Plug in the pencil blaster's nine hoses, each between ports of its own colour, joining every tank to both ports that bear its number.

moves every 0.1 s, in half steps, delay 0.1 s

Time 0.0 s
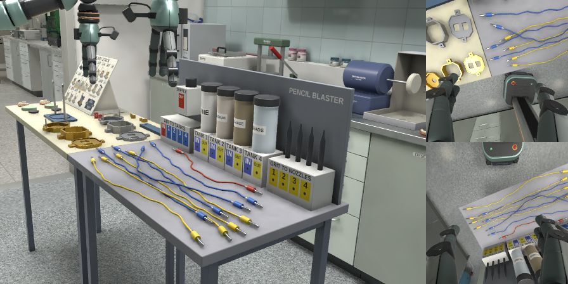C516 R477529478500600500468500595126t500425646i512574647m488574647e408483440 L413544570500600500532500405126t500575645i512426647m488426647e340504544

R497498496 L499498497
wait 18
R498502499 L496500498
R498512499e504510500 L496510498e503514499
R499524497e504526500 L499524497e504528500
R497538496e503538499 L499538497e505540498
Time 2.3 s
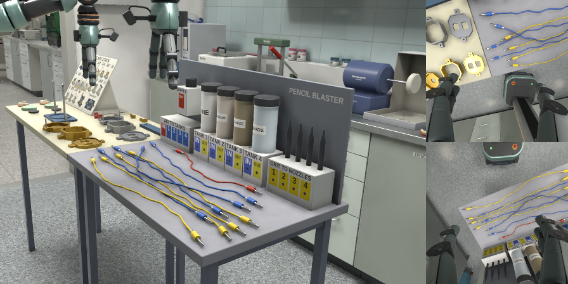C516 R477531479500600500468500595126t500425646i512574647m488574647e408483440 L413546570500600500532500405126t500575645i512426647m488426647e339505544

R499546497e503542499 L501548498e504542497
R499550497e503542499 L498548499e502544496
R497546496e503542499 L496546498e501544498
R497542496e503540499 L496542498e503542499
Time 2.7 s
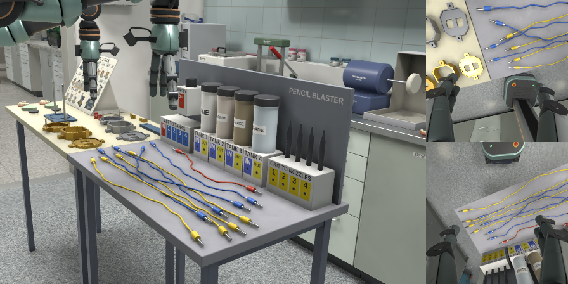C516 R477542479500600500468500595126t500425646i512574647m488574647e408493440 L413556570500600500532500405126t500575645i512426647m488426647e340514544

R497538496e503538499 L499538497e505540498
R498538499e503538499 L499538497e505540498
R498540499e504538500 L499538497e503540499
R499538497e503538499 L499538497e503542499
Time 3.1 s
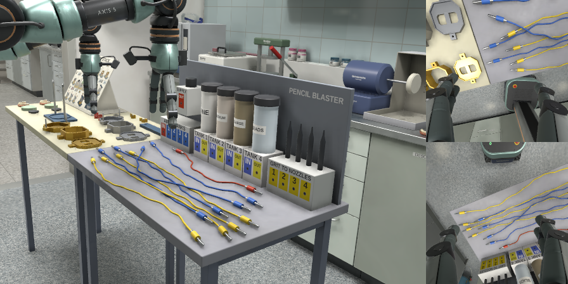C516 R477551479500600500468500595126t500425646i512574647m488574647e408502440 L413566570500600500532500405126t500575645i512426647m488426647e339523544

R499538497e503538499 L498538499e503540499
R499536497e503538499 L498536499e504540500
R496538498e503540499 L498538499e504542500
R496532498e504538500 L499532497e504540500
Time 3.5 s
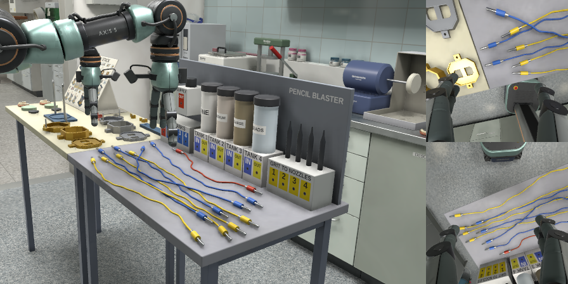C516 R477560478500600500468500595126t500425646i512574647m488574647e408511440 L413575570500600500532500405126t500575645i512426647m488426647e339533544

R497524496e504532500 L499522497e505534503
R499510497 L498508499
hold
hold
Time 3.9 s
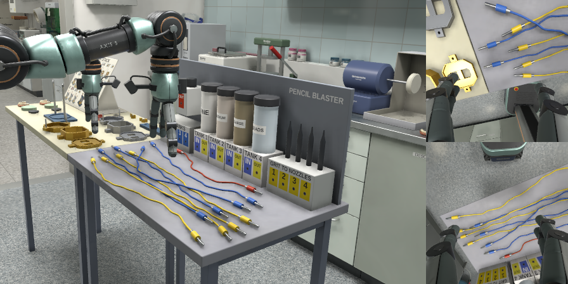C516 R477564479500600500468500595126t500425646i512574647m488574647e408518440 L413579570500600500532500405126t500575645i512426647m488426647e340539544

hold
hold
hold
L499498497 B505494508
B513484524
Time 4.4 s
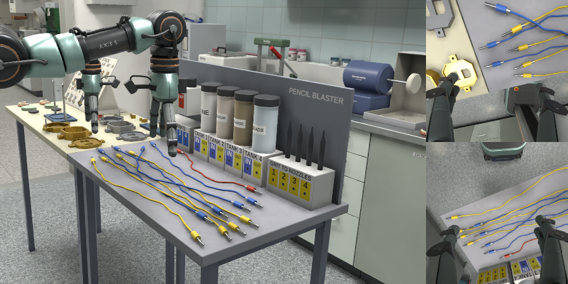C516 R477564479500600500468500595126t500425646i512574647m488574647e408518440 L413579570500600500532500405126t500575645i512426647m488426647e340539544

B523472541
B530463553
B536458561
B537458563
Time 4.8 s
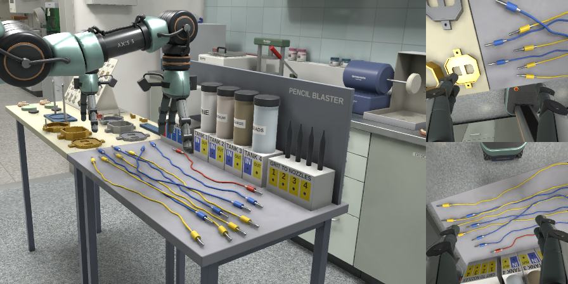C516 R484564488500600500458500591126t500425646i512574647m488574647e421517442 L410579572500600500542500409126t500575645i512426647m488426647e341539538

B533462557
B528467550
B520477535
B509489517
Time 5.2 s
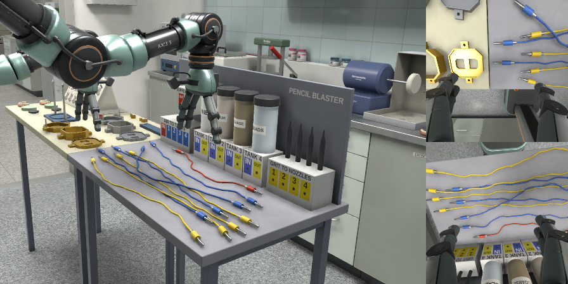C516 R495565505500600500442500582126t500425646i512574647m488574647e440518448 L408579574500600500558500418126t500575645i512426647m488426647e345539529

hold
hold
hold
hold
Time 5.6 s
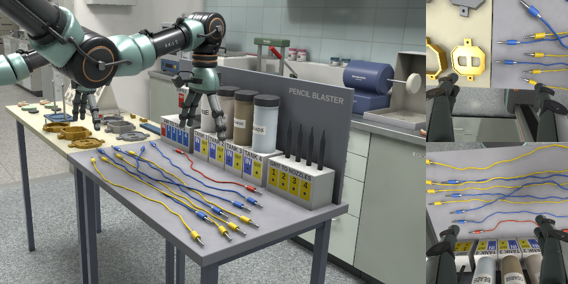C516 R496564508500600500440500580126t500425646i512574647m488574647e442518450 L407579574500600500560500420126t500575645i512426647m488426647e345539527

hold
hold
hold
hold
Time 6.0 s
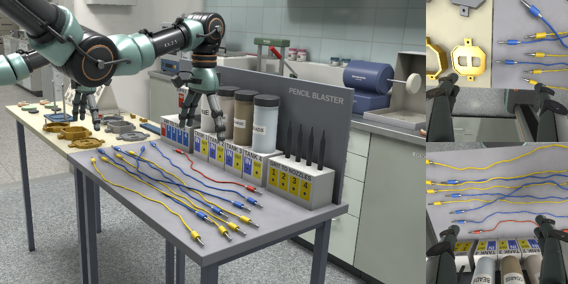C516 R496565508500600500440500580126t500425646i512574647m488574647e443518450 L407579575500600500560500420126t500575645i512426647m488426647e345539527

hold
R519498478502512501500t500501500i500499500m500499500 L511476506504510497500t500498500i500502500m500502500
R540498460502526501500t500510500i500490500m500490500 L526454512506524497500t500490500i500510500m500510500
R549498447504542502500t500512500i500488500m500488500 L535454510506540497500t500488500i500512500m500512500
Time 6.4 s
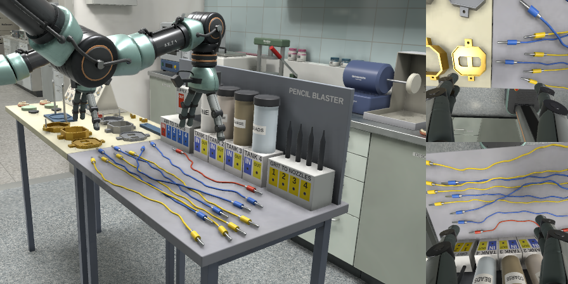C516 R497564506500600500443500582126t500425646i512573647m488573647e444518449 L408577575501600501558500418126t500575646i512427647m488427647e346539528

R548498442505552503500t500511499i500489499m500489499 L536464506504552497500t500489500i500511500m500511500
R540500442505558503500t500508499i500490499m500490499 L535476503504558497500t500492500i500511500m500511500
R531500446504560502500t500506500i500489500m500489500 L534484500505560498500t500494500i500511500m500511500
R525498450503558499500t500506500i500488500m500488500 L534488500504560500500t500495500i500511500m500511500
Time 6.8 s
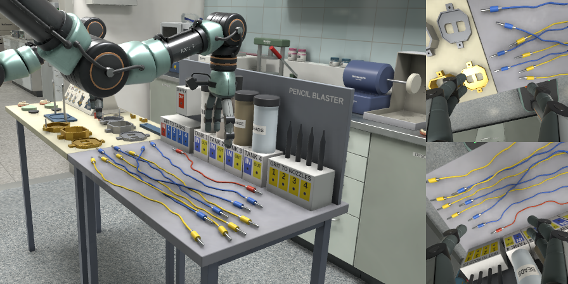C516 R508565495499600504477496597102t500439645i512559647m488559647e450521441 L416570577504600503525502403103t500561646i512441647m488441647e353537529

R526498448503560499500t500506500i500488499m500488499 L534488500504560500500t500494500i500511500m500511500
R523500449503558499500t500507500i500488494m500488494 L537488499504558500500t500493499i500511495m500511495
R521498448503558499500t500508500i500487489m500487489 L535490499506560501500t500492500i500511491m500511491
R521498448503558499500t500509500i500487486m500487486 L536490497506560501500t500492500i500513485m500513485
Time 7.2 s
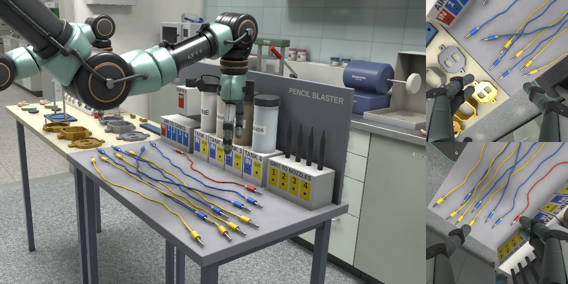C516 R513565484501600506521494598080t500447646i512544645m488544645e452526433 L423567578505600504480505402081t500553646i512455646m488455646e361535528

R521498445503560499500t500509496i500489490m500489490 L535488499504560500500t500491496i500511488m500511488
R520496447502560496500t500509492i500490495m500490495 L535488499504558500500t500491493i500511493m500511493
R519496449502556496500t500509488i500491498m500491498 L535488499506556501500t500491489i500510497m500510497
R514496458504546497500t500512487i500494499m500494499 L529490497504548500500t500488487i500512499m500512499
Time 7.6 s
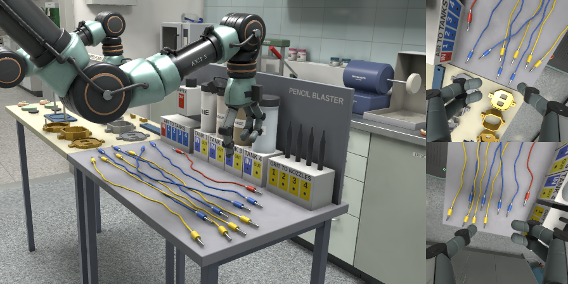C516 R518564473505600506561492579053t500458642i512528631m488528631e454529424 L432565578507600505440508421055t500542642i512471631m488471631e368533528

R508498468503534499500t500510491i500494499m500494499 L518492496504534500500t500490491i500505500m500505500
R505498482500518500500t500508496i500495500m500495500 L508496498502518501500t500492495i500505500m500505500
Rt500506499i500495500m500495500 Lt500494498
Rt500505500i500497500m500497500 Lt500495500
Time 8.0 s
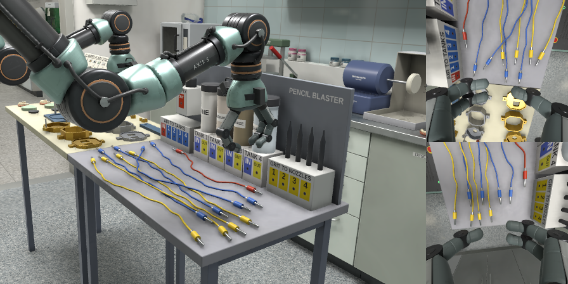C516 R521564466508600506579490560032t500471629i512521630m488521630e455531418 L436564577508600506421510440033t500529630i512480631m488480631e373531527

Rt500507500 L498498499t500492500
Lt500496499i500501499m500501499
Rt500505500 Lt500493497i500505498m500505498
R496496498t500500499i500499499m500499499 L496496498t500499500i500501500m500501500
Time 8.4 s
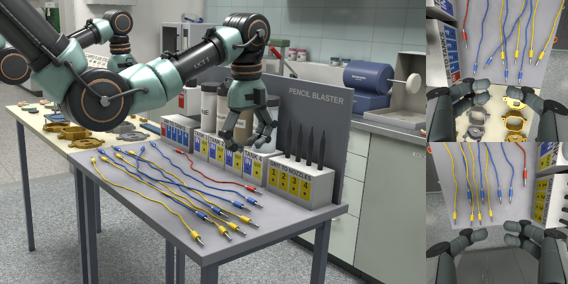C516 R521564466508600506579490560022t500478629i512518631m488518631e455531418 L437564577508600506421510440023t500522629i512482630m488482630e373531527

Rt500503498i500496498m500496498 L497496496t500496499i500504499m500504499
Rt500501500i500499500m500499500 Lt500500501i500498501m500498501
Rt500503499i500498499m500498499 Lt500500501
Rt500500501i500502501m500502501
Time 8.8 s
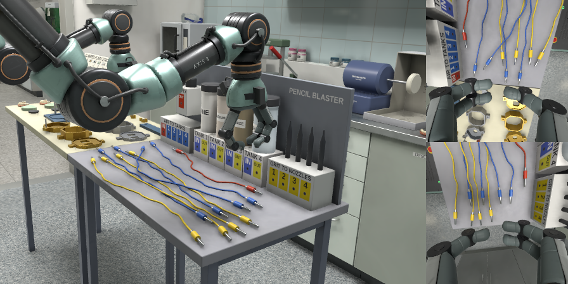C516 R521564466508600506579490560017t500481628i512516629m488516629e455531418 L436564577508600506421510440016t500518628i512485629m488485629e373531527

Lt500500501
R496500498498492499500t500491501i500510501m500510501 L499500497500508500500t500508501i500491501m500491501
R495504502496478500500t500491501 L501504494501522503500
R491510509493464501500 L505510487501536507500i500493500m500493500
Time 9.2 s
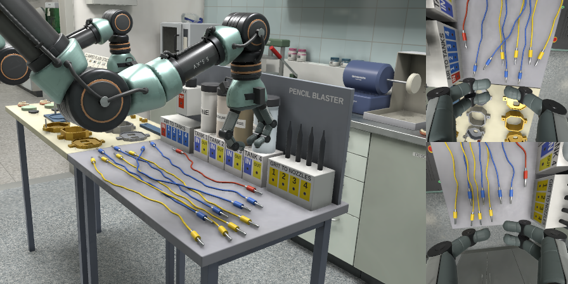C516 R521564466508600506578490562022t500480629i512519630m488519630e455531418 L437564577508600506419510442022t500521630i512481630m488481630e373531527

R486516513491452500500 L512516482501548510500
R482522516490444501500 L515522476503556511500
R482526517490442501500 L515526472501556510500
R480528521488440500500 L517530468501558510500
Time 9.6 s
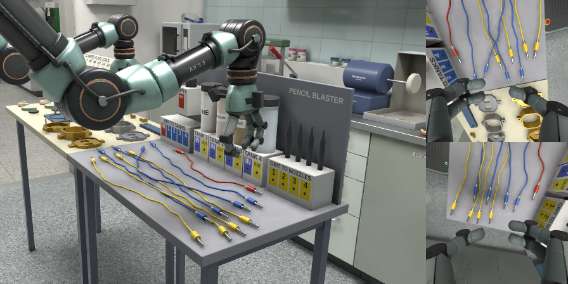C516 R518568468506600502552496585036t500473630i512525631m488525631e453531422 L439568574503600505404504472036t500527630i512474631m488474631e376531523

R477532522488440500500 L520530468501558510500
R479532523488442500500 L520532468501556510500
R477532522490442501500 L520532468503558511500
R477530522490442501500 L517530468503556511500
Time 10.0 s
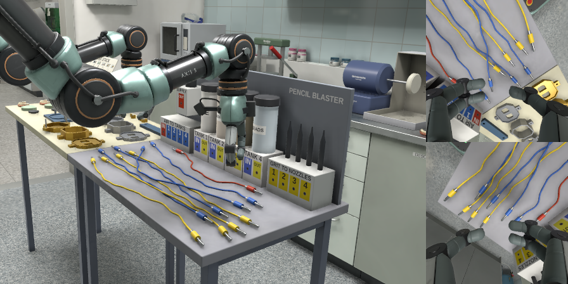C516 R514575473505600495510504599036t500472630i512526631m488526631e449531428 L443575567497600506401496516036t500527630i512474631m488474631e381531517

R478530520488442500500 L517528468501556510500
R481528519488442500500 L516528470501558510500
R482524517490442501500 L516524475501558510500
R483518514491446500500 L512520477501552510500
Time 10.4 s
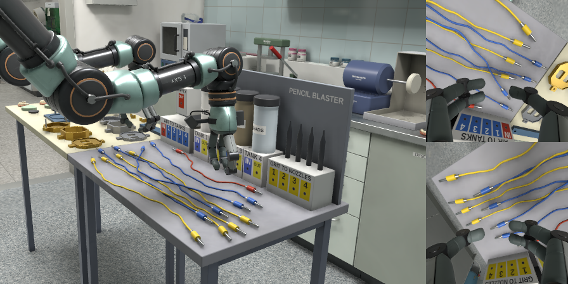C516 R510582478508599490467512594036t500472630i512526631m488526631e444531433 L447582560493599510417488555036t500527630i512474631m488474631e385531511

R488512509493456501500 L509512484502542508500
R493506505495472502500 L503506490502528505500
R495502502
hold
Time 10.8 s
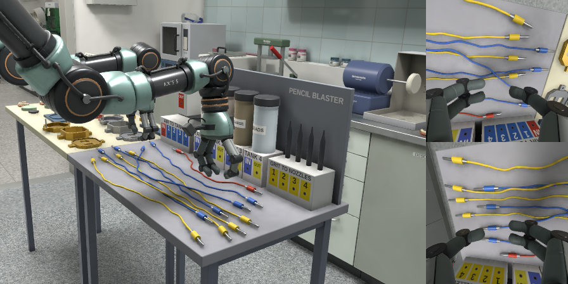C516 R507586480510599487438517577036t500472630i512526631m488526631e441531435 L449585557490599514440483578036t500527630i512474631m488474631e387530507

R498498499501500498500
hold
hold
R499498497500500500500 B504500500
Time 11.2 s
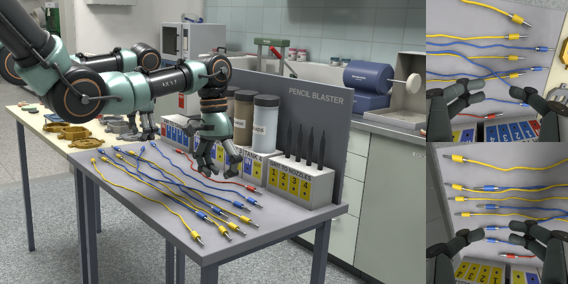C516 R507586480511599487437517576036t500472630i512526631m488526631e441531435 L450586557490599514441483579036t500527630i512474631m488474631e387530507

B514502500
B529503501
R504502505 B540504501
B546505501
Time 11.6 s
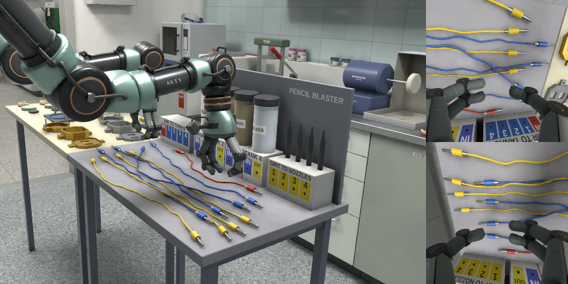C516 R511585484512599487437517576036t500472630i512526631m488526631e446531439 L453585560490599514440483579036t500527630i512474631m488474631e392530512

B544505501
B536504501
B523502501
hold
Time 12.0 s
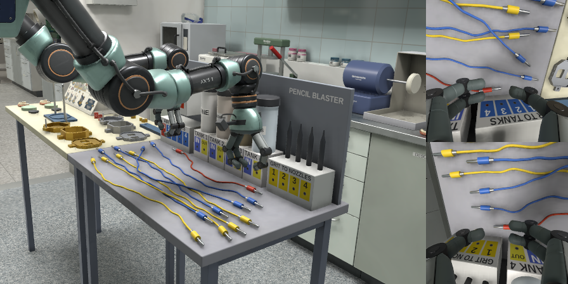C516 R526587499511599487437517576036t500472630i512526631m488526631e459531452 L468586575489599513440483578036t500527630i512474631m488474631e405530524

hold
hold
hold
hold
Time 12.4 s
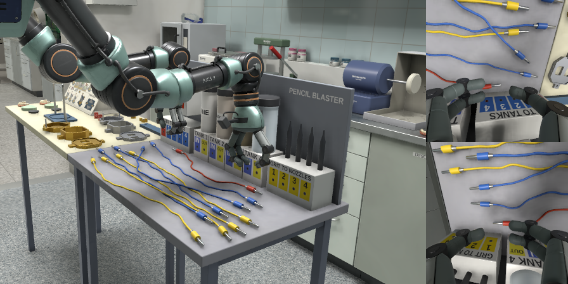C516 R526585499511599487437517576036t500472630i512526631m488526631e460531453 L468585575490599514440483578036t500527630i512474631m488474631e406531525

hold
hold
hold
hold
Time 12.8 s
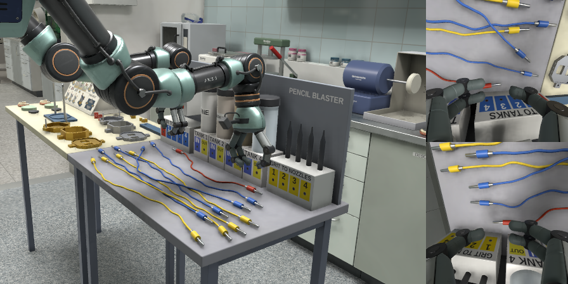C516 R527586499511599487437517576036t500472630i512526631m488526631e461531453 L469586576490599513440483578036t500527630i512474631m488474631e406530526

hold
R504504505 L506504506
R510510510 L512510511
R514512512 L516514513
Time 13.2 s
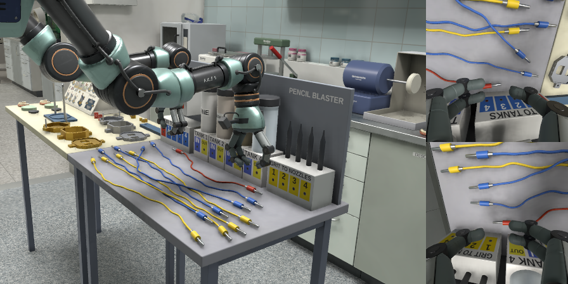C516 R527586500511599487437517576036t500472630i512526631m488526631e461531454 L469586576490599514440483578036t500527630i512474631m488474631e407530526

R512510511500498500500 L512512511
R506504506 L506504506
hold
hold
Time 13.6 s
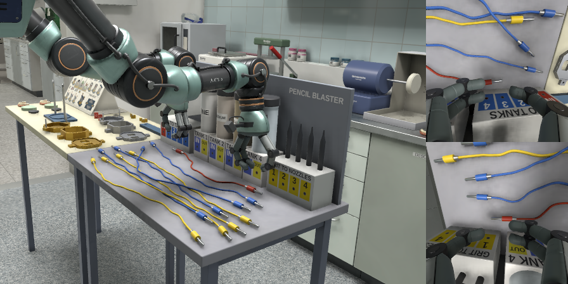C516 R530589502511599487436517575036t500472630i512526631m488526631e464528455 L472589578489599513440483578036t500527630i512474631m488474631e409527529

R496498498 L498498499500502500500
hold
L498498499
R499502497 L497500501
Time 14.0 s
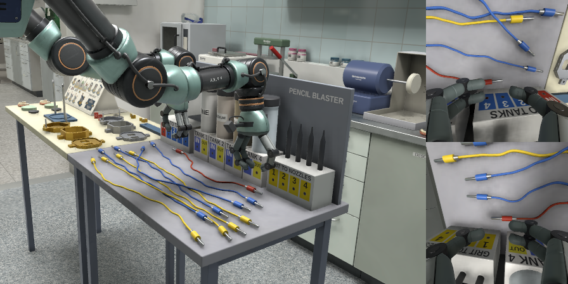C516 R530589502511599487436517575036t500472630i512526631m488526631e464528455 L472589578490599514441483579036t500527630i512474631m488474631e409527530

R505516491 L497516510
R510532485 L496532520
R513540484502502501500 L497540526
R513540484 L498540524
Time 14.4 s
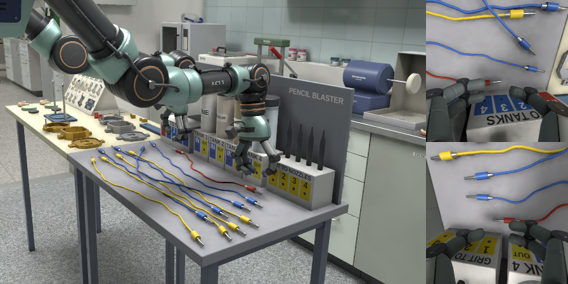C516 R531593500511599487436517575036t500472630i512526631m488526631e466528454 L472593581489599514441483579036t500527630i512474631m488474631e410525532

R508534489 L498538517497498501500
R505530498 L499532511496498503500
R503520504 L500522504
R502514505 L496520503
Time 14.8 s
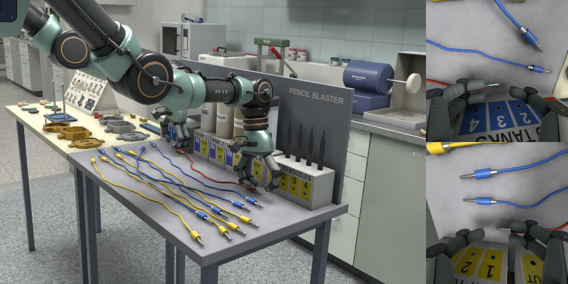C516 R532600498511599488437516576036t500472630i512526631m488526631e469526454 L472599584493598516440483578036t500527630i512474631m488474631e410523535

R508504507 L506506506500500500500
Rm500501501
L504506505
hold
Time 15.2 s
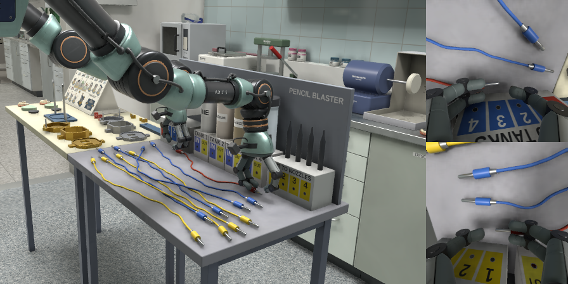C516 R533600498511599488437516576036t500472630i512526631m488525630e469526454 L472599584495598517440483578036t500527630i512474631m488474631e409524534

hold
hold
R497498501
hold
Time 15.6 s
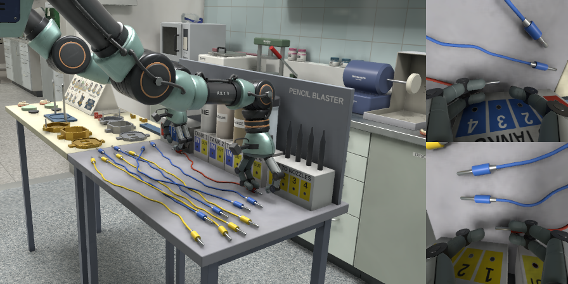C516 R533601498511599488437516576036t500472630i512526630m488526631e469526454 L472600585496598518440483578036t500527630i512474630m488474630e409526534

L500498500498496504500
R504502502 L497498501500492500500
R500500500499500497500 L496498498501490498500
L495498497502490496500
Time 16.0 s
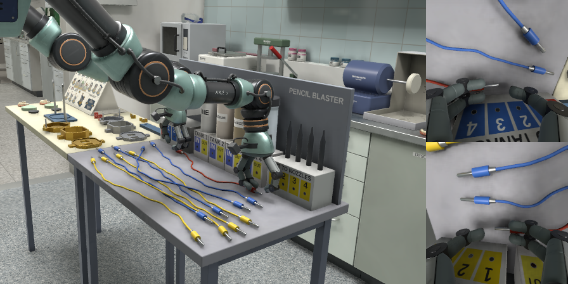C516 R533601498511599488437516576036t500472630i512526630m488526631e469526454 L471600584494598516438483577036t500527630i512474630m488474630e409525534

L495504497
R496498498 L495508497
R496500498 L496508498
R497502496 L495506497
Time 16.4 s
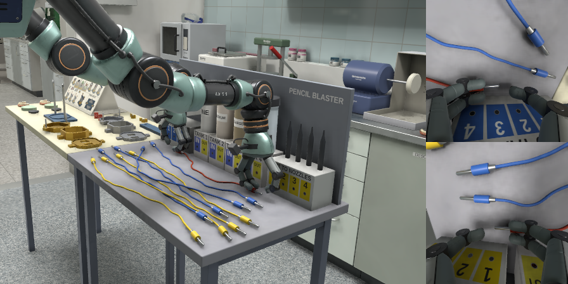C516 R533601498512598487437517576036t500472630i512526630m488526631e467528453 L471601584494598517435484574036t500527630i512474630m488474630e408527533

R490502493 L490502493497498505500
R483500486499498502500 L481500485492498511500
R476500482 L475500479491500513500i500499501m500499501
R473500478 L469500478491502513500
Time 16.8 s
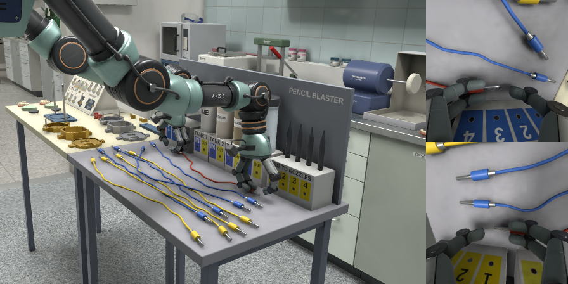C516 R531601497511599487437517576036t500472630i512526630m488526631e466529452 L469602582491599514434483574035t500527630i512475630m488475630e408526533

R469500477 L468498476m500498502
R472500480m500501500 L468498476498500504500
R482500488 L468498476
R491498495i500501501 L469496477
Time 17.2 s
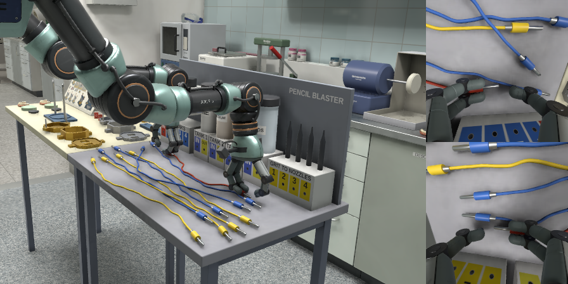C516 R525601493511599487436517575036t500472630i512525630m488526630e459535448 L463601578485598510436483575036t500527630i512474631m488474631e405530530

R496488498 L481488485
R498480499 L494482494m500499500
R500484500 L500484500m500500499
hold
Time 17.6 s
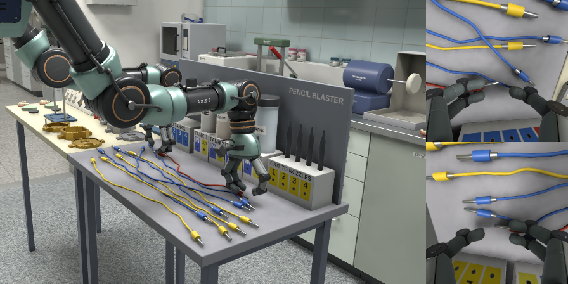C516 R524599492511599487436517575037t500472630i512526631m488526631e458536447 L459599575485598510436483575037t500527630i512474631m488473632e401534526

Ri500500499
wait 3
L496498498
L496500500
hold
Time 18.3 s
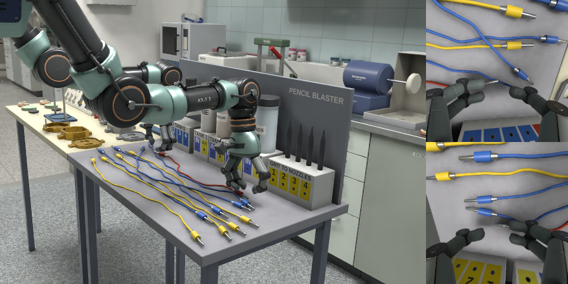C516 R524599492511599487436517575037t500472630i512526630m488526631e458536447 L459599575485598510436483575036t500527630i512474631m488474631e401534526

hold
hold
R497484501501516498500t500505500i500495500m500495500 L501482498501486498500t500495500i500505500m500505500
R497470501504532497500 L502468496504468497500
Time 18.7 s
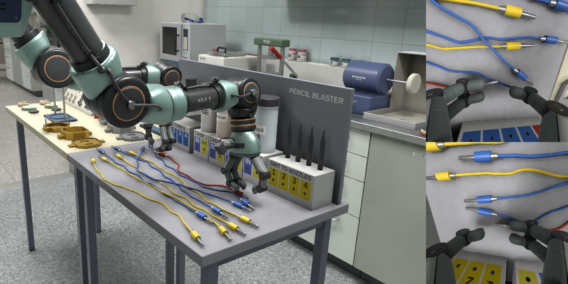C516 R524599492511599487437517576036t500473630i512526630m488526631e458536447 L459599575485598510435483574036t500527630i512474631m488474631e401534526

R495466504506544497500m500495500 L505466496505454496500i500505500m500505500
R494472503506552497500t500503500i500495500m500495500 L506472494505446496500t500497500i500505500m500505500
R492478507506556497500m500496500 L507478492506444494500m500504500
R492482507506556497500t500503499 L507484492506444494500t500498499m500503500
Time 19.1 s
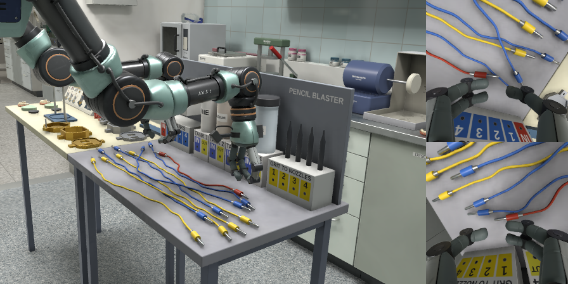C516 R524592493509599488468515594025t500478630i512520630m488520631e458535448 L460592574485599508413483546025t500522630i512480631m488480631e402533526

R492486507506558497500t500501499i500500501m500499500 L507488490506440494500t500501499i500502499
R491492509506558497500t500502498i500497499m500497499 L507490490506440494500t500496497i500505498m500504498
R489496508506556497500t500502500i500499500m500499500 L507494490504442493500t500499499i500502499m500501499
R490498506506556497500t500503499i500497499m500497499 L507498490504444493500t500495498i500504498m500504498
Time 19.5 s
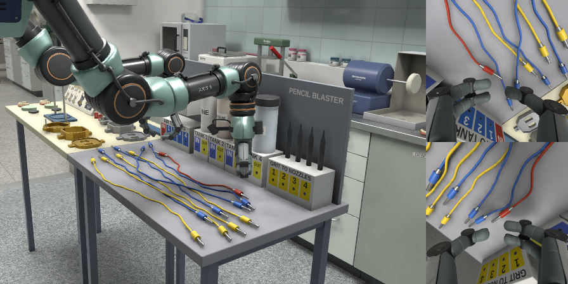C516 R522590495506599489511510599020t500480628i512518630m488517630e458535449 L462590572486599505401486503019t500519628i512484630m488483630e403533526

R492500507507556495500t500501501i500500501m500501500 L507500492505442496500t500500501i500498501m500499501
R492502507509558496500 L506502489505442496500
R490502506508558498500m500501501 L505502491506442494500t500501502
R491504504506556497500i500501500 L502504492506442494500
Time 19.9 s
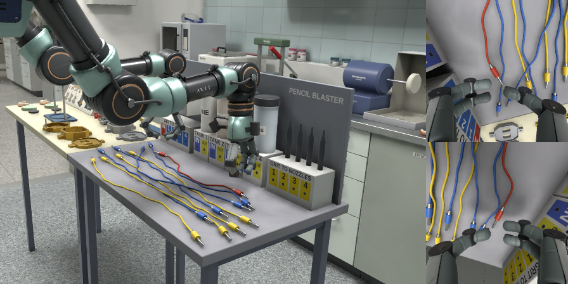C516 R520591497505600492551504586019t500482629i512517631m488517630e457535449 L464591571489599503408491461018t500518629i512483630m488483630e403532526

R494504503505548496500 L503504495505450496500
R496504503504536497500 L502504496504464497500
R499502502503520499500 L501502498502480496500
R500500500 L498500499501494498500
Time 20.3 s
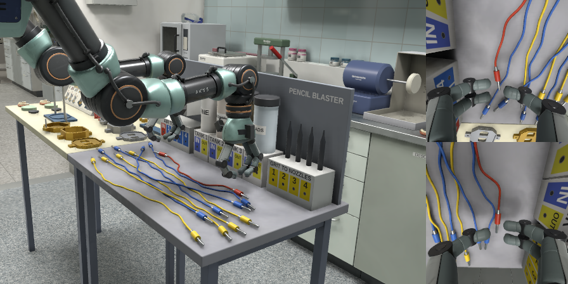C516 R519592498505600494576501565019t500481629i512518631m488517631e456535449 L465592570490599503426495433019t500519630i512483630m488483630e403533525

hold
hold
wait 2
R493514505497506505500 L503514490500490500500
R489530512493512510500 L509530484499480497500
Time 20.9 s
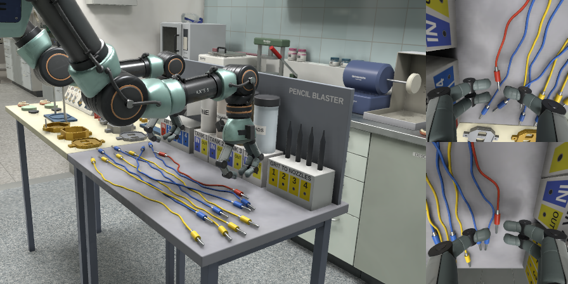C516 R519592498505600494576500565019t500481629i512518631m488517631e456535449 L465592570491600503427495432019t500519630i512483630m488483630e403533525

R489536517492514511500 L513538484499478497500
R490532518493512510500 L514536487500480500500
R493526510496508507500 L507528490500488500500
R497520501 L500522496
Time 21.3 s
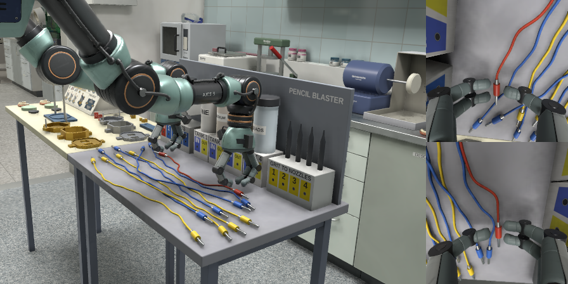C516 R517600501496599488582510557019t500481629i512518631m488517631e462530454 L468600567491600501438495422019t500519630i512483630m488483630e405532525

R497514496 L498514499
R498508499 L498508499
R498502499500500500500 L498504499
hold
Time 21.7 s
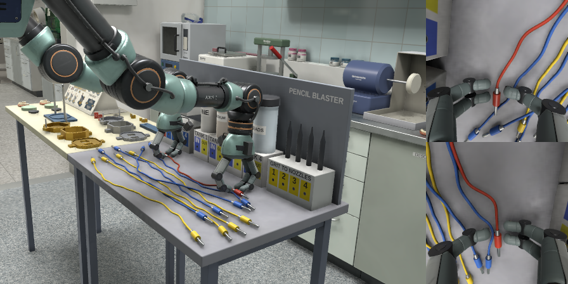C516 R517603502495599488582511556019t500481629i512517630m488517631e464528455 L468604566491600501439495421019t500519630i512483630m488483630e405531526

hold
Rt500504500i500496501m500496500 Lt500495500i500503501m500504500
Rt500505500m500495500 Lt500494500i500504501m500505500
Ri500495500m500495500 Li500504501
Rt500504500i500495500m500495500 Lt500496500i500504501m500505500
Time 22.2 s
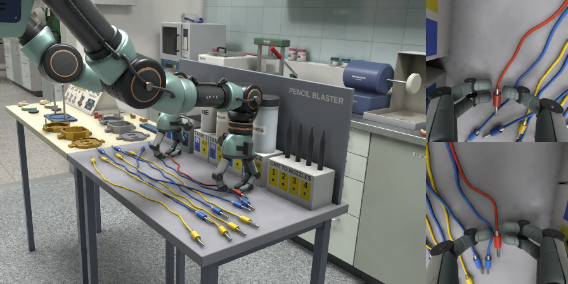C516 R517604502494599488582512556013t500484629i512515630m488515631e464528455 L468604566492600501439496421013t500515630i512485630m488486630e405531526

Rt500503500i500495500m500495500 Lt500497500i500504501m500505500
Rt500503500i500496501m500500499 Lt500499500i500504501m500502500
Rt500504500i500495501m500501500 Lt500502500i500504501m500499500
Rt500504500i500495500 Lt500502499i500505500
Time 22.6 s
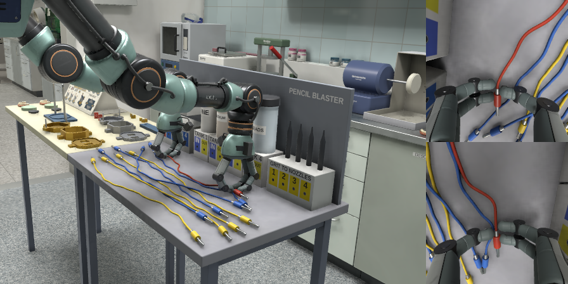C516 R517604502494599487582512556006t500487630i512509631m488511631e464528455 L468604566492600501439496421006t500512630i512490630m488489631e405531526

R500500500t500499500i500494500 Li500505500
Ri500494499 Lt500496498i500501499m500503499
Ri500494499 Lt500492496i500502498m500506497
Rt500504498i500498498m500497498 Lt500490495i500503497m500508496
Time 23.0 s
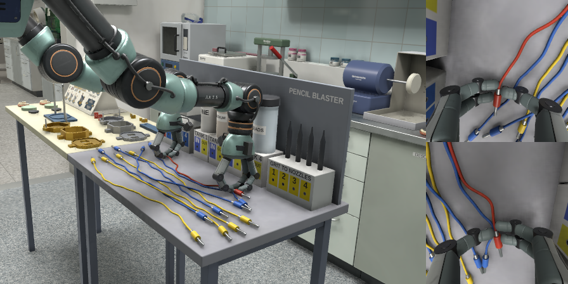C516 R517603502494599487582512556004t500487630i512505632m488513631e464528455 L468604566492600501439496421005t500513629i512495630m488488631e405531526

Rt500508496i500497496m500494497
Rt500510495i500495495m500493496 Lt500494497m500506497
R498498499 L498496499t500495498i500502499m500505498
R498492499 L498492499
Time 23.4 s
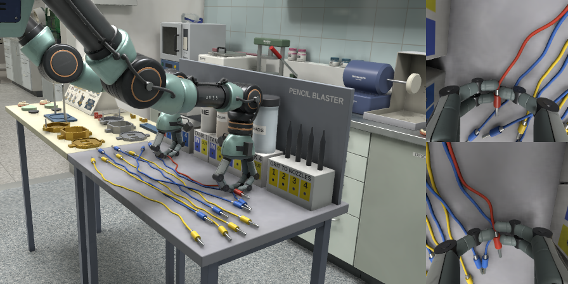C516 R517604502494599487582512556002t500489629i512504630m488511630e464528455 L468604566491600501439495421002t500510628i512494629m488489630e405531526

R498480499 L500480500t500496498i500502499
R498442499501498498500 L503440499501504498500t500497499i500501500m500504499
R496408498503498495500 L506406501501510498500
R498416499504498493500 L514414503503518499500t500496498i500502499m500505498
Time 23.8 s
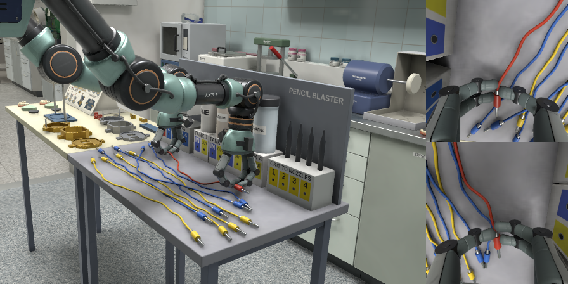C516 R517598502495599488582511556001t500490629i512504630m488511630e462530454 L469598567492600501438496422002t500511629i512494630m488489631e405532525

R504448502504496493500 L519446506503522499500t500495497i500503498m500506497
R510476507506496494500 L522476510501522498500t500496498m500505498
R510490507507496492500 L524492511502522496500i500502499
R508496507504496493500 L519496508504518497500
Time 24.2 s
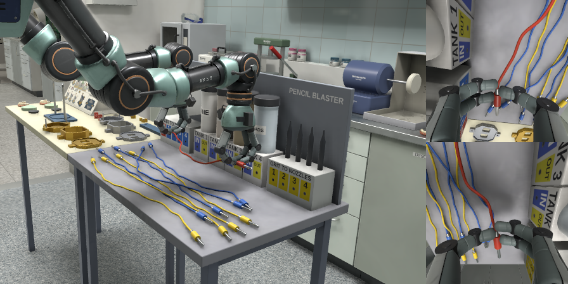C516 R518586503500600492581505558001t500490629i512504630m488511630e459531454 L472586568493600504427498432002t500511629i512494630m488490631e408529525

R506496506503498495500 L519488508504514497500t500494497i500503499m500503498
R505496503 L514488508501508498500t500493496i500504498m500504497
Lt500492495m500506496
Lt500495497i500502499m500504498
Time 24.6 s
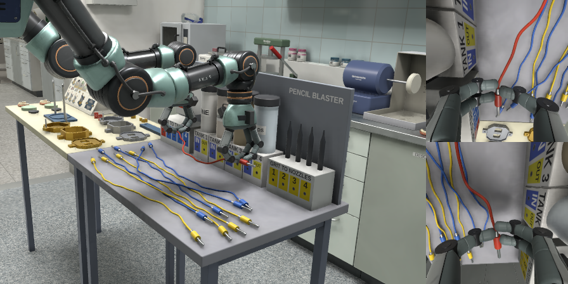C516 R520585504504600494580500560001t500490629i512504630m488511630e458532454 L476585569495600506420500440002t500511630i512494630m488490631e410528526

hold
L496498498
Li500503498m500505497
Lt500494496i500504498m500506497
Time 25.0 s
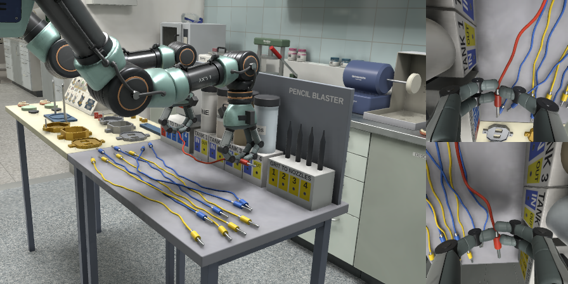C516 R520585504504600494580500560001t500490629i512504630m488511630e458532454 L476585569495600506420500440002t500511630i512494630m488490631e410528526

R497498501 L496498500t500493496
Lt500492495i500505497m500507496
Lt500491495i500505497m500508496
Rm500494497 L498498499500500500500i500506497
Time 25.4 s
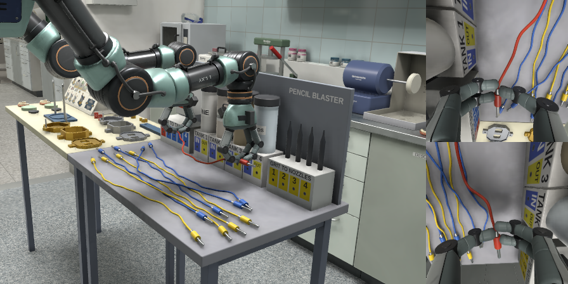C516 R520585504504600494580500560001t500490629i512504630m488511630e458532454 L476585569495600506420500440001t500511630i512494630m488490631e409528526

hold
B496499501
Ri500493496 B487498501
L495498497 B474496500
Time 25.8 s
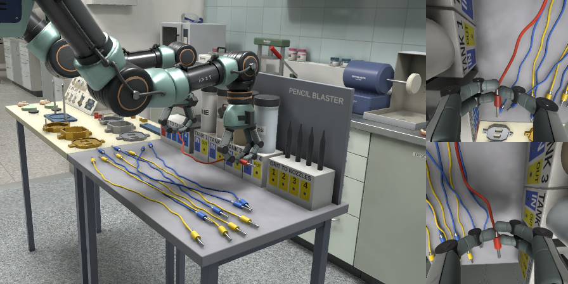C516 R520585504504600494580500560001t500490629i512504630m488511630e458532454 L476585569495600506420499440001t500510630i512495630m488490631e409528525

R492494493 B461495500
Lt500493496i500504498m500506497 B451493500
Lt500496497i500502499m500505498 B443492500
B440491500
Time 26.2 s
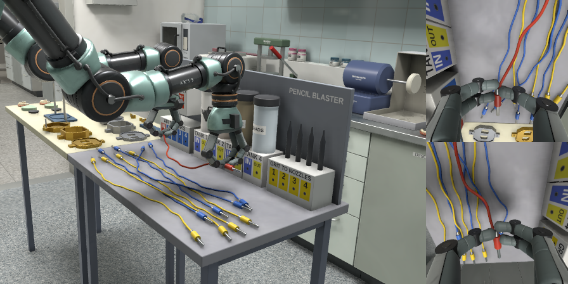C516 R508585493504600494580500560001t500490629i512504630m488511630e446532443 L464585558495600505420499440001t500510630i512495630m488490631e398528514

B440491500
Lt500495497 B443491500
B449493500
B457494501
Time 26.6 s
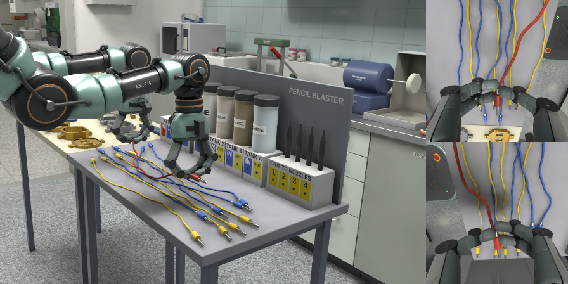C516 R489585474505600494580500560001t500490629i512504630m488511630e428532424 L445585539495600506420500440001t500511630i512495631m488490631e379528495

B469495501
B483497500
hold
hold
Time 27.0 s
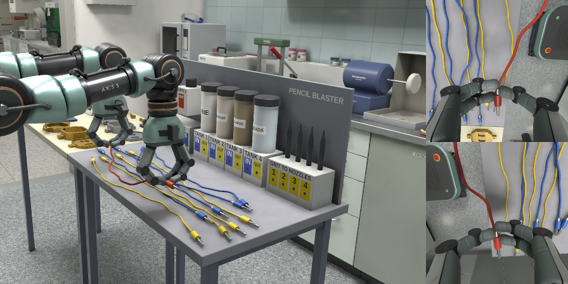C516 R479585463505600494580499560001t500490629i512504630m488511630e418532414 L435585528495600506420500439001t500511630i512495631m488490631e369528485

hold
hold
hold
hold
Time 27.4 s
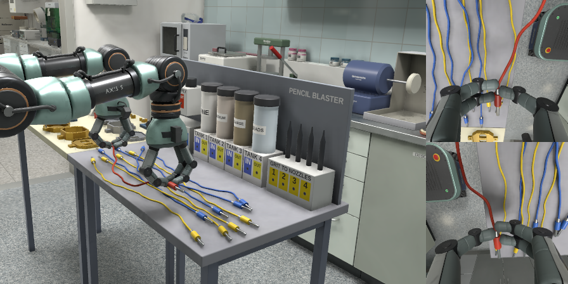C516 R480585464504600494580500560001t500490629i512504630m488511630e418532414 L436586529495600505420499439001t500511630i512495631m488490631e369528485

hold
hold
hold
hold
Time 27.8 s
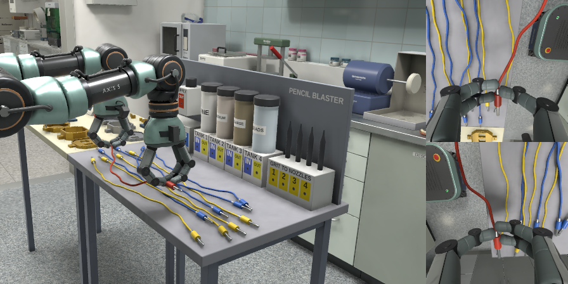C516 R479585464504600494580500560001t500490629i512504630m488511630e418532414 L435585529495600505420499439001t500511630i512495631m488490631e369528485

hold
R497526496 L497526496
R499556497 L499556497
R502568496 L500568500
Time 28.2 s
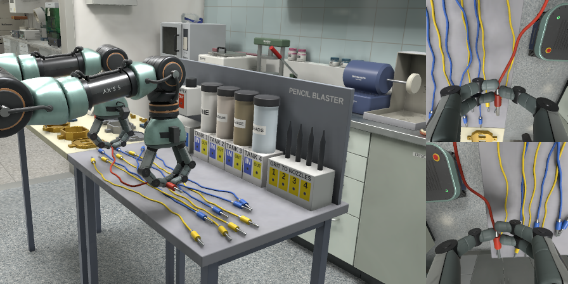C516 R479587464505600494580500560001t500490629i512504630m488511630e418532413 L435588529495600505420499439001t500511630i512495631m488490631e369528485

R502564496 L500562500
R499546497 L498544499501500498500t500494496i500503498m500506497
R499528497 L497526496t500495497m500505497
R498512499 L499512497i500502498
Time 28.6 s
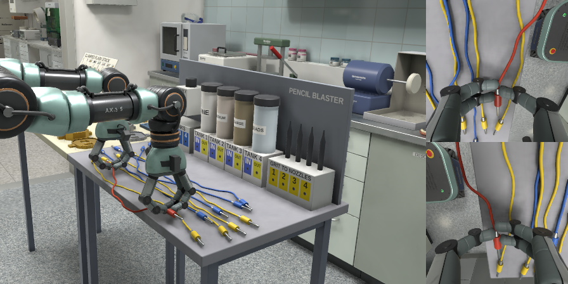C516 R480601463504600494580500560001t500490629i512504630m488511630e420532412 L436601529495600505420499439001t500511630i512495631m488490631e370527487

R498504499 L498506499m500505498
R498500499
hold
hold
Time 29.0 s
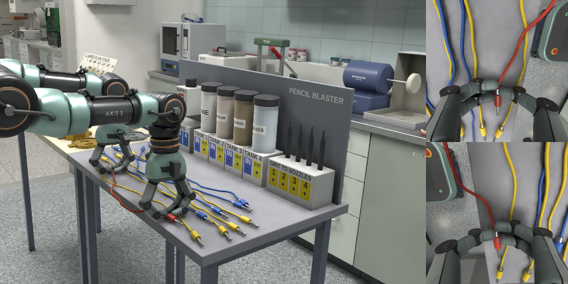C516 R480603463504600494580500560001t500490629i512504630m488511630e420531412 L436603529495600506420500439002t500511630i512494630m488490631e370526488

hold
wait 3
R500496500 L499496497
hold
hold
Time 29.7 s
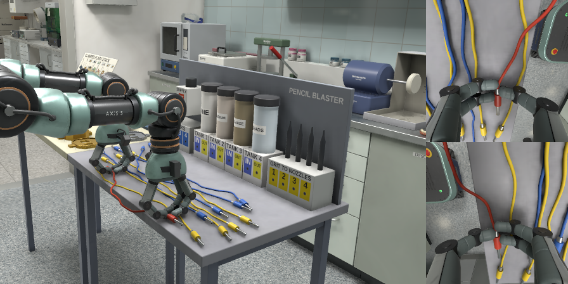C516 R480603463504600494580500560001t500490629i512504630m488511630e420531412 L436603528496600506420500439002t500511630i512494630m488490631e370526488

hold
Rt500506496i500495497m500495498 Lt500496498i500501499m500504498
Rt500501498i500503499m500500499 L498498499t500501499i500496500m500499499
Rt500494500i500511500m500505500 Lt500506500i500490500m500494499
Rt500492501i500513501m500506501 Lt500508501i500489500m500493499
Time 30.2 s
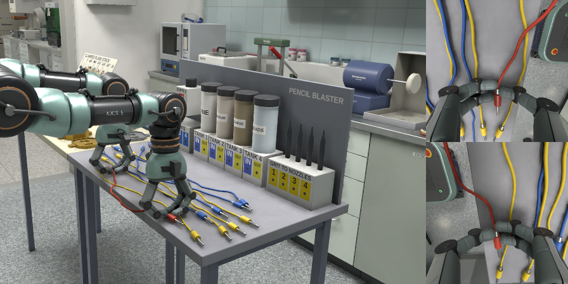C516 R480603463504600494580500560003t500489629i512506630m488512630e420531412 L436603528496600506420500440004t500512630i512492630m488489631e370526488

Rt500492502i500511501m500506501 Lt500507500m500494500
Rt500496500i500506500 Lt500503499
Rt500499500i500502500m500502500 Lt500501499
hold
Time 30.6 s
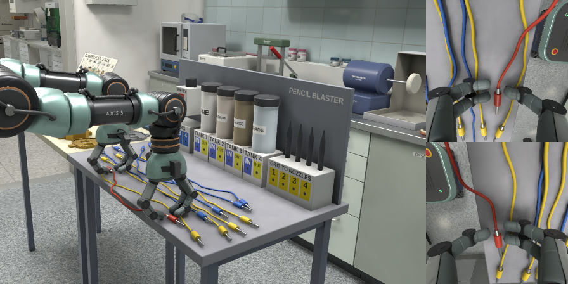C516 R480603463504600494580500560020t500481629i512518631m488518631e420531412 L436603529496600506420500439019t500519629i512482630m488483631e370526488

R498494499 L498492499
R498484499 L498482499
R498466499 L496466498
R496446498 L496446498
R497442496 L496442498
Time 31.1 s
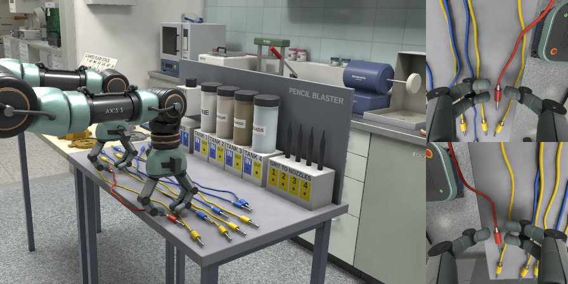C516 R480600463504600494580500560019t500481630i512518631m488518631e420532412 L436600529496600506420500439020t500519629i512482630m488482631e370527487

R497458496 L498458499
R498476499 L498476499
hold
hold
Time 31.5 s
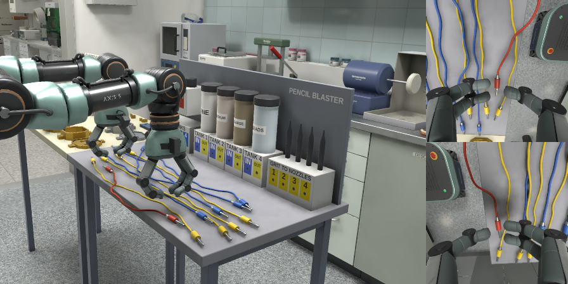C516 R480591463505600494580500560019t500481630i512518631m488518631e419532413 L436591529496600506420500439020t500519629i512482630m488482631e369528485

hold
hold
B503501500
B512504500
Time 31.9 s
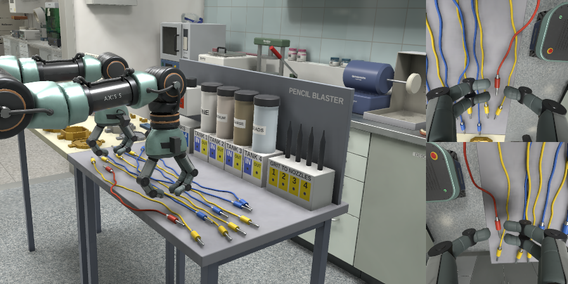C516 R480591463504600494580500560019t500481630i512518631m488518631e419532413 L436591529496600506420500439020t500519629i512482630m488482631e369528485

B525508500
L503502504 B538512500
B546515500
B552517500
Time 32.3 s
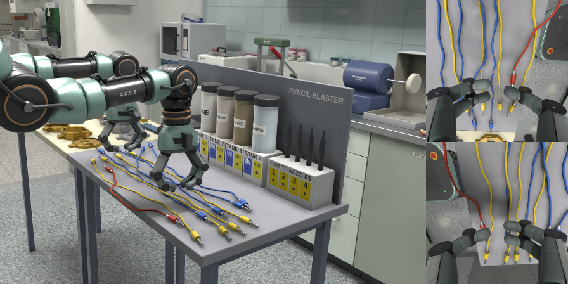C516 R487591474505600494580500560019t500481630i512518631m488518631e425532421 L443590539496600506420500440020t500519629i512482630m488482631e375527494

B554518499
B551516499
B547515500
B537512500
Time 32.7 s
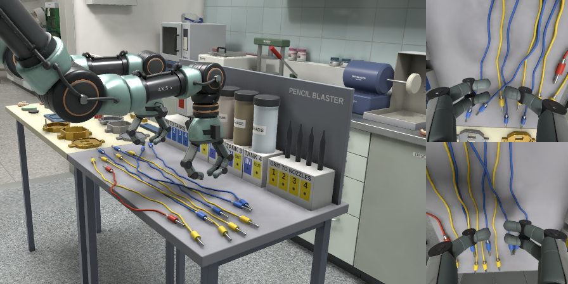C516 R501591494504600494580500560019t500481630i512518631m488518631e438532441 L457591559496600506420500440020t500519629i512482630m488482631e389528514

B525508500
B513504500
hold
hold
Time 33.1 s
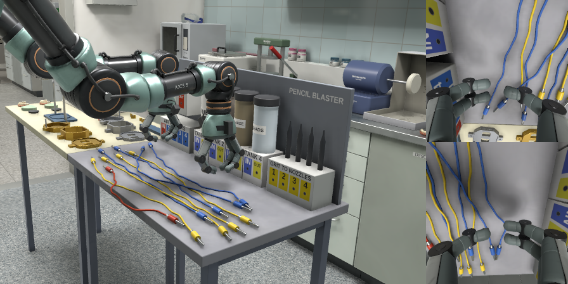C516 R507591502504600494580500560019t500481630i512518631m488518631e445532451 L463591568495600505420500440020t500519629i512482630m488482631e396528524

hold
hold
hold
hold
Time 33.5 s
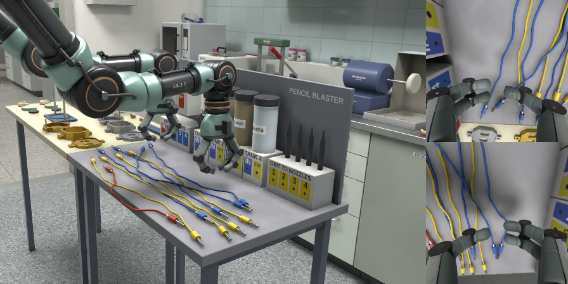C516 R507591501504600494580500560019t500481630i512518631m488518631e445532451 L463591566496600506420500440020t500519629i512482630m488482631e396528524

hold
hold
hold
R499498497 L497498501
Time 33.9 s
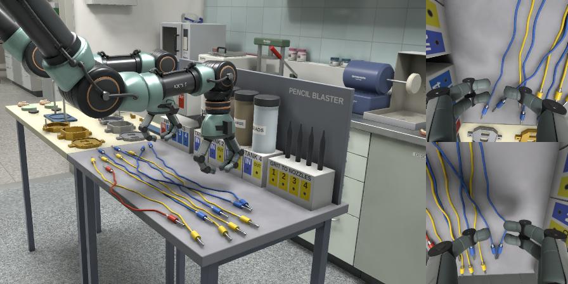C516 R507591501504600494580500560019t500481630i512518631m488518631e445532451 L463591567496600506420500440020t500519629i512482630m488482631e396528524

R507498490 L491498513500508500500
R519496478 L482496529500516500500
R534496459500502500500 L471496550500524500500
R547496443 L461498568500528500500
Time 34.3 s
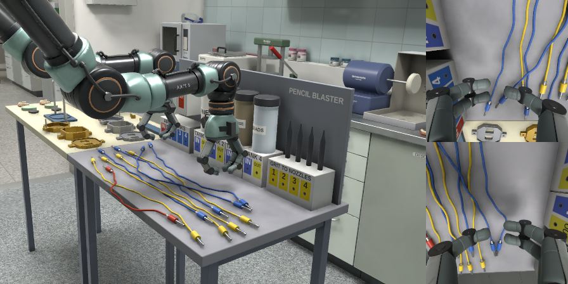C516 R510591498504600494580500560019t500481630i512518631m488518631e447532450 L461591571496600506416500446020t500519629i512482630m488482631e395528526

R552498437500502500500 L454500580500530500500
R548502442500502500500 L457502575500530500500
R536506454500502500500 L467504557501524498500
R524508468 L477508538501518498500
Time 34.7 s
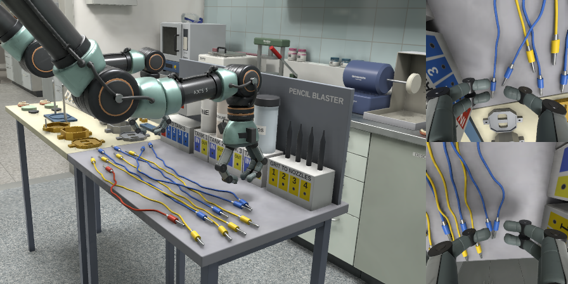C516 R521591486504600494581500558019t500481630i512518631m488518631e454533442 L452591588497600507406500466020t500519629i512482630m488482631e390528535

R511504483 L489506517502512501500
R503500495
L498498499500500500500
hold
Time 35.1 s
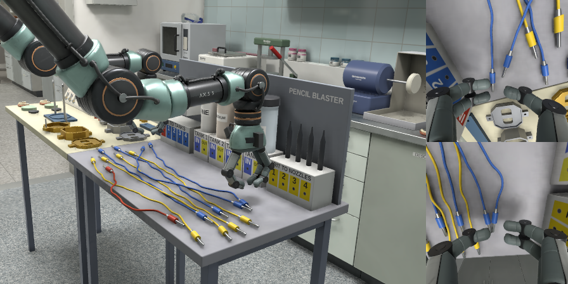C516 R523592483504600494581500558019t500481630i512518631m488518631e456533439 L450592591498600507404500473020t500519629i512482630m488482631e388528539

hold
Lt500497505i500504502m500504502
Lt500496505
Lt500496504
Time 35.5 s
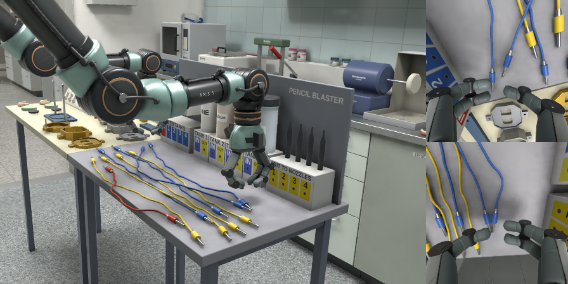C516 R523592483504600494581500558019t500481630i512518631m488518631e456533439 L450592591498600507404500472017t500518632i512484632m488484632e388528539

Lt500494502i500504501m500504501
Lt500494501i500504501m500504501
Lt500495501i500504501m500504501
Lt500498501i500504501m500504501
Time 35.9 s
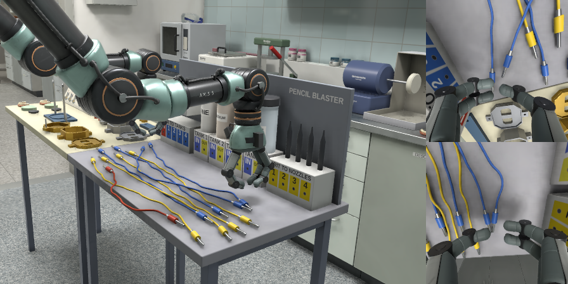C516 R523592483504600494581500558019t500481630i512518631m488518631e456533439 L450592591498600507404500472006t500511635i512488633m488488634e388528539

Li500504501m500504501
Lt500500501i500504501m500504501
Lt500500501m500503501
Li500502502m500501502
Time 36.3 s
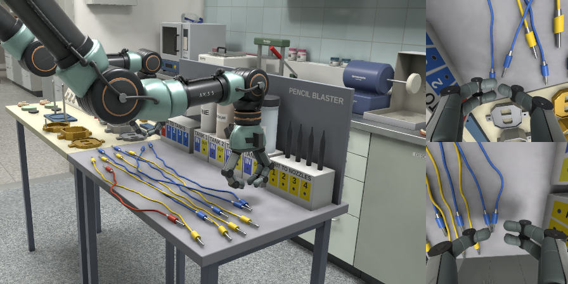C516 R523592483504600494581500558019t500481630i512518631m488518631e456533439 L450592591498600507404500472001t500510636i512492634m488493635e388528539

Lt500500501i500500502m500499502
L499498497i500499502m500499502
L508506493500498500500i500498502m500498502
L516516488500496500500t500501501i500498503m500498503
R498498499 L518520487501494498500
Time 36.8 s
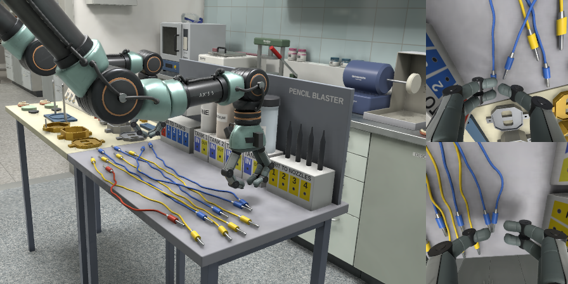C516 R523592483504600494581500558019t500481630i512518631m488518631e456533439 L451594590498600507404500471001t500510637i512492637m488492638e389528539

L517518489501494498500i500498502m500498502
L510516494i500498503m500498503
L502512496t500501501i500498502m500497502
L498506499t500502503i500498502m500497502
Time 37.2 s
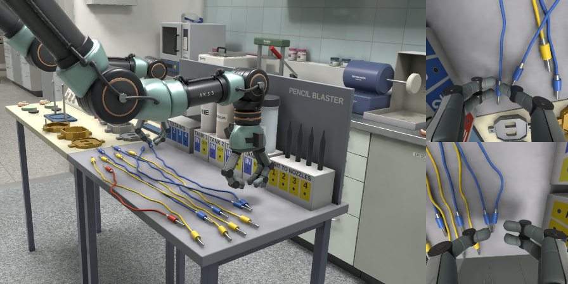C516 R523592483504600494581500558019t500481630i512518631m488518631e456533439 L455598589498600507405500468005t500511638i512489641m488489642e392525538

L496502498t500503504i500497502m500497502
L493498496t500504504i500497502
L485498494t500505503i500497502m500498502
L475498491t500505504i500498502m500498502
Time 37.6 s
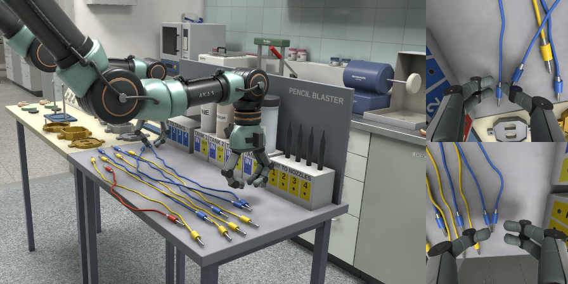C516 R523592483504600494581500558019t500481630i512518631m488518631e456533439 L454599588498600507405500468012t500515643i512486643m488486644e392525538

L472498489t500503502i500498502m500498502
L485498494t500502502i500498502m500498502
L504498502t500501500i500498502m500498502
L515500506m500498502
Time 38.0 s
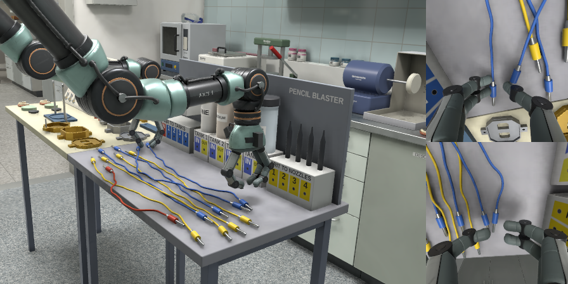C516 R523592483504600494581500558019t500481630i512518631m488518631e456533439 L450599587498600507405501469019t500519646i512483646m488483646e387530536

L518500505m500498502
L501498498t500499500m500499500
L478496490m500501499
L467498489
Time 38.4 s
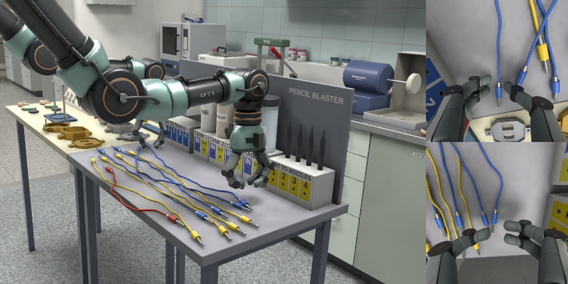C516 R523592483504600494581500558019t500481630i512518631m488518631e456533439 L452599588498600507405500468021t500519646i512482647m488481648e390527537

L473496492
L494498499
L518498505
L529498509
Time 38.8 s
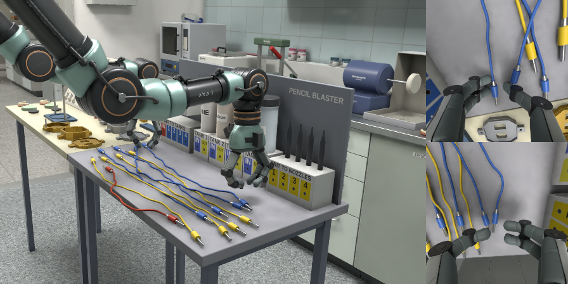C516 R523592483504600494581500558019t500481630i512518631m488518631e456533439 L449599587498600507405501469019t500519646i512482647m488482647e386531535

L529496509
L516496504
hold
hold
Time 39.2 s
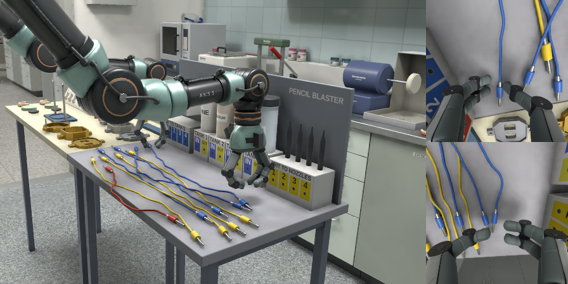C516 R523592483504600494581500558019t500481630i512518631m488518631e456533439 L454599589498600507405500468019t500519646i512482647m488482647e392525538

hold
hold
R498506504500506500500 L499496497t500516496i500481491m500482491
R495514509500514500500 L498492499t500515490i500486484m500486484
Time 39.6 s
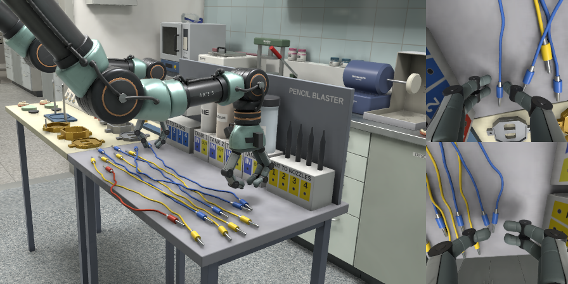C516 R523593483504600494582500558019t500481630i512518631m488518631e456533439 L454599589498600507405500468020t500519646i512482647m488481647e391526538

R494522515501520498500 Lt500511484
R494528519501522498500 L496498498t500502488i500501492m500501492
R493526517500518500500 L493506496500494500500t500498493i500507497m500507497
R494518511500514500500 L493514496500488500500i500512499m500512499
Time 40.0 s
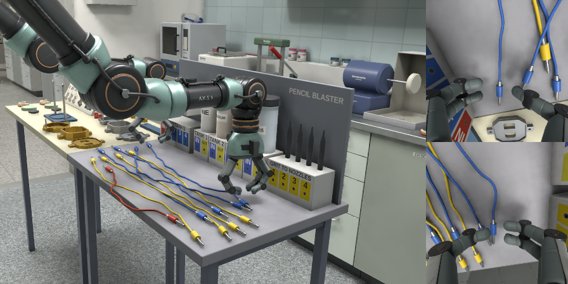C516 R522598487503600493589500545019t500481630i512518631m488518631e457531442 L454599589498600507405501468043t500531631i512471631m488471631e391526538

R498516504 L493518496t500498499i500506500m500506500
R500518500 L496516498t500495500i500505500m500505500
R506512501500502500500 L496514498t500493500i500503500m500503500
R511504504 L498510499t500495500
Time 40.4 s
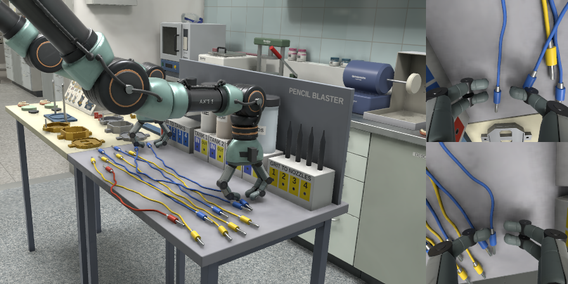C516 R522603488503600493591500541019t500481630i512518631m488518631e458529444 L453602588498600507407500463030t500527629i512480631m488480631e391526538

R517502507 Lt500495500
R516506509 Lt500496501
R516504509 L496508495t500500501i500501500m500501500
R513500505 Lt500498499i500503499m500503499
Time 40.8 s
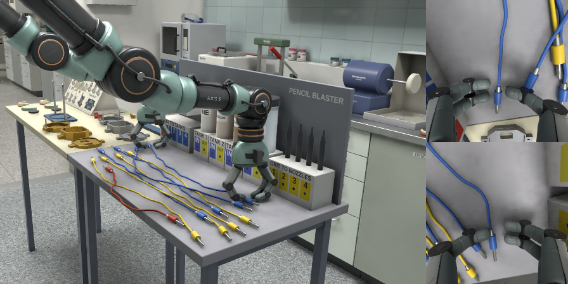C516 R526604490503600493592500540019t500482629i512518631m488518631e463524446 L453604588497600507407500464021t500520629i512482631m488482631e392524539

R504500497 Lt500495497i500505498m500505498
R494502494 Lt500498500i500499500m500499500
R491502495t500499501 Lm500498501
R493502496
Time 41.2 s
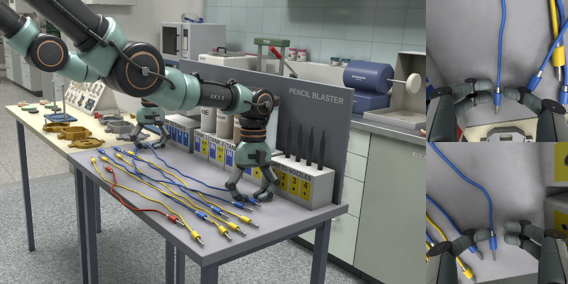C516 R527604490503600493592500540019t500482629i512518630m488518631e464522448 L453604588498600507407500464016t500518628i512485629m488484630e392525539

hold
Li500498501
R495500497
Rt500505500i500495501m500495500 Lt500495500i500504501m500505500
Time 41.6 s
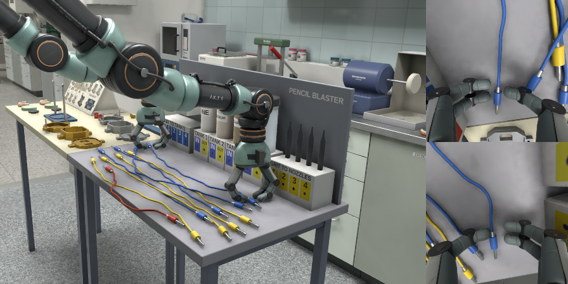C516 R527604490503600493592500540020t500481630i512518630m488518631e464523447 L453604588498600507407500464019t500519629i512483630m488483631e392525539

hold
Rt500505500m500495500 Lm500505500
Rt500498500i500495500m500495500 Lt500497500i500505500m500505500
Ri500495500m500495500 Lt500502500i500505500m500505500
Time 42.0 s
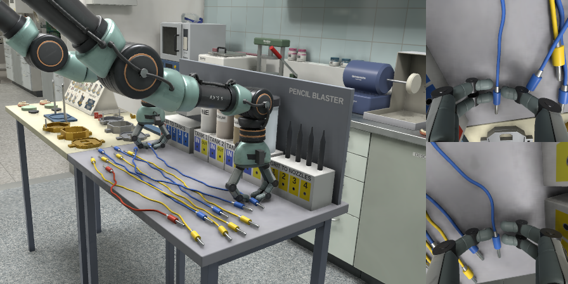C516 R527604490503600493592500540010t500486630i512513630m488513631e464523447 L453604588498600507407500464010t500514629i512487630m488487631e392525539

Ri500495500m500495500 Li500505500m500500499
Ri500496501m500495500 Li500505500m500499499
Ri500496501m500495500 Li500505500
Rt500502499i500501500m500499499 Li500504500
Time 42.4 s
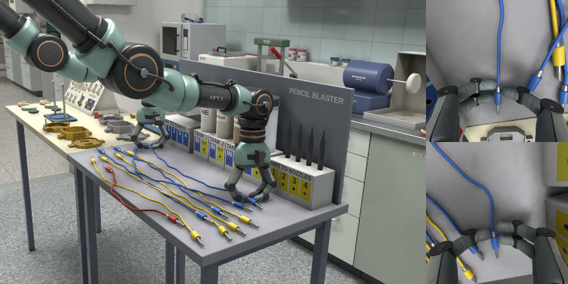C516 R527604490503600493592500540008t500483629i512507630m488508631e464523447 L453604588498600507407500464009t500516629i512492630m488488630e392525539

Rt500506498i500499499m500498498 Li500505500
Rt500509496i500497498m500496497 Lt500497499i500500499m500501499
Rt500508496i500496497m500494496 Lt500493497i500502498m500504498
Rt500508496i500495497m500493496 Lt500490496i500504497m500507497
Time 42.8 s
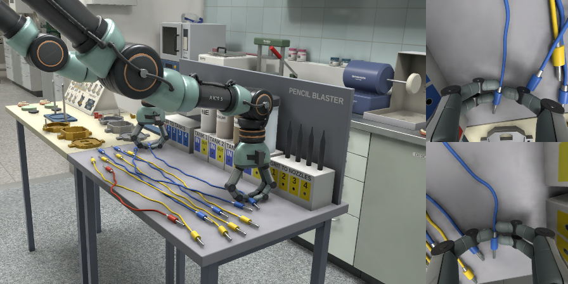C516 R526604490503600493592500540003t500486628i512506629m488507630e464523447 L453604588498600507407500464007t500516629i512495630m488488630e392525539

Rt500505498i500497499m500494497 Lt500494497i500504498m500505498
R498494499t500503500i500499501m500496499 L498494499
R498490499t500503499i500499500 L498490499t500495497
R496476500503494499500 L497476496500504500500
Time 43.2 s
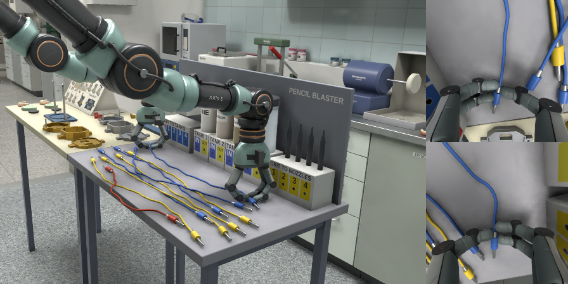C516 R526604490503600493592500540003t500486629i512505630m488508631e464523447 L453604588498600507407500464005t500513629i512495630m488489630e392525538

R491456500505480498500i500498499 L499456490499512497500m500505498
R485446503506466497500 L500446484499522493500
R478446506508454498500 L499448477499534490500
R472456510510446499500 L499458472499538490500t500494497i500505497m500506497
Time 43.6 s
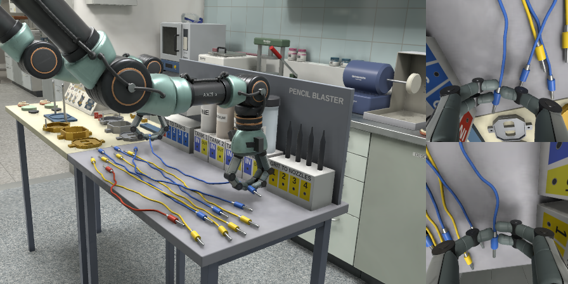C516 R524595491505600498582497557003t500486629i512505630m488508631e459529444 L453595586502600507403504476005t500513628i512495630m488488630e388529536

R469468511510446499500t500505498i500497499m500494497 L500468470498538492500t500493497i500506497m500507497
R466476513510444499500 L502476467498540492500t500495498i500504498m500505498
R465482515511444497500t500504499i500498499m500495498 L502484462499540490500i500504498
R463490514511446497500t500505497i500497498m500494497 L500490462499538490500t500494497
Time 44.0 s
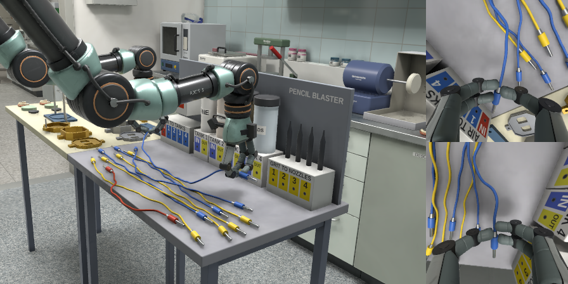C516 R518589494506600508552490585002t500487629i512505630m488508631e452535440 L454588579511599503401510505004t500513629i512495630m488489631e384534531

R462496516510444499500t500504498i500498499 L500496462497540489500m500506497
R461498517510444499500m500495497 L503498461497540489500
R462498516510446499500 L502500462499538490500
R465500515511444497500 L502498462499538490500
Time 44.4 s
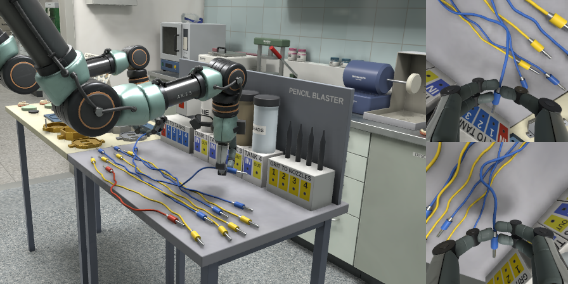C516 R509588498502598517513482598002t500487629i512505630m488508631e446538439 L455588571519598497408518534004t500513629i512495630m488489631e380538526

R466500513511446497500 L501498464497538489500
R467496514512444500500 L502498467497540489500
R470492513512444500500 L502496471499540490500
R477492508510450499500 L501494478499536490500
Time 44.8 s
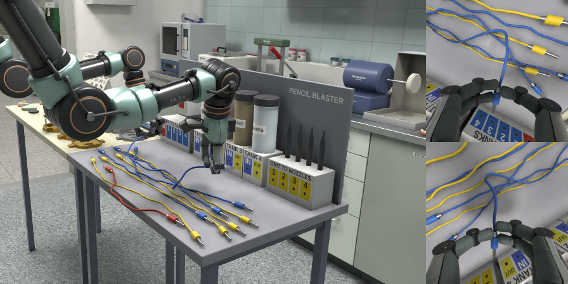C516 R502588501495597525472474593002t500487629i512505630m488508631e443540438 L455588563524596489423526559004t500513629i512495630m488489631e377540523

R483492507508458498500 L501492482498530492500
R489494503505470498500 L499494490498520495500
L498496495
L499498497500502500500
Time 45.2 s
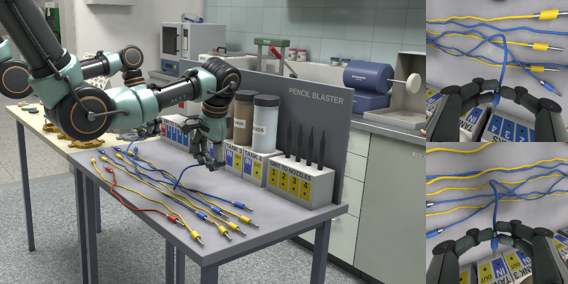C516 R499587503488595528448470580002t500487629i512505630m488508631e443540437 L456587560527595483438530572004t500513629i512495630m488489631e376540523

R499496497500500500500 L498498499
hold
R498498499 L498498499 B503500500
B513500500
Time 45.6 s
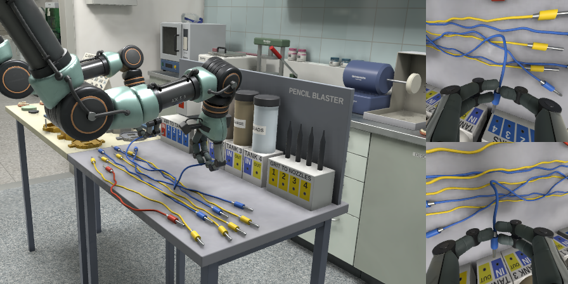C516 R499586503488595528447470580002t500487629i512505630m488508631e443540437 L456587560526595483438530573004t500513629i512495630m488489631e376540523

B524501500
B528501499
B520501499
hold
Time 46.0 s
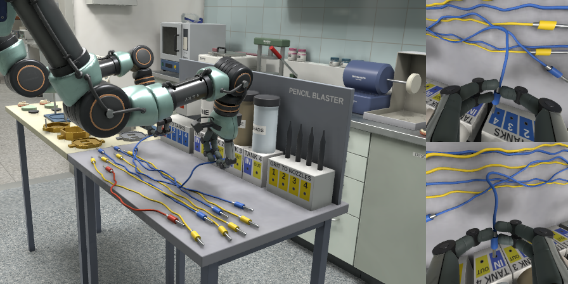C516 R507587509488595528448470580002t500487629i512505630m488508631e450539443 L464587566526595483438530572004t500513629i512495630m488489631e383540528

hold
hold
R496496498501500498500
hold
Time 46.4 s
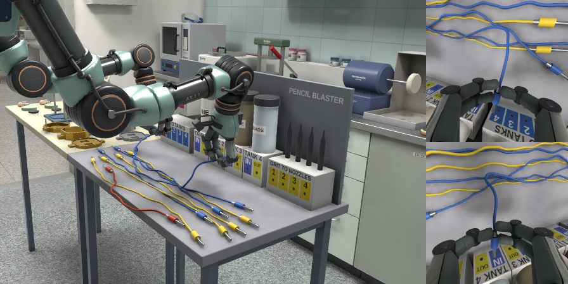C516 R506586508489595528448470580002t500487629i512505630m488508631e451540443 L463586565527595484438530573004t500513629i512495630m488489631e384541529

hold
hold
hold
hold
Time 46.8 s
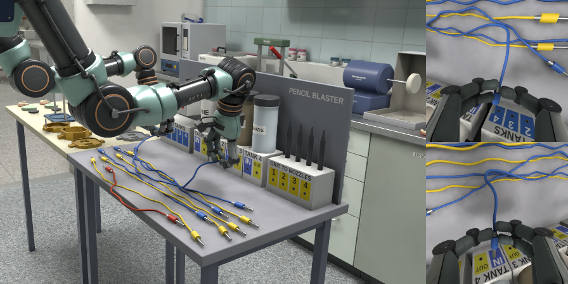C516 R507587509489595528448470580002t500487629i512505630m488508631e451540444 L464587566526595483438530572004t500513629i512495630m488489631e385540529

hold
R500506500501496498500 L502506501500498500500
R502516501502492496500 L503516504
R504530502502488496500 L503528506499496502500
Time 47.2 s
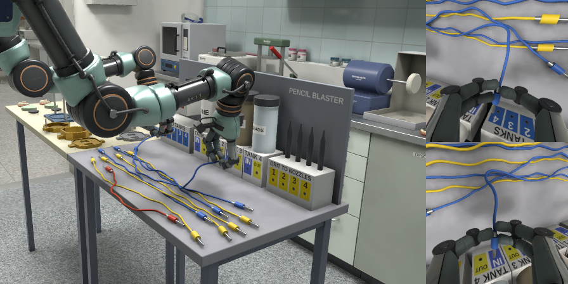C516 R507588509489595528446470579002t500487629i512505630m488508631e451540444 L464588566526595484437530572004t500513629i512495630m488489631e385540529

R503538504503486495500 L505536507499494502500
R501532503503488495500 L503532506
R500520500503492495500 L503520504500496500500
R500510500502494496500 L499510502
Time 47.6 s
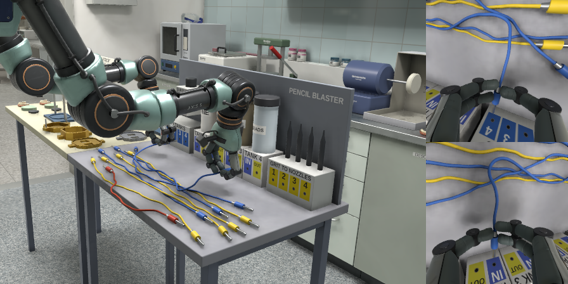C516 R508595510489595529438471573002t500487629i512505630m488508631e451540444 L465595568526595484435530570004t500513629i512495630m488489631e385540531

hold
hold
hold
R515496510 L517496511
R530496521501498503500 L531494522
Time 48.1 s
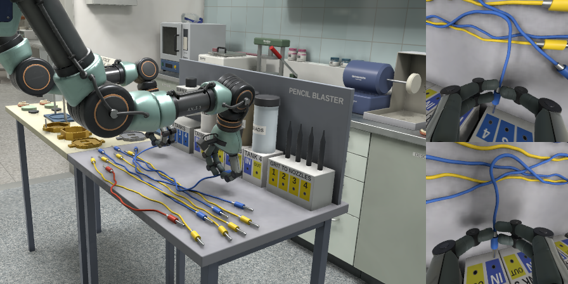C516 R508596510490595529436471571002t500487629i512505630m488508631e451540443 L465596568526595484434530569004t500513629i512495630m488489631e385540531

R531496519 L530496521
R518498512500500500500 L517498514
R511496508 L508496507
R510494507 L504496502
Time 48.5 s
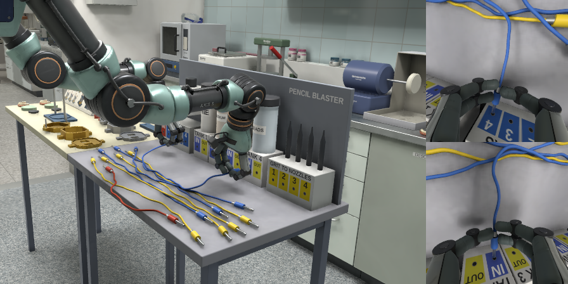C516 R514596514488595529436470571002t500487629i512505630m488508631e458535447 L471596572526595484434530569004t500513629i512495630m488489631e391535535

R513494509 L504494500
R513498509 L506494501
R509498505
R505496503i500497498m500494497 L505496503t500493497i500505498
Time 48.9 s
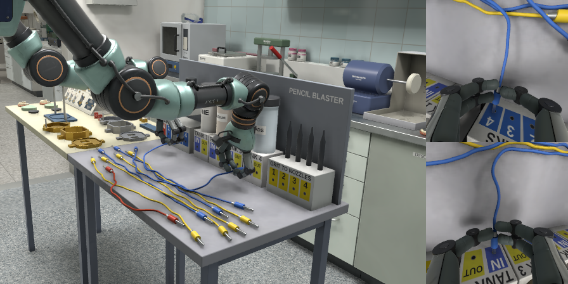C516 R516596516488595529436471571003t500487629i512505630m488508631e461533449 L472595573526595484434530569004t500513629i512495630m488489631e392534536

Rt500506497 L509496505t500494497
Rt500507497i500496498m500493497 L511496508t500493496i500506497m500506496
Rt500507496i500495498m500492496 L508498507t500492495m500507496
Rt500508495i500495497 L504498502t500491495i500507496
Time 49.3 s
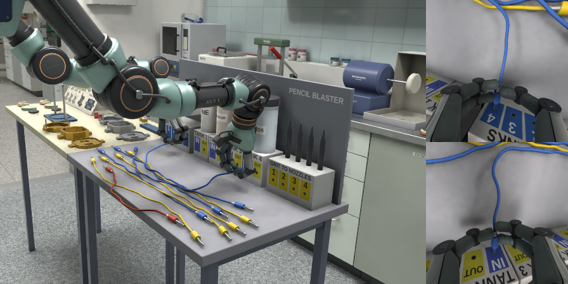C516 R517596516488595529436471571002t500487630i512505630m488508631e461532450 L474595574526595484434530569004t500513629i512495630m488489631e394533538

Rt500509495i500494497m500491495
hold
Rt500511494i500493496m500489494 L504496502t500490494i500508496m500509495
R506496506t500515490i500489493m500486491 L506496506t500486491i500511493m500512493
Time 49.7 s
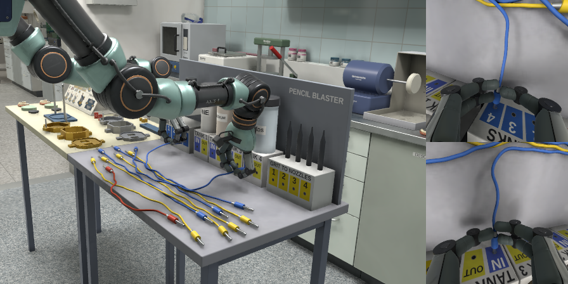C516 R517596516488595529436471571001t500487630i512504630m488507631e461532450 L474595574526595484434530569004t500513629i512495630m488489631e394532538

R511496508t500516490m500485491 L511496508t500485491i500512493m500513493
R517494514i500489493 L517494514
R523494517 L524492518m500513492
R530490521 L529490522t500485490i500512493
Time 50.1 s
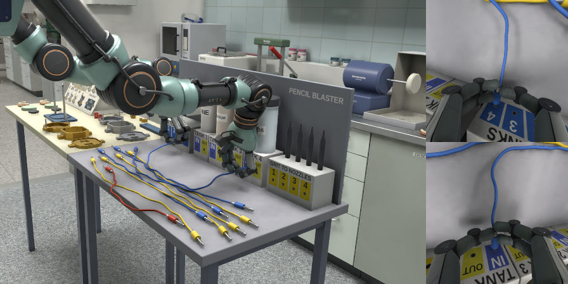C516 R518596517488595529436470571000t500488630i512503630m488507631e463530451 L476596575526595483434530569003t500513629i512496630m488490631e396531539

R536488526 L537488529m500513492
R534490525 L536488526
R532486524 L529486522502500496500
L530486521
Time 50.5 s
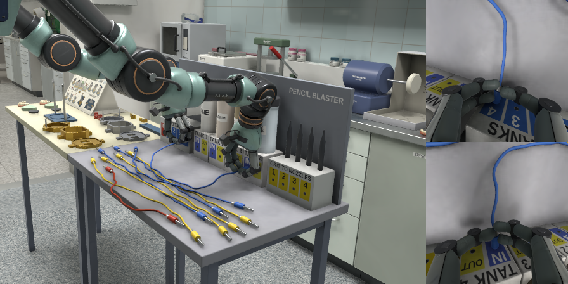C516 R520596518487595528437470571000t500489629i512503630m488507631e468525454 L478596577524595483434529569003t500513629i512496631m488490631e400525543

R529488522 L526488519
R516490513 L513490509
R502494501 L501494498
R494494494 L492494493
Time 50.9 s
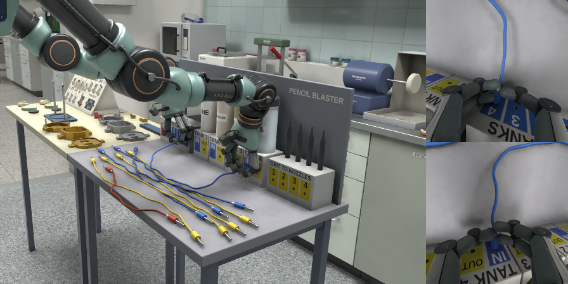C516 R520596518488595528437471571000t500488630i512503630m488507631e467526453 L478596577525595483434530569003t500513630i512496631m488490631e400526543

R490496493 L489494492
R490496493 L490494493
hold
hold
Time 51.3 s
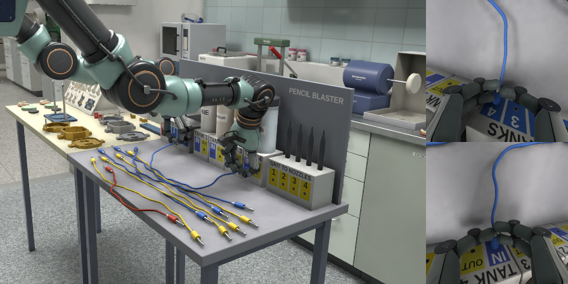C516 R520596518489595529436471571000t500489630i512503630m488507631e464530451 L477596577526595484434530569002t500512630i512497630m488490631e397530540

R495496497 L496496495t500484490m500514492
R498496499t500511493i500495496m500490494 L500496500t500489493i500506495m500510494
R498496499t500502498i500505499m500501498 Lt500497497i500496498m500501497
Rt500496499i500512500m500508499 Lt500504499i500489500m500495499
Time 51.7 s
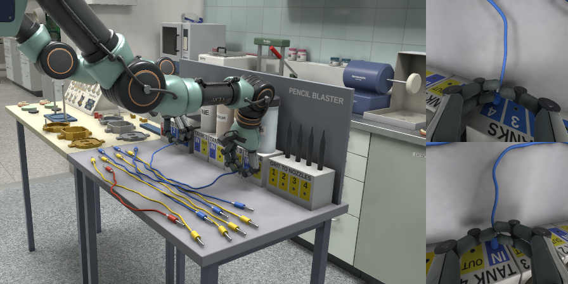C516 R520596518489595529436471571000t500488630i512503630m488507631e464530451 L477596576526595483434530569002t500512630i512496630m488490631e397530540

Rt500495500i500511500m500509499 Lt500505500i500488500m500495499
Rt500495500i500509500 L499494497m500495499
R498488495t500497500i500504500m500503500 L496488500i500496500m500498500
R500478491t500499500i500501500 L490478501i500499500
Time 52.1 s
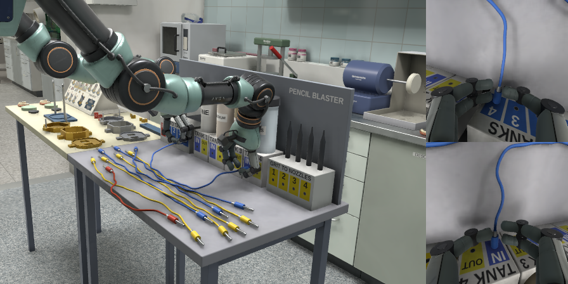C516 R519596518489595529436471571014t500484629i512515630m488515630e464530451 L477595576526595483434530569015t500517629i512485630m488485630e397529540

R494466485 L481466497
R482458479 L474458488t500499500
R473462474 L468464483t500499500
R473472474 L467472482
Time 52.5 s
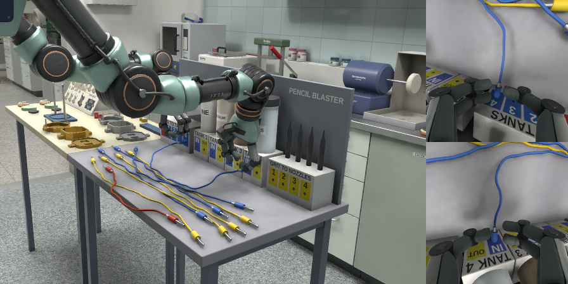C516 R518589515489595529436471571016t500483629i512516630m488516630e462532449 L474589576526595484434530569016t500517630i512484630m488484630e394532539

R482486483 L477484488
hold
R500498500
hold
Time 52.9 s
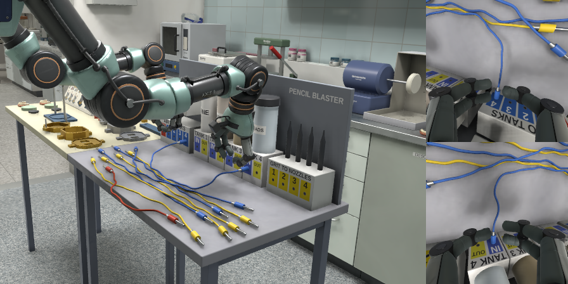C516 R514586512489595529436471571016t500483629i512516630m488516630e458536446 L470585573526595484434530569016t500517630i512484630m488484630e390536536

hold
hold
R498500492497514501500t500499500i500502500m500502500 L494498499501492503500t500502500i500498500m500498500
R500502484495530502500 L487502500502484505500
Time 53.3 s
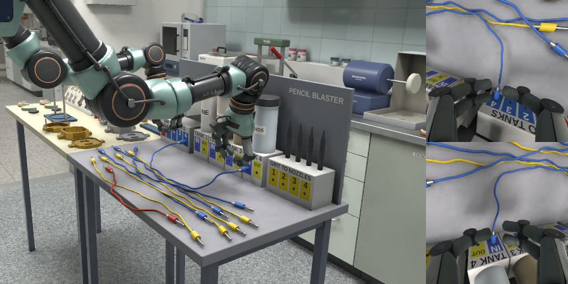C516 R515586512489595529436471571016t500483629i512516630m488516630e458536446 L470585573526595484434530569016t500517630i512484630m488484630e390535536

R502504476490542501500 L478504502502476508500
R502504467488550500500t500499500 L470504504504470509500
R504506459488556500500 L465504506506468510500
R504506455487556502500 L462508507505468512500
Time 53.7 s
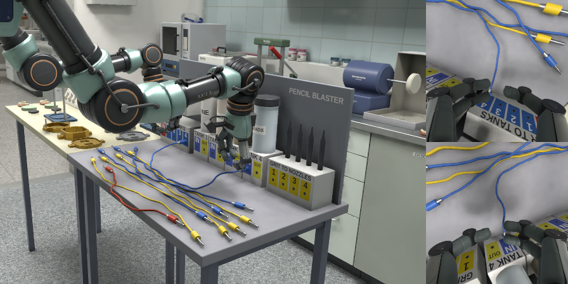C516 R515587507496597525460475588019t500482629i512518630m488518631e455538444 L466587574523597490422525557019t500519630i512482630m488482630e388538534

R506508451487556502500 L459508508503468511500
R506508451488556500500 L457508508503468511500
R505508448487556502500 L457508508505468512500
R504508450487556502500 L457508508506468510500
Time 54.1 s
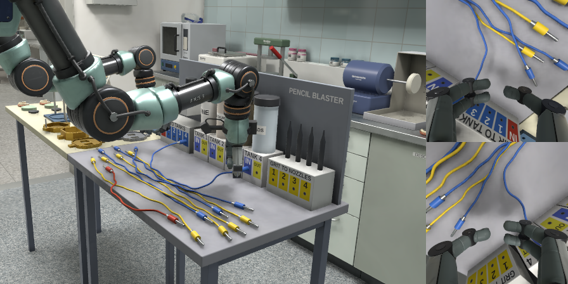C516 R517589497504599517501483599019t500481629i512518630m488518631e452541439 L457589576516599497409516537019t500519630i512482630m488482630e384540531

R506508451488556500500 L457508508503468511500
R507506454487556502500 L459506508503468511500
R506504460487554502500 L467504507505470512500
R506504464488554500500 L469504506505470512500
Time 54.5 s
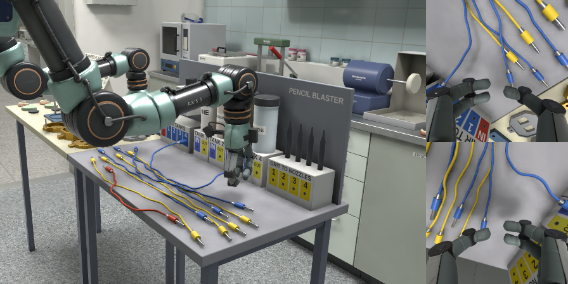C516 R519591486506600505542493591019t500481629i512518630m488518631e451542435 L448591579508600503401508514019t500519630i512482630m488482630e380542529

R502506471490548501500 L477504504504474509500
R501504482493536501500 L483506502503480506500
R500502491496520500500 L491504500501488503500
hold
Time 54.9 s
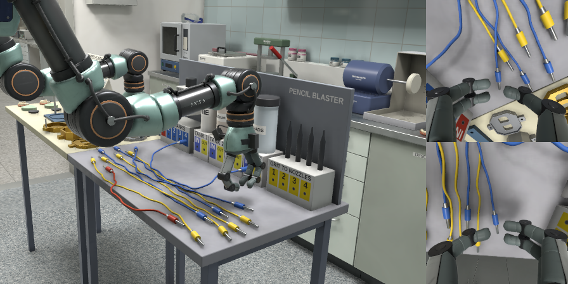C516 R520592480506600496570499571019t500481629i512518630m488518631e453542435 L443592580500600507400501495019t500519630i512482630m488482630e379543528

hold
hold
R490512506499490502500 L505512491502494501500
R483528511499482502500 L510528485502488501500
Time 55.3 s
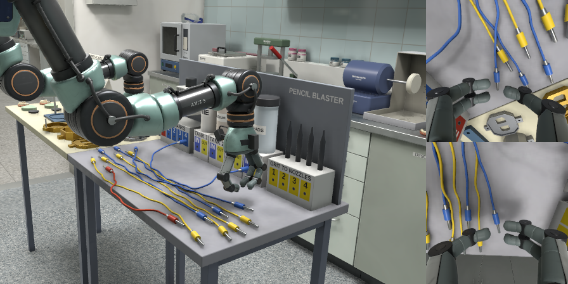C516 R520593479506600495572500570019t500481629i512518630m488518631e453542435 L443593580500600507400500493019t500519630i512482630m488482630e379543528

R480536512499480502500 L512536482500484500500
R481534510499482502500 L511534483500484500500
R487528507499488502500 L506528489
R495522502 L503522495
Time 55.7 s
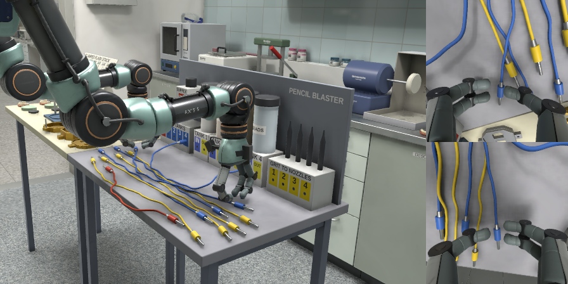C516 R516601482504600494561502579019t500481629i512518630m488518631e450542437 L445601576498600508402500482019t500519630i512482630m488482630e381542525

R500514500 L507514499
R498510499 L515506501
L519502503
R498500499 L517502502
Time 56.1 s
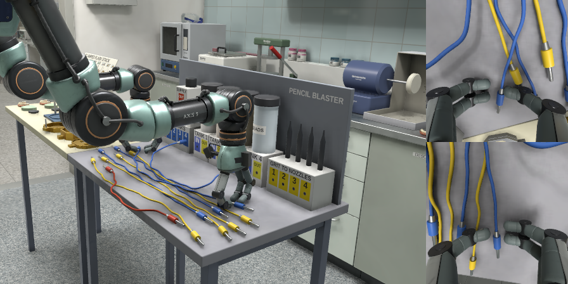C516 R515604482504600494561502580019t500481629i512518630m488518631e450542438 L448603576498600508402500482019t500519629i512482630m488482630e383542526

L504502500
Ri500500501 L494500499
L489500499
Li500500501
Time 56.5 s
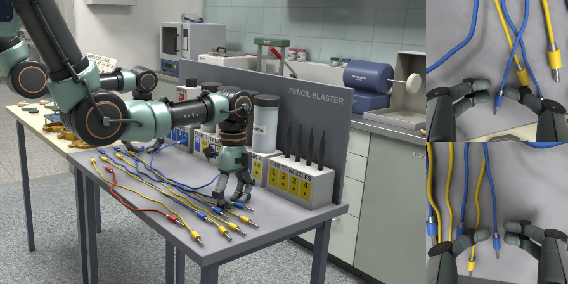C516 R516604482504600494561502579019t500481629i512518630m488518631e450542437 L449604577498600508402500482019t500519629i512482630m488482630e385541526

Ri500500501 L498500499
hold
hold
hold
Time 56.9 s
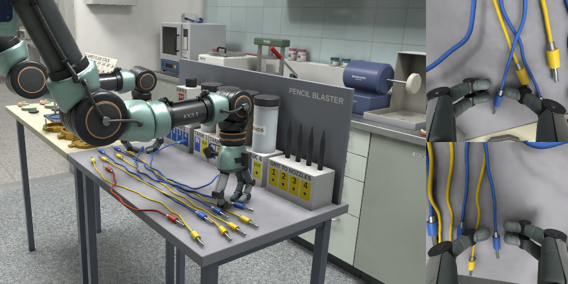C516 R515604482504600494561502579019t500481629i512517630m488518631e450542437 L448604577498600508402500482019t500519629i512483630m488482630e384541526

Rt500505500i500495501m500495500 Lt500495500i500504501m500505500
Ri500495500
Ri500495500m500495500 Li500504501m500505500
Rt500503500i500495500m500495500 Lt500497500i500504501m500505500
Rt500503500i500495500m500495500 Lt500497500i500504501m500505500
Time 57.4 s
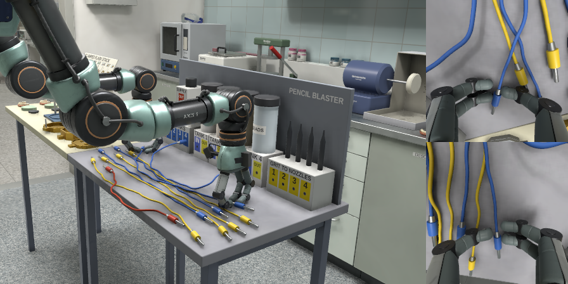C516 R515604482504600494561502579010t500486629i512513630m488513631e450542437 L448604577498600508402500482011t500514629i512486630m488487630e384541526

Rt500503500i500496500m500495500 Lt500502500i500504501m500499500
Rt500499500i500496501m500501500 Li500505501m500499500
Ri500496501m500501500 Li500505500
Ri500495500 Lt500499500i500502501m500501500
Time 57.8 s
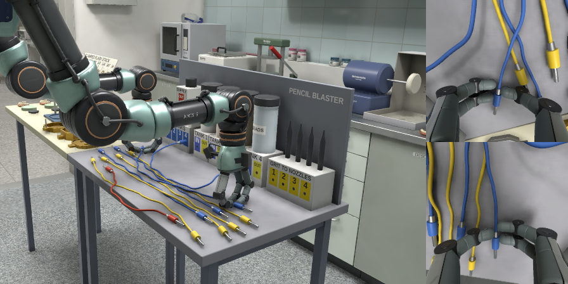C516 R515604482504600494561502579005t500487630i512508630m488510631e450542437 L448604577498600508402500482008t500515630i512491630m488488631e384541526

Ri500495500 Lt500496498i500501499m500503498
Ri500495500 Lt500492497i500502498m500506497
Rt500503499i500499499m500498499 Lt500491495i500505497m500508496
Rt500506497i500498498m500495498 Lt500493496i500504498m500506497
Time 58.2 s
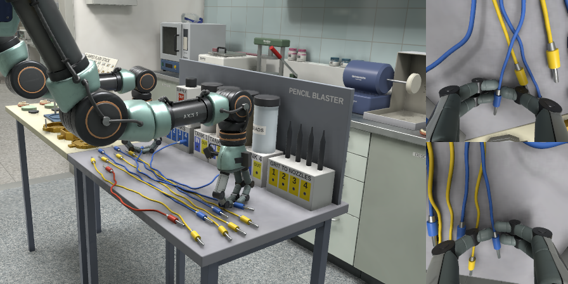C516 R515604482504600494561502579005t500486630i512503631m488511631e450542438 L448604577498600508402500482004t500513629i512494629m488489630e384541526

Rt500509495i500496496m500493496 Lt500495498i500503499m500505498
Rt500509495i500494496m500493496 L498496499t500496499i500502500m500504499
R498492499 L498490499t500495498i500503499m500505498
R498476504503494499500i500494497 L500478500498504499500t500497499i500502500m500504499
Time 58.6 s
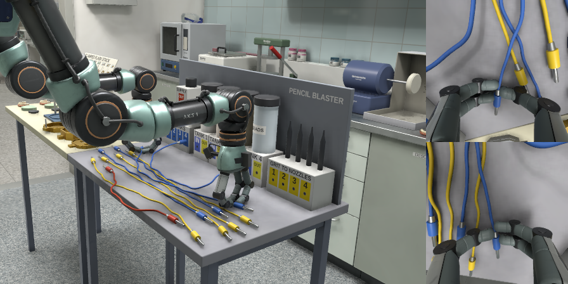C516 R515604482504600494561502579001t500488629i512504630m488509630e450542437 L448604577498600508402500482003t500512629i512494630m488489630e384541526

R494454511509482500500t500508496 L503456499498514495500t500496498i500502499
R488440523516470500500 L505440498499524490500
R479444539521460500500m500493497 L507444495497534489500
R472456555524452502500i500493496 L512456495494542485500
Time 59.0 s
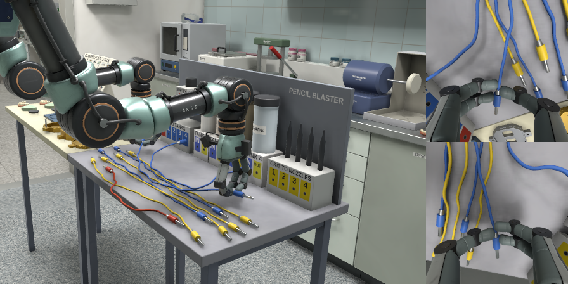C516 R514596485505600501550497587001t500489629i512504630m488509630e448543436 L449596577503600507400503492003t500512629i512494630m488489631e383542526

R471466566524448502500 L517468498494546485500
R468476571525450500500t500508495 L517478498494544485500
R466488575527450501500 L520488497495542484500
R463498576527450501500 L519496494495544484500
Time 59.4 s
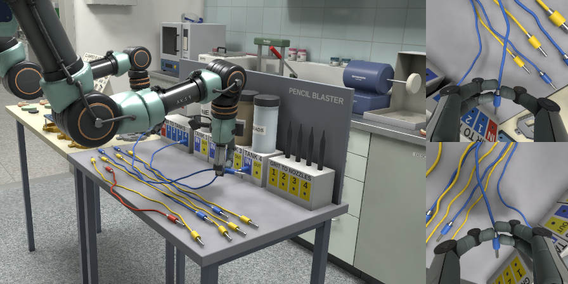C516 R508588499500598520515480597001t500489629i512504630m488509630e446543440 L453589576514599500404514524003t500512629i512494630m488489631e381542529

R464504574527448501500 L518504496495544484500
R470510568527450501500 L518512496495542484500
R474516561525450500500 L515518497494542485500
R477522551524454502500 L513522498494540485500
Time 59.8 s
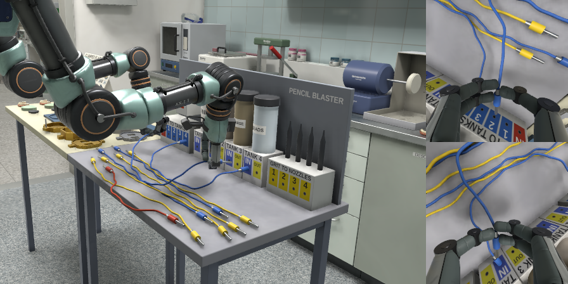C516 R501589516488592537479461590001t500489629i512503630m488509630e446541445 L458590575525596489419526553003t500512629i512494630m488489631e380541533

R483526536520462502500 L508530498498534487500
R490524522514472499500 L504528497499524490500
R495512509507486499500 L501514498498512495500
R498502499503496499500
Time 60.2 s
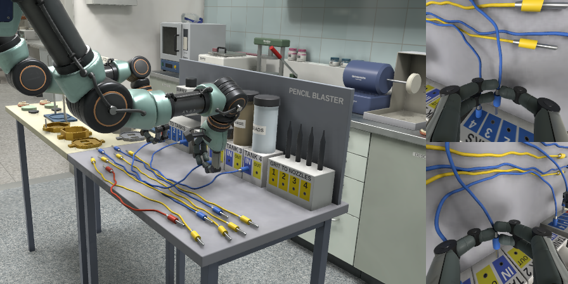C516 R497595526476586545455449573001t500489629i512503630m488509630e450538448 L460596574529593480438535570003t500512629i512494630m488489631e380540537

hold
hold
R513498509505496496500 L515496510503504499500
R527500517507494492500 L529494522503508499500
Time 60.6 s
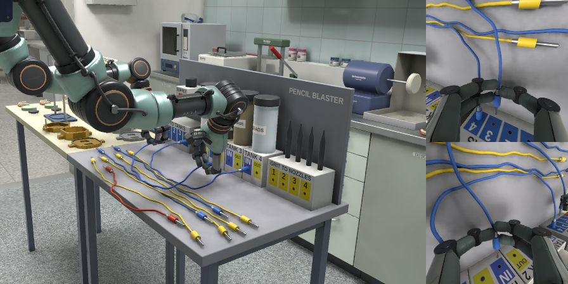C516 R497595526475586545453448572001t500489629i512503630m488509630e450538448 L460596574530593479439536571003t500512629i512494630m488489631e380540537

R527500517503496495500 L527494522
R517500511501498498500 L517498514
R511496508 L511496508
R510494507 L511496506
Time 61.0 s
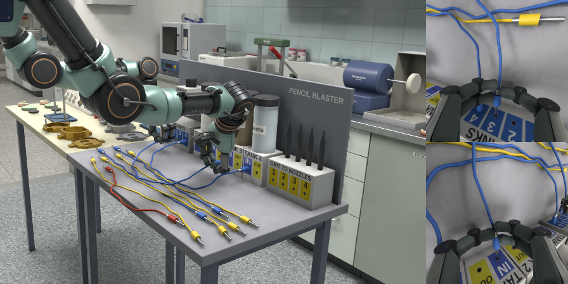C516 R502596529476585547449448569001t500489629i512503630m488509630e455535450 L466596579529593479442535573003t500512629i512494630m488489631e386536541

R513496509 L511496508501500498500
R515498510 L513496509
L508498507
R504496502 L504496502
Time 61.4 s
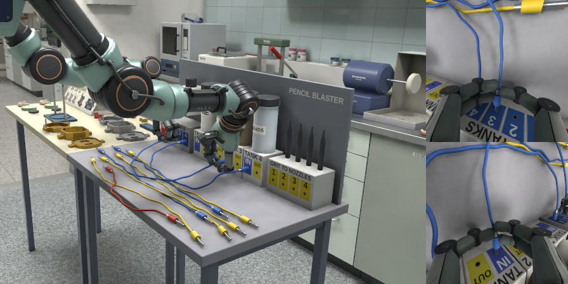C516 R505596531476585547449448568001t500489629i512503630m488509630e459532453 L468596580529593479442535573003t500512629i512494630m488489631e389533543

Lt500495497i500503498m500505497
Lt500494497i500504498m500506497
R502496501t500510494i500492495m500492495 L504496502t500492496i500505497m500508496
R505496503t500514491i500489493m500488493 L507496504t500488493i500508495m500511494
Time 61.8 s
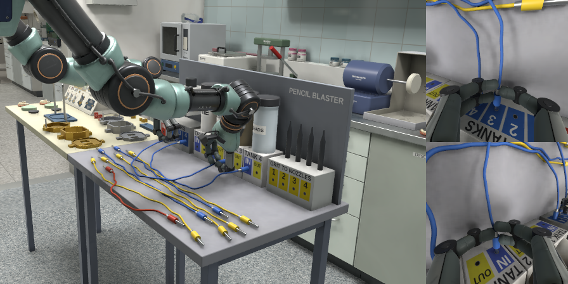C516 R505596532476585547449448568001t500489629i512503630m488509630e459532453 L468596581529593479442535573003t500512629i512495630m488489631e389533544

R510496507i500488493 L511496508t500485490i500511493m500513492
R517496511t500514491 L518494512m500514492
R524494515 L523492517
R530492521t500514491m500487493 L529490522i500510494
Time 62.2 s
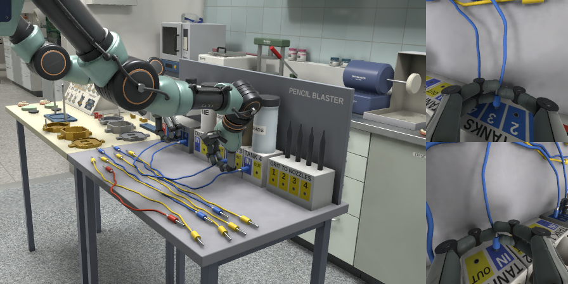C516 R506596533476585547449448568000t500490629i512503630m488509630e461530454 L470596582529593478442535573000t500510629i512496629m488490631e391531545

R536490526 L538486527
R533490523i500488492 L534486525
R531486522 L531484522
hold
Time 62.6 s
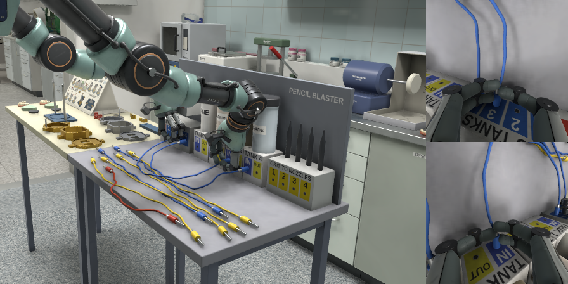C516 R508596534475585546449448569000t500490629i512502630m488509631e467524458 L472596583528593478442535573000t500510629i512497630m488490631e396526548

R528488520t500515490 L528486520
R515492510 L515488510
R500494500 L500492500
R494496494 L494494494
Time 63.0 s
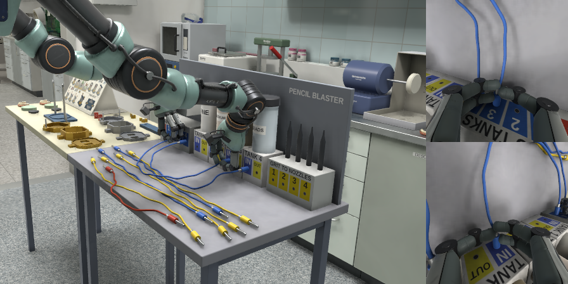C516 R508596534476585547449448569000t500490629i512502630m488509631e466525457 L472596583529593479442535573000t500510629i512497630m488490631e395527547

R490496490 L491494491
L491492491
R492496493
L492494493
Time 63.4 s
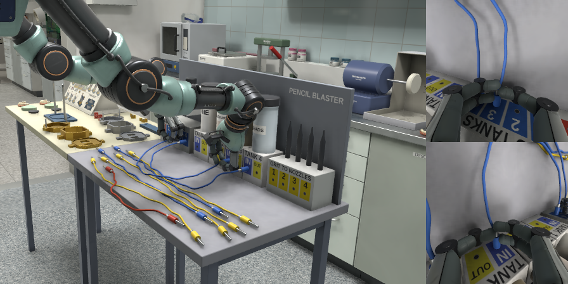C516 R508596534477585547449448568000t500490629i512502630m488509631e462530455 L472596583530593479442535574000t500510629i512497630m488490631e392531545

hold
L492494493t500485490
R496498495t500510493i500494495m500491494 L496494495t500490493i500504496m500510495
R498498499t500501498i500505498m500500497 L499494497t500499498i500495499m500501498
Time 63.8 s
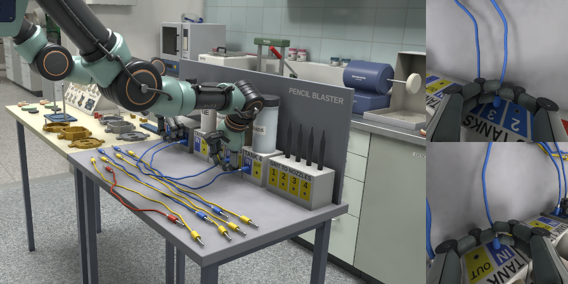C516 R508596534477585547449448568000t500490629i512502630m488509631e462530454 L472596583530593479442535574000t500510629i512497630m488490631e391531545

Rt500494501i500512500m500506499 L499494497t500506500i500488501m500495500
Rt500493501i500512500m500507500 Lt500506500i500489500m500495499
Rt500493501i500510501 Lt500506501i500491501m500495500
R499496497t500497500i500504500 L498498499t500503500i500496500m500498500
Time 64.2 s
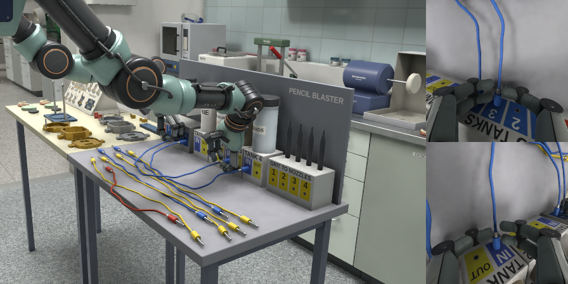C516 R508596534477585547449448568013t500484630i512514630m488515630e462529455 L471596583530593479442535574013t500516629i512486630m488486630e392530546

R501488494i500501500m500501500 L495490502t500501500i500499500
R502480488 L490478501t500499500
R495466479m500499500 L482466495t500499500
R486456472t500501500 L473456490
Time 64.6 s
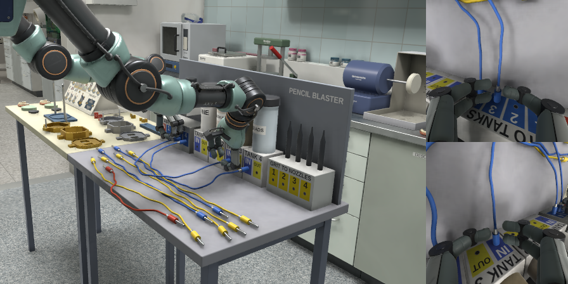C516 R508593532477585547449448568017t500482629i512516630m488516631e462530454 L470593583530593479442535574016t500517630i512484630m488484631e391531546

R479460468 L466462484
R477472471 L467472482
R484486482 L482486488
hold
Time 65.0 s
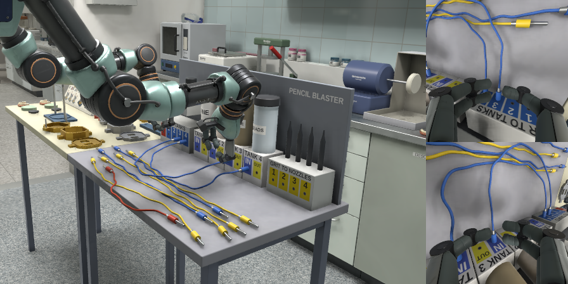C516 R504586526477585547449448568015t500483629i512516630m488515631e456535449 L464586580530593479442535574016t500517630i512484630m488484631e385536543

hold
hold
L496496498
L496496498
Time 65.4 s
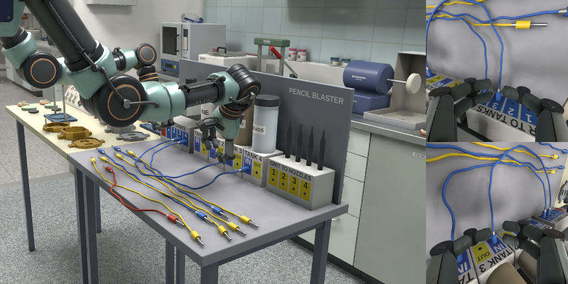C516 R504586526476585547449448568015t500483629i512516630m488515631e456536448 L464586580530593479442535573016t500517630i512484630m488484631e384536543

B501496500
B502483500
B504468500
B505458501
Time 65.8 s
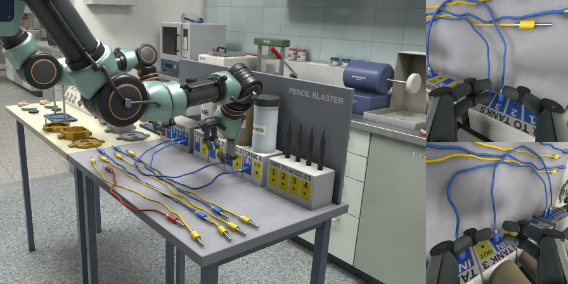C516 R506585524477585546449449569015t500483629i512516630m488515631e458536446 L466586578530593478442536573016t500517630i512484630m488484631e386536541

B505458500
B504468500
B502484500
hold
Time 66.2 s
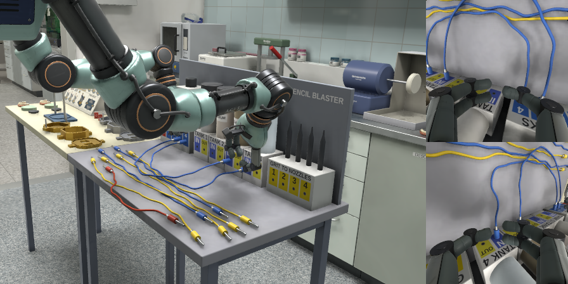C516 R520586510476585548449447568015t500483629i512516630m488515631e470536434 L480585564529593480442534574016t500517630i512484630m488484631e398536528

hold
hold
hold
R505500491500500500500
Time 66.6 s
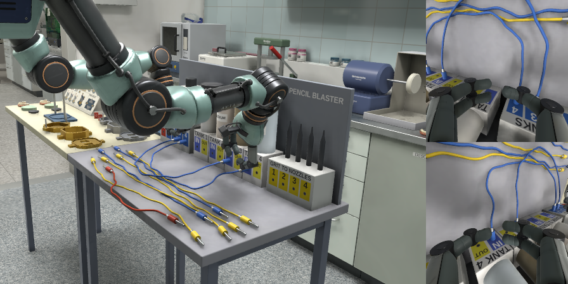C516 R517586512477585547449448568015t500483629i512516630m488515631e470536434 L477586566530593479442535573016t500517630i512484630m488484631e398536528

hold
hold
hold
hold
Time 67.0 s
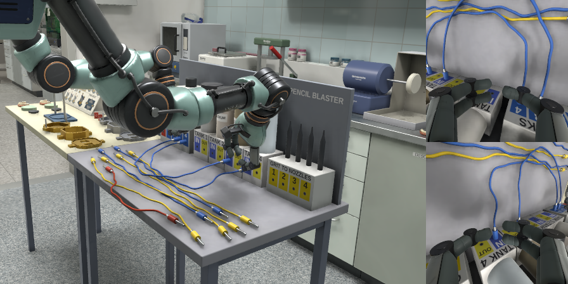C516 R518586511477585547449448568015t500483629i512516630m488515631e470536434 L478586565530593479442535573016t500517630i512484630m488484631e398536528

R500498488496514500500t500498500i500502500m500502500 L492498498501486503500t500502500i500498500m500498500
R500500475488528500500 L483500498501470507500
R499502461483540502500 L471502498500456512500
R500504450480550503500 L461504501500448513500
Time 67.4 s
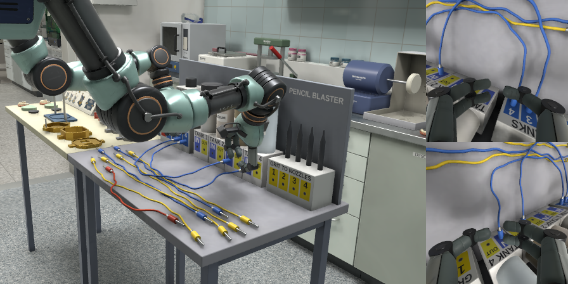C516 R518586508483588545459452578018t500482630i512518630m488517631e467538432 L476586566529594484430533564019t500518630i512482630m488483631e397537526

R500506436477554504500 L452506501501442514500
R502508433480552503500 L449506502501444514500
R503510427478554502500 L444508502500442516500
R504508425477554504500 L443508503500442516500
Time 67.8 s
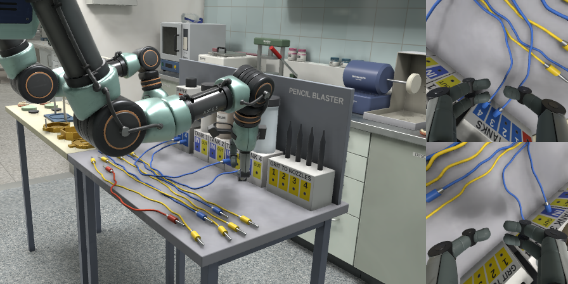C516 R519588494496594535495465594019t500481630i512518630m488517631e460542426 L465588566523597495407524529019t500519630i512482630m488482631e390542521

R505508423477554504500 L442510502500442513500
R503508424477552504500 L443508503500444513500
R503508427478554502500 L443506503500444516500
R505506432478552502500 L448506504501444514500
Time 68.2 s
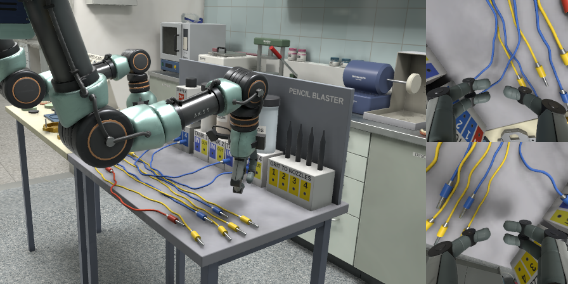C516 R520590477505598518534481592019t500481630i512518630m488517631e455545420 L453590568513599503402513486019t500519630i512482630m488482631e383544518

R503506436477554504500 L453506502501442514500
R503504445477552504500 L458504502500444516500
R502504458483544502500 L470504502500452513500
R503504474487534502500 L481504501500464509500
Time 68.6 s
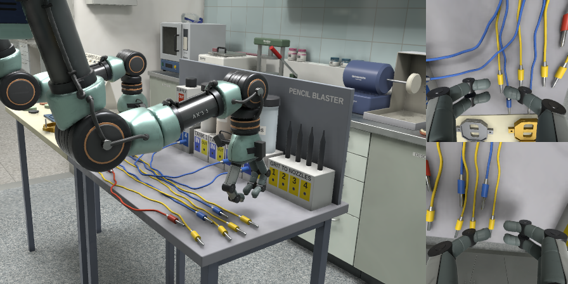C516 R521592464506600500568496574019t500481630i512518630m488517631e455546417 L443592568499600506415502447019t500519630i512482630m488482631e380545517

R500504487493520501500 L491502500500480504500
L496500500
R498498499498500499500
hold
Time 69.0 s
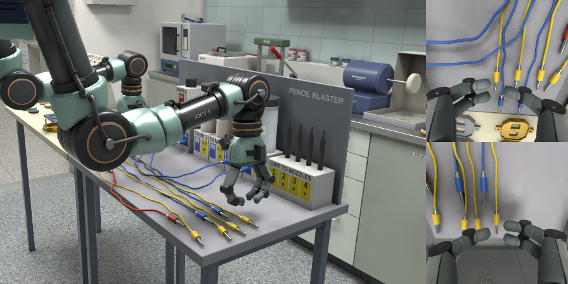C516 R522593461505600495576500565019t500481630i512518630m488517631e456546417 L441592569495600506423500437019t500519630i512482630m488482631e381545518

hold
hold
L499498497
hold
L499498497
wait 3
Lt500492506i500507502m500507502
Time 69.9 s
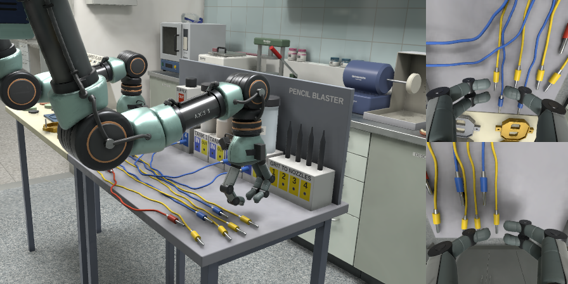C516 R522592461505600494576500565019t500481630i512518630m488517631e456546417 L441592569495600506422500437019t500519630i512482630m488482631e381545517

hold
Lt500492504i500507502m500507502
Lt500497503i500507502m500507502
Li500507502m500506502
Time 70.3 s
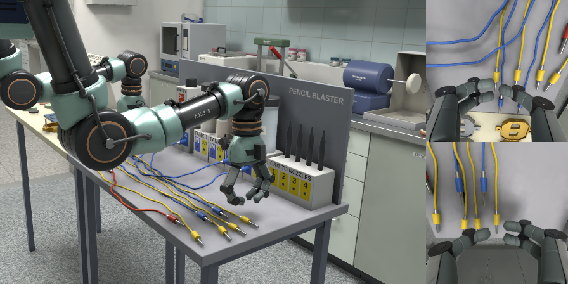C516 R522592461505600494576500565019t500481630i512518630m488517631e456546417 L441592569495600506422500437005t500511635i512489633m488489633e381545517

Li500504503m500503503
Lt500500501i500500503m500500503
Lt500501501i500498504m500498504
Lt500501501i500497504m500497504
Lt500501501i500497504m500497504
Li500496504m500496504
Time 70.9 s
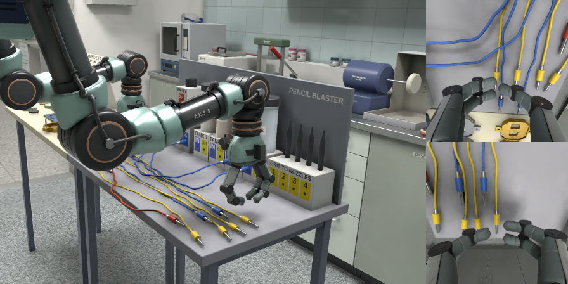C516 R522592461505600494576500565019t500481630i512518630m488517631e456546417 L441592569495600506422500437004t500511638i512490639m488490640e381545517

Lt500501502i500496504m500496504
R498500499 Lt500494493i500506491m500507491
R494514506499502502500 L501496498t500501491i500500489m500500489
R489530512499504502500 L501494498t500508492i500491493m500491493
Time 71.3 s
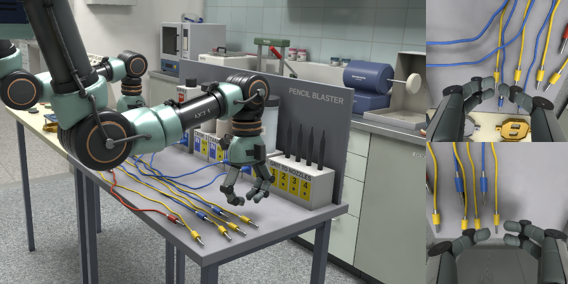C516 R522593461505600494576500565019t500481630i512518630m488517631e456546417 L441592569495600506422500437000t500509636i512491638m488491638e381545517

R487536516499506502500 L498494499t500510496i500490496m500490496
R487534516501504503500 L499502497
R493528510501502503500 L509530487498502504500
R497522501 L521556477496504507500
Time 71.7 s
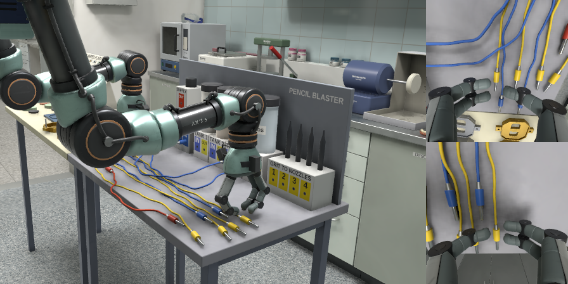C516 R519601465503600493578502562019t500481630i512518630m488517631e455545420 L441593568495600505422500437018t500518630i512483631m488483631e381545517

R498516499 L517550482497504505500
R500510500 L507528492
R498504499 L499514497
Ri500500501 L498510499
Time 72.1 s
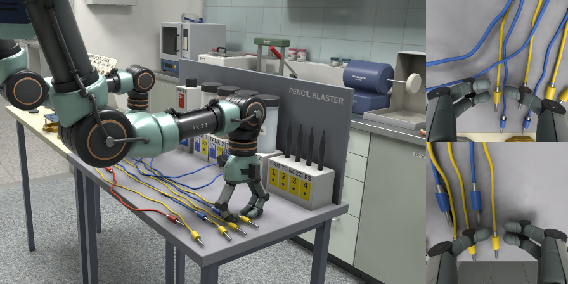C516 R519604465502600493578502562019t500481630i512517630m488517631e455545420 L444602565492600504421496439020t500519630i512482631m488482631e386545515

hold
L498502499
hold
hold
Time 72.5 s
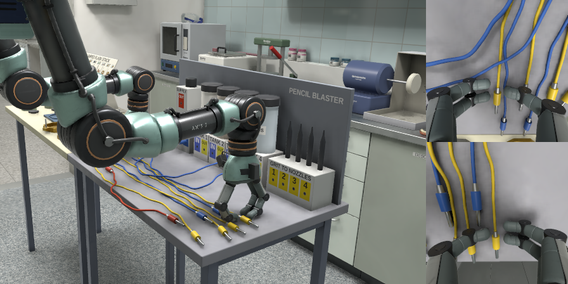C516 R519604465503600494578502562019t500481629i512517630m488517631e455545420 L444603565492600504421496439019t500518630i512482631m488482631e386545515

Lt500501500
Rt500504500i500498501m500497500 Lt500496500i500504500m500504500
Rt500505500i500496501m500495500 Lt500494500i500505500m500506500
Rt500505500i500496501m500495500 Lt500495500i500505499
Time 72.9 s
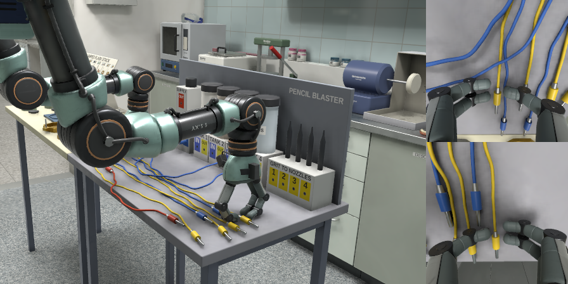C516 R519604465503600494578502562016t500483629i512516630m488516631e455545420 L444603565492600504421496439016t500516629i512484631m488484631e386545515

Rt500504500i500496501m500495500 Lt500497500i500505499m500506499
Rt500503500i500496501m500495500 Lt500498501i500505500m500506500
Rt500503500i500496501m500495500 Lt500498500i500505500
Rt500498500i500495501m500500499 Lt500502500i500505500m500499499
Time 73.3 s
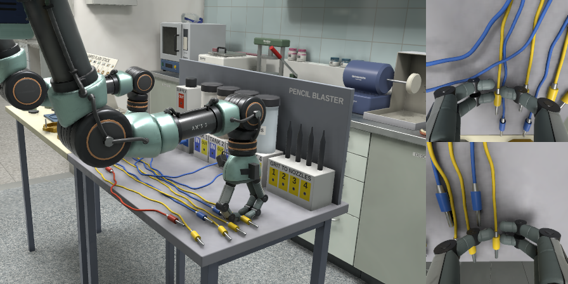C516 R519604465503600494578502562006t500487630i512511630m488511631e455545420 L444603565492600504421496439006t500513630i512490631m488490631e386545515

Ri500495500m500501499 Li500505500m500499499
Ri500495500 Li500505500
Ri500495500 Li500505500
Li500505500
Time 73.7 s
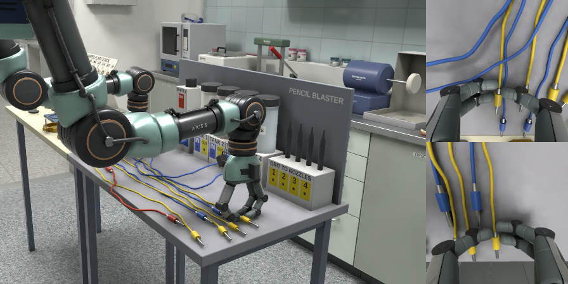C516 R519604465503600494578502562006t500485630i512506630m488511630e455545420 L444603565492600504421496439005t500514629i512495631m488490631e386545515

Ri500496501 Lt500498500i500501499m500502499
Rt500503499i500499500m500499500 Lt500496499i500502498m500503499
Rt500506497i500498498m500496498
Rt500509495i500496496m500494497 Lt500496499m500503499
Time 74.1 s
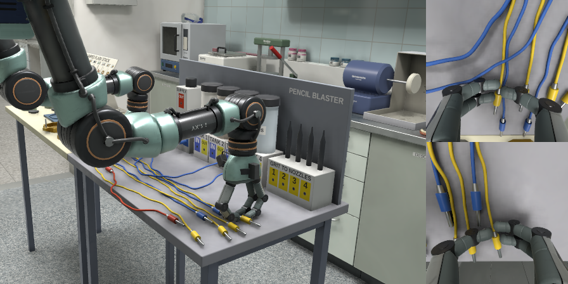C516 R519604465503600494578502562004t500486630i512503630m488511630e455545420 L444603565492600504421496439003t500513629i512496631m488490630e386545515

Rt500509496i500494497m500493497
Rt500508496
R498494499 L498494499
R498486499t500508496 L498486499
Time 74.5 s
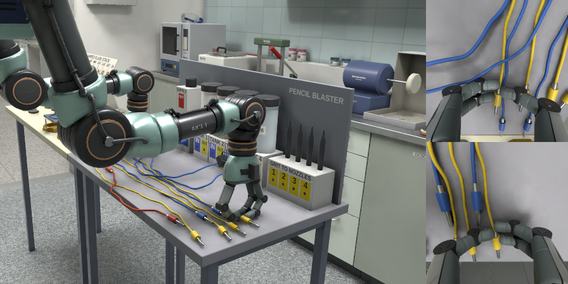C516 R519604465502600493578502562001t500488629i512503630m488510630e455545420 L444603565492600504421496439002t500512629i512496631m488490631e386545515

R500468500m500493497 L500470500i500503498
R500454500 L498454499
R498464499t500508495i500493496 L498464499
L498486499
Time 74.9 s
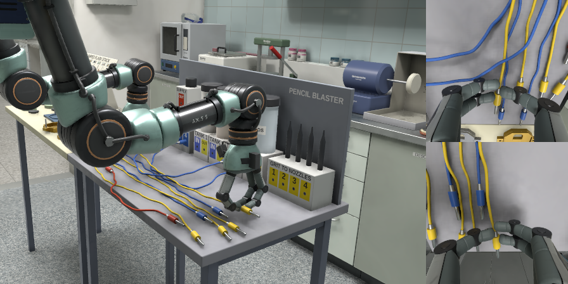C516 R519597465503600493578502562001t500488629i512503630m488509630e455545420 L444597565492600504421496439002t500512629i512496631m488490631e385545515

Rt500509495
hold
hold
hold
hold
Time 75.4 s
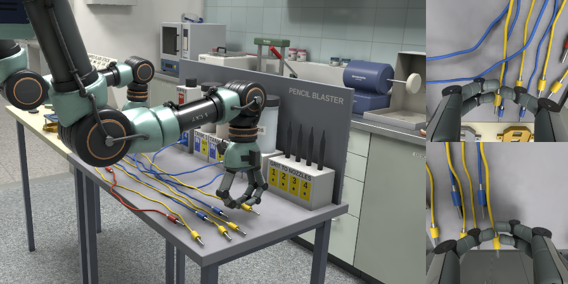C516 R519597465502600493578502562001t500489629i512503630m488510631e455545421 L444596565492600504421496439002t500512629i512496631m488490631e386545515

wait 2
R502482501500486500500 L508484493499514493500
R503468506500472500500 L519472485499528486500
R505466512501460498500 L532470474498540478500
R508472518501450498500 L546474466497548476500
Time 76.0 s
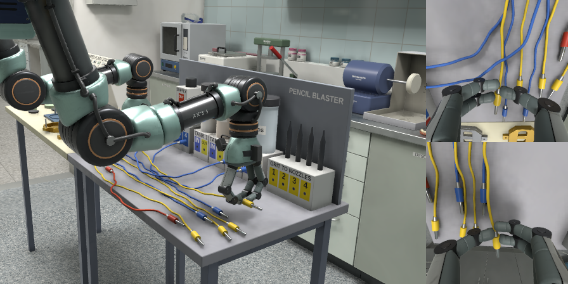C516 R520594466503600494571502570001t500489629i512503631m488510631e455545421 L446593564498600504415500447002t500512629i512496631m488490631e385545514

R510476524500446500500 L557480458496554473500m500503498
R512482525502446501500 L564484453497554471500
R512488527502444501500 L569488449496552470500
R512492527501446498500 L571492450496552473500
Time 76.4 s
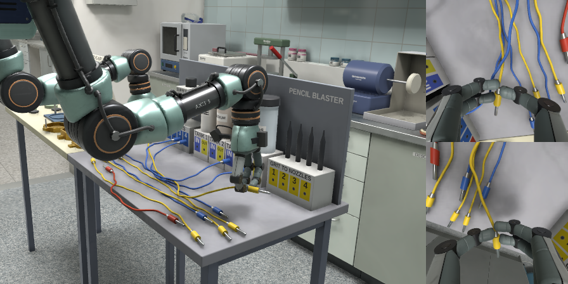C516 R522589471506600496539501592001t500489629i512503631m488510631e457544425 L459589555518598498403518483002t500512629i512496631m488491630e386546509

R512496527501446498500 L573498449497554471500
R512502527502446501500 L572504451497552471500
R512508527502444501500 L570508451497552471500
R512510525503446499500 L566512454496552473500
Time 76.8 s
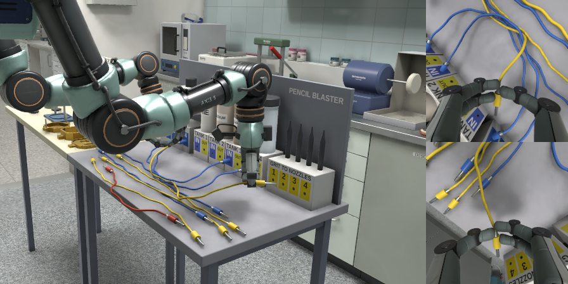C516 R525588477506600499499501600001t500489629i512503631m488510631e459542429 L475589544535592485410538520002t500512629i512497630m488491630e391545505

R511516522501448498500 L559516459496552473500
R509520521501448498500 L551520464496550473500
R505524516503454499500 L538524475497544476500
R502524508503466499500 L524526486499532481500
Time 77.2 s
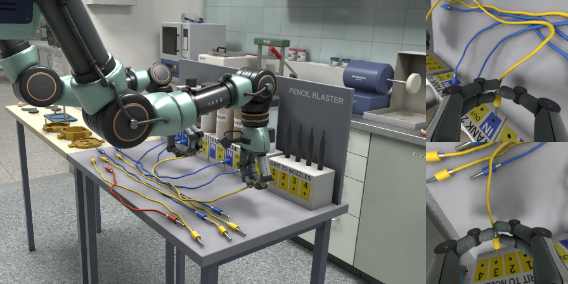C516 R528592483506600503459500591001t500489629i512504631m488510631e462540431 L489592534544584467433555550001t500512629i512497630m488491630e398542508

R501516503500482500500 L509516491500518488500
R500504500500494500500
L498498499
R496498498 L498498499
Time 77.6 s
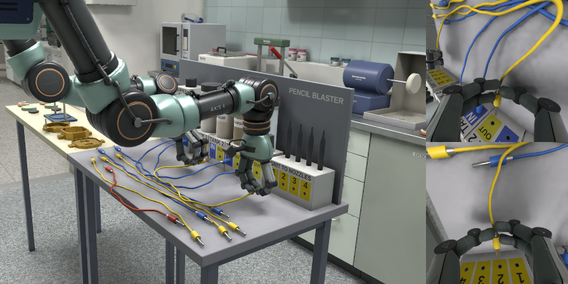C516 R529596484505600505445499583001t500489629i512504631m488510631e463540431 L493596532545579459447561560002t500512629i512497630m488491630e401540512

hold
hold
R513496509501496498500 L514496508499500502500
R526496519500492496500 L530494516
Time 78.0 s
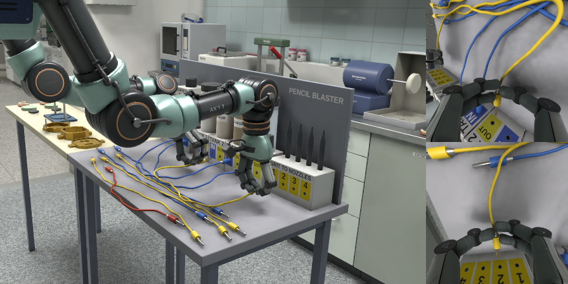C516 R528596484506600505445499583001t500489629i512504631m488510631e463540431 L493596532545579459447561559002t500512629i512497630m488491630e401540512

R526498519 L527494517
R516498513 L516498513
R511496508 L508496507
R510496507501500498500 L504494505
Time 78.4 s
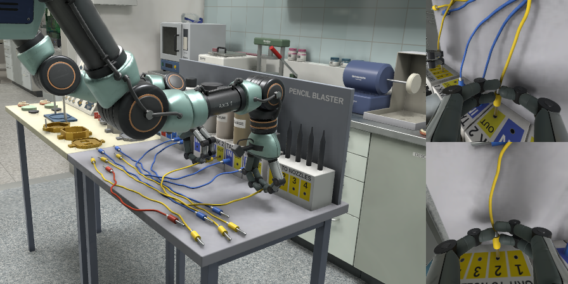C516 R534596488507600505442500581001t500489629i512504631m488510631e468537434 L498596536544579459447561559002t500512629i512497630m488491630e406536516

R513496509 L503494504
R513498509 L502494505
R508498507t500506497i500494497m500495497
R504496502t500503499i500496499m500497499 L501496503
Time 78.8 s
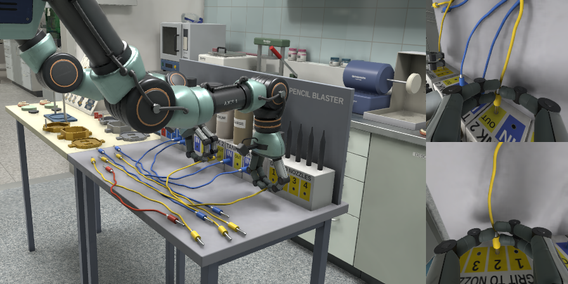C516 R536596490507600505442500581001t500489629i512504631m488510631e471534436 L499595537545579459447561559002t500512629i512497630m488491630e408535517

L506498506
Rt500504498i500496498m500497498 L511498508
Rm500496498 L508496507t500496498
L504496505m500504499
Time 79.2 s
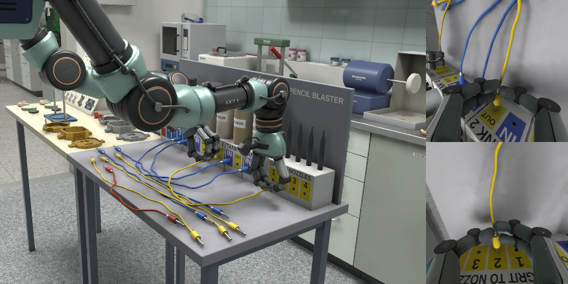C516 R537596490508600505442500581002t500488630i512504632m488510631e471534436 L501595538544580459447560559002t500512629i512497630m488491630e409534519

Lt500495497i500503498m500504498
Rt500505497i500495497 Li500504498m500505498
Rt500506497m500495497 Lt500494497
R504498505 L506496506i500505497m500506497
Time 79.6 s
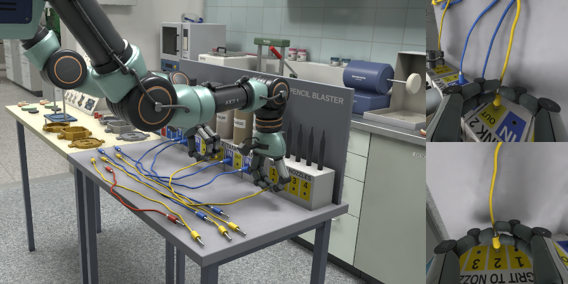C516 R537596490508600505442500581002t500488630i512504632m488510631e471534436 L501595538544580459447560559002t500512629i512497630m488490631e409533519

R510498507t500505497m500496497 L511496508t500493496
R514496512i500496498m500497498 L517496514i500505497m500507497
R519494515 L523494517t500492496i500506497
R529492522 L532490524t500492495m500508496
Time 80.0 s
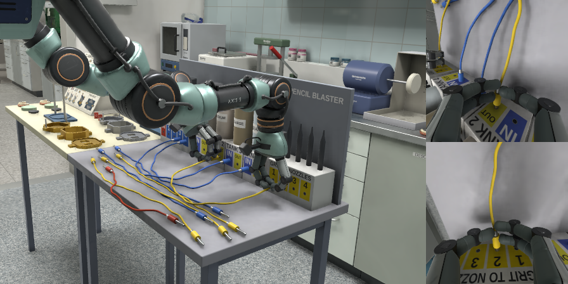C516 R538596491507600505442500581002t500488630i512504632m488510631e473533437 L502595539544580458446560559001t500512629i512497630m488490631e411531521

R536492526i500495497m500496498 L539490528t500491495i500506496
R531492523t500505497i500496497 L535492524t500490494m500509495
R529490522i500495497 L534488525i500507496
Rt500506496 Lt500489495m500510495
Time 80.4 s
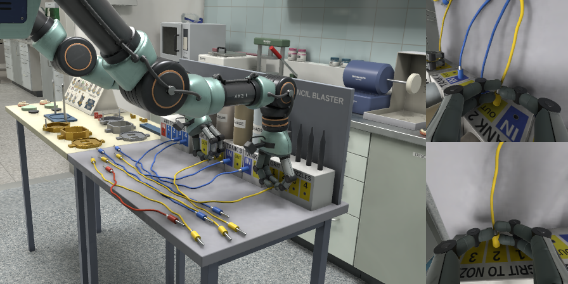C516 R540596493507600504442501582002t500487631i512504632m488509631e478528440 L504595540543580457446560559001t500512629i512498630m488490631e416526525

R524492518t500507496m500496498 L533490523t500489494i500507495
R511494508 L520492513
R496498498t500508495i500494496m500495497 L505496503t500488493i500508495m500511494
R490498493i500493496 L497498496
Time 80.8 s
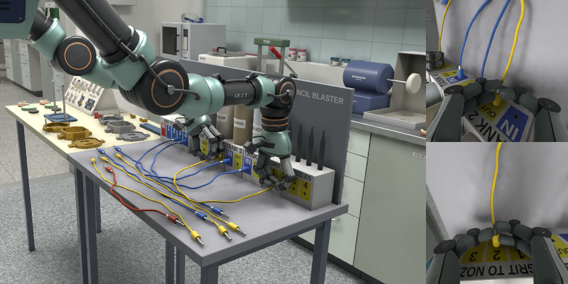C516 R540596493507600505442500582002t500487631i512504632m488509631e477529440 L504595540543580458446560559000t500512629i512499630m488491631e415527525

R487498491t500509495m500494497 L494496494t500487492i500509494m500512493
R489498492i500493496 L494496494
Rt500510494i500492495
Rm500493496 Lt500487492
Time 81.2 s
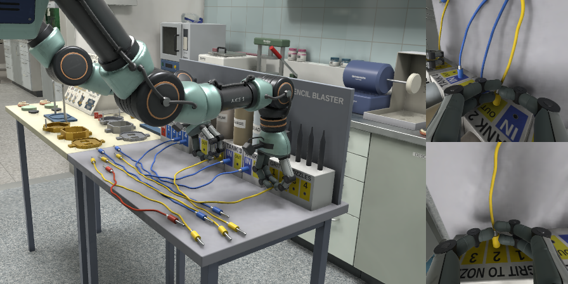C516 R540596492508600505442500581002t500487631i512504632m488509631e474532438 L503595540545580459447560559000t500512629i512498630m488490632e412531521

Rt500511493i500491494m500492496 Lt500490494i500507496m500510494
Lt500490495i500506496
R493500496t500507495i500496496m500495497 L497498496t500494496i500502497m500506496
R498500499t500501498i500505498m500502499 L499498497t500500499i500493500m500499498
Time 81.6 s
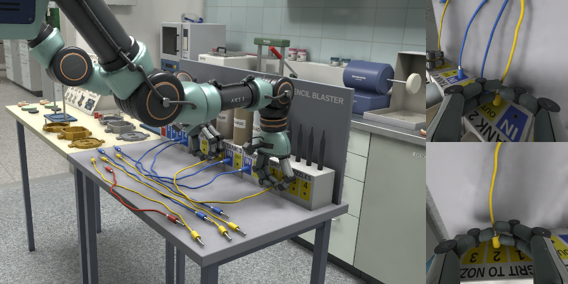C516 R540596492508600505442500581001t500488631i512503631m488509631e473532437 L503595540545580459447560559000t500512629i512498630m488490632e411531521

Rt500496499i500511499m500506500 Lt500505500i500487500m500495498
R498498499t500495499i500511499m500507500 L499498497i500487500m500494499
Rt500495500 Lt500505501i500491501
R498496499t500498500m500502500 L500496500t500502500i500496500
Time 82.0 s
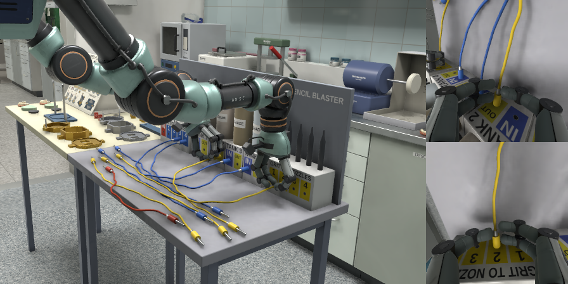C516 R540596492508600505442500581011t500485630i512512630m488514630e474532438 L503595540544580459447560559011t500515629i512488630m488487630e412531522

R496488498 L495490504i500499500
R495478497 L487478507
R487466491 L476466503
R477458483 L469458494
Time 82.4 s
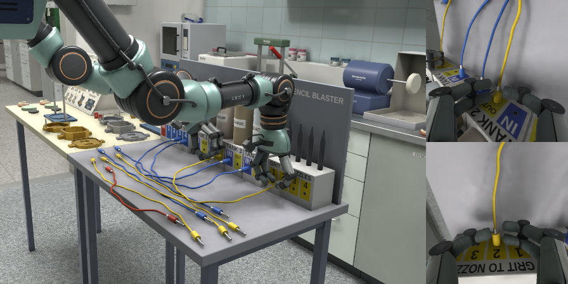C516 R539594492508600505442500581016t500483630i512516630m488516630e474532438 L503593541545580459447560559016t500517629i512484630m488484630e411531522

R471462478 L463460489
R471472478 L462470486
R482486488 L478484490
L493494496
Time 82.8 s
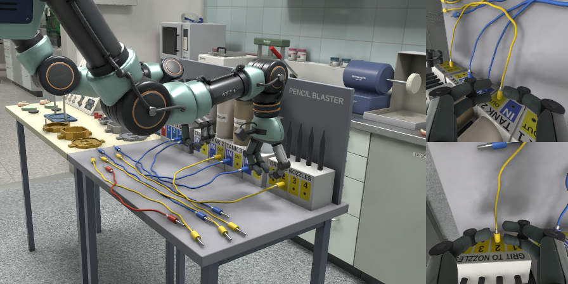C516 R534587488508600505442500581016t500483630i512516630m488516630e468536435 L495586539545580459447560559016t500517629i512484630m488484630e404537517

hold
hold
hold
hold
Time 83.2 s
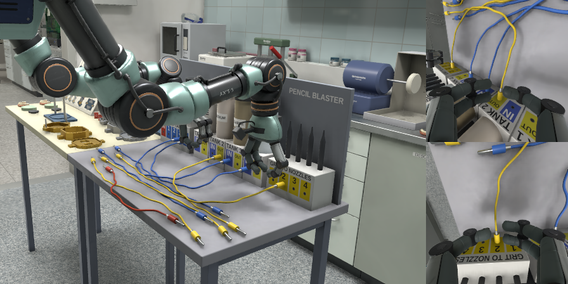C516 R534586488508600505442500581016t500483630i512516630m488516630e467536435 L495585539545580459447560559016t500517629i512484630m488484630e403538517

hold
hold
L498498499
hold
hold
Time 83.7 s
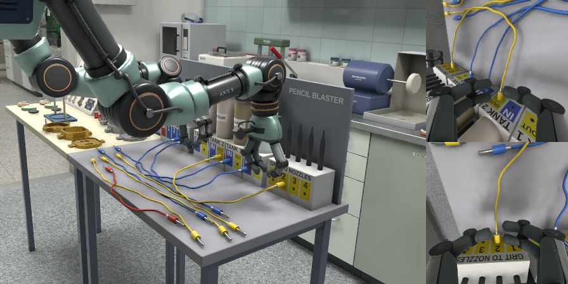C516 R534586488508600505442500581016t500483630i512516630m488516630e467536435 L495585539545580459447561559016t500517629i512484630m488484630e403538517

B500501500
B499509500
B498524500
R495496502 B497540500
B496550500
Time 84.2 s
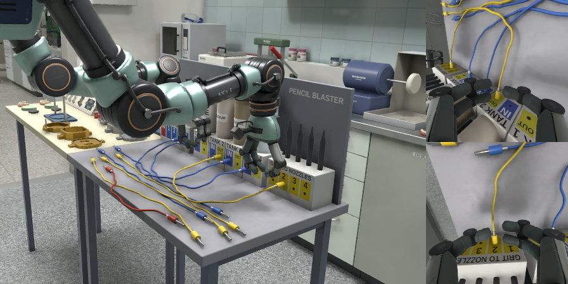C516 R532587490507600506442500581016t500483630i512516630m488516630e465536438 L493585541544580459446560559016t500517629i512484630m488484630e400538520

B496550500
B497542500
B498529499
B499511499
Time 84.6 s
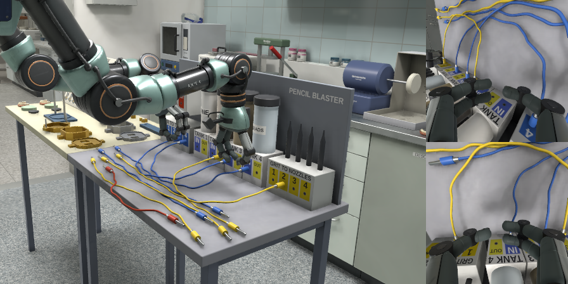C516 R516586508508600505442501581016t500483630i512516630m488516630e451536454 L477585559545579458447561559016t500517629i512484630m488484630e386538536

hold
hold
hold
hold
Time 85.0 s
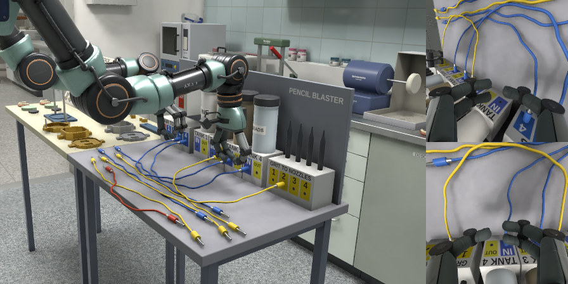C516 R516586508508600505442500582016t500483630i512516630m488516630e449536455 L477585559544580459447560559016t500517629i512484630m488484630e385538538

hold
hold
hold
hold
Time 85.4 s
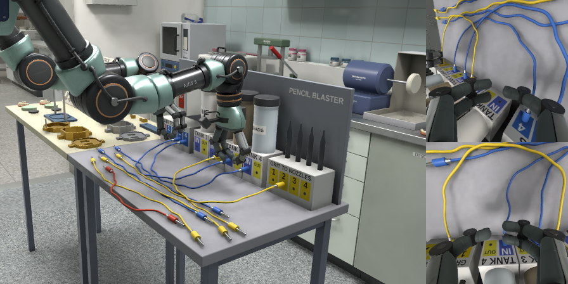C516 R515586509508600505442501581016t500483630i512516630m488516630e449536456 L476585560545579459447561559016t500517629i512484630m488484630e385538538

hold
R498498492500514500500t500499500i500502500m500502500 L487498502501486507500t500502500i500498500m500498500
R493500483500530500500 L476500507502472513500
R491502470500544500500 L462504511503460520500
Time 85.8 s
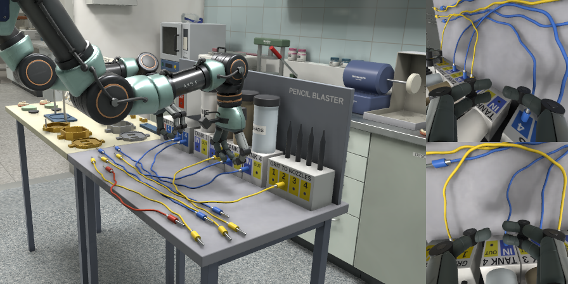C516 R515586508508600505446500584016t500483630i512516630m488516630e449537455 L475585560544581461443559557017t500517629i512484630m488484630e384538537

R490506460500552500500t500499500 L451504514503452524500
R488506455500556500500 L441506520503450524500
R488506450502556501500 L435508524503448524500
R488508446502558501500 L428508527504448527500
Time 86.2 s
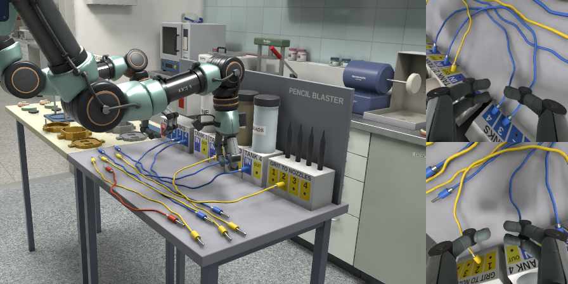C516 R513588500509600502480500598019t500482629i512518630m488518631e446540450 L465587564541588477419547534020t500519629i512482630m488482630e377543531

R488508443500556500500 L427508526504448527500
R487508440499558502500 L426510528504448527500
R486508442499558502500 L425510530504448527500
R488506443500556500500 L427508529505448525500
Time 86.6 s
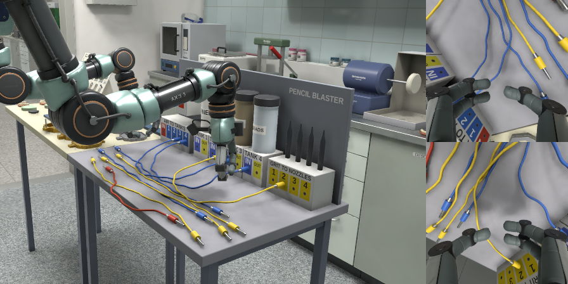C516 R510590488508600498523500597019t500481629i512518630m488518631e443543441 L449589571528596494404528499020t500519629i512482630m488482630e370545527

R487504448500556500500 L434508525503448524500
R489504453500558500500 L442506523502448526500
R492504457500556500500 L446504523504448527500
R492506468502548501500 L461504517504456523500
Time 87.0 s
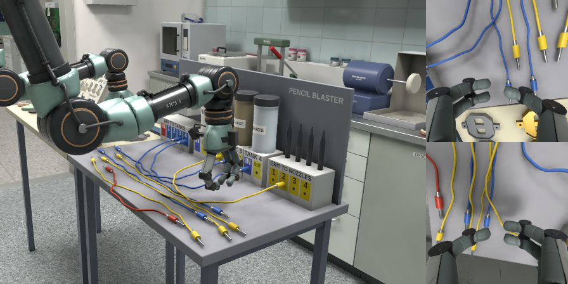C516 R508591476507600495562500578019t500481629i512518630m488518631e441545432 L434591577510599503408510462020t500519629i512482630m488482630e366546528

R494506478502536501500 L475504509502466517500
R497502489499520502500 L486502504501482510500
hold
hold
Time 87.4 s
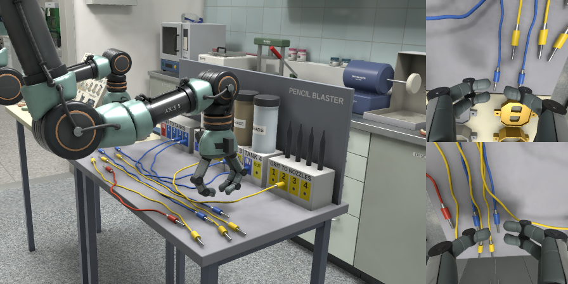C516 R507592471504600494581500559019t500481629i512518630m488518631e441546427 L428592580495600506420500440020t500519629i512482630m488482630e367546529

hold
hold
Rt500503506i500493502m500493502
Rt500508506
Rt500509504i500493502m500493502
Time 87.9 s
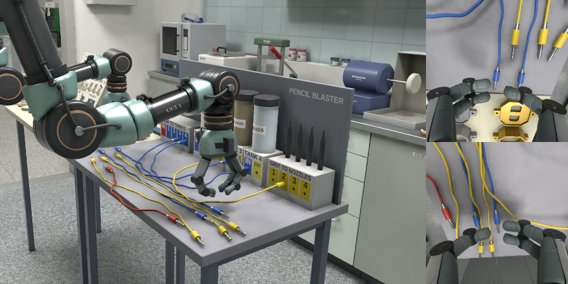C516 R507592471504600494581500558015t500483633i512515631m488515632e442546428 L428592580495600506420500440020t500519629i512482630m488482630e367546529

Rt500506503i500493502m500493502
Ri500493502m500494502
Rt500500502i500496503m500496503
Rt500499502i500500504m500500504
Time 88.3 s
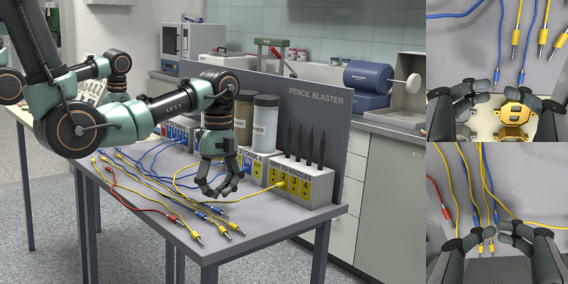C516 R507592471504600494581500558000t500490637i512507634m488507635e442546428 L428592580495600506420500440020t500519629i512482630m488482630e367546529

Ri500502504m500502504
Ri500503504m500504504
Ri500504504m500504504
Rt500500501i500504504m500504504
Rt500499501i500504504m500504504
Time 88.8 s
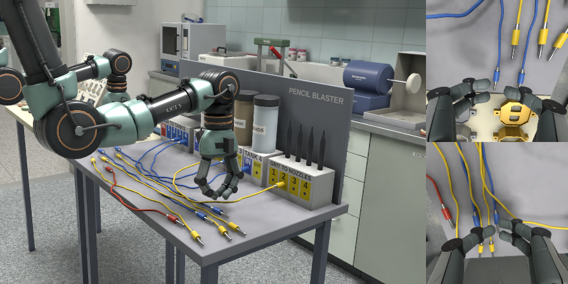C516 R507592471504600494581500558005t500489639i512511641m488511641e442546428 L428592580495600506420500440020t500519629i512482630m488482630e367546529

R496500503t500497503i500504504m500504504
R488508518501496498500t500496504i500505504m500505504
R477518538501490498500t500495504
R470522547500488500500t500495503
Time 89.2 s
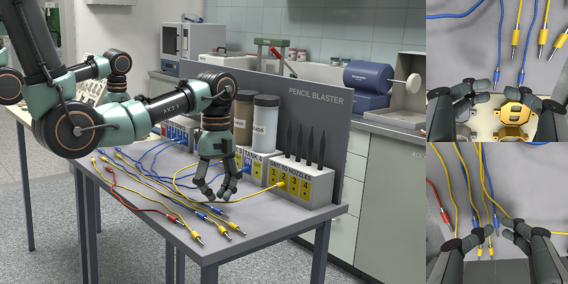C516 R505594474505600494580500560014t500485643i512516646m488517646e440546429 L428592580495600506420500440020t500519629i512482630m488482630e367546529

R471520546500490500500t500497502
R483516527501494498500
R493512508
R499508497500500500500
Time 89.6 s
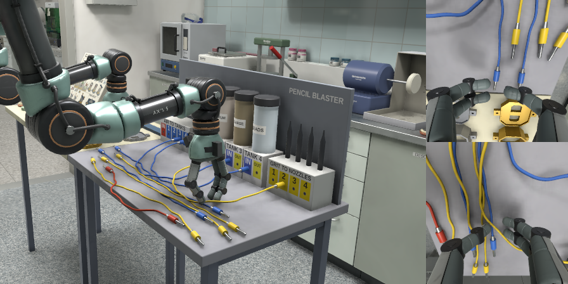C516 R501598482505600494576499565019t500481645i512518647m488518647e435546437 L428592580495600506420500440020t500519629i512482630m488482630e367546529

R499504497
R496500495
R489498492
R480498482
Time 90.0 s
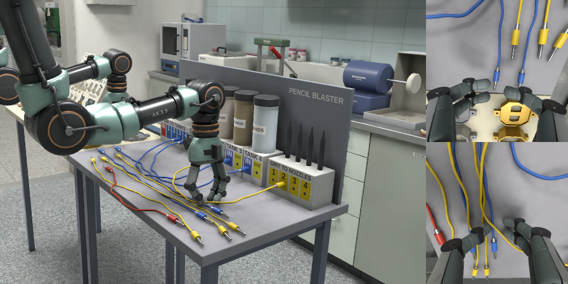C516 R500599481505600494576500565019t500481645i512518647m488518647e434546437 L428592580495600506420500440020t500519629i512482630m488482630e367546529

R478498477
R497498480
R521496482
R544492469
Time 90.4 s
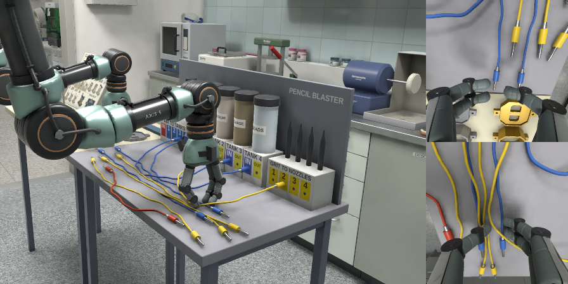C516 R499599477505600494576499565019t500482645i512518647m488519647e432547433 L427592580495600506420500440020t500519629i512482630m488482630e367546529

R551490457
R533494468
R508504489
R496506498
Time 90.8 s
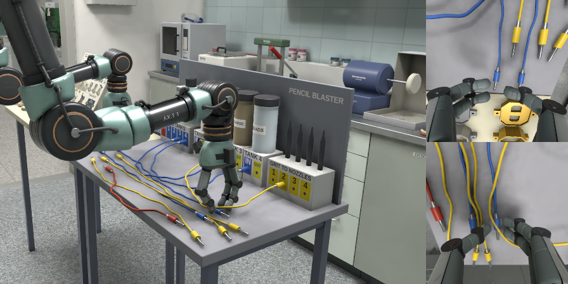C516 R507598471505600495576500565019t500482645i512518647m488519647e440546427 L428592580495600506420500440020t500519629i512482630m488482630e368546529

R497504501
R503500504
R510498507
R516498516
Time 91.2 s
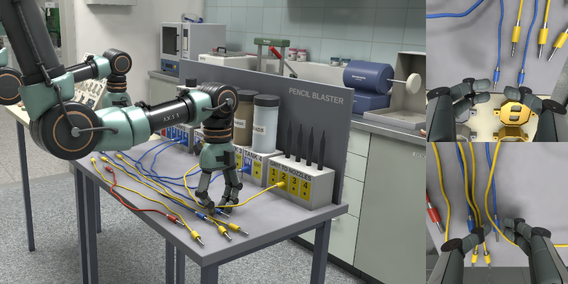C516 R507599471505600494576500565019t500482645i512518647m488519647e440546427 L428592580495600506420500440020t500519629i512482630m488482630e367546529

R519498519
R503496515
R480496507
R465498501
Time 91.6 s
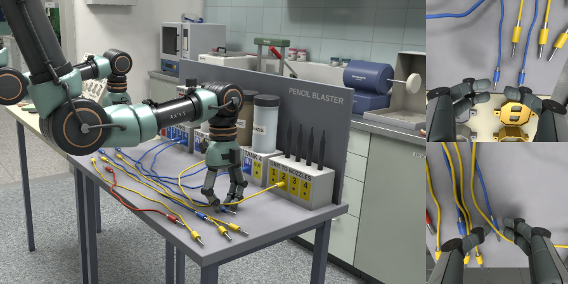C516 R510599475505600494576500565019t500482645i512518647m488519647e443545431 L428592580495600506420500440020t500519629i512482630m488482630e367546529

R462498498
R467500489
R473500483
R475500479
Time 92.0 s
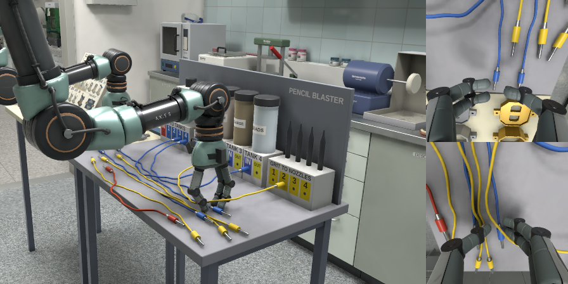C516 R502599474505600494576500565019t500482645i512518647m488519647e436547430 L428592580495600506420500440020t500519629i512482630m488482630e367546529

R480500482
R496498495
R514498512
R524498522
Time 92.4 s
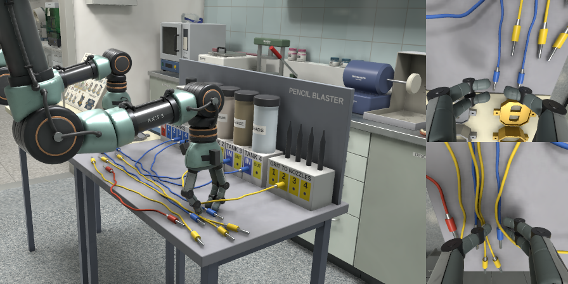C516 R500599472505600494576500565019t500482645i512518647m488519647e433548427 L428592580495600506420500440020t500519629i512482630m488482630e368546529

R528498524
R526498523
R520498518
R498498499
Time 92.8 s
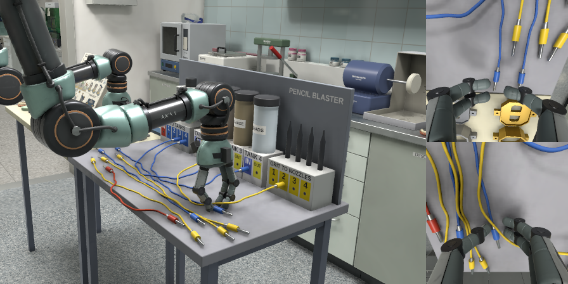C516 R506599477505600494576500565019t500482645i512517646m488519647e439546432 L428592580495600506420500440020t500519629i512482630m488482630e368546529

R477498480
R477498480
hold
hold
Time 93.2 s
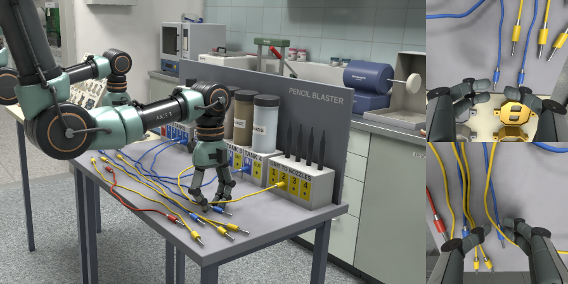C516 R503599475505600495576499565019t500482645i512518647m488519647e437547430 L428592580495600506420500440020t500519629i512482630m488482630e367546529

hold
hold
hold
R499494497t500483496i500518490m500517489 L505514491500504500500
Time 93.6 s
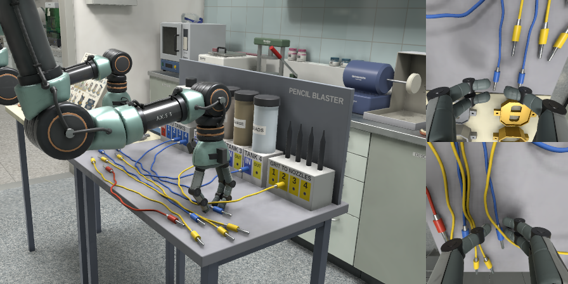C516 R503599475505600494576500565019t500482645i512518647m488519647e437547430 L428592580495600506420500440020t500519629i512482630m488482630e368546529

R499492497t500485490i500514484m500513484 L511532483500510500500
Rt500489485 L512538482501512498500
R500498500t500499488i500499492m500499492 L510536482499512497500
R500504500t500502493i500493497m500493497 L504530489
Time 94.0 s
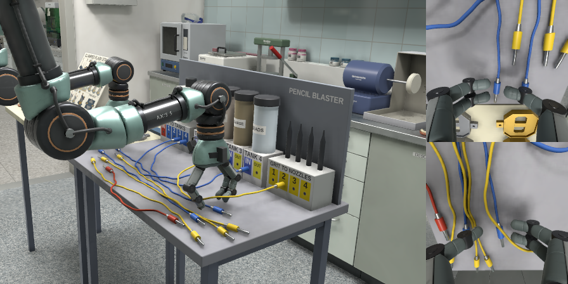C516 R503599475505600494576500565044t500468634i512530632m488530632e437547430 L430599577496600506416500446020t500519629i512482630m488482630e368546526

R501512503i500488499m500488499 L502522496500502500500
R499518502t500502499i500495500m500495500 L500516500
R498518499t500505500i500495500m500495500 L498508499
R498516499t500507501m500496500 L498502499
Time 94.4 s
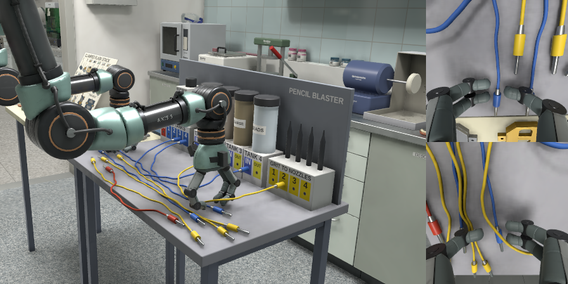C516 R504602475505600494576500565032t500471629i512521630m488521631e437547431 L431604576496600506415500447020t500519629i512482630m488482630e369546525

R498510499t500505500i500497500 Li500500501
Rt500504500
R498500499t500504500m500499500
Rt500500499m500499499
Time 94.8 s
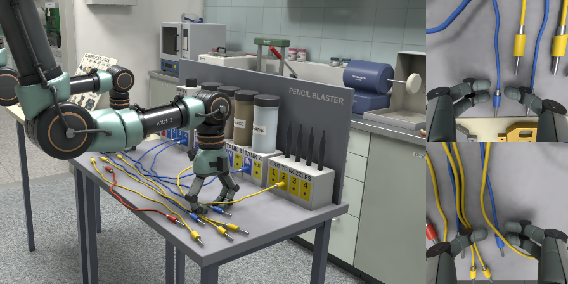C516 R504604475505600494576500565023t500478630i512518630m488518631e437547431 L431604576497600506415500447020t500519629i512483630m488482630e369546525

Rt500504498i500496499m500495498
Rt500507496i500493497m500492497 Li500499502
Rt500505498i500495498m500494498 Lt500495500i500504501m500505500
Rt500505498i500495498m500495498
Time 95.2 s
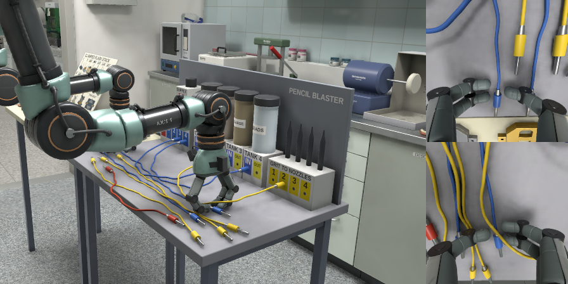C516 R504604475505600494576500565012t500483627i512513628m488513629e437547431 L431604576497600506415500447019t500519629i512483630m488482630e369546525

Rt500501503i500498502m500498502 Li500504500m500505500
Rt500502503i500498503m500498503 Lt500497500i500504500m500505500
Rt500497502i500498502m500503502 Lt500497500i500504501m500505500
Ri500496501 Lt500497500i500504501m500505500
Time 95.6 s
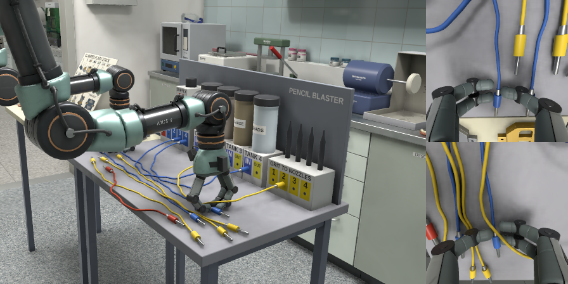C516 R504604475505600494576500565007t500486629i512511630m488510630e437547431 L431604576497600506415500447009t500514629i512488630m488488631e369546525

Ri500495500 Lt500502500i500504501m500499500
Ri500495500 Li500504501m500499500
Ri500495500 Li500504500
Ri500495500 Lt500498500i500499500m500502499
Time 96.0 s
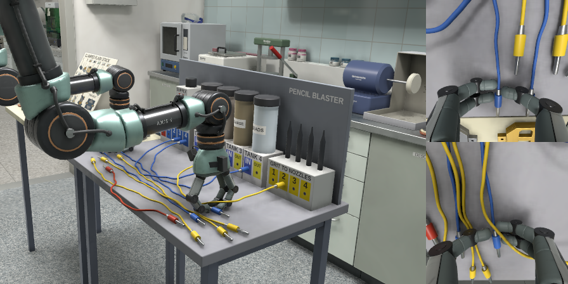C516 R504604475505600494576500565010t500483629i512505630m488513630e437547431 L431604576497600506415500447007t500515629i512493630m488489631e369546525

Ri500495500 Lt500495498i500501499m500504498
Rt500505499i500499499m500497499 Lt500492497i500503498m500507497
Rt500509497i500498498m500495498 Lt500492495i500505497m500507496
Rt500511496i500496497m500493497 Lt500493496m500507497
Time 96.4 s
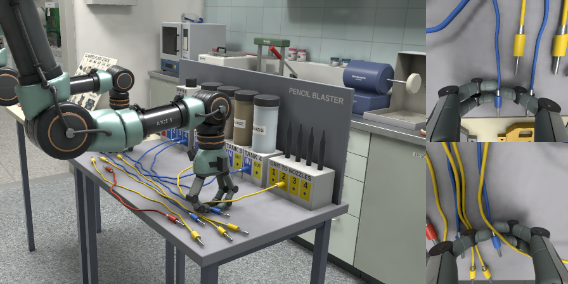C516 R504604475505600494576500565005t500484629i512502630m488512630e437547431 L431604576496600506415500447003t500512628i512494629m488490630e369546525

Ri500495496m500493497 Li500505498
Rt500508496i500494496 Lt500493497
R500496500
R500492500 L498492499m500508496
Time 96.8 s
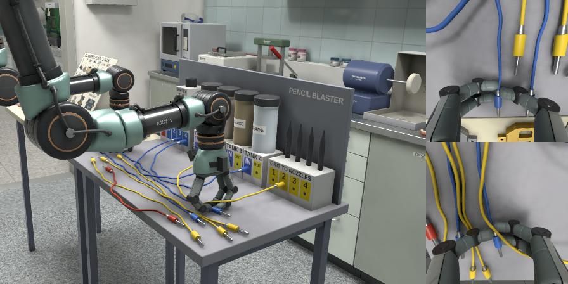C516 R504604475505600494576500565002t500487629i512503630m488511630e437547431 L431604576496600506415500447002t500511628i512494629m488490631e369546525

R500480500500496500500t500508496i500493496m500493497 L501480498499504497500
R501462503497484501500 L507460492499516490500t500494497i500504498m500507497
R505448507495470502500 L514448487497528485500t500497499i500502499m500505498
R510448515493458501500 L525448479496538477500
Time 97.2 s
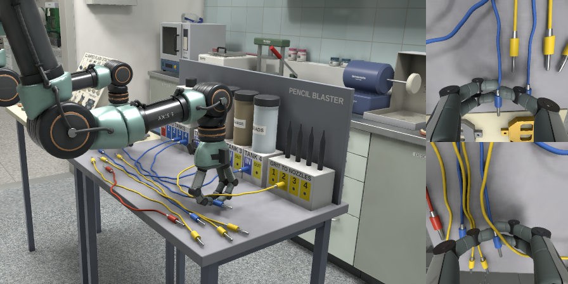C516 R504598475505600493570501571002t500487629i512503630m488510630e437546431 L432598575502600505411504455002t500511629i512494630m488490631e368546525

R515456519491450500500 L534456471494546474500t500496498
R517464523490448501500 L541466466493548471500t500496498
R518472526490448501500 L549474465493548471500
R521482525491448500500 L553482461494550469500
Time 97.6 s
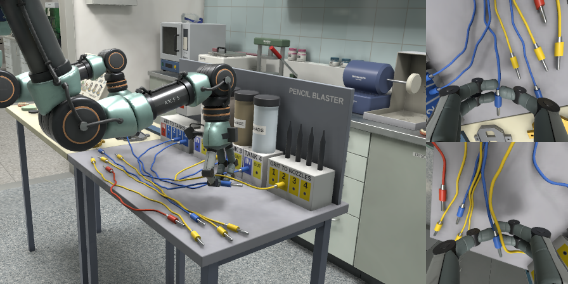C516 R508590480508599489540507592002t500487629i512503631m488510630e440545438 L441590569522598497403521486002t500511629i512494630m488490631e366547523

R521490528491448500500 L554488459494550469500
R521494528491448500500 L552494458493548471500
R521496528491448500500 L554498459493548471500
R520498527491446500500 L553500461494550469500
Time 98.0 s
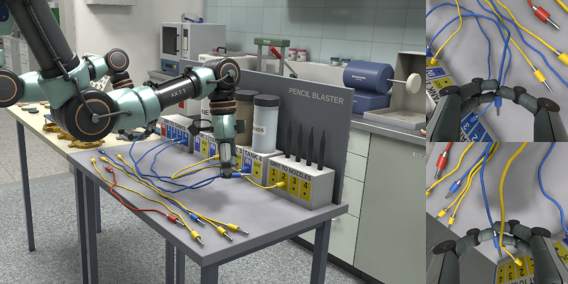C516 R513588486512598487502513599002t500487629i512503631m488510630e443542445 L453588559538590481411542519002t500511629i512494630m488490631e367546523

R519498524491446500500t500509495 L550498463494550469500
R516496520491448500500 L544494469495548472500
R513494518493450501500 L537490474495546472500
R509494512493458501500i500492496 L527490480495538477500
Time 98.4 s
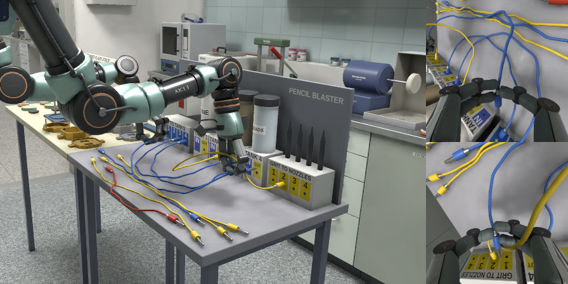C516 R517588491518597486462520591002t500487629i512503631m488510630e445540450 L464587551546579461435561546002t500511629i512494630m488490631e372545527

R507492508496470500500 L516490488496528482500
R501494503497484501500m500493497 L506492494499516490500
R498496499 L499498497
hold
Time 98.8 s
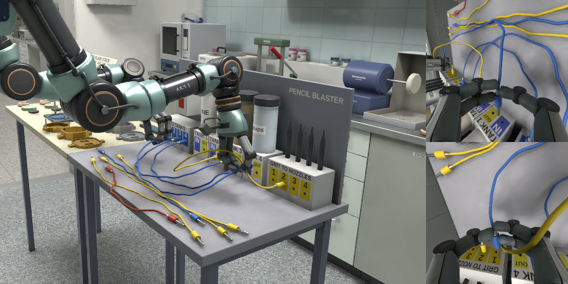C516 R519587493520597486446523581002t500487630i512503631m488510630e445539452 L467586549547573451451568555002t500511629i512494630m488490631e375543531

L498498499
Ri500492495
hold
R497500496501508498500
R495502493503520499500
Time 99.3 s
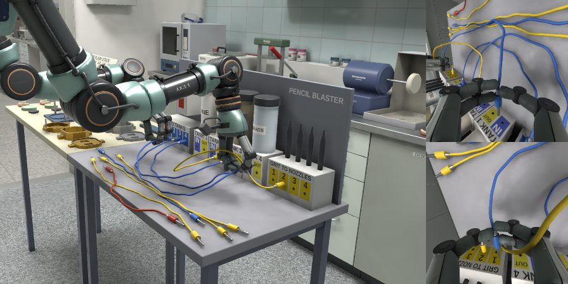C516 R519587493520597486447522582002t500487630i512502631m488510630e445539452 L467586549547573451451568555002t500511629i512494630m488490631e376543531

R493506487507534499500
R493510480509546500500
R489514474509554500500
R488514473510556499500
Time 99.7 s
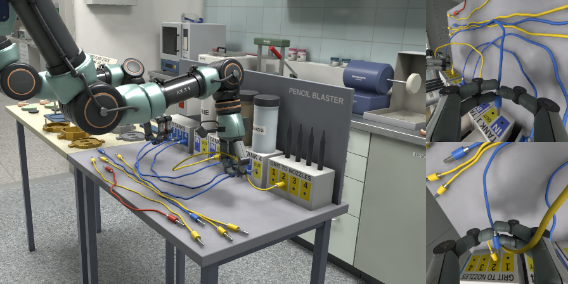C516 R517589489516598486472518594002t500487630i512502631m488510630e445540449 L467586549547573451451568555002t500511629i512494630m488490631e375543531

R487512470510556499500
R486506467509554500500
R484500466509554500500
R485502465508556498500
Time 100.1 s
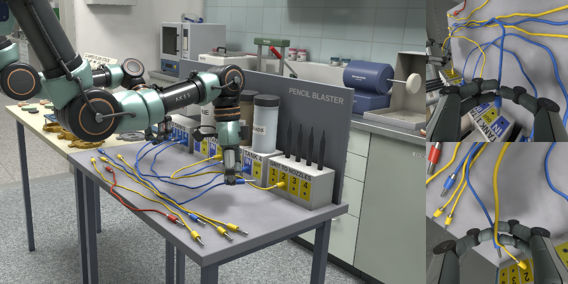C516 R514591483511599487513511598002t500487630i512502631m488510630e445542444 L467586549547573451451568555002t500511629i512494630m488490631e375543531

R484506466508556498500
R486510467509554500500
R485516469509556500500
R488520473510556499500
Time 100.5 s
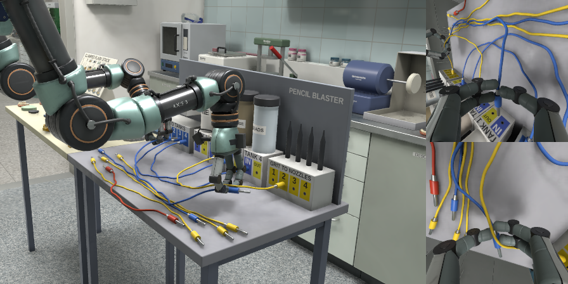C516 R512593476507599490553505585002t500487630i512502631m488510630e444544436 L467586549547573451451568555002t500511629i512494630m488490631e375543531

R489526478508550498500
R492530485507540499500
R494530490504526500500
R496526495503514499500
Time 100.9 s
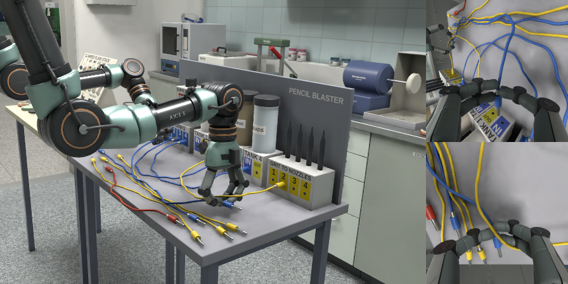C516 R510600472504600494578500562002t500487630i512502631m488510630e443545429 L467586549547573451451568555002t500511629i512494630m488490631e375543531

R498516499
R498510499
R498504499
hold
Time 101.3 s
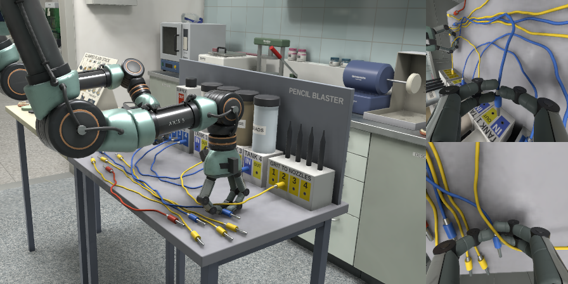C516 R510604471504600494580500560002t500487630i512502631m488510630e442545428 L467586549547573451451568555002t500511629i512494630m488490631e376543531

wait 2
Rt500506497i500498497m500496498
Rt500499499i500508499m500503499
Rt500494501i500514500m500507500
Rt500493501i500514500m500507500
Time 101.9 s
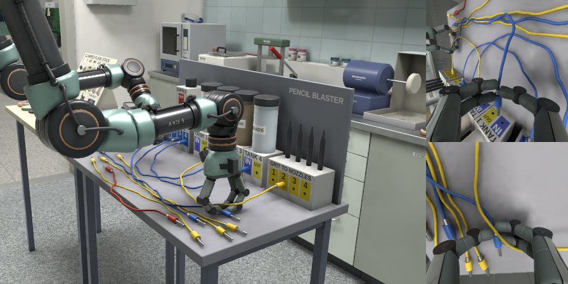C516 R510604471504600494580500560005t500487629i512506630m488512630e442545428 L467586549547573451451568555002t500511629i512494630m488490631e376543531

Rt500495500m500506501
Ri500504500m500505501
hold
hold
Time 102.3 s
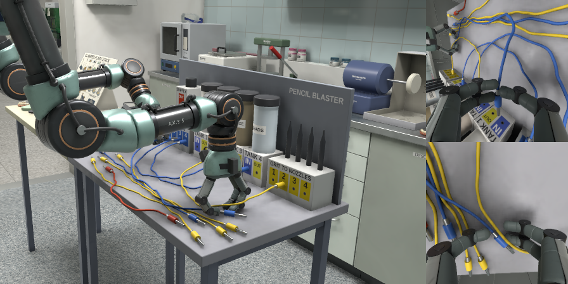C516 R510604471505600494580500560020t500481629i512517631m488519631e442545428 L467586549547573451451568555002t500511629i512494630m488490631e376543531

R498490499m500501500
R499480502
R505482512t500501500
R509488525m500499500
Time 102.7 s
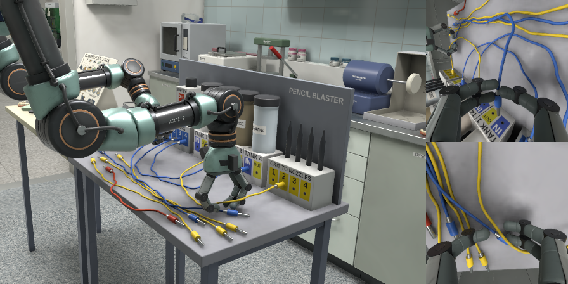C516 R510601472505600494580500560021t500481629i512517631m488520631e442545428 L467586549547573451451568555002t500511629i512494630m488490631e376543531

R511492542
R511494556m500498500
R507496558
R503496549
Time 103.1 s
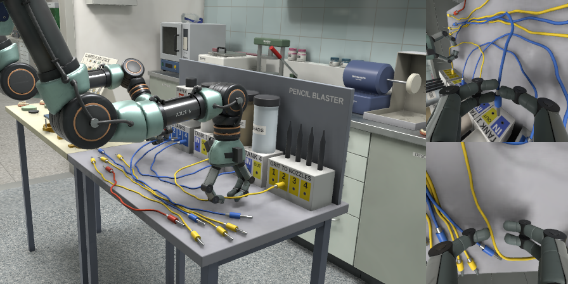C516 R512600482504600494580500560020t500481629i512517631m488518631e445544437 L468586549547573451451568555002t500511629i512494630m488490631e376543531

R501496528
R500496509
hold
hold
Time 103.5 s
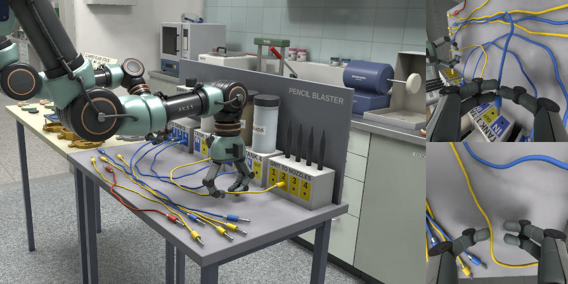C516 R513600487505600494580500560019t500481629i512517631m488518631e446542443 L467586549547573451451568555002t500511629i512494630m488490631e375543531

R494482494
R490464490500498500500
R493460480500486500500
R498464470500472500500
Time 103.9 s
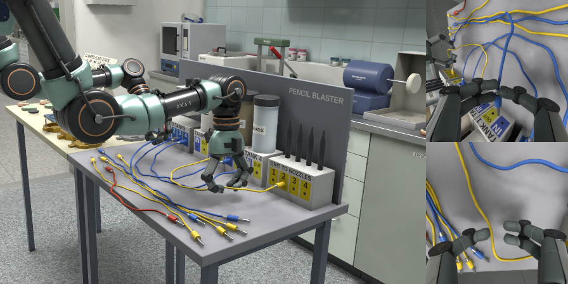C516 R512595486505600494579500561019t500481629i512517631m488518631e445542442 L467586549547573451451568555002t500511629i512494630m488490631e375543531

R506474451500460500500
R511484433500452500500
R512494424499450502500
R510502428499450502500
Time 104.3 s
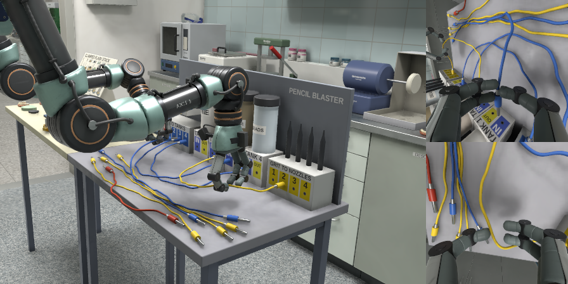C516 R513591474507600496556499583019t500481629i512517631m488518631e446544432 L467586549547573451451568555002t500511629i512494630m488490631e375543531

R508506443500456500500
R503508465500468500500
R501506482500482500500
hold
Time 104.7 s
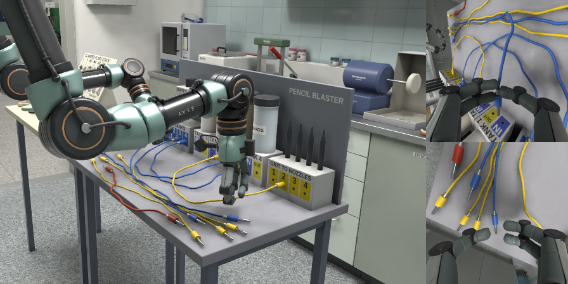C516 R515592464507600498530500596019t500481629i512517631m488518631e448544418 L467586549547573451451568555002t500511629i512494630m488490631e376543531

hold
hold
hold
R489514503497500501500
R481528506496500500500
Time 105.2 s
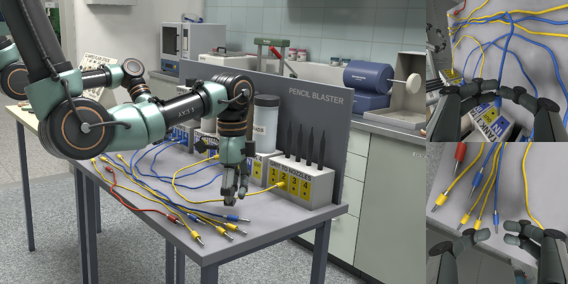C516 R515593463507600498529500596019t500481629i512517631m488518631e448544417 L468586549547573451451568555002t500511629i512494630m488490631e376543531

R477536504494502499500
R479534505496502500500
R487528502497500501500
R496520500
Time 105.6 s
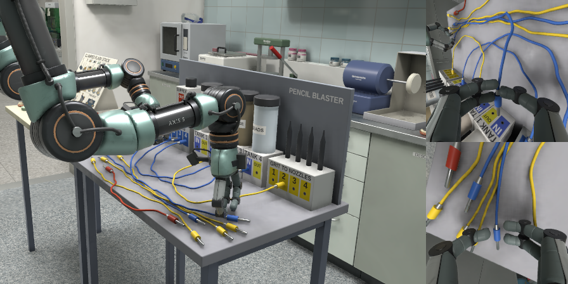C516 R511601465506600494530504595019t500481629i512517631m488518631e443545420 L467586549547573451451568555002t500511629i512494630m488490631e376543531

R498514499
R498510499
hold
hold
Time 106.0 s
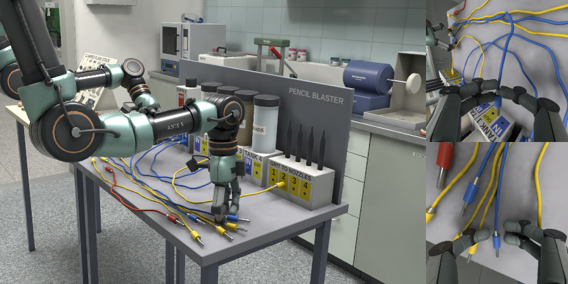C516 R511604465506600494529504596019t500481629i512517630m488518631e442546421 L467586549547573451451568555002t500511629i512494630m488490631e376543531

hold
hold
Rt500504500i500496501m500495500
hold
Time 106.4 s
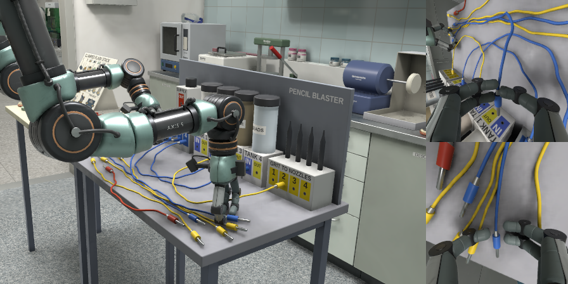C516 R511604465506600494529504596019t500482629i512517630m488517631e442546421 L467586549547573451451568555002t500511629i512494630m488490631e376543531

Rt500504500i500496501m500495500
Rt500504500i500495500m500495500
Ri500495500m500495500
Rt500503500i500495500m500495500
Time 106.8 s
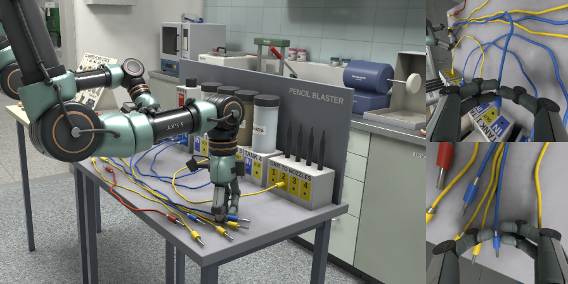C516 R511604465506600494529504596008t500486630i512511630m488511631e442546421 L467586549547573451451568555002t500511629i512494630m488490631e376543531

Rt500499500i500496501m500500499
Ri500496501
Ri500495500
Ri500495500
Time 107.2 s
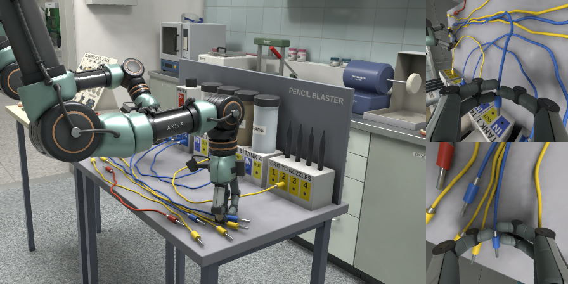C516 R511604465506600494529504596006t500486630i512506631m488511630e442546421 L467586549547573451451568555002t500511629i512494630m488490631e376543531

Ri500495500
Rt500502499i500500499
Rt500505498i500498499m500497499
Rt500508496i500496497m500495498
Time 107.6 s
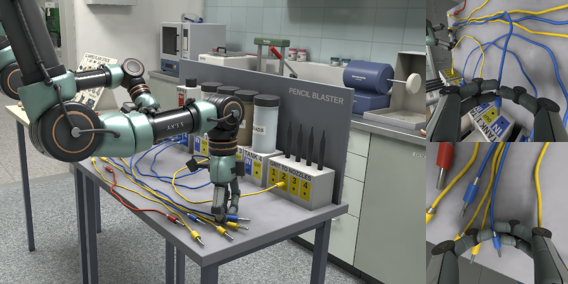C516 R511604464506600494529504596004t500486629i512504630m488511630e442546421 L467586549547573451451568555002t500511629i512494630m488490631e376543531

Rt500509495i500494497m500493497
hold
R498496499t500508496
R498490499
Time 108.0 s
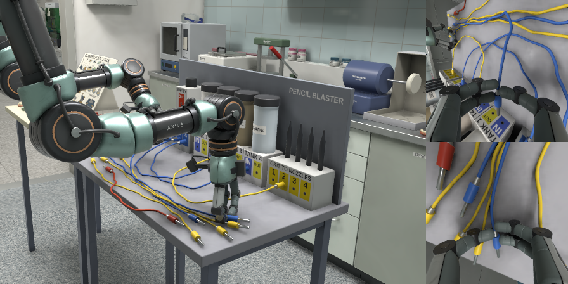C516 R511604464506600494529504596002t500488629i512504630m488509630e442546421 L467586549547573451451568555002t500511629i512494630m488490631e376543531

R501470507498492499500m500494497
R502438517496480500500m500495498
R509426534492466498500t500505498i500496498m500496499
R513440552490454497500t500504498m500497499
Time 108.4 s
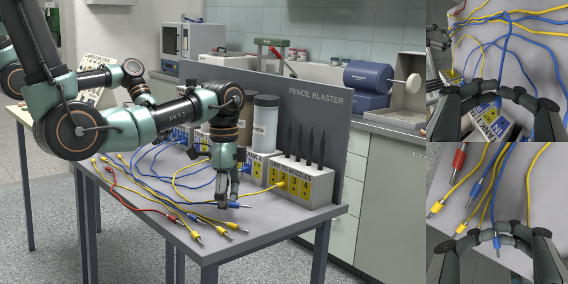C516 R511595467507599492519506598001t500488629i512504630m488510630e443545423 L468586549547573451451568555002t500511629i512494630m488490631e376543531

R517458566488446498500
R519478574488444498500m500496498
R519492574488444498500
R517496569489444496500
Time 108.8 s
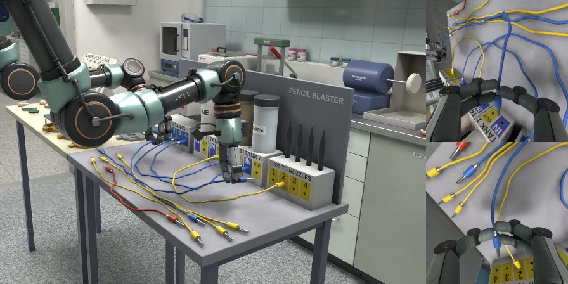C516 R516588481513598488480515597002t500488630i512504631m488510631e445543439 L468586549547573451451568555002t500511629i512494630m488490631e376543531

R512494557489450496500
R509490539490460497500t500505497
R505490521496474498500
R501494507498488499500
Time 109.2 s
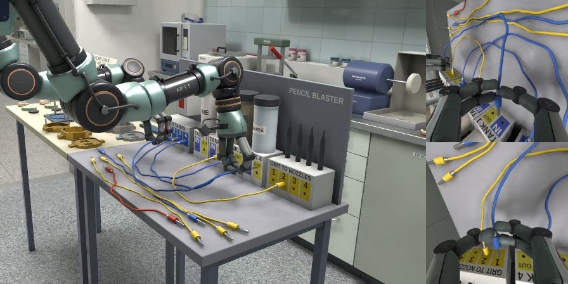C516 R519587493519597485449523583002t500488630i512504631m488510631e445540451 L467586549547573451451568555002t500511629i512494630m488490631e375543531

hold
hold
B500501500
B502509500
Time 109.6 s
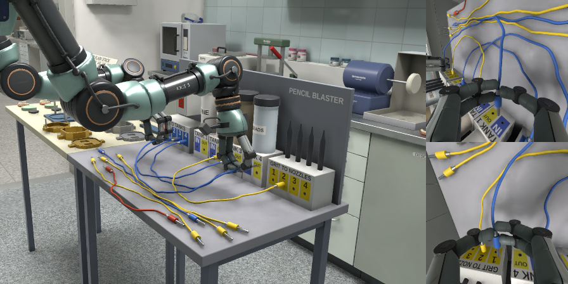C516 R519587493520597485447523581002t500488629i512504631m488510631e445539452 L467586549547573451451568555002t500511629i512494630m488490631e375543531

B506523500
B509538500
B511547501
B512552501
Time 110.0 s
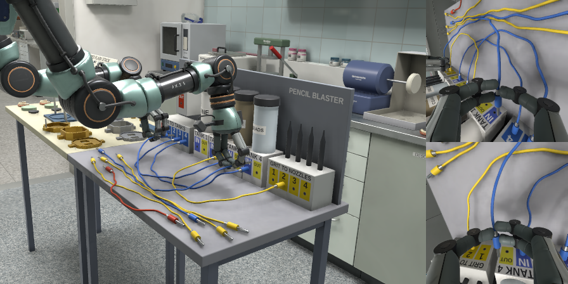C516 R514587503520597486447523581002t500488629i512504631m488510631e442539461 L463586559546574451451568555002t500511629i512494630m488490631e372543539

B512549501
B510540500
R502500492 B507527500
hold
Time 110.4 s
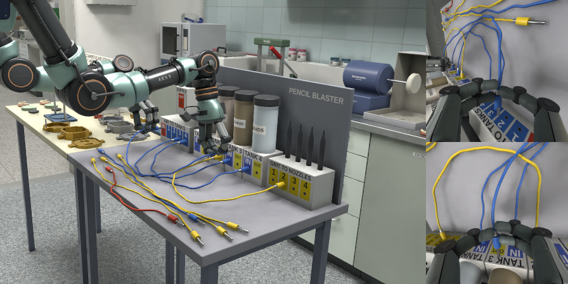C516 R505586524520597485447524581002t500488629i512504631m488510631e433539481 L454586580547573450451568555002t500511629i512494630m488490631e363543559

hold
hold
hold
hold
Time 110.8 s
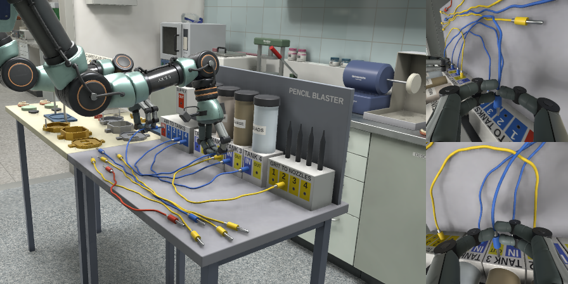C516 R506587523520597486447523581002t500488629i512504631m488510631e432539483 L454585579547574451451568555002t500511629i512494630m488490631e362543561

hold
hold
hold
hold
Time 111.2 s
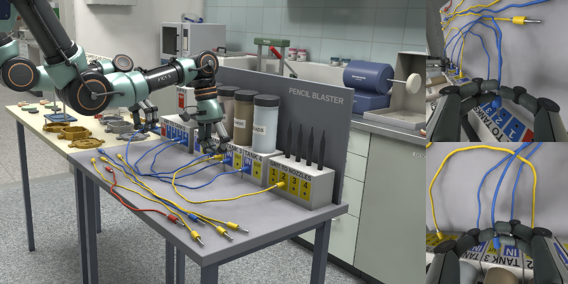C516 R505587524520597485447523581002t500488629i512504631m488510631e432539483 L454586580547573451451568555002t500511629i512494630m488490631e362543562

hold
hold
L499506502502502496500
L502518501505506496500
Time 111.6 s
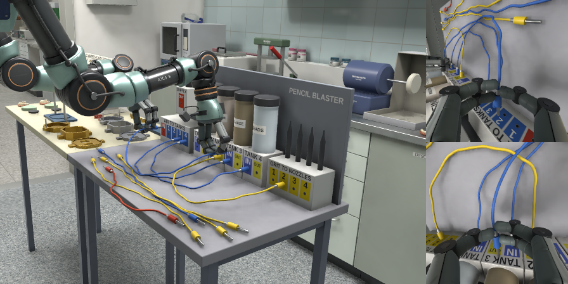C516 R505587524520597485447523581002t500488629i512504631m488510631e432539483 L454586580547573451451568555002t500511629i512494630m488490631e362543562

L502532501507508495500
L504540502509508491500
L501534503507506492500
L501522503506506494500
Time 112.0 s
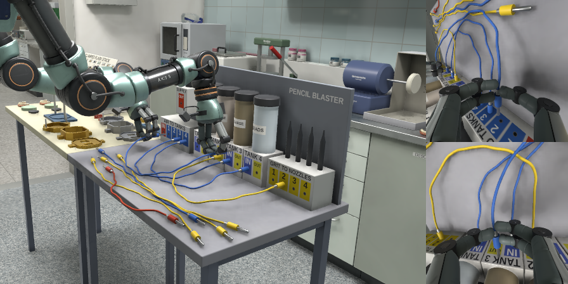C516 R506587524520597485447523581002t500488629i512504631m488510631e432539483 L455594580548573452458567561002t500511629i512494630m488490631e362543562

L499510502
hold
hold
hold
L515496510
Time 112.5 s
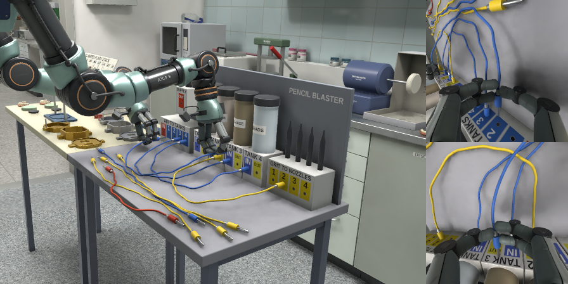C516 R506587524520597485447523581002t500488629i512504631m488510631e432539483 L455596581548573452461567563002t500511629i512494630m488490631e362543563

L530494521500502500500
L527496522
L517498514
L511496508
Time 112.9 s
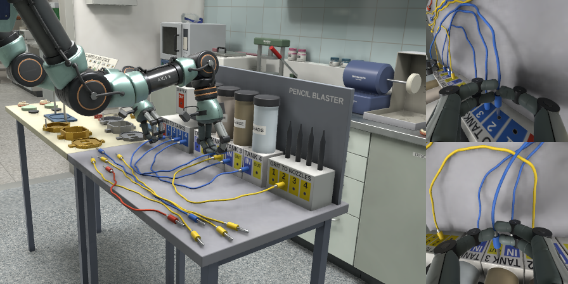C516 R506587524520597485447523581002t500488629i512504631m488510631e432539483 L460596584548573452461567563002t500511629i512494630m488490631e367540567

L510496507
L513496509
L515496510
L508498507
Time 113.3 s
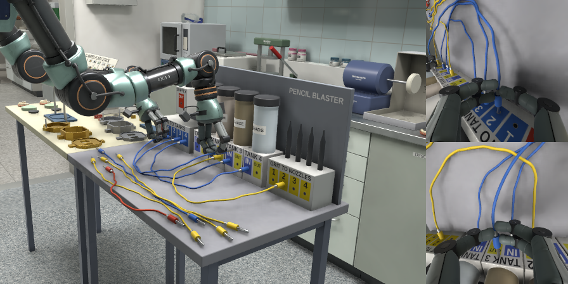C516 R505587524520597486447523581002t500488629i512504631m488510631e432539483 L463595586548573452461567563002t500511629i512494630m488490631e370538569

hold
Lt500495497i500504498m500506497
Lt500494497
L502496501t500492496i500506497m500508496
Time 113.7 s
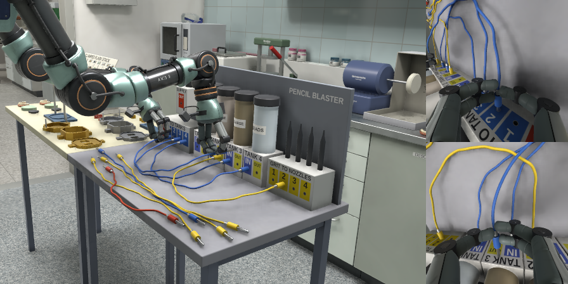C516 R505587524520597485447523581002t500488629i512504631m488510631e432539483 L464596587548573452461567563002t500511629i512494630m488490631e372537570

L504496505t500488492i500509494m500512493
L510494507t500486490i500511493m500514492
L516492513t500486490
L521490516i500510494
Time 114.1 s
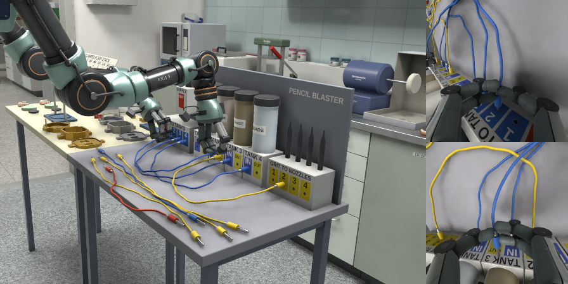C516 R505587524520597486447523581002t500488629i512504631m488510631e432539483 L465596588547573451461567563000t500510629i512496629m488491631e373536571

L525486521t500486491m500514492
L529482522
L527480522
L527480522i500510493
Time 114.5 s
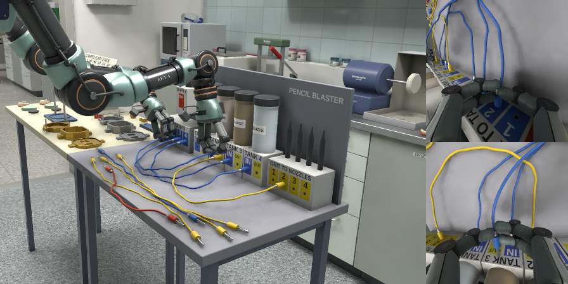C516 R505587524520597486447523581002t500488629i512504631m488510631e432539483 L466596589546574450460567563000t500510629i512496630m488491631e376533574

L527480522
L525480521
L514488512
L503494504
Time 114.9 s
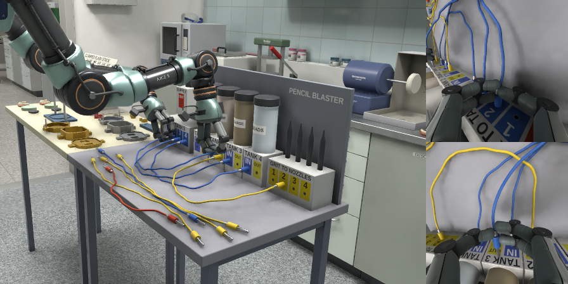C516 R505587524520597486447523581002t500488629i512504631m488510631e432539483 L466596589546574450460567563000t500510629i512497630m488491631e377532575

L495496497
L492496493
L490496493
Lt500489493i500507495m500512493
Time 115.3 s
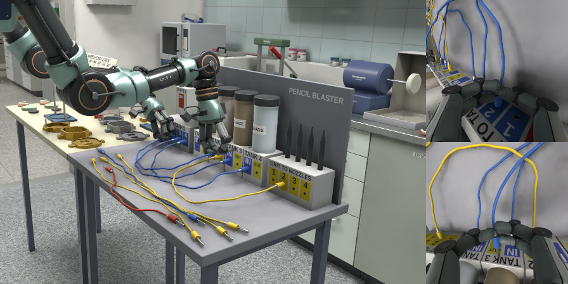C516 R506587524520597485447523581002t500488629i512504631m488510631e432539483 L466596589548573452461567564000t500510629i512496630m488491631e374535573

Li500508495
Lt500487492i500509494m500514492
Lt500487491
L495498497t500491494i500505496m500509494
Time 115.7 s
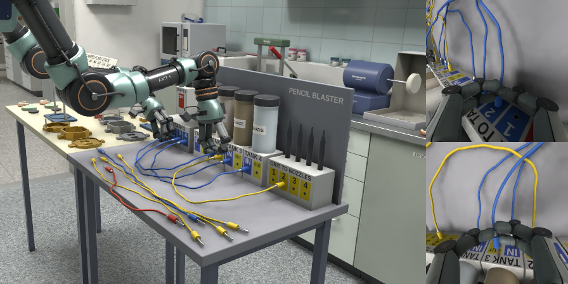C516 R506587524520597485447523581002t500488629i512504631m488510631e432539483 L466596589548573452461567564000t500510629i512496630m488491631e374535572

L498498499t500500498i500495499m500500497
Lt500506500i500489500m500494499
Lt500507501i500489500m500494499
Lt500506501i500491500m500494500
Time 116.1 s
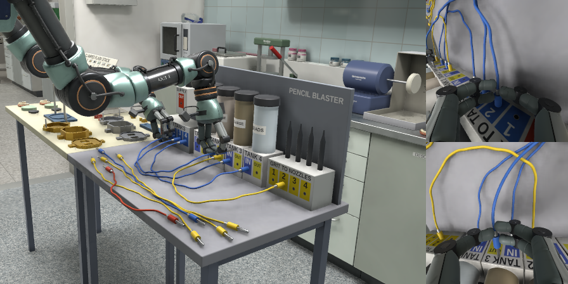C516 R505587524520597485447523581002t500488629i512504631m488510631e432539483 L466596589548573452461567563008t500513629i512489630m488488630e374534573

L497498501t500503501i500496501m500497501
L494490503t500501500i500499500m500499500
L487480507t500499500i500501500
L477466505t500499500i500501500
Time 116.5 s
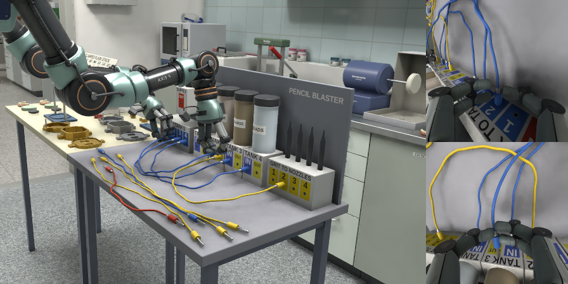C516 R506587524520597485447523581002t500488629i512504631m488510631e432539483 L465594590548573452461567563017t500518630i512483630m488484631e374535573

L465454501
L458450498
L455446498
L456440501
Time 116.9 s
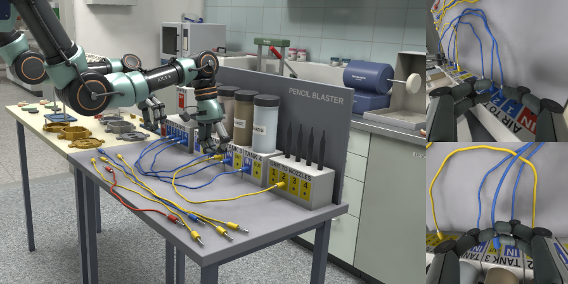C516 R505587524520597485447523581002t500488629i512504631m488510631e432539483 L458585590548574452461567564016t500517630i512484630m488484630e367539571

L461438504
L477458501
hold
hold
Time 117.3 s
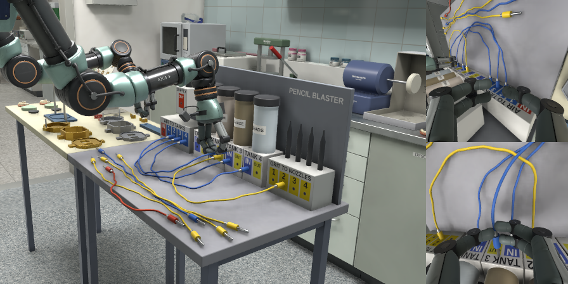C516 R505587524520597485447523581002t500488629i512504631m488510631e432539483 L452575591548574452461567564015t500517630i512484630m488484630e361541571

L500498500
hold
hold
B499504500
B495516500
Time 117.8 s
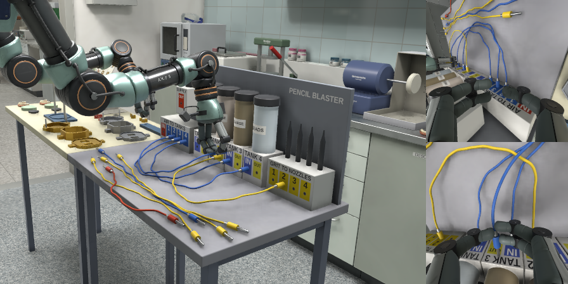C516 R506587524520597485447523581002t500488629i512504631m488510631e432539483 L452575591548573452461567563015t500517630i512484630m488484630e361541571

B491531500
B487542500
B486546501
B486544501
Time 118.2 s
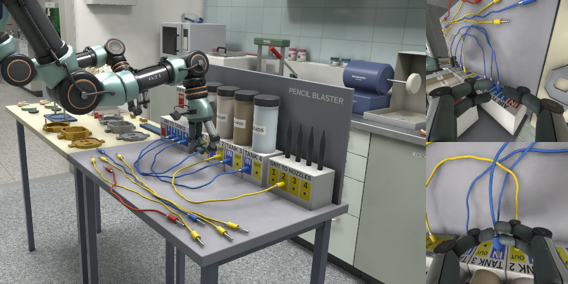C516 R496587531520597486446523581002t500488629i512504631m488510631e422539490 L443575598548574452461567564015t500517630i512484630m488484630e351541578

B490533500
B495517500
hold
hold
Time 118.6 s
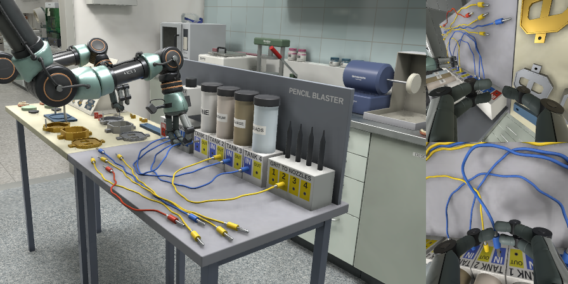C516 R482586541520597485447524581002t500488629i512504631m488510631e410539499 L428575608548573452462567563015t500517630i512484630m488484630e338541587

hold
hold
hold
hold
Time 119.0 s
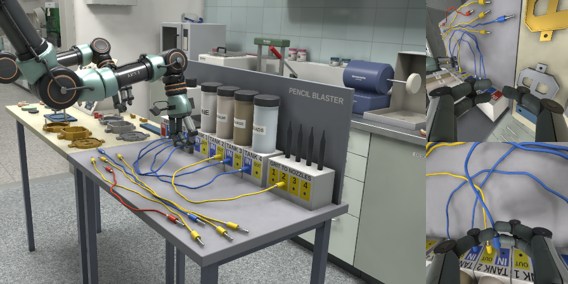C516 R484587540520597486446523581002t500488629i512504631m488510631e410539499 L430575607548574452461567563015t500517630i512484630m488484630e339541587

hold
hold
hold
R498498499
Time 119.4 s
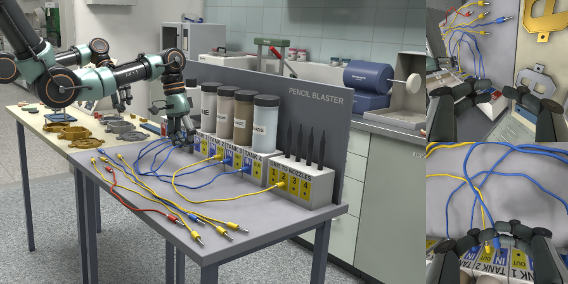C516 R484587540520597486446523581002t500488629i512504631m488510631e410539499 L430575607548573452461567563015t500517630i512484630m488484630e339541587

R500506500501500498500
R503516499
R505530498504500497500
R507538499
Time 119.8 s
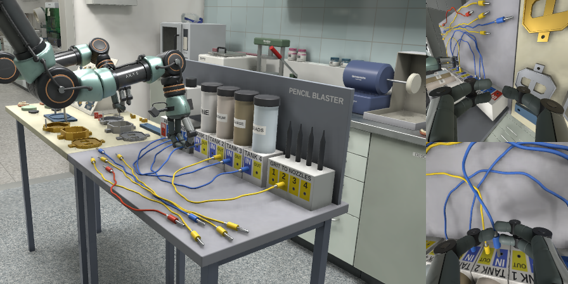C516 R484589540520597486446523581002t500488629i512504631m488510631e410539499 L430575607548573452461567563015t500517630i512484630m488484630e339541587

R505534498504500497500
R504522500
R501510498501500498500
R500500500
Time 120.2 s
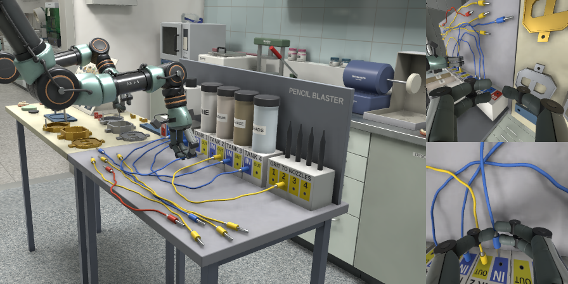C516 R486596540522597488447522582002t500488629i512504631m488510631e411540497 L430575607548573452461567563015t500517630i512484630m488484630e339541587

hold
hold
R515496510500498500500
R529494522499498502500
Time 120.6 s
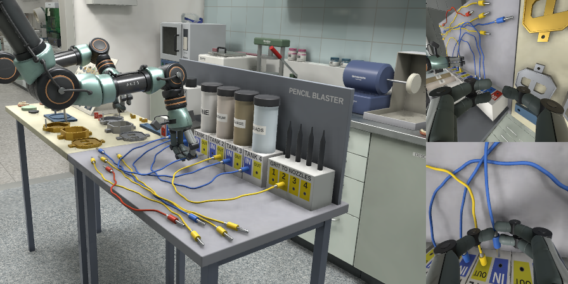C516 R486597541522597488447522582002t500488629i512504631m488510631e411540497 L430575607548573452461567563015t500517630i512484630m488484630e339541587

R527496522
R519498515
R511496508
R510496507
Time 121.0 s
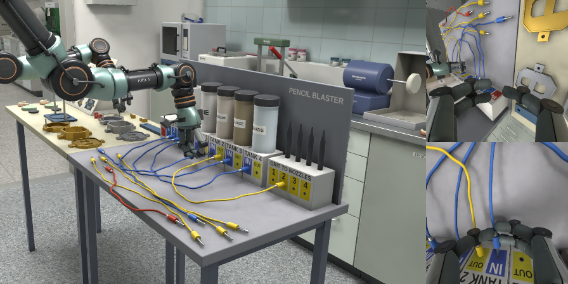C516 R492596545522597488446522581002t500488629i512504631m488510631e417535501 L430575607548573452461567563015t500517630i512484630m488484630e339541587

R513496509
R515496510t500504498i500496498
hold
R503496504t500505497
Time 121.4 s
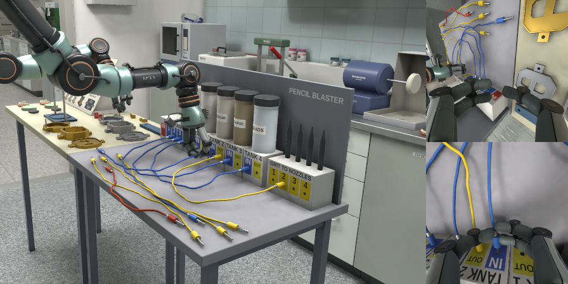C516 R494596547521597487446522581002t500488630i512504631m488510631e420533503 L430575607548573452461567563015t500517630i512484630m488484630e339541587

Rt500506497i500495497m500495498
Rt500507496i500494497m500494497
Rt500509495i500492496m500493496
R504496505t500514491i500489493m500489494
R510496507t500516490i500488492m500487493
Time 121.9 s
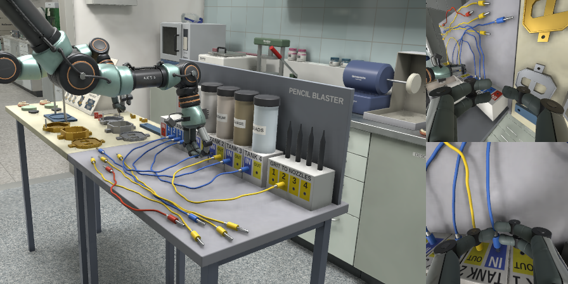C516 R495596547522597488446522581001t500488630i512503631m488510631e421532504 L430575607548573452461567563015t500517630i512484630m488484630e339541587

R514494512i500488492
R519488515
R525484521t500515489m500487492
R528484524t500516489i500487492m500486492
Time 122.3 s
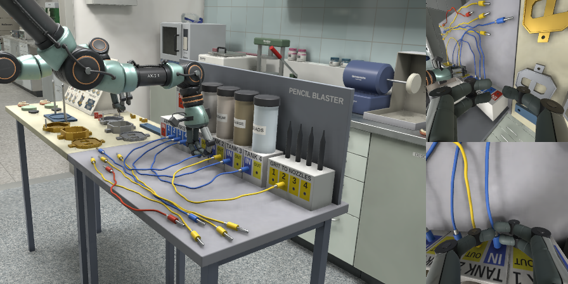C516 R497596549521597487446522581000t500489630i512503631m488510631e423530505 L430575607548573452461567563015t500517630i512484630m488484630e339541587

R526480523
R529480522
R529480522
R525480521
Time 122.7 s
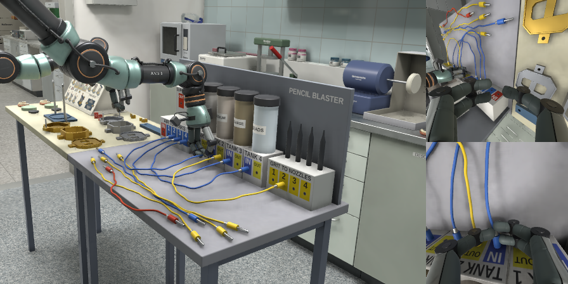C516 R497596549519597486446523581000t500489630i512502631m488510631e426527507 L429574606548573452461567564015t500517630i512484630m488484630e339541587

R516488513
R503494504
R496496500
R491496495
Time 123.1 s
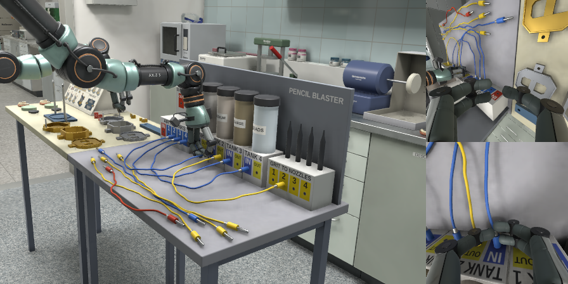C516 R497596549521597487446523581000t500489630i512502631m488510631e424529506 L430575607548573452461567563015t500517630i512484630m488484630e339541587

R490496497
Rt500515490i500488492m500487492
Rt500515490
Rt500516489i500487491m500486491
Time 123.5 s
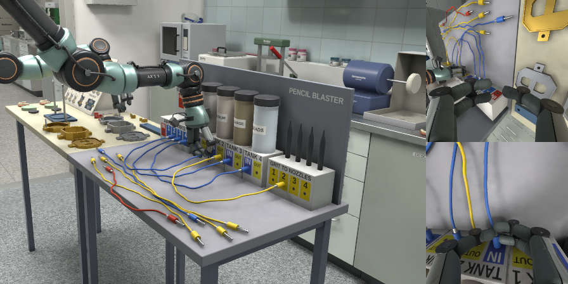C516 R497596549522597488446522581000t500490630i512502631m488509632e423531505 L430575607548573452461567563015t500517630i512484630m488484630e339541587

Rt500515489
R496498498t500511493i500493494m500491494
R497498501t500501497i500504497m500499497
Rt500494500i500512499m500505499
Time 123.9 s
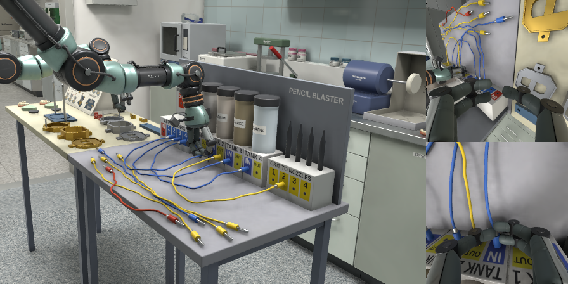C516 R497596549522597488446522581000t500490630i512503632m488510632e423530505 L430575607548573452461567563015t500517630i512484630m488484630e339541587

Rt500493501i500512499m500506499
R498498499t500494501i500510500m500506500
R498496499t500497500i500504500m500503500
R497488501t500500499
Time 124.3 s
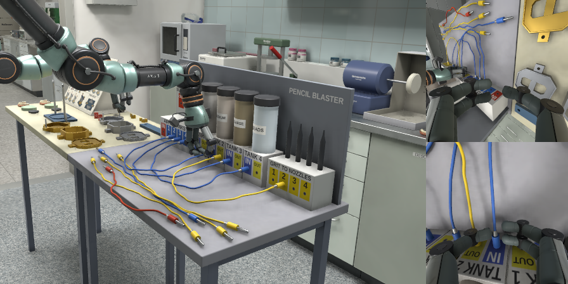C516 R497596549522597488446522581016t500483630i512516630m488516631e423530505 L430575607548573452461567563015t500517630i512484630m488484630e339541587

R493478501
R483466493t500501500
R475458487
R469462481
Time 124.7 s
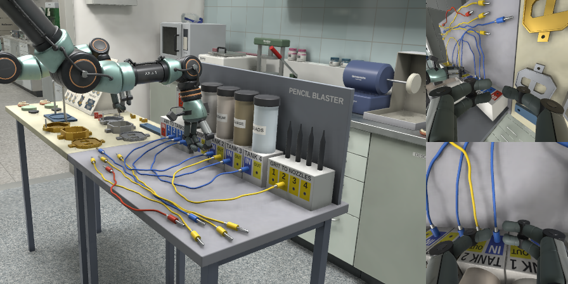C516 R495591548522597488446522581016t500483629i512516630m488516631e421531505 L430575607548573452461567563015t500517630i512484630m488484630e339541587

R470472479
R480484487
hold
hold
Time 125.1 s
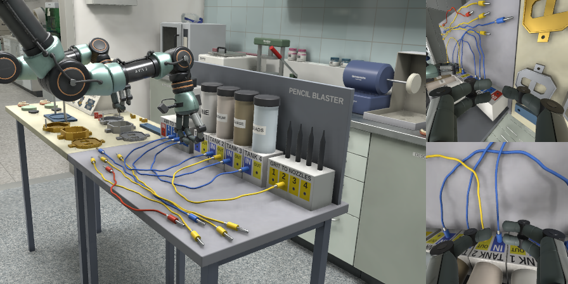C516 R490586545522597488446522581015t500483629i512516630m488516631e415536502 L430575607548573452461567563015t500517630i512484630m488484630e339541587

hold
hold
B500495500
B500485500
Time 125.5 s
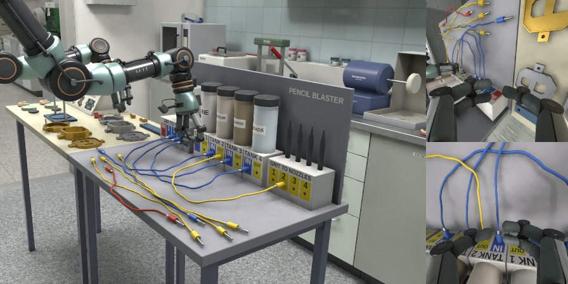C516 R490586545522597488446522581015t500483629i512516630m488516631e416536502 L430575607548573452461567563015t500517630i512484630m488484630e339541587

R500500496 B500474500
B500464500
B500454500
B500446500
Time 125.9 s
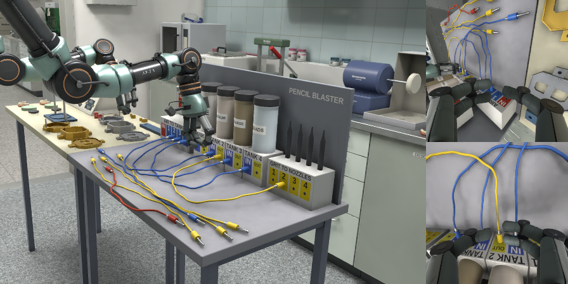C516 R497586536522597487446523581015t500483629i512516630m488516631e422536494 L437575597548573452461567563015t500517630i512484630m488484630e345541579

B500442500
B500437501
B499436501
B499433500
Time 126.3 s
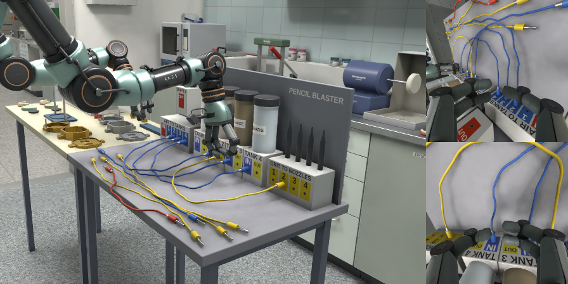C516 R513586515522597488446522581015t500483629i512516630m488516631e437536474 L453575576548573452461567563015t500517630i512484630m488484630e360541559

B500434500
B500436500
B500440500
B500447500
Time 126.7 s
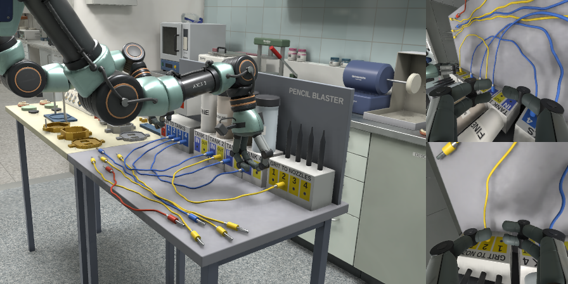C516 R531586492522597488446522581015t500483629i512516630m488516631e454536451 L470575553548574452461567563015t500517630i512484630m488484630e377541536

B500454500
B500464500
B500474500
B500483500
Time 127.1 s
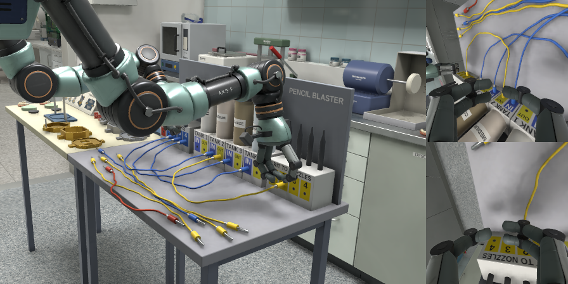C516 R542586477522597488446522581015t500483629i512516630m488516631e467536435 L482575538548574452461567564015t500517630i512484630m488484630e390541519

hold
hold
hold
hold
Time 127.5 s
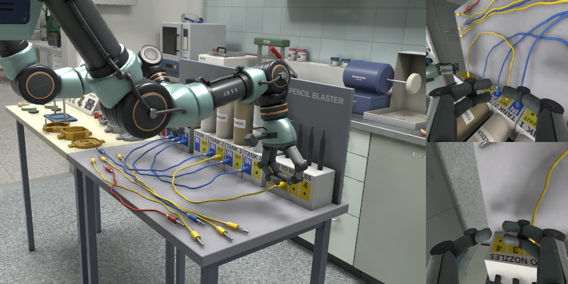C516 R543586475522597488446522581015t500483629i512516630m488516631e469536432 L483575536548573452461567563015t500517630i512484630m488484630e392541516

hold
hold
R494500494502510501500t500498500i500502500m500502500 L490500501501488507500t500502500i500498500m500498500
R487500491504522500500 L478504506501472514500
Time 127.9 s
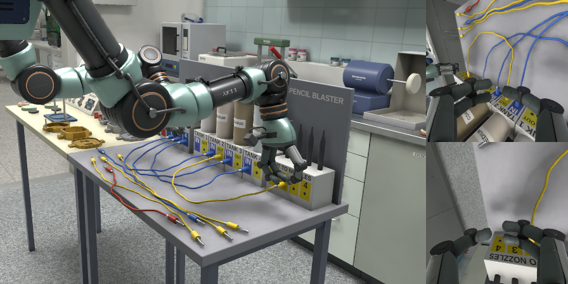C516 R543586475521597488447522582016t500483629i512516630m488516631e469536432 L483575537548574453460566563016t500517630i512484630m488484630e392541516

R479500484507532499500 L466508511501462519500
R473502478509540500500 L455512516501454523500
R470504475508542502500 L447516521502450526500
R467506473506542501500 L442518523504448527500
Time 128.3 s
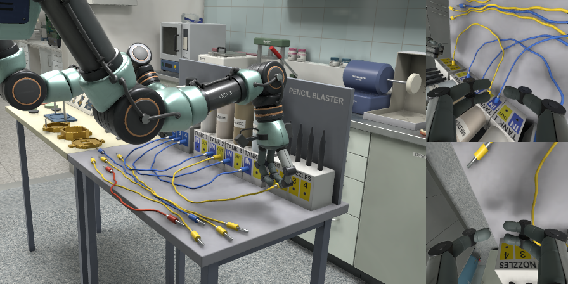C516 R539587471518598488469517594019t500482630i512518630m488518631e467538429 L475578540548582468433557547019t500519630i512482631m488482630e386544512

R463506471506542501500 L440518527502450526500
R463506468508542502500 L435520528502450526500
R461508467509542500500 L432522529501450528500
R459508466509542500500 L432522529501450528500
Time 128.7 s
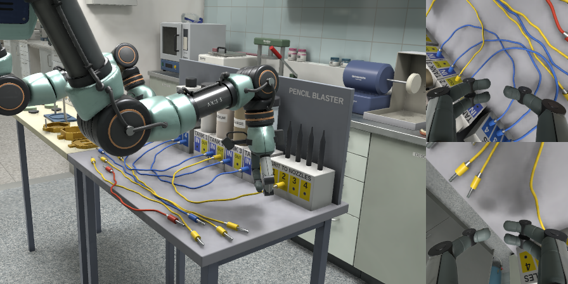C516 R531589465513598488500512599019t500481630i512518630m488518631e462542424 L462583547539591487410541517019t500519630i512482631m488482630e378547508

R459506466508542502500 L434522530502448526500
R462506470508540502500 L436520529504450527500
R463504471506540501500 L440520527502452526500
R466502470506542501500 L443518526502450526500
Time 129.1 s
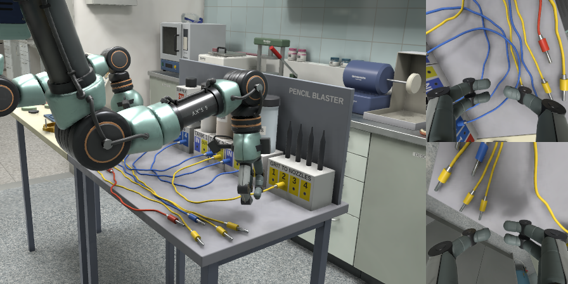C516 R522591458509599491531505595019t500481630i512518630m488518631e455545417 L447588554523597500404522481019t500519630i512482631m488482630e372547508

R470502472508542502500 L448516524504448527500
R472504476508542502500 L455514521502450526500
R478506481506534501500 L467510514501458523500
R486506488504526500500 L478506511501468519500
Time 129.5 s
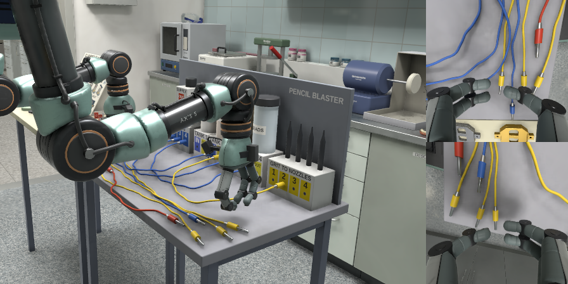C516 R516592453506600494559501581019t500481630i512518630m488518631e450547410 L436591559502600506415505447019t500519630i512482631m488482630e371547509

R491504495503516499500 L488504505501482510500
hold
R498498499 L499498497
hold
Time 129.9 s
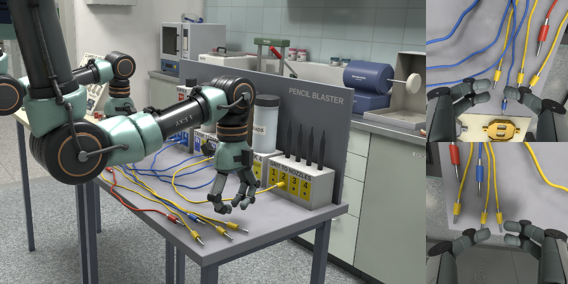C516 R514593452506600495566500575019t500481630i512518630m488518631e449548407 L434592560495600506422500438019t500519630i512482631m488482630e374547509

R500500500 L500500500500502500500
R498506504500496500500 L497506505499506502500
R494512511500494500500 L493512512498512504500
R491520520500492500500 L489524521495516504500
R488528526500492500500 L484532525495520504500
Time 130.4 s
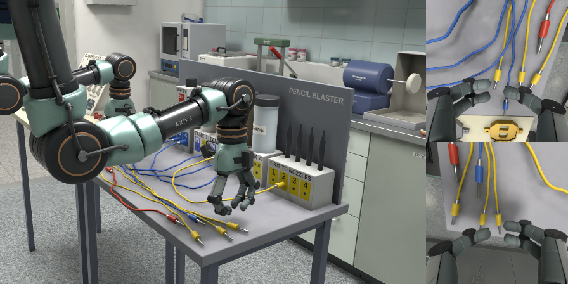C516 R514594453506600495565500576019t500481630i512518630m488518631e448548408 L433594561494600506419499442019t500519630i512482631m488482630e374547511

R490524522500492500500 L486528522497520505500
R493518512500494500500 L491520516498516504500
R497516505 L496518507
R499518502 L498520499
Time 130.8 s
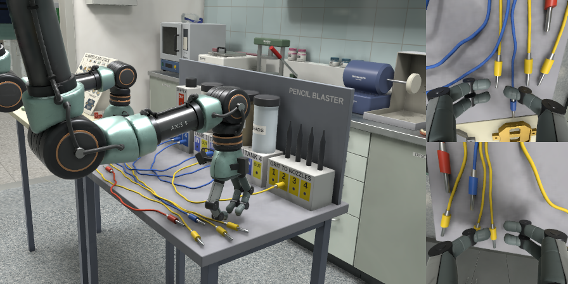C516 R512599458506600495560500580019t500481630i512518630m488518631e446547412 L431600566491600504412494453019t500519630i512482631m488482630e374546515

R504512505 L502514492
R508508511 L505506487
R512506516 L510500478
R511506513 L514498469
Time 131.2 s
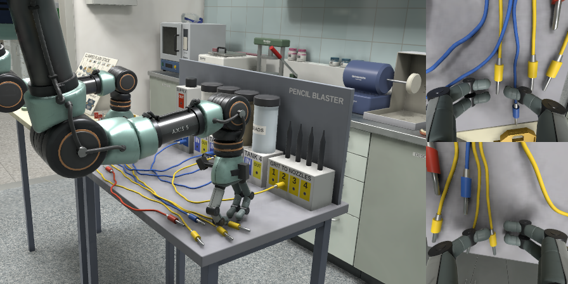C516 R513603460506600495560500580019t500481629i512518630m488518631e447547414 L431604565491600504411494454019t500519630i512482631m488482630e374546514

R504506505 L516498466
R499504497 L516498466
L516498466
R497502496t500499501 L515498467
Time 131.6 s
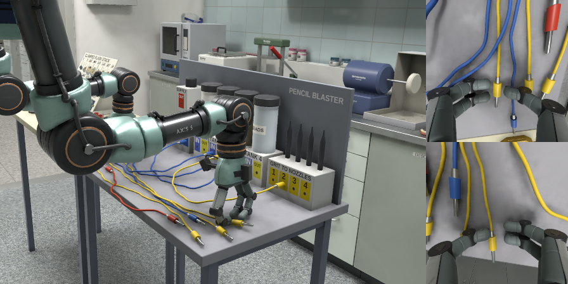C516 R514604461506600495560500580019t500482629i512518630m488518631e448547415 L435604559491600504412494454019t500519630i512482630m488482630e377547508

L509500484
Ri500500501 L501502498
L495502504
hold
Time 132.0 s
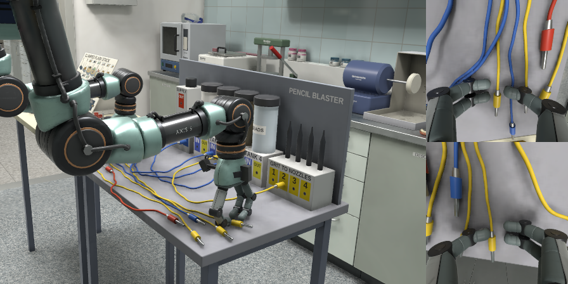C516 R514604461506600495560500580019t500481629i512518630m488518631e448547415 L437604555491600504412494454019t500519630i512483630m488482630e379547504

Rt500500501
Li500499501
Ri500496501m500496500 Lt500495500i500503501m500504500
Rm500495500 Lt500494500i500504501m500505500
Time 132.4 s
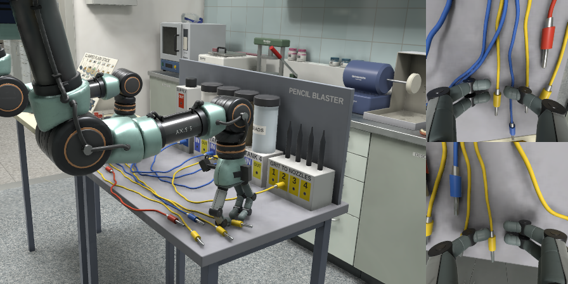C516 R514604461506600496560500580019t500481629i512518630m488518631e448547415 L437604555491600504412494454019t500519629i512483630m488482630e379547505

Ri500495500m500495500 Lt500495500i500504501m500505500
Ri500495500m500495500 Lt500497500i500504501m500505500
Ri500495500m500495500 Lt500497500i500504500m500505500
Ri500496500m500495500 Lt500497500i500505500m500505500
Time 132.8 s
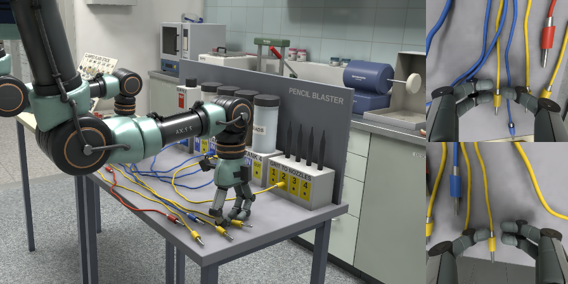C516 R514604461506600495560500580014t500481629i512512630m488513631e448547415 L437604555491600504412494454009t500513629i512487630m488488631e379547505

Rt500499500i500496501m500495500 Lt500501500i500505500m500499500
Ri500496501m500495500 Li500504501m500499500
Ri500496500m500496500 Lt500502500i500505501
Rt500504500i500500499m500499499 Li500505500
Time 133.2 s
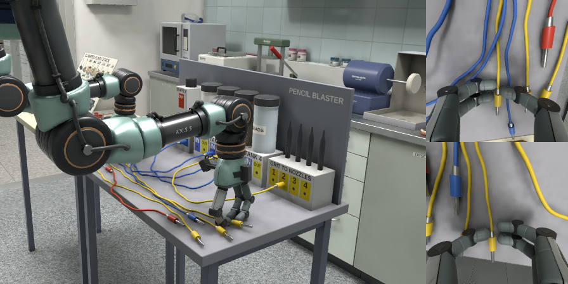C516 R514604461506600495560500580009t500481629i512507630m488507631e448547415 L437604555491600504412494454005t500513629i512492630m488489631e379547505

Rt500507498i500499498m500499498 Li500505500
Rt500509496i500497497m500497496 Lt500499500i500503500m500501500
Rm500495497 Lt500496498i500502498m500503498
Rt500507498i500496499m500493497 Lt500492496i500504497m500506497
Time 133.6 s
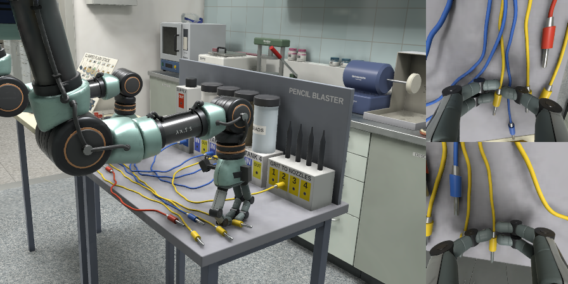C516 R514604461506600495560500580003t500486628i512505628m488506630e448547415 L437604556491600504412494454005t500514630i512497631m488489631e379547505

R500496500i500496499 L498500499t500490495i500506496m500507496
R498492499t500507498 L498494499
R500484500500496500500t500507497i500495498m500492496 L501484498499502497500m500507497
R504462502498486499500 L511462492498514492500t500495498i500504498m500505498
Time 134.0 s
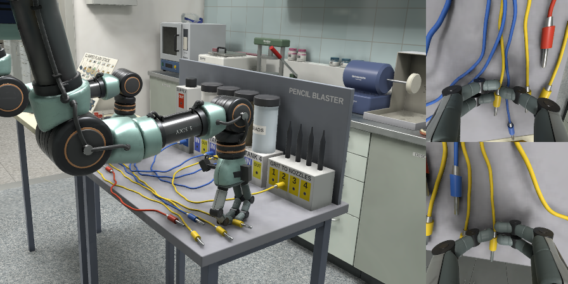C516 R514604461506600495560500580001t500487628i512504629m488506631e448547415 L437604555491600504412494454001t500511629i512497630m488490630e379547505

R509444505496474500500t500508496i500494497m500491496 L525444484497528485500t500497499i500503499m500503499
R517440507493460501500 L545442472495542475500m500504499
R522450510491452500500 L564450462494550469500
R527462513489448499500m500491495 L581462455495554468500t500495497i500504497
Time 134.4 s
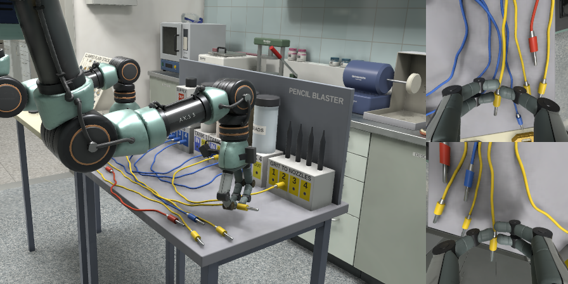C516 R516594462507600493544503590001t500487629i512504630m488506631e450546418 L442594552503600502404503472002t500512629i512496631m488490631e378547503

R531476514489448499500 L588474452494554469500t500494497i500505497m500506497
R533486515489448499500 L591484449492554468500t500496498i500504498m500504498
R533492515489448499500 L594494449493554467500
R533496515489448499500 L594498449493554467500m500505498
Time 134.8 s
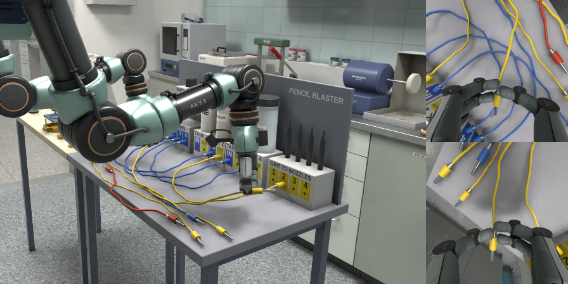C516 R523588465511599489506510599001t500487629i512504630m488506631e455544423 L462588542525596491404526511001t500511629i512496631m488490631e385546499

R531498514491448500500 L590498451493554467500t500495497i500505497m500505497
R527498513491448500500 L584496455493554467500t500494497m500506497
R524496511489450499500 L571496461495552468500t500493496i500506496m500507496
R517494507491456500500 L552492471495544472500t500492496i500507496
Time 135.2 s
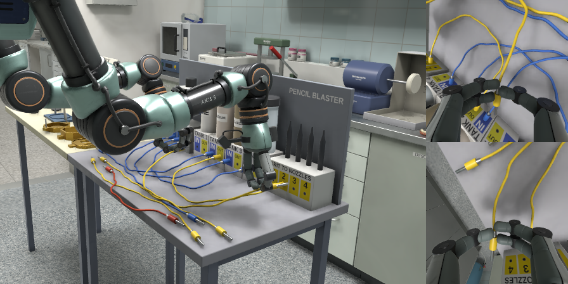C516 R531588468516598487468518593001t500487629i512504630m488506631e460541427 L482588531540587472425549545001t500511629i512496631m488490631e394544500

R511490506494466499500 L533490481495534479500t500491495i500507495m500508496
R505492503496482498500 L514492492498518487500t500493496i500506496m500507496
L504496497t500495497i500504497m500505497
Lt500496498i500504498m500504498
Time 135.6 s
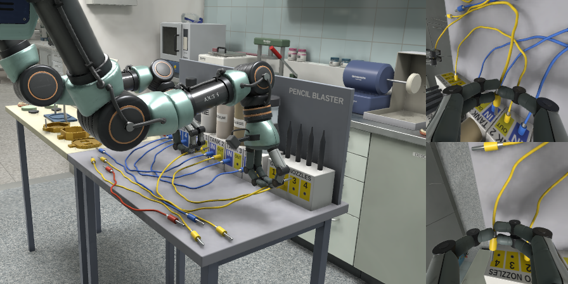C516 R534587470520597486446522581001t500487629i512504630m488506631e461540428 L491586526545579459447561559000t500511629i512497631m488490631e399541504

L498498499
hold
hold
hold
L497500501
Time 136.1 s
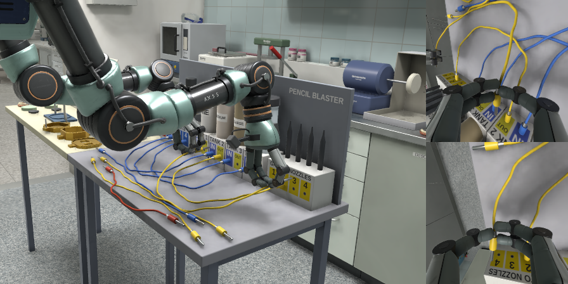C516 R534587470520597486446523581001t500487629i512504630m488506631e461540428 L491586526545579459447561559001t500511630i512496632m488490631e399541504

hold
R497498501
hold
R498498499
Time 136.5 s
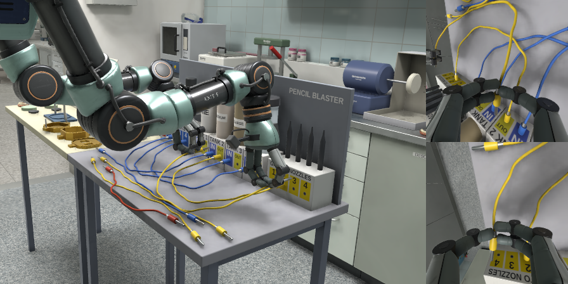C516 R534587470520597486446523581001t500487629i512504630m488506631e460540428 L491587526545579459447561559001t500511630i512496632m488490631e399541504

B500501500
B501509500
B502523500
R496496503500498500500 B504538499
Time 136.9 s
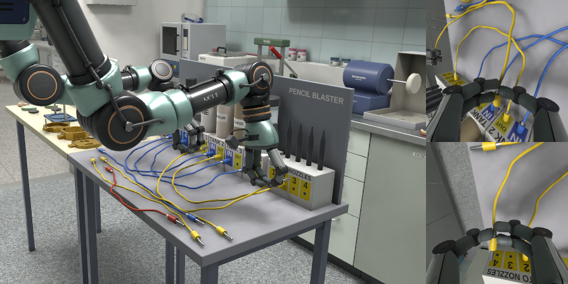C516 R533587471520597487446522581001t500487629i512504630m488506631e460540429 L490586528545580459447560560001t500511630i512496632m488490631e398541506

B505546499
B505545499
R497498501 B504534499
B502517500
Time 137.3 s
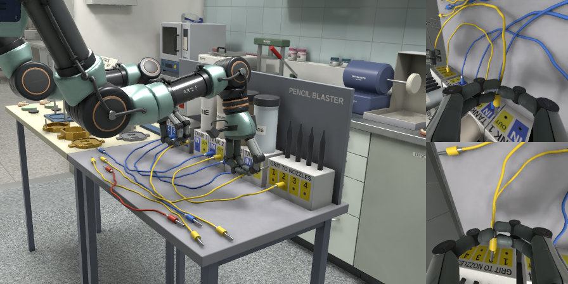C516 R522587489520597486445523581001t500487629i512504630m488506631e450540445 L479587546545579458447561559001t500511630i512496632m488490631e389541521

hold
hold
hold
hold
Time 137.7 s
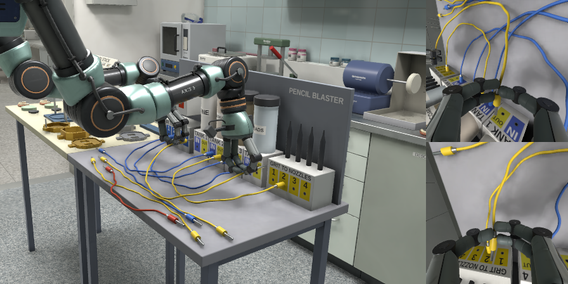C516 R522587489520597487445522581001t500487629i512504630m488506631e448540448 L479586545545579459447561560001t500511630i512496632m488490631e387541525

hold
hold
hold
hold
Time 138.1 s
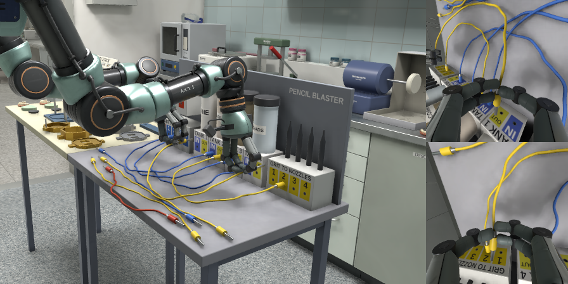C516 R521587490520597486445522581001t500487629i512504630m488506631e448540448 L478587547545579458447561559001t500511630i512496632m488490631e387541525

hold
R500508500499496502500 L500506500
R502518501497490501500 L501516503501502498500
R504532502497484501500 L505530503501504498500
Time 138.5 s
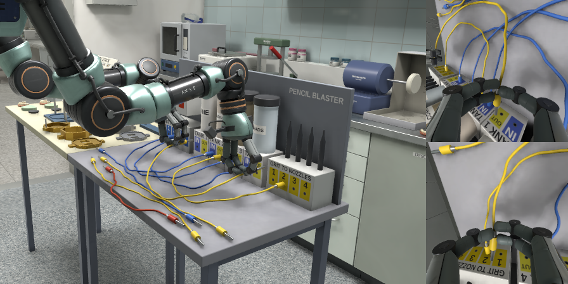C516 R522588490519597486444522580001t500487629i512504630m488506631e449540448 L479588546545579459448561559001t500511630i512496632m488490631e387541525

R504544502496482503500 L507540504504504497500
R504540500496484503500 L505534503
R503524499499488502500 L504520502501502498500
R501510498499492502500 L502508501
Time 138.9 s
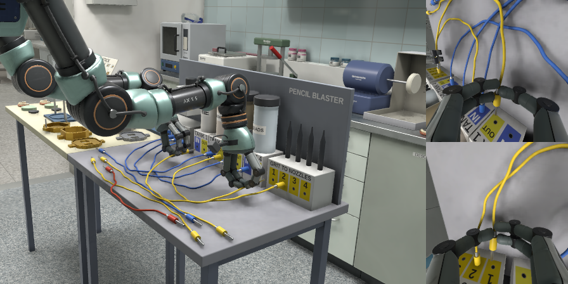C516 R523597490519597486434523572001t500487629i512504630m488506631e450540448 L480595547545579459450561562001t500511630i512496632m488490631e388540527

hold
hold
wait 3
L499498497
R500496500
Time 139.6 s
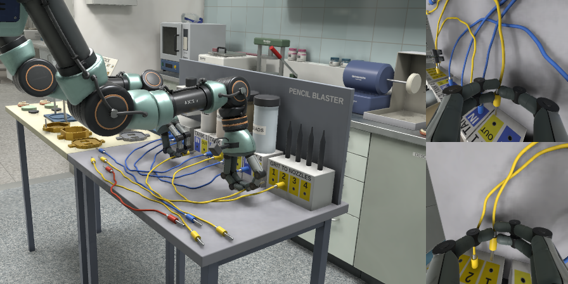C516 R523598490519597486432523570001t500487629i512504630m488506631e450540448 L481596547545579458450561562001t500511630i512496632m488490631e389540527

L499498497
hold
hold
R512498511 L517498511499498502500
R527498522501502498500 L532498520498496504500
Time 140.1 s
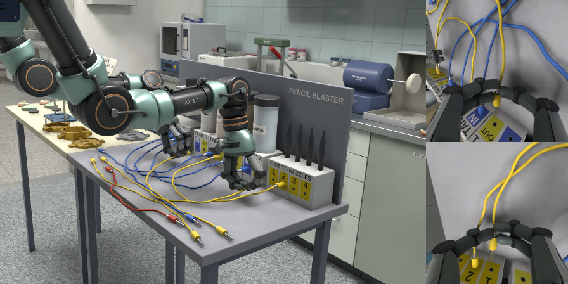C516 R523598490519597486432523570001t500487629i512504630m488506631e450540448 L481596547545579458450561562001t500511630i512496632m488490631e389540527

R527498522 L530498521501496503500
R516498513 L516500513
R506496506 L508496507
R504496502 L504494505
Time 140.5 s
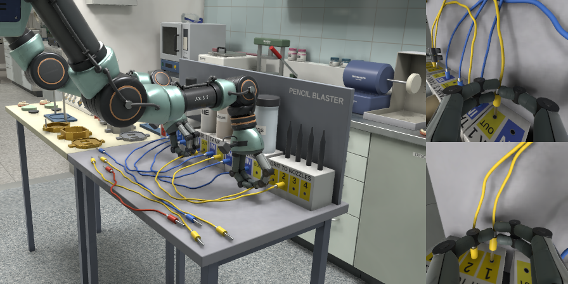C516 R528598495519597486433523571001t500487629i512504630m488506631e456536451 L487597551544580459448560560001t500511630i512496632m488490631e395536532

R504494502 L502492505
R505492503 L501492507
R504492502 L500494504
R504494502 L501496503
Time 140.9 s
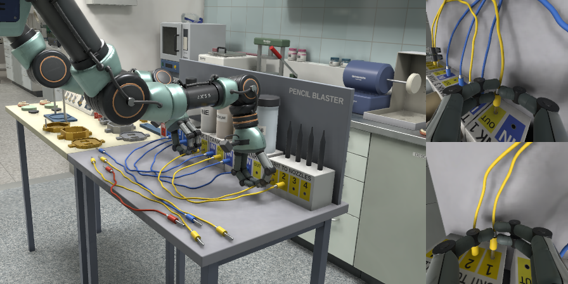C516 R529597495519597486433523571001t500487629i512504630m488506631e457535452 L488596552545580459448560561001t500511630i512496632m488490631e396535533

R507496504 L506496506
R511496508 L511496508
R508496507 Lt500496498i500504497
L504496505
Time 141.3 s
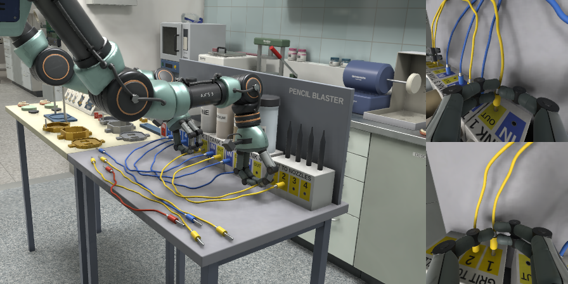C516 R531597496519597486433523570001t500487629i512503630m488506631e459534453 L489595553544580459448560560001t500511630i512496632m488490631e397534535

hold
hold
R505496503t500510494i500493496m500489494 L506496506
R511496508t500514491i500490493m500486491 L511496508
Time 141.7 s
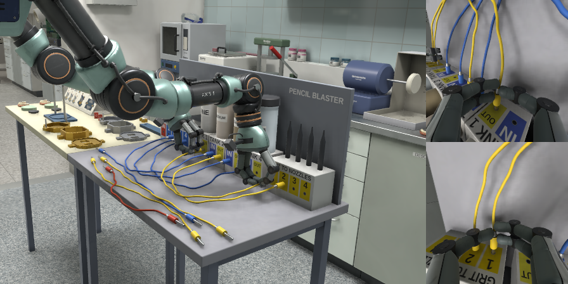C516 R531597497519597486433523570001t500487629i512503630m488506631e459534453 L489595554544580459448560560001t500511630i512496632m488490631e398533535

R516496513t500515490i500489493m500485491 L517496514
R521494516 L523494520
R531492522 L533490527
R536494526t500515490 L540488531
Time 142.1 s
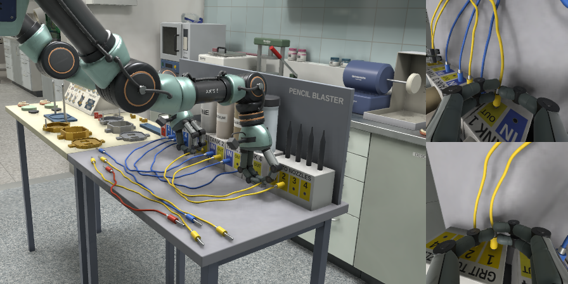C516 R534596498519597486433523571000t500488629i512502629m488506632e462531455 L491595555544580459448560560001t500511630i512496632m488490631e400530538

R531494523 L534490525
R532492524 L535488528
hold
R529492522 L532490524
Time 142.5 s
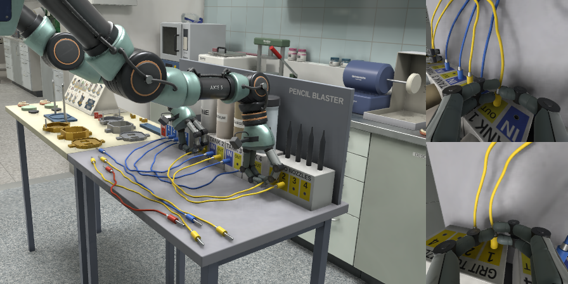C516 R534596499518597485433523571000t500488629i512502630m488506632e466527458 L492596556543580458447560560002t500512629i512496631m488490631e405525542

R516496513 L519492515
R502498501 L506496506
R495500497 L498496499502500496500
R489500494 L493496496
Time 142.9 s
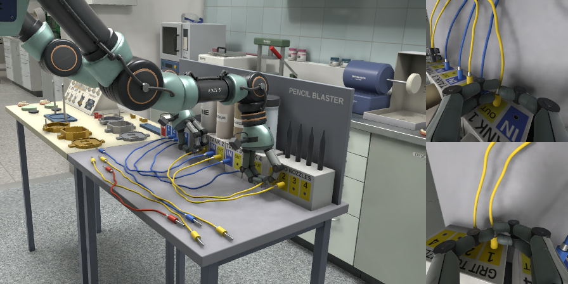C516 R534596499519597487433523571000t500488629i512502630m488506632e464530456 L492596556544580459447560560001t500511629i512496631m488490631e402529539

hold
R493500496 L495496497
hold
hold
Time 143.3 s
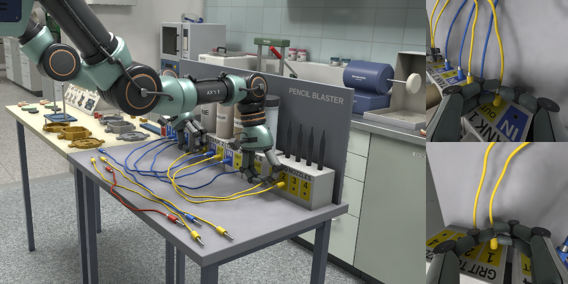C516 R534596499520597487433523571000t500488629i512502630m488506632e462532455 L492595556545580459448560560001t500511630i512496632m488490631e400531537

R496500498 L498498499t500496498
R498500499t500511493i500495496m500490493 L500498500t500498498i500500498m500502498
Rt500502498i500506499m500501497 Lt500502499i500493499m500497499
Rt500496501i500513501m500509499 Lt500505500i500489499m500495499
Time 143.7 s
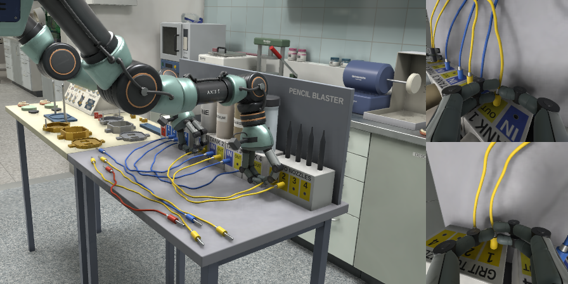C516 R534596499519597487433523571000t500488629i512503630m488506632e462531455 L492595556545580459448560560003t500512629i512495631m488490631e400531538

Rt500495501i500512501m500510499 Lt500505501i500490500m500495500
R496498498t500495501i500509501 Li500494500
R496488500m500503500 L494490503t500501500
R493476501t500499500i500501500 L487478507
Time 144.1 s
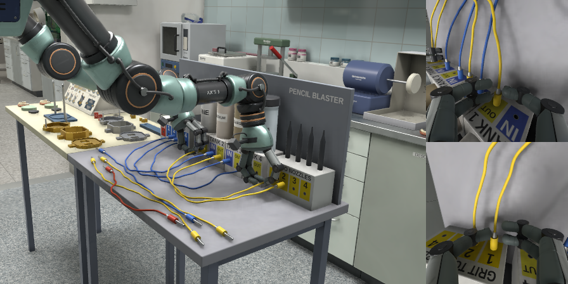C516 R534596498519597486433523571016t500483630i512515630m488516630e462531455 L492595556545580459448560560015t500517630i512485631m488485631e400531538

R486464497t500501500 L476464503
R476458489 L466458495
R468462483 L463462489
R468472480 L465472485
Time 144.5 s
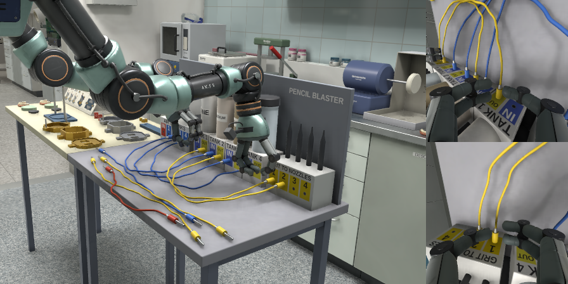C516 R530589497519597487433523571015t500483630i512516630m488516630e459534454 L486588556545580459448560560015t500517629i512485631m488485631e395534536

R480486487 L476484489
hold
hold
hold
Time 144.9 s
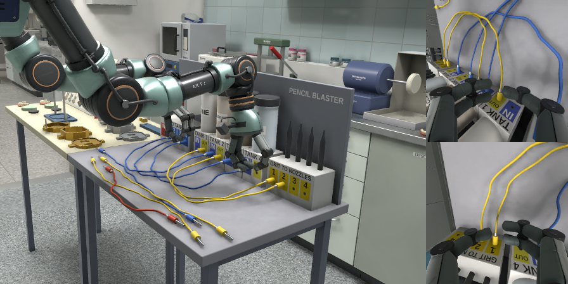C516 R527587495519597487433523571015t500483630i512516630m488516630e454536452 L483585555545580459448560560015t500517629i512485631m488485631e391538533

hold
hold
B500496500
B500483500
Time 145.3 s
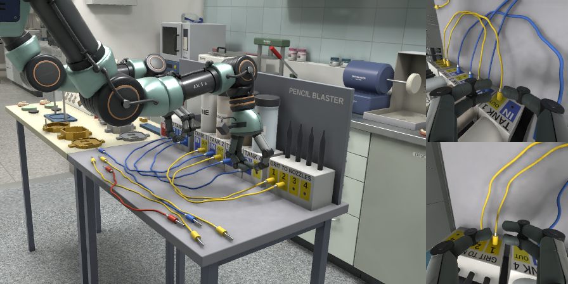C516 R527587495519597486433523571015t500483630i512516630m488516630e454536453 L483585555545580459448560560015t500517629i512485631m488485631e391538533

B499467500
B499456499
B499453499
B500461499
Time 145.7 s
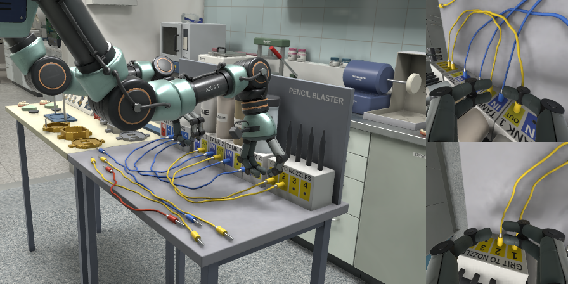C516 R536587483519597486433523571015t500483630i512516630m488516630e462536443 L492585543545579459448561560015t500517629i512485631m488485631e398538523

R496496503 B500477500
hold
hold
hold
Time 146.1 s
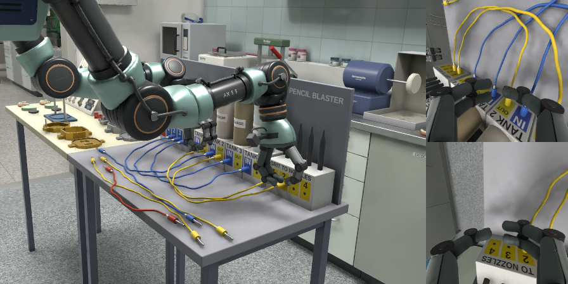C516 R542587476519597487433523571015t500483630i512516630m488516630e469536433 L497585535544580459448560561015t500517629i512485631m488484631e405538514

hold
hold
hold
hold
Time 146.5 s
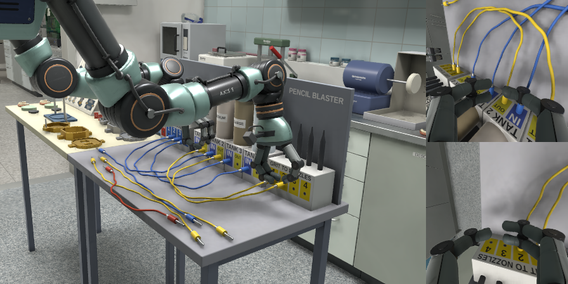C516 R541587476519597486433523571015t500483630i512516630m488516630e468536434 L497585536545580459448560561015t500517629i512485631m488484631e405538514

hold
hold
hold
R495500493503514499500t500498499i500502500m500502500 L487498500502488505500t500502500i500498500m500498500
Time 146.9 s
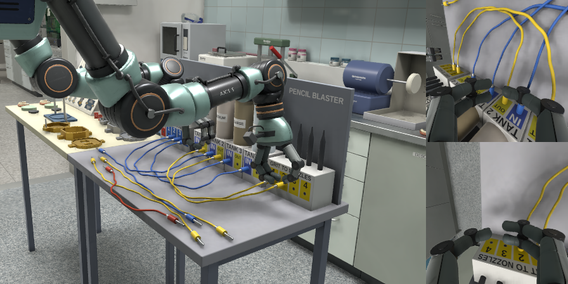C516 R541587477519597486433523571015t500483630i512516630m488516630e468536434 L497585536545579459448560560015t500517629i512485631m488484631e405538514

R486500488505530498500 L471500503500474512500
R477500480505544498500t500498500 L451502505502464517500
R470502475508552498500 L435502510502456522500
R467504468508556498500 L422504514501452523500
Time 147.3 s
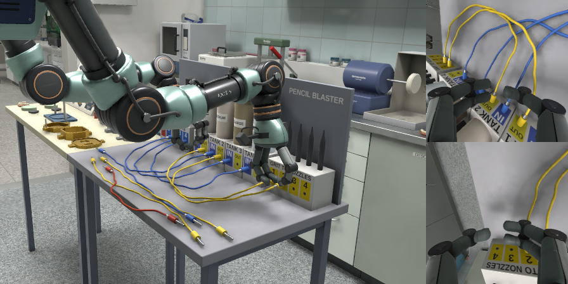C516 R538587474517598485453521586019t500482629i512518630m488517630e467538432 L489586538544584469431554548018t500518629i512483631m488483631e400541510

R463506464508556498500 L416506516502454522500
R458506464508556498500 L411508518502454522500
R457506463510556499500 L405508519503452524500
R456506460509556500500 L401508519503452524500
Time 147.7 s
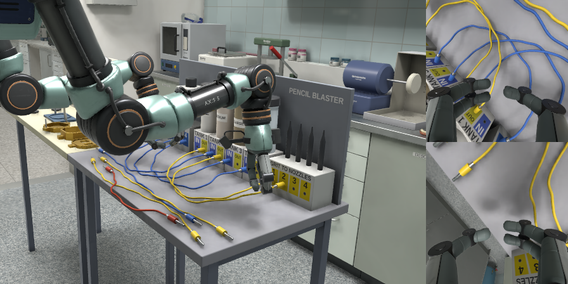C516 R529589466512598486494515599019t500481629i512518630m488518630e461542427 L470588542537592486410540520019t500518629i512483631m488483631e387546503

R456506460507556499500 L403508520501454523500
R456506460508556498500 L404508521501454523500
R457506461508558498500 L404508521503452524500
R459504462508556498500 L410506519503452524500
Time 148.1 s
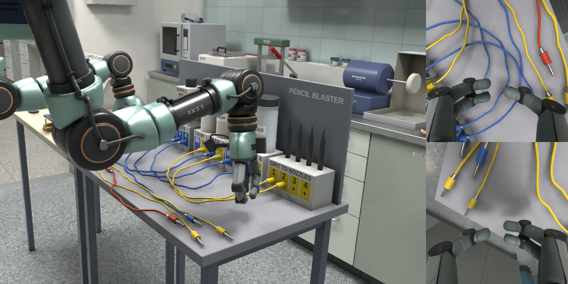C516 R520590458508599488535508593019t500481629i512518630m488518630e453546418 L449590547524597498404523486019t500518629i512483631m488483631e374548501

R461502463508556498500 L414504517503452524500
R465502467507556499500 L423504515502454522500
R470504472507556499500 L432504516502454522500
R477506479507548499500 L449506511503460520500
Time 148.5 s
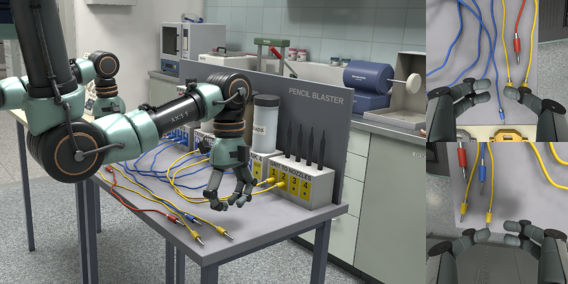C516 R511591450505599491571503570019t500481629i512518630m488518630e447548410 L430591551506600505412508453019t500518629i512483631m488483631e364548503

R485506485505536498500 L467506507500470516500
R491504491503520499500 L483504502500484509500
L496500500501494503500
hold
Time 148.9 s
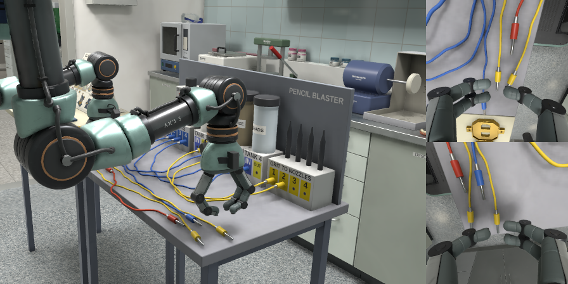C516 R509593448504600493585500553019t500481629i512518630m488518630e444548405 L424593553496600506422500437019t500518629i512483631m488483631e363548504

hold
R494514506500498500500 L505512491500502500500
R490530515502496501500 L509526484
R489536517502494501500 L511532481500504500500
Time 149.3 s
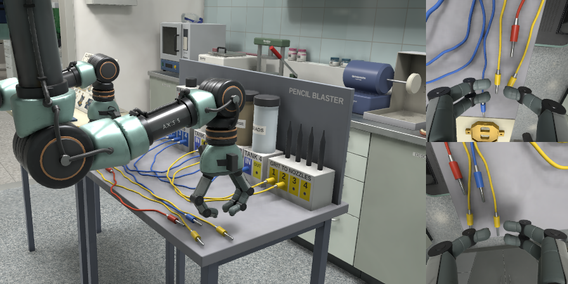C516 R508595449504600493584500554019t500481629i512518630m488518630e443548405 L425595551495600506422500438019t500518629i512483631m488483631e363548503

R489536517501494498500 L512532482
R493530510 L508526489
R496522503 L500520496
R498516499 L498516499
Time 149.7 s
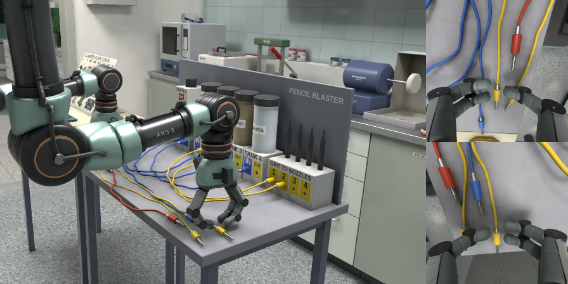C516 R506602452504600494583500556019t500481629i512518630m488518630e440548408 L427601549495600506421500439019t500518629i512483631m488483631e366549498

R499508497 L498510499
R499504497 L500504500
hold
R498500499
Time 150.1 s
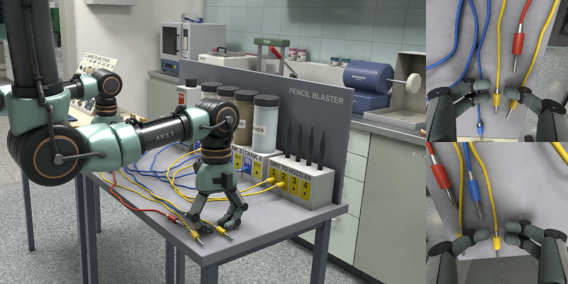C516 R506604452505600494583499556019t500481629i512517630m488518630e440548407 L427603549495600506421500439019t500518629i512483631m488483631e366549498

Ri500500501
hold
hold
Rt500505500i500496501m500495500 Lt500494500i500505500m500505500
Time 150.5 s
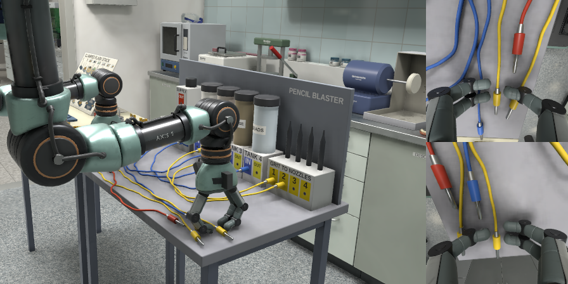C516 R506604452505600494583499556019t500481629i512517630m488518630e440548408 L427603549495600506421500439019t500518629i512483631m488483631e366549498

hold
Ri500496500 Li500505500m500505500
Rt500503500i500496500m500495500 Lt500497500i500505500m500505500
Rt500503500i500496500m500495500 Lt500497500i500505500m500505500
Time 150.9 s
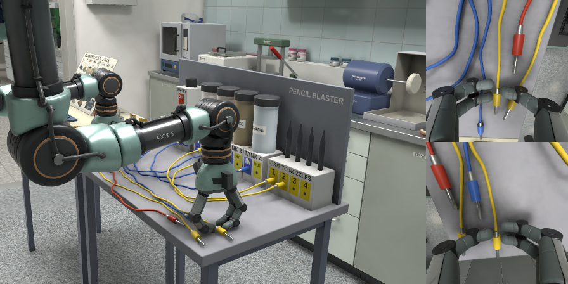C516 R506604452505600494583499556010t500486629i512513630m488513630e440548408 L427603549495600506421500439009t500513629i512488631m488487631e366549498

Rt500503500i500496501m500495500 Lt500497500i500505500m500505500
Rt500498500i500496501m500501500 Lt500502500i500505500m500499500
Rt500498500i500496501 Li500505500
Ri500495501 Li500505500m500499499
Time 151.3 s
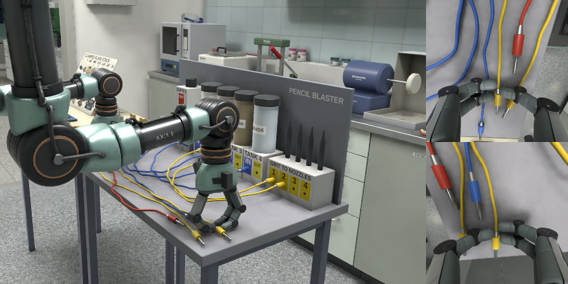C516 R506604452504600494583500556006t500487629i512508630m488511631e440548408 L427603549496600506421500439004t500513630i512493631m488490631e366549498

Li500505500
Ri500495500 Lt500499500i500500499m500501500
Ri500495500 Lt500495498i500502498m500503499
Rt500502499i500499499m500499499
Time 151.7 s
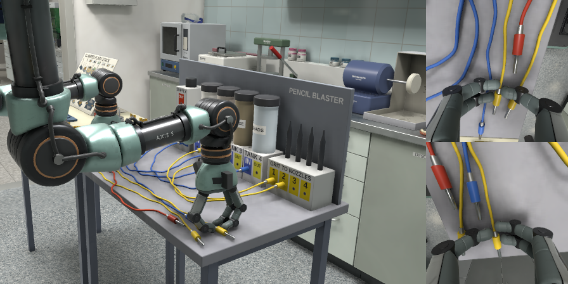C516 R506604452504600494583499556005t500485630i512504630m488512631e440548408 L427603549496600506421500439004t500514629i512496630m488489631e366549498

Rt500506497i500498498m500496498
Rt500509496i500496497m500493497 Lm500503499
Rt500509496i500495497m500493497
R498498499t500508496 L498496499
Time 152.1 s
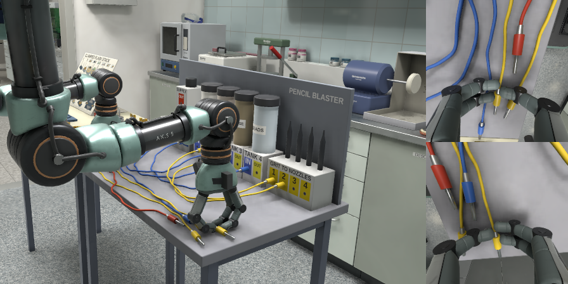C516 R506604452504600494583500556002t500488629i512503630m488510630e440548408 L427603549495600506421500439002t500512629i512496630m488490631e366549498

R498492499t500508496i500494497 L498490499
R502478501502494501500 L503478499500506500500t500497499i500503499
R508456507504480500500m500493497 L512460502500520500500t500496498m500504498
R514444512508466498500 L524450506500534500500i500504498
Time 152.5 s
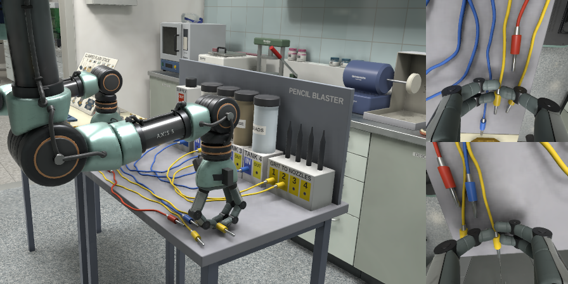C516 R507601452504600495580500559001t500488629i512504630m488510630e440548408 L427600549496600506419500442002t500512629i512496630m488490631e366549498

R523448520510454499500 L536452508500546500500t500495498m500505498
R531456526512446500500 L548458512500554500500t500494497i500504497
R536466531513442498500t500508495i500493496 L556466514500556500500i500505497m500506497
R538476534513442498500 L559476516500556500500t500493497
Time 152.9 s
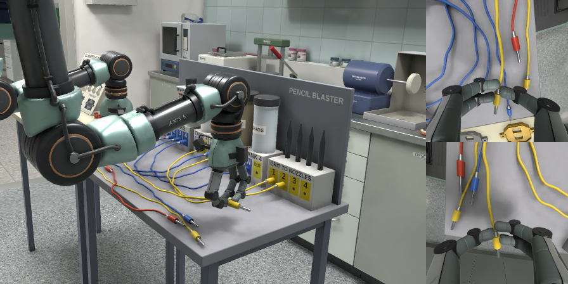C516 R512591457505600505554493584001t500488629i512504630m488510630e446548408 L436591551498600507403500474001t500511629i512496630m488490631e374548500

R540484535513444498500 L563484518500556500500t500493496i500506497m500507496
R541490538513444498500 L567490518500556500500t500492495
R541496538513442498500 L567496518501556498500i500507496m500508496
R541502538513444498500 L564498517501556498500t500491495
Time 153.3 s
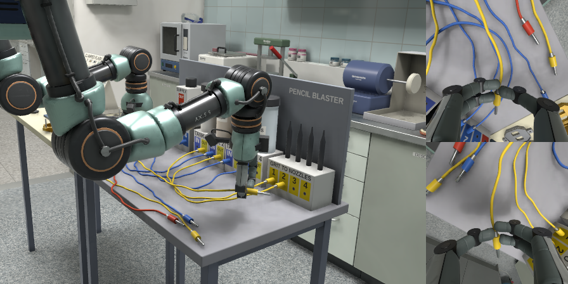C516 R521588466503599516514484598001t500488629i512504630m488510630e456547409 L451588555501600507401500516001t500511629i512497631m488490631e387546503

R540508535513444498500 L561498517501556498500
R536512533513442498500 L559496516500558500500
R532516529513444498500 L551496514500556500500
R525522525513448498500 L542494511501552498500
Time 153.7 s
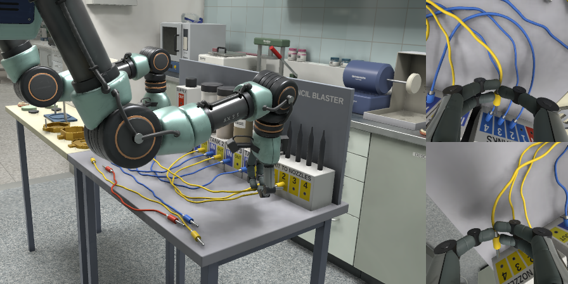C516 R530591474495597524472475593001t500488629i512504630m488510630e468543412 L465588559503600506417500556000t500511630i512497631m488490631e398542508

R518526517510458499500 L528492506501542498500
R511522508505470498500t500507496i500494497m500494497 L516492504500528500500
R504510502504486497500t500505498i500496498m500496498 L505494503500514500500
Rt500504499m500497499
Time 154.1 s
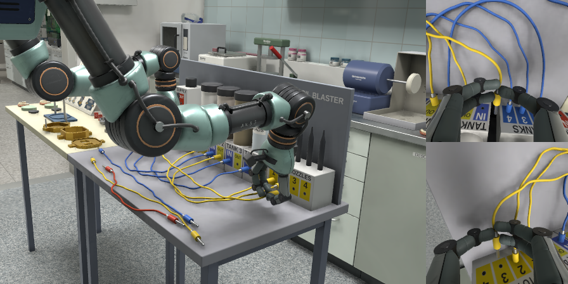C516 R534596477488595528448470580001t500488629i512504630m488510630e475540416 L471587561505600505435500576000t500511630i512497631m488490631e403539512

Rt500504498i500496498
R498496499500500500500
hold
R501498503
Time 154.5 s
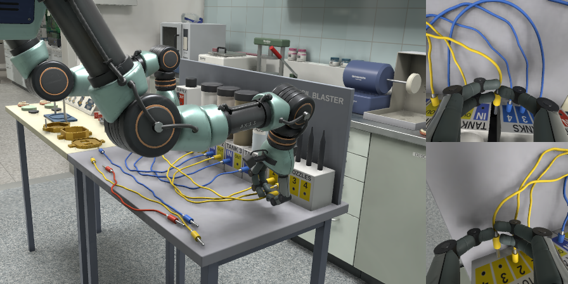C516 R533596477488595528448470580002t500488630i512504631m488510631e475540415 L470587561505600505435500576000t500511630i512497631m488490631e403539512

R512498511
R525498521500498500500 L498498499
R525498521
R516498513
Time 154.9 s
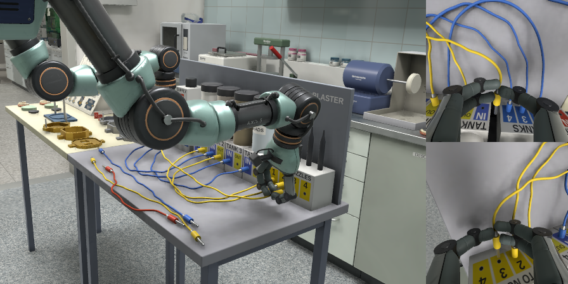C516 R537596480488595528447470579002t500488630i512504631m488510631e478537418 L470587561505600505435500576000t500511630i512497631m488490631e403539512

R511496508
R511496508
R513496509
R513498509
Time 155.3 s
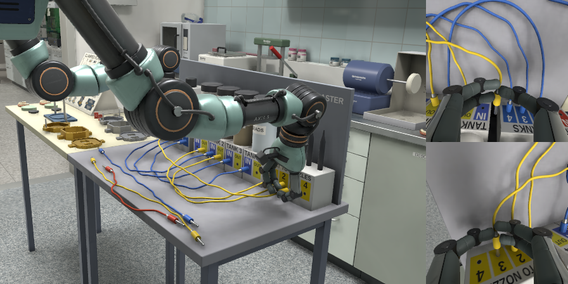C516 R540596483488595528447470579002t500488630i512504631m488510631e481535421 L471587561505600505435500576000t500511630i512497631m488490631e403539512

R508498507
Rt500505497i500495497m500496497
Rt500506496i500494497m500495497
Rt500507496m500494497
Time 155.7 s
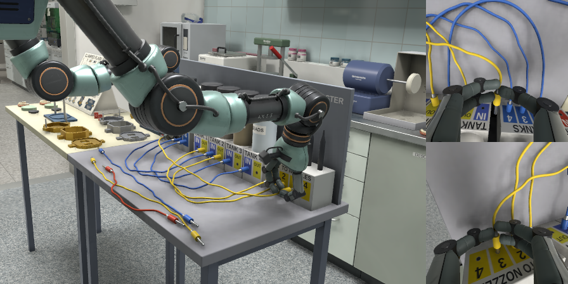C516 R542596484488595528447470579002t500488630i512504631m488510631e483533423 L470587561505600505435500576000t500511630i512497631m488490631e403539512

Rt500509495i500492496m500493497
R504496505t500513492i500489493m500490494
R510496507t500515490i500487492m500488493
R516494513t500515490
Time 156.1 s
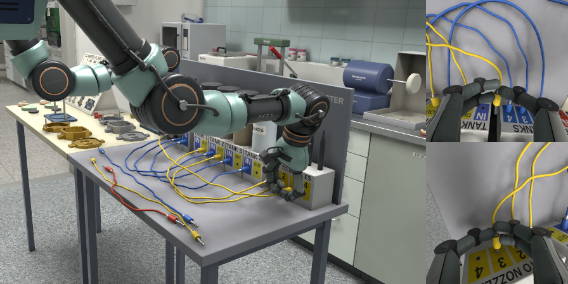C516 R542596484488595528447470579001t500489630i512503631m488509631e483533423 L470587561505600505435500576000t500511630i512497631m488490631e403539512

R521490516m500488493
R527486522
R530484525m500487493
R529482522t500516489
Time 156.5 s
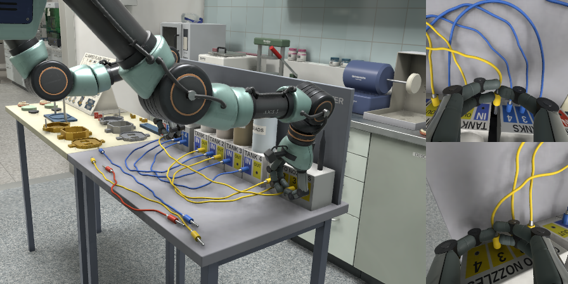C516 R545596486486595527447470580000t500489630i512503631m488509631e486529426 L470587560505600505435500576000t500511630i512497631m488490631e403539512

R529480522i500487491
hold
R525480521
R516486513
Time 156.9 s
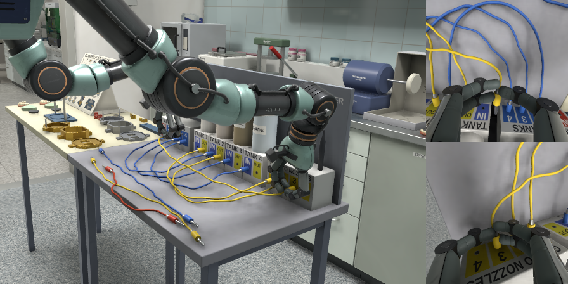C516 R545596486486595526448470580000t500489630i512502631m488509631e488527428 L470586560506600505435500576000t500511630i512497631m488490631e403539512

R504494505503500495500
R496496500
R491496495
R491496495
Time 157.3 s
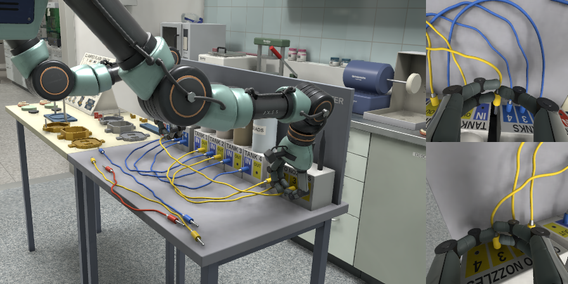C516 R545596486488595528447470580000t500489630i512502631m488509631e486530426 L471587561505600505435500576000t500511630i512497631m488490631e403539512

R490498497t500515490i500488492
hold
hold
R496498500
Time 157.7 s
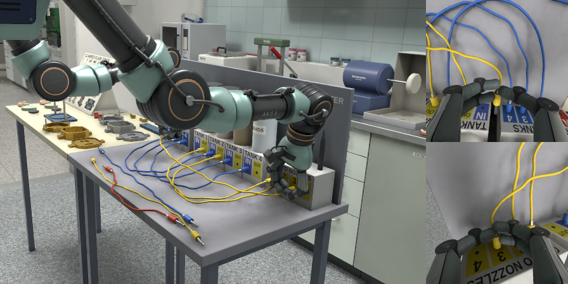C516 R545596486488595528447470579000t500489630i512502631m488509631e485531425 L471587561505600505435500576000t500511630i512497631m488490631e403539512

R499498502t500511492i500493494m500491494
Rt500502497i500503497m500499497
Rt500495500i500512499m500505499
Rt500494501i500512500m500506500
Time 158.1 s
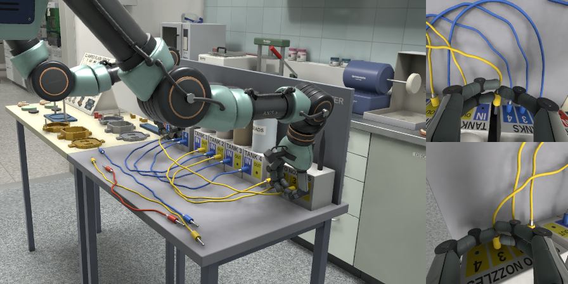C516 R545596486488595528447470579002t500489629i512506631m488510630e486530426 L470587560505600505435500576000t500511630i512497631m488490631e403539512

Rt500494501i500511500m500506500
R499488497i500505500m500503500
R499476493t500499500i500501500m500501500
R492464485
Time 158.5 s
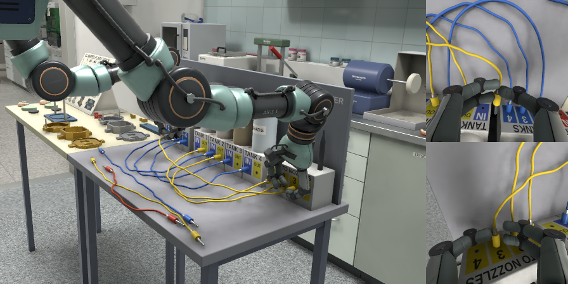C516 R545594486488595528447470579017t500482630i512517630m488516630e486530426 L471587561505600505435500576000t500511630i512497631m488490631e403539512

R485458478
R479452472
R477446471
R480432471
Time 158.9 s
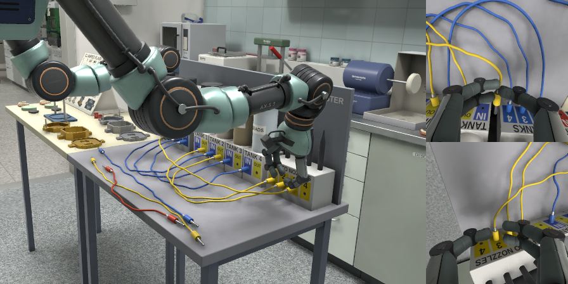C516 R542585481488595528447470579016t500483630i512516630m488516630e483534421 L471587561505600505435500576000t500511630i512497631m488490631e403539512

R485428474
R491450484
hold
hold
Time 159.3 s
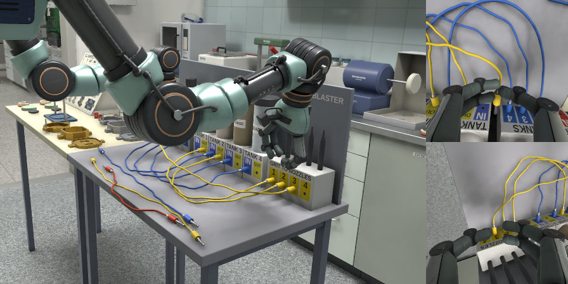C516 R539574476488595528447470579016t500483630i512516630m488516630e482536416 L471587561505600505435500576000t500511630i512497631m488490631e403539512

hold
B500499500
B500493500
B499481500
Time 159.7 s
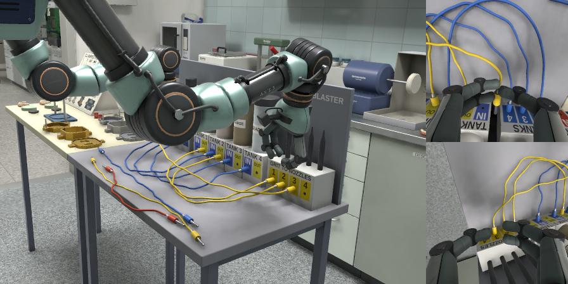C516 R539574476488595528447470579016t500483630i512516630m488516630e482535416 L471587561505600505435500576000t500511630i512497631m488490631e403539512

B498467500
B498455500
B498446500
B497440500
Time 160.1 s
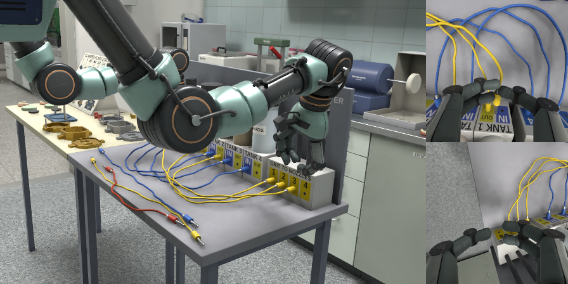C516 R548574464488595527447471579016t500483630i512516630m488516630e490535405 L479587548506600504435500576000t500511630i512497631m488490631e410539501

B497439500
B497441500
B498446500
B498454500
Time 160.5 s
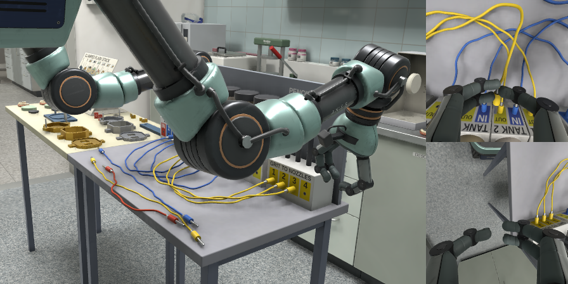C516 R563574441488595528447470579016t500483630i512516630m488516630e504535384 L495587526505600505435500576000t500511630i512497631m488490631e425539479

B498466500
B499478500
B500491500
hold
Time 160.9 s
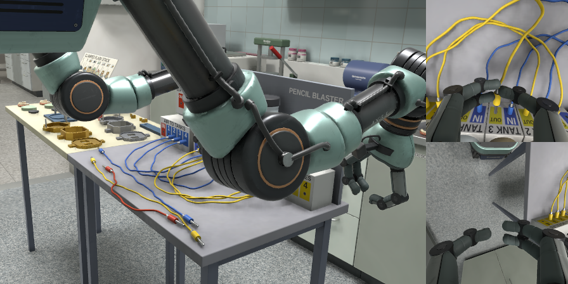C516 R571574430488595528447470579016t500483630i512516630m488516630e514535371 L503587514505600505435499576000t500511630i512497631m488490631e434539466

hold
hold
hold
hold
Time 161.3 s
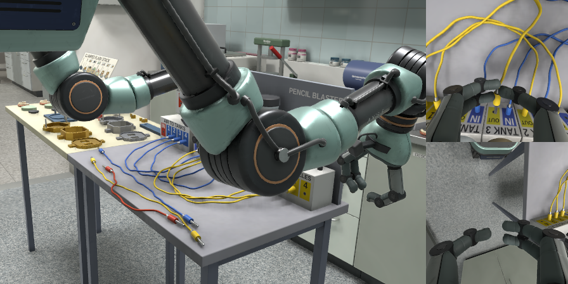C516 R570574431488595528447470579016t500483630i512516630m488516630e514535370 L502587515505600505435500576000t500511630i512497631m488490631e435539466

hold
hold
hold
L499506502
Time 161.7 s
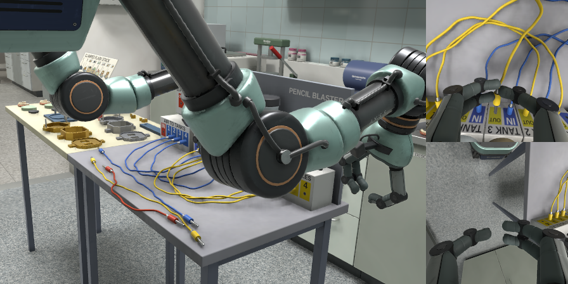C516 R571574431488595528447470579016t500483630i512516630m488516630e514535370 L502587515505600505435500576000t500511630i512497631m488490631e435539466

L500516504
L502528508501502498500
L504536509
L503532506501502498500
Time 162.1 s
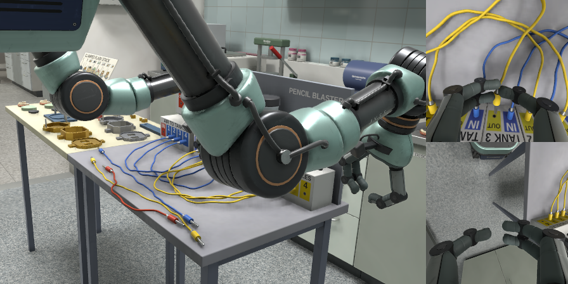C516 R571574431488595528447470579016t500483630i512516630m488516630e514535370 L503592516506600505436500577000t500511630i512497631m488490631e435539467

L502522505
L499508502
hold
hold
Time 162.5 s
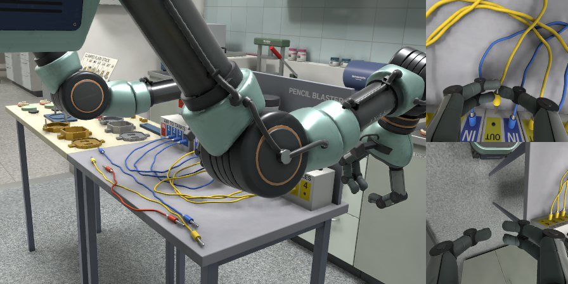C516 R571574431488595528447470579016t500483630i512516630m488516630e514535370 L503596517506600505437500577000t500511630i512497631m488490631e435539468

L515496510502502496500
L530496521
L527496522501502498500
L517496514
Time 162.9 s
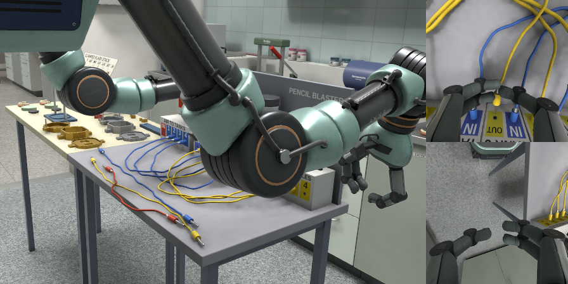C516 R571574431488595528447470579016t500483630i512516630m488516630e514535370 L508596520508600506437500578000t500511630i512497631m488490631e437537470

L511496508501500498500
L510496507
L512496511
L514496512
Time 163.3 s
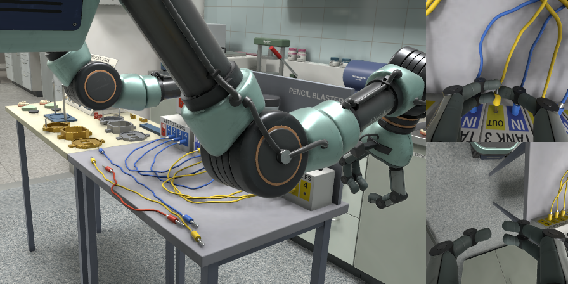C516 R571574431488595528447470579016t500483630i512516630m488516630e514535370 L511596522508599506438500578000t500511630i512497631m488490631e440535473

L511496508
L508494507
hold
hold
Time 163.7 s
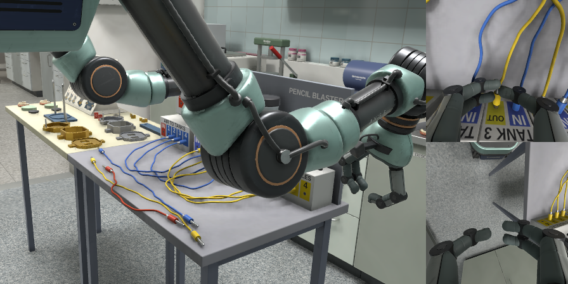C516 R571574431488595528447470579016t500483630i512516630m488516630e514535370 L512596524508600506438500578000t500511630i512497631m488490631e442532475

L500496500i500507496
L498498499t500495496i500502497m500506496
Lt500501499i500494499m500499498
Lt500506500i500488500m500495499
Lt500506501i500488500m500494500
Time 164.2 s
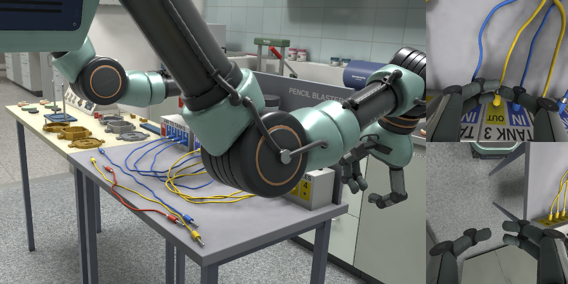C516 R571574431488595528447470579016t500483630i512516630m488516630e514535370 L512596524508599506438500578001t500511629i512496630m488490631e442532475

L498496499t500506501
L498490499t500502500i500496500m500498500
L496482498i500499500
L496482498
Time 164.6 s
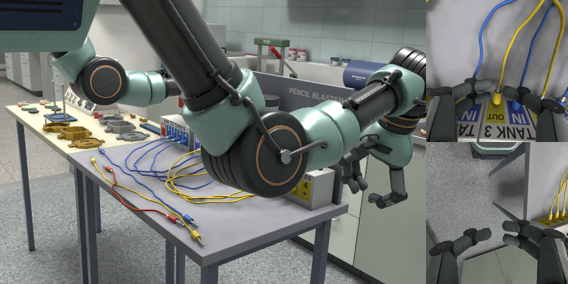C516 R571574431488595528447470579016t500483630i512516630m488516630e514535370 L513595524508599506438500578016t500517630i512484630m488484631e442532475

L496484498
L498490499
hold
hold
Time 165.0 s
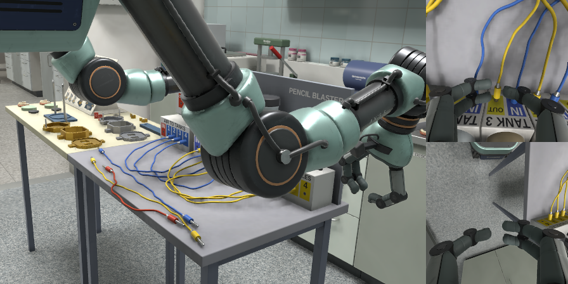C516 R571574431488595528447470579016t500483630i512516630m488516630e514535370 L512592524509599506438500578016t500517629i512484630m488484631e442533474

Lt500492506i500507502m500507502
hold
Lt500494505i500507502m500507502
Lt500498503i500507502m500506502
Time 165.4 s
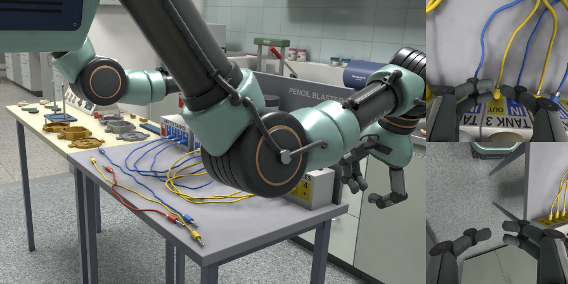C516 R571574431488595528447470579016t500483630i512516630m488516630e514535370 L512592524508599506438500578007t500512634i512488632m488488632e442533474

Li500504503m500504503
Lt500501502i500501503m500501503
Lt500501502i500498504m500498504
Lt500501501i500497504m500497504
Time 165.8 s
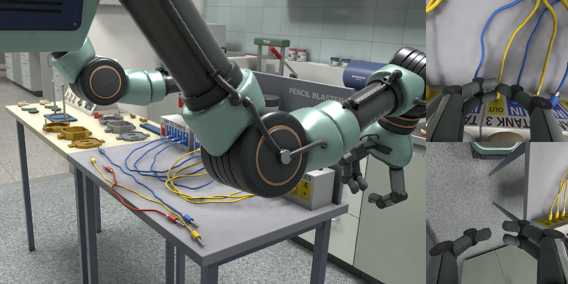C516 R571574431488595528447470579016t500483630i512516630m488516630e514535370 L512592524508599506438500578001t500511638i512493637m488493637e442533474

Lt500501501i500497504m500497504
Li500496504m500497504
Li500496504m500496504
Lt500502502i500496504m500496504
Lt500506505i500496504m500495504
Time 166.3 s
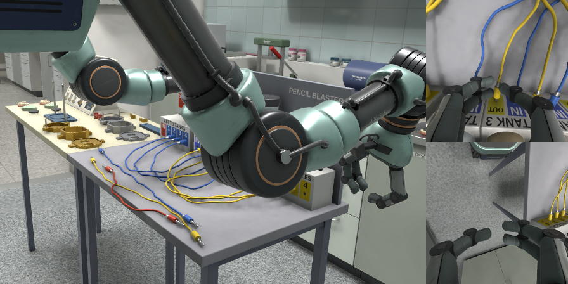C516 R571574431488595528447470579016t500483630i512516630m488516630e514535370 L512592524508599506438500578008t500512639i512487643m488487643e442533474

L497502501497500501500t500507505i500496503m500496503
L499504502496502503500t500505504i500497502m500497502
L499504502498502504500
L499504502498500504500
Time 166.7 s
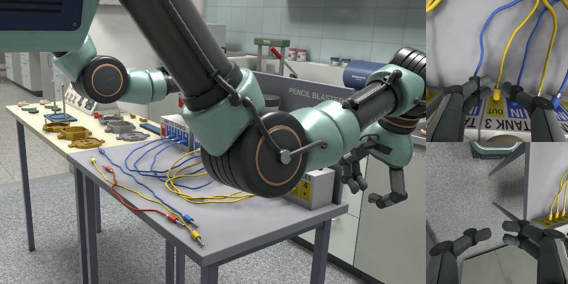C516 R571574431488595528447470579016t500483630i512516630m488516630e514535370 L512593524507600505438501579019t500519645i512483646m488483646e443532476

hold
hold
hold
Lt500483496i500514496m500514496
hold
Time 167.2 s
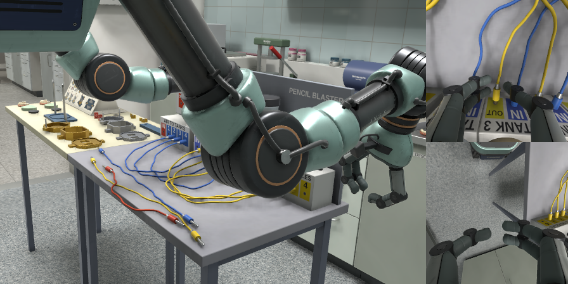C516 R571574431488595528447470579016t500483630i512516630m488516630e514535370 L512593525506600504438501578020t500519645i512482646m488482646e444531476

Li500513496m500513496
Lt500483495i500508498m500514495
Lt500482493m500515494
hold
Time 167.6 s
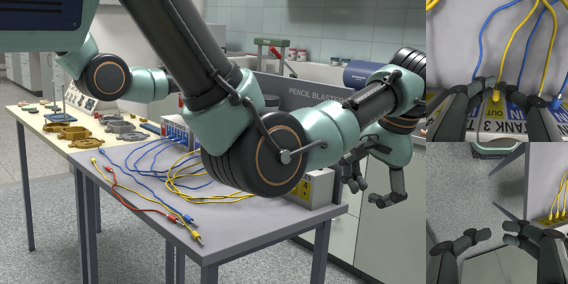C516 R571574431488595528447470579016t500483630i512516630m488516630e514535370 L512593524506600504438501578003t500510645i512492644m488487646e444531476

hold
Lt500484493
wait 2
L503498499500498500500
L506496501500494500500
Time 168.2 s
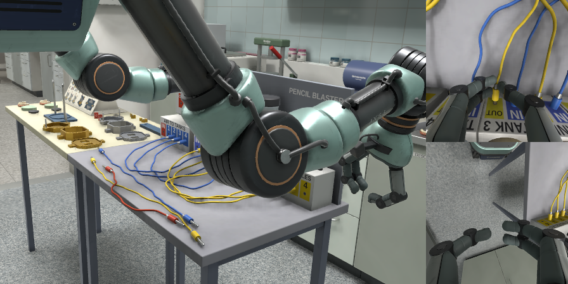C516 R571574431488595528447470579016t500483630i512516630m488516630e514535370 L512593525506600504438501578003t500509646i512492645m488487646e444531476

L514494508500494500500
L522492514
L528490520
L531490522
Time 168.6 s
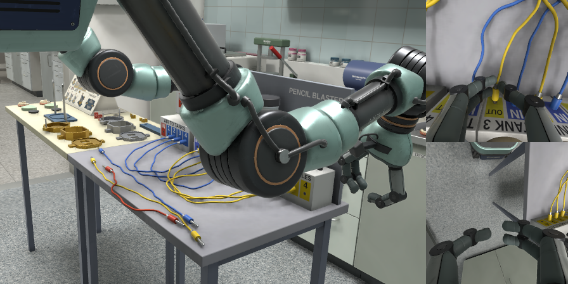C516 R570574431488595528447470579016t500483630i512516630m488516630e514535370 L513593525504600503435500576003t500509646i512492645m488487646e446528478

L527490517
L527488517
L526488519
L524490515
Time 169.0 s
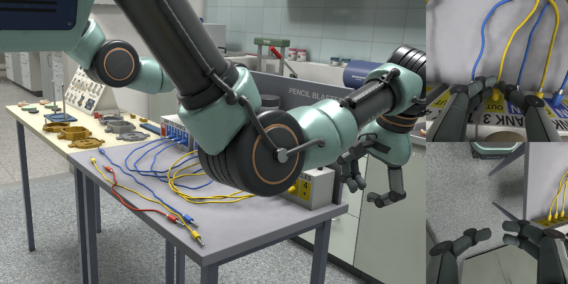C516 R570573430488595528447470579016t500483630i512516630m488516630e514535370 L515593526503600502435500576003t500510646i512492645m488487646e449524481

L514494508
L501498498
L497498494
L491500491
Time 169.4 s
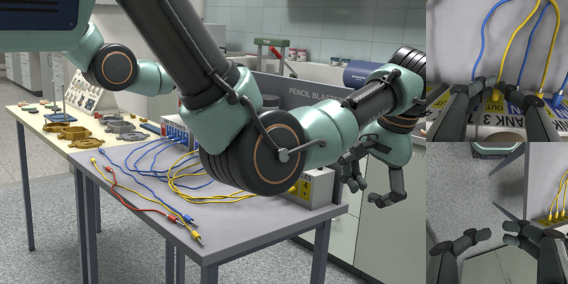C516 R570574431488595528447470579016t500483630i512516630m488516630e514535370 L515593526504600503435500576003t500510646i512492645m488487646e447527479

hold
L493498492
hold
hold
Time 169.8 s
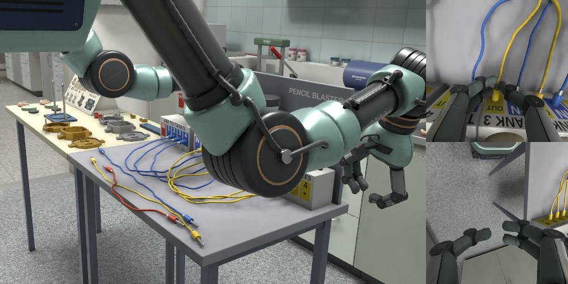C516 R571574431488595528447470579016t500483630i512516630m488516630e514535370 L514593526506600504435500576003t500509646i512492645m488487646e445529478

L498500495t500496496i500490501m500497499
L499500497t500519498i500474501m500480500
Lt500511496i500483500m500488499
L499498497t500505496i500494498m500495498
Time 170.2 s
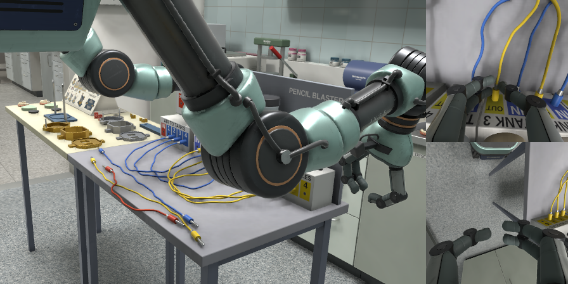C516 R571574431488595528447470579016t500483630i512516630m488516630e514535370 L514593526505600504435500576012t500512645i512484646m488482646e446529478

hold
L498498499t500497497i500503497m500501498
L498488499
L495476497t500500498m500500498
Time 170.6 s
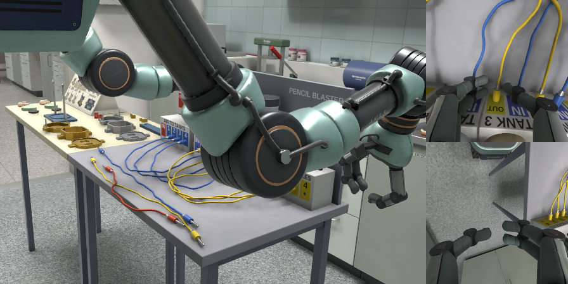C516 R571574431488595528447470579016t500483630i512516630m488516630e514535370 L515593525505600504435501576023t500518641i512477644m488478643e446529478

L487466491t500500498i500500498m500500498
L478460486t500522498i500487491m500487491
L472464480t500515494i500492489m500492489
L470472479t500509491i500496491m500496491
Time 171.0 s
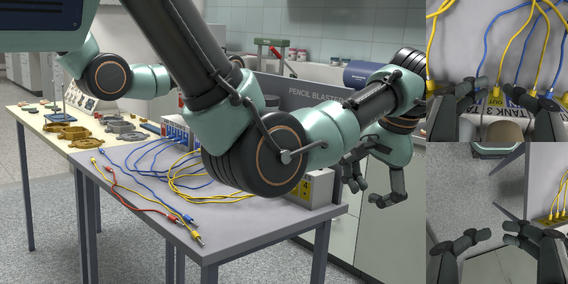C516 R571574431488595528447470579016t500483630i512516630m488516630e514535370 L512587524506600504435501576028t500522639i512476640m488476640e444531476

L480486487t500499493i500505496m500505496
Lt500498496i500510499m500510499
L498498499t500498498i500512499m500512499
Lt500495500i500506500m500506500
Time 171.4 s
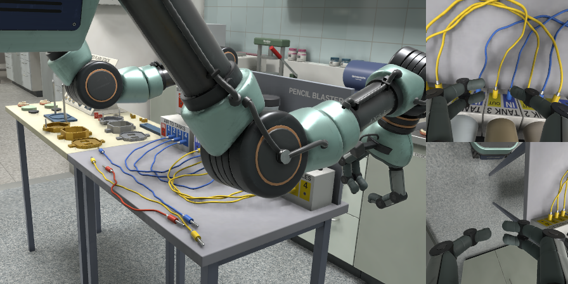C516 R571574431488595528447470579016t500483630i512516630m488516630e514535370 L508583521506600504435501576036t500529630i512476631m488476631e440534473

Lt500491500i500505500m500505500
Lt500497499i500502499m500502499
Lt500492496i500508496m500508496
Lt500496500i500501500m500501500
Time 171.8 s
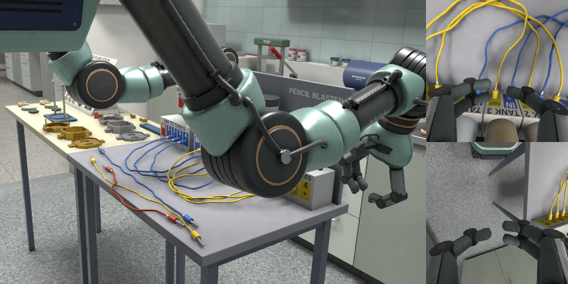C516 R571574431488595528447470579016t500483630i512516630m488516630e514535370 L508583521505600504435500576022t500523629i512484631m488484631e441534473

Lt500496501
Lt500500501i500499501m500499501 B500501500
Lt500499501i500498501m500498501 B499507500
Lt500498500 B498517500
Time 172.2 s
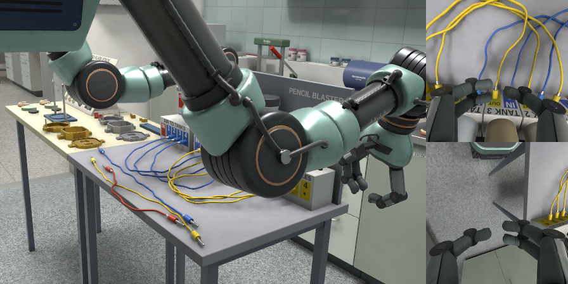C516 R571574431488595528447470579016t500483630i512516630m488516630e514535370 L508583521505600504435500576016t500518629i512486630m488485630e441534473

B497529500
Lt500499500 B496539500
B495548500
B494555500
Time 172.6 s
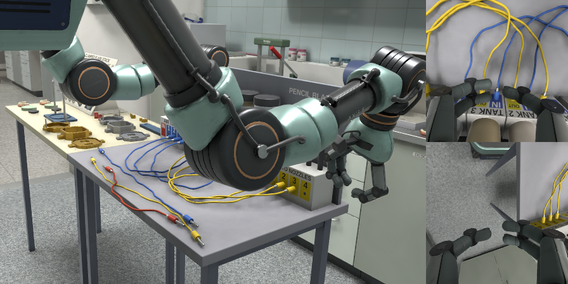C516 R563574439488595528447470579016t500483630i512516630m488516630e506535379 L501583529505600504435500576015t500517629i512484631m488484631e433534481

B493560500
B493564500
B493566500
B493566500
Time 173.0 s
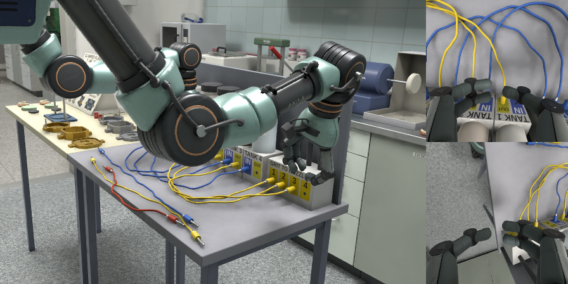C516 R545574458488595528447470579016t500483630i512516630m488516630e488535397 L483583548505600504435500576016t500517629i512484631m488484631e415534500

B493564501
B493560501
B493556500
B494549500
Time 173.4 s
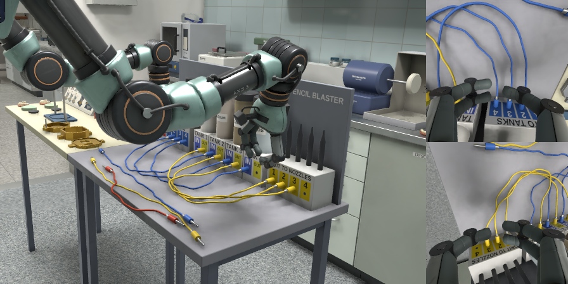C516 R525574479488595527447470579016t500483630i512516630m488516630e469535418 L463584569505600504435501576016t500517629i512484631m488484631e395534520

B496542500
B497532500
B498522500
B499511500
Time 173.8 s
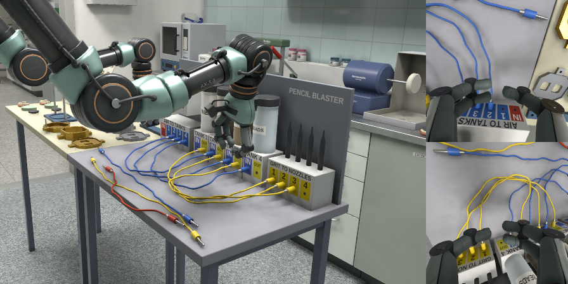C516 R512574493488595527447471579016t500483630i512516630m488516630e456535431 L450584583506600504435501576016t500517629i512484631m488484631e383534534

hold
hold
hold
hold
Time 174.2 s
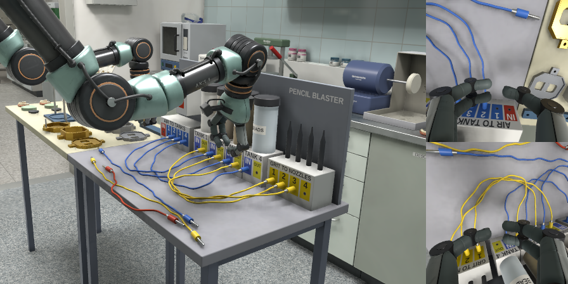C516 R511574494488595528447470579016t500483630i512516630m488516630e454535433 L449583584505600504435501576016t500517629i512484631m488484631e381534536

hold
R492500493497514501500t500498500i500502500m500502500 L489500499500486500500t500502500i500498500m500498500
R491506484493528501500 L485502494500470500500
R485512474491542500500 L475504487500458500500
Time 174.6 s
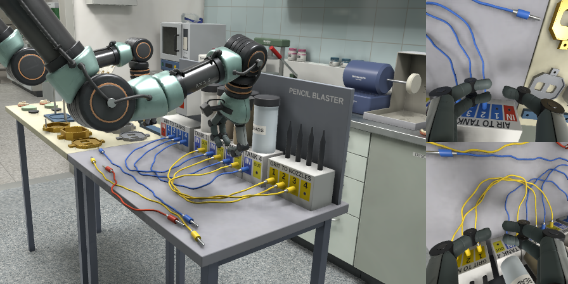C516 R510574494489595527450471582017t500483630i512516630m488516630e453536433 L448584584505600504432500574016t500517629i512484631m488484631e380534536

R478516465488550500500 L467506485500450500500
R473520458488554500500 L460510485500446500500
R472524455488554500500 L456512485500446500500
R470526450488554500500 L450512482500444500500
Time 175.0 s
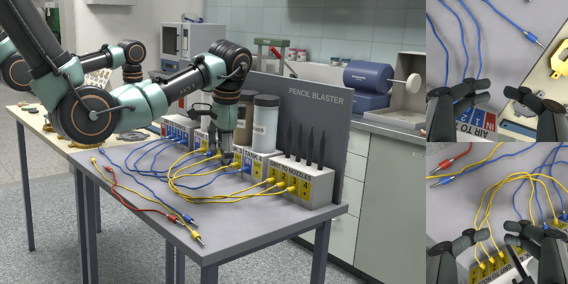C516 R507578487497597522482478596020t500481630i512518631m488518630e446541428 L442585582503600506411500545019t500519629i512482631m488482631e376538532

R470526450488554500500 L449512481502444501500
R469528449488554500500 L449512481502446501500
R469528449487554502500 L449514481500446500500
R472526451486554501500 L452512483500446500500
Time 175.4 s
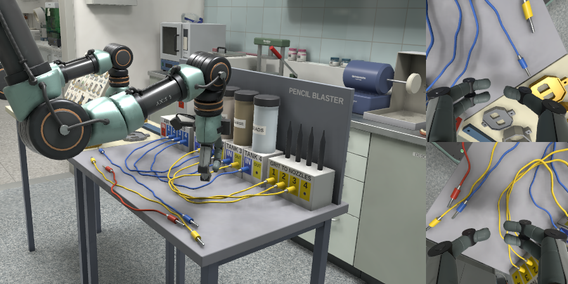C516 R500584476504599513522486596020t500481630i512518631m488518630e437545420 L431588578500600507400500505019t500519629i512482631m488482631e367543527

R473524453487554500500 L455512482500444500500
R475522459488554500500 L458510484500444500500
R477520463488554500500 L462506486500446500500
R483514473490546501500 L472506489500454500500
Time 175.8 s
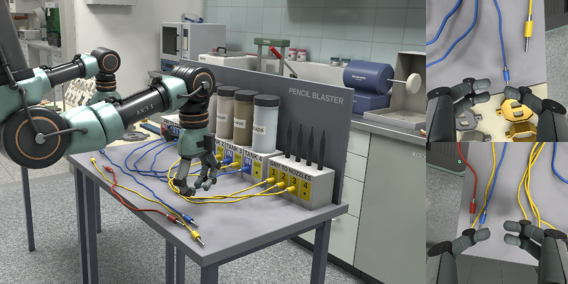C516 R495590465506600502559495581020t500481630i512518631m488518630e430547416 L421591574498600507407500464019t500519629i512482631m488482631e360546523

R487508482493534501500 L481506494500464500500
R494504490495520502500 L490504497500480500500
hold
hold
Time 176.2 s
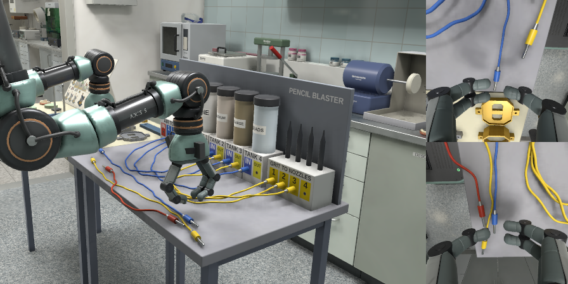C516 R492592461505600494578500562020t500481630i512518631m488518630e428547415 L417593573496600506419500441019t500519629i512482631m488482631e356547522

hold
R493512508500502500500 L505514491500506500500
R490526518500506500500 L511530483499512502500
R489532519499508502500 L512536482499514502500
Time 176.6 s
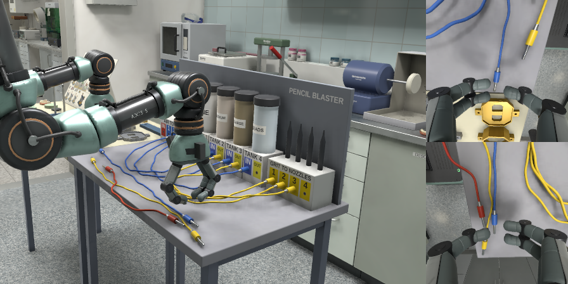C516 R492594461504600494579500561020t500481630i512518631m488518630e428547416 L417594572496600506418500442019t500519629i512482631m488482631e357547521

R490532518499506502500 L511534483500512500500
R494528511500504500500 L507530488500508500500
R498520504 L500522496
R505512503 L498514499
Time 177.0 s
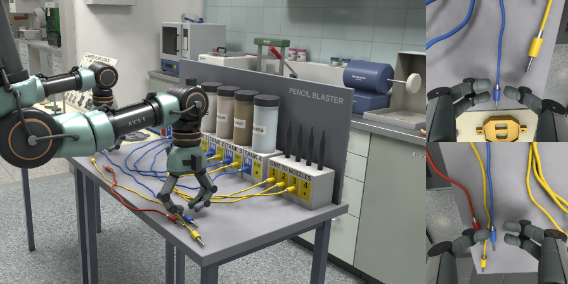C516 R490601465503600493582501558020t500481630i512518631m488518630e425548421 L420602569495600506414499449019t500519629i512482631m488482631e359546518

R511504508500500500500 L500508500501500498500
R515504510 L500504500
R513508509
R513508509t500501500
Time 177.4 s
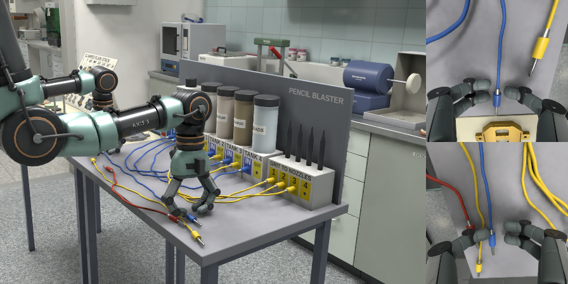C516 R493603467503600493582502557020t500481630i512518631m488518630e427547423 L420604569496600506414500450019t500519629i512483630m488482631e358546518

R511506508
R504504502
R496502495
R494502494 Li500498502
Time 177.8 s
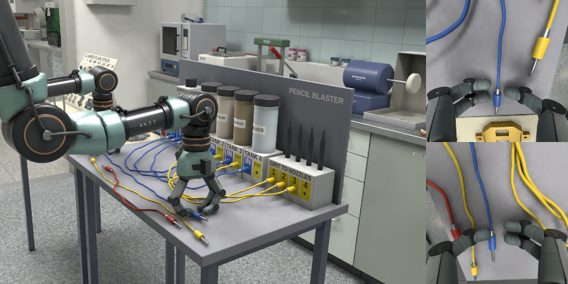C516 R495604468503600493582502558019t500482629i512518631m488518630e430547425 L420604569496600506414500450019t500519629i512483630m488482631e358547518

Rt500499501
hold
Ri500500501
Li500498502
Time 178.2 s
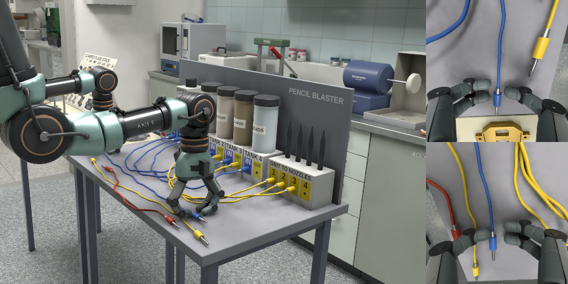C516 R494604468503600493582501558019t500482629i512518630m488518630e429547424 L420604569496600506414500450019t500519629i512483630m488482631e358547518

hold
Rt500505500i500496501m500495500 Lt500495500i500504501m500505500
hold
Rt500499500i500496501m500495500 Li500504501m500505500
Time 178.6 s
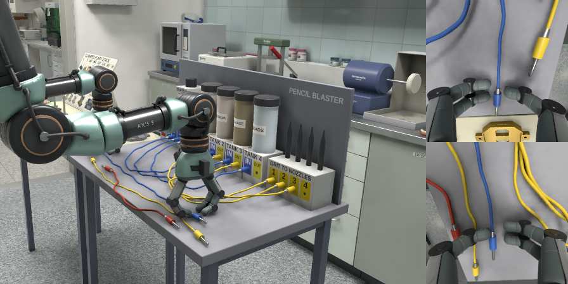C516 R494604468503600493582501558018t500482630i512517630m488517630e429547424 L420604569496600506414500450018t500518629i512483630m488483631e358547518

Rt500497500i500495500m500495500 Lt500497500i500504501m500505500
Rm500495500 Lt500497500i500504501m500505500
Ri500496501m500495500 Lt500499500i500504501m500505500
R496500498i500496501m500495500 Lt500502500i500504501m500500499
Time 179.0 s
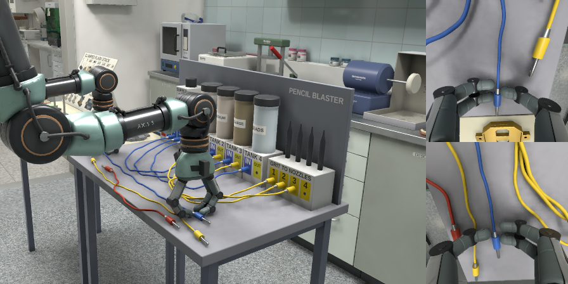C516 R494604468503600493582501558012t500482629i512511630m488511631e429547424 L420604569496600506414500450008t500513630i512489630m488489631e358547518

Ri500496501m500495500 Li500505500
Ri500496501 Li500505500m500499499
Rt500504499i500500499m500499499 Li500505500
Rt500507497i500499498m500498497 Li500504501
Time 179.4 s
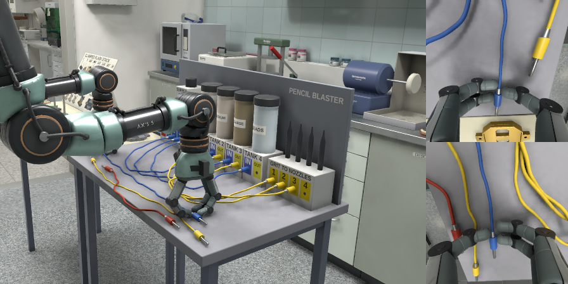C516 R494604468503600493582501558007t500482630i512506630m488506631e429547424 L420604569496600506414500450007t500515629i512494630m488489631e358547518

Rt500510495i500497497m500495496 Li500504501
Rt500507497 Lt500496499i500501500m500502499
Rt500504499i500498500m500495499 Lt500493497i500502498m500505498
Rt500503500i500499501m500496499 Lt500490495i500505496m500507496
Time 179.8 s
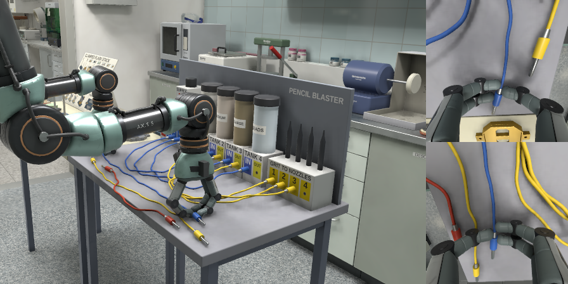C516 R494604468503600493582502558003t500486628i512505628m488507630e429547424 L420604569496600506414500449005t500515630i512497630m488489630e358547518

Lt500491495
R500496500t500504499i500498500m500495498 L498498499m500507497
R500492500t500505498i500497499m500494498 L498492499
R500480500498494499500t500504498i500498499m500495498 L502480496499504497500t500494497i500504498m500505498
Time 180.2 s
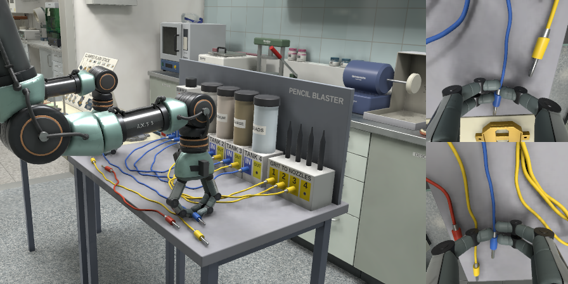C516 R494604468503600493582502558003t500486629i512505630m488507631e429547424 L420604569496600506414500449002t500512629i512497629m488490630e358547518

R503460504497482501500i500498499 L508458493499516490500
R504446509495468502500t500504498 L517446486496528482500
R509446516493454501500 L529446477495540477500t500494497
R512456520493446501500 L538458473494546474500
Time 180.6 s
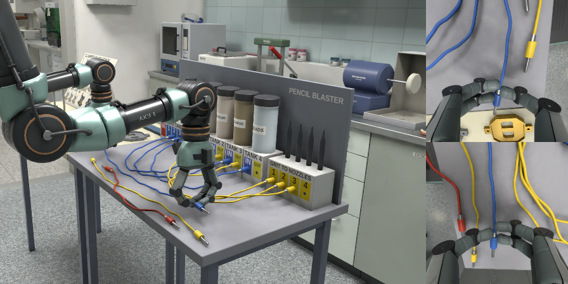C516 R495597469504600491573503568003t500486629i512505630m488507632e430546426 L422597567504600505409506460002t500512629i512497630m488490630e357547517

R517466523491444500500 L548466469493548471500t500493497i500505498m500506498
R518474526490444501500 L554474463493550471500t500494497m500505498
R520482527490444501500 L557484463493548471500
R521490528491444500500 L559490462493548471500m500506497
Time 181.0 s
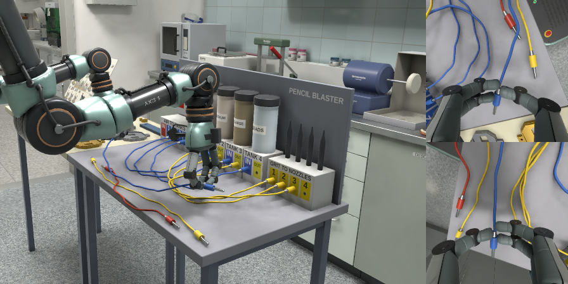C516 R499589474508599487540509591003t500486629i512505630m488507632e432545434 L433589560524597495403524494002t500512629i512497630m488490631e357547515

R521494528491442500500 L560494460493548471500
R518498526493444501500 L558500461493548471500
R518498526493444501500 L557500463493548471500
R517498523491444500500 L553498465494548469500t500493497
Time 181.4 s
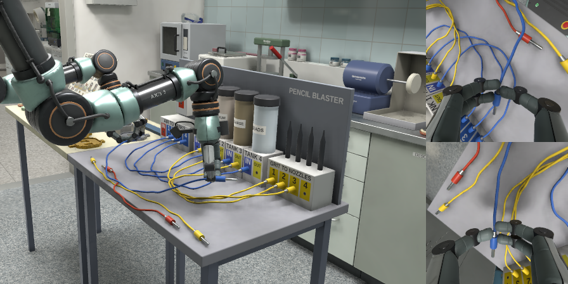C516 R504588480513598485498515599003t500486629i512505630m488507632e434543440 L446588551539589478414544526002t500512629i512497631m488490631e361546516

R517496523491442500500 L547494468492548468500t500494497
R513496518493446501500 L538490475492546473500
R509492512493456501500 L527490483496538477500
R505492507496470500500 L517492489498526483500
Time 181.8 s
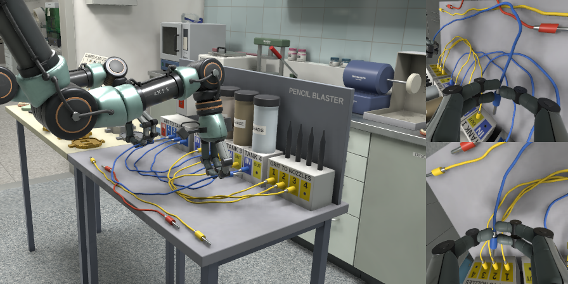C516 R508588485519597486458521588003t500486629i512505630m488507632e435541444 L457587544546578457440563549002t500512629i512497631m488490631e366544522

R501494503498486499500 L506494494498512492500
R498496499500496500500
hold
R498498499
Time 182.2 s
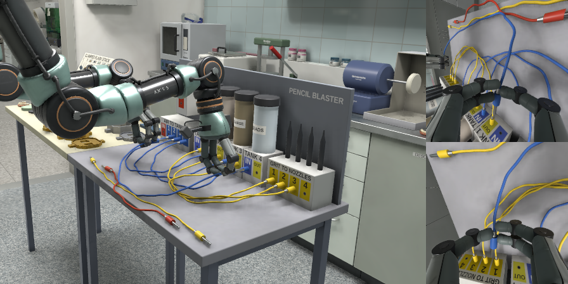C516 R509587486520597486446523581003t500486629i512505630m488507632e435541445 L460586543546574451451567555002t500512629i512497631m488490631e368543525

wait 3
R497500496
hold
R498498499
hold
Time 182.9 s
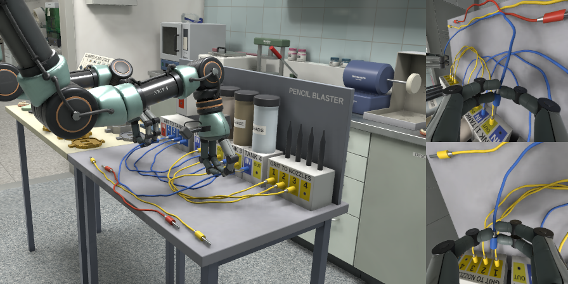C516 R509587486520597486446523581003t500486629i512505630m488507632e435541445 L460586543546574451451567555002t500512630i512497631m488490631e368543525

hold
B502505500
B507516500
B513530500
B518542500
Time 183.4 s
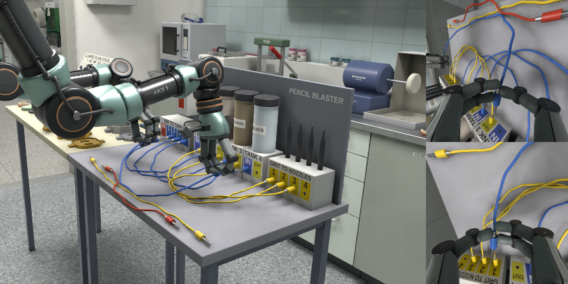C516 R508587488520597487446522581003t500486629i512505630m488507632e434541448 L459586544546574451450567555002t500512629i512497631m488490631e367543528

B522550500
B523554500
B523552500
B520546500
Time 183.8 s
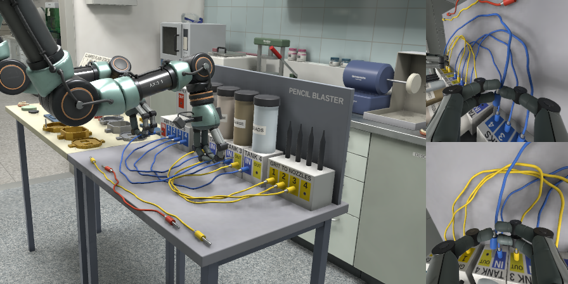C516 R503587511520597486446523581003t500486629i512505630m488507632e429541470 L454586568546574451451567555002t500512630i512497631m488490631e362543550

B516538500
B512528500
B506514501
hold
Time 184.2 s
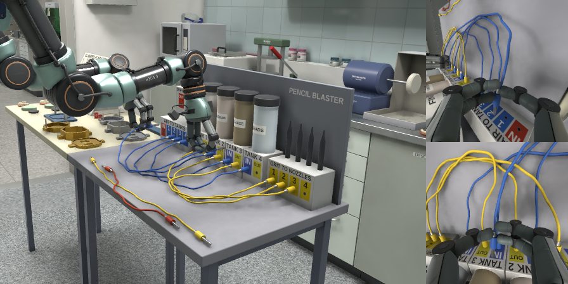C516 R498587530521597486446523581003t500486629i512505630m488507632e424541488 L449586587546574451451568555002t500512630i512497631m488490631e357543568

hold
hold
R500498500
hold
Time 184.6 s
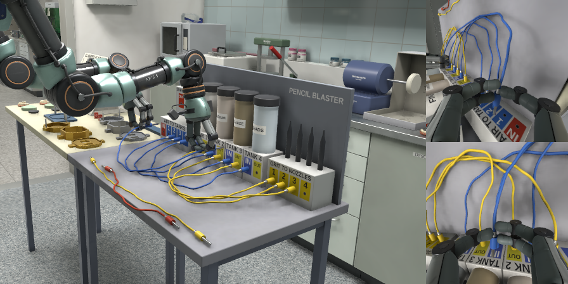C516 R498587529520597487446523581003t500486629i512505630m488507632e424541489 L449586586546574451451567555002t500512630i512497631m488490631e357543569

hold
hold
hold
hold
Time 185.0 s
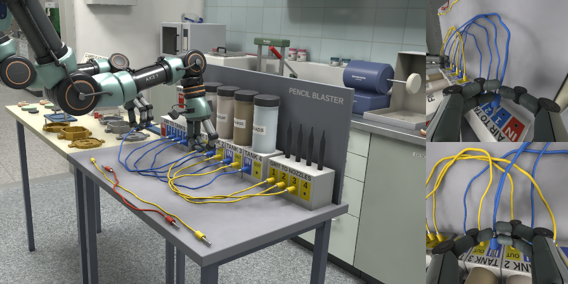C516 R498587530520597486446523581003t500486629i512505630m488507632e424541489 L449586587546574451450567555002t500512630i512497631m488490631e357543569

hold
L500506500
L502516501500498500500
L504528502499498502500
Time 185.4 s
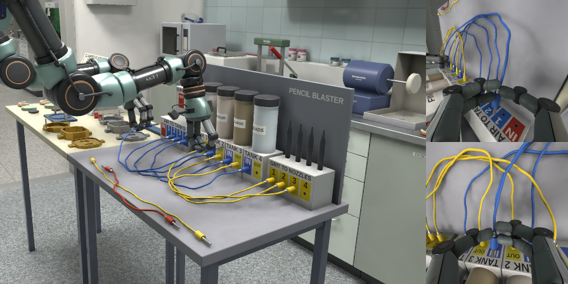C516 R498587530520597486446523581003t500486629i512505630m488507632e424541489 L449587587546574451450567555002t500512630i512497631m488490631e357543569

L505538503499498502500
L505532503499496502500
L502522501
L500510500
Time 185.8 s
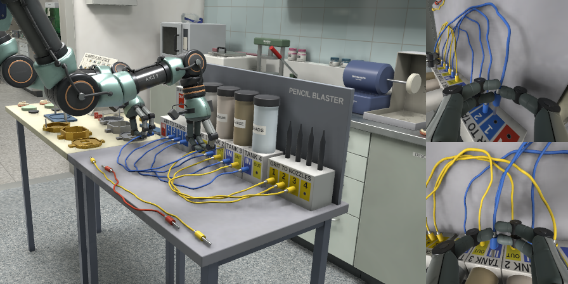C516 R498587530520597486446523581003t500486629i512505630m488507632e424541489 L450594588546574451448567553002t500512630i512497631m488490631e358542570

hold
hold
L516496513
L530496525500502500500
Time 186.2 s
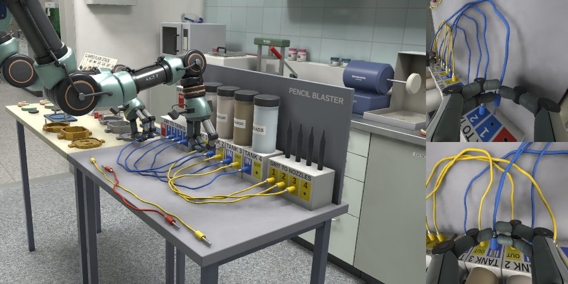C516 R498587530520597487446523581003t500486629i512505630m488507632e424541489 L450595588546574451448567553002t500512630i512497631m488490631e358542571

L526496523
L516498513
L511496508
L510494507
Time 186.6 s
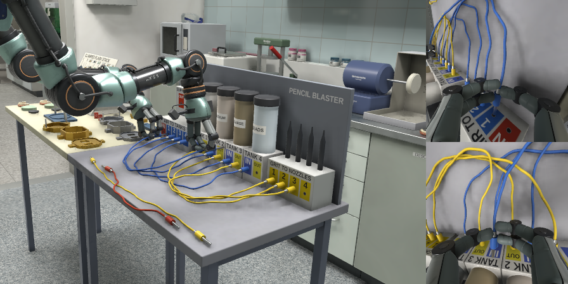C516 R498587530520597486446523581003t500486629i512505630m488507632e424541489 L456595592546574451449567553002t500512630i512497631m488490631e364538576

L513496509
L514498512
hold
L504496505501500498500t500493496i500506497m500507497
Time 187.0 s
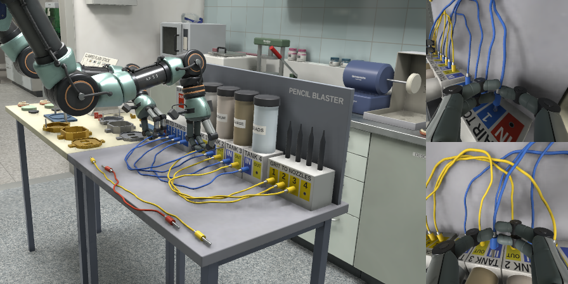C516 R498587530520597487446523581003t500486629i512505630m488507632e424541489 L459595594546574451448567553002t500512630i512497631m488490631e367536579

Lt500492495i500507496m500507496
Lt500491495m500508496
Lt500489494i500508495m500509495
L506496506t500485490i500512492m500513492
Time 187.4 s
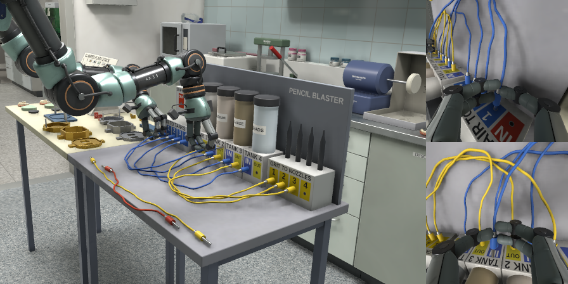C516 R498587530520597487446523581003t500486629i512505630m488507632e424541489 L459595594546574451449567553001t500512630i512497631m488490631e368536579

L510496510
L516492513t500485489
L520490518
L526486523t500485490
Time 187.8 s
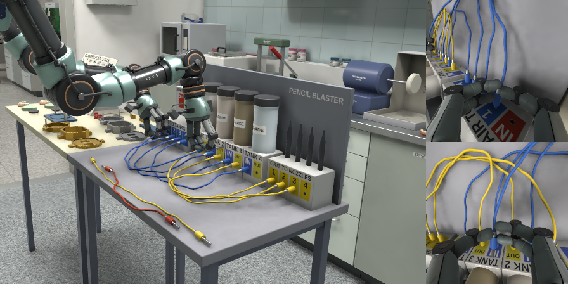C516 R498587530520597487446523581003t500486629i512505630m488507632e424541489 L460595595545574450448567553000t500512629i512498630m488490631e369534580

L533482527
L530480525
L526478523
hold
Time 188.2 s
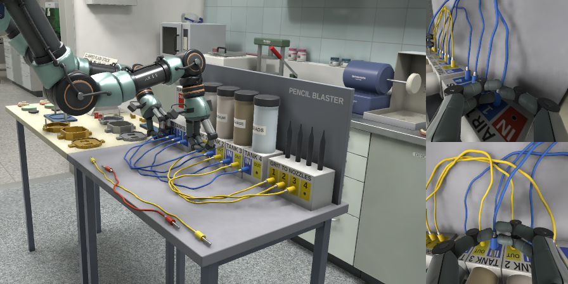C516 R497587530521597487446523581003t500486629i512505630m488507632e424541489 L462595596544574449448567552000t500512630i512498631m488491631e373531583

L524480522
L513488514
L502494505
L496496500
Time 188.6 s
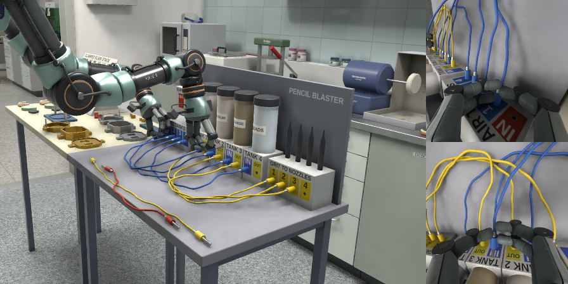C516 R498587530520597487446523581003t500486629i512505630m488507632e424541489 L462595596546574450448567553000t500512630i512498630m488490631e372531583

L491496495
L491496495
hold
hold
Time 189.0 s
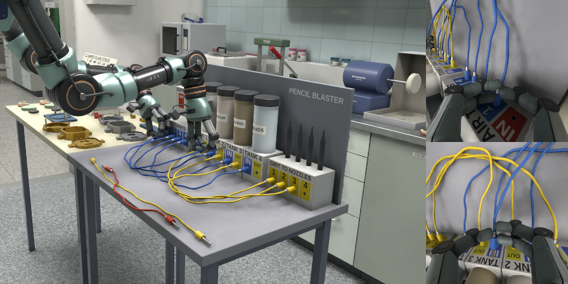C516 R498587530520597486446523581003t500486629i512505630m488507632e424541489 L462595596546574451449567553000t500512630i512498630m488490631e370534581

L496496500t500486490i500510493m500512493
L499496502t500493495i500500497m500505496
Lt500502499i500490499m500497499
Lt500505501i500489500m500494500
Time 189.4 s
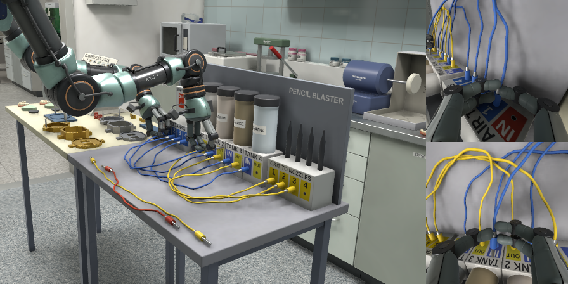C516 R498587530520597487446523581003t500486629i512505630m488507632e424541489 L462595596546574451449567553002t500512630i512497630m488490631e371533581

Lt500506500i500488500m500494500
L497496501t500505500i500492501m500496500
L494490503t500502499i500496500m500499500
L487482507t500499500i500499500
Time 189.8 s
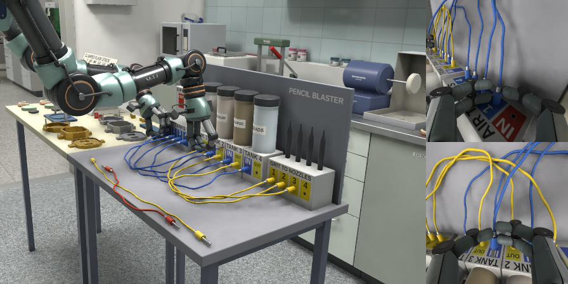C516 R498587530520597487446523581003t500486629i512505630m488507632e424541489 L462595597546574451449567553017t500518630i512484630m488484630e370533581

L475468505t500499500
L466454500
L459448496
L455446498
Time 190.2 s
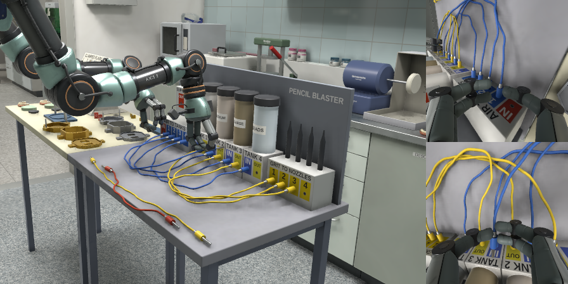C516 R498587530520597486446523581003t500486629i512505630m488507632e424541489 L456587598546574451449567553016t500517629i512484630m488484630e366536580

L458442502
L464440503
L476458503
hold
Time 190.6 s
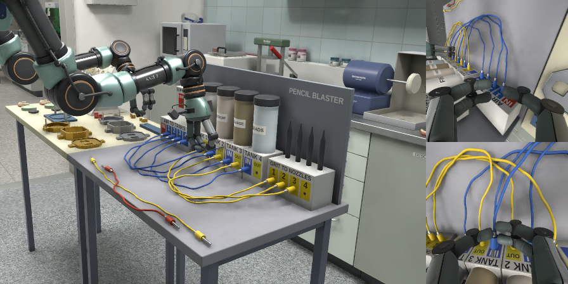C516 R498587530520597486446523581003t500486629i512505630m488507632e424541489 L448575599546574451449567554016t500517629i512484630m488484630e358540579

hold
hold
B500501500
B499509500
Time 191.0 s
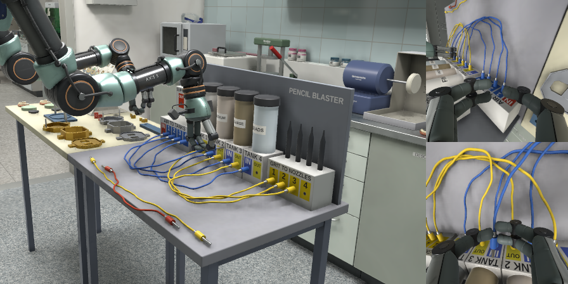C516 R498587530520597486446523581003t500486629i512505630m488507632e424541489 L447575599546574451449567553016t500517629i512484630m488484630e357540579

B496523500
B494538500
B493550500
B492555500
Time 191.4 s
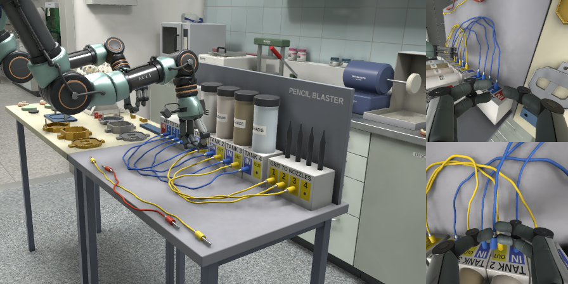C516 R490587537520597487446522581003t500486629i512505630m488507632e417541495 L440575606546574451449567554016t500517629i512484630m488484630e351540585

B492552499
B493544499
B495532500
B498516500
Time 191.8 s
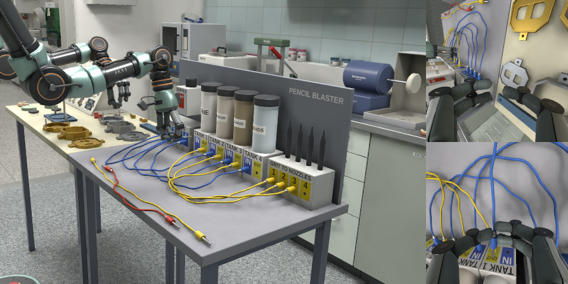C516 R473587554521597486446523581003t500486629i512505630m488507632e401541511 L423575622546574451449568553016t500517629i512484630m488484630e335540601

hold
hold
hold
hold
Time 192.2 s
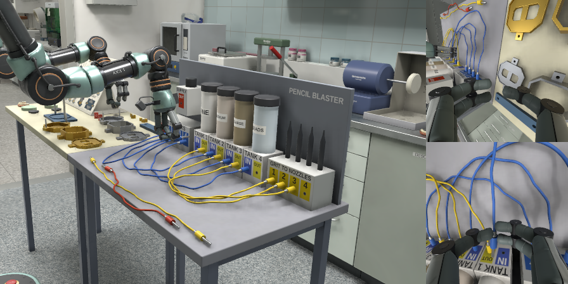C516 R473587554520597486446523581003t500486629i512505630m488507632e399541514 L423575623546574451449567553016t500517629i512484630m488484630e332540604

hold
hold
hold
hold
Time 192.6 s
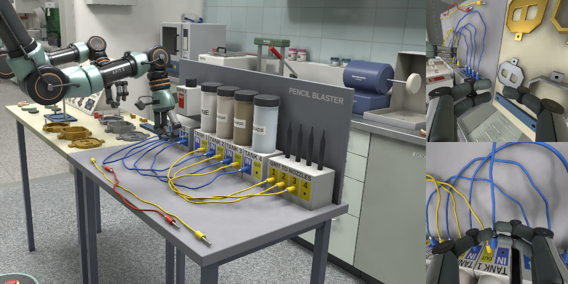C516 R472587555520597486446523581003t500486629i512505630m488507632e399541514 L422575623546574451449567553016t500517629i512484630m488484630e332540604

hold
R500506500500494500500
R500516500500488500500
R502530501499484502500
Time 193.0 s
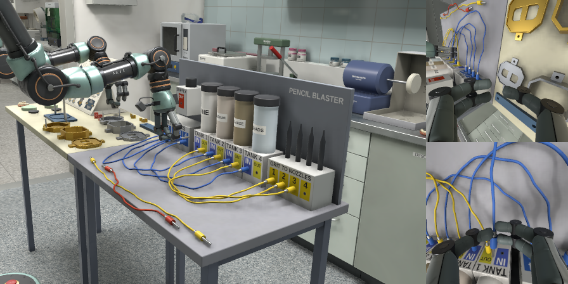C516 R473588555521597487444523579003t500486629i512505630m488507632e398541514 L422575623546574451449567553016t500517629i512484630m488484630e332540604

R504538505497482501500
R504532505498484499500
R501522503500486500500
R500510500
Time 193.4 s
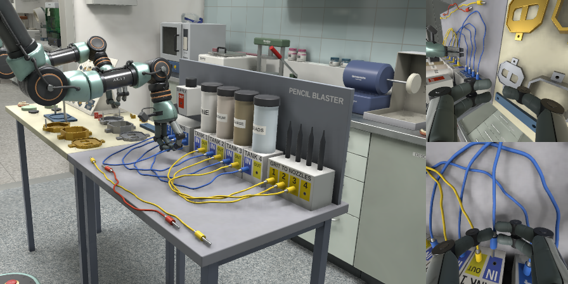C516 R474596556522597488434523572003t500486629i512505630m488507632e399541513 L422575623546574451449567553016t500517629i512484630m488484630e332540604

R499502497500498500500
hold
hold
R514496512
R529494522
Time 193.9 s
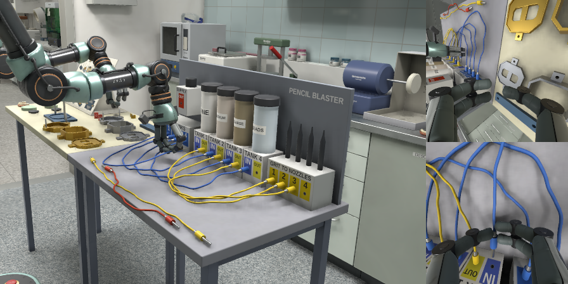C516 R474597556521597489433523570003t500486629i512505630m488507632e399541513 L422575623546574451449567553016t500517629i512484630m488484630e332540604

R527496522
R516498513
R510496507
R511496508
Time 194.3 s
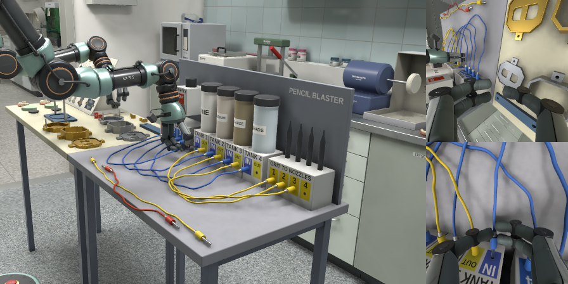C516 R479596560521597488433523570003t500486629i512505630m488507632e404538516 L422575623546574451449567553016t500517629i512484630m488484630e332540604

R513498509
R513496509
R508496507
Rt500505498i500497499m500494497
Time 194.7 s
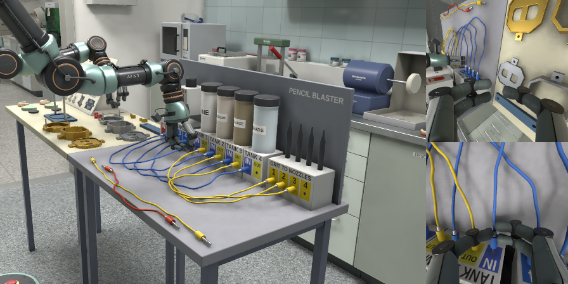C516 R482596562521597488433523570003t500486629i512505630m488507632e408536518 L422575623546574451449567553016t500517629i512484630m488484630e332540604

Rt500506497i500497498
Rt500507497i500496498m500493496
Rt500509495i500494497m500491495
R506496506t500513492i500491494m500487492
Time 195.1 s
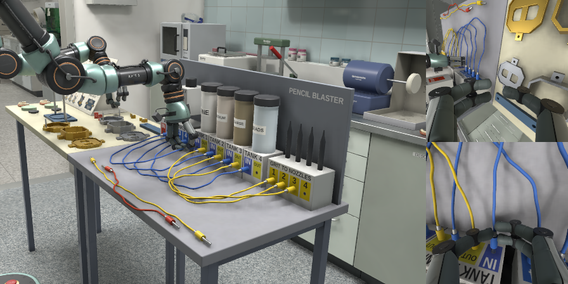C516 R482596562521597488433523570002t500487629i512505630m488507632e408535519 L422575623546574451449567553016t500517629i512484630m488484630e332540604

R511496508t500515490i500489493m500485491
R516494513
R520490518
R527486522
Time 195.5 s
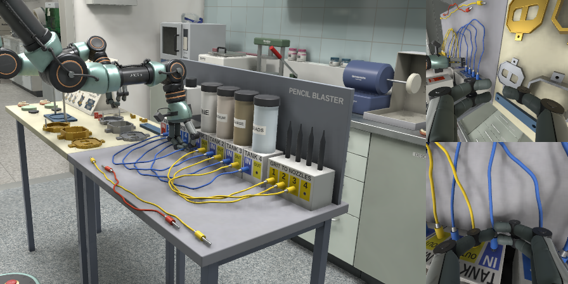C516 R483597563521597488433523570000t500488629i512503630m488507632e410534520 L422575623546574451449567553016t500517629i512484630m488484630e332540604

R530484525m500484491
R526482523t500514491
R526480523
hold
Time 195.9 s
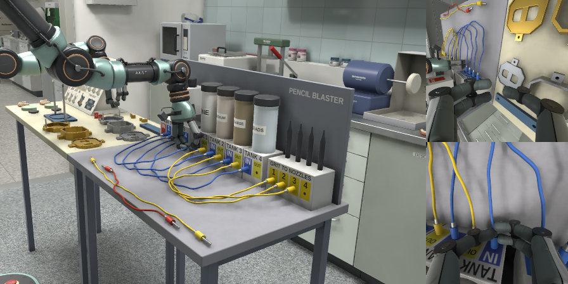C516 R485596564519597487433523570000t500488629i512503630m488507632e413531522 L422574623546574451449567554016t500517629i512484630m488484630e332540604

R523482520
R514488512
R503494504
R494496499
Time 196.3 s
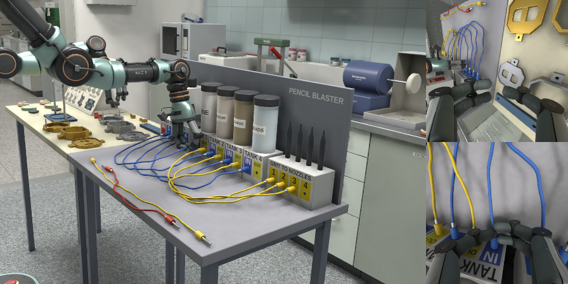C516 R485596564520597488433523570000t500489629i512503630m488507632e413531522 L422574623546574451449567554016t500517629i512484630m488484630e332540604

R489498496
R489498496
hold
hold
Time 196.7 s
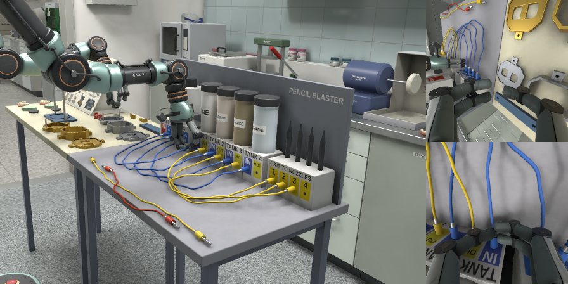C516 R485596564522597489433523570000t500488629i512503630m488506632e410534520 L423575624546574451449567553016t500517629i512484630m488484630e332540604

R496498500t500513491i500491494m500486491
R499498502t500506496i500499498m500495495
Rt500498500i500509500m500505498
Rt500495501i500512501m500509499
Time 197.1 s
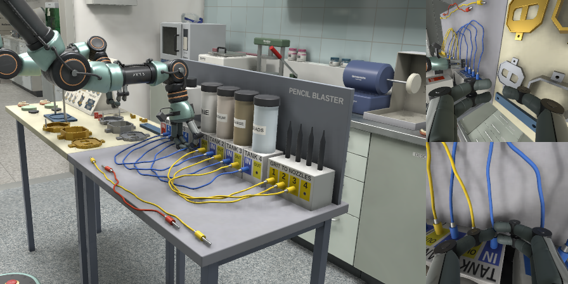C516 R485596564522597489433523570000t500488629i512504630m488507632e411533520 L422575623546574451449567553016t500517629i512484630m488484630e332541604

Rt500495501i500511500m500509499
R497496501t500495501m500506500
R496488500t500498500i500502500m500502500
R494476499
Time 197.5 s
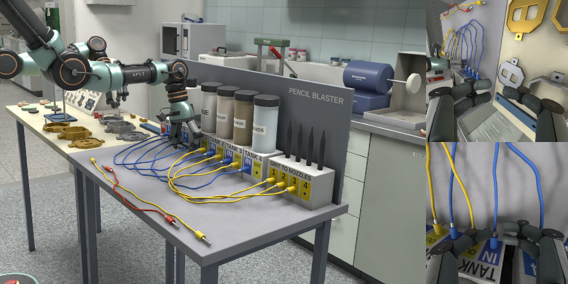C516 R485596564521597489433523570016t500483630i512516630m488516631e411533520 L422575623546574451449567553016t500517629i512484630m488484630e332540604

R483466493t500501499
R475460487
R471464482t500501500
R469472481
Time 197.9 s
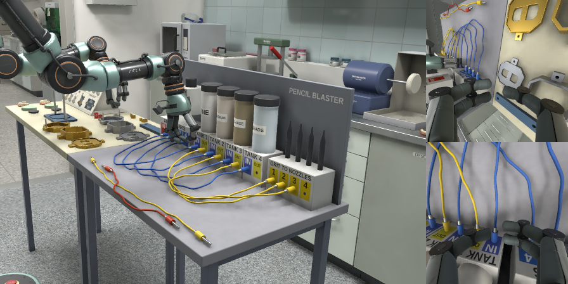C516 R482590563522597489433523570016t500483629i512516631m488516631e407535519 L422575623546574451449567553016t500517629i512484630m488484630e332540604

R480484487
hold
hold
hold
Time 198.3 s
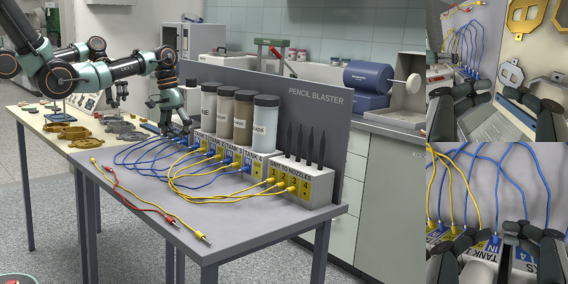C516 R478586561522597489433523570015t500483630i512516630m488516631e403538518 L422575623546574451449567553016t500517629i512484630m488484630e332540604

hold
hold
B499498500
B496493500
B491485500
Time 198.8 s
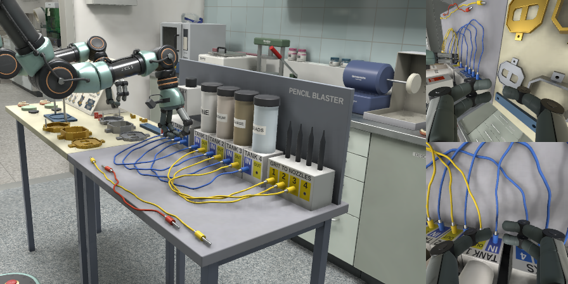C516 R478586561522597489433523570015t500483630i512516631m488516631e404538517 L422575623546574451449567553016t500517629i512484630m488484630e332540604

B486477500
B482470500
B478463500
B475457500
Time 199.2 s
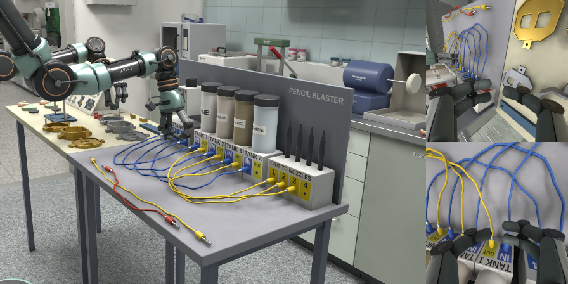C516 R479586551522597488433523570015t500483630i512516631m488516631e405538507 L423575613546574451449568553016t500517629i512484630m488484630e333541593

B472452500
B469448500
B467445500
B466443501
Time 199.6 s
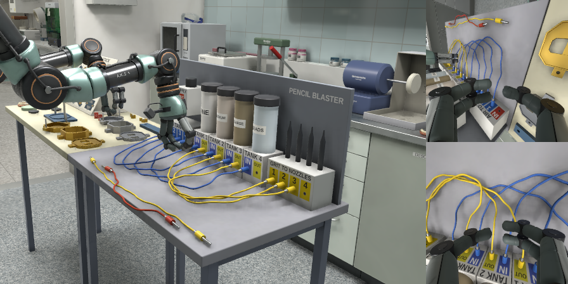C516 R482586527522597488433523570015t500483630i512516631m488516631e407538483 L426575589546574451449568553016t500517629i512484630m488484630e336541569

B465441500
B465440500
B466441500
B466442500
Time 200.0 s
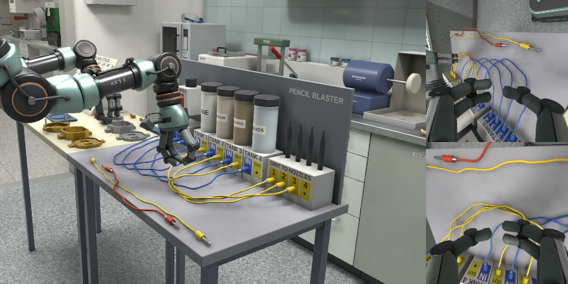C516 R485586497522597489433523570015t500483630i512516631m488516631e411538454 L429575559546574451449567553016t500517629i512484630m488484630e339540540

B468446500
B471451500
B473455500
B476460500
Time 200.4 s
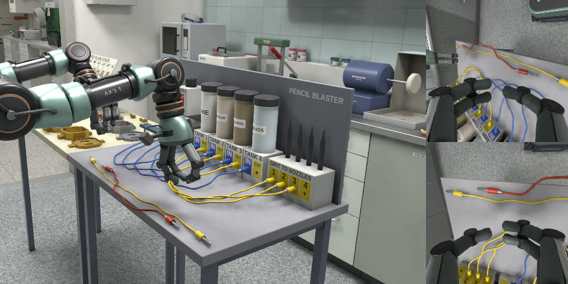C516 R489586469521597489433523570015t500483630i512516630m488516631e414538426 L433574531546574451449567554016t500517629i512484630m488484630e343540512

B480466500
B484473500
B488480500
R496498503 B493487500
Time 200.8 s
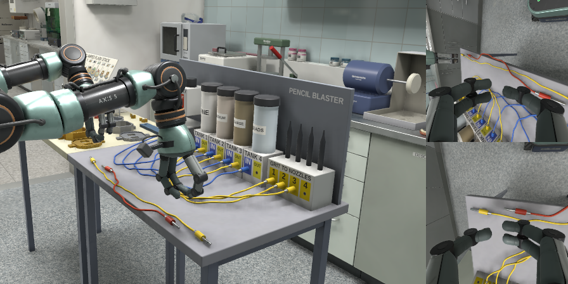C516 R491586451521597489433523570015t500483630i512516630m488516631e416538408 L435574513546574451449567554016t500517629i512484630m488484630e345540494

hold
hold
hold
hold
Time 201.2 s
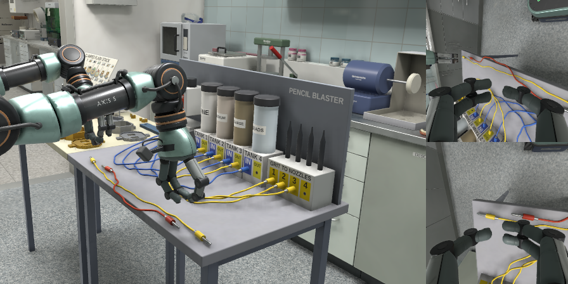C516 R491587448521597489433523570015t500483630i512516630m488516631e417538405 L436575510546574451449567553016t500517629i512484630m488484630e346540491

hold
hold
hold
hold
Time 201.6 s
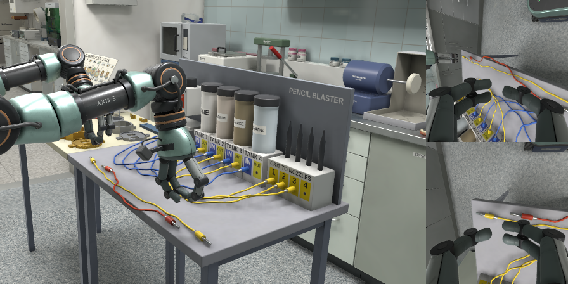C516 R491586448522597489433523570015t500483630i512516630m488516631e417538405 L435575510546574451449567553016t500517629i512484630m488484630e345540491

hold
hold
R497498501503514499500t500498500i500502500m500502500 L497500501501486507500t500502500i500498500m500498500
R495500504504532500500 L496504507503472515500
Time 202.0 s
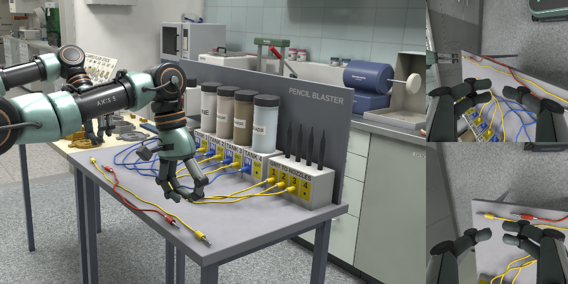C516 R491587448522597489433523570015t500483630i512516630m488516631e417538405 L435575510546574451449567553016t500517629i512484630m488484630e345540491

R493502508507546499500 L496510511504460523500i500499500
R492504511510554499500 L497516519505452528500
R488506514509556500500 L497520523505448528500
R490506515509556500500 L495522527505448528500
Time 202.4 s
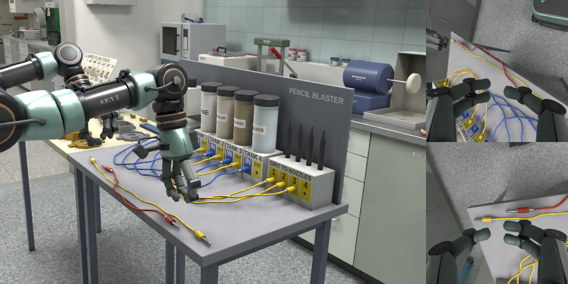C516 R490587450518598487458519589019t500482630i512518631m488518631e418536407 L435577513545582466426556537019t500519630i512482630m488483631e345542486

R489506517510558499500 L495522529506450531500
R487508516512558500500 L497522530506448531500
R487506516512558500500 L497524530505448528500
R487506516509558500500 L496524532507448529500
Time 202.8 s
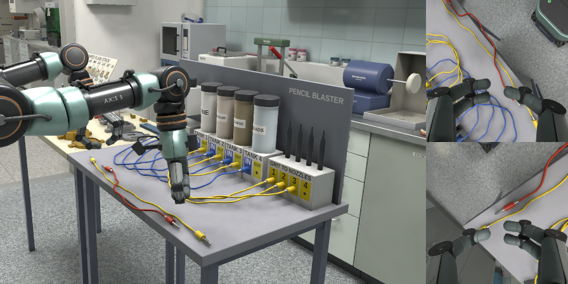C516 R487589454513598488500512599019t500481630i512518631m488518631e419534409 L434583520535593485407536506019t500519629i512482630m488482631e350541482

R488504518509558500500 L497524530507448529500
R487504516510558499500 L498522529505448528500
R488502514510556499500 L498520524505450528500
R489504512512556500500 L497516521506448531500
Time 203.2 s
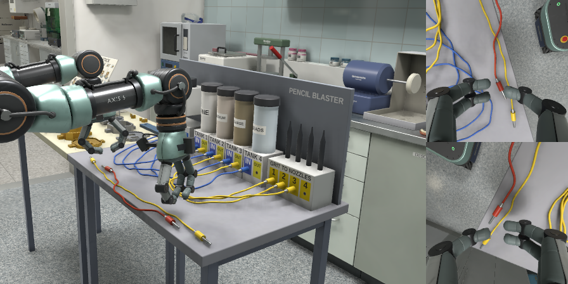C516 R485591457508599490542506590019t500481630i512518631m488518631e420533411 L433589528517599500406516469019t500519629i512482630m488482631e357537483

R493504508509548500500 L498510517505456525500
R496506503506538501500 L499506511504468518500
R497502501503520499500 L498502504502482508500
hold
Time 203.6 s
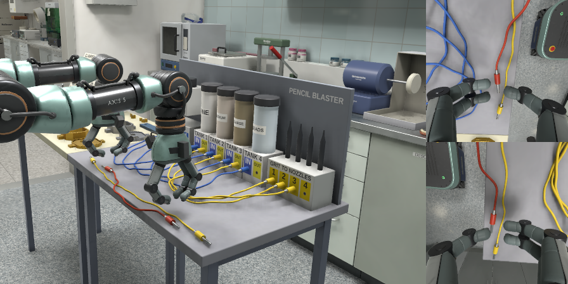C516 R484592460505600494572501569019t500481630i512518631m488518631e420533411 L433592532496600506420500441019t500519629i512482630m488482631e366529488

L496498498500500500500
hold
hold
R496506503504504497500 L502506496499498502500
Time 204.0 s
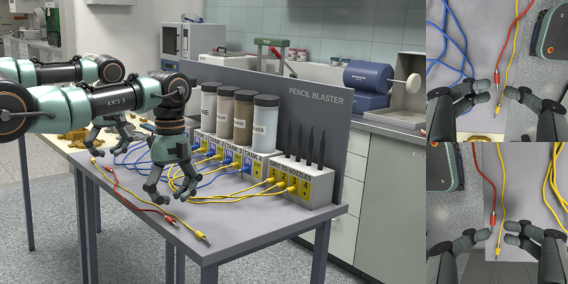C516 R483593460505600494574500568019t500481630i512518631m488518631e420533411 L433592532495600506421500438019t500519629i512482630m488482631e367529488

R491512504507510492500 L505514496498496504500
R484522505511514488500 L507524490495494504500
R481530506512516486500 L508530489494492506500
R484528505509514487500 L506528489494492506500
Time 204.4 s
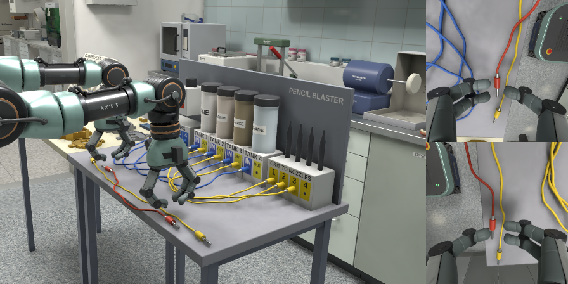C516 R482596461510599498578493563019t500481630i512518631m488518631e416536409 L434596531493600504423497436019t500519629i512482630m488482631e369526490

R491520504507510490500 L504518493496494503500
R495518502505506496500 L500516496497496501500
R498516499 L497516496
R496514498 L498514499
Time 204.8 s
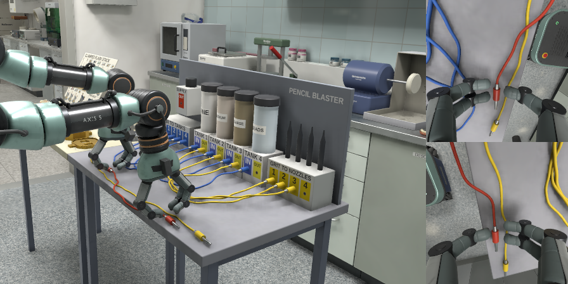C516 R480601462517599503582484555019t500481630i512518631m488518631e410539408 L435602529489599500426492433019t500519629i512482630m488482631e374520493

R498510499 L498510499
R498504499 L498502499
Li500499501
hold
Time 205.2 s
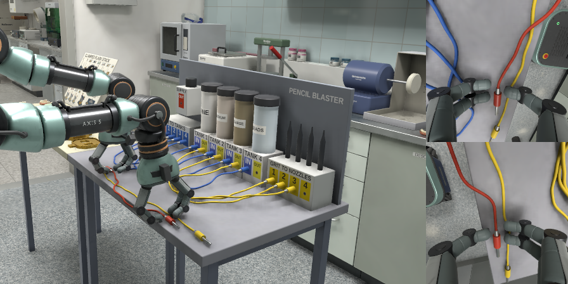C516 R480603462517599503582484555019t500482629i512518631m488518631e411538407 L435604530489599500426492433019t500519629i512483630m488482631e375518495

Li500498502
Rt500504501i500496500m500496500 Lt500495500i500503501m500504500
Rt500505501i500495500m500495500 Li500504501m500505500
Ri500495500m500495500 Lt500495500i500504501m500505500
Rt500503500i500495500m500495500 Lt500496500i500504501m500505500
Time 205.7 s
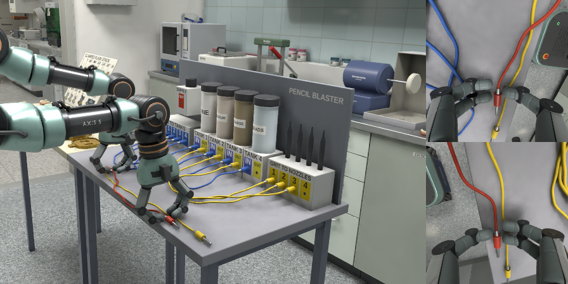C516 R480604462517599503582484555011t500486629i512515631m488514631e411538407 L435604530490599500426492433012t500515629i512486630m488486631e375518495

Rt500503500i500495500m500495500 Li500504501m500505500
Rt500503500i500495500m500495500 Lt500497500i500504501m500505500
Rt500499500i500495500m500500499 Lt500501500i500505500m500501500
Ri500495500m500500499 Li500505500m500499500
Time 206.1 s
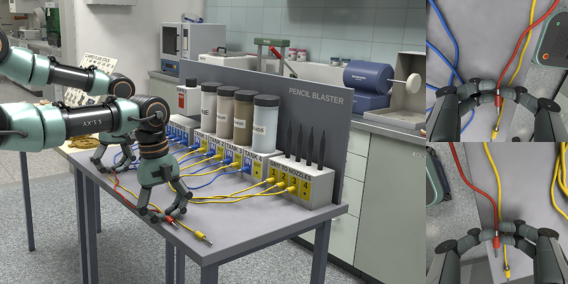C516 R480603462517599503582484555005t500488630i512510630m488510631e411538407 L435604530489599500426492433005t500513630i512491630m488490631e375518495

Ri500495500 Li500505500
Ri500495500 Li500505500
Ri500495500 Li500505500
Ri500495500 Lt500499500i500499500m500501499
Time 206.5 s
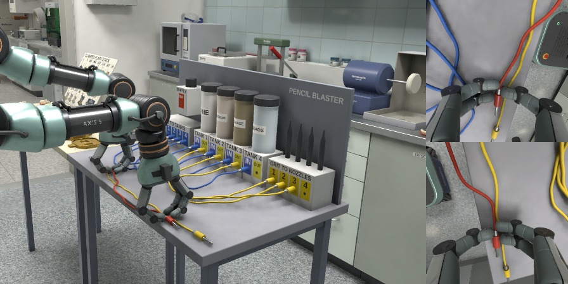C516 R480603462517599503582484555004t500486630i512505630m488511630e411538407 L436604530489599500426492433004t500514629i512496630m488489631e375518495

Rt500502499i500499500 Lt500496498i500501498m500504498
Rt500505498i500498499m500497499
Lt500496499i500502499
R496496498 L496494498t500496499i500503499m500504499
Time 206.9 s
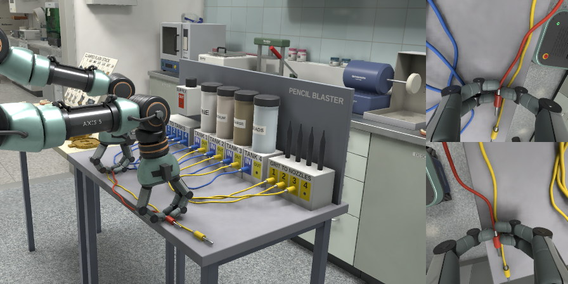C516 R480603462517599503582484555002t500488629i512504630m488510630e411538407 L435604530489599500426492433003t500513628i512496630m488490630e375518495

R496488498500496500500 L498486499t500495498m500504498
R496472495501480498500m500497499 L504474502505500496500t500496499m500503499
R492456493501464498500 L510462507507500490500t500497499
R490446493500450500500 L513454509509500487500
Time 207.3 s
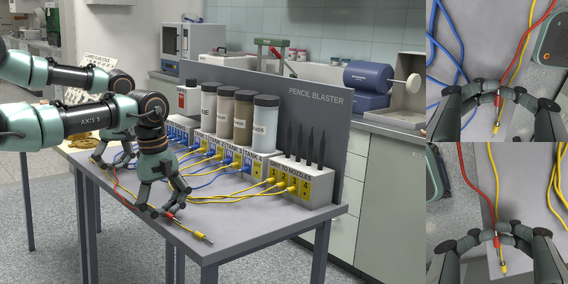C516 R479600462517598505576484563002t500488629i512504631m488510631e409539407 L436601530491600502426495433002t500512629i512496630m488490631e373521493

R490442493500444500500t500504498 L515448510512500486500
R493454492498454499500i500497498 L511458508508500489500
R494468494498468499500 L508472507506500494500
R496484498500484500500 L502486505504500497500
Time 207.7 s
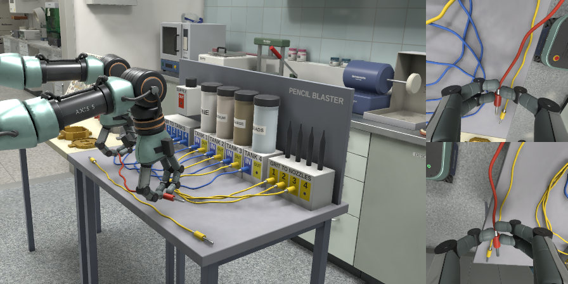C516 R478589460515598510549484586001t500489629i512505631m488510631e408541404 L440591532500600508426506433002t500512629i512496631m488490631e370526489

R498494499
L498498499
hold
hold
B504505500
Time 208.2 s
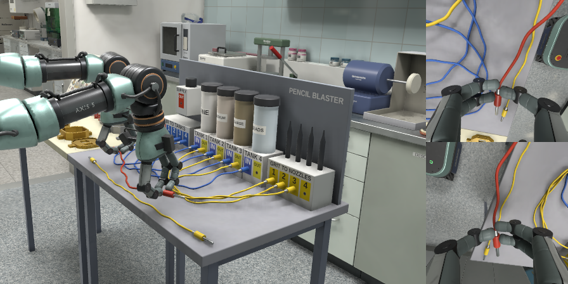C516 R477588460514598511545484588001t500489629i512505631m488510631e408541404 L440590533501600510426507433002t500512629i512496631m488490631e370526488

B511514500
B519524500
B527533500
B533540499
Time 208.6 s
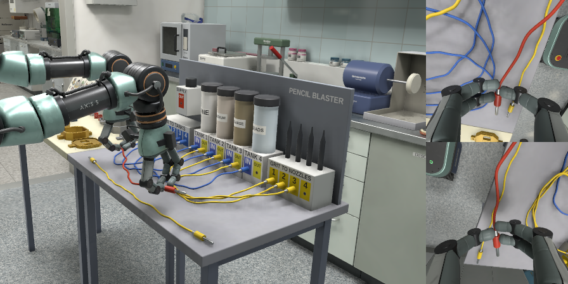C516 R478588468514598512545483588001t500489629i512505631m488510631e408541411 L440590541501599510426508433002t500512629i512496631m488490631e370526495

B537545499
B538547500
B540549500
B539548499
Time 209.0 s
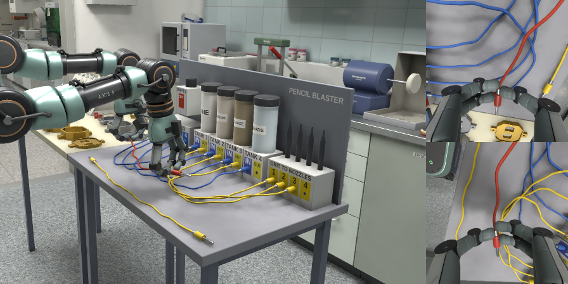C516 R479588495514598511545484588001t500489629i512505631m488510631e409541435 L441590568501600510426507433002t500512629i512496631m488490631e371526520

B536544499
B533540500
B529535500
B521526500
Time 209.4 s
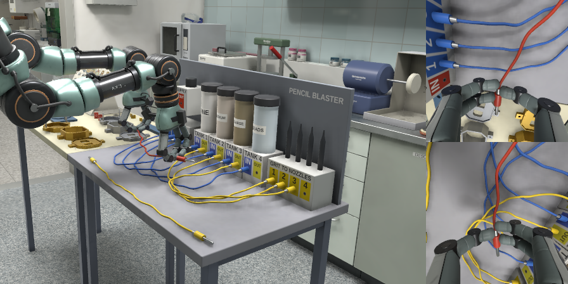C516 R480588519514598511545484588001t500489629i512505631m488510631e410541461 L442591593501600509426507433002t500512629i512496631m488490631e372526545

B513517500
B505507500
hold
hold
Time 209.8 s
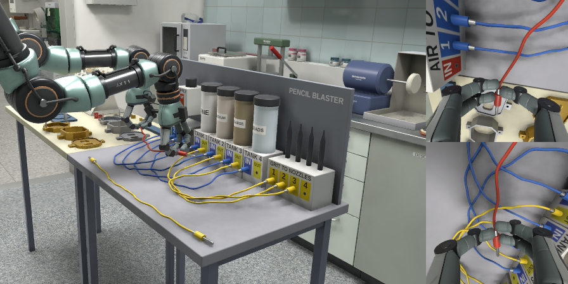C516 R480588528514598511545484588001t500489629i512505631m488510631e410541471 L442591601501600509426507433002t500512629i512496631m488490631e372526555

hold
hold
hold
hold
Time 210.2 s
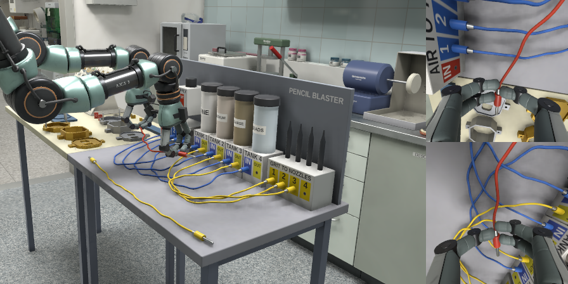C516 R480588527514598511545484588001t500489629i512505631m488510631e410541471 L443591600501600510426507433002t500512629i512496631m488490631e372526555

hold
hold
hold
R493494505509490500500 L496494495500514496500
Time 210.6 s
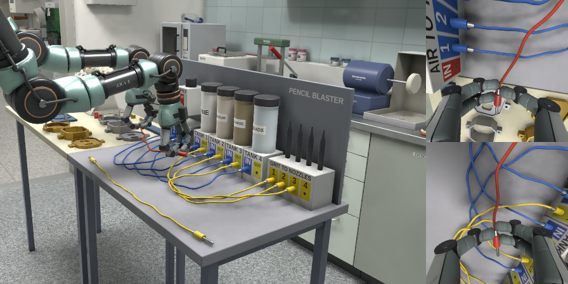C516 R480588527514598511545484588001t500489629i512505631m488510631e410541471 L443590600501600510426507433002t500512629i512496631m488490631e372526555

R486488513520480502500 L493490492499530493500
R475480521528472504500 L488488484500544488500
R468474530534468505500 L487488482499554486500
R459472537536464506500 L485492478499558486500
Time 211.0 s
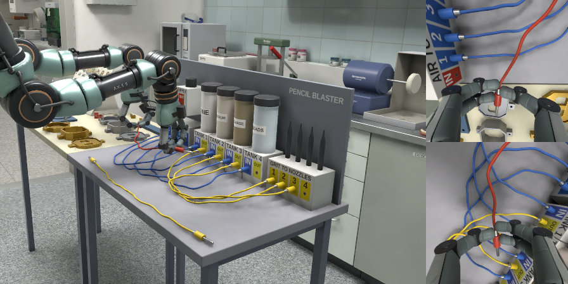C516 R476585531509596528531470590001t500489629i512505631m488510631e409542467 L441589598510599508412512453002t500512629i512496631m488490631e368530552

R456468542537464504500 L484496475499558486500
R456466547537464504500 L485498474497558485500
R453464549536464506500 L483496473497560485500
R453466549536464506500m500497498 L483496473499558486500
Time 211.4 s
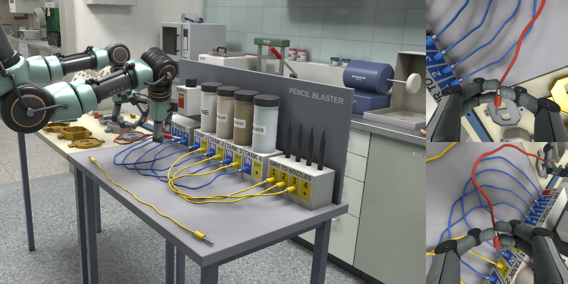C516 R467578541495584553509447584001t500489629i512505631m488510631e407544463 L439588592523597499403523495002t500512629i512496631m488490631e360537549

R452466551537464504500t500504498i500496498m500496498 L485498474499558486500
R454466548537464504500 L487496474499558486500
R457470545536464506500t500505497i500495497 L487492474499558486500
R464472542536464506500t500506497m500495497 L486494476497556485500
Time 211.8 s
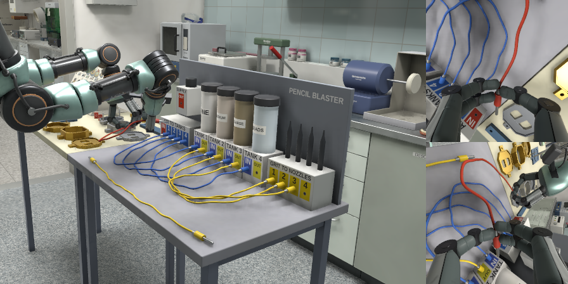C516 R456571553475567570490426567001t500489629i512504631m488510631e408544464 L436587586530594486413533536002t500512629i512496631m488490631e354540548

R467474536534466505500i500495497 L490494481497556485500
R474482527529470505500t500507496i500494497m500494497 L492496486500548488500
R482488517523478503500i500494496 L494496490500536491500
R492492507513488500500t500508496m500493497 L497496494498520495500
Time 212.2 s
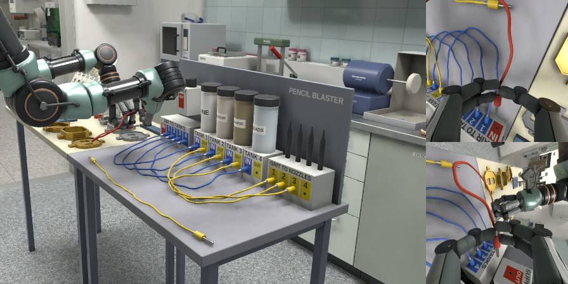C516 R449566561456548575479413544001t500489629i512504631m488510631e412542467 L434587582531591473436541565002t500512629i512496631m488490631e351541551

R496496500504496500500t500508495i500493495m500493496
Rm500492496
L498498499500500500500
B501500500
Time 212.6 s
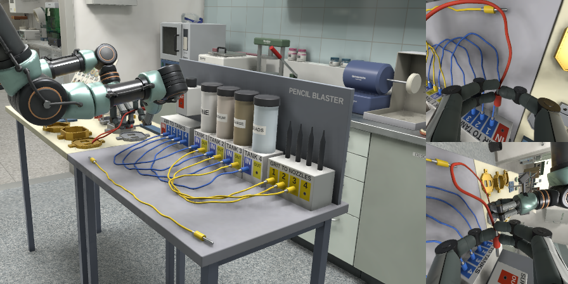C516 R449565561453545576478411539000t500489629i512504631m488510631e414541467 L434586582531590470441543568002t500512629i512496631m488490631e351541552

Rt500509495 B509502500
B523505500
B534508501
B535509501
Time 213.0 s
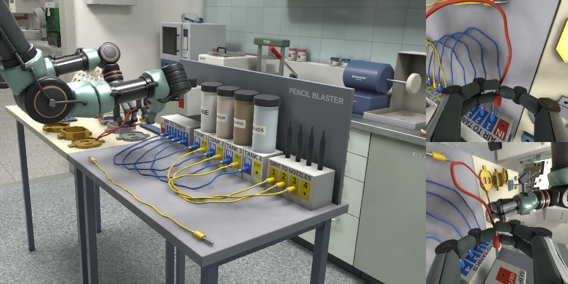C516 R452565565453545576477411539000t500489629i512504631m488510631e417541471 L437585586532590471441543569002t500512629i512496631m488490631e354540556

B526506501
B512503500
R489488487
hold
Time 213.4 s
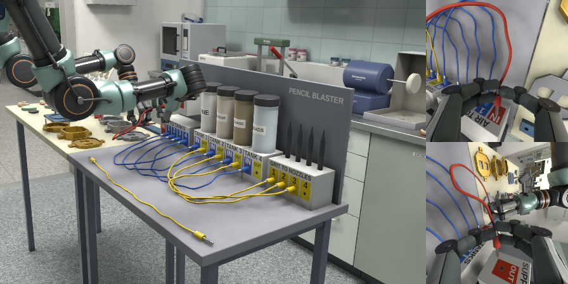C516 R460566575453546575478411540000t500489629i512504631m488510631e424541480 L445587595531590470441543568002t500512629i512496631m488490631e361541565

hold
hold
hold
hold
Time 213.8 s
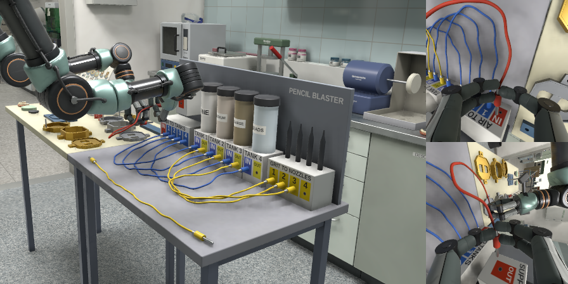C516 R458565573453545576478411540000t500489629i512504631m488510631e424541479 L443586594531590470441543568002t500512629i512496631m488490631e361541564

hold
hold
hold
hold
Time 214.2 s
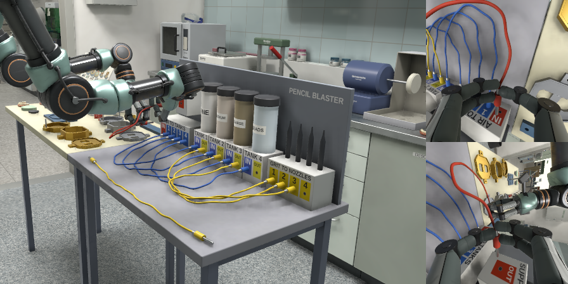C516 R458565573453545576478411540000t500489629i512504631m488510631e424541479 L443586594531590470441543568002t500512629i512496631m488490631e361541564

hold
R500498500501500498500 L500506500
R501496498502500496500 L502516501501502498500
R503498499502500496500 L504530502501504498500
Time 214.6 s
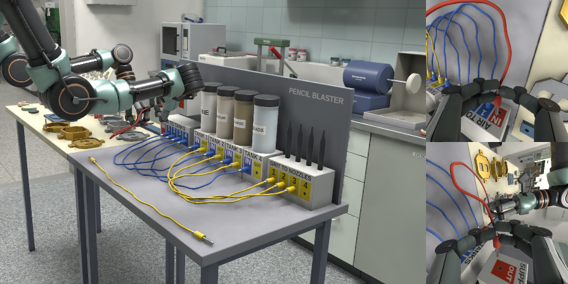C516 R459565574453546576477411539000t500489629i512504631m488510631e424541479 L444588594531590470441543568002t500512629i512496631m488490631e361541565

R504498500502500496500 L505538503503504499500
R504498502503500495500 L504532500503502499500
R502498501 L503520499501502498500
L500510500
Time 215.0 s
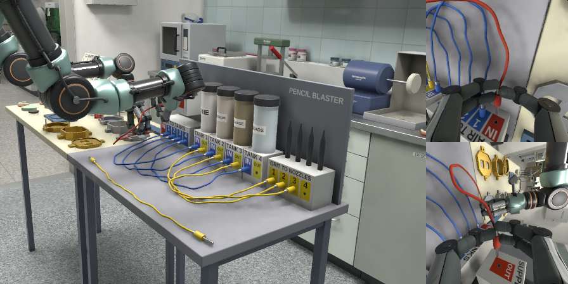C516 R460565574455546576474411538000t500489629i512504631m488510631e424541479 L445595595531590471443543570002t500512629i512496631m488490631e362540565

hold
hold
R515498510503496499500 L517496511503502499500
R530496521503494499500 L531494523
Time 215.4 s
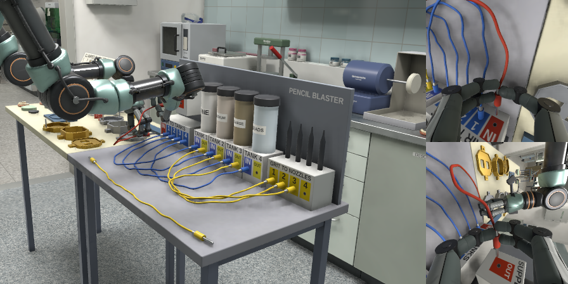C516 R460565574454546576474411538000t500489629i512504631m488510631e424541479 L445596595531590470444543571002t500512629i512496631m488490631e362540566

R530496521 L529496522501502498500
R518500512 L517498514
R510498507 L510496507
R508496507 L509494505
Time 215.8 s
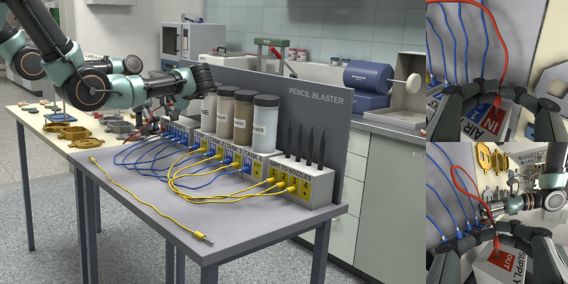C516 R466566578453545576473411536000t500489629i512504631m488510631e431537483 L451596600532590471445543572002t500512629i512496631m488490631e367536570

R513496509 L511496508
R515496510 L515498510
L510498507
R504496502
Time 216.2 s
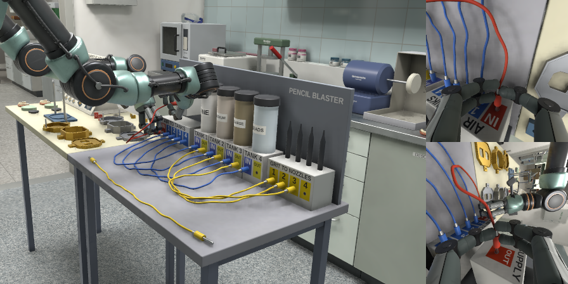C516 R468565580452545576473411536000t500489629i512504631m488510631e434535485 L454595601532590471445543572002t500512629i512496631m488491631e370534573

L502496501
hold
R504496502t500510494i500491495m500491495
R507496504t500514491i500488492m500487493 L507496504
R511496508t500515490i500487491m500487492 L511496508
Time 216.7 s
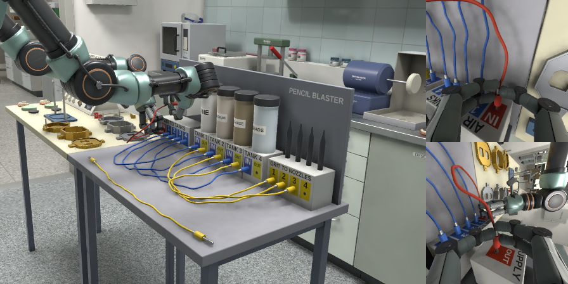C516 R468565580453545576473411536000t500490629i512504631m488510631e434534486 L454595601532590471445543572002t500512629i512496631m488491631e370533573

R516496513 L517496511
R523494517 L524494518
R531492522 L532490524t500496498i500504498m500504498
R538490527m500486492 L535490528i500503498m500503498
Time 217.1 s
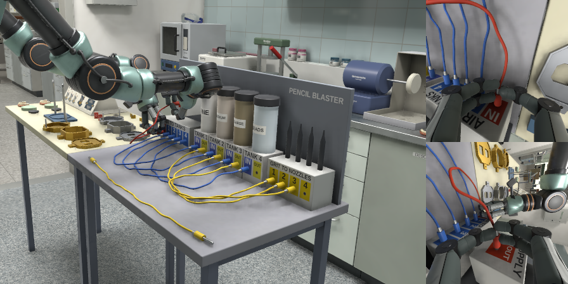C516 R470565582452545575473411536000t500490629i512504631m488510631e437532487 L456595603531590470445543571002t500512629i512496631m488491631e373530575

R534490525 L533488527
R534488525 L537488529i500504498m500504498
Lt500496498i500503499m500503499
R531490523 L532490524
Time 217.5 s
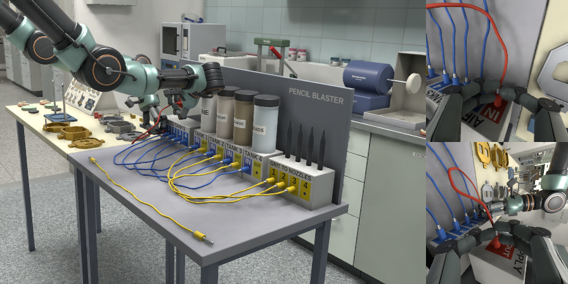C516 R471565582451545575474411537000t500489630i512503631m488509631e441528490 L456596603530590469444543571002t500512629i512496631m488491630e377526578

R517492511 L521492516i500503498
R504496502 L506496506t500495498i500504498m500504498
R496498498 L500496500t500496498i500503498m500503498
R492498493 L495496497t500496498m500504498
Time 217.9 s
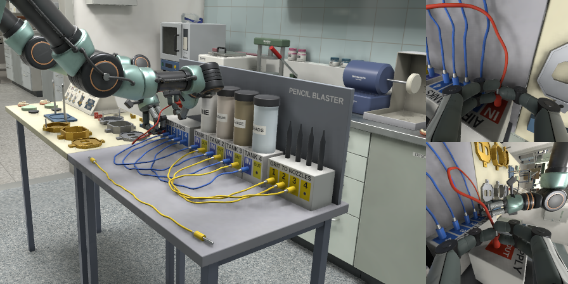C516 R471565582453545576473411536000t500490630i512503631m488509631e439531488 L456596603531590470444543571001t500512629i512496631m488491631e374529576

R492498493501500498500 L496496495t500495498i500504498
Lt500496498i500503498
hold
hold
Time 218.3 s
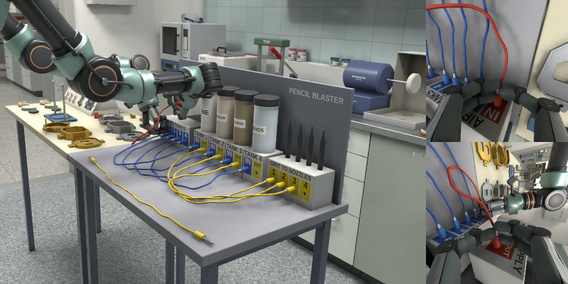C516 R471565582453545576472411536000t500490630i512503631m488509632e437533487 L456596603532590471445543572001t500512630i512496631m488491631e372532575

hold
R496498498 L498498499m500503498
R498498499t500511493i500493494m500491494 L500498500t500498499i500499499m500501499
Rt500501498i500504498m500499497 Lt500502500i500493500m500497500
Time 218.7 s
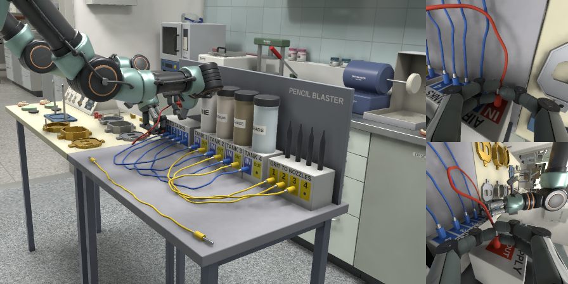C516 R471565582453545576472411536000t500490630i512503631m488509632e437532487 L456596603532590471445543572001t500512630i512496631m488491631e372531575

R498496499t500494500i500511499m500506499 Lt500504500i500489500m500494500
Rt500493500i500512499m500506499 Lt500505500i500489500m500494500
R499496497t500493501m500506500 L498496499i500493500
R503494490t500497500i500504500m500503500 L495488502t500501500i500497500m500498500
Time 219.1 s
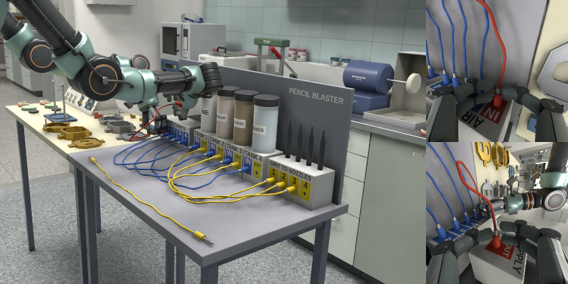C516 R471565582453545576472411536013t500484629i512514630m488514630e437532487 L456596603532590471445543572014t500516630i512486631m488485631e372531575

R505490482i500501501 L491476504
R497490476t500501500 L482466499
R488490473 L473456492
R480492469 L465450490
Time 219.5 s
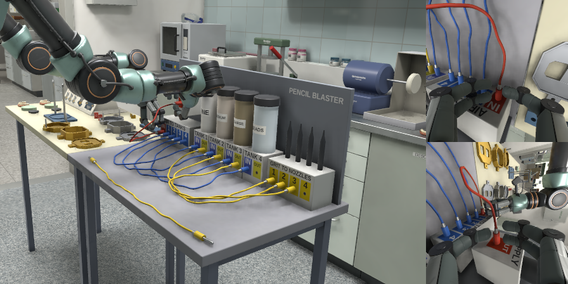C516 R471564579453545576472411536016t500483629i512516631m488516630e437533485 L454590603532590471445543572015t500517630i512484631m488484631e371532574

R478492470 L460446490
R485494481 L463436493
L470430497
L483456498
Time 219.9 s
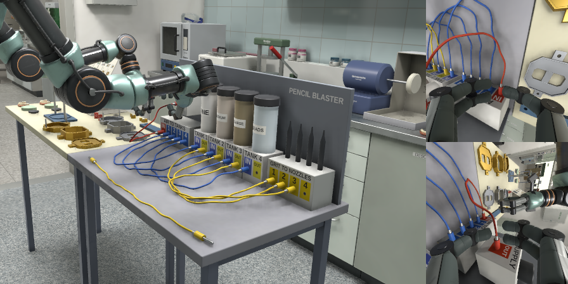C516 R468563574453545576472411536016t500483630i512516631m488516630e432538480 L446577602532590472445542572015t500517630i512484631m488484631e364537571

L494484499
hold
hold
hold
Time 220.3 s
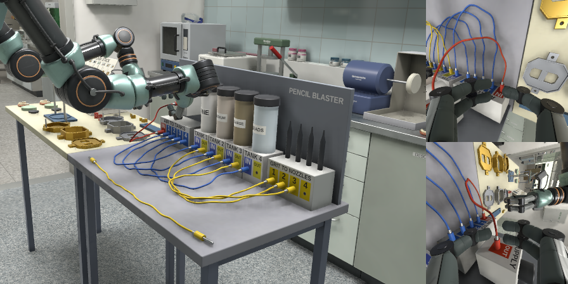C516 R468563574453545576472411536016t500483630i512516631m488516630e433537480 L444574602532590471445543572015t500517630i512484631m488484631e363537572

hold
B496500500
B486500500
B471500500
B457500500
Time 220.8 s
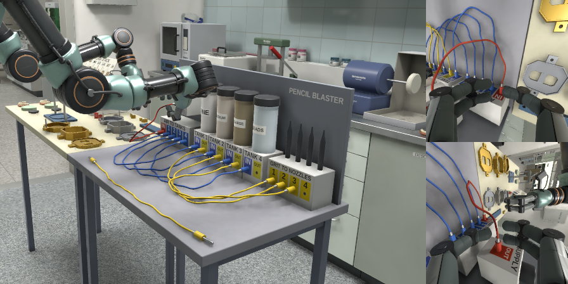C516 R466564572453545576473411536016t500483630i512516631m488516630e431537479 L442575600532590471445543572015t500517630i512484631m488484631e361537571

B447500500
B443501500
B443501500
R503502504 B448500500
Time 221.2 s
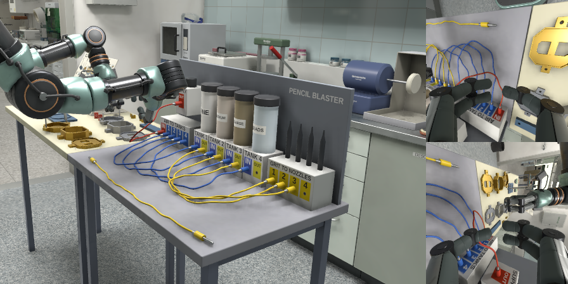C516 R446562557453545576472411536016t500483630i512516631m488516630e413538466 L422573585532590471445543572015t500517630i512484631m488484631e344538557

B458500500
B470500500
B486500500
B497497500
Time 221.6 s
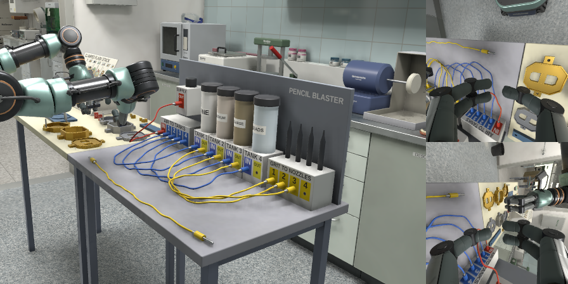C516 R432562547453545576472411536016t500483630i512516631m488516630e398537455 L409573575532590471445543572015t500517630i512484631m488484631e329537546

L504502502499500502500 B501488500
B501475500
B500461500
B499451500
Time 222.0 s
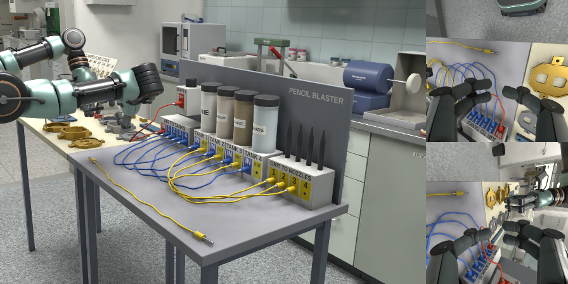C516 R437563544453546576472411536016t500483630i512516631m488516630e401537450 L414574571532590470445543571015t500517630i512484631m488484631e332537542

B498444499
B499440499
B500437500
B500438500
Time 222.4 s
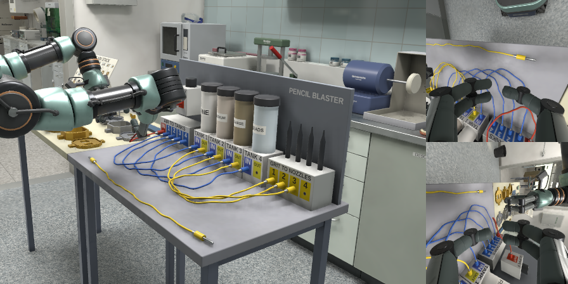C516 R452563521453545576472411536016t500483630i512516631m488516630e415538431 L429574549532590471445543572015t500517630i512484631m488484631e346537522

B499440500
B499446500
B500454500
B500463499
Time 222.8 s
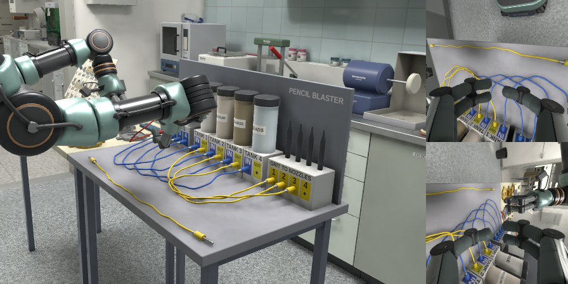C516 R468563500453545576473411536016t500483630i512516631m488516630e430538410 L444574528531590471445542572015t500517630i512484631m488484631e361537501

B500475500
B500488500
hold
hold
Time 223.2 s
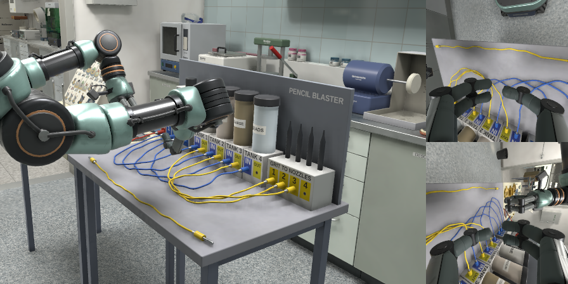C516 R474563493453545576473411536016t500483630i512516631m488516630e437537400 L450574521531590471445542572015t500517630i512484631m488484631e369537492

hold
hold
hold
hold
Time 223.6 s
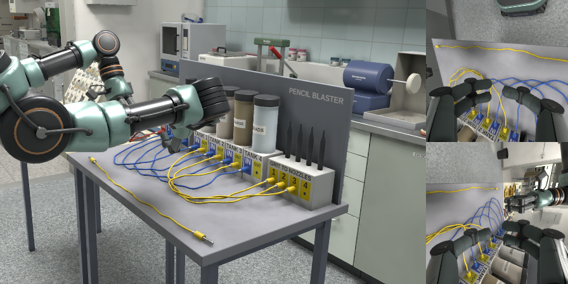C516 R473563494453545576473411536016t500483630i512516631m488516630e437538400 L449574522531590471445543572015t500517630i512484631m488484631e368537492

hold
hold
R501502489490512501500t500498500i500502500m500501500 L492500502501490503500t500502500i500498500m500498500
R507508479480526503500 L486504508502476508500
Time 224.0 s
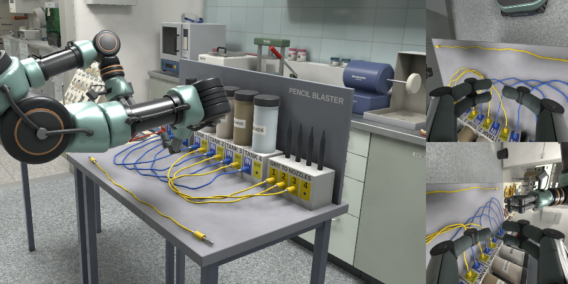C516 R473563494454546576473411537016t500483630i512516631m488516630e437538400 L449574522531590471444542571015t500517630i512484631m488484631e369537492

R512514466470536504500m500501500 L478510515503466511500
R517520457465542506500 L471514520504460514500
R521526448462546507500 L463516526503458515500
R525530441462548507500 L461518529503456515500
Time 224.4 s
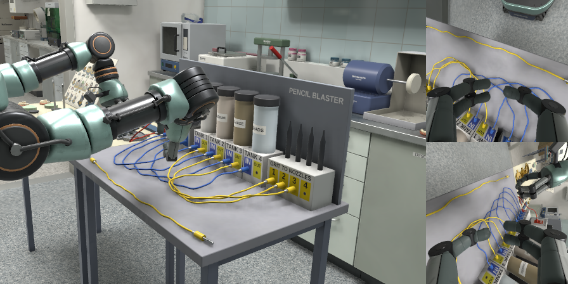C516 R477568486473562574490422562019t500481630i512518631m488517630e431542395 L444577526529594481424535555019t500518629i512482631m488482631e365539490

R528532436462548507500 L459522533503456515500
R528534436462546507500 L459522534504458514500
R532536433459546508500 L455524537506456515500
R533538431459546508500 L453524536505456516500
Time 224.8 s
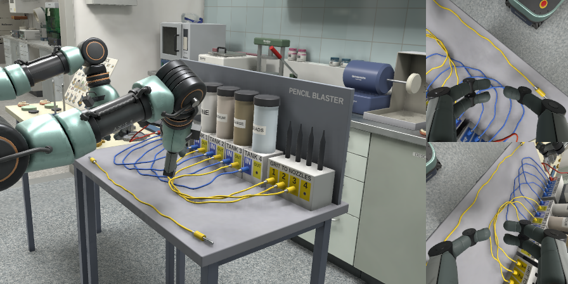C516 R484576471493580559520443580019t500481630i512518631m488517630e426545390 L435582534523597492407524527019t500518629i512482631m488482631e360541491

R533538431460546506500 L456524535503456515500
R531536435460546506500 L457524533504458514500
R531534439462546507500 L459522533504458514500
R529532443460548506500 L459520533503456515500
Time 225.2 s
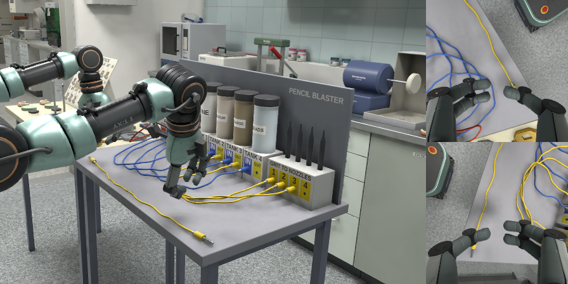C516 R491585456505594533551470580019t500481630i512518631m488517630e426545389 L426588542513599501401513495019t500518629i512482631m488482631e356542493

R526528448460546506500 L466516529503458515500
R522524455462546507500 L471516525503458515500
R517518468468538505500 L477512517504464514500
R511512479476528503500 L485506510504474509500
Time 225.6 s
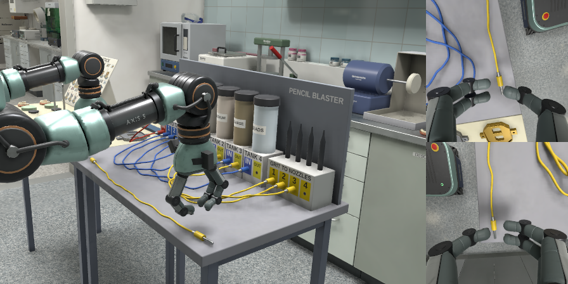C516 R497591445506600503578494563019t500481630i512518631m488517630e430542394 L418592548501600505407502464019t500518629i512482631m488482631e356541495

R504504489486516501500 L493500505503486504500
R498500495 L496498500
hold
L499498497500500500500
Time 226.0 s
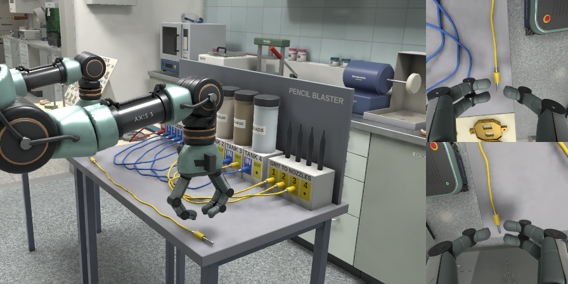C516 R498592443504600493584500555019t500481630i512518631m488517630e433540398 L417593549497600507410500456019t500518629i512482631m488482631e356541496

L501500498
R496506503502494501500 L502506496500496500500
R493516505502488501500 L504514493500494500500
R488528509500484500500 L508526486500490500500
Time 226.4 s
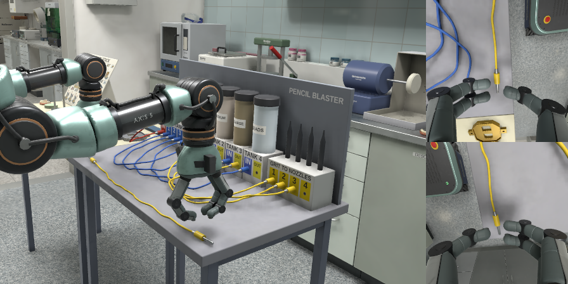C516 R498594443504600494582500557019t500481630i512518631m488517630e432540398 L417594549497600507411500454019t500518629i512482631m488482631e357541496

R487534511501482498500 L510532482500488500500
R488528509503482499500 L509528484500488500500
R490522506502486501500 L504520489500492500500
R494518503500492500500 L501518494502496501500
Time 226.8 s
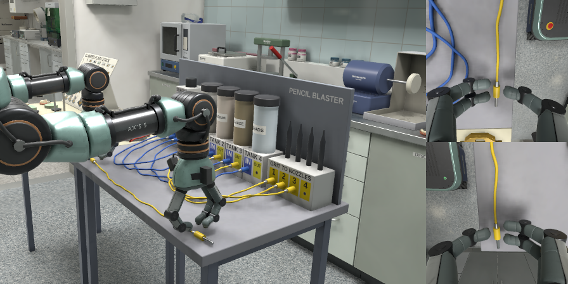C516 R495600445505600495574499567019t500481630i512518631m488517630e430541399 L419600546496600506415500447019t500518629i512482631m488482631e359541493

R497518501 L499518497
R498514499 L500514500
R501508498 L498510499
hold
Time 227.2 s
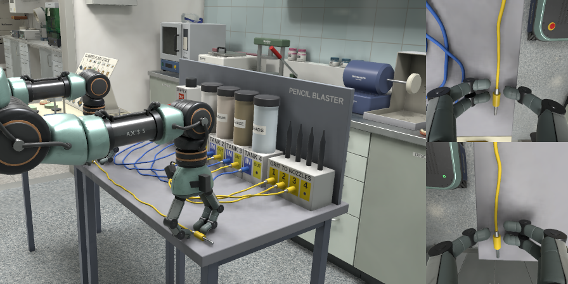C516 R495604446505600495572500569019t500481630i512518631m488517630e430541399 L419604546495600507416500446019t500518629i512483630m488482631e360541493

R499502497
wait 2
Rt500505500i500496501m500495500 Lt500494500i500504501m500505500
hold
Rt500505500i500496500m500495500 Li500504501m500505500
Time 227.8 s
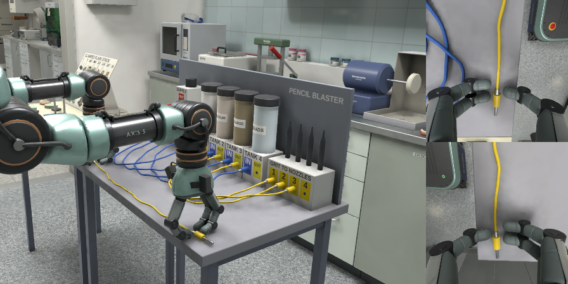C516 R495604446505600496572499569014t500484629i512516630m488515631e430541399 L420604546496600507416500446014t500516629i512484630m488484631e360541493

Rt500503500i500496501m500495500 Lt500497500i500504501m500505500
Rt500503500i500496501m500495500 Lt500498500i500504501m500505500
Rt500498500i500496501m500498500 Lt500502500i500504501m500501500
Ri500496501m500501500 Li500504501m500499499
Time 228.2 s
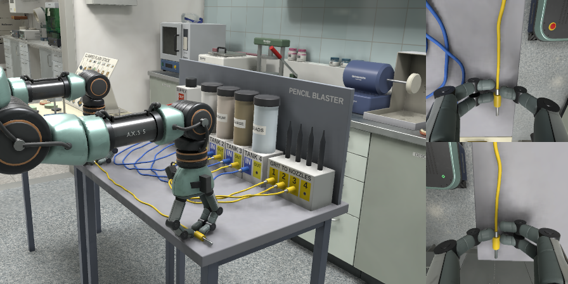C516 R495604446505600495573499569006t500487629i512511630m488511631e430541399 L420604546496600507416500446006t500512630i512489630m488489631e360541493

Ri500496500 Li500504501m500499499
Ri500496500 Li500504500
Rt500502499i500500499m500498499 Li500504501
Rt500506498i500498499m500495498 Li500504501
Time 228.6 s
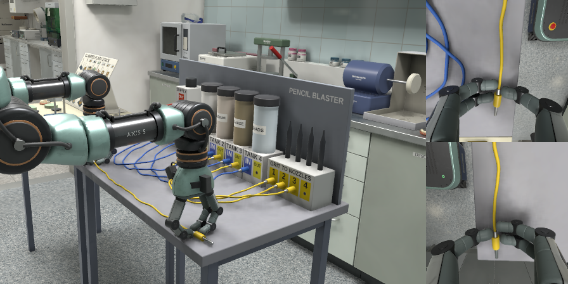C516 R495604446505600495573499569006t500485629i512506630m488512631e430541399 L420604546496600507416500446006t500514629i512494630m488488631e360541493

Rt500508496i500496498m500492496 Li500504501
Rt500508496 Li500504500
Ri500495498m500493497 Lt500496499i500501499m500502499
Lt500493497i500503498m500505498
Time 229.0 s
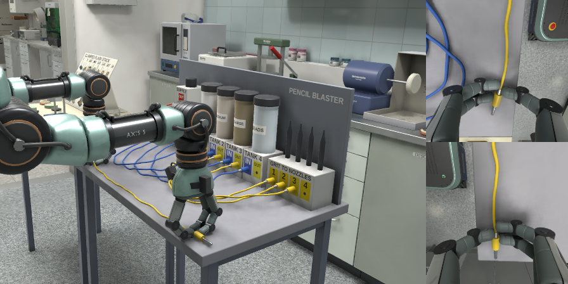C516 R495604446505600495573499569002t500488628i512506629m488509630e430541399 L420604546496600507416500446005t500515629i512497630m488488631e360541493

Rt500507497m500493497 Lt500490495i500505497m500507497
R498496499 L496498498m500507497
R498490499 L496492498
R498464499 L503466495498506499500i500506497
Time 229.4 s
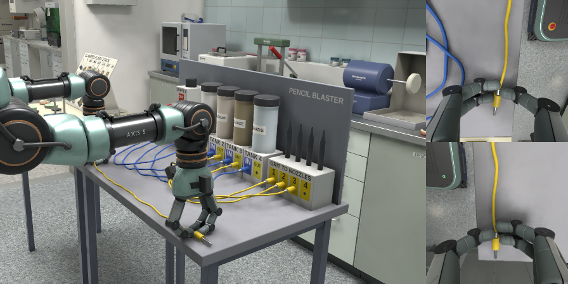C516 R495604446505600495573500569002t500489629i512506629m488509631e430541399 L419604546495600507416500446001t500512629i512497630m488489630e359541493

R500426500t500507496i500494497m500492496 L509428487496518498500t500495497i500504498m500505498
R501418498 L520418472496532498500t500497499i500503499m500503499
R501438498 L533438456496542500500t500496499
R499468497t500508496 L542466448494548499500t500495498i500504498m500505498
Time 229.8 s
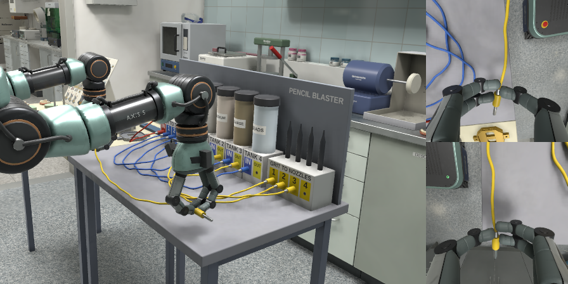C516 R495590446506600495572499569001t500489629i512505629m488509631e430541399 L423591542498600505408500461002t500512629i512497630m488489631e360541491

R500488500 L543486446494548499500
R500496500 L536496454494544499500
L525498466496536500500
L513498480496524498500
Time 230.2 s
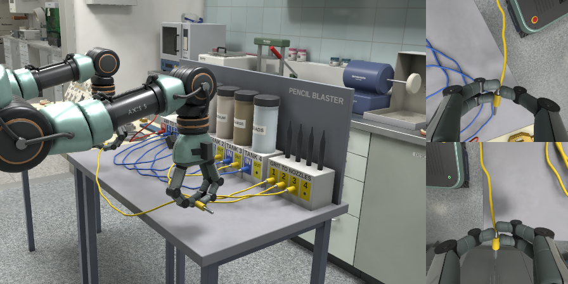C516 R495588446505600495572500569001t500489629i512506630m488509631e430540400 L432588531499600501400499495002t500512629i512497631m488489631e367540485

L504498493498510499500
hold
hold
L498498499
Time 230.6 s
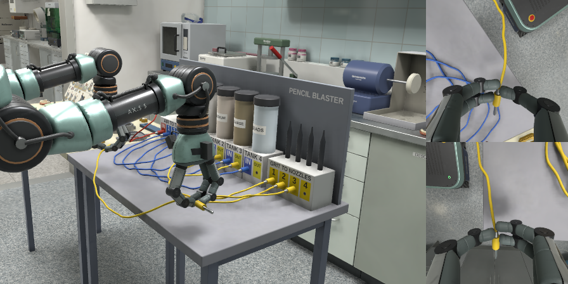C516 R495588446505600495572500569001t500489629i512506630m488509631e430540400 L433588529500600500400500502002t500512629i512497631m488489631e369540483

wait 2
B503499500
B512497500
B525493500
B538489500
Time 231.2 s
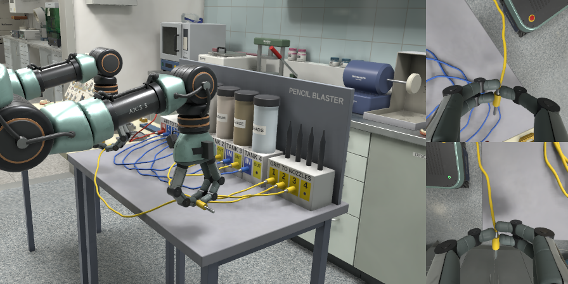C516 R496587446506600495572499569001t500489629i512506630m488509631e432540401 L434588530500600500400500502002t500512629i512497631m488489631e370540484

B547486499
B554484499
B556484500
B555484500
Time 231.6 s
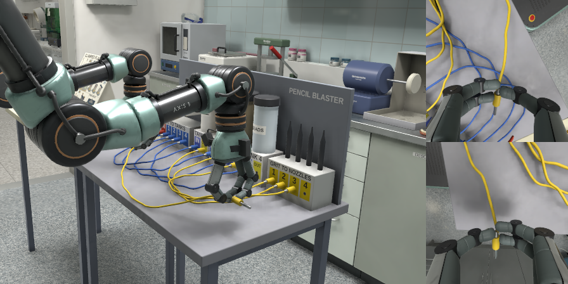C516 R516588454505600495573500569001t500489629i512506630m488509631e451540408 L454588537500600500400500502002t500512629i512497631m488489631e390539492

B550486499
B543488499
B533490500
B521493500
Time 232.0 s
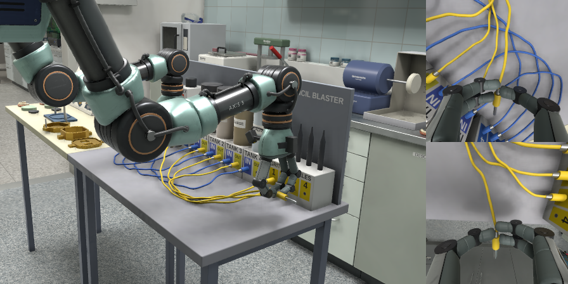C516 R538588462505600495573500569001t500489629i512506630m488509631e472541416 L476588546499600500400499503002t500512629i512497631m488489631e411540500

B509497500
hold
hold
hold
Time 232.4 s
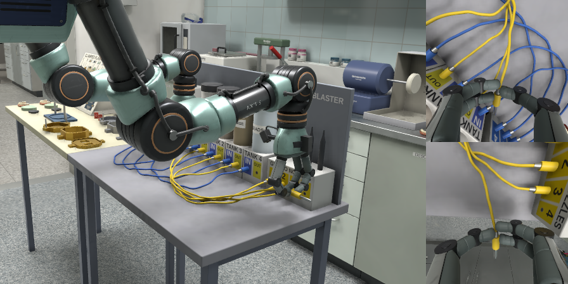C516 R544588464505600495573500569001t500489629i512506630m488509631e478541418 L482588547499600500400499502002t500512629i512497631m488489631e417540501

hold
hold
hold
R498496499
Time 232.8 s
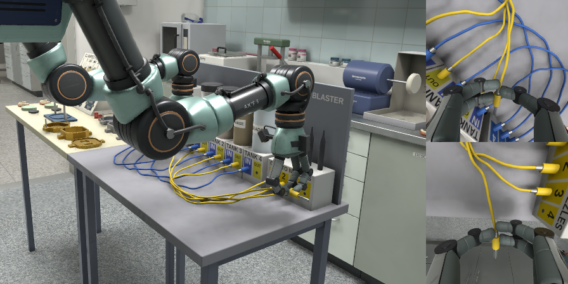C516 R543588464505600495573500569001t500489629i512506630m488509631e478540418 L481588547499600500400499502002t500512629i512497631m488489631e417540502

hold
hold
R493498505507488499500 L499498502502508501500
R487498511516474500500 L500498504504516502500
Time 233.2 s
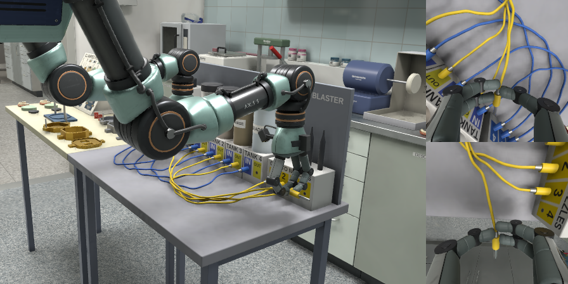C516 R543588464505600495573500569001t500489629i512506630m488509631e478540418 L481588547500600500400500502002t500512629i512497631m488489631e417540502

R478498520523462499500 L498496508505524503500
R471496528526456498500 L496496511504530505500
R465496535529454497500 L495496513506530506500
R463496543530450498500 L495498518506530506500
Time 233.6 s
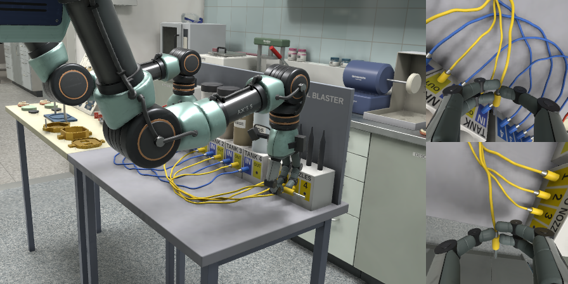C516 R539588469505599512553487584001t500489629i512506630m488509631e474543414 L481588549497600503402497519002t500512629i512497631m488489631e418539502

R459496546530450498500 L495498518507532504500
R459496546530452498500 L495496518507532504500
R458496548530452498500 L495496518506530506500
R458496548530452498500 L494496519506530506500
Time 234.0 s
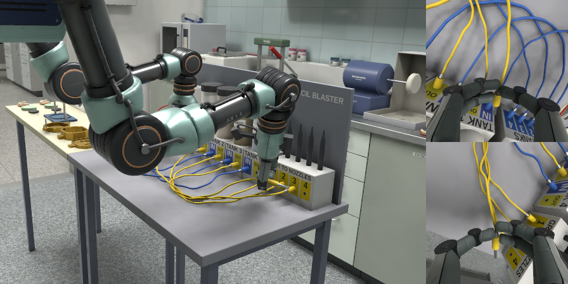C516 R531587479498594534519467592001t500489629i512506630m488509631e469545411 L480588553495600509409492541002t500512629i512497631m488489631e418539503

R459496546528450499500 L495496518507532504500
R463496543528452499500 L496496516507530504500
R466496541530452498500 L497496514506530506500
R472498535530452498500 L496496511504530505500
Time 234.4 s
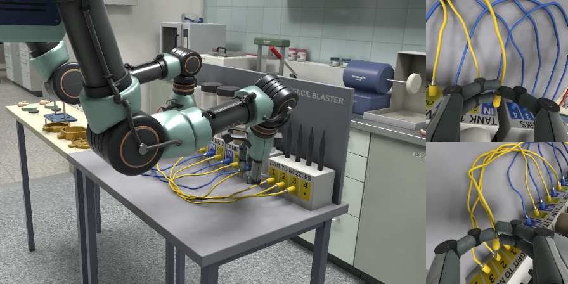C516 R522586490483585550486447584001t500489629i512505630m488509631e469545412 L479587558494599515422486561002t500512630i512497631m488489631e418539503

R479498525523460499500 L497496510505526503500
R487498516519470499500 L497498505505520503500
R492498507512484500500 L497498501502510501500
hold
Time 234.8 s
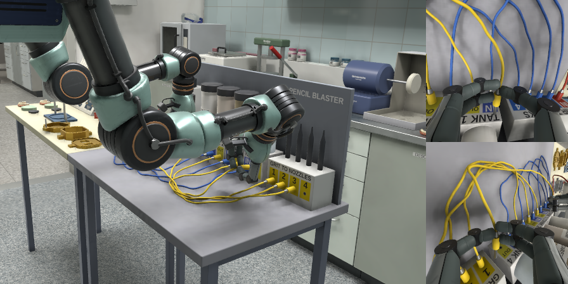C516 R517586496467575558462433564001t500489629i512505630m488509631e473543413 L479587560495598519436482574002t500512630i512497631m488489631e417539503

L498498499500500500500
hold
B500499500
B500491500
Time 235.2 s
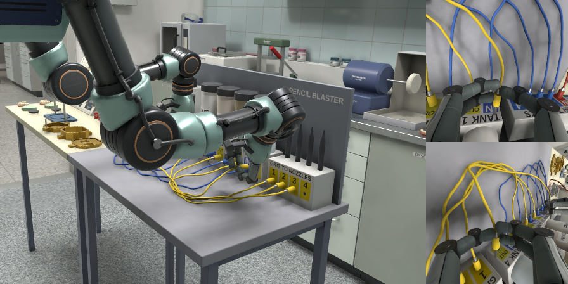C516 R517586497466574559461432562001t500489629i512505630m488509631e474543413 L479587560495598519436482575002t500512630i512497631m488489631e417539503

B500476501
B500461501
R506498489 B499450501
B499447501
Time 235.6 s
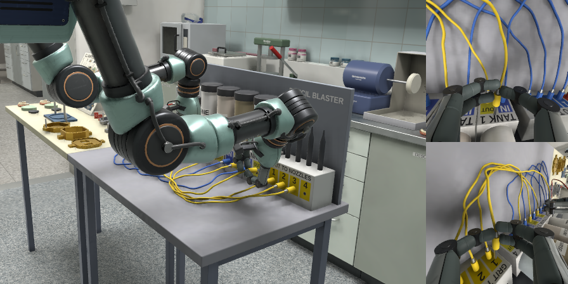C516 R523586488466574558461433563001t500489629i512505630m488509631e479543406 L485587552495598519436482575002t500512630i512497631m488489631e423539496

B499449501
B500459501
B500472501
hold
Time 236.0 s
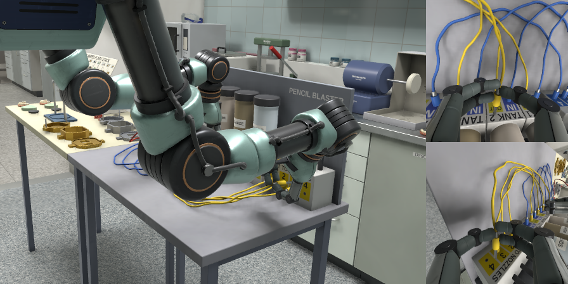C516 R536586470466573559461432562001t500489629i512505630m488509631e492543389 L498587534494598520436481575002t500512630i512497631m488489631e435539478

hold
hold
hold
hold
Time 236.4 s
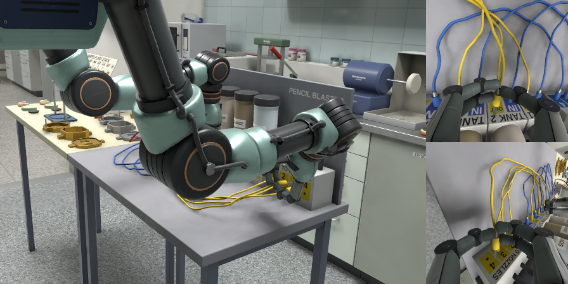C516 R536586471466574558461432562001t500489629i512505630m488509631e494543387 L497587535495598519436482575002t500512630i512497631m488489631e437539476

hold
hold
hold
hold
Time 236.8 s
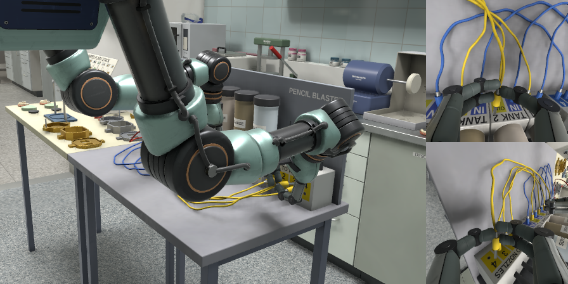C516 R537586470466574559461432562001t500489629i512505630m488509631e494543387 L498587534495598520436482575002t500512630i512497631m488489631e437539476

hold
R500508500501496498500
R503520499502492496500
R504534502503490495500
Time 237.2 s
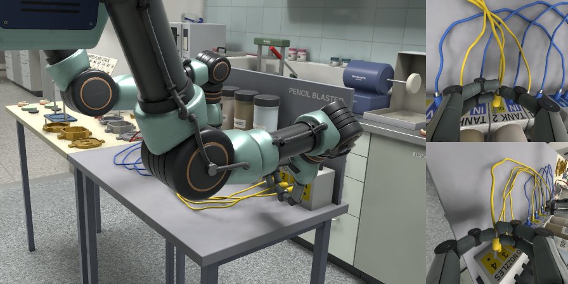C516 R536588471465574558459432561001t500489629i512505630m488509631e494543387 L498587534495598519436482575002t500512630i512497631m488489631e437539476

R504542502504488493500
R502538501503488495500
R502524501502492496500
R500512500502496496500
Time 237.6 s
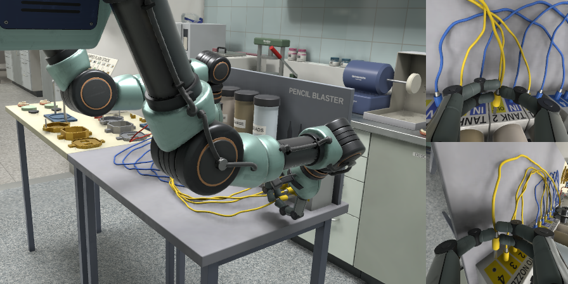C516 R537596471463574557452433556001t500489629i512505630m488509631e497542388 L498587534495598519436482575002t500512630i512497631m488489631e437539476

hold
hold
hold
hold
R518494510501500498500
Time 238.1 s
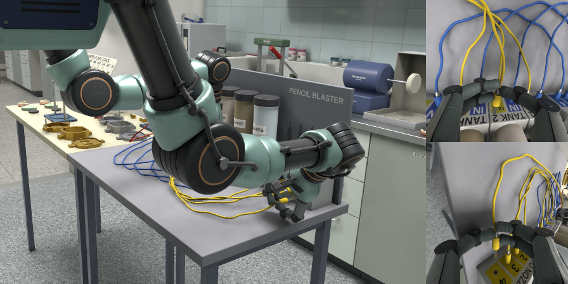C516 R538597471463574557450433555001t500489629i512505630m488509631e497542389 L498587534495598519436482575002t500512630i512497631m488489631e437539476

R533490518
R530490516501500498500
R519494511
R512496507
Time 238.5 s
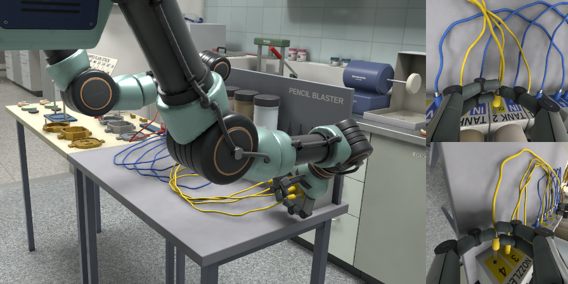C516 R543596474464574557450433555001t500489629i512505630m488509631e502539391 L498587534495598519436482575002t500512630i512497631m488489631e437539476

R510498507
R513498509
R515498510
hold
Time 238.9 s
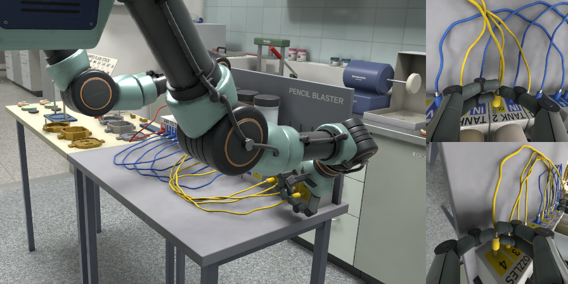C516 R546596476464574557450433555001t500489629i512505630m488509631e506536394 L498587534495598519436482575002t500512630i512497631m488489631e437539476

R504496502t500507496i500495497
Rt500508496i500494497
hold
R502496501t500509494i500493496m500490495
R504496505t500513491i500490494m500487493
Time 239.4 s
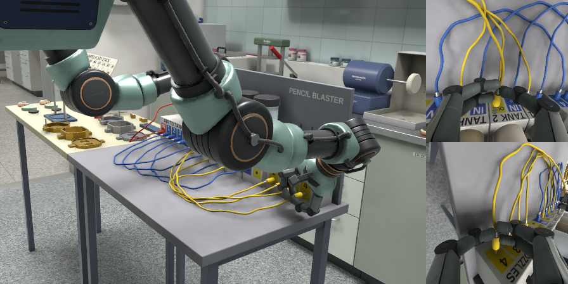C516 R547596477464574557450433555001t500489629i512505630m488509631e507536395 L498587534495598519436482575002t500512630i512497631m488489631e437539476

R510496507t500514490i500489493m500486492
R515494510t500514491
R522492514
R528488520
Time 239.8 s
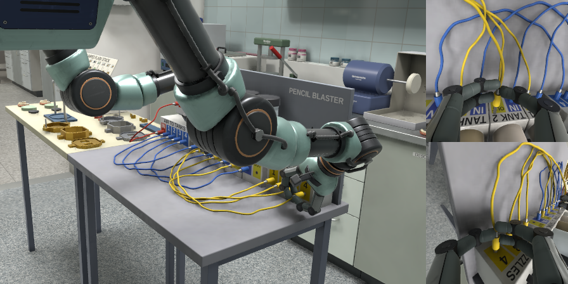C516 R548596478463574557450433555000t500490628i512505630m488509631e509534396 L498587534495598519436482575002t500512630i512497631m488489631e437539476

R531484523
R527484522504502497500
R530482521
hold
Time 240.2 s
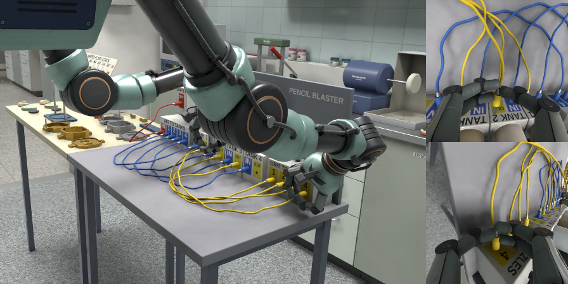C516 R549596479463574556451433555000t500490628i512505630m488509631e513531398 L498586533495598520436482575002t500512630i512497631m488489631e437539476

R526482519
R515488510
R504496502
R496498498
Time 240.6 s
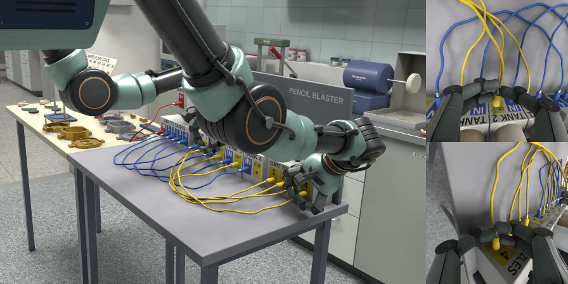C516 R549596479463573557451433555000t500490629i512505630m488509631e512531398 L498587534495598520436482575002t500512630i512497631m488489631e437539476

R492498493
R490498493
R491498495
hold
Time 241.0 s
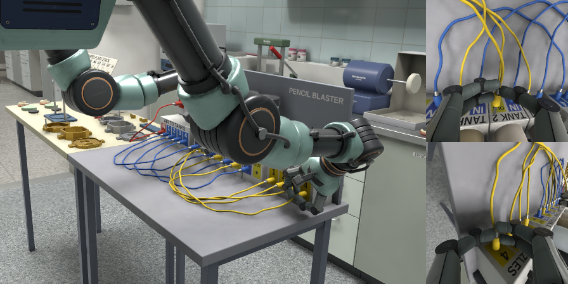C516 R549596479465573558450433554000t500490628i512505630m488509631e509534396 L498587534495598519436482575002t500512630i512497631m488489631e437539476

hold
R496498498i500490494
R498498499t500509494i500495496m500491494
R498498499t500500498i500504499m500499497
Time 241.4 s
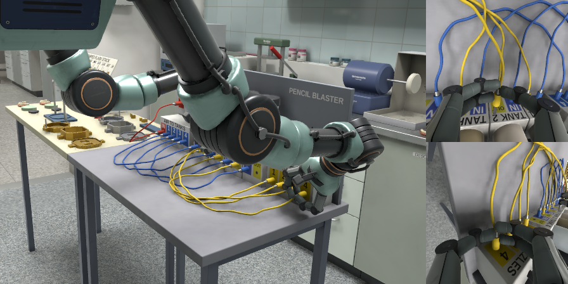C516 R549596479465573558450433554000t500490628i512505630m488509631e510534396 L498587534495598519436482575002t500512630i512497631m488489631e437539476

Rt500494501i500510501m500506499
Rt500493502i500510501m500506500
Rt500493502i500509501m500506500
R502490492t500497500i500504500m500503500
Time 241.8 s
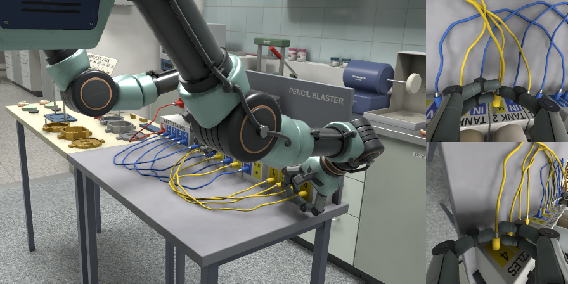C516 R549596479464573558450433554010t500486629i512513630m488513630e510533396 L498587534495598519436482575002t500512630i512497631m488489631e437539476

R505480487i500501500m500501500
R499466477t500501500i500499500
R490454467
R487448461
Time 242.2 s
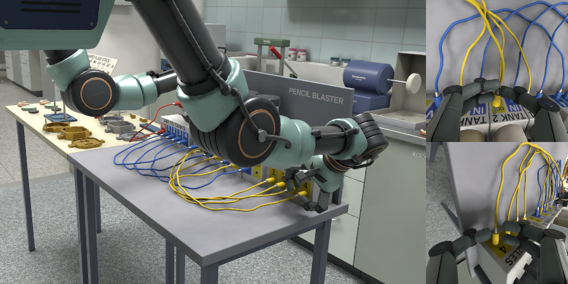C516 R550592476465573558450433554017t500483629i512516631m488516630e509535394 L498587534495598519436482575002t500512630i512497631m488489631e437539476

R489446458
R491440459
R493438462
R496460477
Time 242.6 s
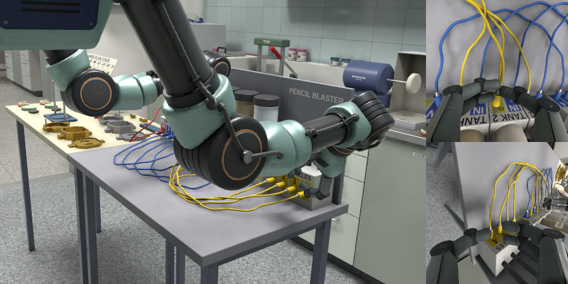C516 R548580468465574558450433555016t500483630i512516631m488516630e504540386 L498587534495598519436482575002t500512630i512497631m488489631e437539476

R498486495
hold
R498498499
hold
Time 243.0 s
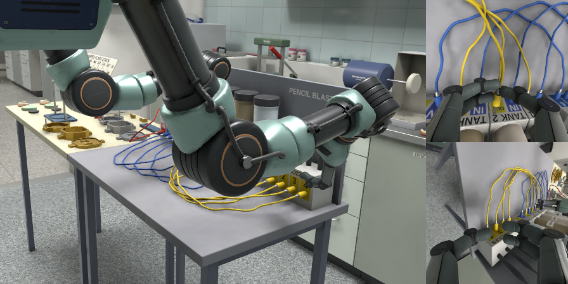C516 R547575465465573558450433555016t500483630i512516631m488516630e504540384 L498587534495598519436482575002t500512630i512497631m488489631e437539476

B500499500
B498491500
B495477500
B492463500
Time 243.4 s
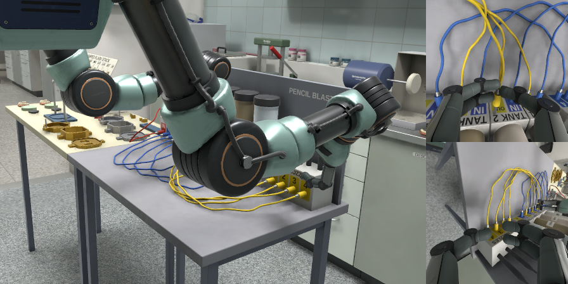C516 R548575464465574558450433555016t500483630i512516631m488516630e505540382 L498587533495598519436482575002t500512630i512497631m488489631e437539475

B489451500
B488445499
Lt500494497 B488448500
B490455500
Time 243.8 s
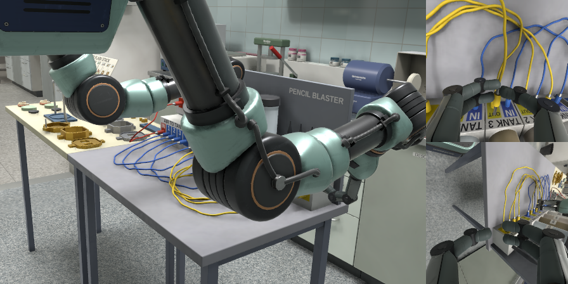C516 R556575445465573558450433554016t500483630i512516631m488516630e513541364 L507587514495598519436482575002t500512630i512497631m488489631e446539457

B493467500
B496483500
hold
hold
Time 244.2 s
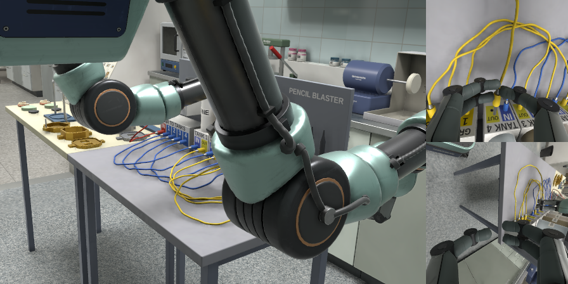C516 R563575430464573558450432554016t500483630i512516631m488516630e520540350 L514587500494598520436481575001t500511629i512497631m488489631e452539443

hold
hold
hold
hold
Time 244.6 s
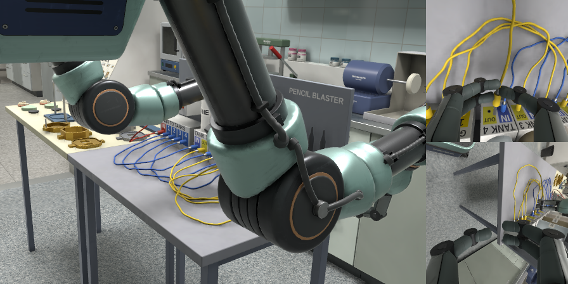C516 R562575432465573558450433555016t500483630i512516631m488516630e519540351 L513587501495598519436482575001t500512630i512497631m488489631e452539443

hold
hold
hold
hold
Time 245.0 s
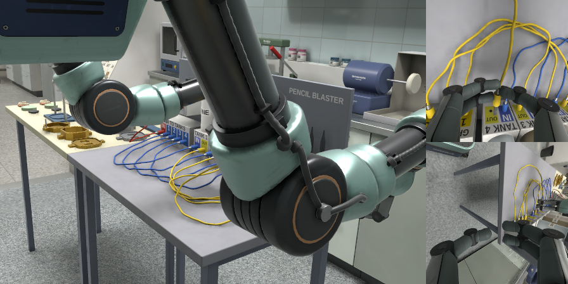C516 R563575432465573558450433554016t500483630i512516631m488516630e520540350 L513587501495598519436482575001t500511629i512497631m488489631e452539443

L500506500
L502516501501498498500
L505528503
L505538503501498498500
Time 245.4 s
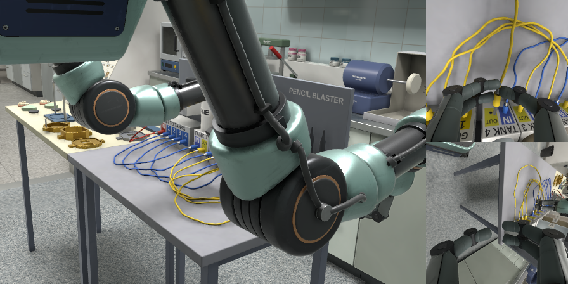C516 R563575432465573558450433554016t500483630i512516631m488516630e520540350 L514589501495598520435482574001t500511629i512497631m488489631e452539443

L505532503
L504520502501500498500
L502508501
L498502499501500498500
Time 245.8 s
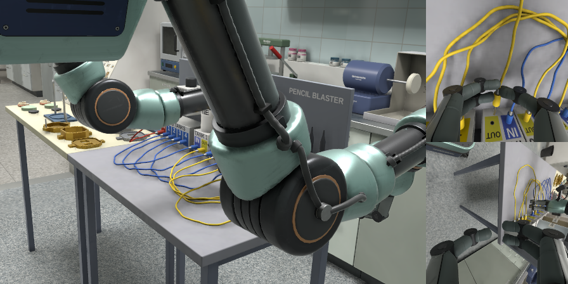C516 R563575432465573558450433554016t500483630i512516631m488516630e520540350 L515596502495598520435482574001t500511630i512497631m488489631e452539444

hold
hold
L515496510499498502500
L529494522
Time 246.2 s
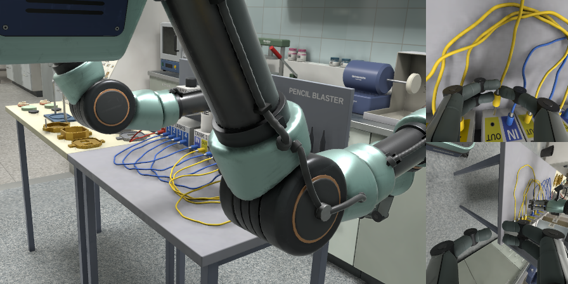C516 R563575432465573558450433554016t500483630i512516631m488516630e520540350 L515596502496598520435482574001t500511630i512497631m488489631e452539444

L527494522i500505497
L517498511
L511496508
L511496508
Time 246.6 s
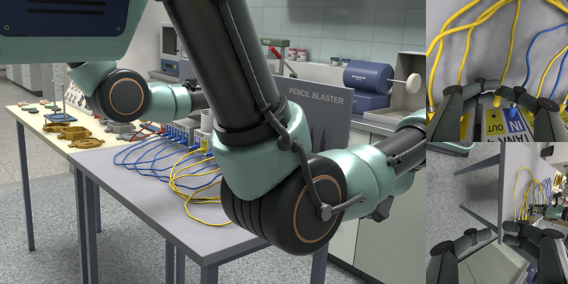C516 R563575432464573558450433554016t500483630i512516631m488516630e520540350 L520596506495598520434482573001t500512630i512497631m488489631e458534449

L510498510
L512496511t500496498i500503498m500504498
L508496507
Lt500495497i500504498
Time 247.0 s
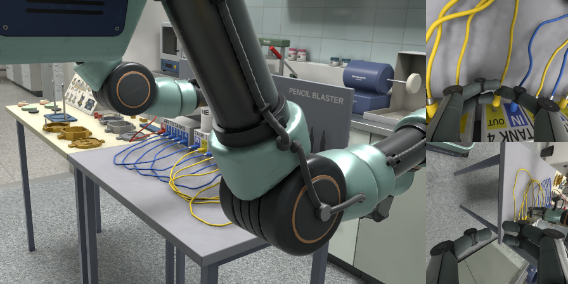C516 R562575432465573558450433554016t500483630i512516631m488516630e520541350 L523596508495598520434482573001t500512630i512497631m488489631e461532451

Lt500494497m500505498
Lt500494496i500505497m500506497
Lt500491495i500507496m500508496
L504496505t500487491i500510493m500511493
L511496508t500485490i500512492m500513492
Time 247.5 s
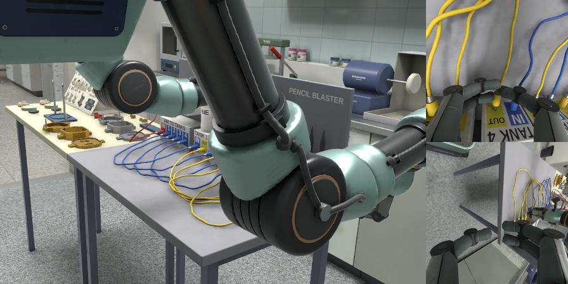C516 R562575432465573558450433554016t500483630i512516631m488516630e520540350 L523596508495598520434482573001t500511630i512498631m488489631e461531452

L518494512
L521490516m500513492
L525486521t500485490
L529482522
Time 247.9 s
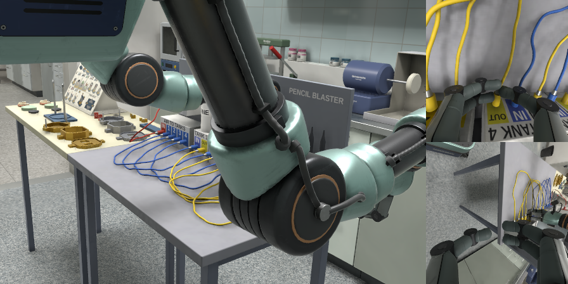C516 R562575431465573558450433554016t500483630i512516631m488516630e520540350 L526596510494598519434482573000t500511630i512498630m488490631e464528454

L527480522i500512492m500514492
L528478520
hold
L524480518
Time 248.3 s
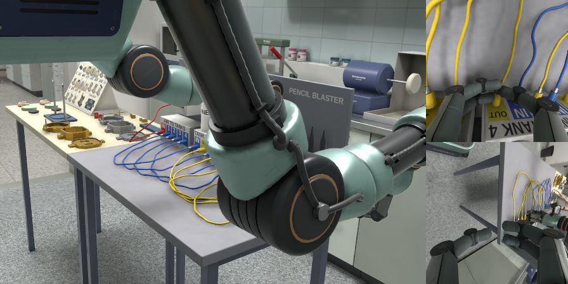C516 R562575431465573558450433554016t500483630i512516631m488516630e520540350 L527596511493598518434482573000t500511630i512499631m488490631e466525456

L513486509
L502492501
L496494495
L490496493
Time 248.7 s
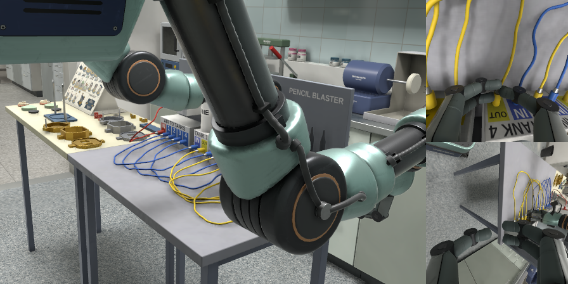C516 R563575432465573558450433554016t500483630i512516631m488516630e520540351 L526596510495598520434482573000t500511630i512499631m488490631e465527455

L490496493
hold
Lt500485490
hold
L494498494
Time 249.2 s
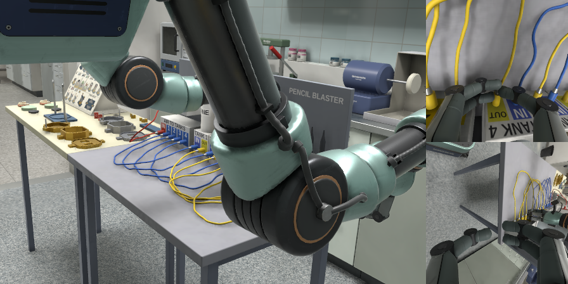C516 R563575432465573558450433555016t500483630i512516631m488516630e520541350 L526596510495598520434482573000t500510630i512499631m488490631e463529453

L497498496t500490493i500506495m500510494
L499498497t500499498i500494498m500502497
L498498499t500506500i500487500m500496499
Lt500507500i500487500m500495499
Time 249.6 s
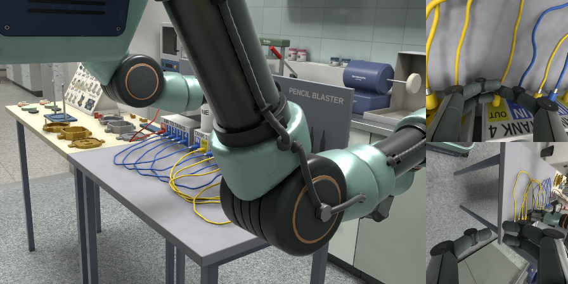C516 R563575432465573558450433554016t500483630i512516631m488516630e519541350 L526596510495598520434482573000t500510629i512497631m488489631e463529454

Lt500507500i500490500m500495499
L498496499t500503500i500496500m500497500
L499488497m500499500
L498476495t500499500
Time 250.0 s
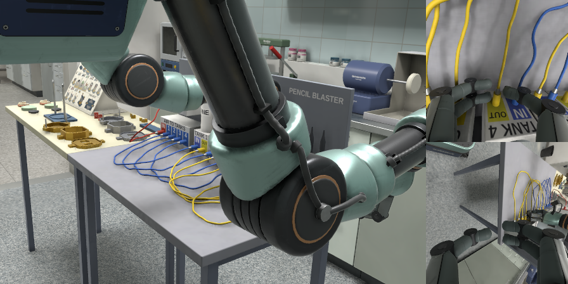C516 R563575432465573558450433554016t500483630i512516631m488516630e519541350 L526596510495598520434482573017t500518629i512484630m488484630e463528454

L492466486
L482458479
L472464476
L472472476
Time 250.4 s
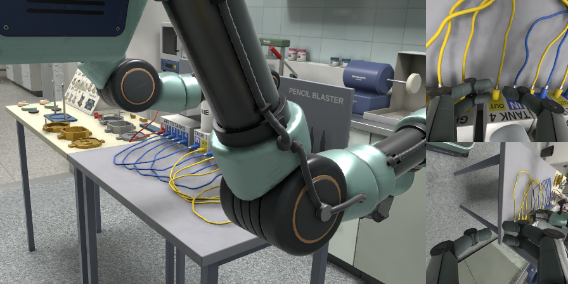C516 R563575432464573558450433554016t500483630i512516631m488516630e520541350 L525590508495598520434482573016t500517629i512484630m488484630e461531451

L482484483
hold
hold
hold
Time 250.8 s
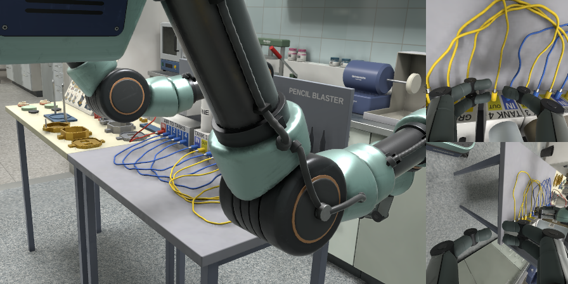C516 R562575432465573558450433554016t500483630i512516631m488516630e520540350 L521586504495598520434482573016t500517629i512484630m488484630e458535447

hold
hold
R504486489t500491500i500509500m500508500 L499482497t500509500i500491500m500492500
R510472478t500485501i500514500m500514500 L499464493t500515501i500486500m500486500
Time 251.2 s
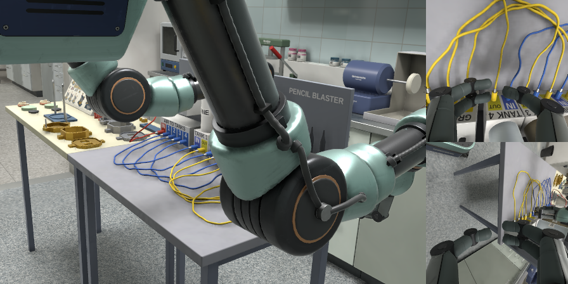C516 R563575431464573558450433554016t500483630i512516631m488516631e520540350 L521586504495598520434482573016t500517629i512484630m488484630e458534447

R509460462 L493446483t500513501
R504452450 L485436474
R498450442 L477434467
R493454446 L475440466
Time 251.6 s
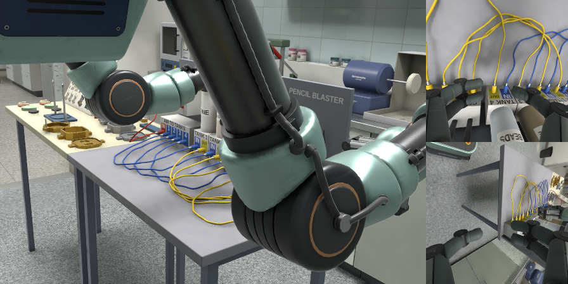C516 R565566423465573558450433555043t500469631i512529631m488530631e522541344 L519574500496598520434482573043t500531630i512471631m488471630e459535445

R492466457t500500499 L479454472499500502500t500500499
R492476468 L484470480
R494488485 L490486493
hold
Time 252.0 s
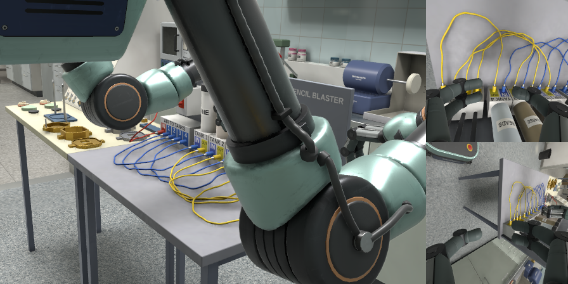C516 R563560414465573558450433555044t500468630i512530631m488530631e524541334 L515565495495598520434482573044t500531629i512470631m488470630e458536440

L497498501
hold
hold
hold
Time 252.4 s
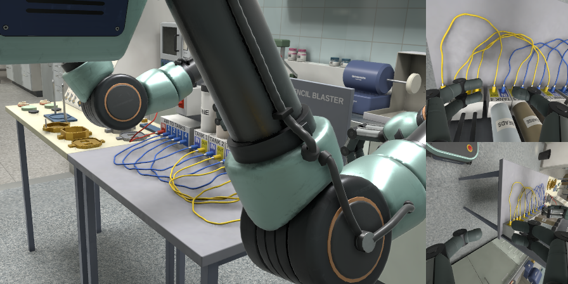C516 R563560414464573558450433554044t500468630i512530631m488530631e524541334 L515565495495598519434482573044t500531629i512470631m488470630e458536440

hold
R498498499
hold
hold
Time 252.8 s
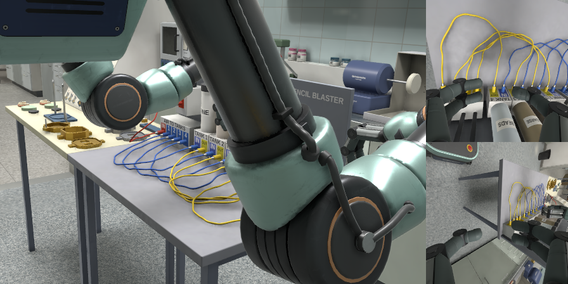C516 R563560414464573558450433554044t500468630i512530631m488530631e524541334 L515565495495598519434482573044t500531629i512470631m488470630e458536440

hold
hold
hold
hold
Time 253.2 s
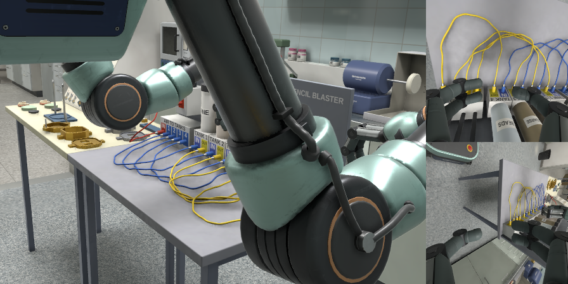C516 R563560414464573558450433554044t500468630i512530631m488530631e524541334 L515565495495598519434482573044t500531629i512470631m488470630e458536440

done
